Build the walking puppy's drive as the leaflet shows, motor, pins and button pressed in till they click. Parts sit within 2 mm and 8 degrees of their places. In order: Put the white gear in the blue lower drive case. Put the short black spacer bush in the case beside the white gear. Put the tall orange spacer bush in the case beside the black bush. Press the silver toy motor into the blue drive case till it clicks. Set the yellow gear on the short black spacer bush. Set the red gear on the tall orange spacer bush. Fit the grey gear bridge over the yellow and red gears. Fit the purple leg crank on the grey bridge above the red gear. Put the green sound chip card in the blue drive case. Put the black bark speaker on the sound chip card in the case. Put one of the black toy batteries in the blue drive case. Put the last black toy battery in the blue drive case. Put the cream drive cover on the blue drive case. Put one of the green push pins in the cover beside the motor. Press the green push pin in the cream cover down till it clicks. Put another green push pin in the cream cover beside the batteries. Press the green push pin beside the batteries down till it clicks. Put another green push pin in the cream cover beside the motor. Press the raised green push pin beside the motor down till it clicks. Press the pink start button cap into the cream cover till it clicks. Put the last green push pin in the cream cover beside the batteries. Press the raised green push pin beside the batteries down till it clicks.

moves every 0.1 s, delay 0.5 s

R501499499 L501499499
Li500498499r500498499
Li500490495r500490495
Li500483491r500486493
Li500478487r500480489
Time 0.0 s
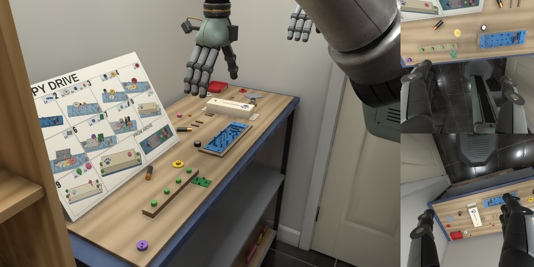C527 R581545500501600500435501424126t500425645i523574647m500574647r477574647e655468521 L512561438500600499565500576126t500576645i523426647m500426647r477426647e513476364

Li500484490r500483489
Li500489492r500487491
Li500493494r500490492
Li500494496
hold
Ri500503499r500503499
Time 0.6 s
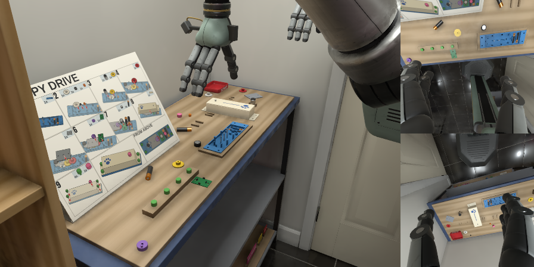C527 R581545500501600500435501424126t500425645i523574647m500574647r477574647e655468521 L511561438500600499565500576126t500576645i523406635m500426647r477407637e513476364

Ri500511495r500511495
Ri500517491r500517491
Ri500520489r500520489
hold
Ri500513491r500513491
Ri500507494r500507494
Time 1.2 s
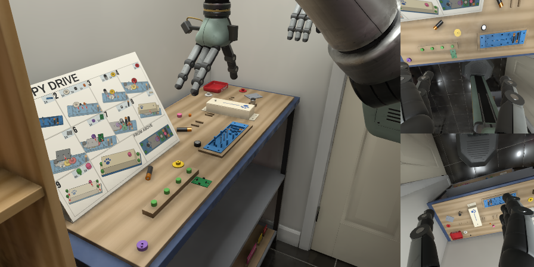C527 R581545500501600500435501424126t500425645i523575646m500574647r477575646e655468521 L511561438500600499565500576126t500576645i523397629m500426647r477398629e513476364

hold
Ri500504496r500504496
R501501500t500504500m500496500 L501501500t500496500m500504500
R501503500t500507500m500493500 L501503500t500493500m500507500
R501503499t500510500m500490500 Lt500490500m500510500
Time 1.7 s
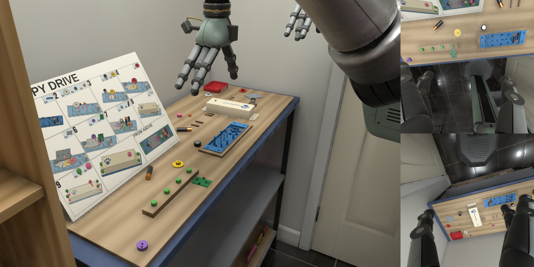C527 R581545500501600500435501424126t500424645i523598633m500574647r477598633e655468521 L511561438500600499565500576126t500576645i523398629m500426647r477398629e513476364

R501501499t500511500m500490500 Lt500489500m500511500
Rt500510500m500489500 Lt500490500m500511500
Rt500508500m500489500 Lt500492500m500511500
Rt500506499m500489499 Lt500494500m500511500
Rt500506499m500489499 L501500499t500495500m500511500
Rt500506499m500489498 Lt500494499m500511498
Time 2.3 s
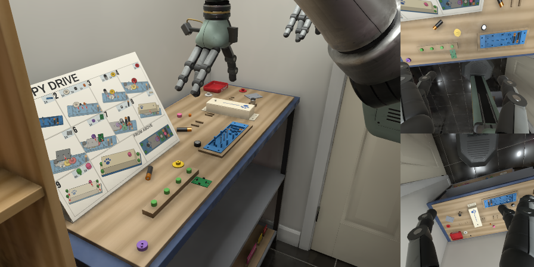C527 R581546500501600500435501424115t500432645i523599633m500565647r477599633e655468521 L511562438500600499565500576116t500568645i523398629m500435647r477398629e512477364

R502499499t500507500m500489494 Lt500493499m500511494
Rt500508500m500489490 Lt500492499m500511489
Rt500509500m500489487 Lt500491500m500511487
Rt500509497m500489489 Lt500491497m500511489
Rt500509494m500490494 Lt500491494m500510493
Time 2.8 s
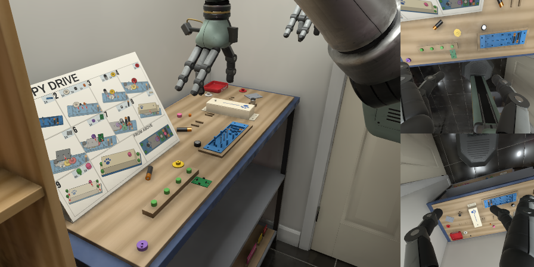C527 R581546500501600500435501424088t500443645i523599633m500549646r477599633e655468521 L511562438500600499565500576089t500557646i523398629m500451647r477398629e512477364

R501499499t500509491m500489497 Lt500491491m500510497
R501495499t500510488m500490499e499496500 L501495500t500491488m500510499e500496502
R501488499t500510488m500489499e499488500 L501487500t500490488m500511500e500488502
R501481500t500510492m500495500e499481500 L501480499t500490492m500505500e500481501
R502475500t500508496m500495500e499478499 L502475499t500492496m500505500e501478501
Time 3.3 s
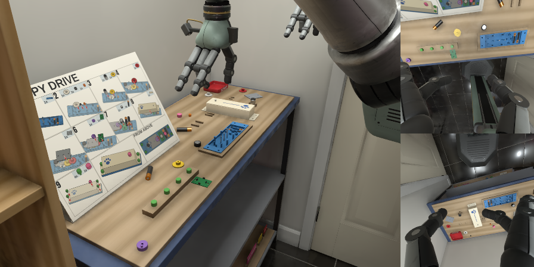C527 R581546500501600500435501424060t500454644i523599633m500531632r477599633e655468521 L512562438500600499565500576060t500546644i523398629m500469632r477398629e512477364

R502474499t500507499e499478499 L501474499t500493499m500503500e501478501
R501476499t500506500e498479499 L501476499t500494500e500479502
R500479499t500507501e498479500 L501479499t500493500e499480502
R500480499e498480501 L501481500e499480502
R501480499t500505500e499480501 L501480500t500495500e500480502
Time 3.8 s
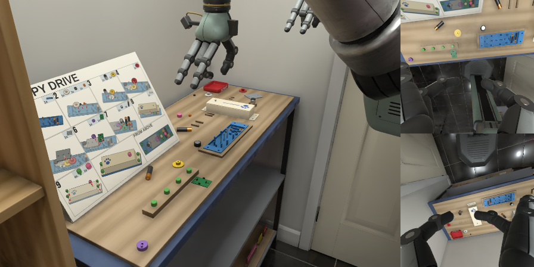C527 R581539500501600500435501424032t500469629i523599633m500518631r477599633e655461521 L511556438500600499565500576033t500531629i523398629m500481631r477398629e513469364

R502480500t500505499e499480500 L501479499t500496500e500480502
R502482500e499481501 L501481499t500496500e499481502
R501487499t500501499i500503497m500496499r500503497e498484503 L501487499t500499499m500502499e497484502
Rt500499500i500504496m500499500r500504496 Lt500500499m500501500
Rt500499500
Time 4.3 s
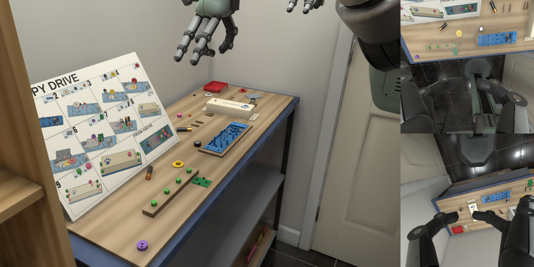C527 R581527500501600500435501424021t500477629i523599633m500516630r477599633e655450521 L511544438500600499565500576022t500523629i523398629m500484631r477398629e513458364

Rt500502500i500502498m500502500r500502498 Lt500495498i500502502m500506497r500503502
Lt500498501i500500499m500499500r500499500
Rm500501500 Lt500498501
Ri500505495r500505495 Lr500498499 B501501502
Rt500501500 B506504512
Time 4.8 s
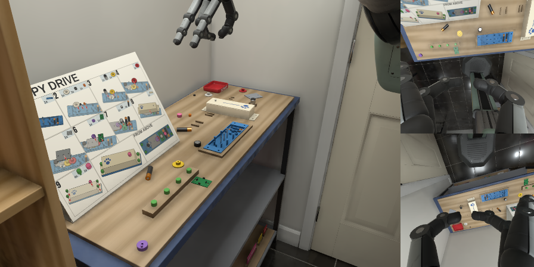C527 R581521500501600500435500424016t500480629i523598633m500514630r477598633e655443521 L511537438500600499565500576018t500520628i523398629m500485630r477398629e512452364

Li500498498 B513510529
B521517545
L495502498i500498498 B526522557
B529524562
B528523562
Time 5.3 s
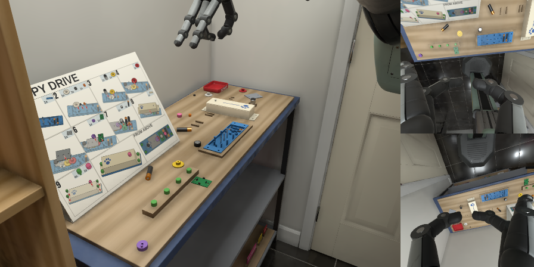C527 R581521500500600500436500423016t500482629i523597634m500516630r477597634e652443522 L511537437500600499565501576016t500518629i523401633m500485630r477397628e512452363

Li500498498 B525521555
B519516544
Li500497497 B512510528
B504503512
Li500495496
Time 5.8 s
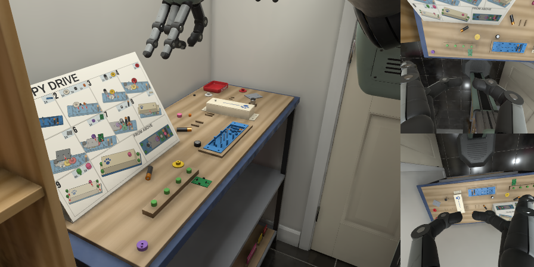C527 R546521489501600500452501412016t500482629i523598634m500516630r477598634e610443523 L490538414501600499549500587016t500518629i523403634m500484630r477397629e506452339

hold
hold
Li500496496
Li500496497
hold
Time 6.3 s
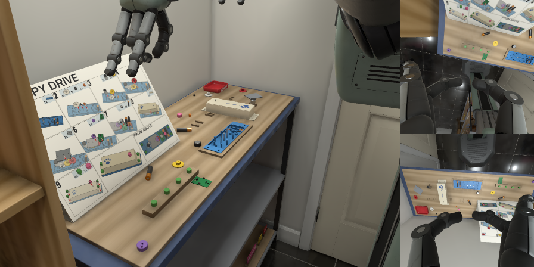C527 R528520478501600501462501407016t500482629i523598633m500516630r477598633e593443522 L481538397501600500538500592016t500518629i523405636m500484630r477397629e506451328

Li500496496
Li500498498
hold
R501499501 L501499501500499500500
R500497504500498500500 L501498502500497500500
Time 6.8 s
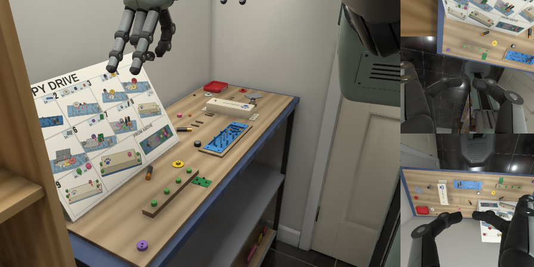C527 R529521479501600500462501407016t500482629i523598633m500516630r477598633e592443522 L482538398501600499538500592016t500518629i523400632m500484630r477397629e506452328

R499496510500495500500 L502498505500494500500
R498500518500491500500 L503502510500488500500
R496506526499488501500 L504508516500482500500
R495512533499485501500 L504516521500476500500
R494516538500483500500e503509511 L505523525501472500500
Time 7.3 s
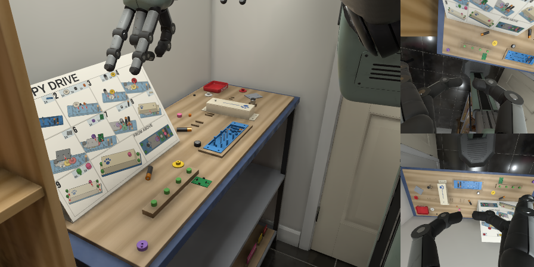C527 R529520479501600500463501407016t500482629i523598633m500516630r477598633e593443522 L482537398501600499537500593016t500518629i523397629m500484630r477397629e506451328

R494519539500482500500e502510510 L505529527501468500500
R494521538500482500500e501512512 L506533528501466500500
R494522538499482501500e499513512 L506536528500465500500
R494523538500481501500 L506538528500466501500
R494525538500481501500 L506540527500467501500
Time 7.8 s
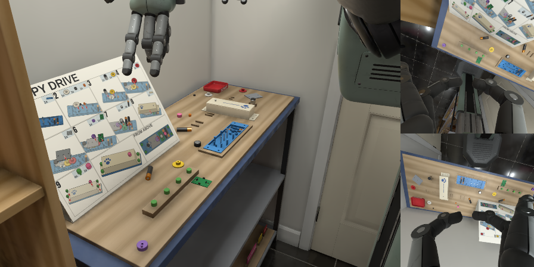C527 R527524492500600499483499401016t500482629i523598633m500516630r477598633e595447527 L483542406501600499505501600016t500518629i523397629m500484630r477397629e500454336

R494526537500482500500 L505541526501469500500e484525533
R493527537500482500500 L505543524501470500500e485528532
R493527537500482501500e489517510 L505543521501472500500e487530531
R493529537500482501500e488521512 L504544519501475501500
R494531537500482500500e485520510 L503545517500477501500
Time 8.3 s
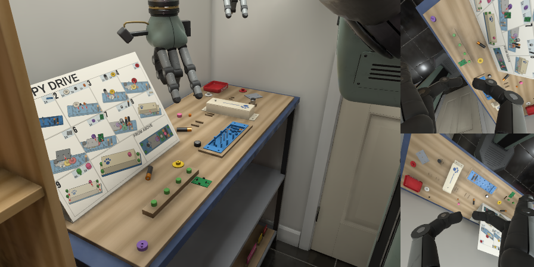C527 R522536515501600498518498402016t500482629i523598633m500516630r477598633e595454533 L486562422500600499445501583016t500518629i523397629m500484630r477397629e489465354

R494533538500482500500e483523510 L504546515500480500500
R493534537500482500500e483528512 L503545512501483500500
R493535535500482500500e482529510 L502541509501488500500
R494536534500483500500e481529508 L502536505500492501500
R495537533500484500500e479530506 L502530502500495501500
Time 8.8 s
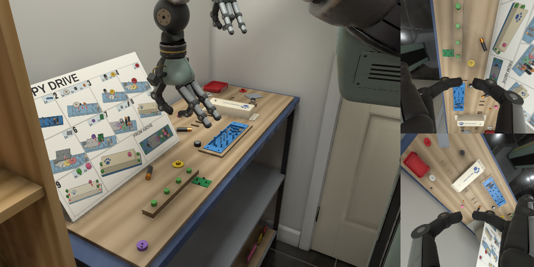C527 R518552536502600496550496414016t500482629i523598633m500516630r477598633e590464539 L488586435500600500410500544016t500518629i523397629m500484630r477397629e482481371

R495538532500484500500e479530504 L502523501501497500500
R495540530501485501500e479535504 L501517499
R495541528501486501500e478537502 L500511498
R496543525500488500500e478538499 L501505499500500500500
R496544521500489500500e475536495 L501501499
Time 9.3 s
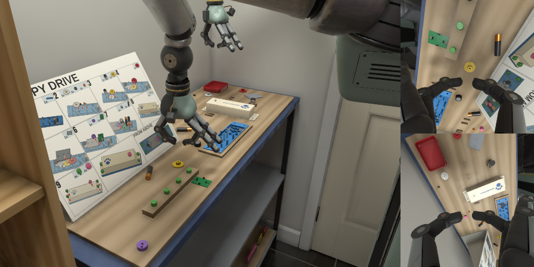C527 R514572557505600496576494435016t500482629i523598633m500516630r477598633e581479544 L489609441500600499402500520016t500518629i523397629m500484630r477397629e480497381

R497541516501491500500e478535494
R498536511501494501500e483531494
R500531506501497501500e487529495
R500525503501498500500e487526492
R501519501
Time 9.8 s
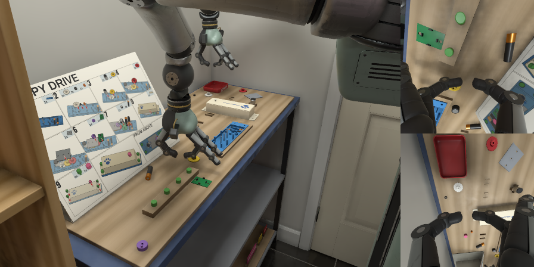C527 R511596573506600496590493457016t500482629i523598633m500516630r477598633e569499544 L489617442500600500402500518016t500518629i523397629m500484630r477397629e480501382

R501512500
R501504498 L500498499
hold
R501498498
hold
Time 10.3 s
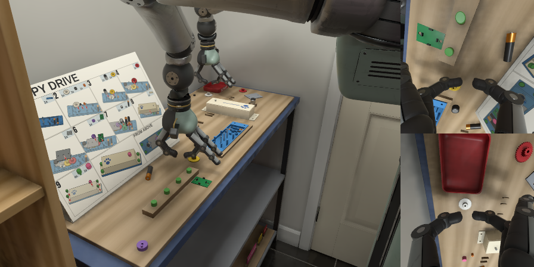C527 R510615578507600497594493466016t500482629i523598633m500516630r477598633e563512542 L489617442500600500402500519016t500518629i523397629m500484630r477397629e480501382

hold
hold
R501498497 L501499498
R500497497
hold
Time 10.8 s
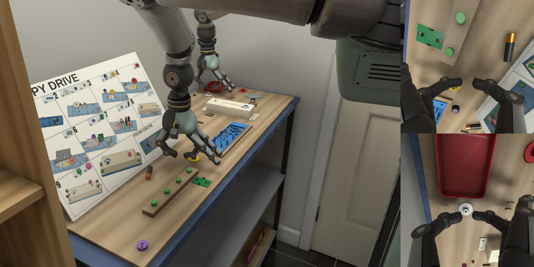C527 R510617578507600498594493466016t500482629i523598633m500516630r477598633e563513542 L489616442500600500402500518016t500518629i523397629m500484630r477397629e480501382

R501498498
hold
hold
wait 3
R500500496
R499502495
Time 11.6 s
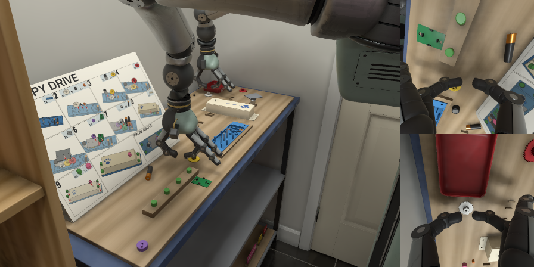C527 R510617578507600498594493466016t500482629i523598633m500516630r477598633e563513542 L489616442500600500402500518016t500518629i523397629m500484630r477397629e480501382

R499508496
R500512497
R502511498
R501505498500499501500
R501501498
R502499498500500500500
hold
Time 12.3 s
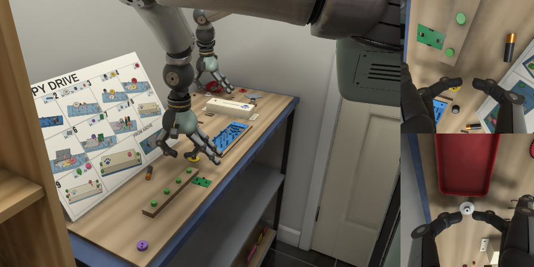C527 R509621577507600498594493466016t500482629i523598633m500516630r477598633e562515541 L489616442500600500402500518016t500518629i523397629m500484630r477397629e480501382

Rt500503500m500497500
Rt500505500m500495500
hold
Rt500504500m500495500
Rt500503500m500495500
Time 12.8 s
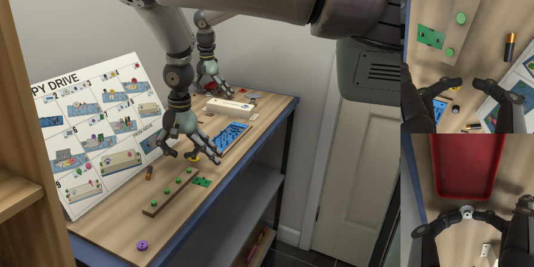C527 R509622577506600497594493466016t500482629i523598633m500516630r477598633e562516541 L489616442500600500402500519016t500518629i523397629m500484630r477397629e480501382

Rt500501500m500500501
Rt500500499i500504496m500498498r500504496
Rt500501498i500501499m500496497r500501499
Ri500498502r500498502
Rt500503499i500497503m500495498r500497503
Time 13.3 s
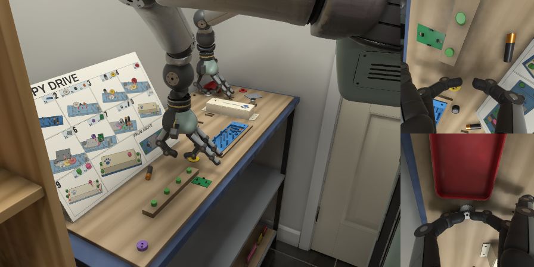C527 R509622577506600497594493466006t500487629i523598633m500511631r477598633e562516541 L489616442500600500402500518016t500518629i523397629m500484630r477397629e480501382

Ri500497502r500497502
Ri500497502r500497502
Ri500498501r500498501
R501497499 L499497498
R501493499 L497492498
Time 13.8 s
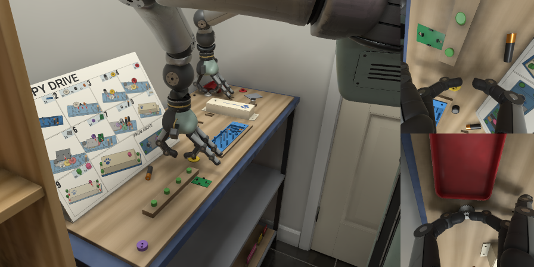C527 R509622577506600497594493466005t500487628i523595636m500510630r477595636e562516541 L489616442500600500402500518016t500518629i523397629m500484630r477397629e480501382

R501489495 L493488497
R502485490500499500500 L488485496
R502484485500498500500 L484485494501499500500
R503485477500496500500 L482487494
R503487470500495500500 L485493494
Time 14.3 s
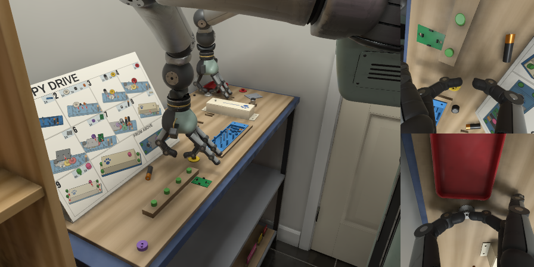C527 R509621577506600497594493466005t500487629i523587641m500510630r477587641e562516541 L488615441500600500402500519016t500518629i523397629m500484630r477397629e480500381

R503488465500495500500 L490498496
R504489460500494500500 L495500498
R503490455500492500500 L499500498
R504491452499492500500
R504492450499492500500
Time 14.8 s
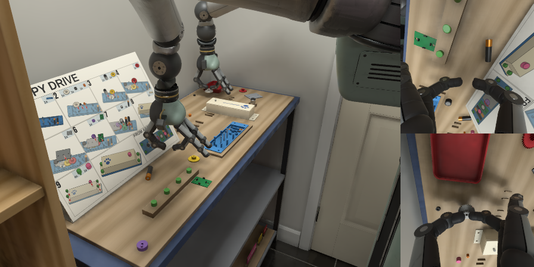C527 R510614568506600498596493471005t500487629i523587641m500510630r477587641e569509545 L480609439500600501402500518016t500518629i523397629m500484630r477397629e479496376

R504493450500492500500e496493498
R504494450500492500500
R504495449499492500500
R504497449499492500500
R504497449500491500500
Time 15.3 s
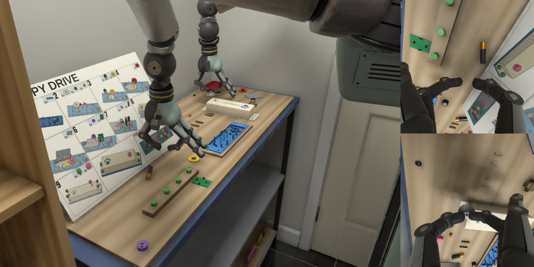C527 R512610543506600498599493485005t500487629i523587641m500510630r477587641e575505548 L479609439500600501402500518016t500518629i523397629m500484630r477397629e479496376

R504497450500491500500
R504498449499492499500
R504499450499492499500
R504500450500492500500e472500482
R503501452500492500500
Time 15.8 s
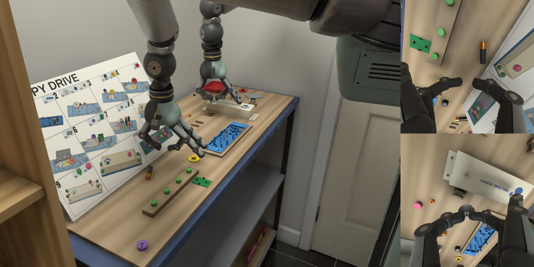C527 R514608516506600499600494501005t500487629i523587641m500510630r477587641e570504545 L479609439500600500402500518016t500518629i523397629m500484630r477397629e479496376

R503502455500493500500
R503503461499494500500
R503504467499494500500
R503505474500496500500
R502505481500497500500
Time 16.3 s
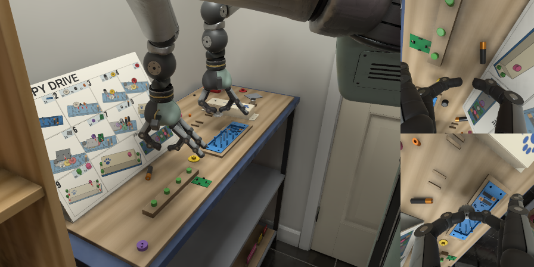C527 R516608489507600500598493516005t500487629i523587641m500510630r477587641e556504537 L479609439500600501402500518016t500518629i523397629m500484630r477397629e479496376

R501505488
R501504494
hold
R501500500
hold
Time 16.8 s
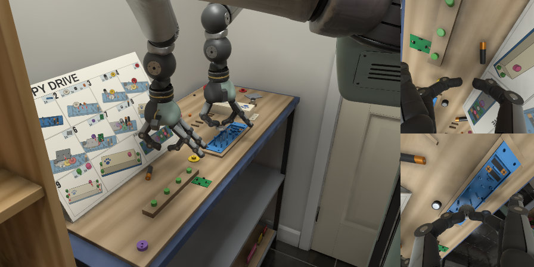C527 R517611473507600500596493525005t500487629i523587641m500510630r477587641e547507529 L479609439500600501402500518016t500518629i523397629m500484630r477397629e479496376

hold
hold
hold
R501500501
hold
hold
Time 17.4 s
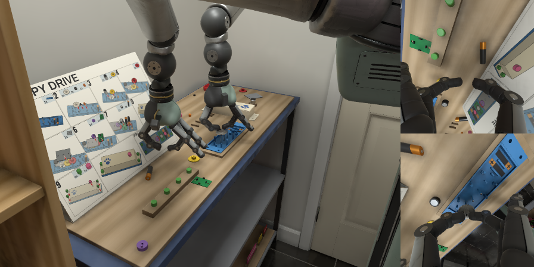C527 R517612471507600500596493526005t500487629i523587641m500510630r477587641e546508528 L479609439500600501402500518016t500518629i523397629m500484630r477397629e479496376

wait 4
R501500498501499504500
R502501498501499507500
R502504498500500505500
R501506499
R501506499
R501505499
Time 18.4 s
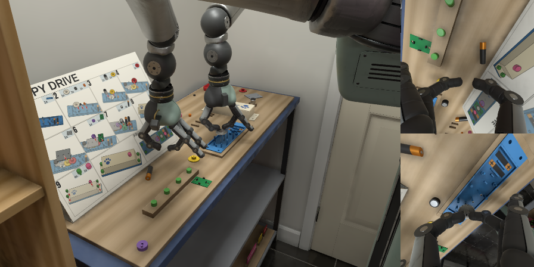C527 R517612472506600500596494526005t500487629i523587641m500510630r477587641e546508529 L479609439500600501402500518016t500518629i523397629m500484630r477397629e479496376

R501505499
R501507500
R501508500
R501508500
R501506499
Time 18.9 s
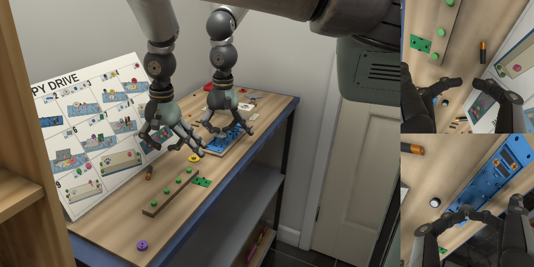C527 R517615471501600500596499526005t500487629i523587641m500510630r477587641e547510529 L479609439500600501402500518016t500518629i523397629m500484630r477397629e479496376

R500504499i500504498m500497499r500504498
R500502499t500501500i500501499m500499500r500501499e498500498
Rt500499500i500499500m500501500r500499500e498498498
Ri500499501r500499501
Rt500498500m500501500
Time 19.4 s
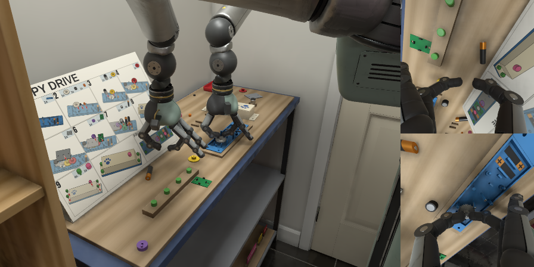C527 R517619471501600501596499526005t500487629i523587641m500510630r477587641e547513529 L479609439500600501402500518016t500518629i523397629m500484630r477397629e479496376

Rt500496500i500506496m500504500r500506496
Rt500497500i500510493m500504500r500510493
Ri500512491m500504500r500512491
hold
Ri500506495r500506495
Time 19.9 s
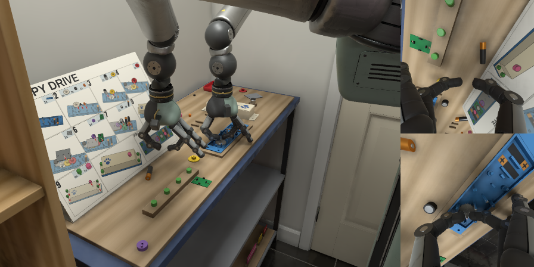C527 R517620471501600501596499526006t500487629i523587641m500510630r477587641e546513528 L479609439500600501402500518016t500518629i523397629m500484630r477397629e479496376

Ri500504496r500504496
Ri500503497r500503497
hold
Ri500504496r500504496
Ri500504496r500504496
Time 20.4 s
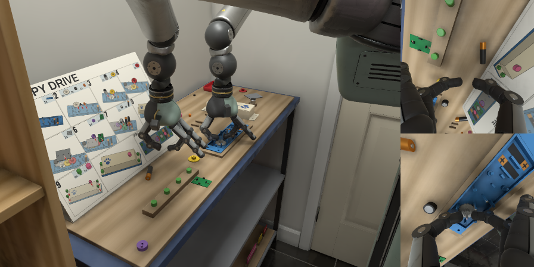C527 R517620471501600501596499526013t500484629i523599633m500515631r477599633e546513528 L479609439500600501402500518016t500518629i523397629m500484630r477397629e479496376

R501498500
R501494500
R501489500
R500485504500502500500
R499482510500505500500i500503497m500499500r500503497
R496483521500510500500t500501500i500504496r500504496
R494485532500515500500
R492488540500518500500i500504496r500504496
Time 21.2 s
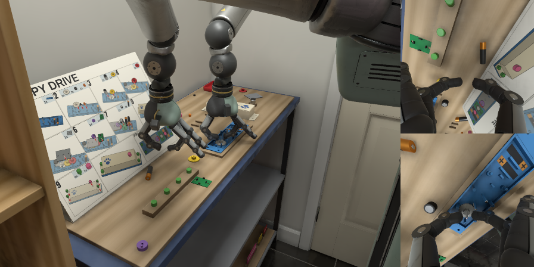C527 R517619471501600500596499526014t500483629i523599632m500515631r477599632e547511529 L479609439500600501402500518016t500518629i523397629m500484630r477397629e479496376

R491490544500520500500
R490491546500521500500
R490493547500522500500e521495514
R490495548500522500500i500504496r500504496e518495511
R490496547500522500500
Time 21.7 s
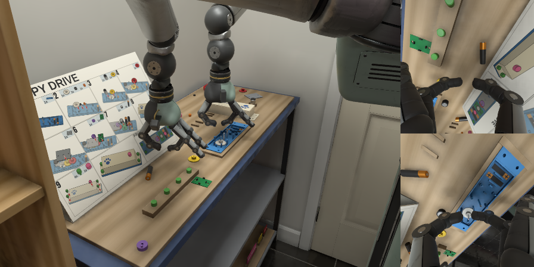C527 R515610483501600500600499508012t500484629i523599633m500514631r477599633e556507537 L479609439500600501402500518016t500518629i523397629m500484630r477397629e479496376

R490496546500521500500
R490497547501522501500 L500499499
R490499547501522501500i500504496r500504496
R490499547500522500500
R490500547500522500500
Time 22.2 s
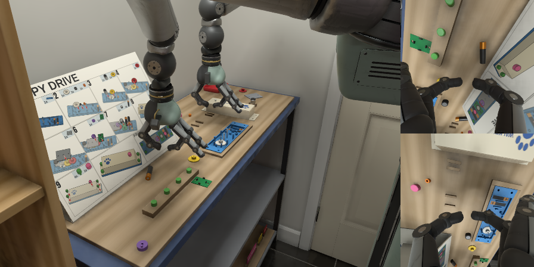C527 R509607509501600499595499468012t500484629i523598633m500514630r477598633e567505544 L479609439500600501402500518016t500518629i523397629m500484630r477397629e479496376

R490503546501521500500
R490504546501521500500i500504496r500504496
R490505546500522500500
R491508545500521500500
R491510542501520501500
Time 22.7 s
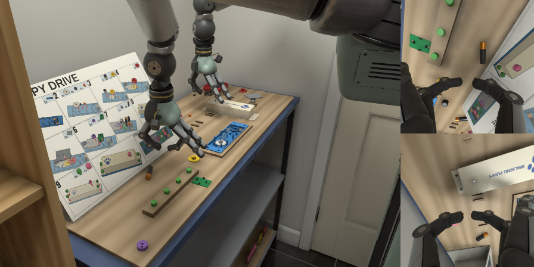C527 R502606536500600499573499432012t500484629i523598633m500514630r477598633e570506546 L479609439500600501402500518016t500518629i523397629m500484630r477397629e479496376

R492513537501518500500i500504496r500504496
R494515531501514500500
R496516522501510500500e469521473
R498516514501507500500e473523472
R499511507501504501500i500504496r500504496e480522478
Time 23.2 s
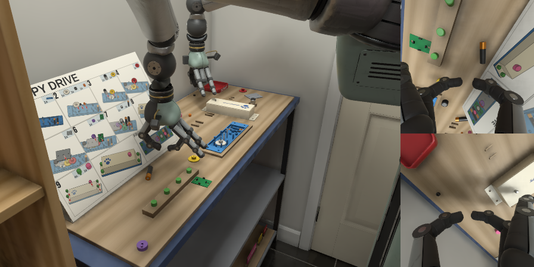C527 R497610562500600499540499408012t500484629i523598633m500514630r477598633e562512541 L478609439500600501402500518016t500518629i523397629m500484630r477397629e479496376

R501508502501502501500e488517485
Re494510491
hold
R502498497i500504497r500504497
hold
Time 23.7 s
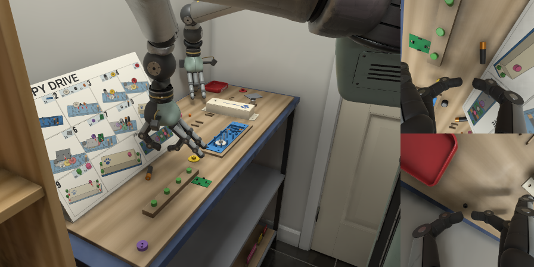C527 R493619575500600499520499402012t500484629i523597634m500514630r477597634e548523529 L478609439500600501402500518016t500518629i523397629m500484630r477397629e479496376

hold
Ri500504496r500504496
Ri500504497r500504497
hold
hold
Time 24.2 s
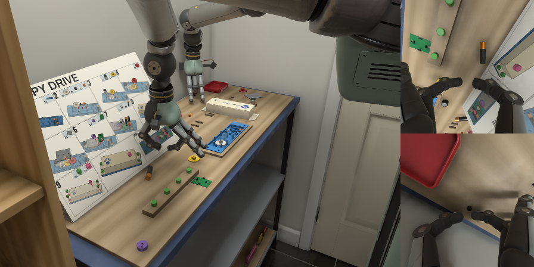C527 R493621576500600499519499402012t500484629i523598634m500514630r477598634e546525527 L479609439500600501402500518016t500518629i523397629m500484630r477397629e479496376

hold
hold
hold
R507500496501501500500
R509501494
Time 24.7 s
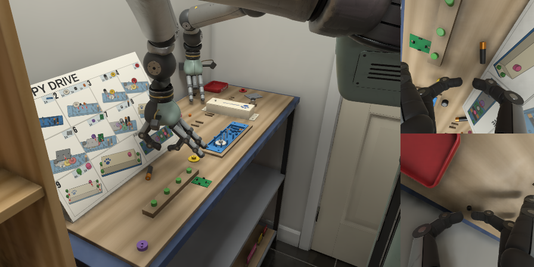C527 R493621576500600499519500402012t500484629i523602630m500514630r477602630e546525527 L479609439500600501402500518016t500518629i523397629m500484630r477397629e479496376

R507500495
R504501496
R502503497
R502503497
R502501497
hold
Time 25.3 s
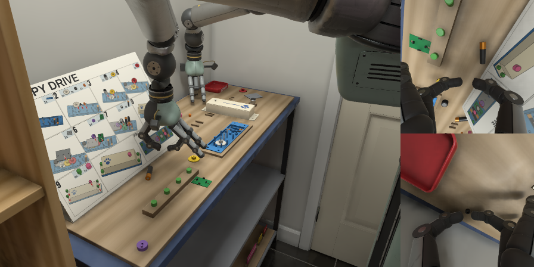C527 R495622576500600500518500402012t500484629i523603629m500514630r477603629e551524531 L479609439500600501402500518016t500518629i523397629m500484630r477397629e479496376

hold
Rt500502500m500498500
Rt500505500m500495500
hold
Rt500505500m500495500
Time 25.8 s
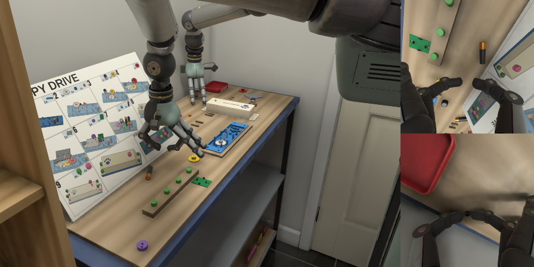C527 R495624575500600500518500402012t500484629i523603629m500514630r477603629e550525530 L478609439500600501402500518016t500518629i523397629m500484630r477397629e479496376

Rt500504500m500495500
Rt500500499m500499499
Rt500501498i500496503m500495497r500496503
Rt500502497i500494505m500495496r500494505
Rt500503498i500494505m500494497r500494505
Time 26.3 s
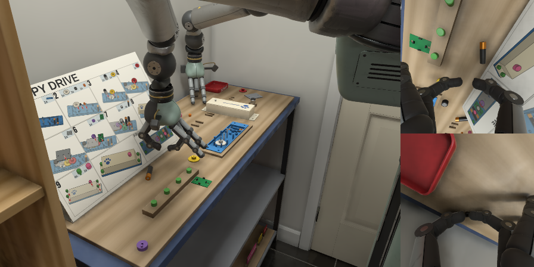C527 R495624575500600500518500402004t500488629i523603629m500510631r477603629e550525530 L478609439500600501402500518016t500518629i523397629m500484630r477397629e479496376

Ri500494505r500494505
Ri500494505r500494505
Ri500494505r500493505
Ri500493505
R502498498r500493505
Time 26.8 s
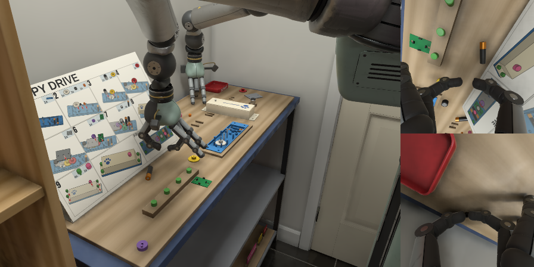C527 R495624576500600500518500402004t500488629i523598633m500509630r477598633e550525530 L478609439500600501402500518016t500518629i523397629m500484630r477397629e479496376

R502495498i500496503r500493504
R502491498i500495503r500493504
R502485497
R502480495501499500500i500498501r500495503 L501499499
R505479488500498500500i500497502r500496502
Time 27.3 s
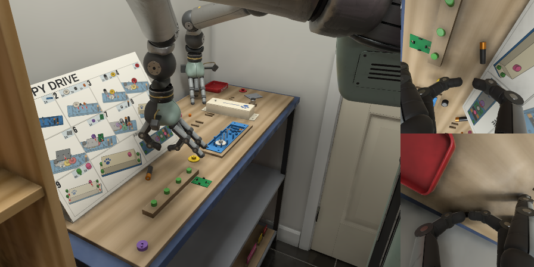C527 R495623575500600500518500402004t500488629i523593637m500509631r477593637e550525530 L479609439500600501402500518016t500518629i523397629m500484630r477397629e479496376

R506478479500497500500
R508480470500495500500
R509483463500494501500
R511487457500493501500e522487514
R513491453500492500500
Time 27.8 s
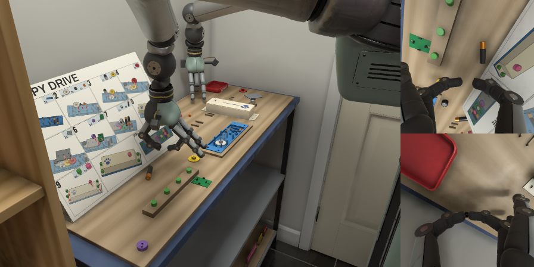C527 R495616573500600500519500402004t500488629i523588640m500509631r477584642e556518537 L478609439500600501402500518016t500518629i523397629m500484630r477397629e479496376

R513493451499491500500
R512494450499491501500e510493505
R512496450499491501500e505490502
R513498449499491500500
R513499449499492500500
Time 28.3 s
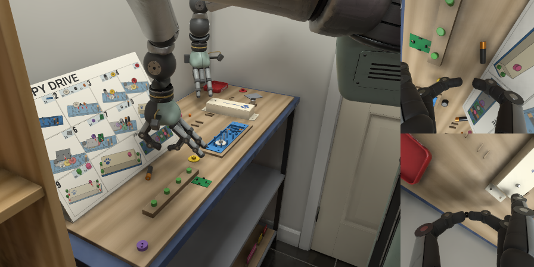C527 R501608554499600501531501405004t500488629i523586642m500509631r477582643e571510546 L479609439500600501402500518016t500518629i523397629m500484630r477397629e479496376

R513500450499492500500
R512501451500491500500
R512502451500491501500
R513503450499492501500e487502494
R512503451499492500500
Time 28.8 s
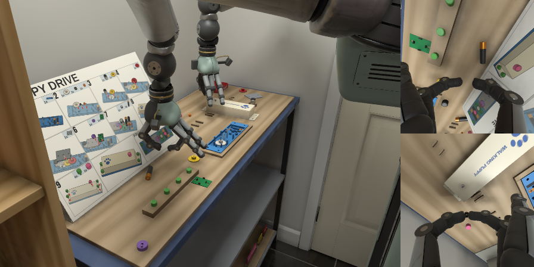C527 R507607526497600500546501411004t500488629i523586642m500509631r477582643e575508548 L479609439500600501402500518016t500518629i523397629m500484630r477397629e479496376

R512505452499491500500
R512506454499492500500
R511507458500493500500
R509507464500494501500
R507507471499495501500
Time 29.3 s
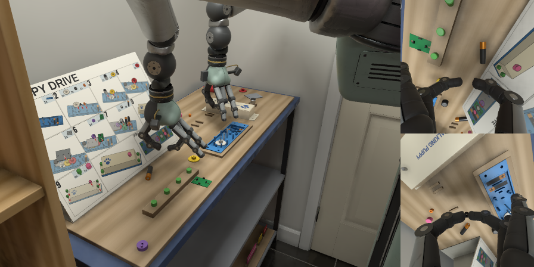C527 R514608500496600499560501420004t500488629i523586642m500509631r477582643e569509545 L479609439500600501402500518016t500518629i523397629m500484630r477397629e479496376

R506507478499496500500
R504507486
R503506492500499500500e493503494
R502503496e496499497
hold
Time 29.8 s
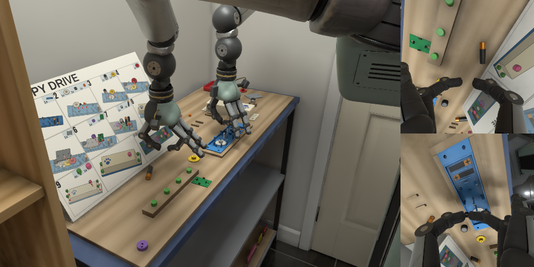C527 R519613479496600497569501428004t500488629i523586642m500509631r477582643e558514539 L478609439500600501402500518016t500518629i523397629m500484630r477397629e479496376

hold
hold
hold
hold
hold
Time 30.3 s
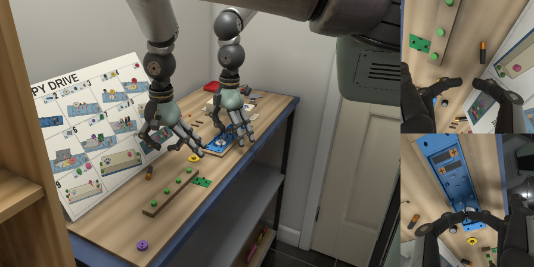C527 R521615475496600497571501430004t500488629i523586642m500509631r477582643e555515536 L478609439500600501402500518016t500518629i523397629m500484630r477397629e479496376

R500500501503500498500
R500500503505500496500e486492490
hold
R501499500501500499500
hold
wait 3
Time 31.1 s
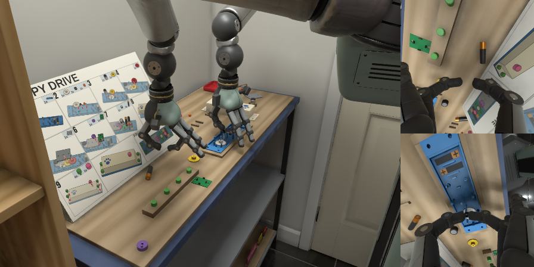C527 R520615476499600501571501430004t500488629i523586642m500509631r477582643e552513534 L478609439500600501402500518016t500518629i523397629m500484630r477397629e479496376

hold
R501500499501500500500
R501501499502500500500
R501502499
R500504499
R500505500
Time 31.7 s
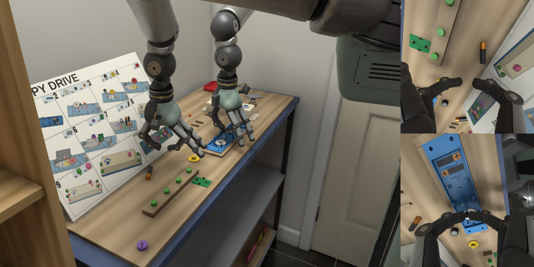C527 R520615476500600501571501430004t500488629i523586642m500509631r477582643e552513534 L478609439500600501402500518016t500518629i523397629m500484630r477397629e479496376

R501506500
R501507500
R501506499
R501505499
R501504499m500496498
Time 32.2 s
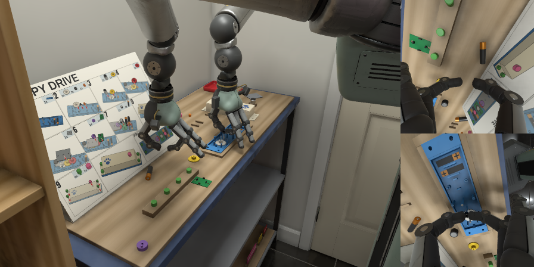C527 R520617476500600503571502430004t500488629i523586642m500509631r477582643e550514533 L478609439500600501402500518016t500518629i523397629m500484630r477397629e479496376

Rt500501499m500499499
Rt500499500m500501500
hold
Rt500498500m500501500
Rt500498500m500502500
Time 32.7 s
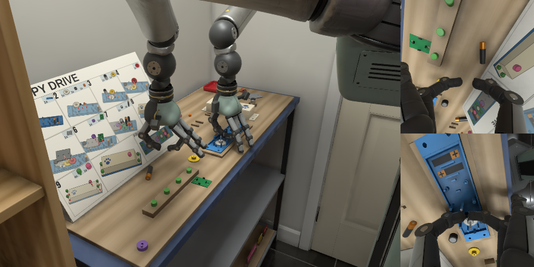C527 R520621476500600503571502430004t500487629i523586642m500509631r477582643e550516532 L478609439500600501402500518016t500518629i523397629m500484630r477397629e479496376

Rt500496500m500503500
Rt500498500m500503500
hold
hold
hold
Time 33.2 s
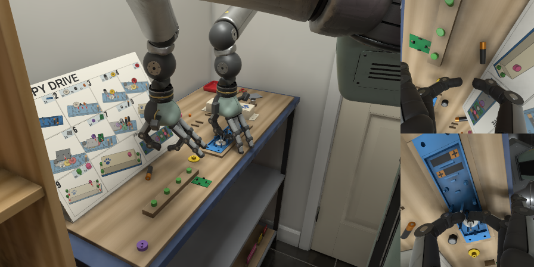C527 R521621476500600503571502430006t500486629i523586642m500510631r477582643e550516532 L478609439500600501402500518016t500518629i523397629m500484630r477397629e479496376

hold
R501494500
R500488500
R498485504500504500500i500506496m500501500r500507496
R495485510500508500500i500510493r500514492
R490487518500514500500i500513490r500516490
R485488524500520500500m500501500r500512491e507484507
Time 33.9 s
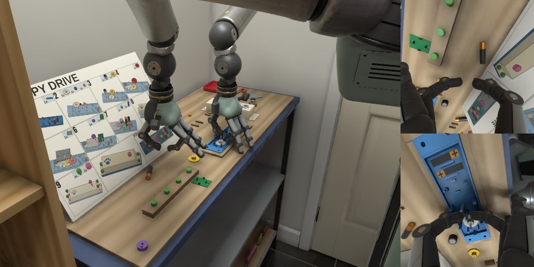C527 R521621476500600503571502430011t500484629i523586642m500513631r477582643e551516532 L478609439500600501402500518016t500518629i523397629m500484630r477397629e479496376

R481490532499526500500i500508494r500507494e508482507 Le500501500
R477492538499530500500i500505496e511490508
R475495541499533500500r500503498e510497508
R474497542500535501500i500501499
R474500543500534501500i500501499r500504496
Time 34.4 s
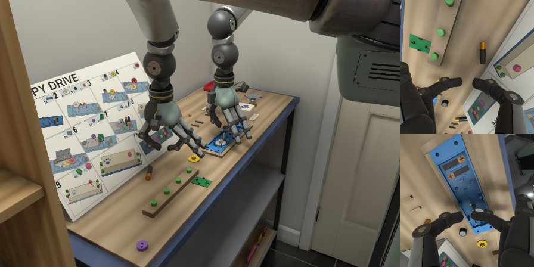C527 R517614482500600503559502419012t500484629i523596635m500514631r477597634e554510536 L478609439500600501402500518016t500518629i523397629m500484630r477397629e479496376

R476503541500533501500
R479506536500530501500
R481508531500526501500
R486511523500519500500
R490513516501513500500
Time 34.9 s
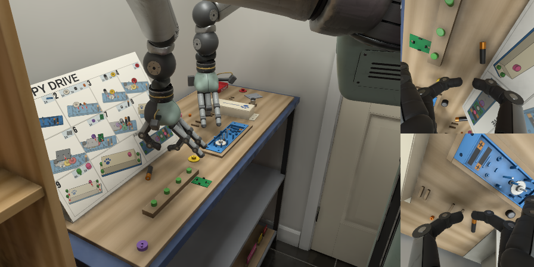C527 R503611504501600501502501400013t500484629i523602630m500514631r477599632e559508539 L478609439500600501402500518016t500518629i523397629m500484630r477397629e479496376

R495512509501507501500
R498509503500503501500
R501505500
hold
hold
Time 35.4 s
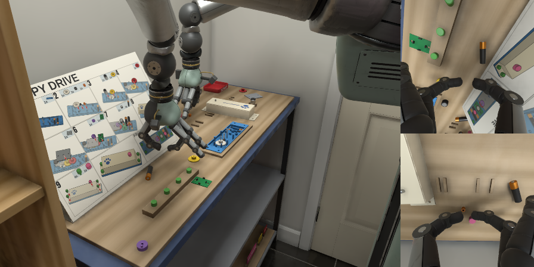C527 R492616521501600500455500411013t500484629i523602629m500515631r477602629e557513538 L478609439500600501402500518016t500518629i523397629m500484630r477397629e479496376

hold
hold
hold
hold
hold
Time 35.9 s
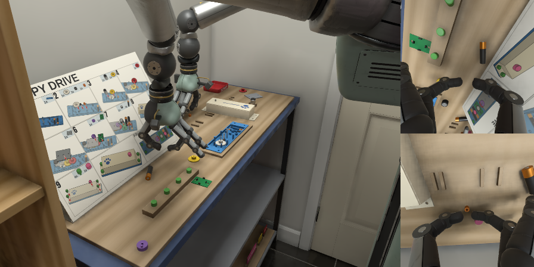C527 R491620523500600500451500413013t500484629i523602629m500515631r477602629e557515537 L478609439500600501402500518016t500518629i523397629m500484630r477397629e479496376

R502503499501501500500
R503507498
R502507498
R501504499
R501502499
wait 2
Rt500502500m500498500
Rt500505500m500495500
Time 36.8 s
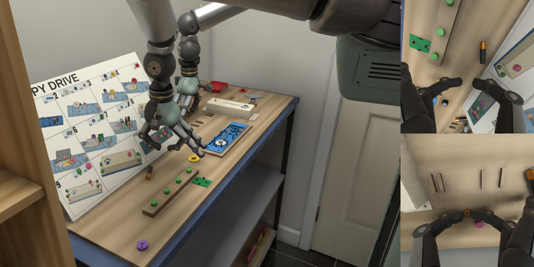C527 R491622523500600501450501413013t500484629i523602629m500515631r477602629e556517537 L478609439500600501402500518016t500518629i523397629m500484630r477397629e479496376

hold
Rt500505500m500495500
Rt500504500m500495500
Rt500499499m500499499
Rt500501498i500498502m500496497r500498502
Rt500502497i500494505m500495496r500495504
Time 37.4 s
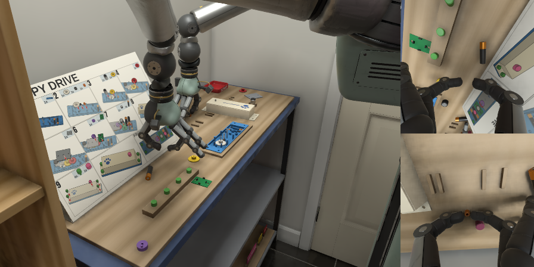C527 R492623523500600501450501413006t500487629i523602629m500511631r477602629e556517537 L478609439500600501402500518016t500518629i523397629m500484630r477397629e479496376

Rr500494505
Rt500504498i500494505m500495498r500494505
Ri500494505r500494505
Ri500494505r500493505
Ri500493505r500493505
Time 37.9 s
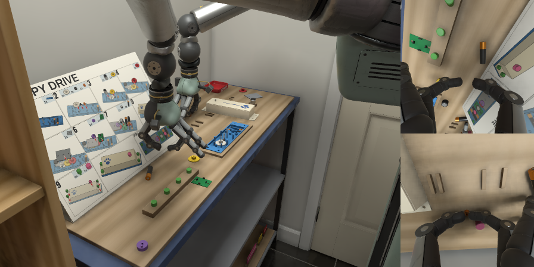C527 R492623523500600501450501413004t500488629i523601631m500509630r477601630e556517537 L478609439500600501402500518016t500518629i523397629m500484630r477397629e479496376

R501498499t500503498i500497502r500493504
R501495499r500493504
R502491499i500498501r500494504
R503486496500498500500i500497502r500494503
R505484492500495500500
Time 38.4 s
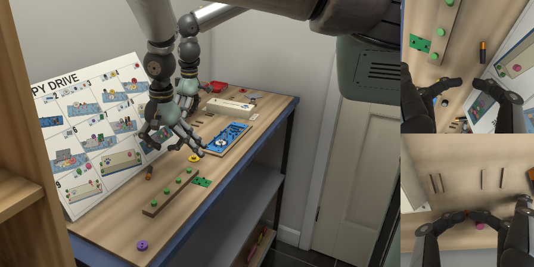C527 R492623523500600501450501413004t500488629i523592638m500510631r477592638e556517537 L478609439500600501402500518016t500518629i523397629m500484630r477397629e479496376

R510485485500491500500i500497502r500498501e503488502
R515487478500486500500
R520488472500481500500
R524489468500478500500
R526491464500475500500
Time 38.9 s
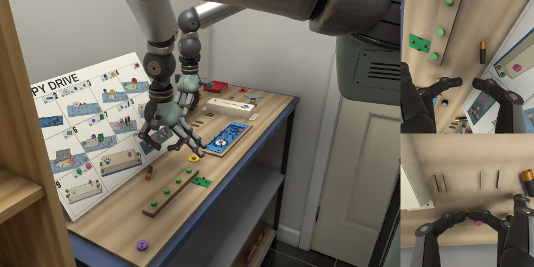C527 R493618522500600500453500411004t500488629i523589640m500510631r477582643e558514538 L478609439500600501402500518016t500518629i523397629m500484630r477397629e479496376

R527492460501473500500
R529494458500472500500
R528495460500473500500e495496497
R526497464500475500500e493496496
R522499468500479500500e490500493
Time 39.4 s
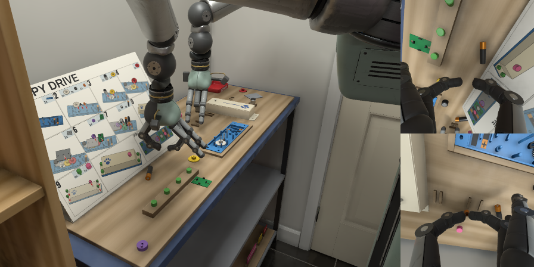C527 R504612506500600500489500401004t500488629i523587641m500510631r477583643e562509541 L479609439500600501402500518016t500518629i523397629m500484630r477397629e479496376

R519502473500483500500e490502493
R515505480500487500500e492503495
R510506487500491499500
R505505492500495500500
R502503497
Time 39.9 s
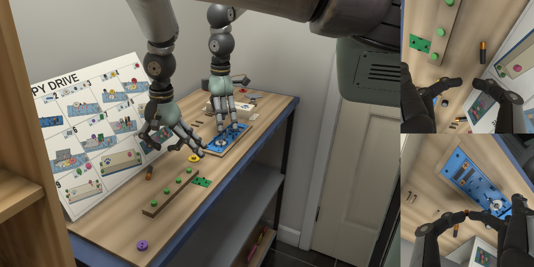C527 R518610486499600501537501407004t500488629i523587641m500510631r477583643e559508539 L479609439500600501402500518016t500518629i523397629m500484630r477397629e479496376

hold
hold
hold
hold
hold
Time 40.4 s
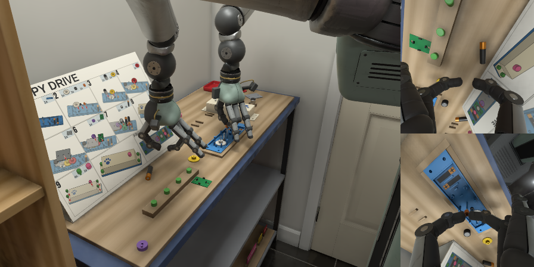C527 R522613480498600501550501414004t500488629i523587641m500510631r477583643e556509537 L478609439500600501402500518016t500518629i523397629m500484630r477397629e479496376

R501500500497500497500
R501501500495500496500
R501501500496500497500
R501501499
R501502499
R501503499
R500505499
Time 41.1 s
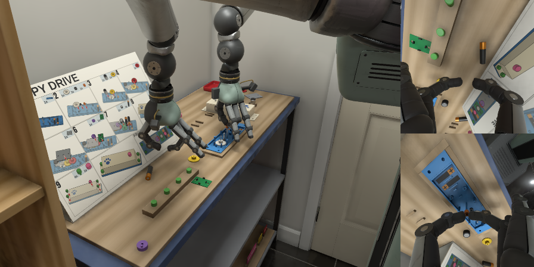C527 R523613480502600497550496413004t500488629i523587641m500510631r477583643e557510538 L478609439500600501402500518016t500518629i523397629m500484630r477397629e479496376

R500507499
R501508499
R501508499
R501506499
R501504499t500502499m500496498
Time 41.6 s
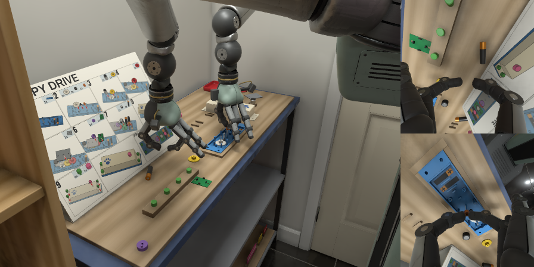C527 R523615480503600495550494414004t500488629i523587641m500510631r477583643e558511538 L478609439500600501402500518016t500518629i523397629m500484630r477397629e479496376

Rt500501499m500498499
Rt500499500m500501500
hold
Rt500498500m500502500
Rt500497500i500505497m500504500r500506496
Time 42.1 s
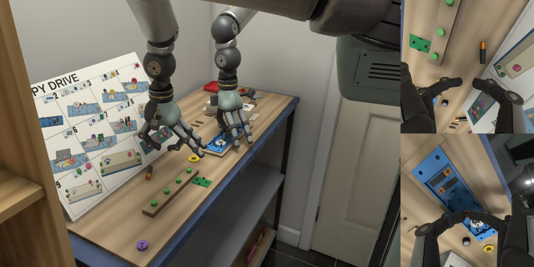C527 R523619480503600495550494414004t500488629i523587641m500509631r477583643e557514538 L478609439500600501402500518016t500518629i523397629m500484630r477397629e479496376

Ri500510493r500513492
Ri500512491r500513491
Ri500509493r500512492
Ri500507494r500509493
Ri500507494
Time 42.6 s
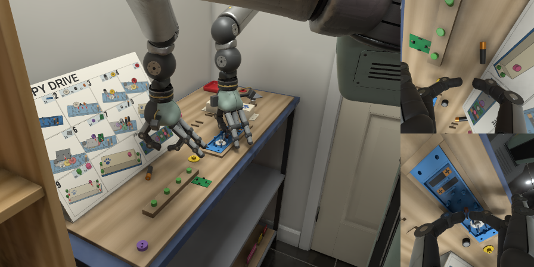C527 R523619480503600495550494414007t500486629i523588641m500511631r477583642e557514538 L478609439500600501402500518016t500518629i523397629m500484630r477397629e479496376

Ri500504496r500504497
Ri500504496
Ri500502498
hold
R501499500r500501499
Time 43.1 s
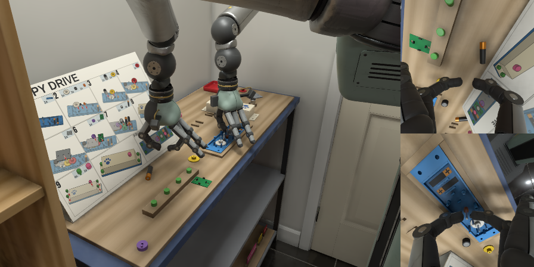C527 R523619480503600495550494414011t500485629i523599633m500514631r477600631e557514538 L478609439500600501402500518016t500518629i523397629m500484630r477397629e479496376

R501495501
R503490503t500498500m500502500
R506487510t500495500m500505500r500502498
R510487519501500501500t500494500m500506500
R514488529
R517489537e535489518 Le500501500
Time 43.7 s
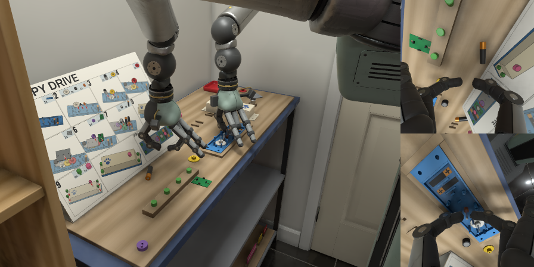C527 R523619480503600495550494414011t500485629i523603629m500514631r477601631e558513538 L478609439500600501402500518016t500518629i523397629m500484630r477397629e479496376

R520491541501499500500t500499500
R520492543
R520494545501500500500
R521495546501500501500
R521496545e544497508
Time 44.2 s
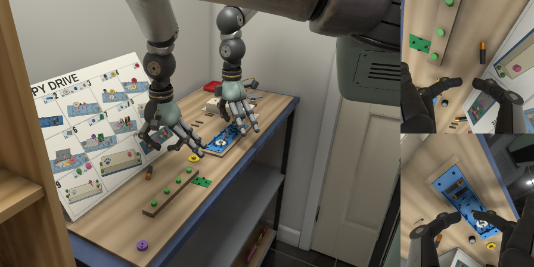C527 R527613491502600496550495414022t500479629i523603629m500519631r477601631e571508546 L478609439500600501402500518016t500518629i523397629m500484630r477397629e479496376

R521498544502500500500
R520500544502500500500
R520502542
R518502538501500501500
R516503533
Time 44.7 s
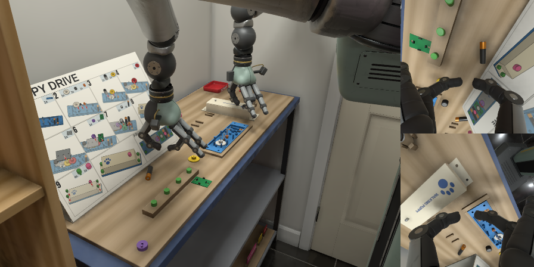C527 R538610516501600497551497414023t500479629i523603629m500520631r477601631e597507554 L478609439500600501402500518016t500518629i523397629m500484630r477397629e479496376

R513506526
R509507519501500500500
R505507511
R503506505501500500500
R502503501
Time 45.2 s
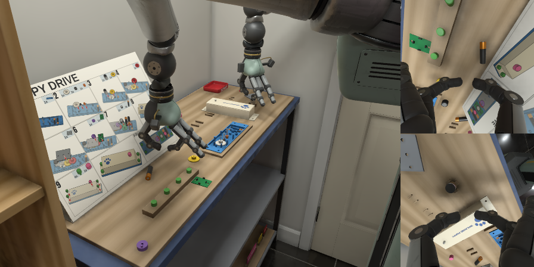C527 R549610540500600498551498414023t500479629i523603629m500520631r477601631e616509554 L479609439500600501402500518016t500518629i523397629m500484630r477397629e479496376

hold
hold
hold
hold
R500499498
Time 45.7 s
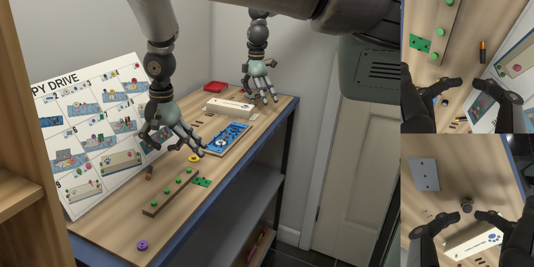C527 R552615548500600499551499414023t500479629i523603629m500520631r477601631e618510554 L478609439500600501402500518016t500518629i523397629m500484630r477397629e479496376

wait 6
R502502499501500500500
R503506499
R502506499
R500504499
R500501499
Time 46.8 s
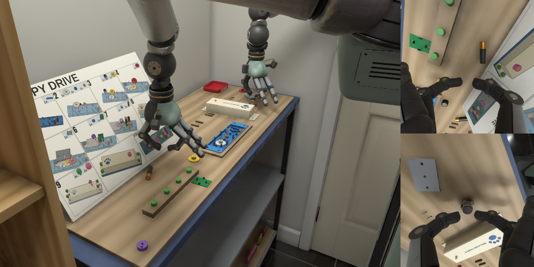C527 R552615548500600499551499414023t500479629i523603629m500520631r477601631e618510554 L479609439500600501402500518016t500518629i523397629m500484630r477397629e479496376

hold
Rt500502500m500498500r500502498
Rt500506500m500495500
hold
Rm500494500r500502498
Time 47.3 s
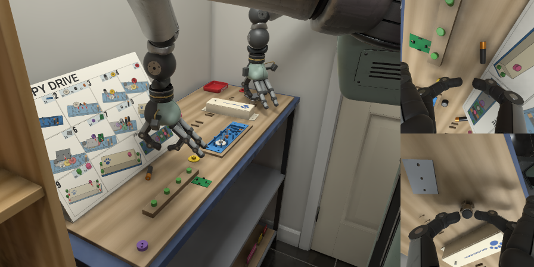C527 R553617548500600500551500414023t500479629i523603629m500520631r477601631e618510554 L478609439500600501402500518016t500518629i523397629m500484630r477397629e479496376

Rt500503500m500494500
Rt500498500m500499499
Rt500503497i500497502m500492495r500501499
Rt500508494i500494505m500486490r500498502
Rt500511493i500494505m500481488r500495504
Ri500494505m500482489r500493505
Rt500513493i500494505m500481489r500493505
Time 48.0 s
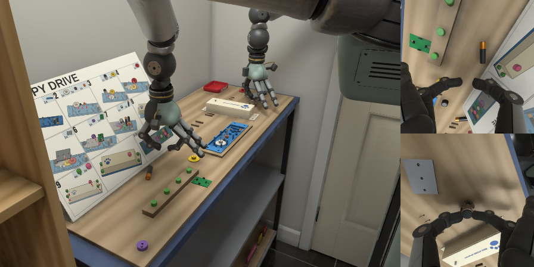C527 R553617548500600500551500414013t500483630i523603629m500515632r477600631e618510554 L479609439500600501402500518016t500518629i523397629m500484630r477397629e479496376

Rt500513492i500493505r500493505
Ri500493504r500493504
Ri500493504m500481488r500493504
R501495499i500493504
R501491498i500493504r500494503
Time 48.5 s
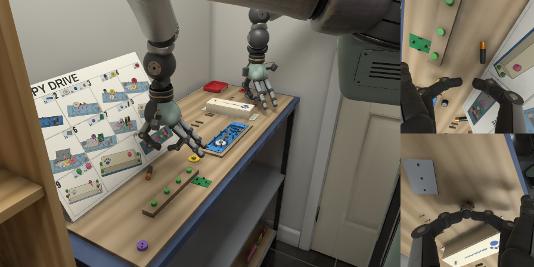C527 R553617548500600500551500414013t500483629i523596635m500513630r477594636e618510554 L478609439500600501402500518016t500518629i523397629m500484630r477397629e479496376

R499486496i500493504r500494503
R498483493i500493504
R495484486r500496502
R491485478
R488486471501500501500e482493502 Le501501502
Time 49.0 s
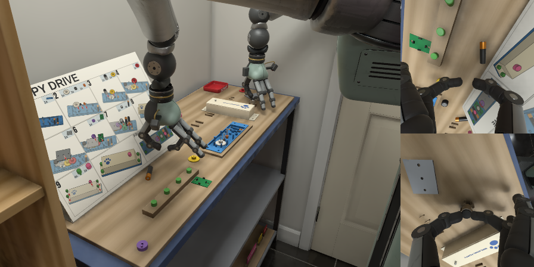C527 R553616548500600500551500414013t500483629i523586641m500513630r477585642e618510554 L478609439500600501402500518016t500518629i523397629m500484630r477397629e479496376

R485487467
R483488462
R481490458
R480492456500500500500
R480493454
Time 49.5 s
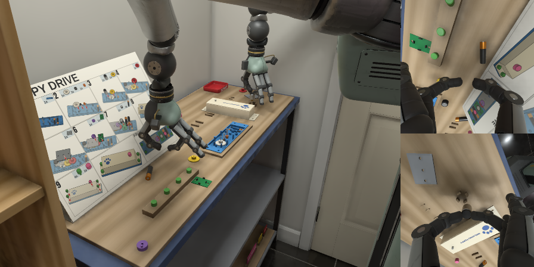C527 R549608540500600500551500414013t500483629i523578645m500513630r477579645e615508554 L479609439500600501402500518016t500518629i523397629m500484630r477397629e479496376

R480495454500500501500e451492491
R480496454
R480497455501500501500
R481499455
R480501454
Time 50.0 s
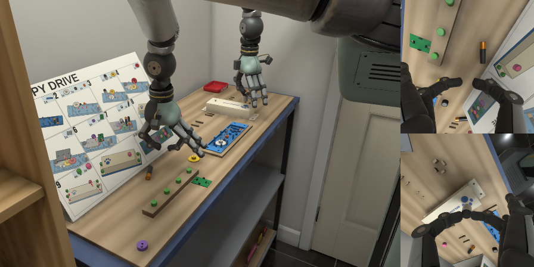C527 R539603519499600501551502414012t500483629i523578645m500513630r477579645e595504553 L478609439500600500402500518016t500518629i523397629m500484630r477397629e479496376

R480503454e451499474
R480505455500500501500e451491468
R481507458e455494466
R484510463e465504472
R487512469e472509475
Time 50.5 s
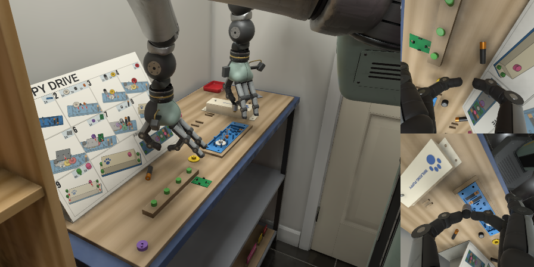C527 R528602494498600503551504414012t500483629i523578645m500513630r477579645e568503544 L478609439500600500402500518016t500518629i523397629m500484630r477397629e479496376

R491514478e480511481
R494515485500500501500e486512486
R498513492e492512491
R499509497
hold
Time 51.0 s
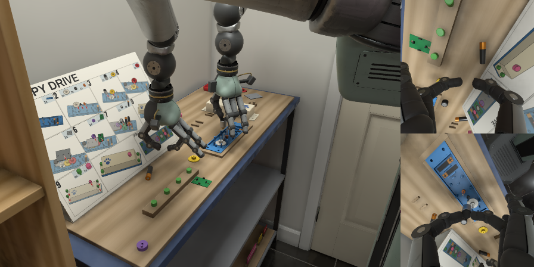C527 R518607472497600503551504414012t500483629i523578645m500513630r477579645e546502528 L478609439500600501402500518016t500518629i523397629m500484630r477397629e479496376

R501500500
Rm500481489r500499500
hold
R501500499
hold
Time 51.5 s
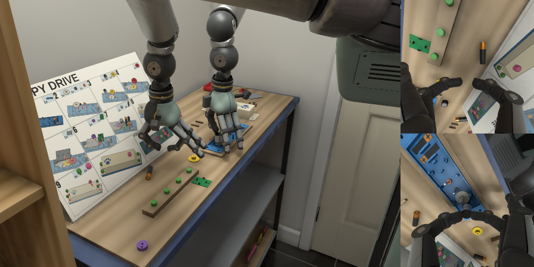C527 R515614466497600503551504414012t500483629i523578645m500513630r477579645e542507524 L478609439500600501402500518016t500518629i523397629m500484630r477397629e479496376

hold
R501500500
hold
hold
hold
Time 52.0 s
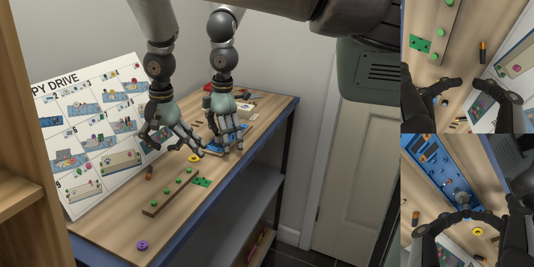C527 R515614466497600503551504414012t500483630i523578645m500513631r477577645e542507524 L478609439500600501402500518016t500518629i523397629m500484630r477397629e479496376

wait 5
R501499500
hold
hold
hold
R502498499501500499500
hold
hold
R501500500
R501502500
R501503500
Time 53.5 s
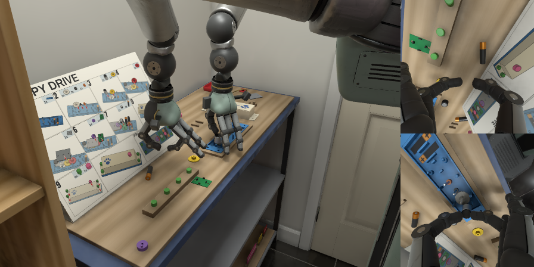C527 R515614466497600503551504414012t500483630i523578645m500513631r477577645e541507523 L478609439500600501402500518016t500518629i523397629m500484630r477397629e479496376

R501503499
R501503499
R501505499
R501506500
R501507500
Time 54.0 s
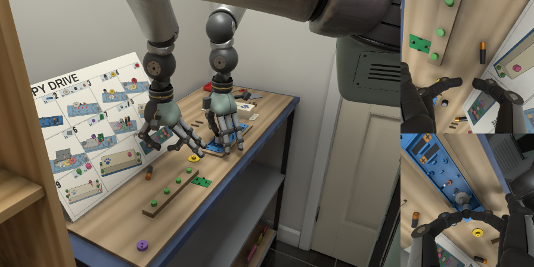C527 R515615466498600504551505414012t500483630i523578645m500513631r477577645e541507523 L478609439500600501402500518016t500518629i523397629m500484630r477397629e479496376

R501509500
R501510500
hold
R501506500
R501502500
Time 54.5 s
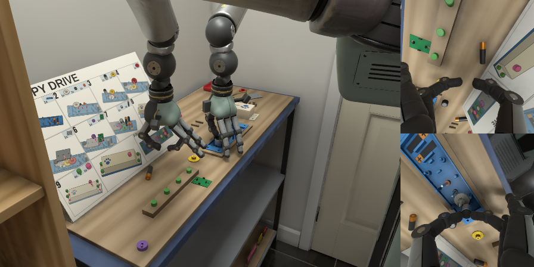C527 R515617466497600504551505414013t500483629i523578645m500513630r477577645e541509523 L478609439500600501402500518016t500518629i523397629m500484630r477397629e479496376

R501499500
R501497500
R501497500
Rm500481487
hold
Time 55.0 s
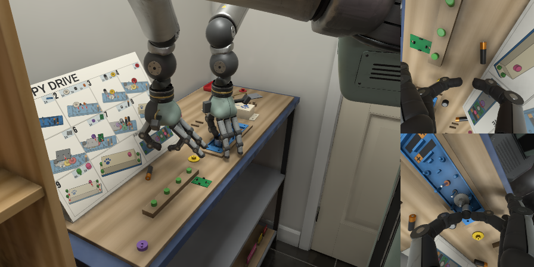C527 R515617466497600504551505414013t500482628i523578645m500513629r477577645e541509523 L479609439500600501402500518016t500518629i523397629m500484630r477397629e479496376

hold
hold
hold
hold
Rt500507496m500489494
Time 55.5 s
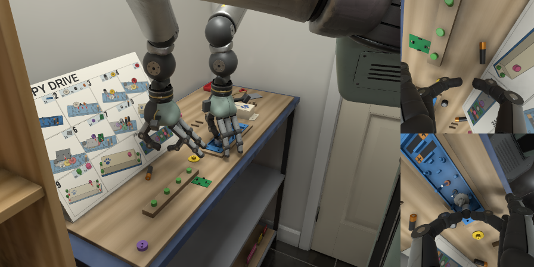C527 R515616466498600504551505414012t500483629i523578645m500513630r477577645e541509523 L478609439500600501402500518016t500518629i523397629m500484630r477397629e479496376

Rt500499500m500499500
Rm500501500
Rt500499500
Rt500499500m500502500
Rt500498500i500503498m500503500r500503499
Rt500496500i500513493m500505500r500513493
Rt500497500i500517490r500514492
Rt500499500i500518488r500514492
Ri500511492r500512492
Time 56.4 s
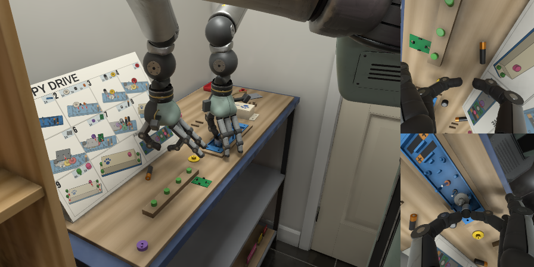C527 R515616466498600504551505414014t500482629i523578645m500514630r477577645e541509523 L478609439500600501402500518016t500518629i523397629m500484630r477397629e479496376

Ri500509493m500501500r500510493
Rr500508493
Ri500504497
hold
hold
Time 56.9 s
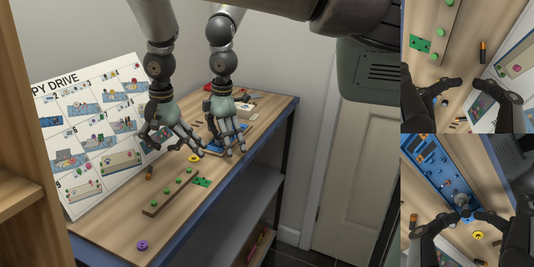C527 R515616466498600504551505414021t500479629i523597634m500518631r477594636e541509523 L478609439500600501402500518016t500518629i523397629m500484630r477397629e479496376

R502494502i500501499r500501499 L503495500500501501500
R503489506500498500500 L506492502500502501500
R505488514500496500500 L513493506500505500500
R508490521500495500500t500502500m500498500 L520497509499509500500
R510491531500493500500t500502499i500501499m500498499 L526502512499512500500
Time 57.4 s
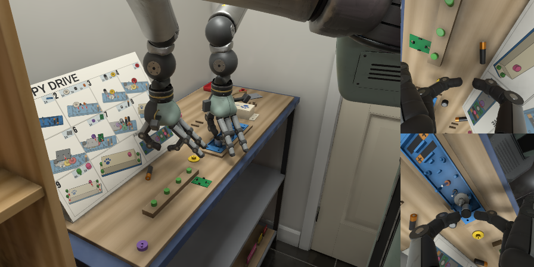C527 R515616466498600504551505414022t500479629i523602630m500519631r477602629e541509523 L478609439500600501402500518016t500518629i523397629m500484630r477397629e479496376

R512492538499491500500t500505497i500499501m500492496r500499501e531488526 L530506514500514500500
R512494543499489500500t500502500i500501499m500498500r500501500e536490527 L529510513500514500500
R513495546500488499500t500504498i500500499m500494497r500499501 L526513511500512500500
R514496547500488499500t500499501i500502498m500502502r500501500 L520514508500509500500
R513496547500488500500t500500501i500503497 L514513505500506500500
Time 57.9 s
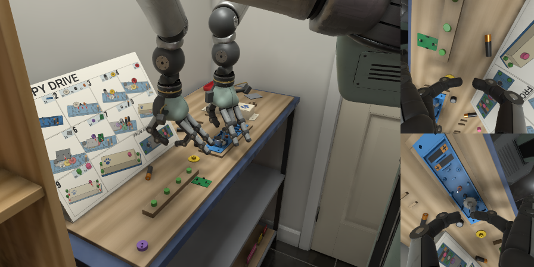C527 R518611476497600504558505418020t500480629i523601630m500518630r477602629e549504531 L486607443500600500405500530016t500518629i523397629m500484630r477397629e481494381

R513497546500489500500t500499501i500504496 L508510502500504500500
R513498547501489500500e538498514 L504507500
R513499547501488500500i500504496e536503511 L501504499
R513500546500488499500i500504496e536510510
R514500546500488499500i500504496e534508508
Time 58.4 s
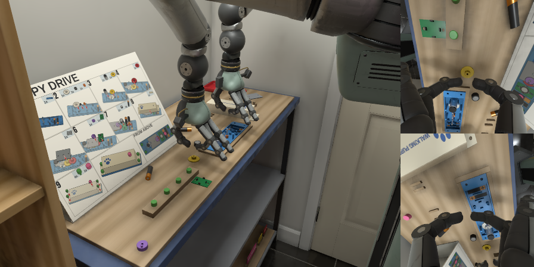C527 R525609502497600502574503433014t500483628i523599632m500514629r477603629e572501546 L498614448500600499413500549016t500518629i523397629m500484630r477397629e483499390

R513500547500488500500e529503505
R513501547500488500500 L501499499
R513502547501488500500
R513502547501488500500e519509502
R513502546501488500500i500504496
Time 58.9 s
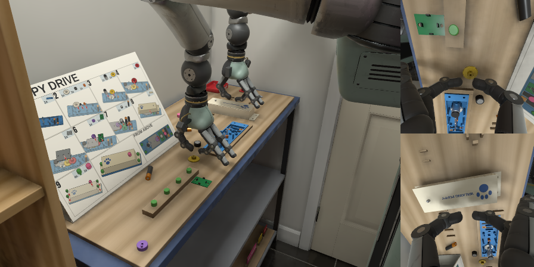C527 R532609528498600501587502451015t500483629i523599632m500516630r477603629e594503553 L499617449500600499414500550016t500518629i523397629m500484630r477397629e484500391

R515504546501488499500
R513504546500488499500
R512505544500489500500
R512506543501489500500i500504496
R512507538501490500500
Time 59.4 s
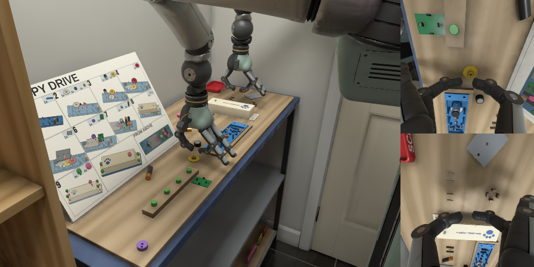C527 R538610555498600500596501472015t500483629i523599632m500516630r477603629e607506554 L499616449500600500414500550016t500518629i523397629m500484630r477397629e484500391

R510508532501492500500
R507508526501493500500
R505508519501495500500i500504496
R504507511501497500500
R503506505
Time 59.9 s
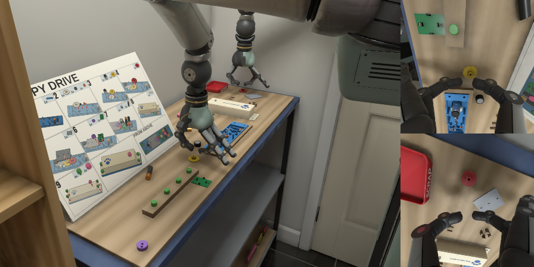C527 R545614580500600499600500492015t500483629i523598633m500516630r477603629e607508554 L499617449500600499414500550016t500518629i523397629m500484630r477397629e483500391

R502503501
R501500499500500500500i500504496
hold
hold
Ri500506494
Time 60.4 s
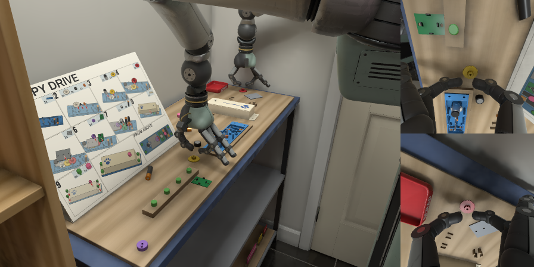C527 R548619590500600500600500501015t500483629i523598633m500516630r477603629e603510554 L499617449500600499414500550016t500518629i523397629m500484630r477397629e483500391

hold
R500498498
Ri500504496
R500498498
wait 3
Ri500504496
hold
hold
L497500499
Ri500504496 L495502499501501500500
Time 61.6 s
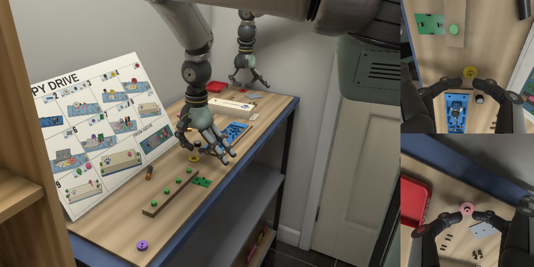C527 R547619590500600500600500501015t500483629i523598633m500516630r477603629e603510554 L499617449500600499414500550016t500518629i523397629m500484630r477397629e483500391

L496508499
L499512498
L501510498
Ri500506494 L501505499
hold
Ri500504496 L501500499
Ri500504496 Lt500498500m500501500
Lt500495500m500505500
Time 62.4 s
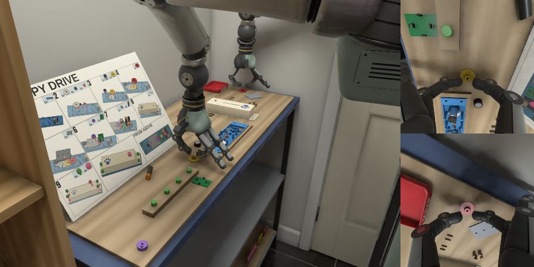C527 R547619590500600500600500501015t500483629i523598633m500516630r477603629e603510554 L498620449500600500414500551016t500518629i523397629m500484630r477397629e483503391

Ri500504496
Lt500495500
Lt500496500m500505500
Lt500496500m500505500
Ri500504496 Lt500500499i500501501m500502499
Lt500499498i500506505m500505497r500503503
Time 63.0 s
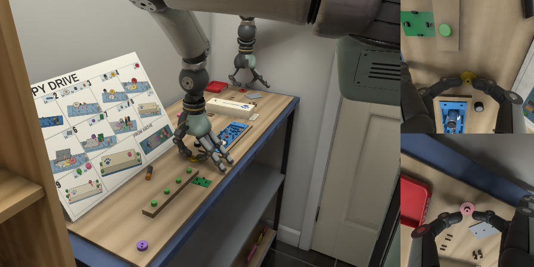C527 R547619590500600500600500501015t500483629i523598633m500516630r477603629e603510554 L498622449500600500414500551012t500516629i523397629m500486630r477397629e483504391

Lr500507506
Lt500497498i500506505m500505497r500507506
Ri500504496 Li500506505m500505498r500507506
Li500506505r500506504
Li500507505
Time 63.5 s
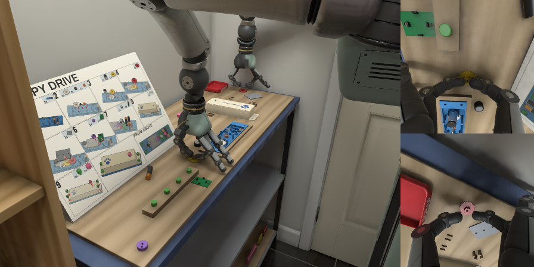C527 R547619590500600500600500501015t500483629i523598633m500516630r477603629e603510554 L498621449500600500414500551006t500513629i523398629m500489631r477397629e483504391

L500499498
Ri500504496 L500496499
L500492499i500503502r500499499
L502488501i500504502
L505485504
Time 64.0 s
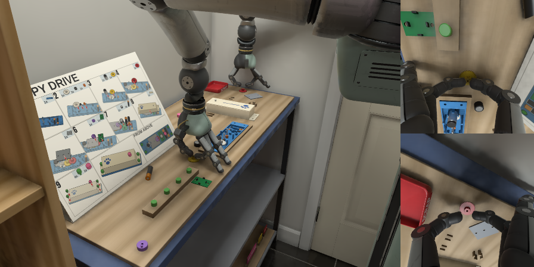C527 R547619590500600500600500501015t500483629i523598633m500516630r477603629e603510554 L498621449500600500414500551005t500513628i523406637m500490630r477407637e483504391

L510485509
Ri500504496 L515486515i500503502
L520487519i500504502e511494521
L523488523e513494524
L525489526
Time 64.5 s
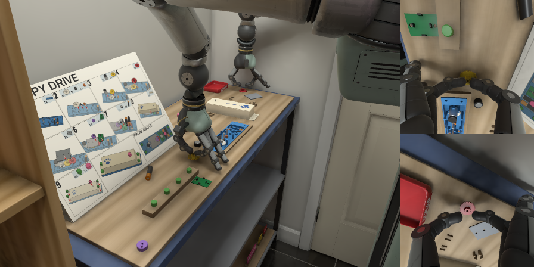C527 R547619590500600500600500501015t500483629i523597634m500516630r477603629e603510554 L498617450500600500414500551005t500513629i523413641m500490630r477413641e483501391

Ri500504497 L526490527
L525494526
L522497523
Ri500504496 L519500518
Ri500504497 L514502513
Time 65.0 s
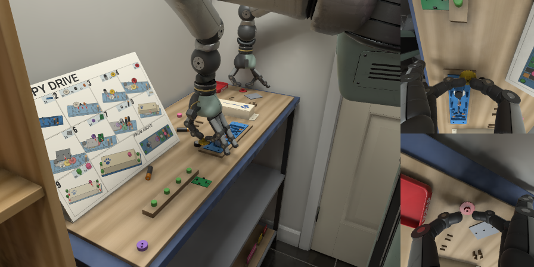C527 R547619590500600500600500501015t500483629i523597634m500516630r477603629e603510554 L508611460499600500414500551005t500513629i523418643m500490630r477413641e489498402

L509504507
L505505503
hold
hold
hold
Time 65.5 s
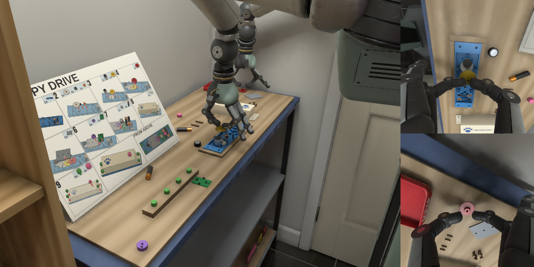C527 R547619590500600500600500501015t500483629i523600632m500516630r477603629e603510554 L520609473499600500414500551005t500513629i523418643m500490630r477413641e497500413

L501500499
hold
hold
hold
L500499499
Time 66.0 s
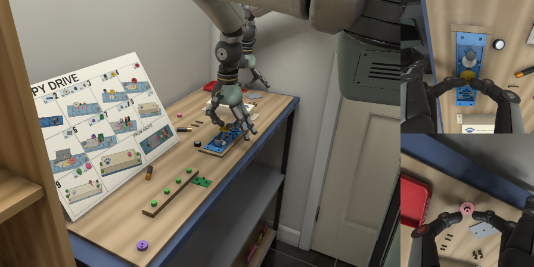C527 R547619590500600500600500501015t500483629i523603629m500516630r477603629e603510554 L521611475499600500414499551005t500513629i523418643m500490630r477413641e498501415

L499501500
L499505500
L500508499
L501507499
L501505499
L501505499
R501499498 L500507498
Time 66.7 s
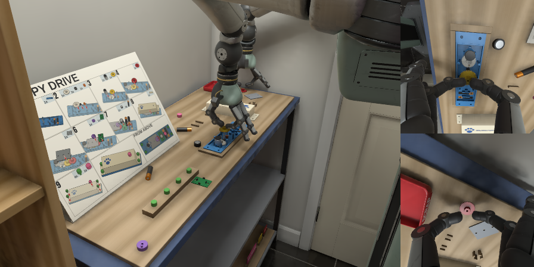C527 R547619590500600500600500501015t500483629i523603629m500516630r477603629e603510554 L521612475499600500414499551005t500513629i523418643m500490630r477413641e498502415

R501503499 L500508498
R501507499 L501508498
R501507499 L501506499
R501504499 L500504499
hold
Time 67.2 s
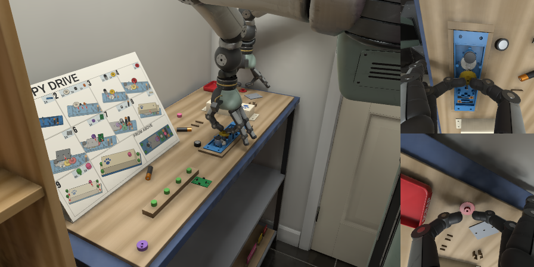C527 R547619590500600500600500501015t500483629i523603629m500516630r477603629e603510554 L521616475499600500414500551005t500513629i523418643m500490630r477413641e499505416

R500499498
Rt500502500m500499500 Lt500498499r500496497
Rt500505500m500495500 Lt500499500m500501499r500499499
Lt500501500m500499500r500499500
Rt500504500m500495500
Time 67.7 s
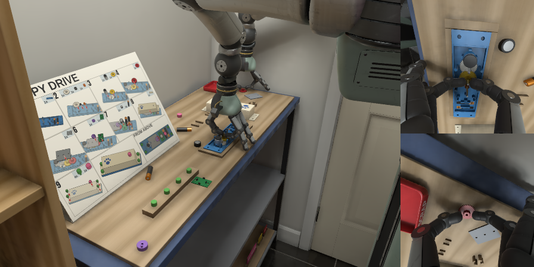C527 R548622590500600500600500501015t500483629i523603629m500516630r477603629e602511554 L521619475499600500414499551005t500513629i523418643m500490630r477413641e499507416

Rt500503500m500495500 Lt500502500m500498500
Rt500503500m500495500 Lt500502500i500499499m500498500r500498499
Rt500499499i500499501m500498499r500499501 Lt500503500i500489494m500496500r500491494
Rt500501498i500495504m500496497r500496504 Li500486492r500491493
Ri500494505r500494505 Li500487491m500497500r500494495
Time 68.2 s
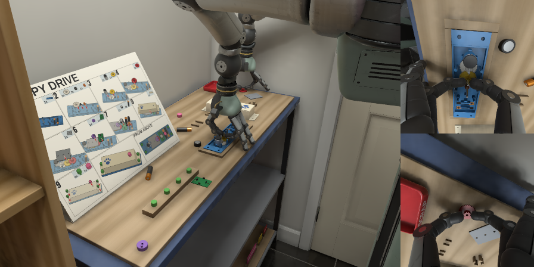C527 R547622590500600500600500501008t500486629i523603629m500512630r477603629e602511554 L521619475499600500414499551006t500513629i523418643m500490630r477415643e499507416

Rt500504499i500494505m500495498r500494505 Li500490492r500491493
Rt500504499i500494505r500494505 Li500495496r500490492
Ri500494505r500494505 Li500491492r500491493
Ri500493505r500494505 Li500492493r500494495
Li500496496
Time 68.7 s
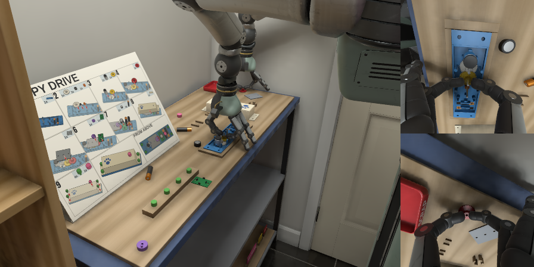C527 R547622590500600500600500501005t500487628i523600631m500510630r477601630e602511554 L521619475499600500414499551012t500516629i523407637m500486630r477408638e499507416

Li500496496r500498498
R501498499t500503498i500497502
R501495499i500496502 L500495498i500498498
R501491498 L499489495t500502500m500498500r500498498
R499487493 L496485488t500505500i500498498m500494500e494487492
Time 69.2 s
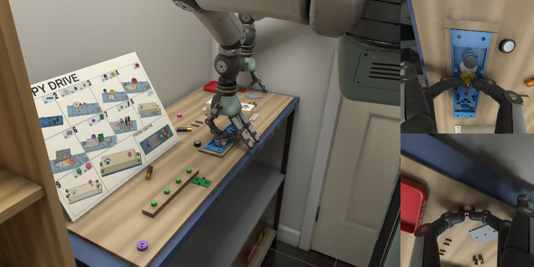C527 R547622590500600500600500501005t500487629i523592638m500510631r477593638e602511554 L521619475499600500414499551014t500517629i523400632m500485630r477399631e499507416

R498485487i500497502m500495497 L492484479500501500500e489483485
R497486479 L488486470500502500500i500497498
R494488472 L484487463500502500500
R492490465 L482490457500502500500i500496496
R491491460 L480492454500502500500i500497497
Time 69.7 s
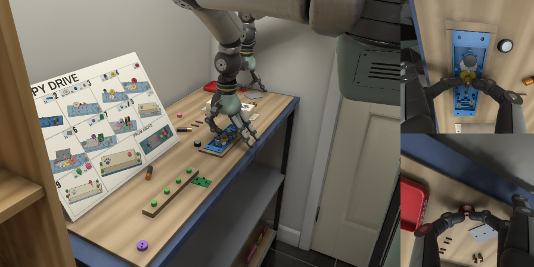C527 R548620590500600500600500501005t500487629i523586641m500510631r477591639e604510554 L520617474499600500414499551015t500517629i523402633m500484630r477399631e497504414

R491492455i500501499 L480494452500502500500
R490492452 L480495453500503500500e485490460
R490493451 L480496453499503500500e488489460
R489494449i500499500 L480498452499502500500e490492459
R490495449 L479499452500502500500e492493456
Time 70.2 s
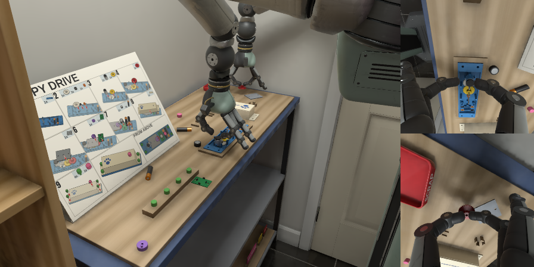C527 R544614575500600500600500501005t500487629i523583643m500510631r477591639e608509554 L512610456499600500416499554025t500522628i523400631m500479630r477399631e486496396

R489495449 L479499452500502500500e492502450
R489496449 L480500451499502500500e493509445
R489496448 L480502450499503500500e497513444
R489496449 L479503451e501515441
R489497450 L481503451499502500500e505519441
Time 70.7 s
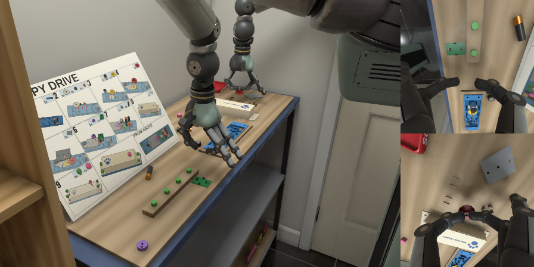C527 R538611549500600500600500501005t500487629i523583642m500510631r477591639e605507554 L501608430500600500418499558025t500522629i523398629m500479630r477399631e479491371

R489498449499499500500 L480503452499503500500e510516445
R489499449 L480505452e514515449
R490499451 L481506453500502501500e517512453
R490500453 L482506455500502501500e518509460
R491502457 L484507460499502500500e517514466
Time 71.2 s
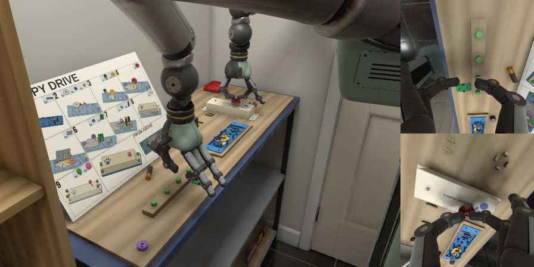C527 R532609521500600500600500501005t500487629i523582643m500510631r477591639e590506552 L489609404500600501421500561025t500522629i523398629m500479630r477399631e479498339

R492502463 L487508466499502500500e515514473
R494504470 L490509473e511508482
R496505477 L492509480
R498506486 L495508488
R499506493 L499507494500501500500
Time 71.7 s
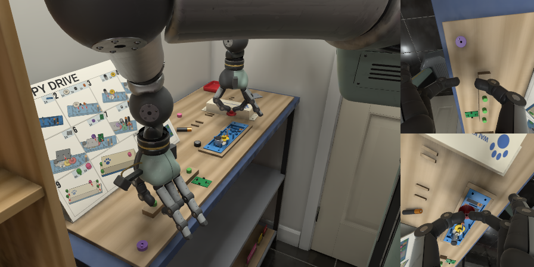C527 R526609494500600499600500501005t500487629i523582643m500510631r477591639e568507545 L478612379500600501424499565025t500522629i523398629m500479630r477399631e489505313

R500503497
L501500500
hold
hold
hold
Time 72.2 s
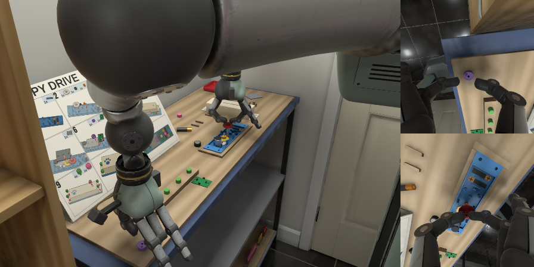C527 R523612481500600499600500501005t500487629i523582643m500510631r477591639e558510539 L473617368500600501425499566025t500522629i523398629m500479630r477399631e493508307

hold
R502500502 L502499501
L502499502
R502500502
hold
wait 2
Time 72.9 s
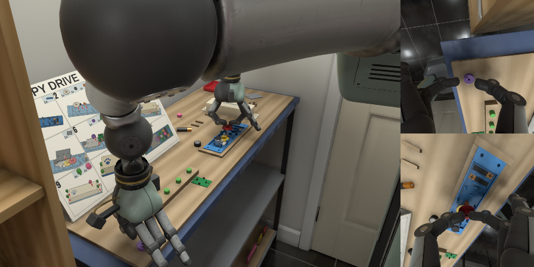C527 R523613480500600499600500502005t500487629i523582643m500510631r477591639e558510539 L473618367500600501425500567025t500522629i523398629m500479630r477399631e493508307

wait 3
R501500500
R500501500501500500500
R500502500
R501503500
R501506500
R501508500
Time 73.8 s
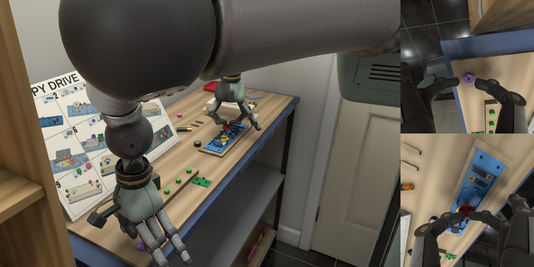C527 R523613481500600499600500501005t500487629i523582643m500510631r477591639e558510539 L473618368500600501425500567025t500522629i523398629m500479630r477399631e493508307

R501508500e497501498
R501508500e497501498
R501506501e499504499
R502504500m500496498
R502502500t500501499m500499499
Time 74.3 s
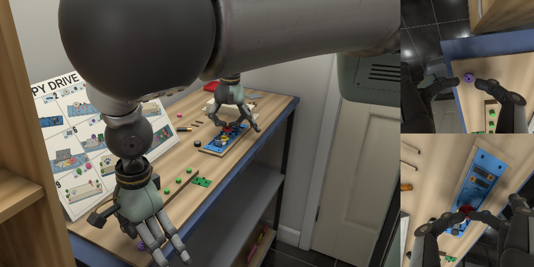C527 R523615481500600500600500502005t500487629i523582643m500510631r477591639e557512538 L473618368500600501425500567025t500522629i523398629m500479630r477399631e493508307

Rt500499500m500501500
hold
Rt500498500m500501500
Rt500496500i500507496m500504500r500504497
Rt500497500i500514492m500505500r500507495
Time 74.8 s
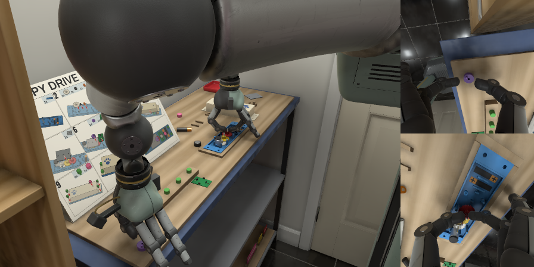C527 R523619481500600500600500501005t500487629i523582643m500510631r477591639e557513537 L473618368500600501425500567025t500522629i523398629m500479630r477399631e493508307

Ri500516490m500504500
Ri500512491r500506495
Ri500507494
hold
Rr500506494
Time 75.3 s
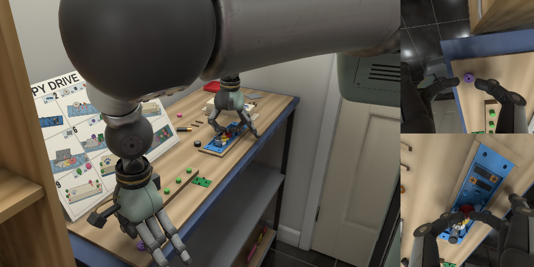C527 R523619481500600500600500502009t500485629i523585641m500512631r477592638e557513537 L473618368500600501425500567025t500522629i523398629m500479630r477399631e493508307

Rr500504497
Ri500504496
Rr500504496
R501498501r500503497
R501494501500501500500
R502489503500502500500t500498500m500502500
R506487512500504500500t500495500i500504496m500505500
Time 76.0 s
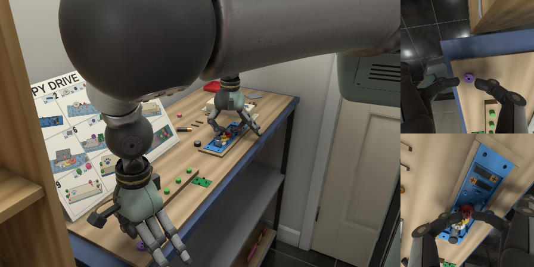C527 R523619481500600500600500502014t500483629i523598633m500515631r477599633e557513537 L473618368500600501425500567025t500522629i523398629m500479630r477399631e493508307

R510488522500508500500t500492500m500509500
R513490532500511500500t500489500m500511500
R516493540500514500500t500488500m500512500
R518495545500516500500t500488502i500504496m500510501
R519496548500517500500t500492501e547495518
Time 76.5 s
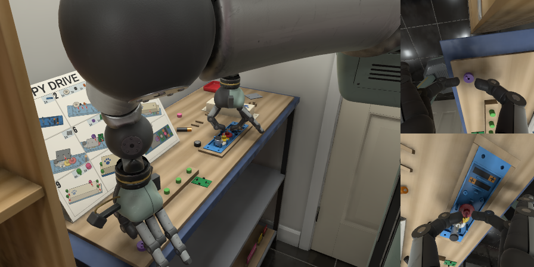C527 R523616482500600500600500499015t500483629i523598633m500516631r477602629e559511539 L473618368500600501425500567025t500522629i523398629m500479630r477399631e493508307

R519498548500517500500e545496514
R519499547500517500500m500502500e543500510
R520500548500517500500i500504496e542500507
R519501548500517500500
R519501548500517500500
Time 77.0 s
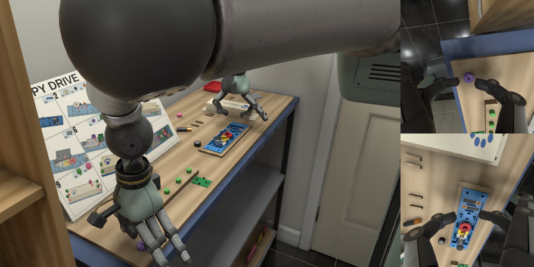C527 R531612503500600500597500474043t500469629i523598634m500530631r477602629e582508550 L473618368500600501425500567025t500522629i523398629m500479630r477399631e493508307

R519502548500517500500
R519504548501517500500i500504497
R519505547501517500500
R518505546500517500500
R517506545500517500500i500504496 L501499499
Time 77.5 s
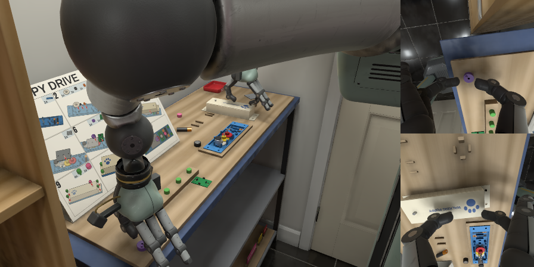C527 R541612530500600499583500444049t500466630i523597634m500533631r477602629e606509554 L473618368500600501425500567025t500522629i523398629m500479630r477399631e493508307

R516507540500515500500
R514508535500512500500i500504497
R511509527501510500500
R509509520501508500500
R505508512501505500500
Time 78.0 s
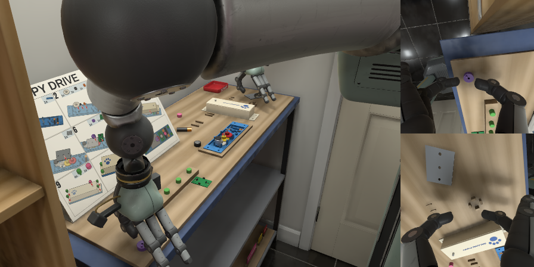C527 R551615556500600499561500421049t500466630i523599632m500533631r477602629e618511554 L473618368500600501425500567025t500522629i523398629m500479630r477399631e493508307

R503507506
R502504502500501500500
hold
hold
hold
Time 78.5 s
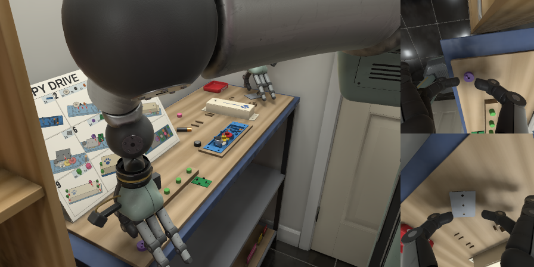C527 R557620572500600499544500410049t500466630i523603629m500533631r477602629e619512553 L473618368500600500425500567025t500522629i523398629m500479630r477399631e493508307

hold
R500499499
R500498498
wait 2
R500499499
hold
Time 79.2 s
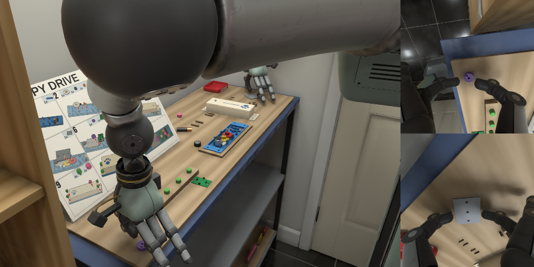C527 R557622573500600499542500409049t500466630i523603629m500533631r477602629e619513553 L474618368500600500425500567025t500522629i523398629m500479630r477399631e493508307

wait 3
R501499499
hold
hold
R501502499
R502505499501499500500
R502506499
R501504499
R500501499
Re495497502
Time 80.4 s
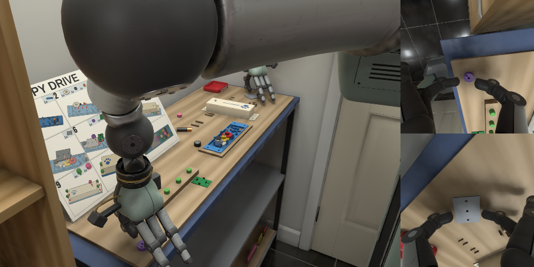C527 R557622573500600499542500409049t500466630i523603629m500533631r477602629e619513554 L473618368500600500425500567025t500522629i523398629m500479630r477399631e493508307

Rt500501499m500498499
Rt500505499m500495499
hold
Rm500495500
Rm500500501
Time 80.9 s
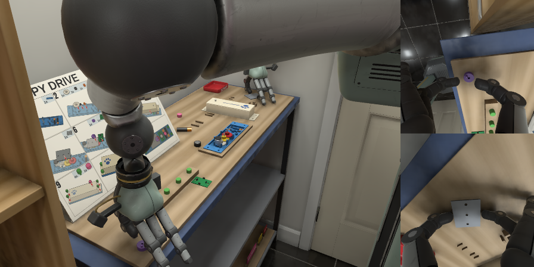C527 R557624573500600500543500410049t500466630i523603629m500532631r477602629e618513554 L474618368500600500425500567025t500522629i523398629m500479630r477399631e493508307

Rt500504499i500498502m500497499r500499501
Rt500506498i500494505m500495498r500494505
Rm500494498
Rt500505499i500494505r500494505
Ri500494505r500494505
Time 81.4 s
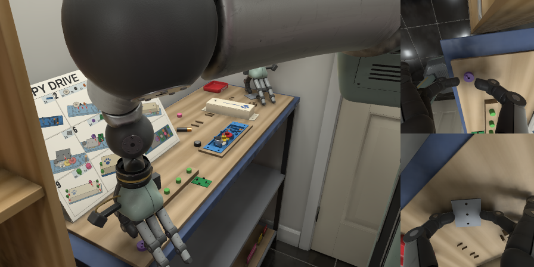C527 R557624573500600500543500410042t500469629i523603629m500529631r477602629e618512554 L473618368500600500425500567025t500522629i523398629m500479630r477399631e493508307

Ri500494505r500494505
hold
R500496500i500494505r500494505
R500491500
R501486499
R500482496
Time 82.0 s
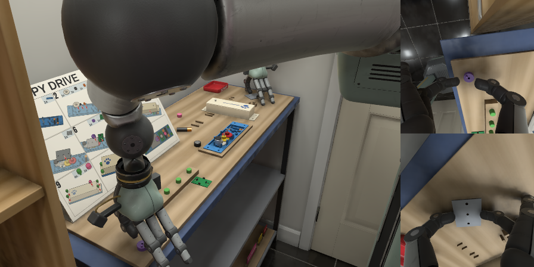C527 R557624573500600500543500410042t500470630i523597634m500530631r477597634e618512554 L474618368500600500425500567025t500522629i523398629m500479630r477399631e493508307

R496481488500498500500
R493483480500496500500
R490486471500495500500
R487488465500494500500
R485490460500493500500
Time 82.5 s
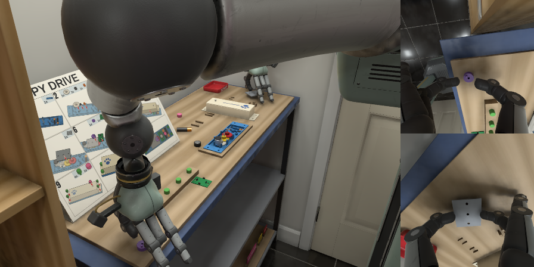C527 R557619572500600500543500410042t500470630i523590640m500530631r477589640e620512553 L473618368500600500425500567025t500522629i523398629m500479630r477399631e493508307

R484491456500492500500
R484493453499492500500
R483494453499491500500e474495502
R483496453500491500500
R482497453500492500500
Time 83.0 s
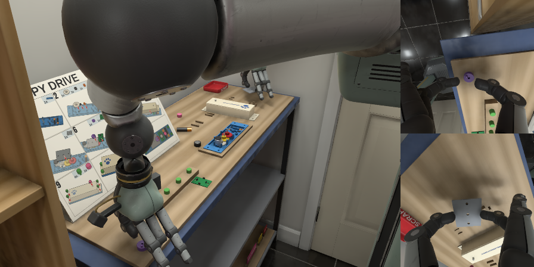C527 R551612557500600500552501415042t500470630i523589640m500530631r477589640e619510554 L473618368500600500425500567025t500522629i523398629m500479630r477399631e493508307

R483498454499492500500
R483497453499491500500
R484499453499491500500
R483499453499492500500
R483500453500492500500
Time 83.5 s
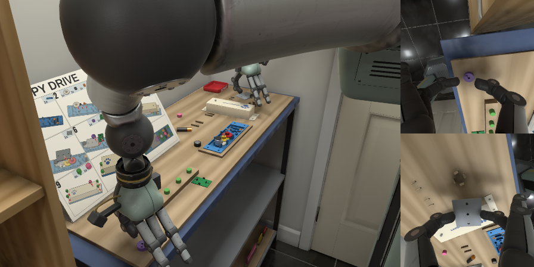C527 R541609531500600500565500424042t500470630i523589640m500530631r477589640e605509554 L474618368500600500425500567025t500522629i523398629m500479630r477399631e493508307

R483501453500491500500
R483502454499491500500
R484503456499492500500
R486504461499493500500e457492478
R488504467499494500500e463491479
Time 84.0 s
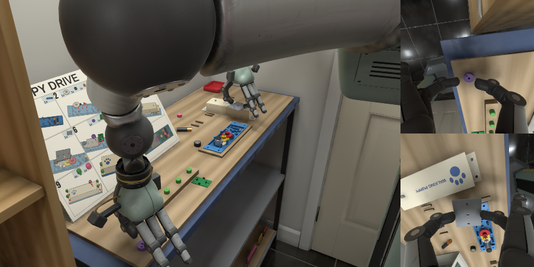C527 R532609505500600499577499436042t500470630i523589640m500530631r477589640e583510550 L473618368500600500425500567025t500522629i523398629m500479630r477399631e493508307

R490504474500495500500e473501482
R494506480500496500500e479506485
R496506487
R498506493499499501500
hold
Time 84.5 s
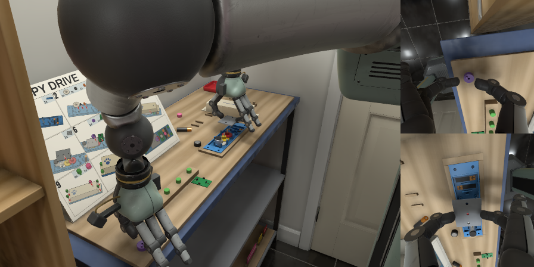C527 R523611482501600499585498448042t500470630i523589640m500530631r477589640e559509539 L473618368500600501425500567025t500522629i523398629m500479630r477399631e493508307

hold
hold
hold
hold
hold
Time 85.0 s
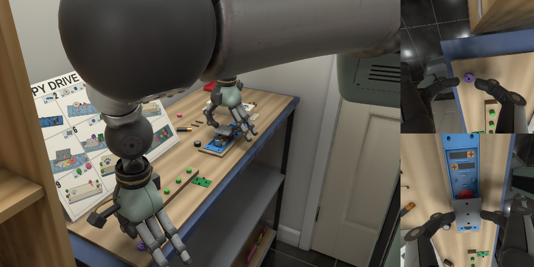C527 R520614475501600498587499451042t500470630i523589640m500530631r477589640e553512535 L473618368500600501425499567025t500522629i523398629m500479630r477399631e493508307

R502500501
hold
hold
hold
hold
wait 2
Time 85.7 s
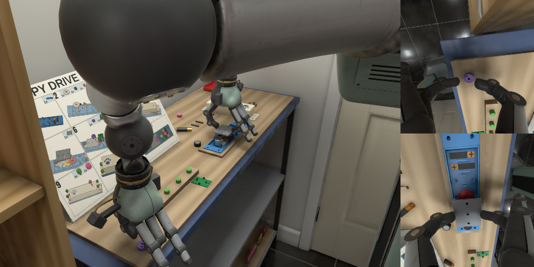C527 R520614476501600498587499451042t500470630i523589640m500530631r477589640e553512535 L473618368500600501425500567025t500522629i523398629m500479630r477399631e493508307

R500500501501500500500
R499501502
R499501501501501500500
R500501501
R501502501500500500500 L502500503
R502504500 L502502505499500500500
R502505500 L502505504
R501505501 L501507502
R501505501 L501507500
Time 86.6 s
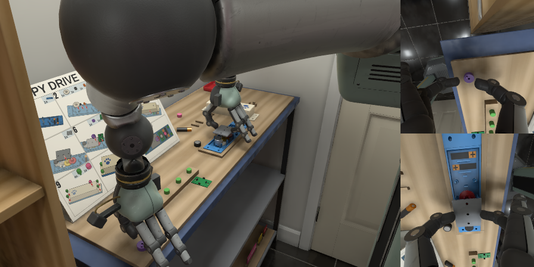C527 R520615476501600500587499451042t500470630i523589640m500530631r477589640e552512534 L473618368500600501425500567025t500522629i523398629m500479630r477399631e493508307

R501504500 L501504500
L501501500
L501500500
Rt500503499m500495499 Lt500498500m500502500r500498498
Rt500501500i500501500m500498500r500501500 Lt500495500m500505500
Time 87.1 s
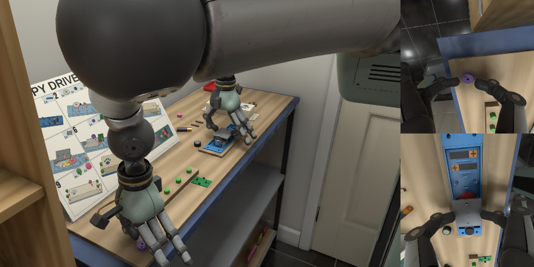C527 R520618476501600499587499451042t500470630i523589640m500530631r477589640e552514534 L474621369500600500425500567025t500522629i523398629m500479630r477399631e491510309

Rt500499500m500501500
Lm500505500
Rt500498500m500502500 Lt500497500m500505500
Rt500496500i500502499m500503501r500502499 Lt500502500m500501500
Ri500507495m500502501r500508495 Lt500500499i500502502m500504498r500500499
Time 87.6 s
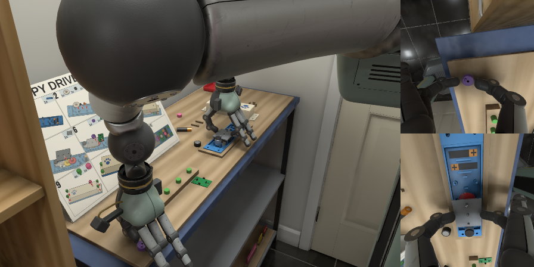C527 R520618476501600499587499451042t500470630i523589640m500530631r477589640e552514534 L474622369500600500425500567022t500521629i523398629m500481630r477399631e491510309

Ri500509493m500501500r500510493 Lt500499498i500506505m500505497r500503503
Ri500509493r500506495 Lt500497498m500506497r500505504
Ri500507494r500504496 Li500506505m500505498r500505504
Ri500507494r500505495 Li500506505r500504503
Ri500504496 Li500507505r500505503
Ri500504496r500504496 Li500507505r500503502
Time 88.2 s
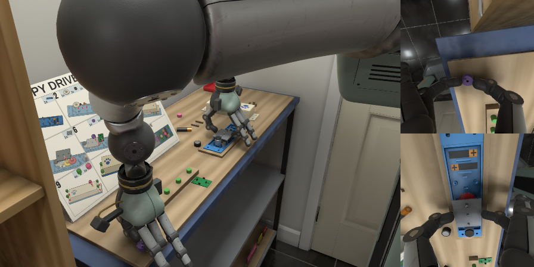C527 R520618476501600499587499451048t500467630i523594637m500532632r477593637e552514534 L474622369500600500425500567016t500519629i523398630m500485630r477401632e491510309

L501498501i500504503r500503502
R501495501i500502498r500501499 L502495501500499500500i500504503r500505503
R502490502r500500501 L502492503500498500500
R504486508 L505490509500495501500i500499499
R507485516t500502499i500505496m500498499r500501500 L508490516500491501500r500503502
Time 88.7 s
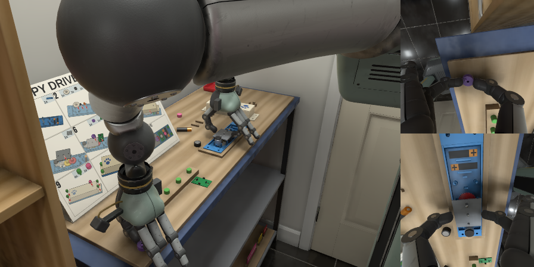C527 R520618476501600499587499451049t500466630i523600632m500532631r477601630e552514534 L474622369500600500425500567016t500519628i523408638m500485630r477408638e491510309

R510485526t500505499m500495499 L510490522500486500500
R512486534m500495500 L512491527500483500500i500501500r500503501
R514488539m500495500e535489520 L515491532500480500500i500503502r500501500e485497526
R516490542t500504500m500495500e538490519 L517492536500477500500e484498531
R516492542501500501500t500502500m500499500e539494517 L518492541500474501500i500504502r500501501e483500538
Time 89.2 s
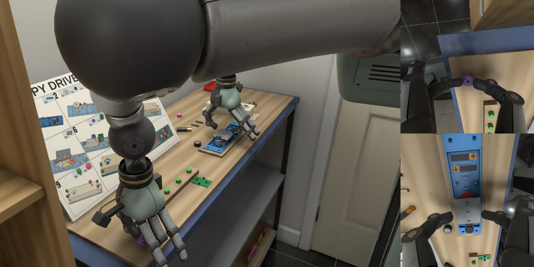C527 R520614478501600500587499451049t500466630i523598633m500532631r477603629e556511537 L475619372500600500422500562016t500519629i523412640m500485630r477413641e490509311

R515494540t500503500i500499500m500497499r500499501e537497514 L520492544500472500500i500502501r500502501e485503543
R514497536t500501500i500501499m500499500r500500499 L521492546501471500500e485503545
R512500531t500501500m500500501 L521494546501470500500i500502501e488504547
R509503524t500501499i500502498m500497499r500499500 L521494546501469500500e490503549
R506505518t500501500i500503497m500499500r500502498 L521495545500469500500e493494552
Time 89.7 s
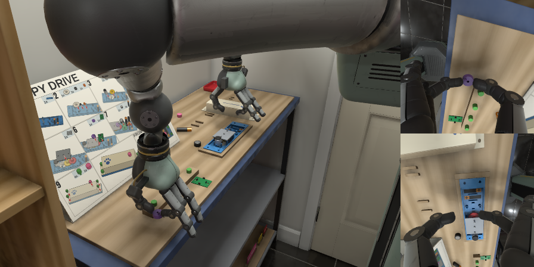C527 R527607499501600499587499451037t500471629i523601630m500526630r477602629e576506548 L482614388500600499404500529016t500519629i523412641m500485630r477416642e482508326

R504506510 L521495546500470500500e497496554
R503506505t500502499i500502498m500496499r500503497 L521495546501470500500e500499549
Rt500500501i500504497m500500501r500504496e500501500 L522495545501469499500e504495550
R501500499t500502499i500503498m500497499r500503497 L521496544501469499500e508495549
Rt500501501i500504496m500502501r500502498 L521496545501470500500e509502546
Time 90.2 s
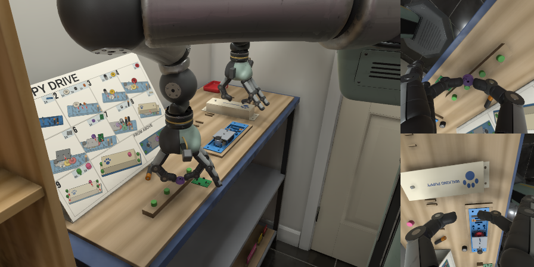C527 R533607516500600500587500451033t500473629i523600632m500524630r477598633e591506553 L493611413500600499404500473016t500519629i523416642m500485630r477418643e477508353

Rt500501500i500502498e497496499 L521497545501470500500e513499547
Ri500502498 L521498545501469500500e515499545
L521498544501469499500e519500543
Ri500504497 L521498544501470500500e520499542
L519499541500471500500e521505539
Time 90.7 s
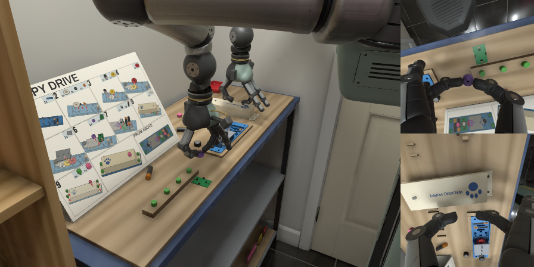C527 R534610518500600500587500451030t500474629i523601630m500522630r477598634e592507553 L505609439501600499434500425016t500519629i523416643m500485630r477418643e479507380

Ri500502498 L518501537500474500500e520510535
L516504531501478500500e518512528
L513503526501482500500
L510503520501486500500
L507504512501491500500
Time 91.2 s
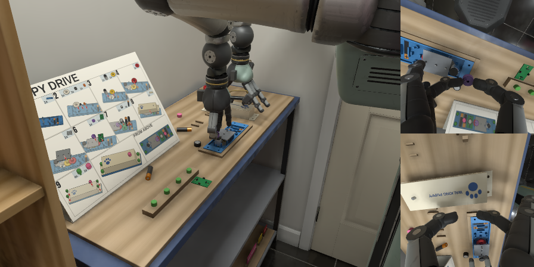C527 R534609519500600500587500451031t500474629i523602630m500524631r477596635e591506553 L516608464501600500486500401016t500519629i523416643m500485630r477418643e490507404

L504505506501495500500
L501503502
hold
hold
hold
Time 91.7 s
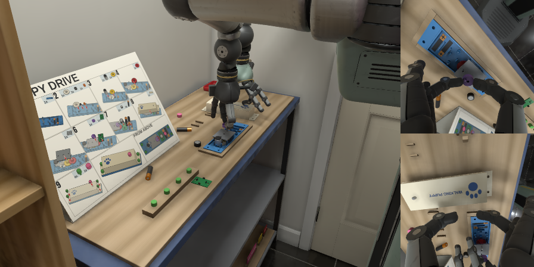C527 R534610519500600500587500451031t500474629i523603629m500524631r477596635e591507553 L523610480502600500521500402016t500519629i523416643m500485630r477418643e498512415

hold
hold
R500499497 L500499497
hold
hold
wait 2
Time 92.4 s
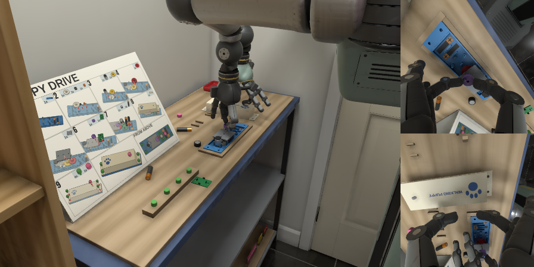C527 R534610518500600500587500451031t500474629i523603629m500524631r477596635e591507553 L523612481502600501524501403016t500519629i523416643m500485630r477418643e498513416

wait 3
L501500499
L502501500
L502502500499501500500
L501503499
L501503499
L500504498i500502501m500504499
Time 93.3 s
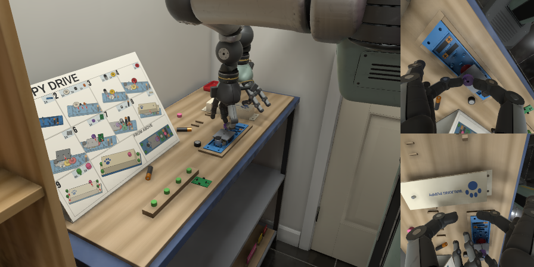C527 R534610518500600500587500451031t500474629i523603629m500524631r477596635e591507553 L523612481502600501524501403016t500519629i523416643m500485630r477418643e498513416

L500505498
L501505498t500497499i500501500m500503499
L501503498t500499500i500499500m500501499
Lt500501500m500500499
Lm500499500
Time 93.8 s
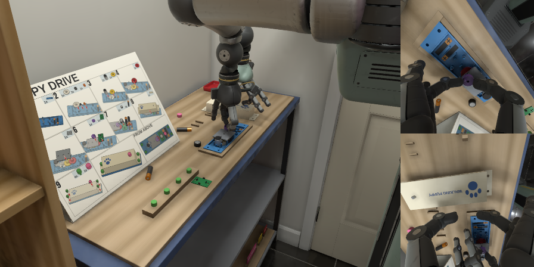C527 R534610518500600500587500451031t500474629i523603629m500524631r477596635e591507552 L524614481502600500523500403016t500519628i523417643m500485630r477418643e499515417

Lt500502500
Lt500502500m500498500
Lt500502500m500497500
Lt500501500i500499499r500499499
Li500491494m500498500r500489494
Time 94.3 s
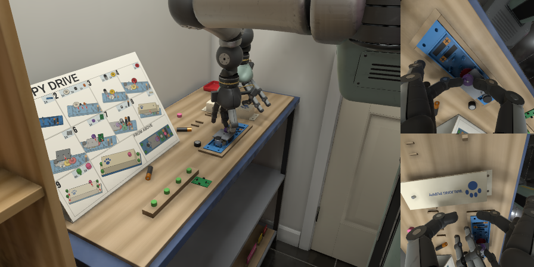C527 R534610518500600500587500451031t500474629i523603629m500524631r477596635e591507552 L524615481502600500523500403017t500519629i523416643m500485630r477418643e499516417

Li500489493r500486492
Li500488492r500487491
Li500489492m500499500r500490492
Li500492493r500495496
R500498498 L501498499i500494495r500491493
R500495496500502500500 L500494499i500497497
R499491492500503500500 L499489497i500496496r500496496
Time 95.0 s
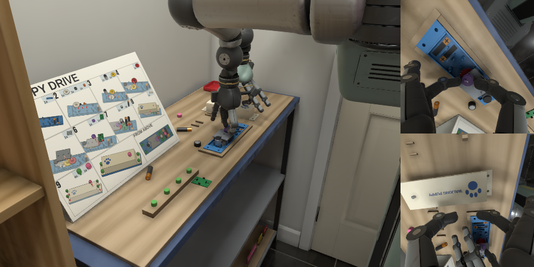C527 R534610518500600500587500451031t500474629i523603629m500524631r477596635e591507552 L524615481502600500523500403022t500521628i523407637m500482630r477405636e499516417

R496491483500506500500 L495487489i500497497r500498498
R494492475500510500500 L491486481i500496497r500498498e487488485
R492494467500514500500 L486487473501500500500i500497498r500496496
R490496462500517500500 L483488466i500497497r500496496
R489498460500517500500 L480490461i500499499e480480468
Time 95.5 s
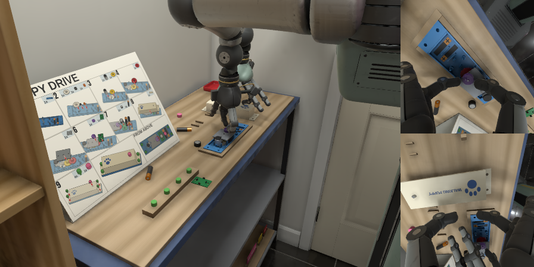C527 R534608517500600500586500449031t500474629i523603629m500524631r477596635e590506552 L523613481502600500523500403023t500521628i523400632m500481630r477399630e499514416

R489499459500517500500e461498484 L478491458r500498498e482477466
R489500459500518500500e460493481 L478492456499500501500i500498498
R490501460500518500500 L478493455
R490502460500518500500 L477494456
R490503460500518500500 L476496456
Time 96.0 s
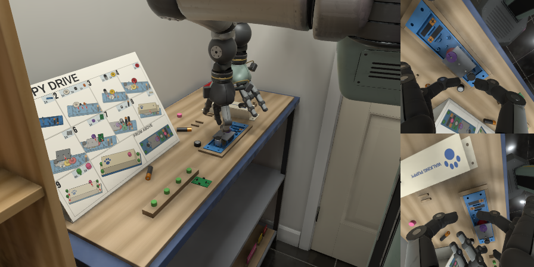C527 R529606499500600500569500428031t500474629i523603629m500524631r477596635e575505548 L515607466502600501523501403023t500521628i523399630m500481630r477400631e488507402

R489503460500518500500e465501473 L476496456
R489504460499518500500e466496469 L477496456
R489504460499517500500e469498469 L478497456
R490504460500517500500 L478498456499500501500
R490505460500518500500 L477499456e501495458
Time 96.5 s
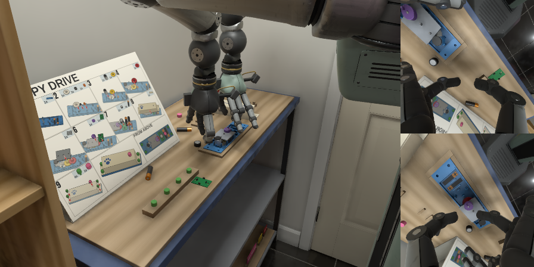C527 R522607477500600501541501409031t500474629i523603629m500524631r477596635e554506536 L502604442501600501523500403023t500521629i523399631m500481630r477400632e479501378

R490506461500518500500 L477501456e503497456
R490506461500518501500 L478501458e505500457
R490507460500518501500e478506463 L480503459e507505460
R490509460499517500500e481501462 L482504463499500500500e507507465
R490509462499517500500e483506463 L484504469
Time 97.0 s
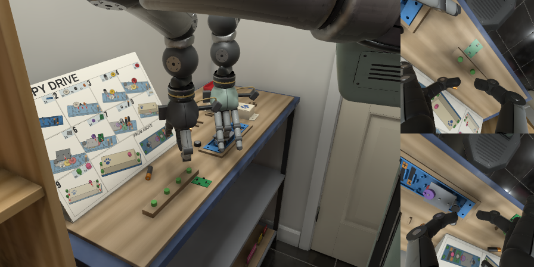C527 R516610455500600500509500400031t500474629i523603629m500524631r477596635e537507518 L489603418500600500523500403023t500521629i523399631m500481630r477400632e477498353

R491510464500517500500 L487506475
R492511469500515500500 L492507482499500501500
R493511474499512501500 L495507489
R495511481499509501500 L498506495
R498510488500505501500 L500503499
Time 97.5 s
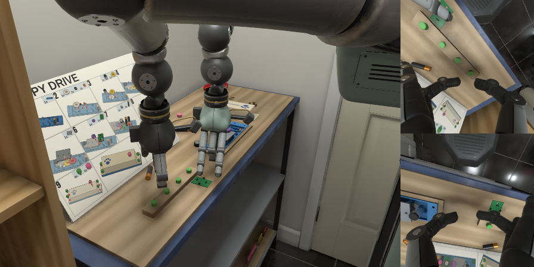C527 R510614433500600500475500403031t500474629i523603629m500524631r477596635e526510497 L478604397501600500523500403023t500521629i523399631m500481630r477400632e481500331

R500507495500502501500
R501504498500501500500
hold
hold
hold
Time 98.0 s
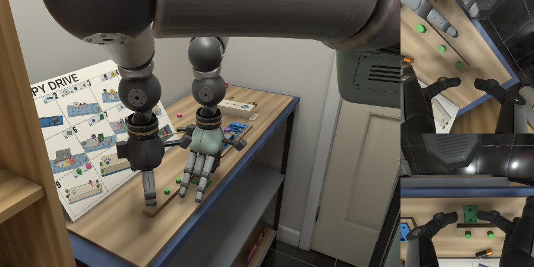C527 R506621420500600500456500410031t500474629i523603629m500524631r477596635e523518485 L475608391500600500523500403023t500521629i523399631m500481630r477400632e483503327

hold
R501499501
R501499502 L502499502
R502499502
hold
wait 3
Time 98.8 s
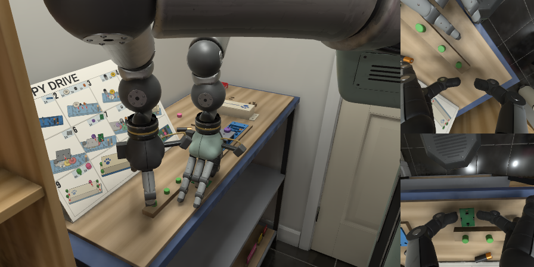C527 R506622420500600501455501411031t500474629i523603629m500524631r477596635e523519484 L475608391500600500523500403023t500521629i523399631m500481630r477400632e482503327

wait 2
R501502500
R500504500499500500500
R501504500
R501504500
Rr500505496
Rr500505496
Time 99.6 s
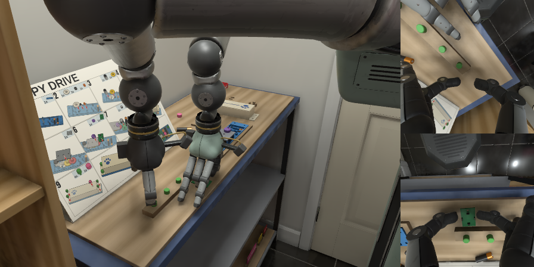C527 R506622420500600500455501411031t500474629i523603629m500524631r477596635e523519484 L475608392500600500523500403023t500521629i523399631m500481630r477400632e482503327

Rr500505495
Rt500502500m500498500r500505495
Rt500505500m500495500r500503497
hold
Rt500504500m500495500
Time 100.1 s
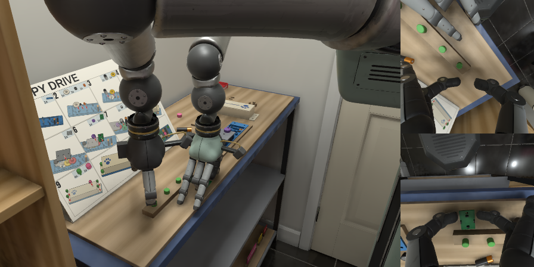C527 R506624420500600499455499411031t500474629i523603629m500524631r477598633e523520484 L475608392500600500523500403023t500521629i523399631m500481630r477400632e482503327

Rt500503500m500495500
Rt500498500m500499500
Rt500500499i500498502m500496498r500502498
Rt500501498i500494505m500495497r500499501
Rt500503498m500494497r500496503
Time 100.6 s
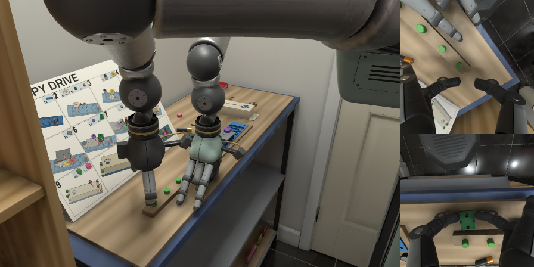C527 R506624420500600500455500411023t500479629i523603629m500519631r477600632e523520484 L475608392500600500523500403023t500521629i523399631m500481630r477400632e482503327

Ri500494505r500495504
Rt500504499i500494505r500494505
Ri500494505r500494505
Ri500493505
R501499501i500497502
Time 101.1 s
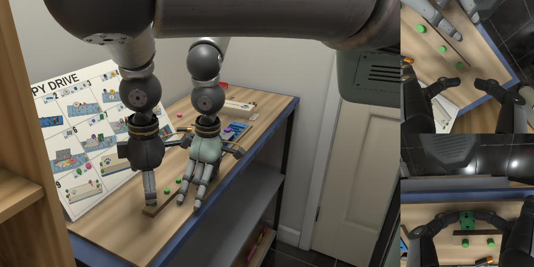C527 R506624420500600500455500411022t500477629i523599633m500518630r477599633e523520484 L475608392500600500523500403023t500521629i523399631m500481630r477400632e482503327

R501496502
R501492502t500504498i500498501
R502487501i500497502
R503483502
R507484510i500496502m500495498r500499501
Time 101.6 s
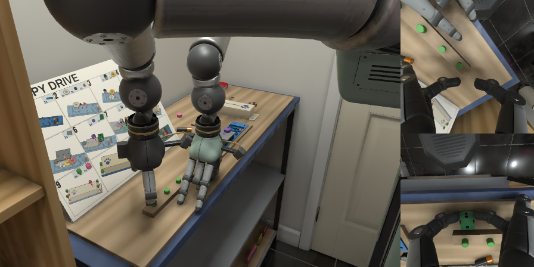C527 R506624419500600499455499411022t500478629i523591638m500518630r477596635e523520484 L475608391500600500523500403023t500521629i523399631m500481630r477400632e482503327

R512487520e504489519
R515493526e506492523
R516498527501500500500i500497502e508497525
R515502524i500496502e507501520
R511505519e506501516
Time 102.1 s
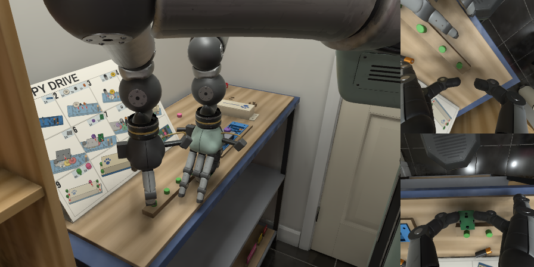C527 R507617422500600500455500411022t500478629i523588640m500518630r477592638e523516488 L475608391500600500523500403023t500521629i523399631m500481630r477400632e482503327

R507506512
R504506506
hold
hold
hold
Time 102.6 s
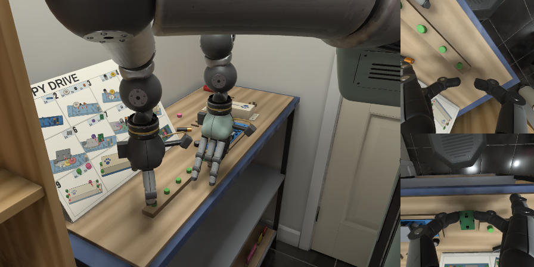C527 R514617435500600500455500411022t500478629i523583643m500518630r477590639e527514500 L475608392500600500523500403023t500521629i523399631m500481630r477400632e482503327

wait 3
R502504500
R502509500501501500500
R502511501
R501510501
R501508501
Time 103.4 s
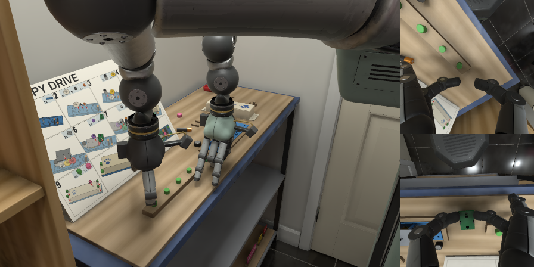C527 R515619436500600501455501411022t500478629i523582643m500518630r477590639e528515501 L475608392500600500523500403023t500521629i523399631m500481630r477400632e482502327

R501508501t500503498m500496499
Rt500501500i500499501m500499500
R500506499t500499500m500501500r500499500
Ri500498501
Rt500498500m500501500
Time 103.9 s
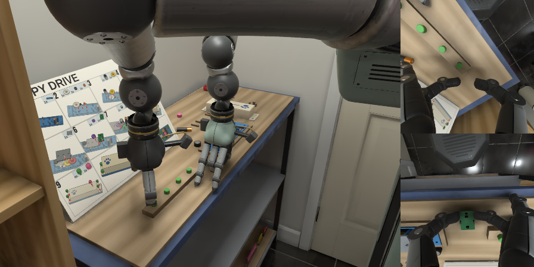C527 R515622436500600500455500411022t500478629i523584642m500518630r477590639e528518501 L475608392500600500523500403023t500521629i523399631m500481630r477400632e482502327

Rt500498500i500498501m500502500r500501500
Rt500496500i500498501m500503500
Rt500498500m500503500r500501500
Ri500497502
Ri500496502r500498501
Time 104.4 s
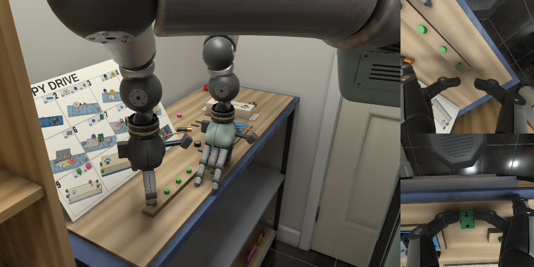C527 R515623436499600498455498411023t500477629i523585642m500518631r477590639e528519502 L475608392500600500523500403023t500521629i523399631m500481630r477400632e482503327

Rr500496503
Ri500496502r500495503
Ri500496502
Ri500496502r500495504
Rr500495503
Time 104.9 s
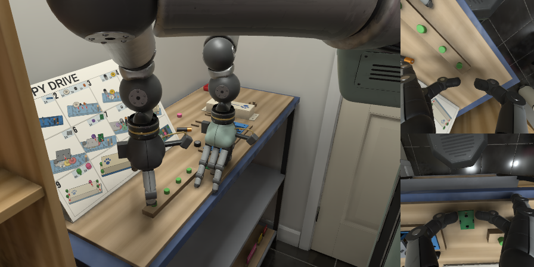C527 R515624435499600499455499411029t500475629i523585641m500522631r477594637e528519501 L475608392500600500523500403023t500521629i523399631m500481630r477400632e482503327

R500501503i500495503r500495504
R500497503r500494504
R500493502r500494505
R500491502502497499500r500494504
R500490502502493500500t500499500m500501500r500495503
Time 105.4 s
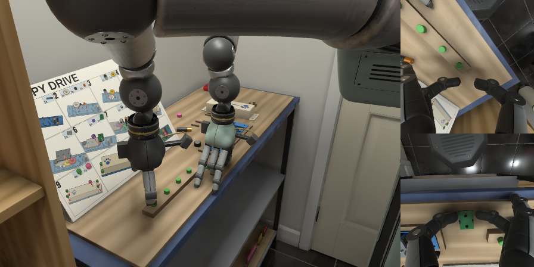C527 R515624435499600499455499411029t500474629i523584642m500522631r477593637e528519501 L475608391500600500523500403023t500521629i523399631m500481630r477400632e482503327

R501491502501487500500t500496500i500508495m500506500r500506496
R501493501500482500500t500493500i500513492m500509500r500513491
R500495502500477500500t500493500i500515491
R499496502500472500500i500515490r500508494e498488497
R499496502500469500500i500511492m500503500r500506495
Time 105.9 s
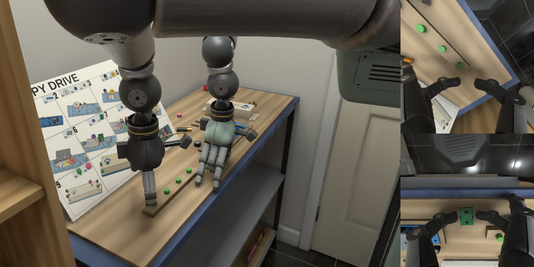C527 R515621436500600501460501408030t500474629i523580644m500522631r477586642e527516500 L475608392500600500523500403023t500521629i523399631m500481630r477400632e482502327

R499497502500468500500i500507494r500505495
R499498502500467500500
R499499502499467500500r500503497
R499500502499467500500i500503497e500491499
R499501502500468500500
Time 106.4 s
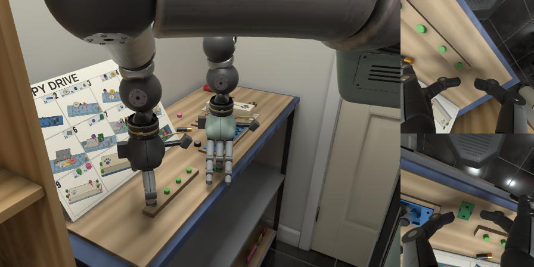C527 R514618437499600501506501400045t500468629i523599633m500531631r477598633e527510499 L475608392500600500523500403023t500521629i523399631m500481630r477400632e482503327

R499502502500470500500
R500503502500473500500
R500504501500478500500
R500505501500483500500e498497495
R500506501500488500500
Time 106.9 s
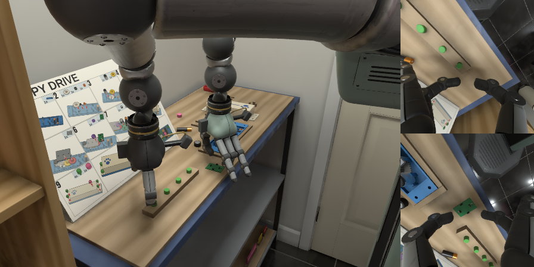C527 R513618438499600500563501422047t500467629i523600632m500532631r477602629e527506498 L475608392500600500523500403023t500521629i523399631m500481630r477400632e483503327

R500505501500493500500
R502503500
hold
hold
hold
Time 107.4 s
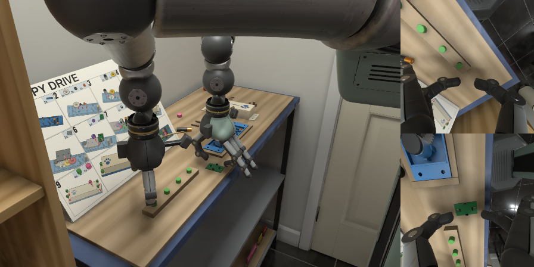C527 R512621438500600500588501452047t500467629i523600632m500532631r477602629e526504496 L475608392500600500523500403023t500521629i523399631m500481630r477400632e482502327

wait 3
R500503501499499500500
R500506502
R500506502
R501504501
hold
R501500501
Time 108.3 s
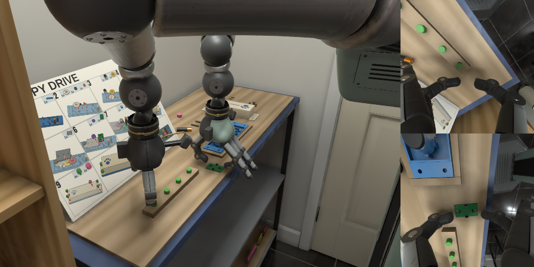C527 R512622438500600500589500455047t500467629i523600631m500532631r477602629e526505496 L475608392500600500523500403023t500521629i523399631m500481630r477400632e482502327

Rt500501500i500503498m500498500
Rt500504500m500496500
hold
Rm500495500
Rt500505500m500495500
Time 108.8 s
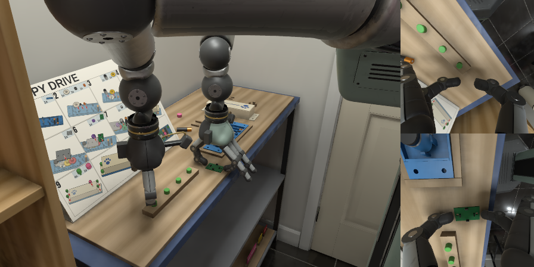C527 R512624438500600499589500455047t500467629i523600631m500532631r477602629e526507497 L475608392500600500523500403023t500521629i523399631m500481630r477400632e482502327

Rt500505500m500495500
Rt500501500m500499500
Rt500502499i500498502m500495498r500498502
Rt500503498i500494505m500493497r500494505
hold
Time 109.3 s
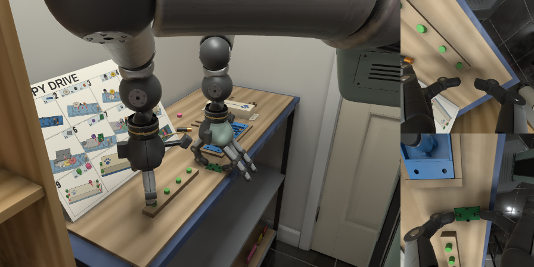C527 R511624439500600499589500455039t500471629i523602629m500527631r477602629e526507497 L475608392500600500523500403023t500521629i523399631m500481630r477400632e482502327

Ri500494505r500494505
Ri500494505r500494505
Ri500494505m500494498r500493505
R501499500i500493505r500493505
R501496500i500497502r500494504
R502492501r500494504
R503488506i500499501
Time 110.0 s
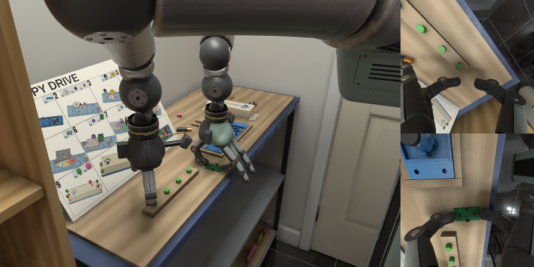C527 R512624439500600499589500455039t500470629i523597634m500527631r477597634e526507497 L475608392500600500523500403023t500521629i523399631m500481630r477400632e482502327

R504486511
R506485516
R508484520i500501499
R510483525500501500500
R511483530e517483528
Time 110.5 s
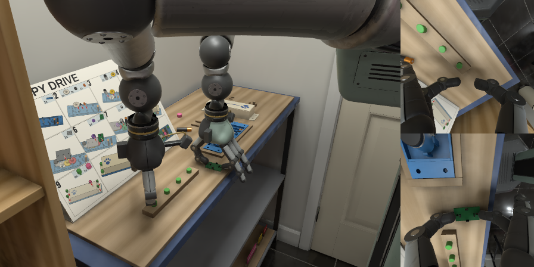C527 R512622439500600500589500455039t500470629i523591639m500527631r477587641e527504498 L475608392500600500523500403023t500521629i523399631m500481630r477400632e482502327

R512484535499501500500e522483532
R513484540e527484535
R514487544500501500500e530487535
R515490545500502500500
R515496544e536503538
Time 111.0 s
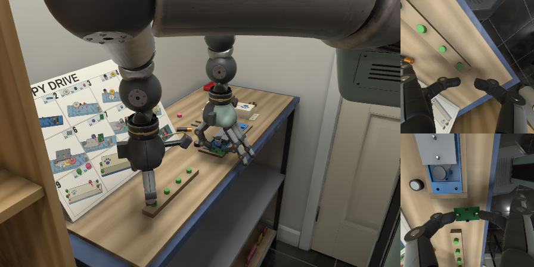C527 R515614450500600499589500454039t500470629i523588640m500527631r477585642e533497510 L475608392500600500523500403023t500521629i523399631m500481630r477400632e482502327

R514502542500501500500e536514536
R512511535e531524530
R509518527500501500500e523525521
R506521517
R503519508
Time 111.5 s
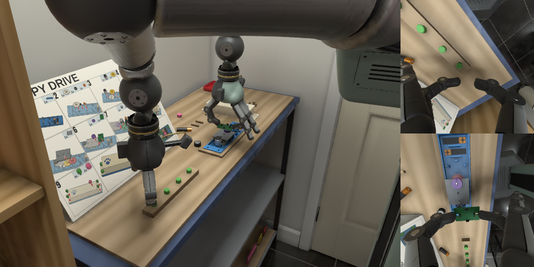C527 R522607473499600498588500452039t500470629i523587641m500527631r477585642e551492530 L475608392500600500523500403023t500521629i523399631m500481630r477400632e482502327

R502515502
R501510500e499513500
R501505500
hold
hold
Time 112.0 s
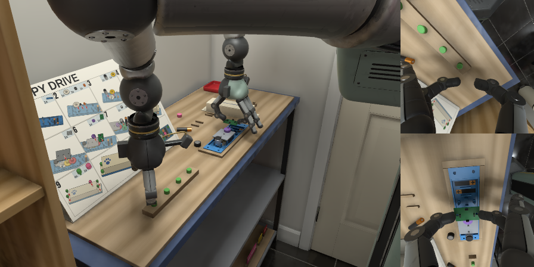C527 R527615488500600498587499451039t500470629i523587641m500527631r477585642e562502541 L475608392500600500523500403023t500521629i523399631m500481630r477400632e482502327

hold
hold
hold
hold
R501500499
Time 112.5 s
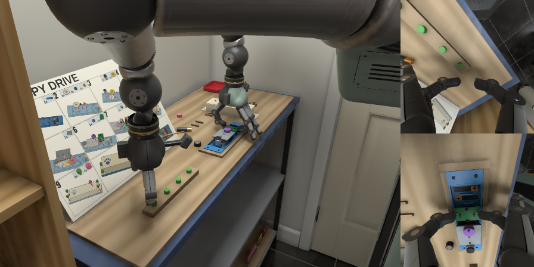C527 R527619488500600498587499451039t500470629i523587641m500527631r477585642e562506541 L475608392500600500523500403023t500521629i523399631m500481630r477400632e482502327

hold
R501499499
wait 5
R501500500501501499500
R501501500502501499500
R501503500
R502503500
R501503500
R501503500i500503498m500496499
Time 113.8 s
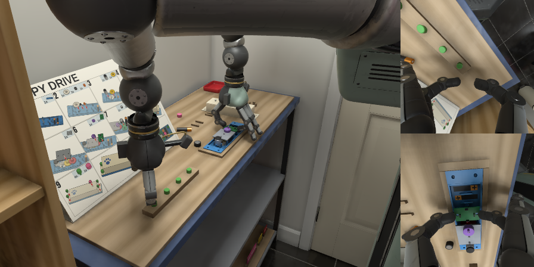C527 R527619488500600499587499451039t500470629i523587641m500527631r477585642e561506540 L475608392500600500523500403023t500521629i523399631m500481630r477400632e482502327

Rt500501500i500501499m500498500
Rt500499500i500501500m500501500
hold
Rt500498500m500502500
Rt500497500i500506496m500503500r500506496
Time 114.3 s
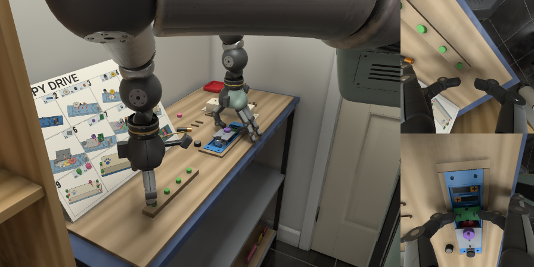C527 R527621488501600500587499450039t500470629i523587641m500527631r477585642e560507540 L475608392500600500523500403023t500521629i523399631m500481630r477400632e482502327

Rt500498500i500510493r500511493
Ri500510493r500511492
Ri500510492r500510492
Ri500505496r500508493
Ri500504496
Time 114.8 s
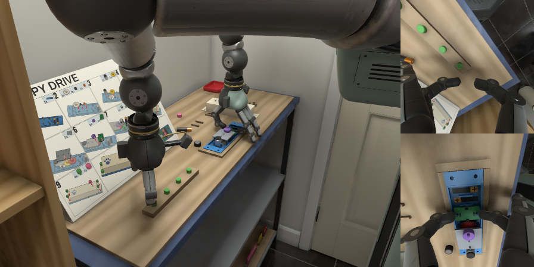C527 R527621488501600500587499450041t500469629i523588640m500529631r477586642e560507540 L475608392500600500523500403023t500521629i523399631m500481630r477400632e482502327

Ri500503497r500504497
Ri500503497
Ri500503498r500501499
hold
R501499500i500504496
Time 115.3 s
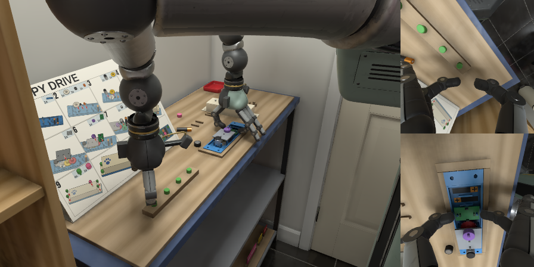C527 R527621488501600500587499450044t500468629i523600632m500530631r477600631e560507540 L475608392500600500523500403023t500521629i523399631m500481630r477400632e482502327

R501494500
R500489499500502500500i500502498
R497486497500507500500
R493484495500512500500t500504500m500498500
R488485492500517500500t500507500m500495500
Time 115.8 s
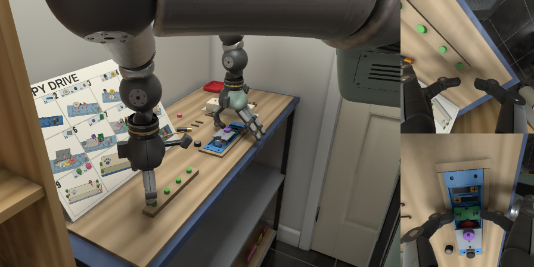C527 R527621488501600500587499450044t500468629i523601631m500530631r477602629e560507540 L475608392500600500523500403023t500521629i523399631m500481630r477400632e482502327

R485488489500522500500
R481490487500528500500m500495500
R479492486501532500500t500503500m500495500
R478495484500534500500t500502500m500495500e480502484
R477499484500535500500t500502500e480505483
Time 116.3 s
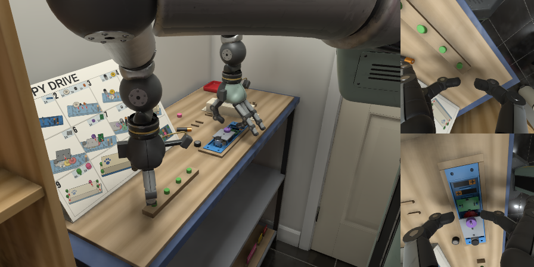C527 R524614486501600500577499436041t500470629i523603629m500529631r477602629e559504539 L475608392500600500523500403023t500521629i523399631m500481630r477400632e482502327

R476501485500535500500t500503500e481509483
R479504486500533500500t500500499i500499501m500497499r500499501e483511484
R481506487500530500500t500502498i500495504m500494497r500496504e484510484
R483509488500526500500t500502500i500500501m500499500r500501500
R487512491500520501500t500501500m500499500r500500501
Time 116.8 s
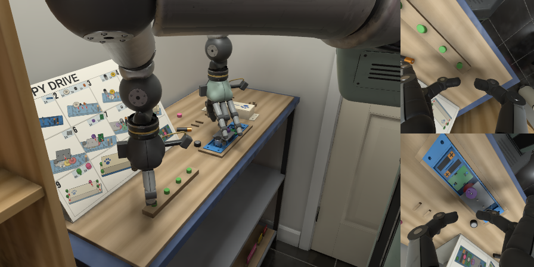C527 R511611478500600500527500404028t500475629i523603629m500522631r477602629e549505531 L475608392500600500523500403023t500521629i523399631m500481630r477400632e482503327

R491513494500515501500m500503502r500501499
R496511497500509501500m500502501
R499509499500504500500i500501499
Rm500501500r500501499
R501501500
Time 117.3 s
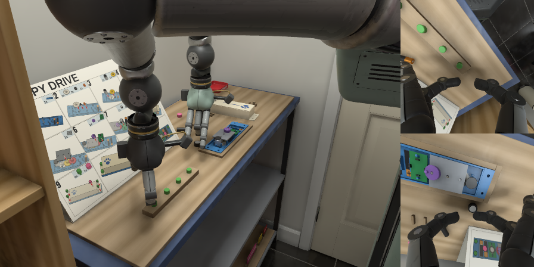C527 R501616471501600500475500403023t500477629i523601630m500518630r477602630e541511523 L475608392500600500523500403023t500521629i523399631m500481630r477400632e482502327

hold
hold
hold
hold
hold
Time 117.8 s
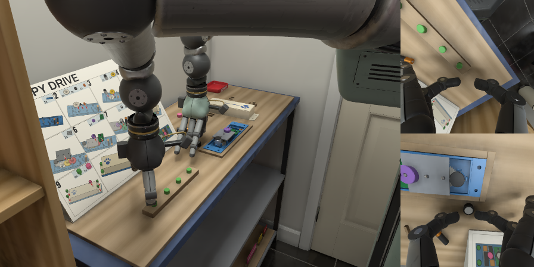C527 R499620470501600500466500406025t500477629i523602629m500520631r477602629e540514521 L475608392500600500523500403023t500521629i523399631m500481630r477400632e482502327

R501499501
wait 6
R502500498500500501500
R502501496
R502503497
R502505499
R502505501
R501504501
hold
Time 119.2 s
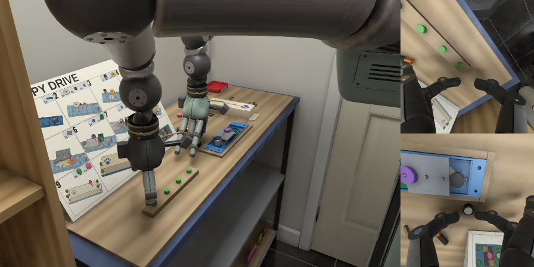C527 R499620469500600500466500406025t500477629i523603629m500520631r477603629e540515521 L475608392500600500523500403023t500521629i523399631m500481630r477400632e482502327

hold
Rt500502500m500498500
Rt500505500m500495500
hold
Rt500504500m500495500
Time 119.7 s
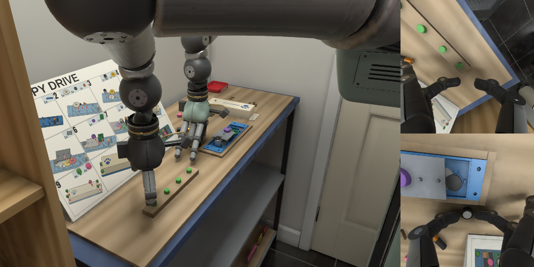C527 R499623469500600500466500406025t500477629i523603629m500520631r477603629e540516521 L475608392500600500523500403023t500521629i523399631m500481630r477400632e482502327

Rt500503500m500495500
Rt500498500m500499500
Rt500500499i500498502m500497498r500498502
Rt500502498i500495505m500496497r500494505
Ri500494505
Rt500503499i500494505m500495498r500494505
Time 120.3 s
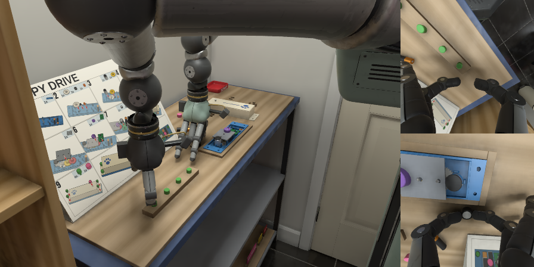C527 R499622469500600500466500406016t500482629i523603629m500515631r477603629e540516521 L475608392500600500523500403023t500521629i523399631m500481630r477400632e482502327

Ri500494505r500494505
Ri500494505r500494505
Ri500493505r500493505
Ri500497502r500497502
R501496500
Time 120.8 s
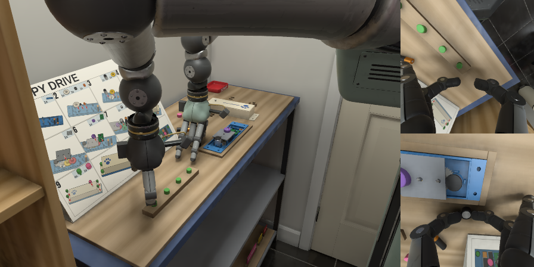C527 R499622469500600500466500406015t500481629i523597634m500514630r477597634e540516521 L475608392500600500523500403023t500521629i523399631m500481630r477400632e482502327

R502491501500499500500i500498501r500499501
R504486502500497501500
R507484504500495501500
R513483508500490500500i500496502r500501499
R519483512500484500500
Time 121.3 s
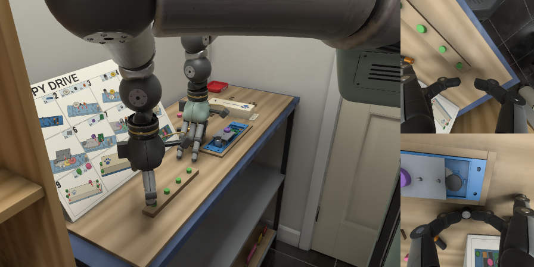C527 R499622469500600500466500406015t500481629i523591639m500514630r477591639e540516521 L475608392500600500523500403023t500521629i523399631m500481630r477400632e482502327

R526483516500478500500e518483519
R531485519500473501500i500496502e524482523
R534489522500470501500e528487524
R535493522500469500500e530492524
R531500520500473500500e526495519
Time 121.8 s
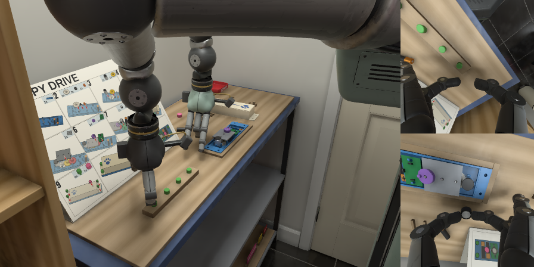C527 R504614472499600500482500402015t500481629i523586641m500514630r477589640e544510527 L475608392500600500523500403023t500521629i523399631m500481630r477400632e482502327

R525508516500478500500
R518513510500484500500
R511516506500490500500
R506515504
R503511502500498500500
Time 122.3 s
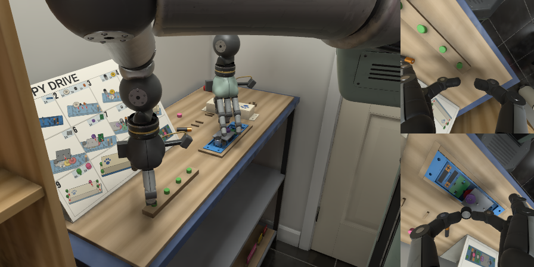C527 R522609484498600499535500406015t500481629i523583643m500514630r477588641e559503539 L475608392500600500523500403023t500521629i523399631m500481630r477400632e482502327

R502506500
hold
hold
hold
hold
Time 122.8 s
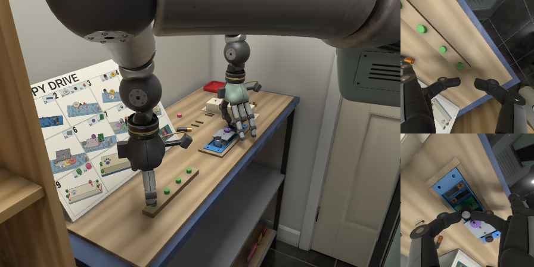C527 R527617487499600498551499414015t500481629i523583643m500514630r477588641e564508542 L475608392500600500523500403023t500521629i523399631m500481630r477400632e482502327

hold
R500499499
hold
hold
hold
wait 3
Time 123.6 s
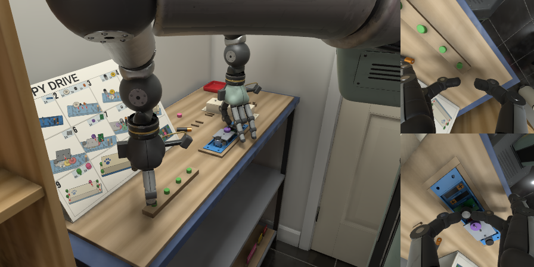C527 R527617487499600498551499414015t500481629i523583643m500514630r477588641e563508542 L475608392500600500523500403023t500521629i523399631m500481630r477400632e482502327

R501500500502500499500
R501501500503500499500
R501502500
R501503500
R501503500
Rm500497499r500503498
Rt500501500m500499500r500501499
R501500499t500499500m500501500r500501500
hold
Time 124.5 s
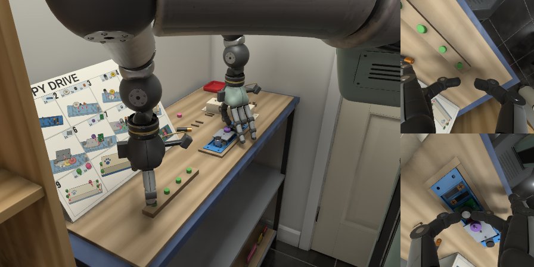C527 R527618487500600501551501414015t500481629i523583643m500514630r477588641e561508541 L475608392500600500523500403023t500521629i523399631m500481630r477400632e482502327

Rt500498500m500501500
Rt500497500i500504498m500504500r500504498
Ri500511493m500504500r500509494
Rt500499500i500513491m500504500r500509493
Ri500513491r500506496
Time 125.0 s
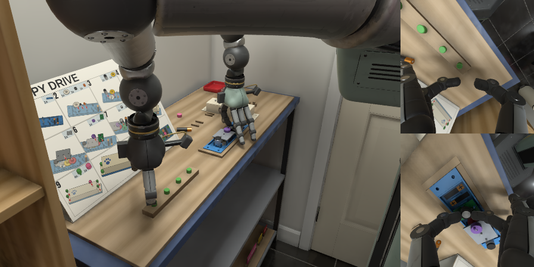C527 R527619487500600501551501414016t500481629i523583643m500514630r477587642e561509540 L475608392500600500523500403023t500521629i523399631m500481630r477400632e482502327

Ri500511492
Rr500504497
Ri500505496r500506495
Rr500506494
hold
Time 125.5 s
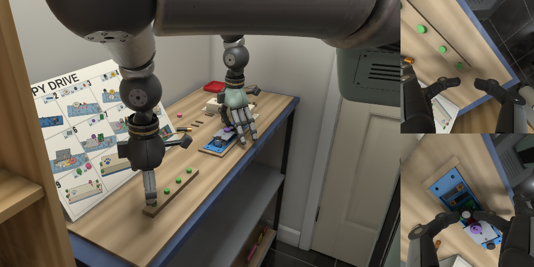C527 R527619487500600501551501414022t500478629i523592637m500518630r477593637e561509540 L475608392500600500523500403023t500521629i523399631m500481630r477400632e482502327

Rr500503497
Rr500502498 Lt500500501m500500501r500496496
Lt500506507m500494506
Lt500520515m500477515
Lt500540518m500458517
Rr500502498 Lt500545512m500452510
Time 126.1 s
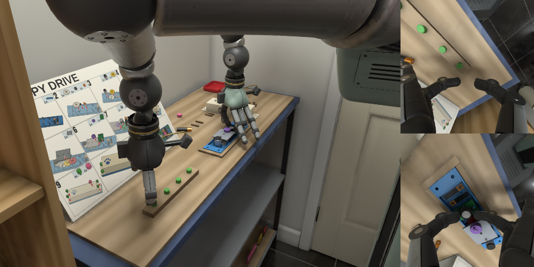C527 R527619487500600501551501414023t500478629i523602629m500519631r477599633e561509540 L475608392500600500523500403023t500521629i523399631m500481631r477400632e482502327

Lm500465502
Lt500523498
Rr500502498
Lt500506498
R501499500r500503497 L501499500t500501499i500498498m500501500r500497497
R502495500 L501497500t500496499m500505500
R502491500r500505496 L501496501500501500500t500492500m500508500
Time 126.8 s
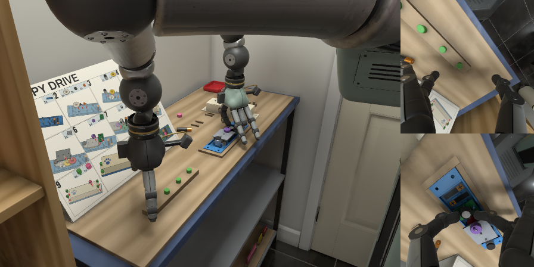C527 R527619487500600501551501414023t500478629i523602629m500519631r477597634e561509540 L475608392500600500523500403120t500567647i523399631m500429648r477400632e482502327

R503486501 L501495502500503500500t500490499m500510499r500497497
R505483503m500501500 L501495503500505501500t500490499m500510499
R507484504r500504496 L500495505500506501500t500491499m500510499
R508487504r500504496 L500496506500507501500t500493500m500511500
R507491504499500500500 L500497506500509502500t500494500m500511500
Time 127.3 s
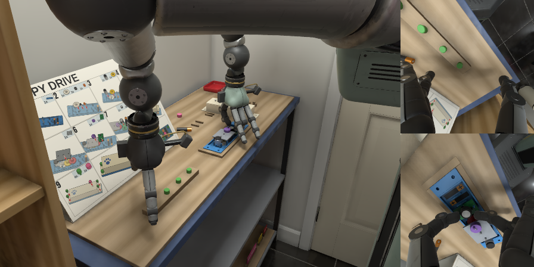C527 R527617487500600501551501414023t500478629i523602629m500519631r477595636e561508541 L475607392500600500523500403121t500570645i523400631m500432647r477401632e482502327

R506495503r500503498 L500498507501510502500t500494500m500512500
L500498508501512501500t500493500m500512500
Rr500504496 L499498508500513502500t500492500m500512500
L499498509501514502500t500492500m500512500e498495509
Rr500502498e497496498 L499499511501515502500t500491500m500512500
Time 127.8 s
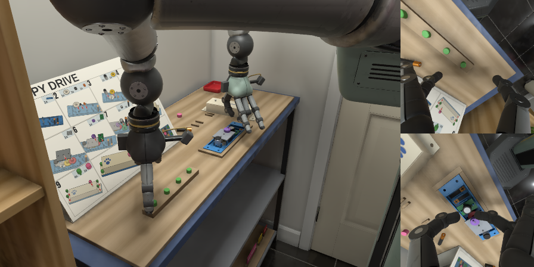C527 R530610489499600500551501414024t500478629i523602629m500520631r477599633e566504544 L474606395498600500510500401094t500559645i523400631m500447646r477401633e482501329

L499499512501517502500t500491500m500512500
L499500511501517502500t500491500m500512500
L499500511502517502500t500491500m500512500
L499500511502517502500t500491500m500510500
L499500511502517502500t500490500m500505500
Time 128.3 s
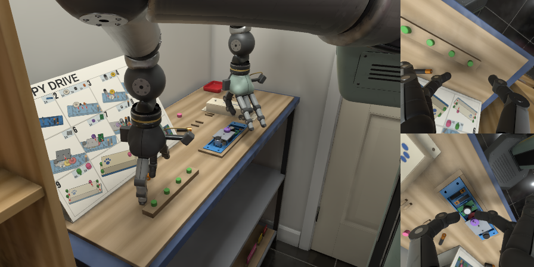C527 R531610490500600500551500414024t500478629i523602629m500520631r477602629e567503544 L474605400495600502484502401067t500549645i523400631m500464646r477401633e481499333

L499501511502517502500t500489500m500503500
L499501511502517502500t500488499
L499502511502517502500t500487499
L499502511502517502500t500498499i500498498m500504499
L499502511503517501500t500497499i500501500m500509498r500499499
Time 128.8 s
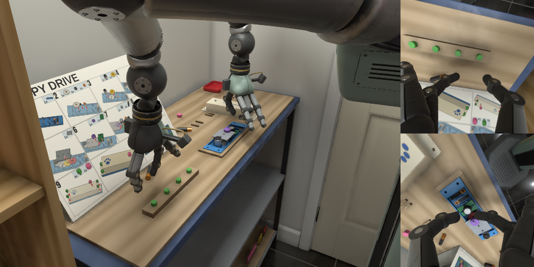C527 R531610490500600500551500414024t500478629i523602629m500520631r477603629e567502544 L472605406493599508453503412040t500537645i523400631m500479646r477401633e480499336

L499502511503517501500t500499500i500497498m500500501r500496496e499499505
L498502511503516501500t500496501m500498501r500496496
L498502512502517501500t500496501
L499504511502517500500t500496500
L498504511503517500500t500498499i500498498m500503499r500496496
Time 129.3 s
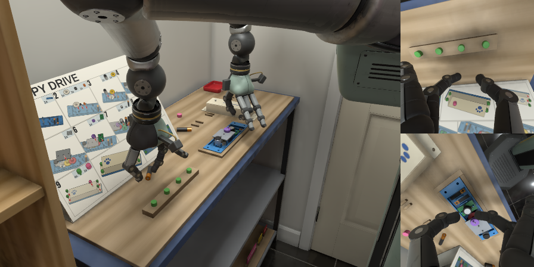C527 R531610490500600500551500414024t500478629i523602629m500520631r477603629e567502544 L471607413493599514427505432026t500527645i523401632m500483646r477402633e479500337

L499504511503517500500t500498500i500498498m500499500
L498504512503518500500m500499500
L498506513503520500500i500497497r500494494
L498508513503520500500
L499509512503518500500e498504517
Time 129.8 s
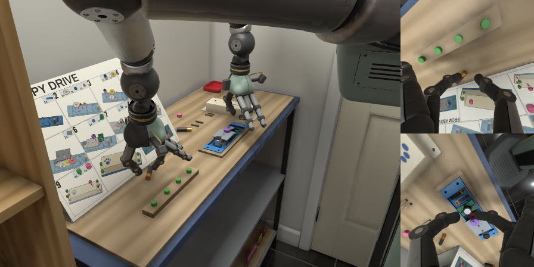C527 R531610490500600500551500414024t500478629i523602629m500520631r477603629e567502544 L470609420498598521409507460023t500522645i523399631m500482647r477402633e479501340

L499509508502512500500r500496496
L500507504501507500500
hold
L501501499
hold
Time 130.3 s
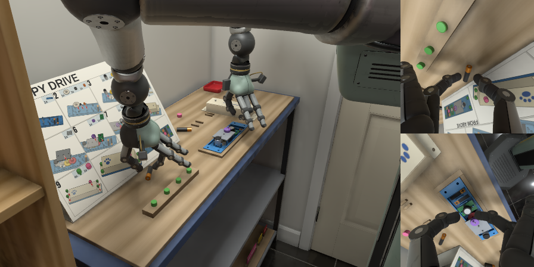C527 R531610490500600500551500414024t500478629i523602629m500520631r477603629e567503544 L469613427507597525400508495022t500521645i523399631m500481647r477401632e477502346

Lr500496496
hold
L501499500
hold
Lr500496496
hold
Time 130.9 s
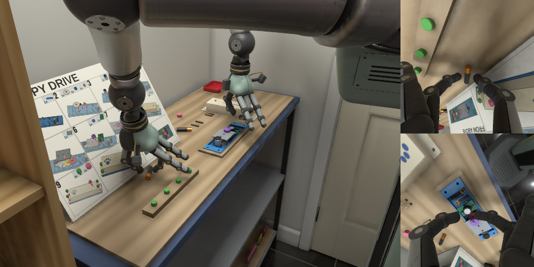C527 R531610490500600500551500414024t500478629i523602629m500520631r477603629e567503544 L468615428508596525400508501022t500521645i523399631m500481647r477402633e477504348

hold
hold
Lr500496496
L500499498
hold
hold
Lr500496496
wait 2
L502500498500501499500
L503502497
L503505497r500496496
L502507498
L501506499
L501504500
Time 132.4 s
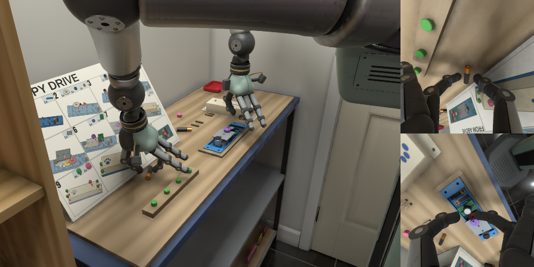C527 R531610490500600500551500414024t500478629i523602629m500520631r477603629e567503544 L468615428509596525400509501022t500521645i523399631m500481647r477403634e477504348

L501502500r500496497
hold
Lt500499500i500498498m500502500r500495495
Lt500496500m500505500
hold
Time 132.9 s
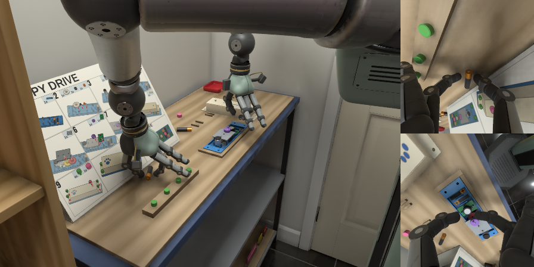C527 R531610490500600500551500414024t500478629i523602629m500520631r477603629e567503544 L469618427509596525400509502022t500520645i523399631m500481647r477403634e477505348

Lt500496500m500505500
Lt500496500m500505500
L503502500t500495500m500505500
Lm500505500
Lt500495500m500505500
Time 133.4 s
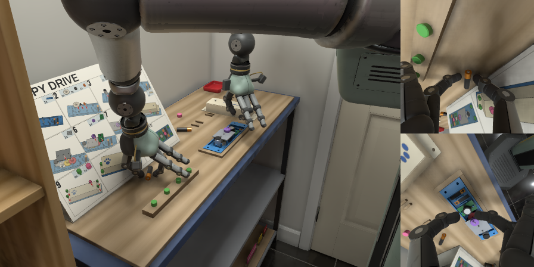C527 R531610490500600500551500414024t500478629i523602629m500520631r477603629e567503544 L469618427509596525400509502018t500519645i523400631m500483647r477401633e477505348

Lt500497500m500501500
Lt500496499i500498498m500505498r500496497
Lt500494498i500501501m500509496r500499499
Lt500494497i500504503r500503502
Lt500493497i500505504r500506505
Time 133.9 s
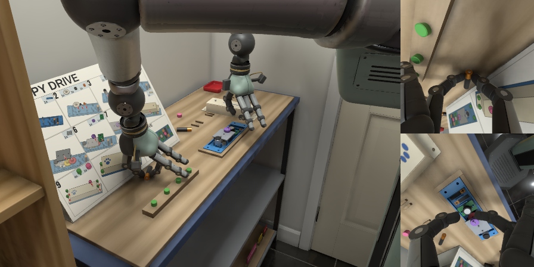C527 R531610490500600500551500414024t500478629i523602629m500520631r477603629e567503544 L468618427509596525400508502010t500517645i523400632m500489647r477402633e477505348

Li500505504r500506505
Li500506504r500507505
L503501499r500504503
L503497499
L503493500i500505503m500508497r500502501
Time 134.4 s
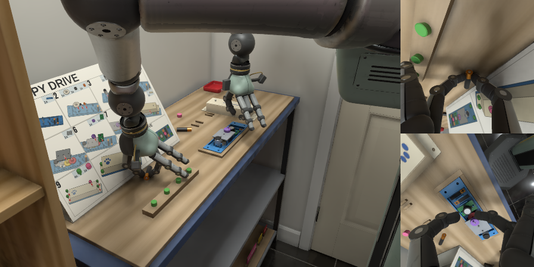C527 R531610490500600500551500414024t500478629i523602629m500520631r477603629e567503544 L468618427509596525400508502008t500516645i523403634m500491647r477403634e477505348

L504487502501500500500i500505503r500501500
L508484504i500505503
L515485509t500498500r500502501
L523490515500499500500i500503501m500503499r500505503
L530495519499498500500t500501502i500483488m500499502r500487490
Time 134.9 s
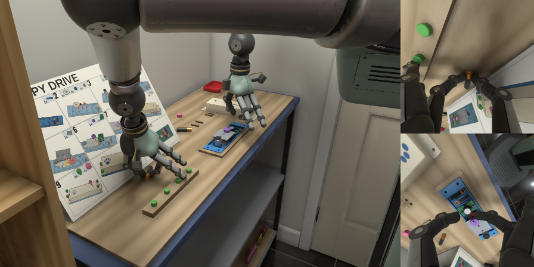C527 R531610490500600500551500414024t500478629i523602629m500520631r477603629e567503544 L469617427509596525400509502005t500514644i523410639m500492646r477409638e477505348

L535497522t500498501e498499523
L535500522500499500500t500497501e498501523
L532503520500498500500t500496500e499505523
L525506515t500495500m500501500
L513504507t500498499m500503499
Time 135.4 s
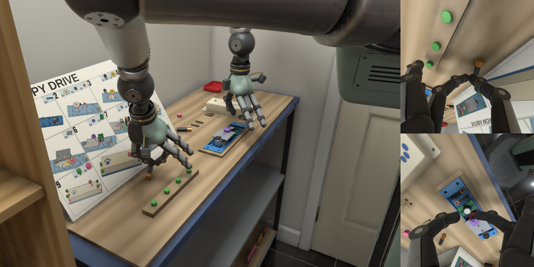C527 R531610490500600500551500414024t500478629i523602629m500520631r477603629e567503544 L477611432509596526400509501000t500511644i523416642m500496645r477413640e477502351

L503500501t500497498i500502501m500507497r500503503
Lt500497498i500503503m500507497r500506505
L501498499t500497499m500505498
L501495499t500502500i500500501m500498499r500502501
L501493499t500508500i500498498m500490500r500496497
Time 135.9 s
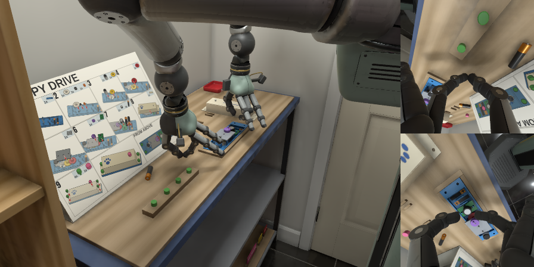C527 R531610490500600500551500414024t500478629i523602629m500520631r477603629e567503544 L493613442508597525400509498000t500509645i523398630m500494647r477398629e477504361

L501493499t500511500m500486500r500494495
L501494499i500497497
hold
Lr500498498
L501499500
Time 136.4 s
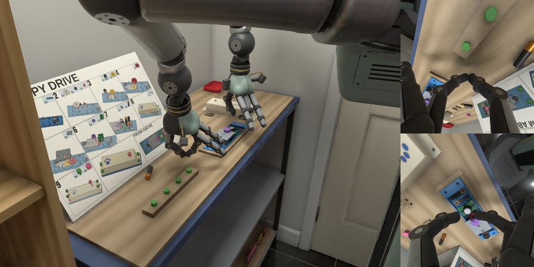C527 R531610490500600500551500414024t500478629i523602629m500520631r477603629e567503544 L493612442508596525400509498000t500510645i523400631m500494646r477403634e477503360

hold
hold
hold
Li500496496
hold
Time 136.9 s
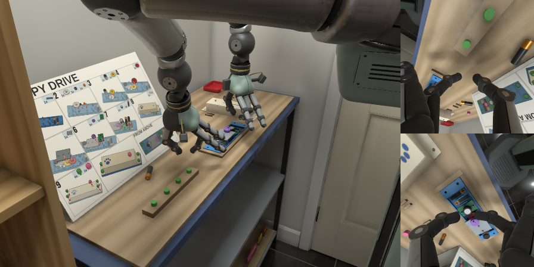C527 R531610490500600500551500414024t500478629i523602629m500520631r477603629e567503544 L493610442509596525400509498021t500520645i523400632m500481647r477399631e477502360

hold
R498495499500498500500
R495492500500496500500t500498500m500502500
R489492500500492500500t500495500m500505500
R482494501500487500500t500491500m500508500
R474497502500481500500t500489500m500511500
R469500502500476500500t500491501m500509501
R463504502501472500500
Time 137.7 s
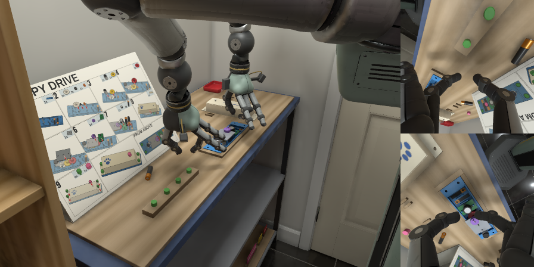C527 R530608490500600500553500415024t500478629i523602629m500520631r477603629e567502544 L493610442509596525400509498022t500521645i523400632m500481647r477399631e477502360

R459506502501470501500e474498482
R458508502500470501500e474498480
R460510503500470501500t500499500
R466511503500474500500 L501499499
R471511502500478500500
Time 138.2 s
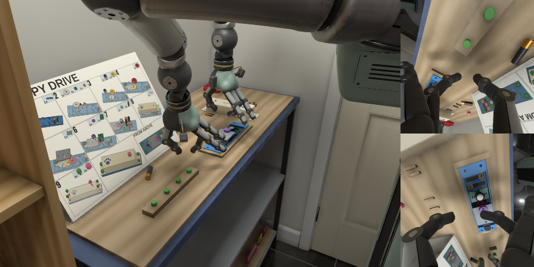C527 R514608491500600500582500442046t500468629i523602629m500532631r477603629e559500538 L493610442508596525400509498022t500521645i523400632m500481647r477399631e477502360

R478511501500483501500
R485511501500488501500
R491509500500493501500
R496507500501496501500
R500504500
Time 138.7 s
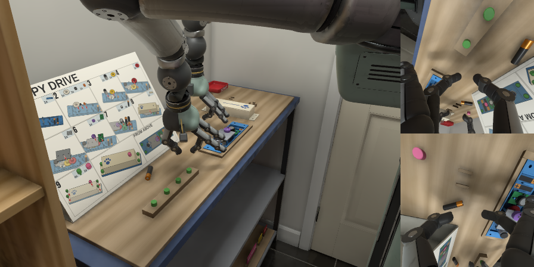C527 R493614493501600500599499490049t500466630i523602629m500533632r477603629e546501528 L493610442509596525400509498022t500521645i523400632m500481647r477399631e477502360

R501501500500500500500
hold
hold
hold
hold
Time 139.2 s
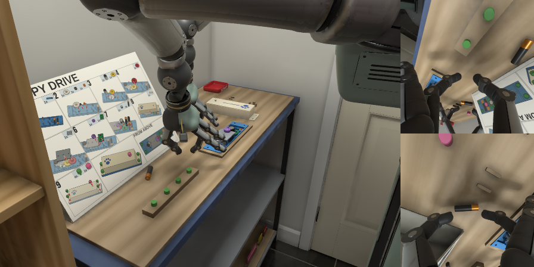C527 R488618493500600500600500504049t500466630i523602629m500533632r477603629e542504524 L493610442509596525400509498022t500521645i523400632m500481647r477399631e477502360

hold
R501503500
R501507500
R501507500
R500504500
hold
R501500499
Rt500501499m500498499
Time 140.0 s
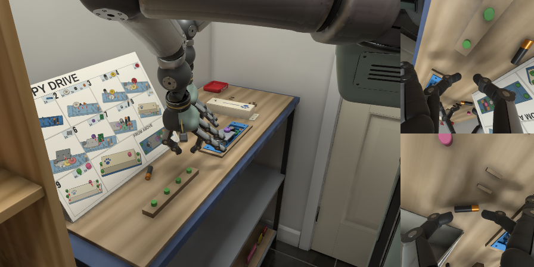C527 R488620493500600500600500503049t500466630i523602629m500533632r477603629e542505524 L493610442509596525400509498022t500521645i523400632m500481647r477399631e477502360

Rt500505499m500495499
hold
Rm500496500
Rm500495500
Rt500504500i500499501m500497499r500499501
Rt500505499i500494505m500494498r500495505
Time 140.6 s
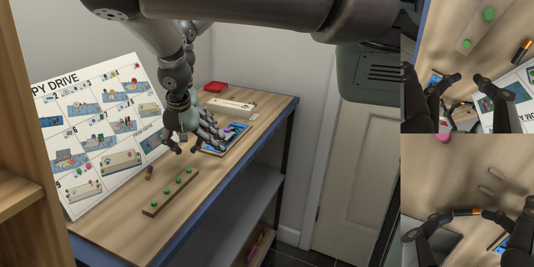C527 R488622493500600500600500503048t500466629i523602629m500532631r477603629e542506524 L493610442509596525400509498022t500521645i523400632m500481647r477399631e477502360

Rr500494505
Rt500505498i500494505r500494505
Ri500494505r500494505
Ri500494505r500494505
Ri500493505r500493505
Ri500497502r500496503
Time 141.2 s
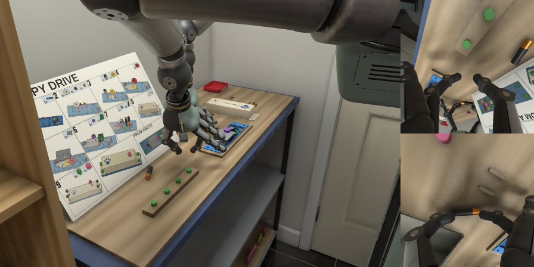C527 R488621493500600500600500503041t500470629i523600632m500529631r477601631e542506524 L493610442509596525400509498022t500521645i523400632m500481647r477399631e477502360

R501499500 L500498499
R501496500i500499501r500498501 L499495498
R502491500i500497502r500499500 L496492496
R503486499500501501500i500498501 L488491491500501500500
R505483499500502501500i500500499r500497501 L480493486
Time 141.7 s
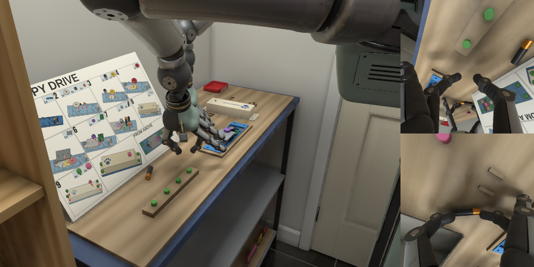C527 R488621493500600500600500503041t500470629i523591639m500529631r477591638e542506524 L493610442509596525400509498022t500521645i523400632m500481647r477399631e477502360

R511481500500504500500i500500499r500495503 L473498481500502500500
R518481501500506499500i500497501r500494504 L469502478501502501500
R526484502500509500500i500494503r500495503e516489514 L469506478501502501500e501500485
R535489503500512500500e520492517 L472510480
R541494503500514499500 L478511485500501500500
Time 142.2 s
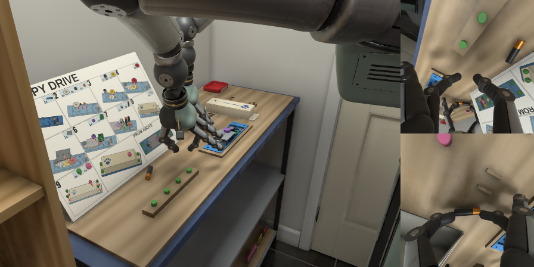C527 R489617493499600500600501502041t500470629i523588640m500529631r477590639e544503525 L488607439509596525400509499022t500521645i523400632m500481647r477399631e477500355

R544499503500515499500 L485512489
R544502503499515500500 L491510493
R544506504499515500500 L497508496500501501500
R539509503500513499500 L500504499
R533510502500511499500e514506508
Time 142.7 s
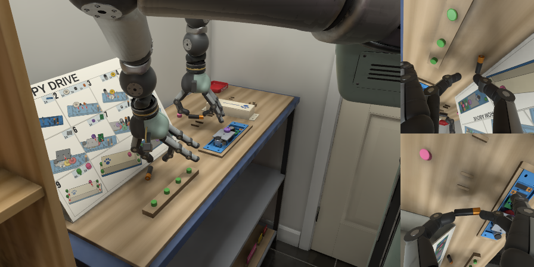C527 R502610494500600500599500485041t500470629i523584642m500529631r477583643e554498535 L472610429509596526400509502022t500521645i523400632m500481647r477399631e478501347

R525510501500509499500e513506508
R519510501500507499500e510513506
R513509500500504499500e509515506
R507507500500502500500e505512503
L501500499
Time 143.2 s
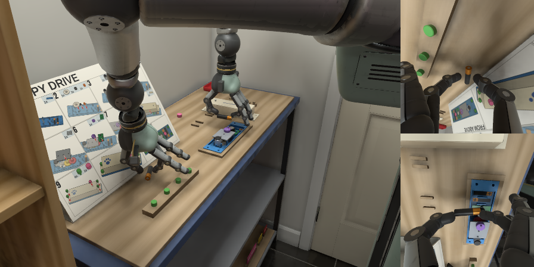C527 R525613496500600499591500459041t500470629i523583642m500529631r477582643e568501544 L469614427509596526400508504022t500521645i523400632m500481647r477399631e477503346

hold
hold
hold
hold
hold
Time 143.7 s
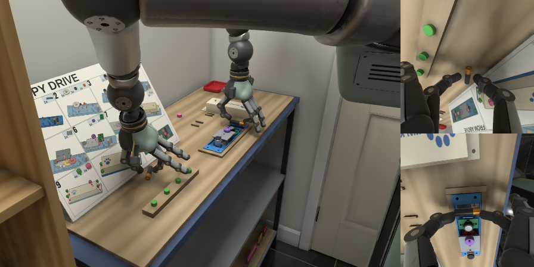C527 R532618497501600499587499451041t500470629i523583642m500529631r477582643e572507546 L469615427509596526400508504022t500521645i523400632m500481647r477399631e477504346

hold
R500500501501501501500
R500501501
R501501500 L501500501
R501502500 L502502502
R501503500 L502506501
R500503499 L501509500
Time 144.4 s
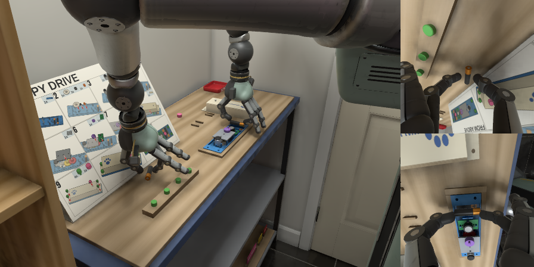C527 R532618497501600499587499451041t500470629i523583642m500529631r477582643e572507546 L469614427509596526400508504022t500521645i523400632m500481647r477399631e477504346

R500503499 L501508499
R501504499 L501505499
hold
hold
Rt500504499m500495499 Lt500499501i500497497m500502500r500498498
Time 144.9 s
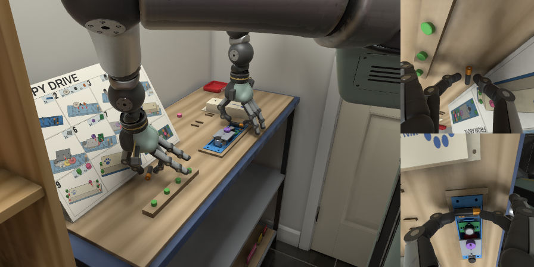C527 R532619498500600500587500450041t500470629i523583642m500529631r477582643e572508546 L469616427509596526400508504022t500521645i523400632m500481647r477399631e477505348

Rt500501500m500498500 Lt500496501m500505500
Rt500499500m500501500 L501502499500500499500
Lt500495500i500497497m500505500r500498498
Rt500498500m500502500 Lt500495500m500505500
Rt500498500 L503502499t500494500m500505500
Rt500497500m500503500 Lm500505500
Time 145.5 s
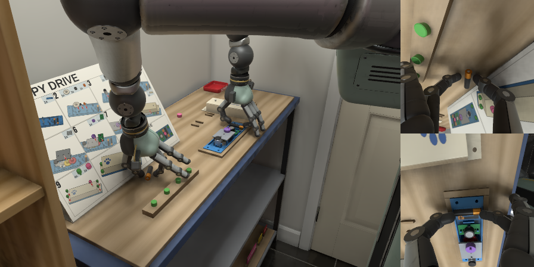C527 R532621497500600500587500450041t500470629i523583642m500529631r477582643e571509546 L469618427509596526400508504020t500520645i523400632m500482647r477399631e477506348

Ri500508495m500502500r500508495 Lt500494500m500505500
Ri500514492r500513492 Lt500497499m500503499
Ri500515490r500513491 Lt500494497i500498499m500508496r500500499
Ri500512491r500512491 Lt500493497i500502502m500509496r500503503
Ri500506495r500509493 Lt500491497i500504504m500509496r500505504
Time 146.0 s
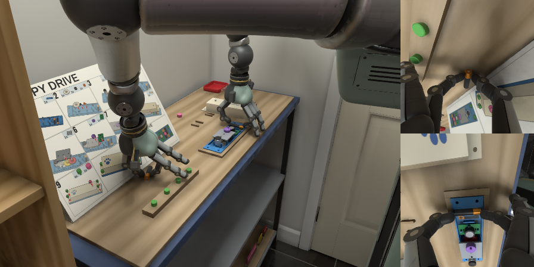C527 R532621497500600500587500450044t500468629i523583642m500531631r477582643e571509546 L468618427509596526400508504010t500516646i523401632m500489647r477400631e477506348

Ri500502498 Li500506505m500508497r500505504
Ri500503498r500504497 Li500506504r500504503
Ri500504496 Li500504503r500504503
Rr500501499
Ri500503497 Li500505503
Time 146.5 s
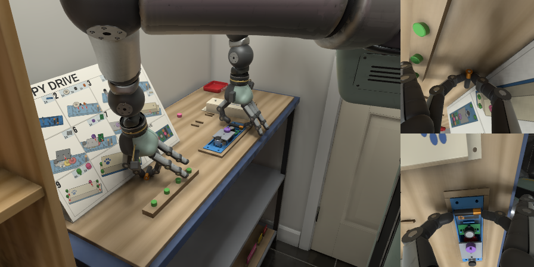C527 R532621497500600500587500450048t500466629i523597634m500532631r477597634e571509546 L468618427509596526400508504007t500516645i523401633m500491646r477403634e477506348

L503502500498502499500i500503502
L503501503496504499500
L505501505494506499500i500505503r500501501
L507501506493508499500
L509501507491510498500
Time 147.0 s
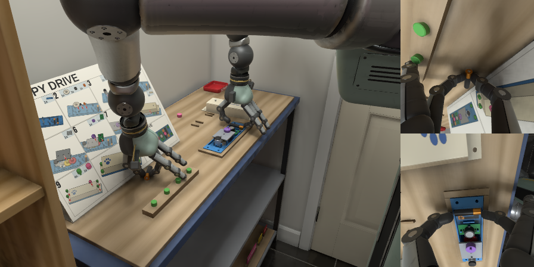C527 R532621497500600500587500450048t500466629i523602630m500532631r477602630e571509546 L468618427509596526400508504007t500515645i523407637m500490647r477408638e477506348

L510500507490511498500i500504502m500509496
L511500508489512499500e502502538
L511501508489512499500i500503502r500499499
L512501507492511499500t500494498i500503502
L513500506496511500500
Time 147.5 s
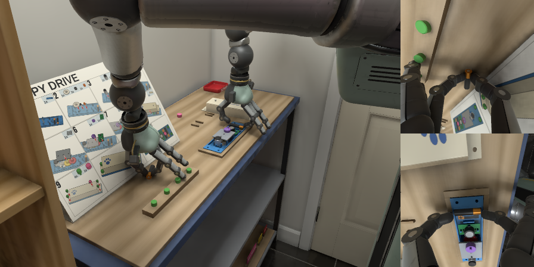C527 R532621497500600500587500450048t500466629i523602629m500532631r477602629e571509546 L470618429512598515401510513007t500514645i523412640m500490647r477409639e477504360

L512501504499510500500
L511501503500509500500
L511501503500509500500
R500500499 L510501503500508500500
L509500503500507500500
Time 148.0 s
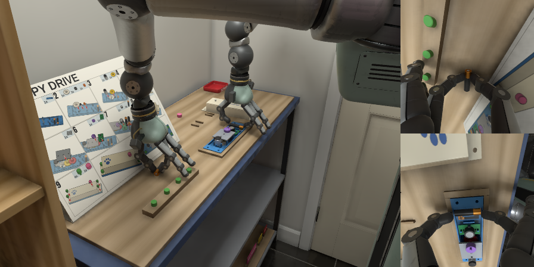C527 R532621498500600500587500450048t500466629i523602629m500532631r477602629e571509546 L475618433515599496406516531006t500514645i523416643m500490647r477412641e479504377

L508501502500506500500
L506501501500504500500
L504500500500502500500
hold
hold
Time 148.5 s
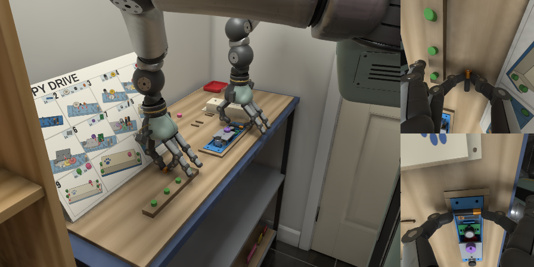C527 R532621497500600500587500450048t500466629i523602629m500532631r477602629e571509546 L480618436514599493413516546006t500514645i523417643m500490647r477413641e480503381

hold
hold
L502500499t500496498i500500499m500507497r500497498
Lt500498499i500500499m500502499r500499499
Lt500501500i500499500m500499500r500499500
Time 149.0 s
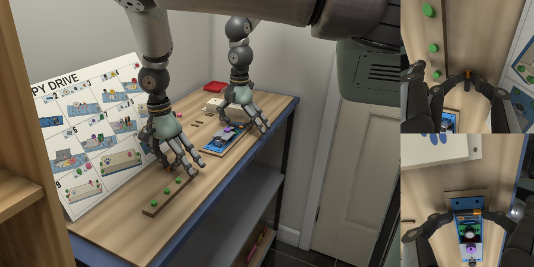C527 R532621497500600500587500450048t500466629i523602629m500532631r477602629e571509546 L482618436513599492415516550006t500514645i523417643m500490647r477413641e480502382

Li500499500
Lt500501500m500499500
Lt500502500
Lt500504500i500499500m500497500
Lt500507500i500493496m500493500r500494496
Lt500507500i500489493m500494500r500490493
Lt500507500m500496500r500490493
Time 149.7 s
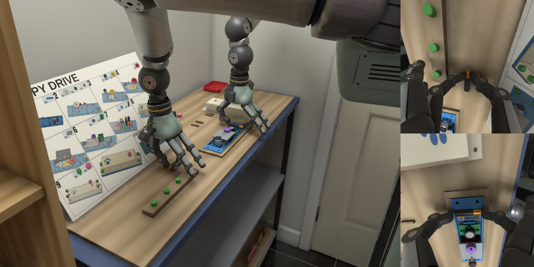C527 R532621497500600500587500450048t500466629i523602629m500532631r477602629e571509546 L482618437514599492415516550009t500515645i523417643m500488647r477413641e480502382

Lt500506500i500491494r500493494
Li500491493r500495496
L500498499t500504501i500493494
L500491499r500493494
L501484498t500499501i500496496r500496496
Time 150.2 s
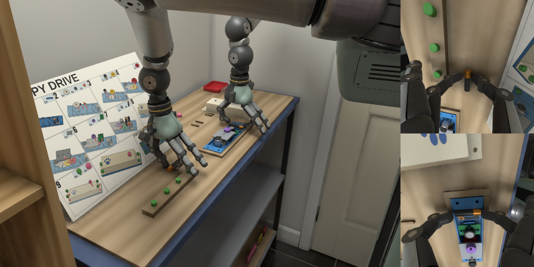C527 R532621497500600500587500450048t500466629i523602629m500532631r477602629e571509546 L482618436514599492415516550020t500519644i523408638m500482647r477405635e480502382

L506486494502500504500t500497500r500497497
L512493491504500508500t500496500i500496496
L514495489506500509500
L513495490505500508500
L508497494503500505500
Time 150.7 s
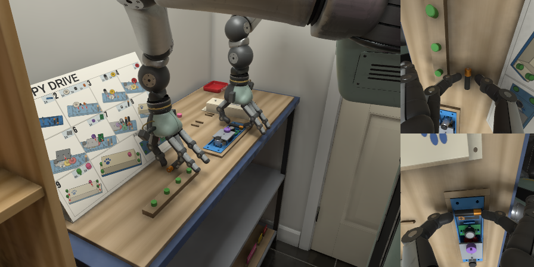C527 R532621498500600500587500450048t500466629i523602629m500532631r477602629e571509546 L482614436514599492415516550024t500524645i523402633m500482647r477399630e480500381

hold
Li500496496
hold
hold
Lt500508503m500492502
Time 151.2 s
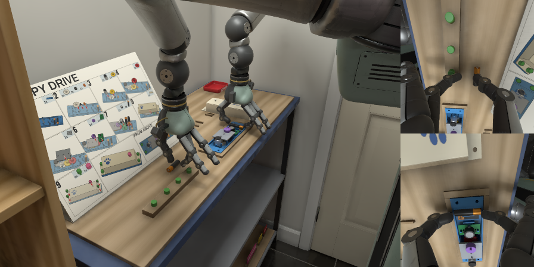C527 R532621497500600500587500450048t500466629i523602629m500532631r477602629e571509546 L488612432500600500414500551021t500520645i523402633m500482647r477398629e479497373

Lt500526506i500496496m500474505
Lt500542504m500456503
Lt500548498m500452498
Lm500461495
Lt500523494
Li500496496
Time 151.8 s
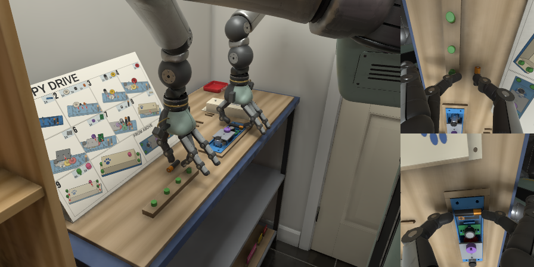C527 R532621497500600500587500450048t500466629i523602629m500532631r477602629e571509546 L488612432500600500414500551026t500522646i523402633m500479648r477397629e479497373

hold
R501498499 Lt500501499i500495495m500501500
R501494499 L501498499500499500500t500497499m500505500
R501489500500499500500t500498502m500502502 L501496499500498500500t500493500m500508500
R500485503500495500500t500494507m500506507 L500496499500497500500t500491500m500510500
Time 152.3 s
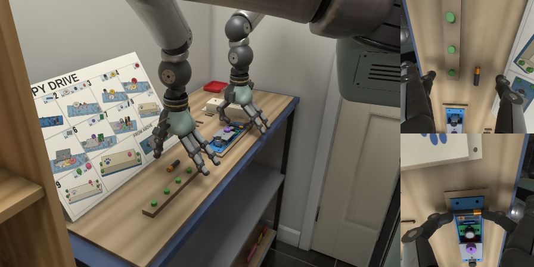C527 R532621497500600500587500450048t500466629i523602629m500532631r477602629e571509546 L488612432500600500414500551126t500571646i523403634m500427647r477397629e479497373

R500484506500491500500t500491512m500509512 L500496499500495500500t500489500m500511500
R500485510500485500500t500491513m500511513 L500496500500493500500t500491500m500511500
R500486514500480500500t500493509 L500497500500492500500t500493499m500511499
R499488517501474500500 L500498500501491500500t500494499m500511499
R499489520501470501500t500499502 L500498501501490500500t500494500m500511500
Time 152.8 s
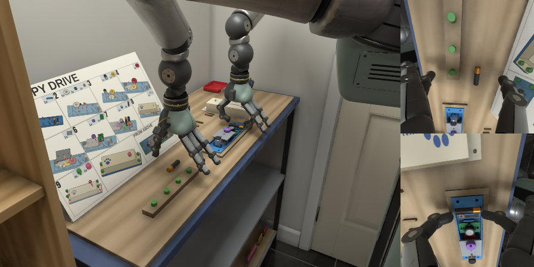C527 R532618498500600500588500452050t500465630i523602629m500533632r477602629e573507547 L488611432500600500413500549119t500569645i523402633m500433647r477397629e479496372

R499490522500468500500e514491504 L500498501500488500500t500493500m500511497
R499492523500467500500 L500499501500486500500t500492500m500512492e500501502
R498494523501466500500t500499500e514502505 L499499501500485500500t500491500m500512488
R498495524501466501500t500499500 L499499501500484500500t500491498m500505493
R499497523501466500500t500499500 L500500501500483500500t500491495m500504493
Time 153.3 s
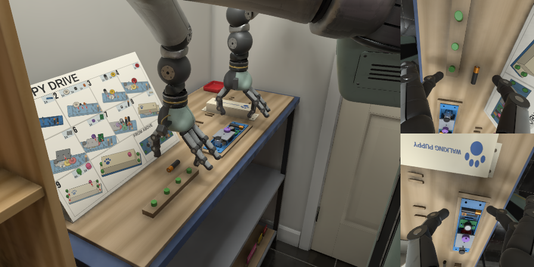C527 R531610506500600500599500487074t500454644i523602629m500546646r477602629e580502549 L487610433500600500407500536091t500558645i523402633m500449646r477397629e478497371

R498498523501466500500 L499500501500483500500t500491493m500503495
R499500521501469500500 L499501501500483500500t500491490
R499501519500473501500 L499501501500482500500
R499503515500478501500e504507501 L500501501500483500500t500496494m500500499
R499505511501483500500e500508501 L500502501500483500500t500498496
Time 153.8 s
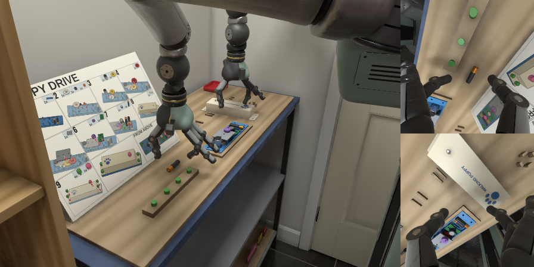C527 R530607519500600500588500548074t500453645i523602629m500545646r477602629e588501551 L487610434500600500400500508065t500547645i523402633m500465636r477397629e478499372

R500506507501488500500 L499502501500482500500t500498496
R500505503500493500500 L499502501501482500500t500499500i500496496m500502499r500501501
R501503500 L499502501501483501500t500499502i500498498m500506498r500505504
L499502501500483501500t500500499i500495496m500499500r500499500
L500503501500483500500t500500499i500496496m500498501r500499499e501505505
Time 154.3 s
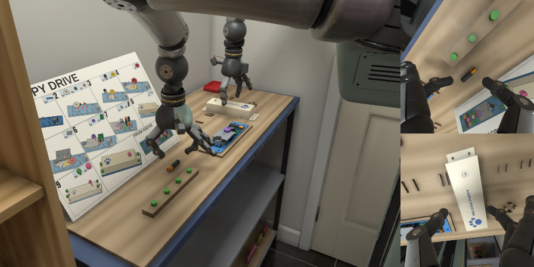C527 R529609530499600500552500585074t500453645i523602629m500545646r477602629e592503552 L486610436501600500403500475050t500536634i523402633m500468631r477397629e478502372

L500503501500483500500t500500498i500496497
L499504502500481500500t500500499i500496496
L499505502500479500500t500500499
L499507501500479500500
L499508501501481500500
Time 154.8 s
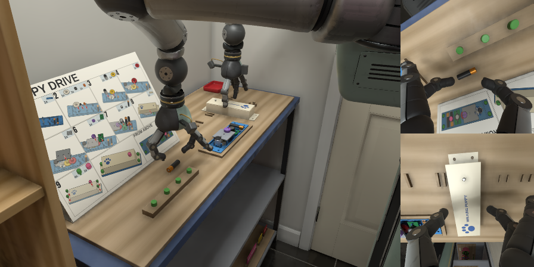C527 R529611532500600500545500590074t500453645i523602629m500545646r477602629e591504552 L485612437500600500417500444047t500534632i523402633m500470630r477399631e478505372

L500508501501486500500
L500507500500492500500
L500503499
hold
hold
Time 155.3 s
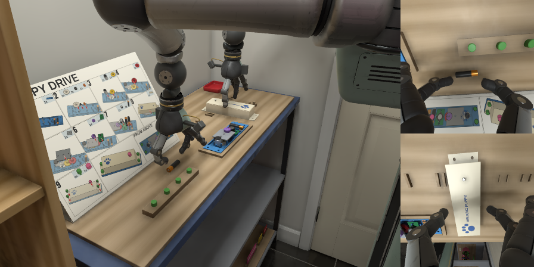C527 R529611532500600500545500589074t500453645i523602629m500545646r477602629e592504552 L484615439500600500443500418049t500534630i523398629m500468631r477398629e478511373

hold
hold
R500499498
hold
R501499498 L501500498
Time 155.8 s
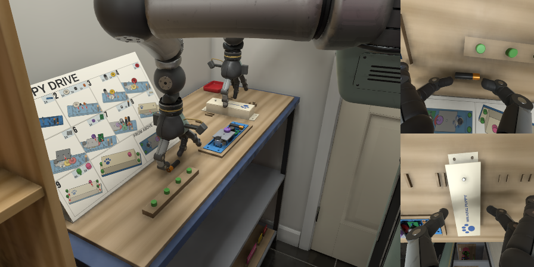C527 R529611532500600500545500589074t500453645i523602629m500545646r477602629e592504552 L484618439500600500452500412049t500534630i523397629m500468631r477398629e478512374

hold
hold
hold
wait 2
L500502500
L500505500500499501500
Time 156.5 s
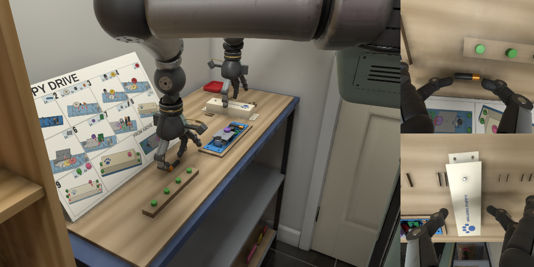C527 R529611531500600500545500589074t500453645i523602629m500545646r477602629e591504552 L484618439500600500452500412049t500534630i523397629m500468631r477398629e478512373

L500505500
L501504499
hold
L500500499
Lt500499499m500501499
Lt500495499m500505499
hold
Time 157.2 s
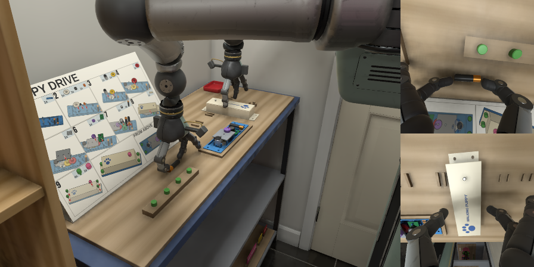C527 R529611531500600500545500589074t500453645i523602629m500545646r477602629e591504552 L484620439500600500453500412049t500534630i523397629m500468631r477398629e478514374

Lm500505500
Lm500501500
Lt500496499i500503503m500504499r500502502
Lt500495499i500505504m500505498r500506505
Lt500495499i500506505
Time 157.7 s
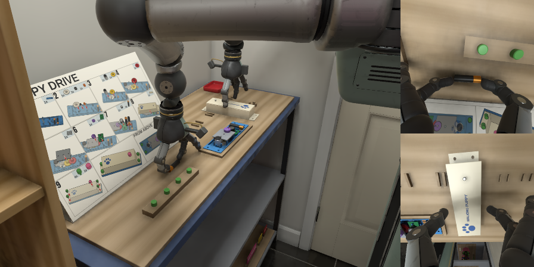C527 R529611531500600500545500589074t500453645i523602629m500545646r477602629e591504552 L484620439500600500453500412044t500532629i523397629m500470631r477398629e478514374

Li500506505r500506505
Li500506505r500506505
Li500506505r500507505
L501499499i500507505r500507505
L501496499i500507504r500506504
L501491499500501500500i500505503r500506504
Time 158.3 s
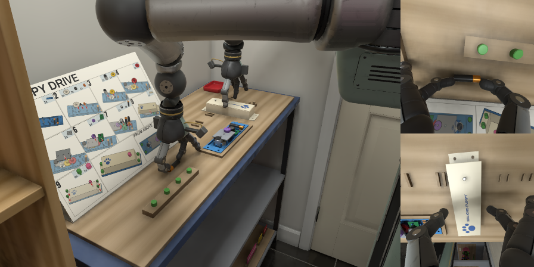C527 R529611531500600500545500589074t500453645i523602629m500545646r477602629e591504552 L484620439500600500453500412042t500530629i523402633m500471630r477402633e478514374

L503486502501503500500i500504503m500506498
L507484506501506501500i500505503e501488506
L513484512501512501500i500503502e502486513
L517484519501517501500i500500499
L522486523502521502500i500500499
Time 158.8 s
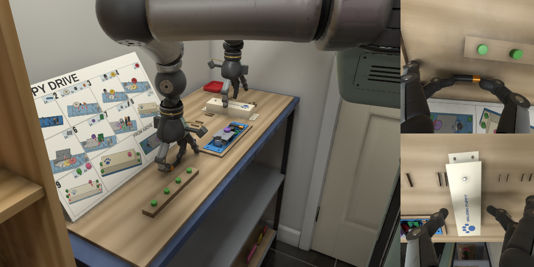C527 R529611531500600500545500589074t500453645i523602629m500545646r477602629e591504552 L484619439500600500453500412042t500530629i523412640m500471630r477411640e478513374

L525487527503524502500
L529488532503528502500i500503501
L532490534504531502500
L533492537504533501500
L533494536504533501500e515493531
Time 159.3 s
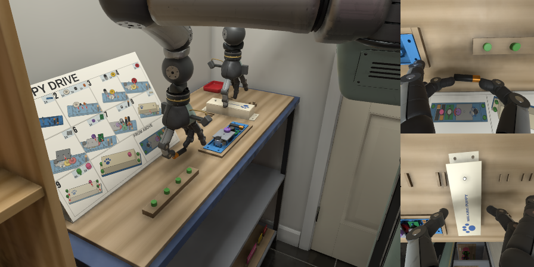C527 R529611531500600500545500589074t500453645i523602629m500545646r477602629e591503552 L490611446498600502435500424042t500530629i523415642m500471631r477415642e479507381

L534497537505533500500e516493530
L533499537505533500500e518499531
L532502536505533499500e518503529
L531506534504532499500
L527509530504528499500
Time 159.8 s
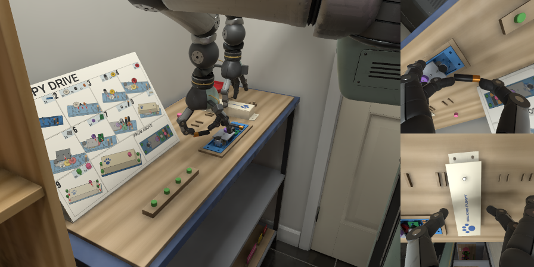C527 R529611531500600500545500589074t500453645i523602629m500545646r477602629e591504552 L506606465498600510404501471042t500530629i523418642m500471631r477415642e486503397

L523512525503523498500
L517515517502517499500
L511515511502511499500
L506513505501506499500
L502510501501502500500
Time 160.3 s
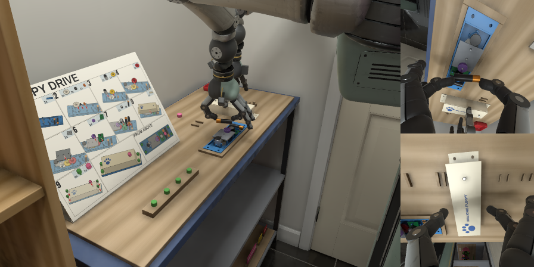C527 R529611531500600500545500589074t500453645i523602629m500545646r477602629e591504552 L524608485508598516405502532042t500530629i523418642m500471631r477415642e496504413

L501505499
L501501499
hold
hold
hold
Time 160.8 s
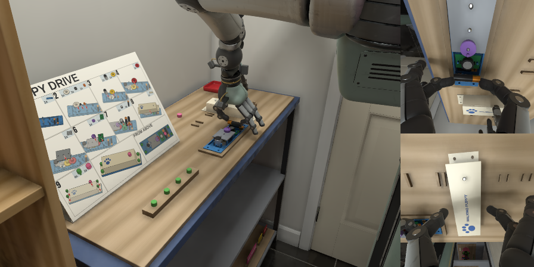C527 R529611531500600500545500589074t500453645i523602629m500545646r477602629e591504552 L531616493514598515416503554042t500530629i523418643m500471631r477415642e501509419

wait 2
L500498497499499500500
L500498497499498499500
L500499498
L500501498
L500502498
L501503498
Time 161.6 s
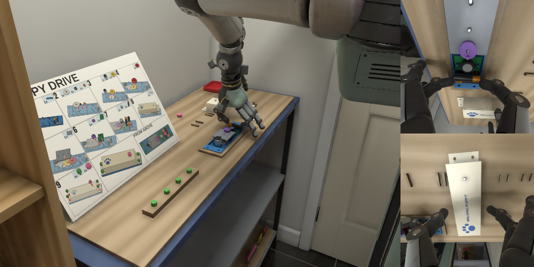C527 R529611531500600500545500589074t500453645i523602629m500545646r477602629e591504552 L531617493513598516416503554042t500530629i523418643m500471631r477415642e501509419

L501504499
L501504499t500497499m500504499
Lt500499500m500502500
L500500498t500501500m500499500
hold
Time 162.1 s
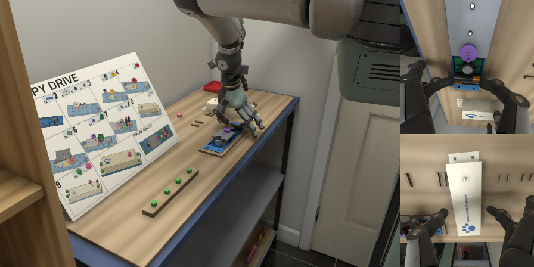C527 R529611531500600500545500589074t500453645i523602629m500545646r477602629e591504552 L531618493514598515415504553042t500530629i523418643m500471631r477415642e501510419

Lt500502500m500498500
Lt500504500i500493497m500497501r500494496
Lt500503500i500489494m500498500r500489493
Li500487492m500499500r500489492
Li500487491r500490492
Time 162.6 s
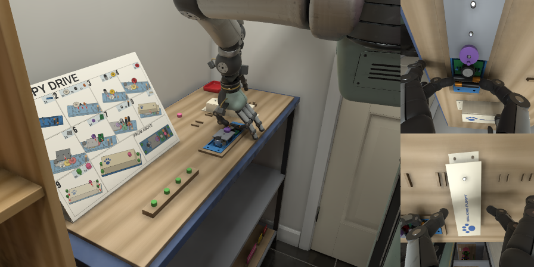C527 R529611531500600500545500589074t500453645i523602629m500545646r477602629e591504552 L531619493514598516415504553042t500530629i523418643m500470631r477415642e501511419

Li500490492r500492493
Li500493494
Lr500496497
Li500498498r500498498
R500500499 Li500498498r500499499
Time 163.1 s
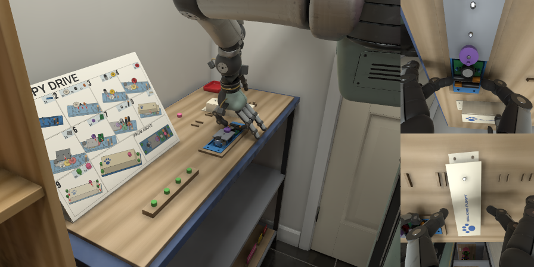C527 R529611531500600500545500589074t500453645i523602629m500545646r477602629e591504552 L531619493514598515415504553047t500533629i523405635m500468631r477404635e501511419

R500506499
R500513499
R500517500 Li500498498
R500516500
R500510499 Li500497497
R500505499 L501499499
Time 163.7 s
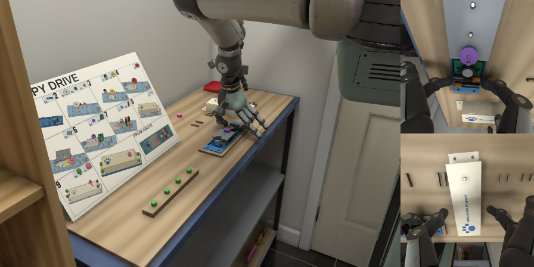C527 R529611531500600500545500589074t500453645i523602629m500545646r477602629e590504552 L531619493514598516415504553048t500533629i523403634m500468631r477398629e501511419

R501502499 Li500495496
hold
R501499498
Rt500501500m500497498 Li500496496
Rt500505495m500493493 Li500496497
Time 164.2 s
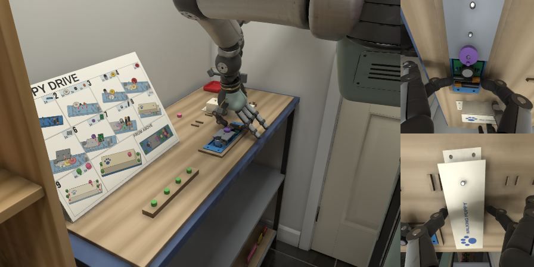C527 R528619532500600500545500589074t500453645i523602629m500545646r477602629e588507552 L531619493514598515415504553048t500533629i523405636m500468631r477398629e501511419

hold
Rt500505494m500495494 Li500496496
Rt500505493m500496493 Li500498498
Rt500504493m500496493
Rm500496493
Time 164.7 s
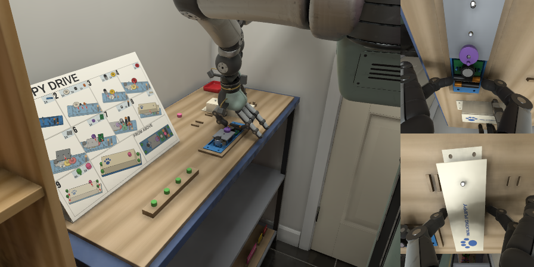C527 R528620532500600500545500589072t500453645i523602629m500544645r477602629e588508552 L531619493514598515415504553048t500533629i523401632m500468631r477398629e501511419

Rt500502500m500498501
Rt500502504i500497503m500494502r500497503
Rt500506504i500495505m500489501r500494505
Rt500507502i500494505m500487498
Rt500509499i500494505m500487494r500494505
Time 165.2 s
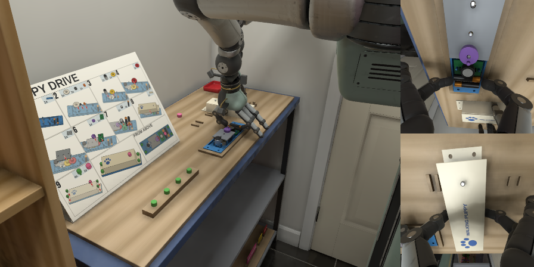C527 R528620532500600500545500589056t500461636i523602629m500536634r477602629e588508552 L531619493514598515415504553048t500533629i523397629m500468631r477398629e501511419

Rt500510496i500494505r500494505
Ri500493505m500489495r500493505
Rm500490497r500493505
R501498499i500494504r500494504
R501494499i500494504r500494504 L500494498
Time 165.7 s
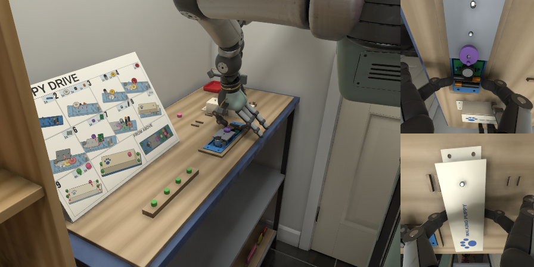C527 R528620532500600500545500589054t500461639i523598633m500533636r477597633e588508552 L531619493514598515415504553048t500533629i523397629m500468631r477398629e501511419

R500490498500502500500 L499488496
R500487494500505500500 L495484489500500501500
R499485489500509500500 L491484481499500501500t500499500m500501500
R499485482500514500500 L485484472498500502500t500496500m500505500e486482483
R498485477500519500500 L481484465497500502500t500492500m500508500e484479478
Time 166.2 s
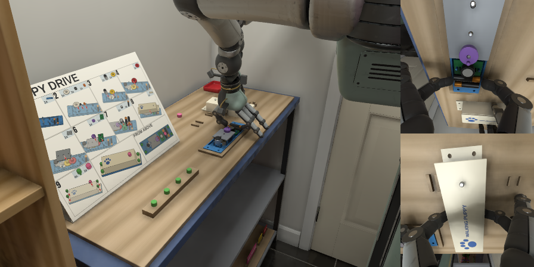C527 R529619532500600500545500589053t500462637i523589639m500533634r477589640e589507552 L531619493514598515415504553048t500533629i523397629m500468631r477398629e501511419

R497486471500524500500 L478485460497500502500t500490500m500511500
R497488467500529499500 L477487457497500503500t500494500m500510500
R497489465500532499500 L476488457497500503500t500496500m500505500
R497491462500534500500 L475489456496500503500m500504500
R497493462499534500500 L476491456496499502500t500498500
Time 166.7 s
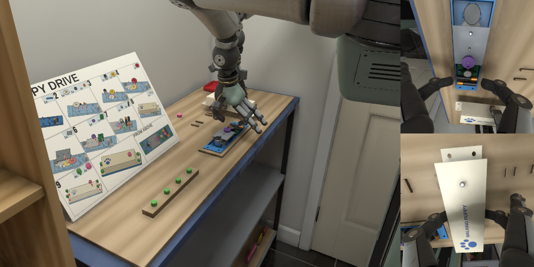C527 R528612526499600500560501580053t500462637i523585642m500533634r477585642e588505552 L525611483512598514415503552044t500532629i523397629m500470631r477398629e494502410

R497494463499534500500 L476492456496499502500t500497499e490485470
R497496463500534500500 L476494456496500503500t500496499e492484471
R497497462500534500500 L477495457497500503500t500499499i500501501m500503499r500501501
R497499465500531500500e471494486 L479498461497500503500t500498498i500506505m500506497r500504503
R497501469500527500500e473491486 L482500466497500502500t500498500i500500501m500500499r500499500
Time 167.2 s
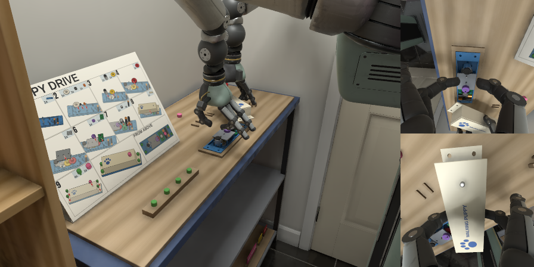C527 R526607508500600500594500534053t500462637i523585642m500533634r477585642e578506549 L512605460506599508415501552026t500524630i523397629m500481631r477398629e485493392

R498502475500523500500e478500487 L486503473497500502500i500499499m500498500
R499504481500518500500e484504491 L489505479
R500505488499511501500 L493506487499500501500m500498501
R500505493499506501500 L497506493
R501503497500503500500
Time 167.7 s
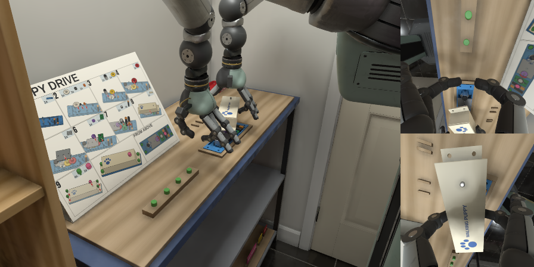C527 R524606488499600500597501474053t500462637i523585642m500533634r477585642e563504542 L499603438502600502414500551019t500521628i523400631m500485629r477400631e481487376

R501500499
hold
hold
hold
hold
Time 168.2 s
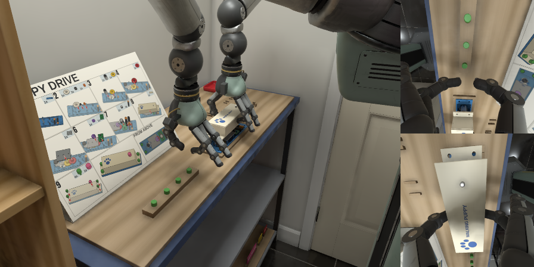C527 R523609481499600500587501452053t500462637i523585642m500533634r477585642e558506538 L494606430500600500414500551021t500520629i523398629m500482630r477397629e480488372

hold
L501500500
hold
hold
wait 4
R501502500
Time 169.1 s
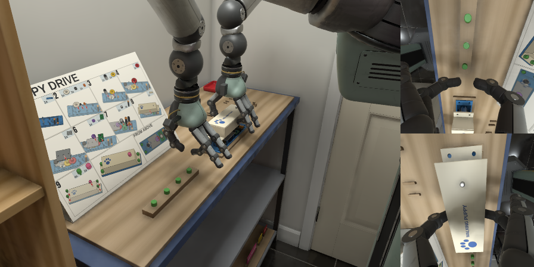C527 R523609481499600500587501451053t500462637i523585642m500533634r477585642e558506538 L494606430500600500414500551021t500520629i523398629m500482630r477397629e480488372

R501505501500501499500
R501505500
R500505499500500500500
R501507499
R501511499
R501512499t500509497m500490498
R501512500
R501509500
R500505499
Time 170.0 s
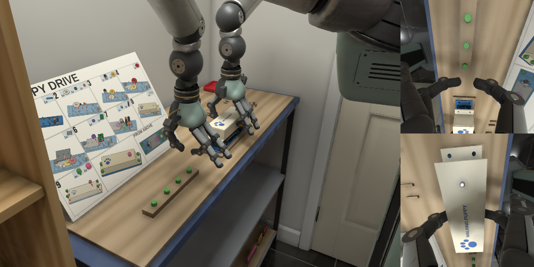C527 R523612481500600500587500451053t500462637i523585642m500533634r477585642e558509538 L494606430500600500414500551021t500520629i523398629m500482630r477397629e480488372

hold
R501500499
hold
hold
hold
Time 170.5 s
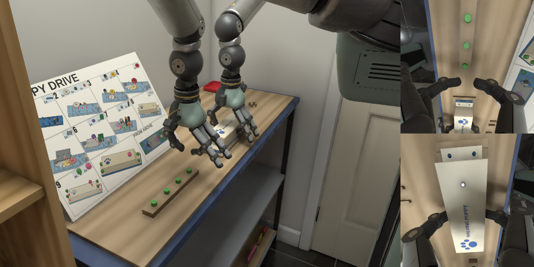C527 R523618481500600500587500451054t500463636i523585642m500534634r477585642e557512538 L494606430500600500414500551021t500520629i523398629m500482630r477397629e480488372

hold
hold
R501499499
R501499498
hold
R500500499
R500500499
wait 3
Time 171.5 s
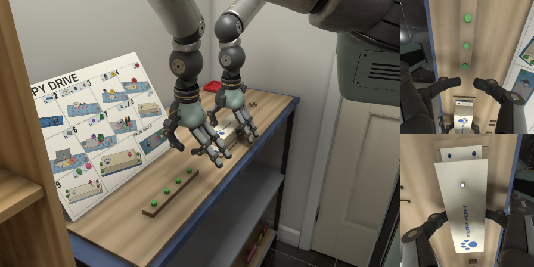C527 R523618481500600500587500451054t500462636i523585642m500534634r477585642e557512538 L494606430500600500414500551021t500520629i523398629m500482630r477397629e480489372

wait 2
Rt500504499m500494499
Rt500501500m500499500
Rt500499501m500500501
Rt500499502m500501502
Rt500499502m500501503
Rt500499503m500501503
Rt500496506i500501499m500505508r500501499
Ri500509494m500505507r500509494
Rt500498502i500510493r500510493
Ri500511492r500511492
Ri500509493r500510493
Rt500500499i500508493r500509493
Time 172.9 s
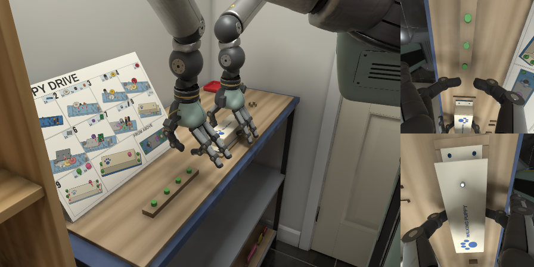C527 R523618481499600500587501451059t500460639i523585642m500537638r477585642e557513538 L494606430500600500414500551021t500520629i523398629m500482630r477397629e480488372

Ri500506495
hold
Ri500502498r500501499
hold
hold
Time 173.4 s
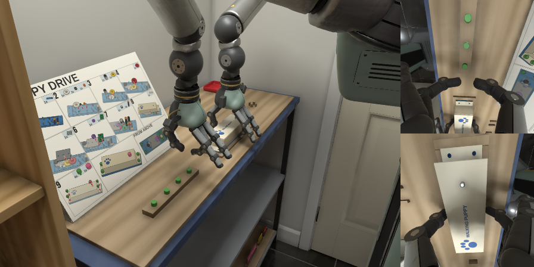C527 R523618481499600500587501451067t500457643i523598633m500542644r477597634e557513538 L494606430500600500414500551021t500520629i523398629m500482630r477397629e480488372

R501494499 L499495496
R501487499r500502498 L497492493t500497499i500502502m500503499r500503502
R501479499 L494492486502500499500t500498499i500499500m500501500r500501500
R502474499t500502497m500499498r500502498 L490495477503500498500i500500501
R502477499t500506492m500495493 L485500468504500498500t500497499i500503503m500504499r500502502
R502484499t500509488m500492488e501487500 L481504463504500498500t500501500i500501500m500501500r500499499e497515446
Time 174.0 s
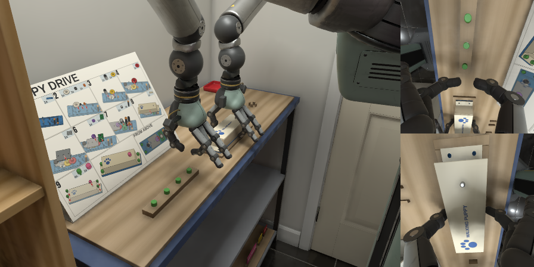C527 R523617481499600500587500451067t500457642i523602629m500542644r477601631e557512538 L494605429500600500414500551021t500520629i523398629m500482630r477397629e480488372

R503487499t500510489m500490488e501487500 L479508460505500497500t500499500i500502501m500503499r500500501e500525439
R505487500500499500500t500509493m500490493e502486500 L479511458505500497500i500498498m500499501r500498499e505527440
R508487501m500490497e503483500 L482513462504500497500e508527449
R510488501m500490499e505486501 L486514468503500498500e508523461
R511490502t500502500m500489499 L489513476502499499500
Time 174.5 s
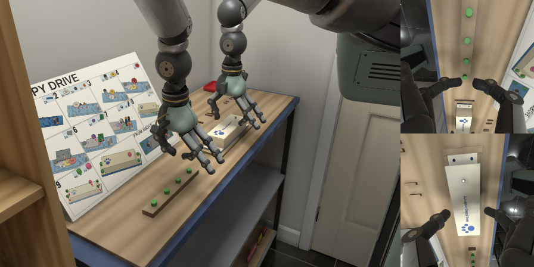C527 R524606481499600500587501451057t500462636i523602629m500536638r477600631e559505539 L487604417503600506414500551015t500518628i523399631m500485630r477399630e479489352

R513492503t500504501m500495500 L492512484502499499500
R517493503t500507501m500495500 L495511491
R521495504t500508500m500497500 L499509495
R524500504t500504500m500497500 L500504498
R523504504t500503500
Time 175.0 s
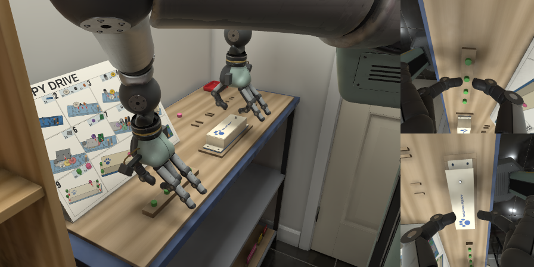C527 R528600482499600500587501451033t500471628i523602629m500522631r477600631e562498540 L478611399508599514414500551016t500518629i523397629m500484631r477398630e483501326

R516507503t500503500
R509507501t500504500 L501499500
R504504500t500500499m500498499
Rt500502499i500498502m500495498r500501499
Rt500502500i500501500m500499500r500502498
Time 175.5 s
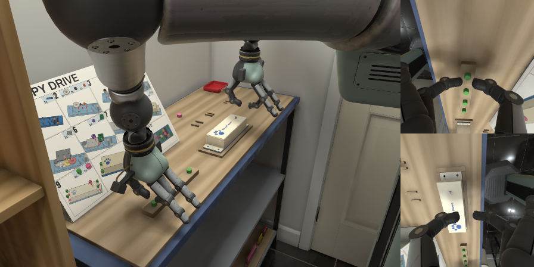C527 R538599484499600500587501451021t500478629i523602629m500517631r477600631e569498544 L476615396509599515414500551016t500517629i523397629m500484631r477398630e484504324

Rt500502499i500499501m500497499
Rt500502500i500501499m500503501r500504496
hold
hold
hold
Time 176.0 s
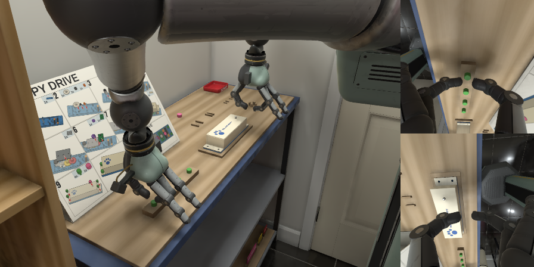C527 R540601484499600500587500451015t500481629i523602629m500514630r477600632e570500545 L476615396509599515414500551016t500517629i523397629m500484631r477398630e484504324

hold
hold
L502503501500501500500
L502507502
L502507501
L502505500
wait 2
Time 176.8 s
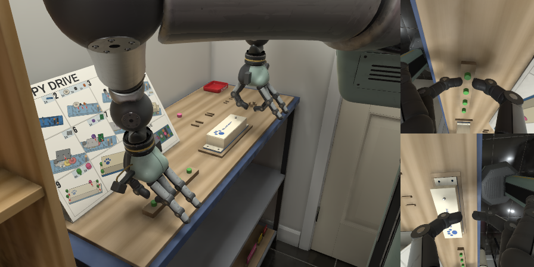C527 R540601484499600500587501451016t500482629i523603629m500516630r477600632e570500545 L476615396509599515414500551016t500517629i523397629m500484631r477398630e483504324

L501499500501500500500t500498500m500502500
Lt500495500m500505500
hold
Lm500505500
Lt500499500m500502500
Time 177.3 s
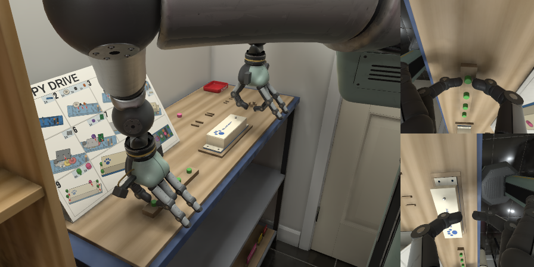C527 R540601484499600500587501451016t500482629i523603629m500516630r477600632e570500545 L476618397509599515414500551016t500517629i523397629m500484631r477398630e483506325

Lt500500499i500501501m500503498
Lt500498498i500506505m500505496r500504503
Lm500505497r500507505
Lt500497498i500506505m500505498r500508506
Li500506505r500504503
Li500506505r500501501
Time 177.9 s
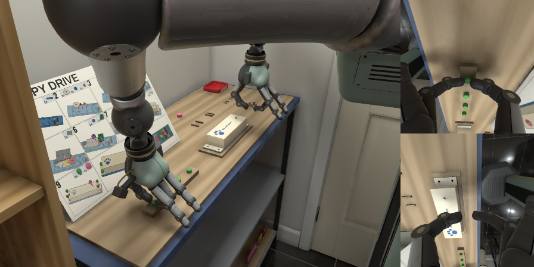C527 R540601484499600500587501451016t500482629i523603629m500516630r477600632e570500545 L476618397509598515414500551009t500514629i523397629m500488631r477398630e483506324

L501499500i500507505
L501495500
L501491501
L502487503i500504502
L505485507
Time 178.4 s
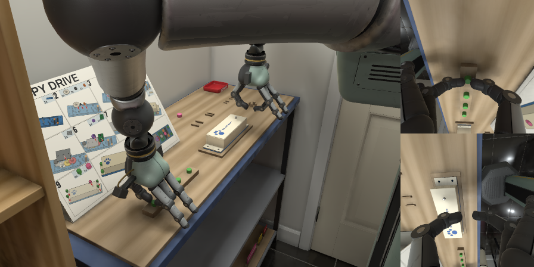C527 R540601484499600500587501451016t500482629i523603629m500516630r477600632e570500545 L476618397509598515414500551008t500515629i523405635m500489630r477410639e483506324

L508487515i500504502r500501500
R501500500 L512490524i500504502
L515492530
L517493535i500503502r500504502e490496532
L519494539i500502501r500506503e490495537
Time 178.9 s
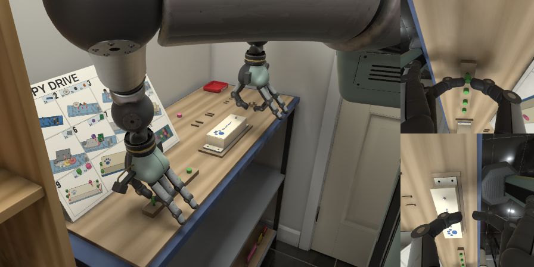C527 R540601484499600500587501451016t500482629i523603629m500516630r477600632e570500545 L477614398509598515414500551008t500515629i523412640m500489630r477408638e483503324

L521494542500500501500
L523496543r500506503
L523497544501500500500
L522498544
L522499544e501504547
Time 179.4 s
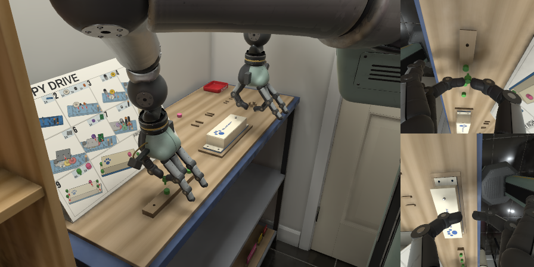C527 R540601484499600500587501451016t500482629i523603629m500516630r477600632e569500545 L484609413509598515414500551008t500515629i523417643m500489630r477411639e479501339

L522500543e504504548
L521501541501500501500e506503545
L520502536e507505539
L517504531
L513505525500500500500
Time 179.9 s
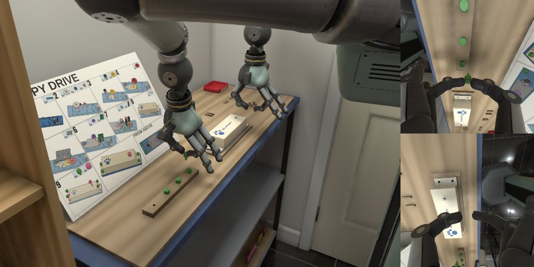C527 R540601484499600500587501451016t500482629i523603629m500516630r477600632e570500545 L496608437508599515414500551008t500515629i523418643m500489630r477418643e477503364

L509505518
L507506511
L504506505
L502503501
hold
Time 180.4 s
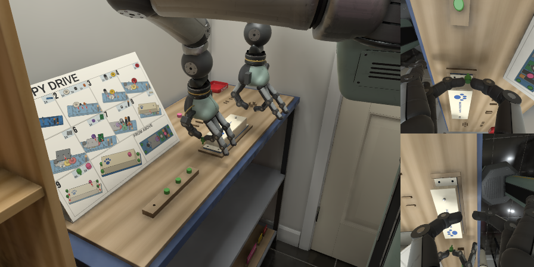C527 R541601484499600500587501451016t500482629i523603629m500516630r477600632e569500545 L506610457508599515414499551008t500515629i523418643m500489630r477418643e480506384

hold
hold
hold
L500499498
hold
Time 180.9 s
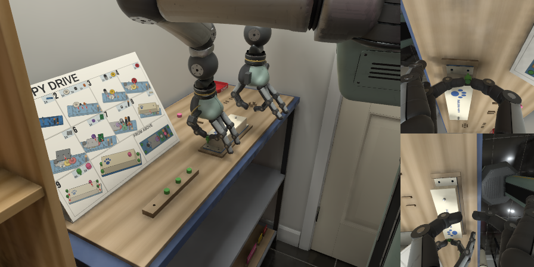C527 R540601484499600500587501451016t500482629i523603629m500516630r477600632e569500545 L508613462508599515414499551008t500515629i523418643m500489630r477418643e482508388

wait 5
L500500499502500497500t500494497i500499499m500508496r500499500
L499502499504500494500t500492495i500501500m500512493r500500501
L499505498503500495500i500502501r500502501
L500508498t500491495i500503502m500513493r500504502
L501507499r500502501
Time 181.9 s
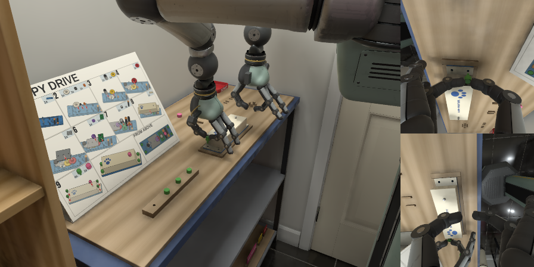C527 R540601484499600500587501451016t500482629i523603629m500516630r477600632e569500545 L508613462508599515414499551008t500515629i523418643m500489630r477418643e482508388

L501505500i500503501r500502501
L501505499
L501506498
L501507497
L501505498
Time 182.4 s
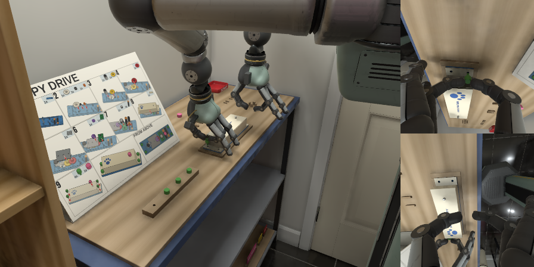C527 R540601484499600500587501451016t500482629i523603629m500516630r477600632e569500545 L508615462514597518414502551008t500514629i523420644m500489631r477420644e480512384

hold
L501500498
L501498498
L500496499
hold
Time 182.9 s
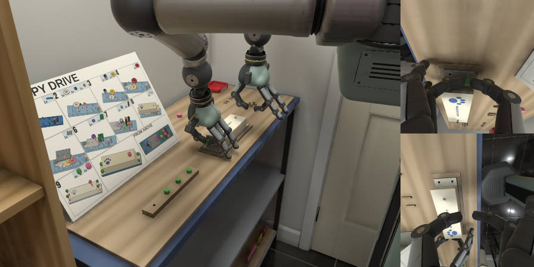C527 R540601484499600500587501451016t500482629i523603629m500516630r477600632e569500545 L508617462514597519414502551008t500514629i523422645m500489631r477421645e481513385

hold
hold
hold
hold
hold
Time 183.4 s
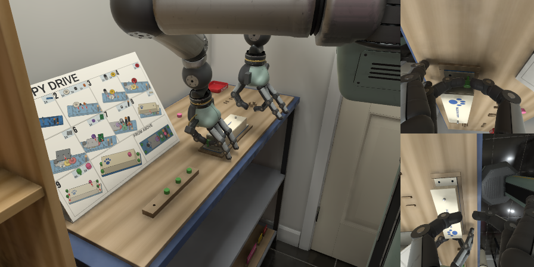C527 R540601484499600500587501451016t500482629i523603629m500516630r477600632e569500545 L508617462514597519414502551008t500514629i523422645m500489631r477421645e481513384

L501499499506500497500t500493496m500512493r500501500
L500500498510500494500t500494496m500511494
L499501497507500495500t500494497m500510495
L501501498503500498500t500495497m500509495
L501501500
L501501500
L501501499m500508495
hold
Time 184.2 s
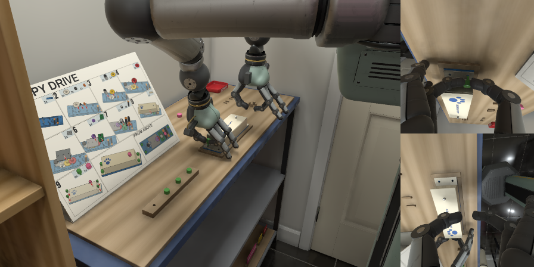C527 R541601484499600500587501451016t500482629i523603629m500516630r477600632e569500545 L508617462519594527414503552008t500514629i523422645m500489631r477422645e479516377

L500501498m500508496
L500501498
hold
Lt500496498
hold
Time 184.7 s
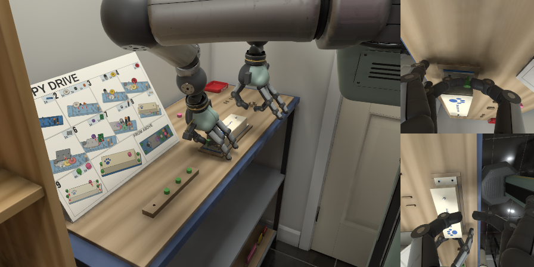C527 R541601484499600500587501451016t500482629i523603629m500516630r477600632e569500545 L508618462520594528414503552008t500514629i523422645m500489631r477422645e479516377

hold
hold
hold
R498497500 L500499497
R495496502t500498500m500502500 L499497496
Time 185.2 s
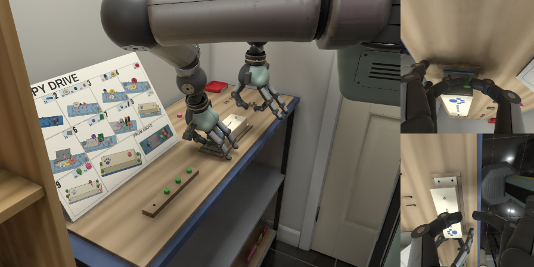C527 R541601484499600500587501451016t500482629i523603629m500516630r477600632e569500545 L508618462520594528414503552008t500514629i523422645m500489631r477422645e479516376

R490498506t500494500m500505500 L499495496
R486502508500501499500t500491500m500509500 L498493496
R484507510t500489500m500511500 L498493495500499500500
R483510510t500488502m500512501 L499494495500498500500
R486511508t500487505m500512505 L498495494501497499500
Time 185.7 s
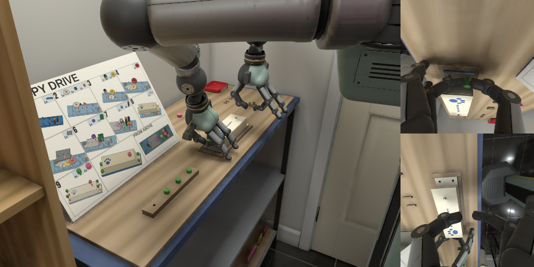C527 R539601485499600500587501451016t500482629i523603629m500516630r477600632e570499545 L508617462520594528414503552008t500514629i523422645m500489631r477422645e478516376

R490510506t500487510m500512510 L497495492501496499500
R494508503t500487513m500512513 L496494489501494500500
R498506500t500488512m500511511 L496494486501493500500
R500503499 L494496483501491499500
Rt500496504m500503503 L492496480501490498500e498498476
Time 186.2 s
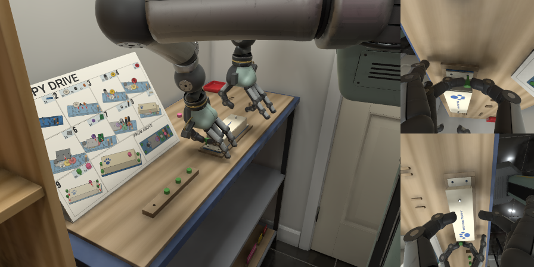C527 R531605490501600500587499451044t500469630i523603629m500530632r477600632e569502545 L507614460519594529413503549008t500514629i523422645m500489631r477422645e478514372

Re498496499 L491496478501489498500
L490497476501487499500
L489497474502486499500
L489498472502485499500
L487498470502484499500
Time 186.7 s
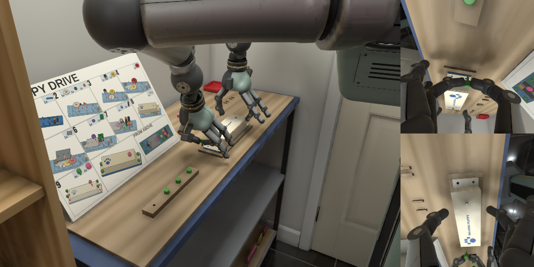C527 R529608492500600500587500451075t500453645i523603629m500545646r477600632e568504545 L503612452516593533407504536008t500514629i523422645m500489631r477422645e477514361

R501499499 L487499468502483499500
L486499467503482499500
L486499467503482500500
L486500467503482500500
L487501468503482499500e516501465
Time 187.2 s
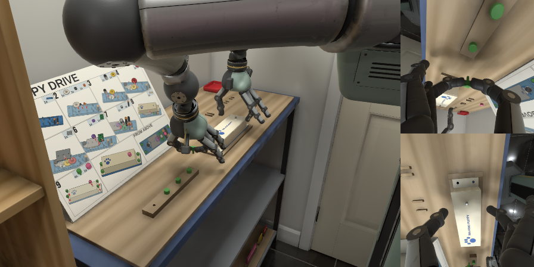C527 R529608491500600500587500451074t500453645i523603629m500545646r477600632e568503544 L496611438509591539401505509008t500514629i523422645m500489631r477422645e478514342

L487501468502482500500
L487501468502482501500
L488502470503483500500
L490503472503485500500
L490503474502486501500
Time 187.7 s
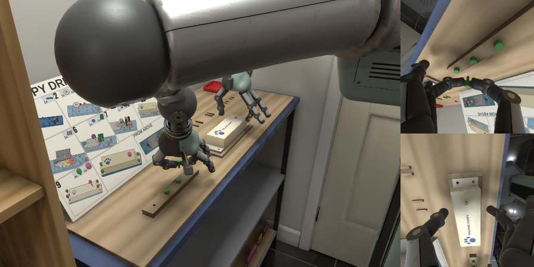C527 R529608491500600500587500451074t500453645i523603629m500545646r477600632e568503544 L488611421495589545403508475008t500514629i523422645m500489631r477422645e486516319

L491504476501487501500
L492504481501489501500
L494504485501491501500
L496505488501493501500
L497505491501495500500
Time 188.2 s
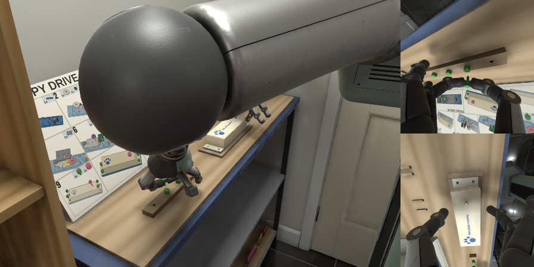C527 R529608491500600500587500451074t500453645i523603629m500545646r477600632e568503544 L481612405481587546416509447008t500514629i523422645m500489631r477422645e497518302

L499504493501496500500
L499503496
L500502498500499500500
hold
hold
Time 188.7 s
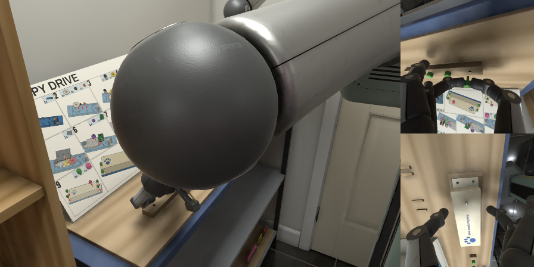C527 R529608491500600500587500451074t500453645i523603629m500545646r477600632e568503544 L477615397473586544425510434008t500514629i523422645m500489631r477422645e502519296

hold
hold
L502499501
hold
hold
hold
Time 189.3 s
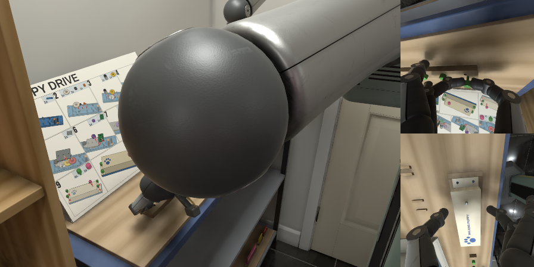C527 R529608491500600500587500451074t500453645i523603629m500545646r477600632e568503544 L476616396472585544427510432008t500514629i523422645m500489631r477422645e503519296

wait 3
L502500503
L502501505e493499507
L501501504
hold
L501500500
hold
hold
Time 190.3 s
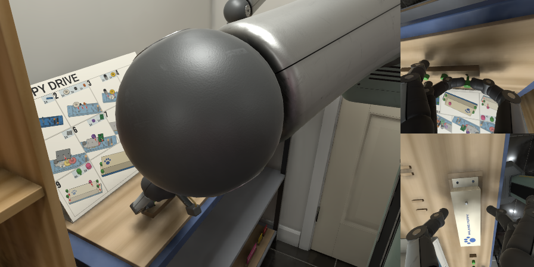C527 R529608491500600500587500451074t500453645i523603629m500545646r477600632e568503544 L477617397472585544427511433008t500514629i523422645m500489631r477422645e502519297

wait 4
L502500500
hold
L502501500
L501502500
L501502499
L501502500
L501501500
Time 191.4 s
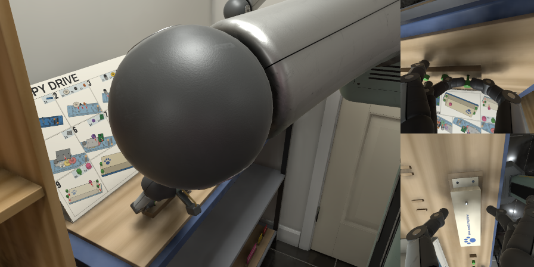C527 R529608491500600500587500451074t500453645i523603629m500545646r477600632e568503544 L477617398472585544427510432008t500514629i523422645m500489631r477422645e501519298

hold
hold
hold
hold
hold
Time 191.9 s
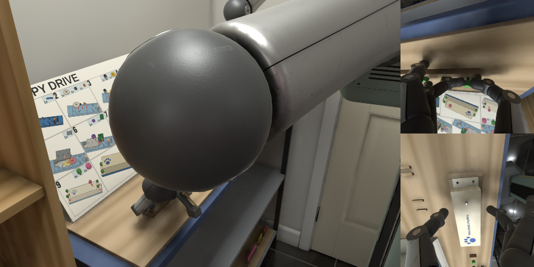C527 R529608491500600500587500451074t500453645i523603629m500545646r477600632e568503544 L477618398472585544427510433008t500514629i523422645m500489631r477422645e501520298

Lt500498499m500504498
Lt500499500m500501500
Lt500501500m500499500
hold
Lt500502500m500498500
Lt500502500i500498499m500497500r500498499
L501499500t500503500i500496498m500496500r500497499
Li500496498
Li500496498r500497498
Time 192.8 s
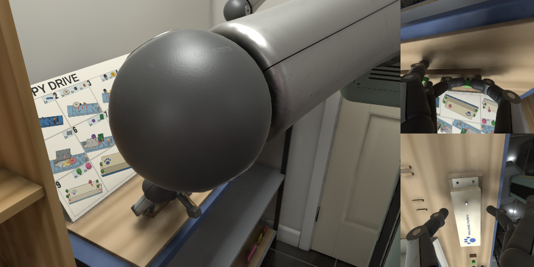C527 R529608491500600500587500451074t500453645i523603629m500545646r477600632e568503544 L477618397472585544427511432008t500515629i523422645m500488631r477422645e501520298

Li500490495r500488493
L501496500i500488493r500485491
L501490500i500485490r500484490
L501488500499501500500i500487491r500488491
L501491501497503499500i500490493r500492494
L500493502495506498500i500494495r500495496
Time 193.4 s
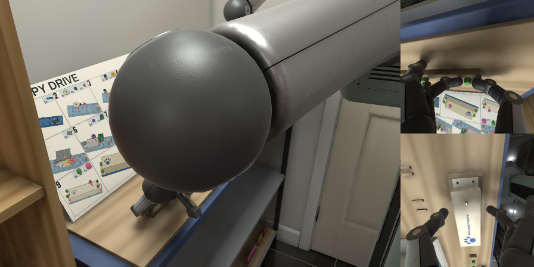C527 R529608491500600500587500451074t500453645i523603629m500545646r477600632e568503544 L477618397472585544427510432015t500517629i523418643m500484631r477419643e501520298

L499494502493509497500
L499496502491511496500i500499499r500499499
L500497502490512496500
L500497502490512497500
L500498502490512497500r500498498
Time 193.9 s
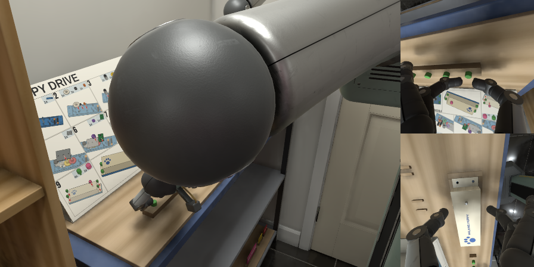C527 R529608491500600500587500451074t500453645i523603629m500545646r477600632e568503544 L477614397474587542425509435016t500518629i523399631m500484631r477399631e500517299

L501500501489511498500e481490529
L501501501489511498500
L500501502491510499500
L501503501494507499500
L501503500497503500500
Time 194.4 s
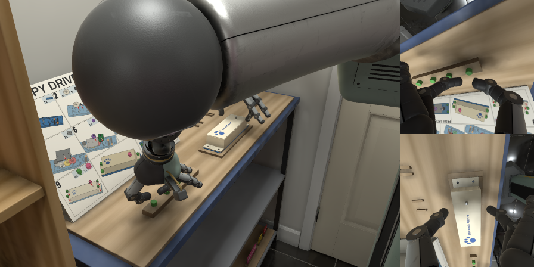C527 R529608491500600500587500451074t500453645i523603629m500545646r477600632e568503544 L477613398487594531413504451016t500518629i523398629m500484631r477399631e492514309

L501501500499501500500
hold
hold
hold
hold
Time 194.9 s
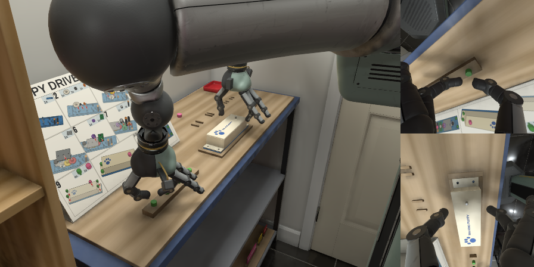C527 R529608491500600500587500451074t500453645i523603629m500545646r477600632e568503544 L477614398494598517406500466016t500518629i523398629m500484631r477399631e485511319

hold
R501505499
R501511499 L501500499
R501516500 L501504498
R500517500 L501507497
R501514500 L501507498
R501510500 L500505500
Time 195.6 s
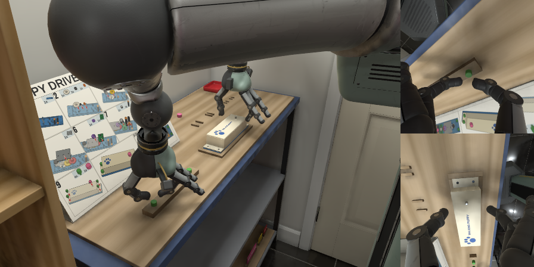C527 R529609491500600500587500451074t500453645i523603629m500545646r477600632e568503544 L477615398494598516406500467016t500518629i523398629m500484631r477399631e485511320

L501502500
hold
Rm500498500r500503497 Lt500498500m500502499r500498498
Rt500503497m500495495 Lt500495500m500506499
Rm500494494
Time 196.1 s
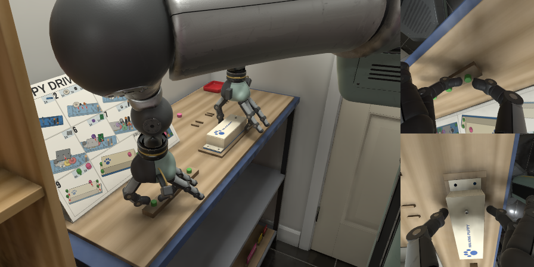C527 R529617491500600500587500451074t500453645i523603629m500545646r477600632e566508544 L476618398494598516406500467016t500518629i523398629m500484631r477399631e485513320

R501500500t500504495m500495493r500503497 Lt500495500m500505500r500498498
Rt500505493m500496493 Lt500501500m500501500
Rt500505492m500496493 Lt500499499i500501501m500503498r500499499
Rt500504493m500495493 Lt500498498i500506505m500505497r500502502
Rt500503495m500495494 Lr500505504
Rt500502501i500500501m500498501 Lt500497498i500506505m500505498r500506505
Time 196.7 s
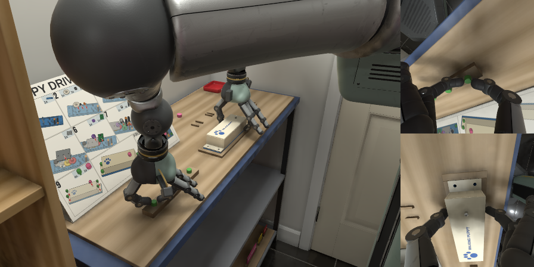C527 R529617491500600500587500451066t500456643i523603629m500540642r477599632e566509544 L476618397494598516406500467009t500515629i523398629m500488631r477399631e485513320

Rt500502505i500496503m500495502r500501499 Li500506505r500506504
Rt500502505i500494505m500494502r500498502 Li500507505r500505503
Rt500504501i500492507m500492497r500496503 Li500507505r500503502
Rt500505498i500495504r500495504 Li500506504r500506504
Ri500497502 Li500506503r500507504
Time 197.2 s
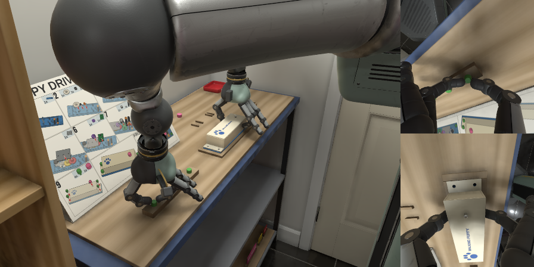C527 R529617491500600500587500451055t500461634i523603629m500535632r477599632e566509544 L476618397494598516406500467008t500514629i523402633m500489630r477403634e485513320

Rm500495498r500495503 Lr500505503
Ri500498501r500497502 L501499500
Ri500496502 L501496500i500504502r500503502
Ri500495503r500496502 L501491501
Ri500495503 L502487503500502500500
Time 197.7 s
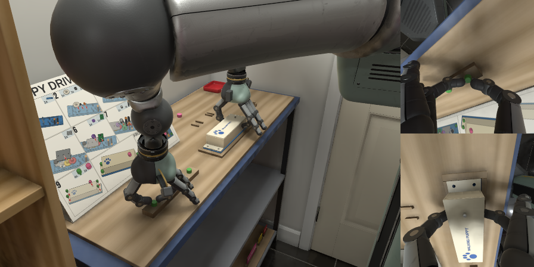C527 R529617491500600500587500451054t500461638i523594637m500533634r477595636e566509544 L476618397494598516406500467008t500514629i523411639m500489630r477410639e485513320

Ri500495503 L504485508500503500500
R501499499i500496502r500496502 L508486516500506501500r500500499
Rr500495502 L512490523500509500500
R501499499t500505499i500497501 L515492530500511500500
L517492535500513500500r500501500e487495537
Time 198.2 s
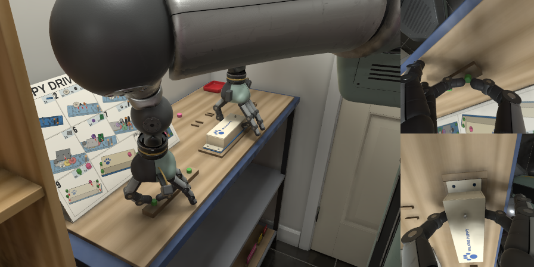C527 R529617491500600500587500451055t500461637i523588640m500534633r477589640e566509544 L477616398494598516406500467008t500514629i523417642m500489630r477416643e485511319

L520493539500514500500e487495543
L521494542500515500500e489498546
L523496544500517500500e492499547
Re499499499 L522497544500517500500e494498549
L523497544500517500500
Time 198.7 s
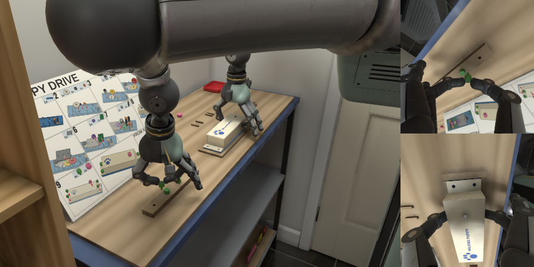C527 R529617491500600500587500451055t500461637i523583643m500534633r477582643e566509543 L482610409497598517402500482008t500514629i523418643m500489630r477417642e480509332

L522497545501517500500
L523501543500517500500
R500499499 L521501541500516500500
L519502536500514500500
L516503531501512501500
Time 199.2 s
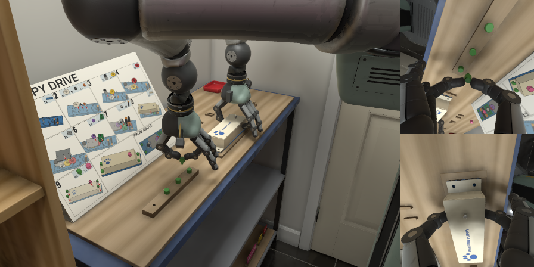C527 R529617491500600500587500451055t500461637i523582643m500534633r477582643e566508543 L494607433502599516401499513008t500514629i523418643m500489630r477418643e476507358

L514504525501510500500
L511505518500507500500
L506506511500505500500
L503506505
L502503501501501500500
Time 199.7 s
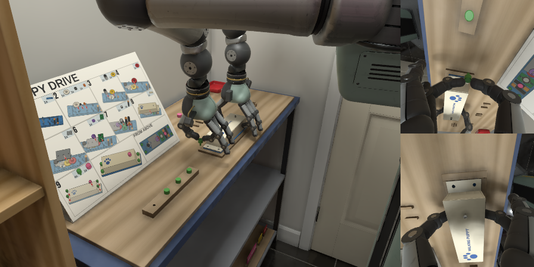C527 R529617491500600500587500451055t500461637i523582643m500534633r477582643e566508543 L505609455506599515409499542008t500514629i523418643m500489630r477418643e479509381

hold
hold
hold
hold
hold
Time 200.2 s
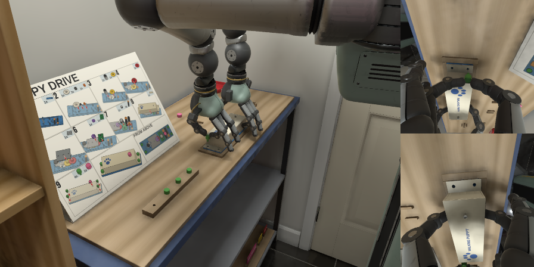C527 R529617491500600500587500451055t500461637i523582643m500534633r477582643e565508543 L509612463508599514414500551008t500514629i523418643m500489630r477418643e482511388

L500499498
hold
L500500498
Le500496503
hold
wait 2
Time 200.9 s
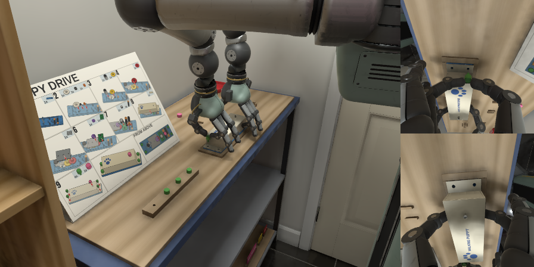C527 R529617491500600500587500451055t500461637i523582643m500534633r477582643e566508543 L509612463508599515414499551008t500514629i523418643m500489630r477418643e482511388

hold
hold
hold
L500501498500500498500
R501499498 L499503497500500496500
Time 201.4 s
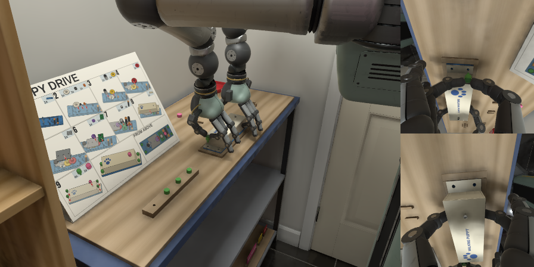C527 R529617491500600500587500451055t500461637i523582643m500534633r477582643e566508543 L509612463508599514414499551008t500514629i523418643m500489630r477418643e482510388

L499504498500500497500
R500499498 L500504499
L501503499
L502502499
hold
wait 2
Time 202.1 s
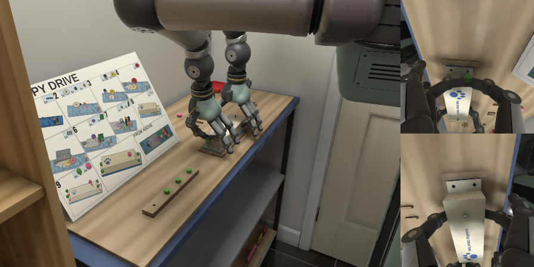C527 R529617491500600500587500451055t500461637i523582643m500534633r477582643e565508543 L508614462512598514414503551008t500514629i523418643m500489630r477418643e481512387

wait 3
L500500498m500507496r500499500
L500501498t500494497m500511494
L500502499t500492496i500501501m500513492r500501501
L500503499i500503501r500503502
L501503499t500491495i500503502m500513492r500504502
L501504498i500503501
L501505498i500502501m500513493r500503501
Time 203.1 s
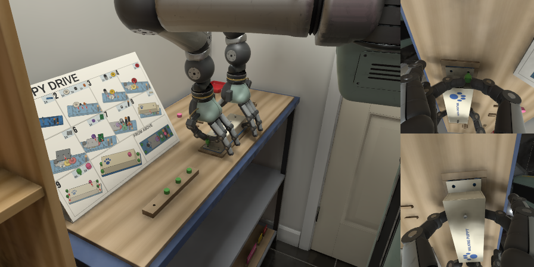C527 R529617491500600500587500451055t500461637i523582643m500534633r477582643e565508543 L508615462512598514414503551008t500515629i523418643m500489630r477418643e481513387

L501505498
hold
L501502498
L501500498
L501499498
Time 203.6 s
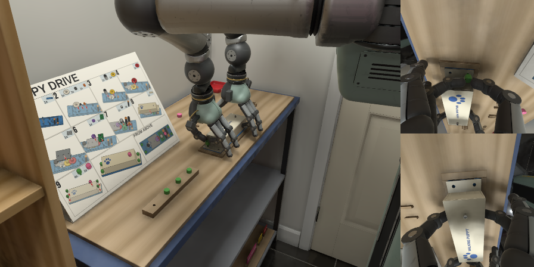C527 R529617491500600500587500451055t500461637i523582643m500534633r477582643e565508543 L508616463512598515414502551008t500515629i523421644m500490630r477421644e482514387

hold
hold
hold
hold
hold
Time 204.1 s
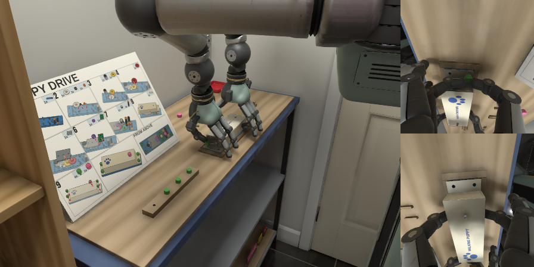C527 R529617491500600500587500451055t500461637i523582643m500534633r477582643e565508543 L508616463512598514414503551008t500515629i523422645m500490630r477423645e482514388

Lt500495498m500507497
Lt500501500m500501500
Lm500499500
Lt500501500
Lt500502500m500498500
L500499499m500498500
Lt500503500m500497500
Lt500501500i500491495m500497500r500491495
Li500484491r500483491
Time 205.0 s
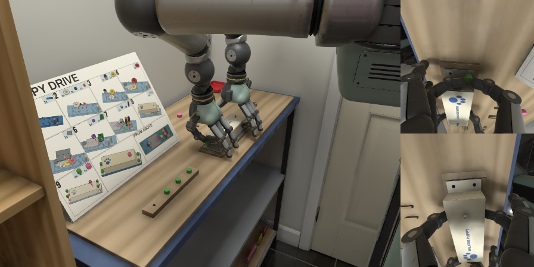C527 R529617491500600500587500451055t500461637i523582643m500534633r477582643e565508543 L508616462512598514414503551009t500516630i523422645m500489630r477423645e482514387

Li500483490r500483491
L501497499t500499499i500485490m500499500r500487492
L501494499i500490492r500490492
L500493498498500502500i500493494r500495496
L500495498495500505500
L501498498494500505500i500497498r500496496
L501499499497500503500r500496496
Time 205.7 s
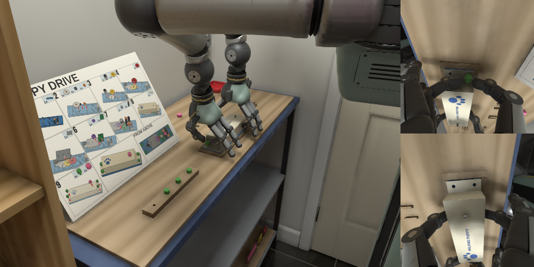C527 R529617491500600500587500451055t500461637i523582643m500534633r477582643e565508543 L508616462512598514414503551014t500518629i523407637m500486630r477406637e482513387

hold
L501499498r500497498
Lt500497500m500503500r500496496
Lt500495500m500505500
hold
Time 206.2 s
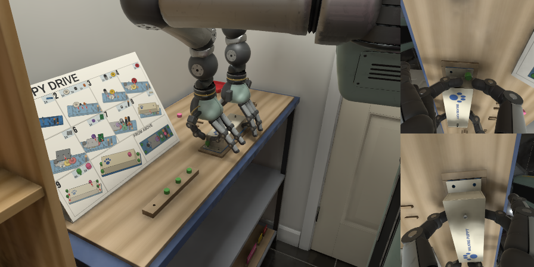C527 R529617491500600500587500451055t500461637i523582643m500534633r477582643e565508543 L508614462506600508414501551014t500517629i523397629m500485630r477401632e484511393

Lt500496500m500505500
Lt500496500m500505500
Lm500505500
Lt500496500m500505500
Lt500496500
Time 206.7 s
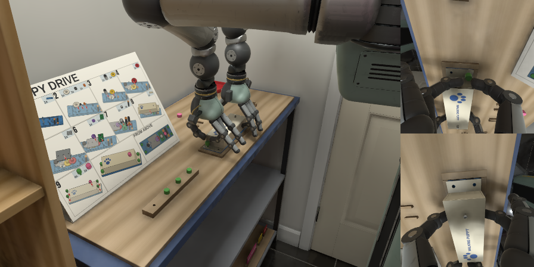C527 R529617491500600500587500451055t500461637i523582643m500534633r477582643e565508543 L508614462506600508414501551009t500514629i523397629m500488631r477398630e484511393

Lt500496500
Lt500499499m500503498r500501501
Lt500498498i500503502m500505497r500503503
Li500504504r500504504
Li500505504r500505504
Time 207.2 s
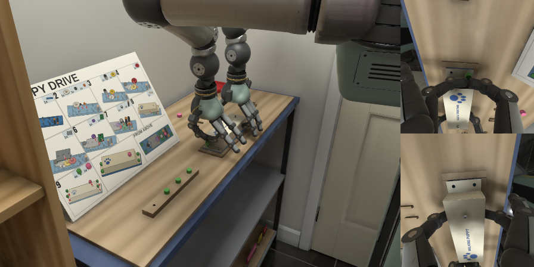C527 R529617491500600500587500451055t500461637i523582643m500534633r477582643e565508543 L508614462506600508414501551000t500510629i523397629m500494631r477397629e483511393

L500501499i500506505m500504498r500506505
L500503499r500506504
L501504499i500505503r500506504
L501504499r500505503
L501505498t500499499i500502501r500503502
L501508498t500497498i500501501m500506497r500501501
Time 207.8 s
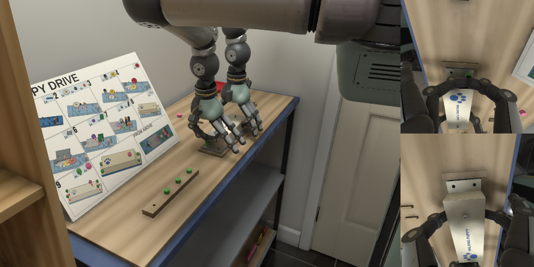C527 R529617491500600500587500451055t500461637i523582643m500534633r477582643e565508543 L508614462506600508414501551000t500509629i523402633m500495631r477402633e484511393

L501511498t500494497i500503502m500511495r500502501
L501514499t500491496i500506504m500515492r500505503
L501514499i500507504m500514493r500507504
L500511498i500507504
Li500507504m500514494r500506503
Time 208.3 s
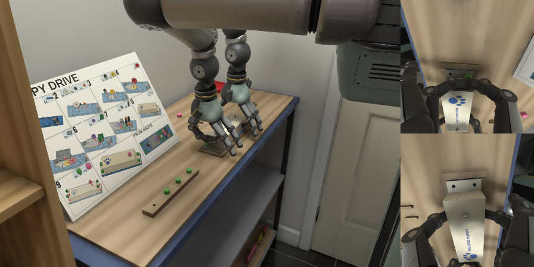C527 R529617491500600500587500451055t500461637i523582643m500534633r477582643e565508543 L508616462505600508414500551000t500509628i523407637m500495629r477409637e484512393

L500511498i500507504r500506503
L500508498i500506503r500505503
L500503498r500504502
L500498498r500503502
L500493498
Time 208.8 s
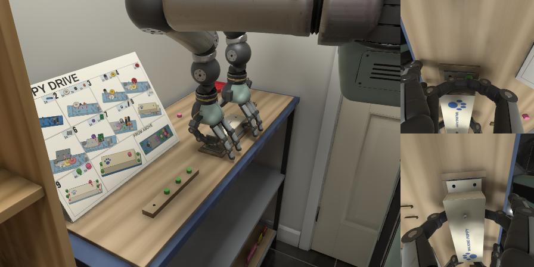C527 R529617491500600500587500451055t500461637i523582643m500534633r477582643e565508543 L508618462505599509414500551000t500508626i523415641m500496627r477415641e484513393

L500491498i500501500m500514492
Lt500492495m500514491
Lr500501500
hold
hold
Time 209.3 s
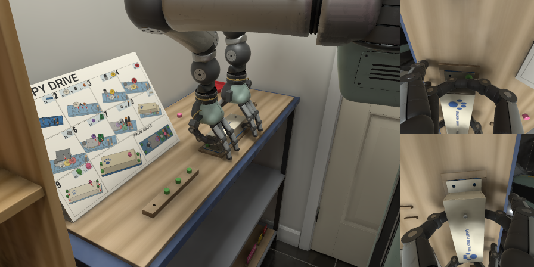C527 R529617491500600500587500451055t500461637i523582643m500534633r477582643e565508543 L508617462505600508414500551000t500508628i523421645m500496629r477421644e484513393

hold
hold
Lt500495497i500506502m500509495r500506502
Lt500500499i500506503m500502499r500507503
Lt500501499i500498500m500501499r500498499
Li500490496m500501499r500490496
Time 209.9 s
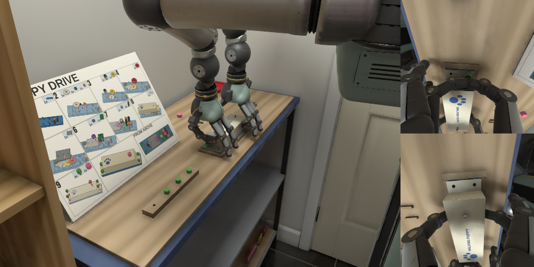C527 R529617491500600500587500451055t500461637i523582643m500534633r477582643e565508543 L508615462506600508414501551000t500508628i523423645m500496630r477423645e484512393

Lt500500499i500487494r500486494
R501500498 Li500489494r500488494
R501501498 Li500492496r500492496
R501501499 Li500495497r500495497
R501501499
Li500499499
Li500499499r500499499
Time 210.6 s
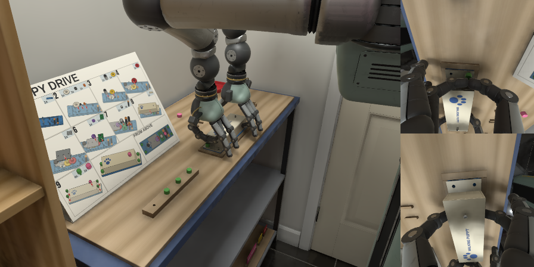C527 R529617491500600500587500451055t500461637i523582643m500534633r477582643e565508543 L508615462506600508414501551000t500510628i523417643m500495630r477417643e484512393

hold
hold
hold
hold
Lt500498500
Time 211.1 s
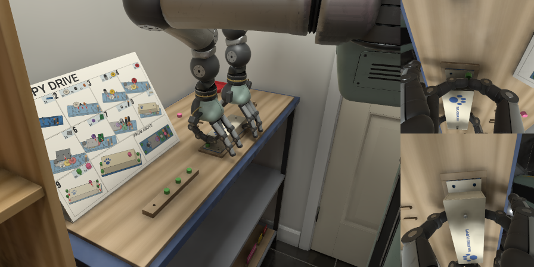C527 R529618491500600500587500451054t500461637i523582643m500534633r477582643e565508543 L508615462506600508414501551000t500510628i523410638m500496630r477410638e484512393

Lm500502499
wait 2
Rt500502500m500497500
Rt500499500m500499500 Lt500499499
Rt500499501m500500501
Rt500499502m500501502
Rm500501503
Rt500499503m500502503
Rt500497505i500501499m500505507r500501499
Rt500497505i500510494m500506508r500510495
Rt500499502i500516491r500515491
Ri500515491r500513492
Rt500501499i500510493r500511492
Rt500500499i500505495r500508494
Rr500506495
Ri500507494
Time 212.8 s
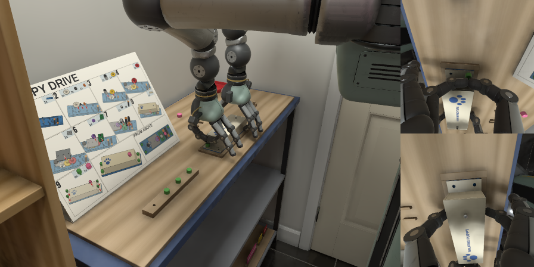C527 R529618491500600500587500451067t500456643i523586640m500541642r477586640e565509543 L508615462506600508414501551000t500510628i523410638m500495630r477410638e484512393

hold
Rr500501499
Ri500502498
R500496499 L500497497
R500491499 L500493495
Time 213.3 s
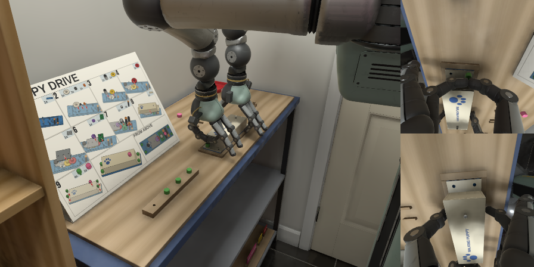C527 R529618491500600500587500451068t500457642i523597634m500542644r477601630e565509543 L508615462506600508414501551000t500510628i523410638m500495630r477410638e484512393

R501484498 L499489489t500500499i500498499m500501499r500498499
R501478498 L497488482t500504500i500494496m500495500r500494496
R495472498t500504495m500497495 L495487473499500501500t500508500i500490493m500489500r500490493
R487467497t500507490m500493491 L495488465t500508501i500490492m500488501r500490492
R479467490499500501500t500510487m500490487 L494489458499500501500e491488466
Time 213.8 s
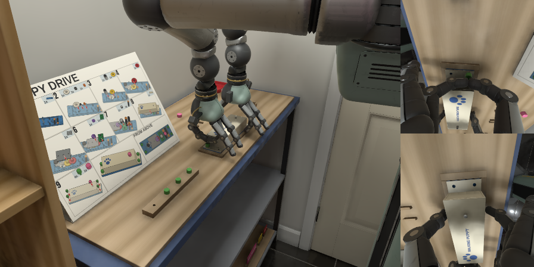C527 R529617491500600500587500451068t500457642i523602629m500542644r477602629e566508543 L508615461506600508414501551000t500510628i523410638m500495630r477410638e483511392

R473472479498500501500t500510490m500490490 L492490454498500501500i500497497e492488463
R470479469498500501500m500490494 L492491452i500496497r500497497e494491460
R469486463498500501500m500490498 L492493450498500501500i500497498e495491457
R471493460498500501500t500503500m500489500 L492494450t500499500i500497497m500501500e498493456
R473498458497500502500t500503501m500489500 L493495450498500501500t500499500e500494455
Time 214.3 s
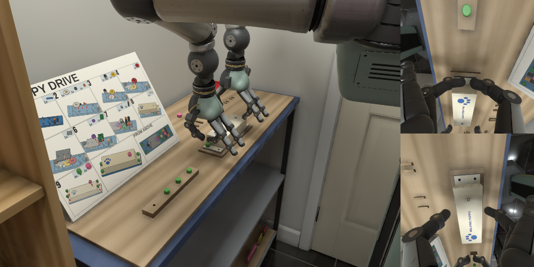C527 R525603490500600499587500451057t500461637i523602629m500537638r477602629e565499542 L506609448504600507414500551013t500516629i523400631m500486630r477399631e479505378

R474501458497500502500t500505502m500495500 L493496451498499501500i500499499e503494456
R476504458497500502500t500507501m500496500 L493496452498500501500i500497497
R477507457498500502500t500508500 L493498451498500501500
R478509457498500502500t500504500 L492500452498500501500i500497497
R480511457497500502500t500504500e477511468 L493501456i500497497
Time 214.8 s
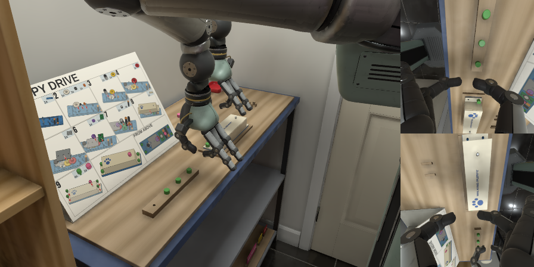C527 R508595471498600495587500451033t500471627i523602629m500522631r477602629e548497529 L501605421503600505414500551017t500518629i523399630m500483631r477400632e477501353

R481512458497500502500t500504500e479511467 L495503461498500501500
R484514459497500502500t500500499m500499499e481512466 L496504469
R486517459497500502500t500501499i500497502m500496498r500498502e483515466 L497506476
R490519463498500502500t500501500i500501500m500499500r500501500e486518469 L498507483
R493518468498500502500t500501500m500499500 L499507490499500500500
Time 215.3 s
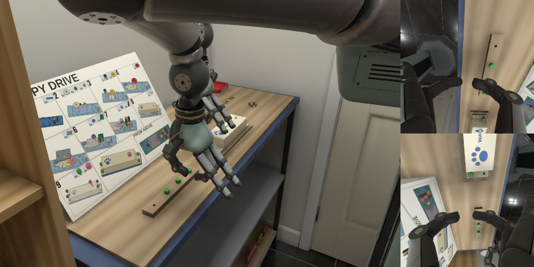C527 R495599448495599491587500450020t500478629i523602629m500516631r477602629e534501512 L497604395501600502414500551016t500518629i523399631m500484631r477400632e483500327

R498517474t500503499i500498502m500497499r500497502 L501504496
R503516481499500501500t500502500i500501499m500501501r500500499 L501501499499500501500
R505513487499500501500r500501499
R506509492m500503501 L502499501
R504505496i500501499r500501500
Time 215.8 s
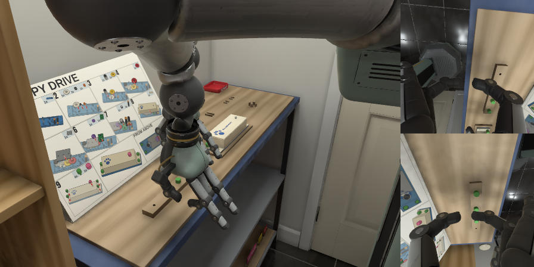C527 R487608425492599487587500451016t500480629i523601630m500514630r477602630e525510494 L494607381500600501414500551016t500518629i523400631m500484631r477400632e488503315

hold
Rr500499501
R502499501
hold
Rr500502498
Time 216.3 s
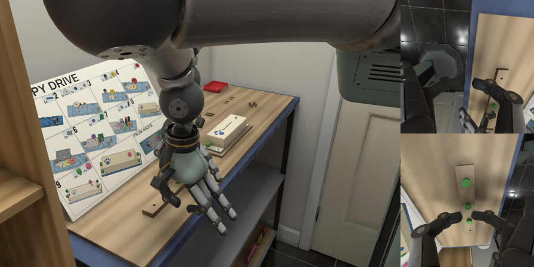C527 R488616416491598485587500451015t500482629i523602629m500515631r477603628e524515489 L494608380500600500414500551016t500518629i523400631m500484631r477400632e488503316

hold
R502499502 L502499502
hold
hold
L501499501
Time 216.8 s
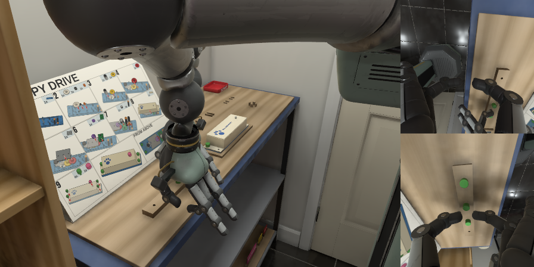C527 R488616416491598485587500451016t500482629i523602629m500516631r477600631e524515489 L494608380500600500414500551016t500518629i523400631m500484631r477400632e488503316

hold
hold
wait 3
R501504501
R501509502
R501508502
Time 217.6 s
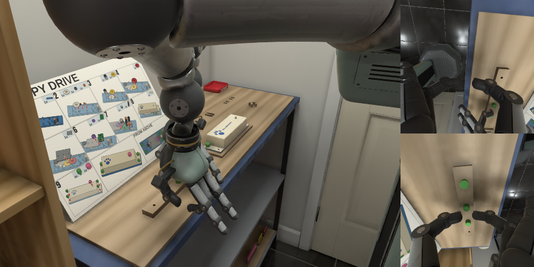C527 R488616417491598485587500451016t500482629i523602629m500516631r477601631e524515489 L494608381500600500414500551016t500518629i523400631m500484631r477400632e487503316

R500505501
hold
R502500500
Rt500502500m500498500r500502498
Rt500505500m500495500
hold
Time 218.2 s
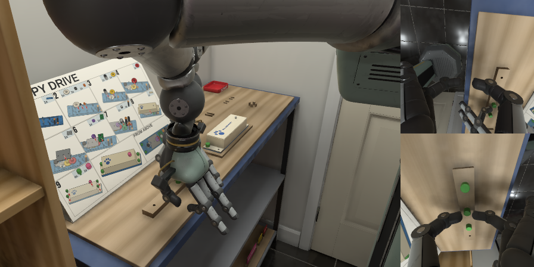C527 R488619417491598485587500451016t500482629i523602629m500516631r477601631e524517489 L494608381500600500414500551016t500518629i523400631m500484631r477400632e487503316

Rt500504500m500495500
Rt500504500m500495500
Rt500500499i500500501m500498498r500502498
Rt500501498i500497503m500495497r500499500
Ri500494505r500496503
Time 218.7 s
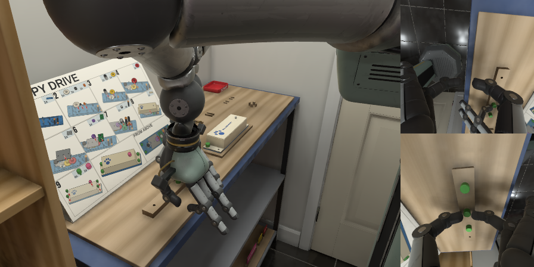C527 R488620417491598485587500451009t500485629i523602629m500513631r477600631e524517489 L494608381500600500414500551016t500518629i523400631m500484631r477400632e487503316

Rt500503498i500494505m500494498r500495504
Ri500494505r500496503
Ri500494505r500498501
Ri500493505m500495498
Ri500493505r500501499
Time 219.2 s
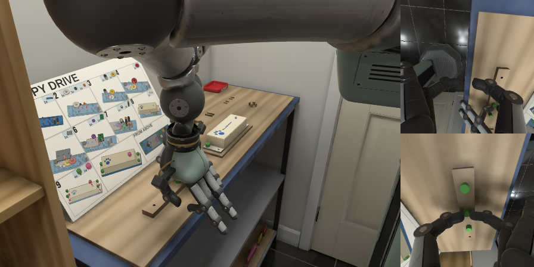C527 R488619417491598485587500451008t500486629i523600631m500511630r477597634e524517489 L494608381500600500414500551016t500518629i523400631m500484631r477400632e487503316

R501499501 L501498501
R501495501i500495503 L500495503
R501491501 L499492507501500499500
R502486504 L495492516503499498500
R504483508i500497501 L491495524504499498500
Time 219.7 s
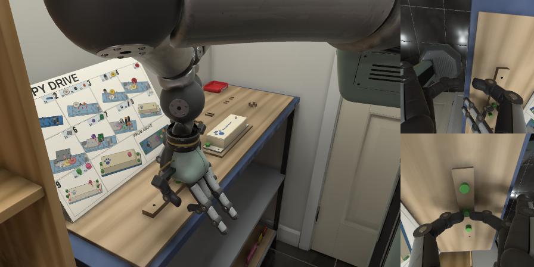C527 R488619417491598485587500451008t500486629i523591638m500511631r477588641e524517489 L494608381500600500414500551016t500518629i523400631m500484631r477400632e487503316

R508483514 L488500531505500497500e491498520
R512484521i500497501 L486505536506500497500e490501523
R515483527 L486509536506500497500e491507521
R518483532e513487533 L488511532505500497500
R520481536e518485537 L490512525504500498500e493512517
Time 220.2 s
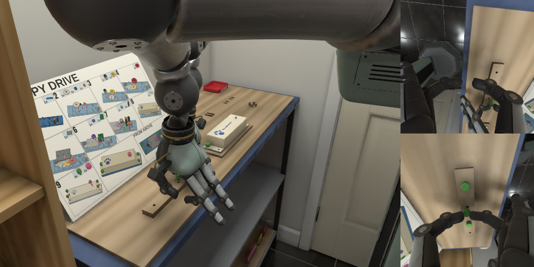C527 R488614419491598485587500451008t500486629i523586641m500511631r477588641e524514492 L492606387502600504413500550016t500518629i523400631m500484631r477400632e486502319

R521483539e522485538 L493513518503500499500e494513511
R523485542500500500500 L498512510502500499500
R522484542 L499506506
R524486544 L501505502
R524488544
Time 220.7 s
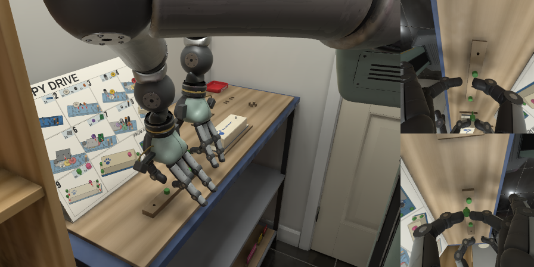C527 R496605434491598485587500451008t500486629i523583642m500511631r477588641e531507508 L484611405508599513413500550016t500518629i523400631m500484631r477400632e481504330

R523490544e538491534
R523492544e540493531
R523493545e544497531
R523496545500500500500e547500529
R524500544e547502524
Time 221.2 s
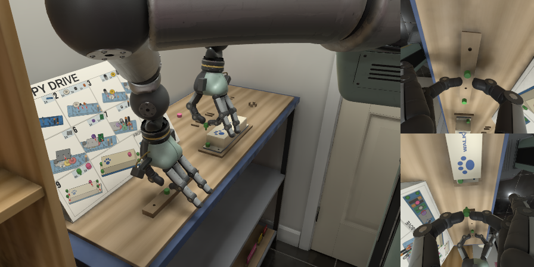C527 R508597458491598484587500450008t500486629i523583642m500511631r477588641e549501530 L483615408509599515413501550016t500518629i523400631m500484631r477400632e480508333

R524505543e546505520
R522510542500500500500e544508516
R520516539
R516523531
R512527523
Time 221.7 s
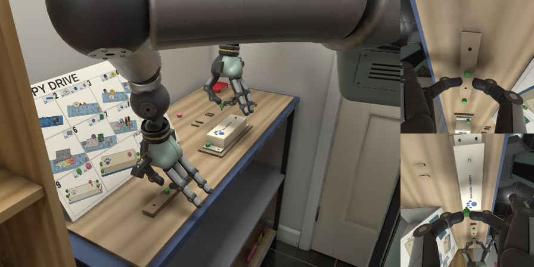C527 R521595483491598484587500450008t500486629i523583642m500511631r477588641e574500547 L483615408509599515414500550016t500518629i523400631m500484631r477400632e480508333

R508526513
R504522507
R502517502500500500500
R501512500
R501506499 L501499499
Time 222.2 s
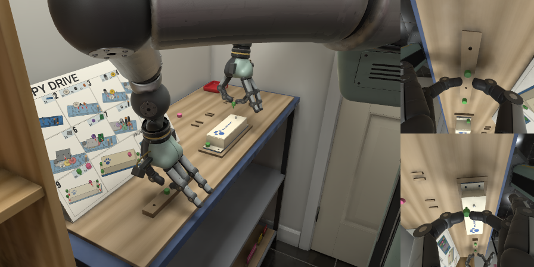C527 R530605502491598483587500451008t500486629i523583642m500511631r477588641e593506553 L483615408509599515413500550016t500518629i523400631m500484631r477400632e480508333

hold
hold
hold
hold
L500499498
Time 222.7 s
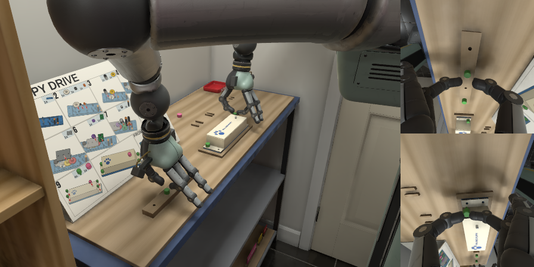C527 R531614504491598483587500451008t500486629i523583642m500511631r477588641e593510553 L483615408509599515413500550016t500518629i523400631m500484631r477400632e480508333

R500499498
hold
L501500499
hold
hold
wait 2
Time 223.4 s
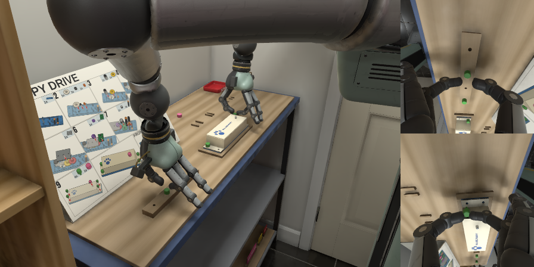C527 R531614504491598483587500451008t500486629i523583642m500511631r477588641e593510553 L483615408509599515414500550016t500518629i523400631m500484631r477400632e480508332

hold
R501502500501500499500
R502504500
R502505499501500499500
R501504499
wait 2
R501499500
hold
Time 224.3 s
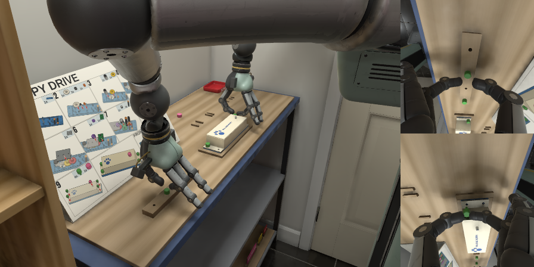C527 R531615504492598484587499451008t500486629i523583642m500511631r477588641e591510553 L483615408509599515413500550016t500518629i523400631m500484631r477400632e480508332

hold
hold
hold
hold
R501499498
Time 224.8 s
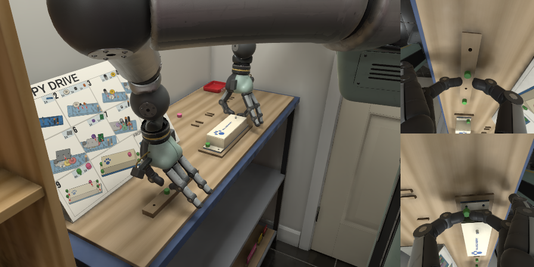C527 R531616504492599485587499451008t500486629i523583642m500511631r477588641e591511553 L483615408509599515413500550016t500518629i523400631m500484631r477400632e480508332

hold
hold
R500500499
hold
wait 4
R501499500500500501500
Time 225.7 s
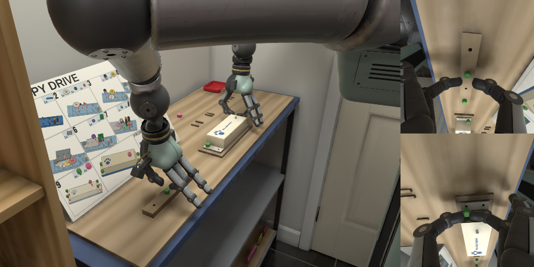C527 R531616503492599485587499451008t500486629i523583642m500511631r477588641e591511553 L483615408509599515413500550016t500518629i523400631m500484631r477400632e480508332

R502498500
R502499500
hold
hold
hold
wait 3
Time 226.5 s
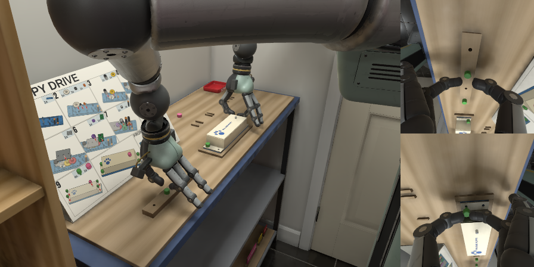C527 R531616504492598485587500451008t500486629i523583642m500511631r477588641e592511553 L483615408509599515413500550016t500518629i523400631m500484631r477400632e480508332

Rt500506496m500492496
R500500499t500509495i500499501m500488493
R500502499i500497502r500503498
R501503499m500487493r500502499
R501503499i500496502
R501504499
R501504500e493500498
R502504499501500499500
hold
R502501499
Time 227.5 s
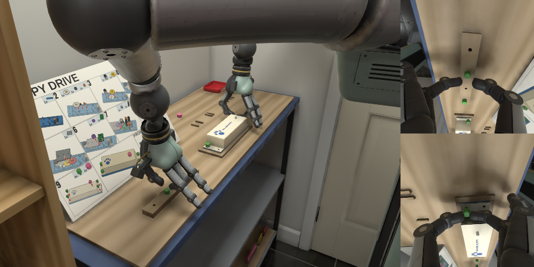C527 R531617504492598485587500451007t500486629i523580644m500511631r477588641e591511553 L483615408509599515413500550016t500518629i523400631m500484631r477400632e480508332

R502500500
R502499500
hold
hold
hold
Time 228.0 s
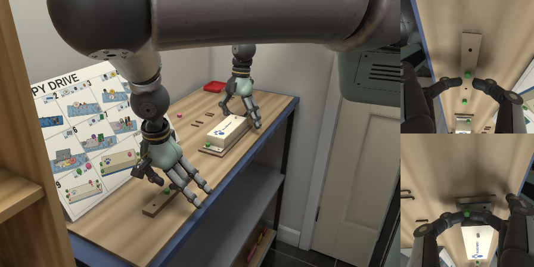C527 R531618504492599486587500451007t500486629i523579645m500511631r477589640e590511552 L483615408509599515413500550016t500518629i523400631m500484631r477400632e480508332

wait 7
Rt500505497m500493496
Rt500500501m500499500
Rt500499500m500501500
hold
Rt500498500m500502500
Rt500498500m500502500
Rt500498500i500507497m500504500r500504497
Ri500514492m500503500r500506495
Ri500516491
Ri500513491r500508493
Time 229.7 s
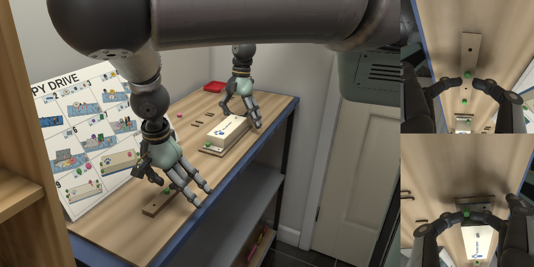C527 R531618504492599486587499451010t500485629i523579645m500512631r477589640e590511552 L483615408509599515413500550016t500518629i523400631m500484631r477400632e480508332

R501497499i500511491r500509493 L501501499501500500500
R501493499i500505495 L501505499
R501493499502500499500i500504497 L501507499
R501496499508500496500r500501499 L501506499
R501498500509500496500
R500498500505500498500i500504496 L500501499
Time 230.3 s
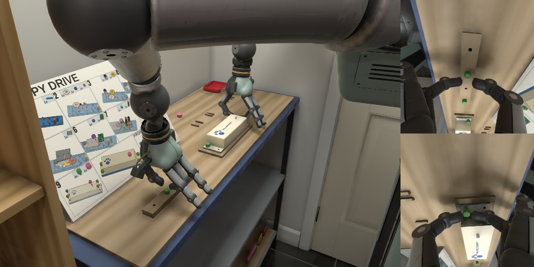C527 R531618504492599486587499451014t500483629i523595635m500515631r477596634e590511552 L483615408509599515414500550016t500518629i523400631m500484631r477400632e480508332

Ri500504496r500502498
hold
Rt500504500m500496500r500502498 Lt500497500i500498498m500504500r500497497
Rt500505500m500494500 Lt500495500m500505500
Lm500505500
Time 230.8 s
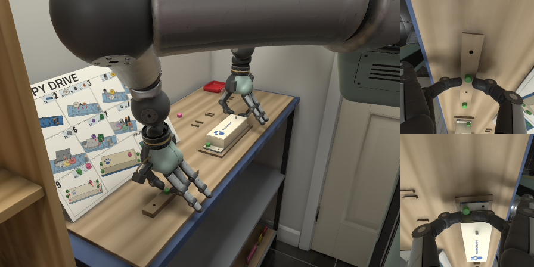C527 R531616504496600494587500451014t500483629i523598633m500515631r477601631e584509551 L483618408509598515413500550016t500518629i523400631m500484631r477400632e480510332

Rt500504500m500494500 Lt500496500m500505500r500497497
Rt500504500m500494500 Lt500501500m500501500
Rm500494500 Lt500500499i500498498m500504498r500498498
Rt500504499m500496499 Lt500498498i500502501m500506496r500501501
Rt500505499 Li500504503r500504503
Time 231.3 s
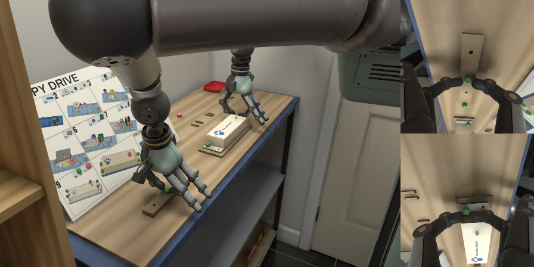C527 R532616504497600495587500451008t500486629i523598633m500512631r477600632e583509551 L483618408509598515413500550010t500515629i523400632m500487631r477401632e480510332

Rt500501499m500497498 Lt500496498i500505504r500505504
Rt500501498i500503498m500495497r500501499 Li500503502m500505498
Ri500501499r500499501 Li500501501r500505504
Ri500499500r500498502 Lr500503502
Rt500502499i500498502
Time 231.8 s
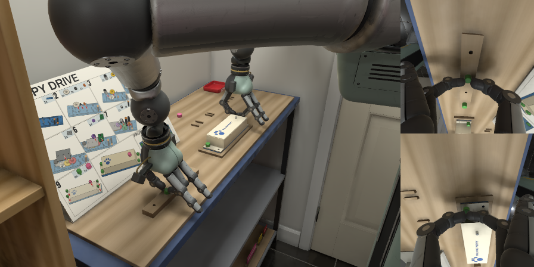C527 R532616504497600495587500451000t500490629i523598633m500505631r477600632e583509551 L483618408509598515413500550008t500515629i523403634m500489631r477402634e480509332

R500501499i500495504r500498501
R500503499i500494504 Lr500502501
R500504499i500497503r500499501 Lr500503502
R500504499t500501499i500498501m500497498r500496503
R501504499i500498501r500495503 Li500501500r500504502
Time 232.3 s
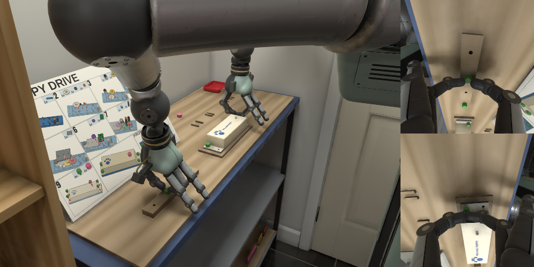C527 R532616504497600495587500451000t500490629i523598633m500504631r477598633e583509551 L483618408509598515413500550008t500515629i523409639m500489631r477409638e480509332

R501506500t500503499i500499501m500495498r500499501
R501509500t500507497i500497502m500489494r500498501
R502512500t500509496i500494503m500486492r500495503 Li500504502r500503501
R502512500i500495503r500495504 Li500506503r500504502
R502510500i500494504r500493504
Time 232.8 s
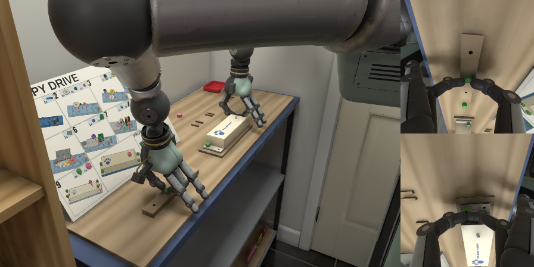C527 R531617504497600495587500451000t500490628i523593637m500504630r477595636e583510551 L483618408509598515413500550008t500515629i523408638m500489631r477411640e480509332

R502510500i500493504r500493504 Li500506503
Rr500497502
R503507500i500496502r500496502
R503502500i500497501r500497502
R503497500i500497501r500498501
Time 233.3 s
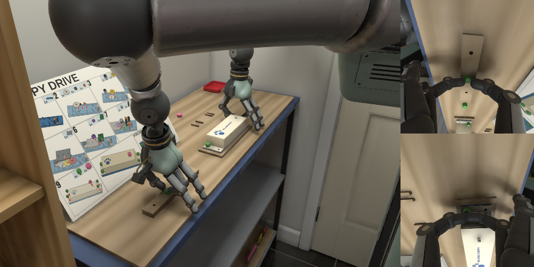C527 R531619504496600495587501451000t500492626i523587640m500503627r477590639e582511550 L483618407509598516413500550008t500515629i523414641m500489631r477417642e480510332

R502492500r500498501
R502491499i500498501r500499500
R502494499
Rr500499500
Rr500498501
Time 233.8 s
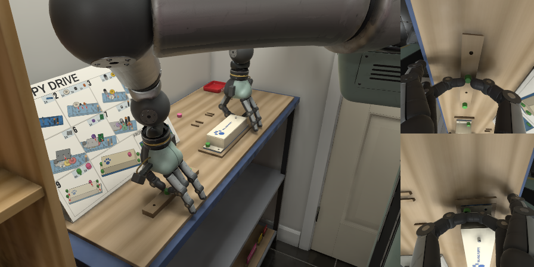C527 R531619504497600495587501451000t500491627i523580644m500503628r477582643e582511550 L483618407509598515414500550008t500514629i523418643m500489631r477418643e480510332

Rr500497501
Rr500497501
Rt500506496i500497501m500489493r500496502
Rt500502498i500493503m500495497r500493503
Rt500499500i500498501m500499500r500497501
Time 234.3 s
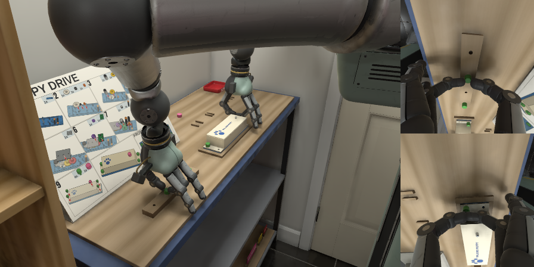C527 R531617504497600495587500451000t500491628i523578645m500503629r477580644e583510551 L483618408509598515413500550008t500515629i523418643m500489631r477418643e480509332

Rt500499500i500506497m500500499r500505497
Ri500512494r500511495
Ri500513494m500499499r500513494
Ri500510495r500510495
R500498499i500506496r500507496
R500494499i500503498 L501496500
R500489500 L501491500
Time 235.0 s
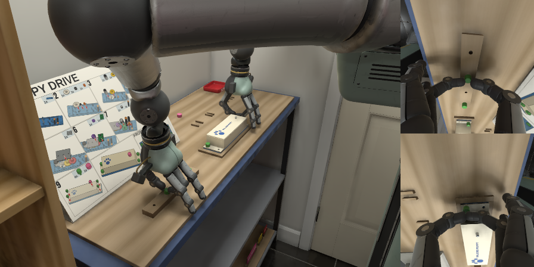C527 R531617504497600495587500451000t500490628i523577646m500504630r477576645e583510551 L483618408509598515413500550008t500515629i523418643m500489631r477418643e480509332

R497484501500503500500i500502499m500498499e498488499 L502487502
R492482503500506499500r500501499e494487498 L505484505
R483485506500511499500t500498500i500504497m500502500r500504497 L509486512
R474489509501516499500t500493501i500509494m500510501r500509493 L513489520
R465494512501522499500t500489501i500511491m500514501r500511492 L518492527500501500500
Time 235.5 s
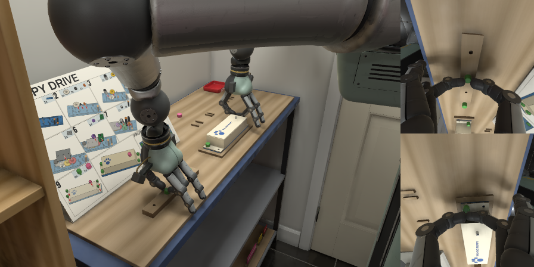C527 R531615504497600495587500451000t500490628i523589639m500505630r477589639e584509551 L483617408509598515414500550008t500515629i523418643m500489631r477418643e480509332

R459499514501526499500i500509493m500513501r500510492 L521494531e493497532
R456502515501527499500t500494500m500508500 L524495535500500501500e493498537
R456505516501528498500i500504496 L526495539e495500544
R457508515501527499500r500501499 L528497540e497502546
R460510514501526499500t500501500m500499500 L528499540501500500500
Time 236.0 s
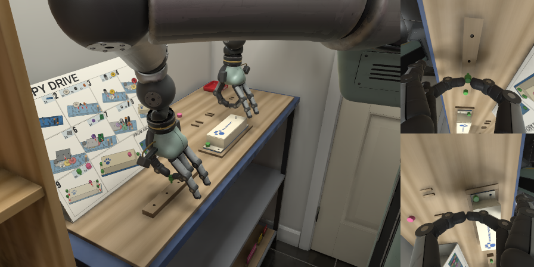C527 R522608507497600496575500434004t500487629i523596635m500509630r477595635e577505548 L487610414509598515414500550008t500515629i523418643m500489631r477418643e479506339

R464511512501523499500t500501500i500502498m500499500 L527500540
R470512510500519499500 L526501538
R477512508500515500500 L523502533
R483511506501511500500 L520503528500500501500
R490509503501506500500 L517505522
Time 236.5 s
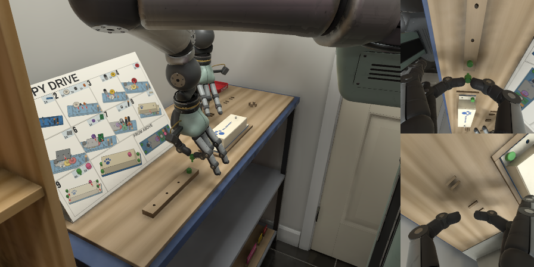C527 R497611516499600499532499405022t500479629i523600632m500519631r477602629e559508540 L501608435508599515414499551008t500515629i523418643m500489631r477418643e476506362

R496507501501503501500 L513506516
R499504499 L508506510
R501500499500500500500 L504506505e503502508
hold
L501501499
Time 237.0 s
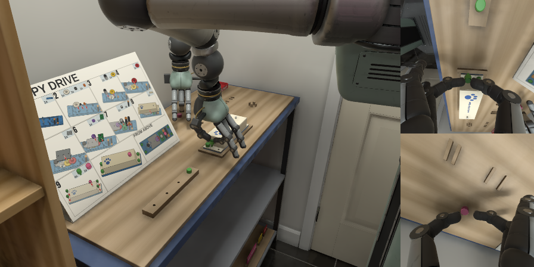C527 R483618521501600499502499400020t500480629i523599632m500518631r477602629e549514531 L513610454507599515414499551008t500514629i523418643m500489631r477418643e480510382

hold
hold
hold
hold
hold
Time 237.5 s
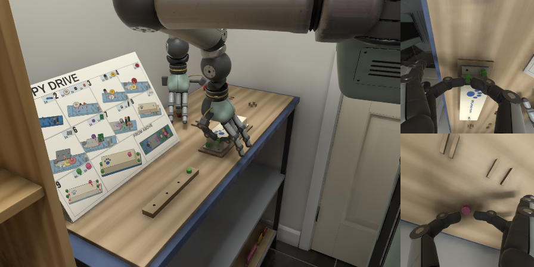C527 R482619521501600500501500400020t500480629i523599632m500518631r477602629e549514531 L516613458507599515414499551008t500514629i523418643m500489631r477418643e481511387

R500498498
hold
hold
R501499499
hold
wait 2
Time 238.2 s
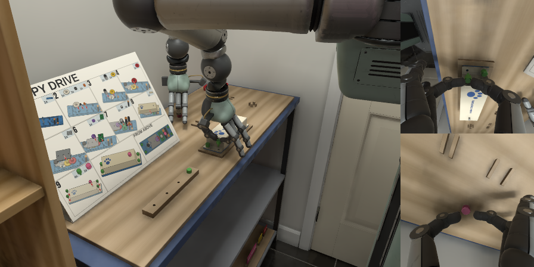C527 R482619521500600500501500400020t500480629i523599632m500518631r477602629e549514531 L516613458507599515414499551008t500514629i523418643m500489631r477418643e481511387

hold
hold
L501502498500500499500
L501504498500500497500
L501504498
L500503498
hold
L501500499
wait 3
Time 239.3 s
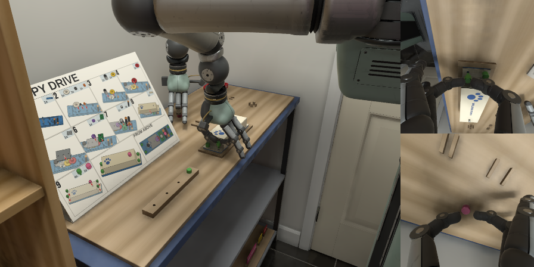C527 R482619521500600500501500400020t500480629i523599632m500518631r477602629e549514531 L516615458510598515414501551008t500514629i523418643m500489631r477418643e481513386

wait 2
Lt500494496i500499500m500508496r500499499
Lt500491494i500500501m500512493
Li500502501m500513493r500502501
L501500499i500504502r500503502
L501502499i500502501
L501504499i500502501r500503501
L501504499
L500504498499500500500
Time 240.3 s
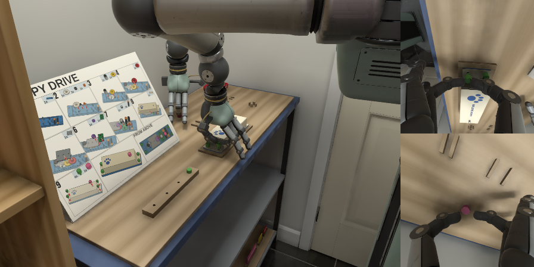C527 R482619521500600500501500400020t500480629i523599632m500518631r477602629e549514531 L516615458510598515414501551008t500514629i523417643m500489631r477418643e481513386

L500504498
L501505498
hold
L500502498
L500500498
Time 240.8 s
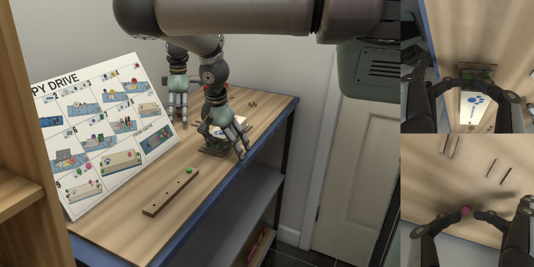C527 R482619521500600500501500400020t500480629i523599632m500518631r477602629e549514531 L516616458510598515414501551008t500514629i523421645m500489631r477422645e481514386

L500499499t500492496i500501500m500515491r500500501
L500499499
hold
hold
hold
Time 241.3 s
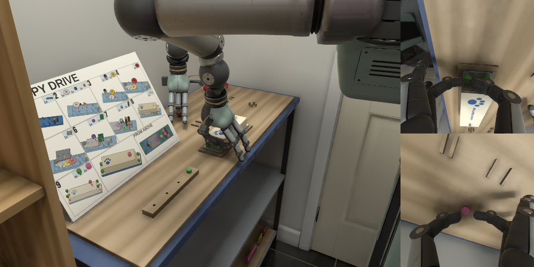C527 R482619521500600500501500400020t500480629i523599632m500518631r477602629e548514531 L516617458510599514414501551008t500514628i523421645m500488631r477422645e481514387

hold
hold
Lt500496498m500508496
Lt500500499m500501500
Lt500501500m500499500
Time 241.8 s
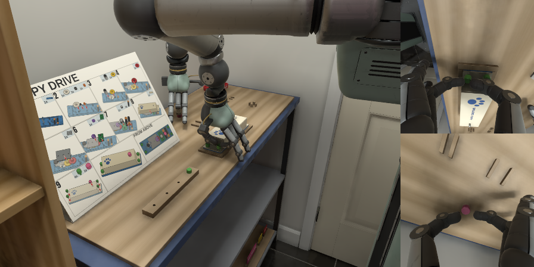C527 R482619521500600500501500400020t500480629i523599632m500518631r477602629e549514531 L516617458510599514414502551008t500514628i523422645m500488632r477422645e481514387

hold
Lt500502500m500498500
Lm500498500
Lt500502500m500497500
Li500492496r500492496
Li500484491m500498499r500486492
Lt500501501i500483491r500483489
R501501500 L501497499i500484490m500500499r500484489
R501504501 L501493499i500489492r500488491
R502506500501500501500 L500492499498500502500i500493494r500492494
R501505499 L501495499494500505500r500496496
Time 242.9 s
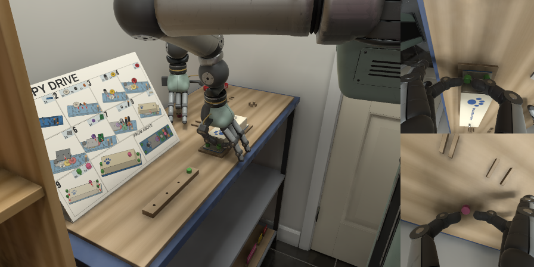C527 R482619521500600500501500400020t500480629i523599632m500518631r477602629e549514531 L516617458510599514414502551014t500516628i523416642m500485631r477416643e481514387

R501503499 L502498500494500505500r500498498
Li500497497r500499499
L500499498499500501500
hold
Rt500503500m500496500 Lt500496500i500498498m500503500
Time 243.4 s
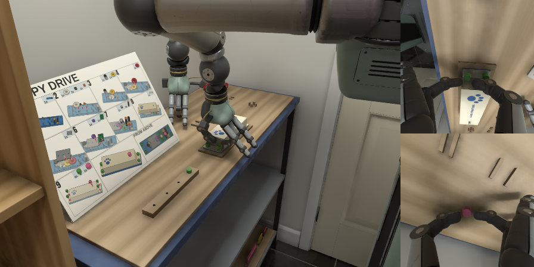C527 R482622522500600500501500400020t500480629i523599632m500518631r477602629e549516531 L516614457506599510414501551015t500517629i523400631m500485631r477399630e483512390

Rt500504500m500495500 Lt500495500m500505500
Rm500495500 Lt500495500
Rt500504500m500495500 Lt500496500i500497497m500505500
R501499499m500495500 Lt500496500m500505500
Rt500501500m500498500 Lm500505500
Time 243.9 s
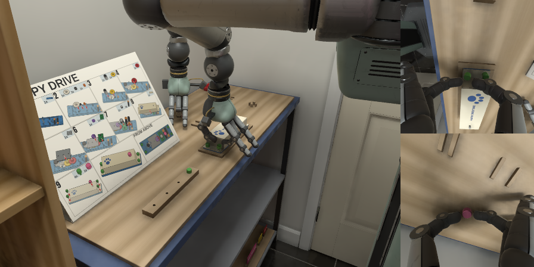C527 R482622522500600500501500400019t500480629i523599632m500518631r477602629e549516531 L516614457504600507414500551014t500517629i523400631m500485631r477398629e484511393

Rt500500499m500497498r500499501 Lt500496500m500505500
Rt500502498i500499501m500495497r500496503 Lt500496500
Ri500496503r500494505 Lt500498500m500501500
Rt500504498i500495504m500494497r500494505 Lt500498498i500498498m500504498r500502501
Ri500495504r500494505 Li500500499r500505504
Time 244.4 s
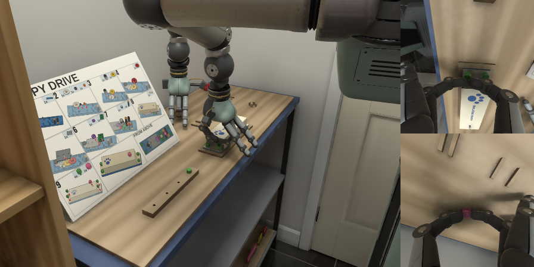C527 R482622522500600500501500400011t500484629i523599632m500513631r477602629e549516531 L516614458504600507414500551001t500511629i523401632m500492631r477398629e484511393

Ri500494504r500494505 Li500501501r500506505
Ri500496503r500493505 Li500501501m500504498
Rr500493504 L501500499r500505504
Ri500497502r500493504 L502502498r500506504
Ri500499500r500493504 L502503498i500501500
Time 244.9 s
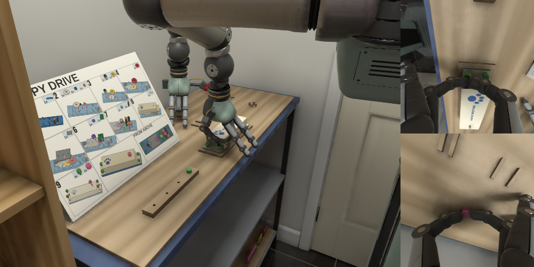C527 R482622522500600500501500400011t500483629i523595636m500512631r477596634e549516531 L516614458504600507414500551000t500509629i523402633m500494631r477400631e484511393

L501503498
Ri500499500r500496503 L501503498
Ri500496502 Li500504503r500501501
Ri500494503 L500501499m500503498
Lt500495498i500504503m500508495
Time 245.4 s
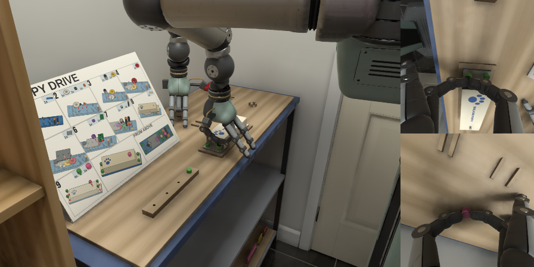C527 R482622522500600500501500400011t500483629i523589640m500512631r477587640e549516531 L516615457504600507414500551000t500509629i523404635m500495631r477408637e484512393

Ri500496502r500499500 L500502499t500492496i500504503m500513492r500503502
Lt500491495i500505503m500515490r500506504
L500502499i500506504m500514491r500507504
Rr500498501 Li500506503r500507504
L501504498i500506503r500505503
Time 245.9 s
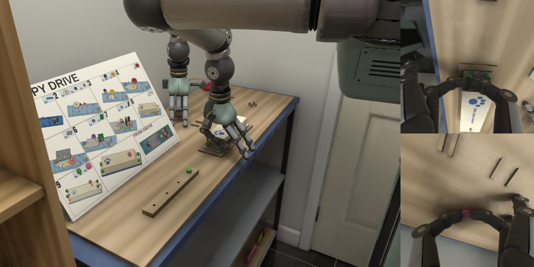C527 R482622522499600500501500400011t500483629i523585641m500512631r477585642e549516531 L516616457504600507414500551000t500509628i523408638m500495630r477409638e484512393

L501507498r500505503
L501510498i500505502r500504502
L501513497i500505502r500502501
L501513497r500501500
L502512497r500501500
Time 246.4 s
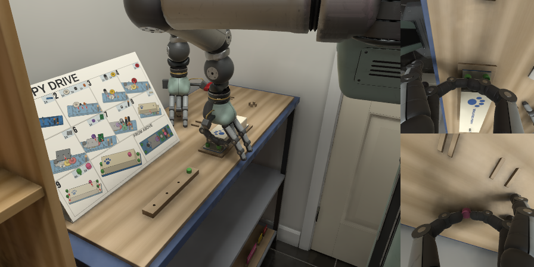C527 R482622522500600500501500400011t500483629i523584642m500512631r477584642e549516531 L516616458504600507414500551000t500508627i523416642m500496629r477417643e484513393

hold
Lr500502501
L501509497
L501504497
L501498497
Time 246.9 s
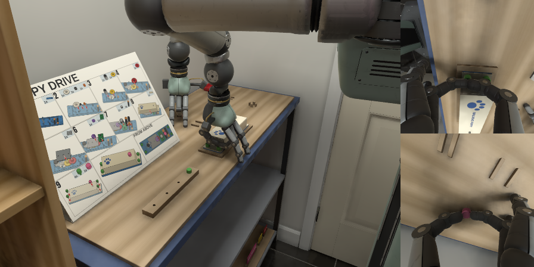C527 R483622522499600500501500400011t500483629i523584642m500512631r477584642e549516531 L516618458504600507414499551000t500508625i523421644m500496627r477421645e484514393

L501493497
L501492498
L502494499
hold
hold
hold
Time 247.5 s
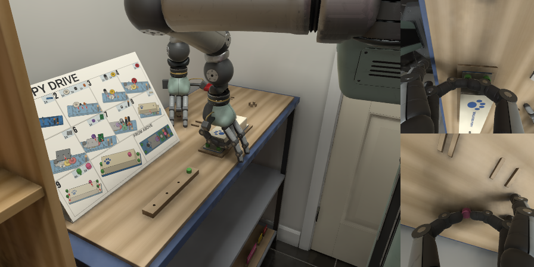C527 R482622522500600500501500400011t500483629i523584642m500512631r477584642e549516531 L516617457504600507414500551000t500508627i523422644m500496630r477423645e484513393

hold
Lt500493496
Lt500497498i500506503m500508495r500504502
Lt500501500i500507503m500502499r500505502
Lt500502500i500499500m500500499r500498499
Li500491496r500491496
R501499499 L500499498i500487494r500488494
R501496499 L500494498i500489494r500489494
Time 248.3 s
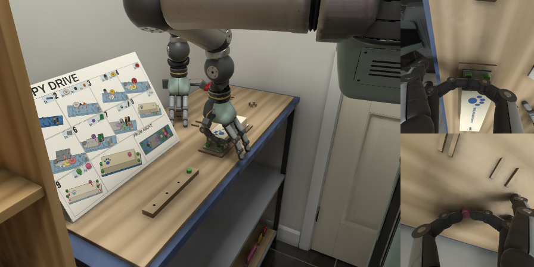C527 R482622522500600500501500400011t500483629i523584642m500512631r477584642e549516531 L516616457504600507414500551000t500507627i523422645m500496630r477423646e484512393

R501491499 L500488498i500492496r500493495
R502486498m500495498 L498485491i500495497r500495497
R505483496500499500500 L496484480499500500500t500499500i500497498m500502499r500497498e493486484
R511482491500497500500 L493485469
R517482488500495500500 L491487461499500501500i500499499r500499499
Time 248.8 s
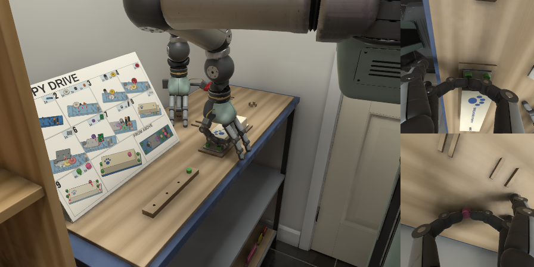C527 R482622522500600500501500400011t500483629i523584642m500512631r477584642e549516531 L516615457504600507414500551000t500510628i523417643m500495630r477417643e484512393

R523483485500492500500 L490489455499500501500i500499499
R529486482500491500500 L489491452t500499500
R534487480500490500500e518490513 L488493451498500501500r500499500e493489456
R537488478500489500500 L488495450
R540490476500488500500 L489497450498500501500
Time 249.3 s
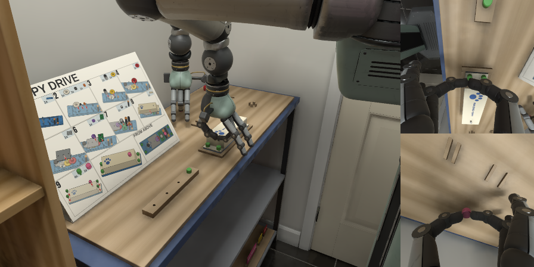C527 R486614520500600500504500400011t500483629i523583643m500513631r477583643e553511535 L514608447504600506414500551000t500510628i523411639m500495630r477410639e480505381

R542493475500487499500 L488498450498500501500m500503499
R540495476500487499500 L488499450t500498500
R537496477500488500500 L489501452498500500500
R534498479499490500500e510498505 L490503457498500501500e509497460
R529501482499491500500 L492504464498501501500
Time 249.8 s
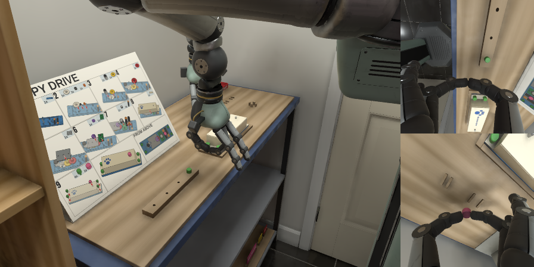C527 R503607510499600500523500403011t500484629i523583643m500513631r477583643e565506543 L507604421502600504414500550000t500510628i523410638m500495630r477409638e477501356

R524503487500493499500 L494505471t500499499
R518505490500495499500 L495507478
R512506493500496500500 L497508485
R507505496 L499507492499499501500
R504503498 L500504497
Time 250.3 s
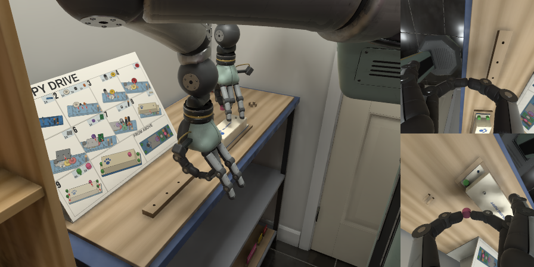C527 R524605497499600500543500410011t500484629i523583643m500513631r477583643e572506547 L501604396501600501414500551000t500509628i523410638m500495630r477409638e481500331

Lm500502499
hold
hold
hold
hold
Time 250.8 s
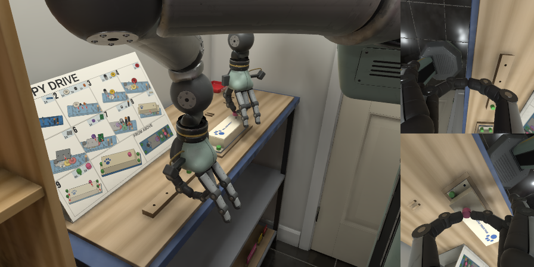C527 R531608493499600500550500414011t500484629i523583643m500513631r477583643e573508547 L499608387500600500414500551000t500509628i523410638m500495630r477409638e483503324

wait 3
R501500500
hold
R501500500
hold
hold
R501499501499500499500
R501499501498500498500
R501500500
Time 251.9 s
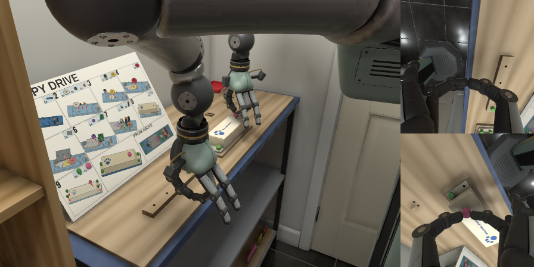C527 R531609493499600500550500414011t500484629i523583643m500513631r477583643e573508547 L499608388500600500414500550000t500509628i523410638m500495630r477409638e483503324

R501501500
R501502500
R501503500
hold
hold
hold
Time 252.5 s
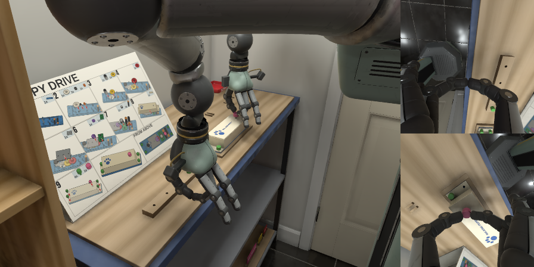C527 R531609494501600498550497414011t500484629i523583643m500513631r477583643e573508547 L499608388500600500414500550000t500509628i523410638m500495630r477409638e483503324

R501504499t500508496i500502499m500488494r500502499
R501508499t500513492m500481488
R501509500t500516489i500500501m500475483r500499500
R502511500i500497502r500497502
R502512500t500516491i500495502m500475483r500495502
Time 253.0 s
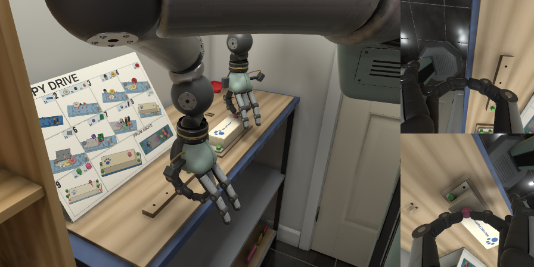C527 R531610494501600498550497414011t500484629i523583643m500513631r477583643e573509547 L499608388500600500414500550000t500509628i523410638m500495630r477409638e483503324

Ri500498501r500496502
R502507500i500498501
R502503500i500498501r500498501
R502500500
R502497500
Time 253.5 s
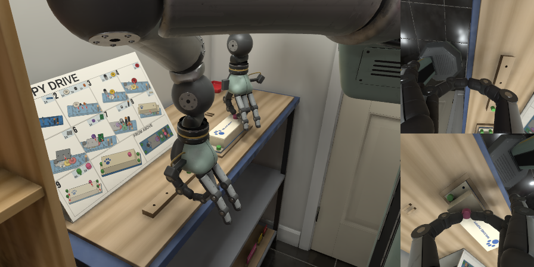C527 R531611494500600498550498414012t500483627i523581644m500513629r477582644e573510547 L499608387500600500414500550000t500509628i523410638m500495630r477409638e483503325

hold
hold
Rt500516489m500474481
hold
hold
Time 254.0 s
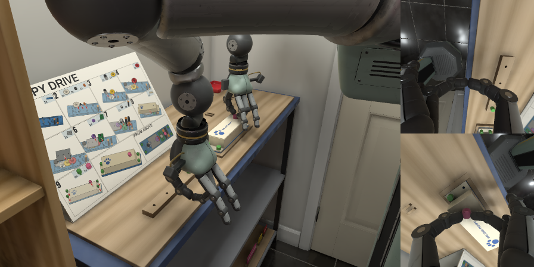C527 R531611494501600498550498414011t500484629i523578645m500513631r477578645e573510547 L498608388500600500414500550000t500509628i523410638m500495630r477409638e483503324

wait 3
Rt500509495m500486492
Rt500500499m500499500
Rt500499500m500501500
hold
Rt500498500m500502500
Rm500502500
Rt500496500i500512494m500505500r500512494
Rt500497500i500514492r500516491
Rt500498500i500514492r500516490
Ri500512492r500512491
Ri500511491m500500499r500511492
Ri500509493
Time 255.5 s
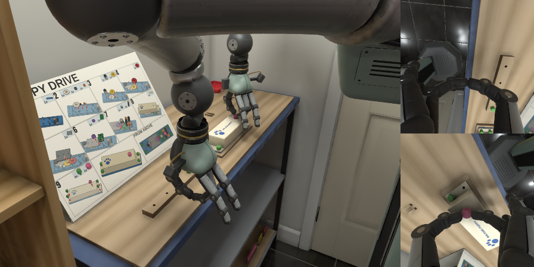C527 R531611494501600498550497414015t500482629i523580644m500515631r477580644e573510547 L499608388500600500414500550000t500509628i523410638m500495630r477409638e483503324

Rr500505496
hold
Ri500501499r500501499
R500496498t500501500
R499491497500499500500
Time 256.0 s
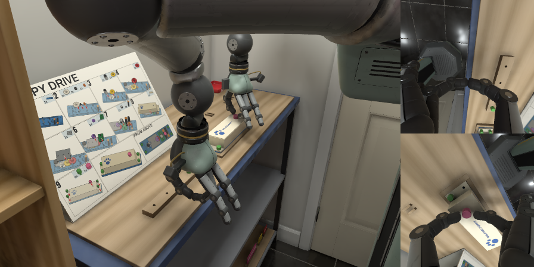C527 R531611494501600498550497414020t500480629i523599632m500518631r477601631e573510547 L499608388500600500414500550000t500509628i523410638m500495630r477409638e483503324

R496489491499498500500
R492489482499496501500e485493494
R486491474499494502500m500499500e475494487
R482494466499492502500t500504498i500498502m500494497r500498502e468496483
R479496460499491503500t500501500i500501500m500499500r500501500
R477498456499490503500t500503498i500499501m500495498r500499501
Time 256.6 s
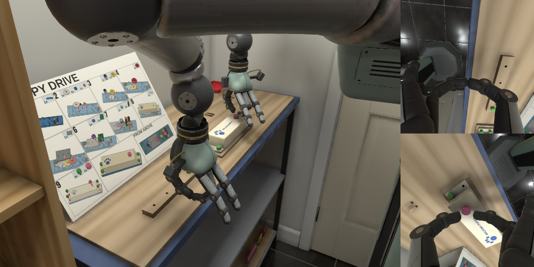C527 R530608492501600497551497414019t500480629i523602629m500518630r477602629e572508547 L499608388500600500414500550000t500509628i523410638m500495630r477409638e483503324

R476500455498490503500t500507497i500497503m500490496r500497503 Lt500500499
R476502455497489503500t500500501i500501499m500501502r500500499
R476503455497489504500i500502498m500504502r500502498
R476504455498490504500e469505466 Lt500499500
R477506456498490503500i500501499e472504466
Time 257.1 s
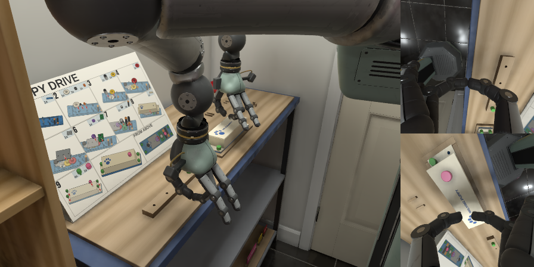C527 R519605473498600495564498423015t500482628i523602630m500515629r477602629e555507536 L498608387500600500414500550000t500509628i523410638m500495630r477409638e483503324

R477507457497490503500
R479508460497491502500
R482508466498492502500
R486510472498493502500
R489510479498495502500
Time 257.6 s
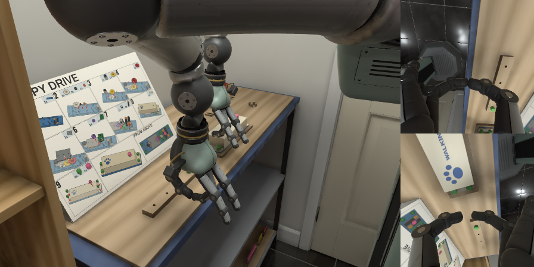C527 R506607448494599490578499438015t500483629i523603629m500516630r477603629e538510519 L498608387500600500414500550000t500510628i523410638m500495630r477409638e483503324

R493509486499497502500
R496508492499498501500
R499506497
R501503500
hold
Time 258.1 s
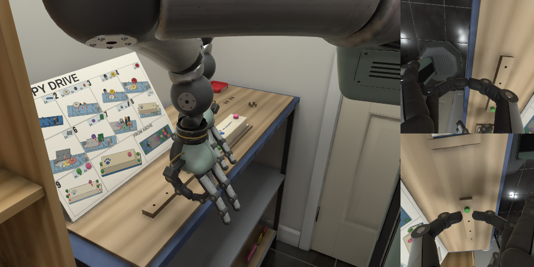C527 R496613430493599485586499449016t500482629i523603629m500516630r477603629e529515504 L498608387500600500414500550000t500510628i523410638m500495630r477409638e483503324

Lt500498500
hold
hold
hold
R501498501 Lt500499499
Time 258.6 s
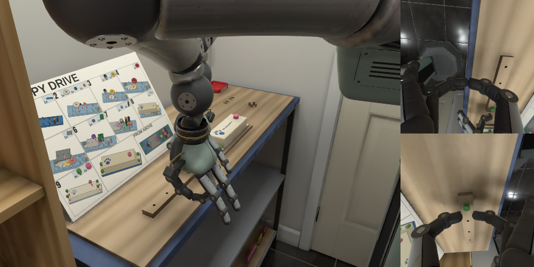C527 R494616428492598484587499451016t500482629i523603629m500516630r477603629e528517502 L498608387500600500414500550000t500510628i523410638m500495630r477409638e483503324

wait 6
R501505501500500501500
R501510502
R502509502
R501505501
hold
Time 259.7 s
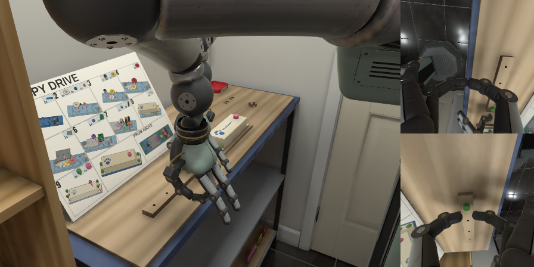C527 R494616428492598484587499451016t500482629i523603629m500516630r477603629e528517502 L498608387500600500414500550000t500509628i523410638m500495630r477409638e483503324

hold
Rt500503500m500499500
Rt500506500m500495500
hold
Rt500505500m500495500
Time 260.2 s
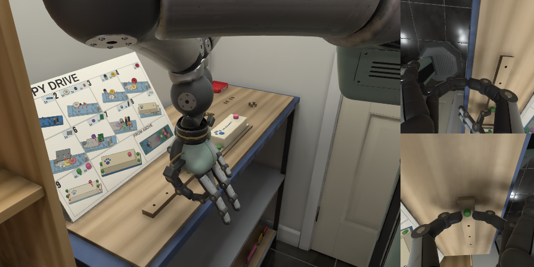C527 R494619428491598484587500451016t500482629i523603629m500516630r477603629e529519502 L498608387500600500414500550000t500509628i523410638m500495630r477409638e483503324

Rt500504500m500495500
Rt500500499i500499501m500497499r500498501
Rt500501498i500495505m500495497r500494505
Ri500494505r500494505
Rt500504498i500494505m500494497r500494505
Rt500504498i500494505r500494505
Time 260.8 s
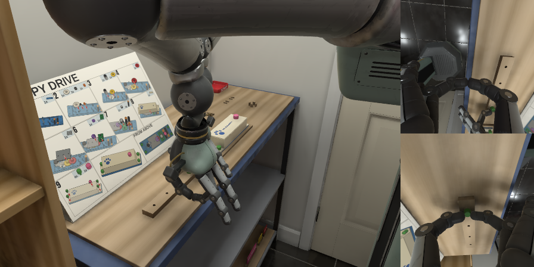C527 R494619428491598484587500451008t500487630i523603629m500513631r477603629e529519502 L498608387500600500414500550000t500509628i523410638m500495630r477409638e483503324

Ri500497502r500494505
Ri500498501r500493505
Rr500493504
Ri500497502
R502496501i500495503r500495503
R502491501i500494503r500495503
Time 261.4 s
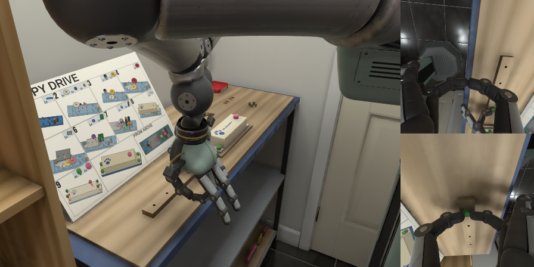C527 R494619428491598484587500451008t500486629i523593637m500512631r477595635e529519502 L498608387500600500414500550000t500509628i523410638m500495630r477409638e483503324

R503486503
R505483506i500496502
R509482513501499501500i500496502r500498501e505485513
R513483519
R517483525500500500500
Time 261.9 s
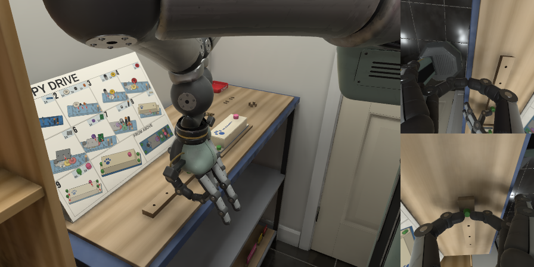C527 R494618428491598484587500451008t500486629i523589640m500512631r477587641e529518502 L498608387500600500414500550000t500509628i523410638m500495630r477409638e483503324

R520482530
R522481535
R525482538
R526484539e531487536
R526485540500500500500e535486536
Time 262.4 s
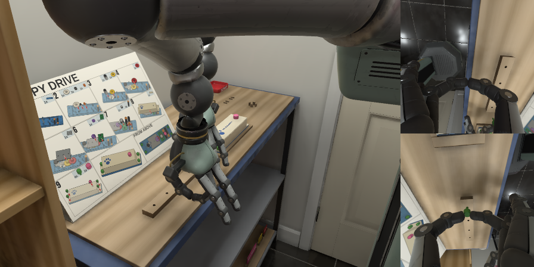C527 R498610435491598485587501452008t500486629i523582643m500512631r477583643e533512511 L498608387500600500414500550000t500509628i523410638m500495630r477409638e483503324

R527487542
R528490542500500500500
R527492542
R527494542
R527499541500500500500
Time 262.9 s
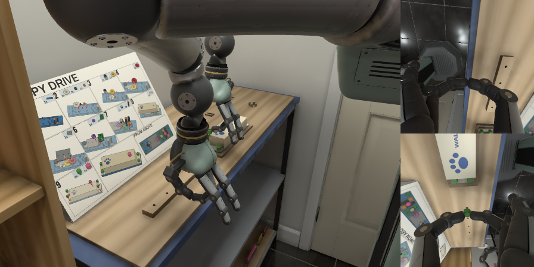C527 R511600455491598485587501451008t500486629i523582643m500512631r477582643e549504531 L498608387500600500414500550000t500509628i523410638m500495630r477409638e483502324

R527503541
R526510540e551506516 Lm500503498
R524517537e546507512
R518523528e532510507
R513527520501500501500
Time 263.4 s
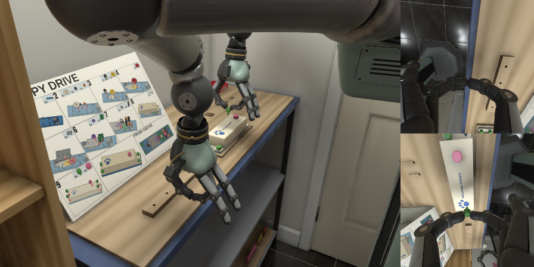C527 R525596478490598484587501451008t500486629i523582643m500512631r477582643e576503548 L499608388500600500414500550000t500509628i523410638m500495630r477409638e483502324

R507526512
R504522506500500500500
R502517502
R501512500
R501506499
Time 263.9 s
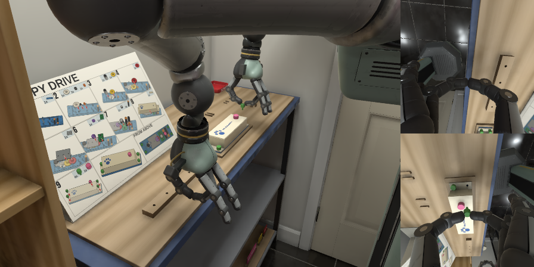C527 R537605497490598484587501451008t500486629i523582643m500512631r477582643e598508554 L499608388500600500414500550000t500509628i523410638m500495630r477409638e483503324

Lm500502499
hold
hold
hold
hold
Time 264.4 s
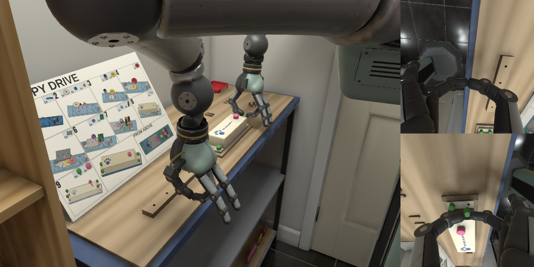C527 R538615500490598484587501451008t500486629i523582643m500512631r477582643e599512554 L499608388500600500414500550000t500509628i523410638m500495630r477409638e483503324

R500499498
hold
hold
hold
hold
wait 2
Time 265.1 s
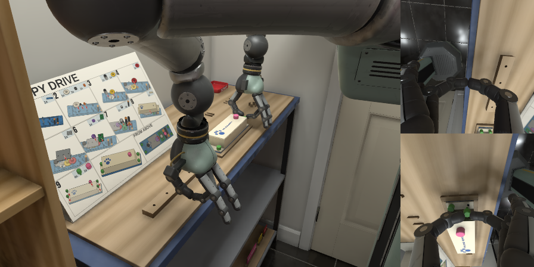C527 R538615500490598484587501451008t500486629i523582643m500512631r477582643e598512554 L499608388500600500414500550000t500509628i523410638m500495630r477409638e483503324

R501501499501500499500
R502503499502500499500
hold
hold
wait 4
R501500499500500499500
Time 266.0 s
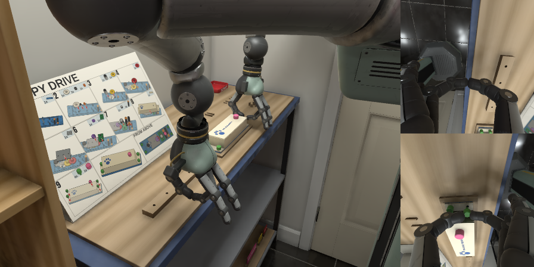C527 R539616500491599486587501451008t500486629i523582643m500512631r477582643e597512553 L499608388500600500414500550000t500509628i523410638m500495630r477409638e483503324

R502500499
hold
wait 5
Rt500506496i500501500m500491495r500501500
Rt500509495i500500501m500487493r500499500
R501500500i500498501m500486492r500498501
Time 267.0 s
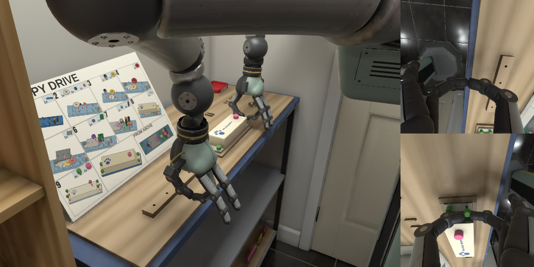C527 R539616500492599486587500451007t500486629i523583643m500512631r477583643e596512553 L499608388500600500414500550000t500509628i523410638m500495630r477409638e483503324

hold
R501502500i500499500r500497501
R501503499i500498501r500497501
R501504499
R501504499
R501504499
R502504499
hold
R502502500
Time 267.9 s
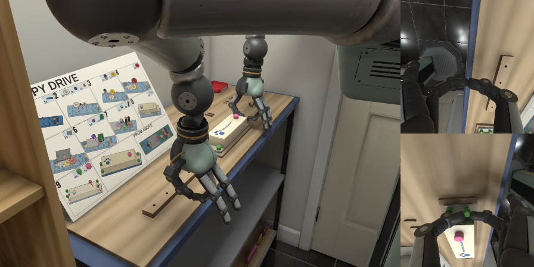C527 R539617500491599486587501451007t500487629i523580644m500512631r477579645e596513553 L499608388500600500414500550000t500509628i523410638m500495630r477409638e483503324

R502501500
R501499500
hold
hold
hold
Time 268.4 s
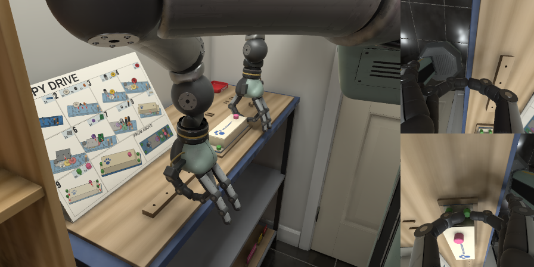C527 R539618500491599486587501451007t500487629i523579645m500512630r477578645e596513553 L499608388500600500414500550000t500509628i523410638m500495630r477409638e483503324

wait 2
Rt500505497m500493496
Rt500501500m500499500
Rt500499500m500501500
hold
Rt500498500m500502500
Rt500498500m500502500
Rt500497500i500509495m500502500r500509495
Ri500514492m500502500r500516491
Rt500499499i500519488r500517490
Ri500515490r500512492
R501497499i500511492r500509493
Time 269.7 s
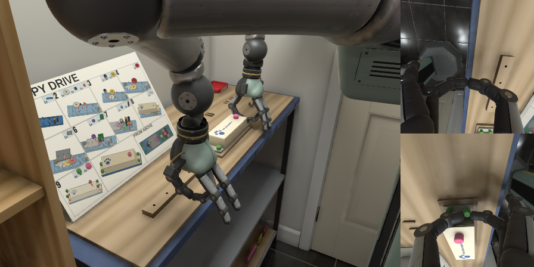C527 R539618500492599486587500451010t500485630i523579645m500513631r477578645e596513553 L499608388500600500414500550000t500509628i523410638m500495630r477409638e483503324

R501494499i500506495r500507494
R501493499503500498500i500503497r500505496
R501495499507500495500
R500497499508500495500i500503497
Ri500503498r500502499
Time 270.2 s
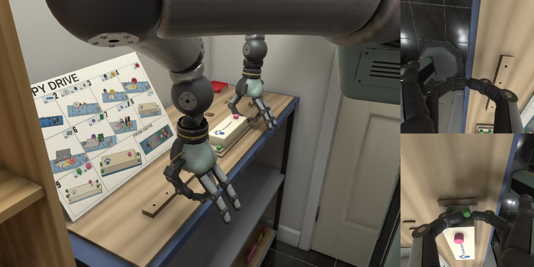C527 R539618500492599486587500451014t500484629i523599632m500515631r477596634e596513553 L499608388500600500414500550000t500509628i523410638m500495630r477409638e483503324

R501499499
R502499499501500500500i500503497
R502499500t500503500m500496500
Rt500505500m500495500
Rm500495500
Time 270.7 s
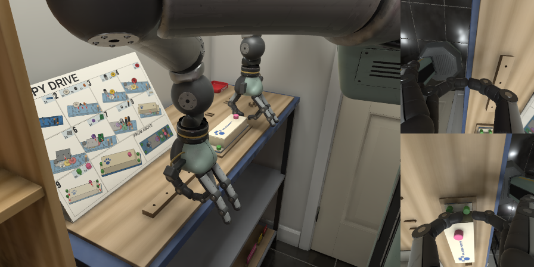C527 R539616500497600494587500452014t500484629i523600632m500515631r477602630e588512552 L498608388500600500414500550000t500509628i523410638m500495630r477409638e483503324

Rt500504500m500495500
Rt500504500m500495500
Rm500495500
Rt500504500m500495500
Rt500504500
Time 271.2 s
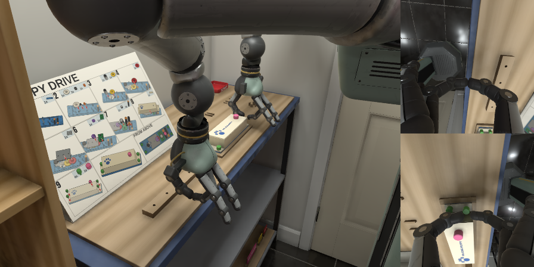C527 R539616500497600495587500451006t500487629i523603629m500511631r477603629e587512552 L499608388500600500414500550000t500509628i523410638m500495630r477409638e483503324

Rt500500499m500499499
Rt500502498i500498502m500495497r500498501
Ri500495505r500496503
Rt500502499i500494505r500496504
Ri500494505r500494505
R501501499r500494505
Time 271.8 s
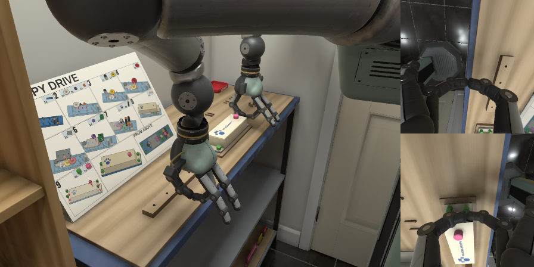C527 R539616500497600495587500452000t500491629i523603629m500506631r477603629e587512552 L499608388500600500414500550000t500509628i523410638m500495630r477409638e483503324

R501503500i500496503e498499500
R500504500r500497502e497499500
R500504500i500497502r500498501
R501505499i500498502m500497498r500498501 Lt500500499
R501506499t500503498i500498501m500494497
R501510499t500506497i500498501m500489494r500497502
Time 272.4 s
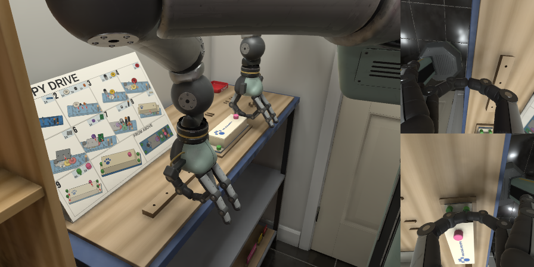C527 R539616500497600495587500452000t500491629i523596635m500505631r477595635e587512552 L499608388500600500414500550000t500509628i523410638m500495630r477409638e483503324

R501513500t500509495m500485491r500494504
R501512500i500494504m500485492r500493504 Lt500499500
Rt500508497i500493504m500486494r500493504
R503510500499500500500i500493504r500493504
Ri500494503r500493504
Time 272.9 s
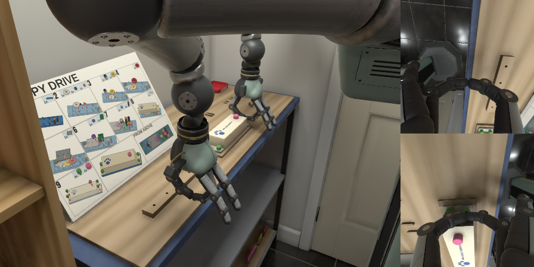C527 R539618500497600495587500452000t500492627i523592638m500505629r477592637e586513551 L499608387500600500414500550000t500510628i523410638m500495630r477409638e483503324

R503508500i500494503r500494503
R503503500i500494503
R503497500
R502493500 Lt500498500
R502491499m500487492r500499500
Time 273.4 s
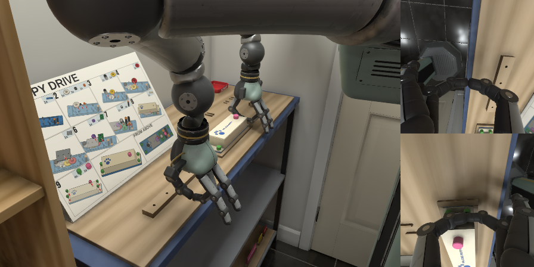C527 R539619500496600494588501452000t500492626i523585642m500504627r477583643e587513552 L499608387500600500414500550000t500510628i523410638m500495630r477409638e483503325

hold
Ri500499500m500486491
Lt500499499
hold
hold
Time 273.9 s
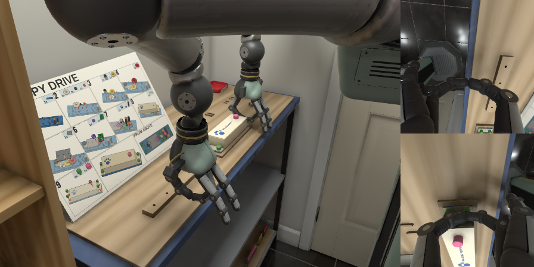C527 R539618500497600494587500452000t500492628i523578645m500503630r477578645e588512552 L498608388500600500414500550000t500510628i523410638m500495630r477409638e483503324

R501499500t500507496i500497501m500489493r500497501
Rt500502498i500493503m500495497r500493503
Rt500500499i500498501m500499499r500498501
Rt500499499i500506498m500500499r500506498
Ri500512495r500512495
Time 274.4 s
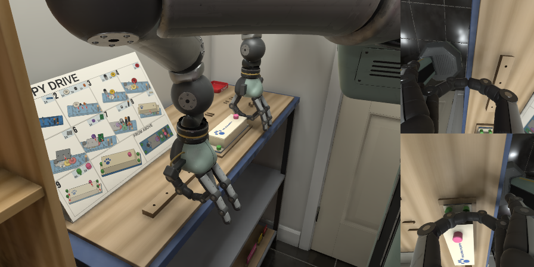C527 R539617500497600494587500452000t500492628i523577645m500503630r477577645e588512552 L498608388500600500414500550000t500509628i523410638m500495630r477409638e483503324

Ri500513494r500513494
R501497499i500510495r500510495 L500497500
R501492499i500506496r500506496 L500492501
R502485501t500501500i500504497r500504497 L497487502t500501500i500498499m500500499r500499499
R505479503501500500500 L493482505t500508501i500494496m500492500r500495496
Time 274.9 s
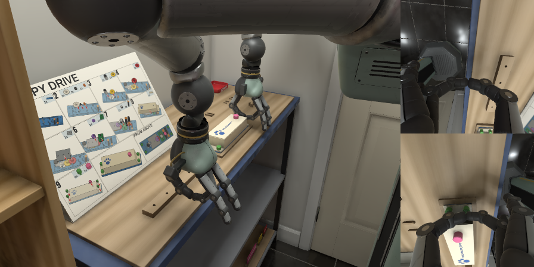C527 R539617500497600494587500452000t500490628i523579645m500505630r477579645e588512552 L499608388500600500414500550000t500509628i523410638m500495630r477409638e483503324

R509474507502500499500t500499500i500503498m500501500r500503498 L488478508t500515501i500490493m500483501r500490492
R514471512t500492501i500507496m500509501r500507496e518484502 L484477510t500517502i500490492m500481501r500489491
R517472515502500499500t500485502i500510493m500518501r500511492 L482480511t500513501r500492494
R519476517503500499500t500483501i500511492m500520501r500511492 L484485510
R518481516503500498500i500506495 L487491507t500503500
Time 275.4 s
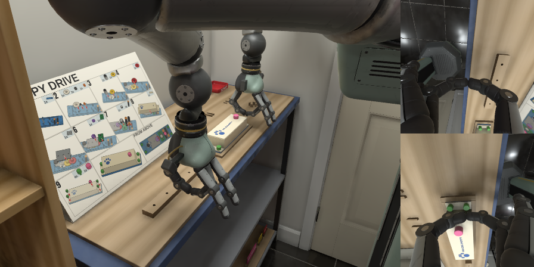C527 R540611500497600495587500452000t500490628i523589639m500505630r477589639e590509552 L497603389500600500414500550000t500511628i523408637m500494630r477408638e484500324

R516486513t500493500 L492498504t500501499
R512492510501500499500i500502498m500502500r500504497 L496501502i500499500
R507499506501500499500t500499500
R504502503t500501500
Rt500501500i500502498r500501499
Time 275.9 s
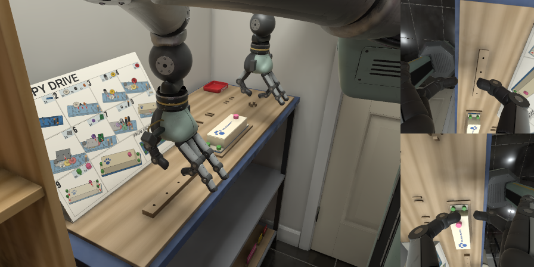C527 R549597509499600499587501451030t500475629i523601631m500523631r477600632e603503554 L488594394500600500414500551034t500527630i523398629m500475631r477397629e483494327

hold
L501500499
hold
hold
hold
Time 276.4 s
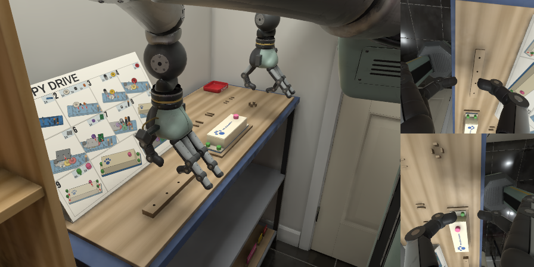C527 R552596512500600500587500451034t500473629i523600631m500526631r477603629e608504554 L487594395500600500414500551035t500527629i523397629m500475631r477397629e483494328

hold
hold
hold
hold
hold
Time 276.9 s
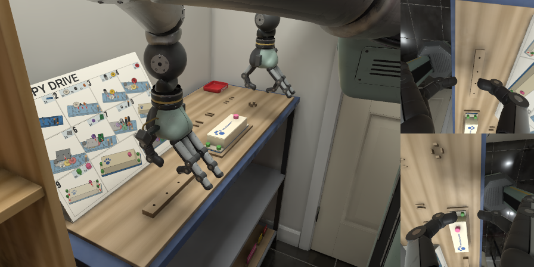C527 R552596512500600500587500451034t500473629i523600631m500526631r477603629e608504554 L487595395500600500414500551035t500527629i523397629m500475631r477397629e483494328

hold
hold
hold
hold
hold
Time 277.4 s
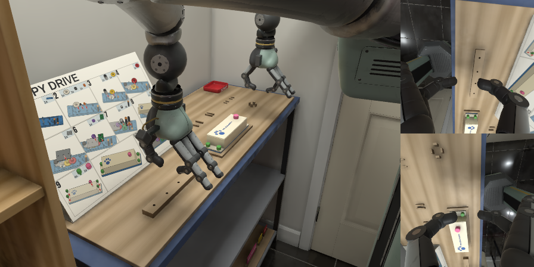C527 R552596512500600500587500451034t500473629i523600631m500526631r477603629e608504554 L487595395500600500414500551035t500527629i523397629m500475631r477397629e483494328

done
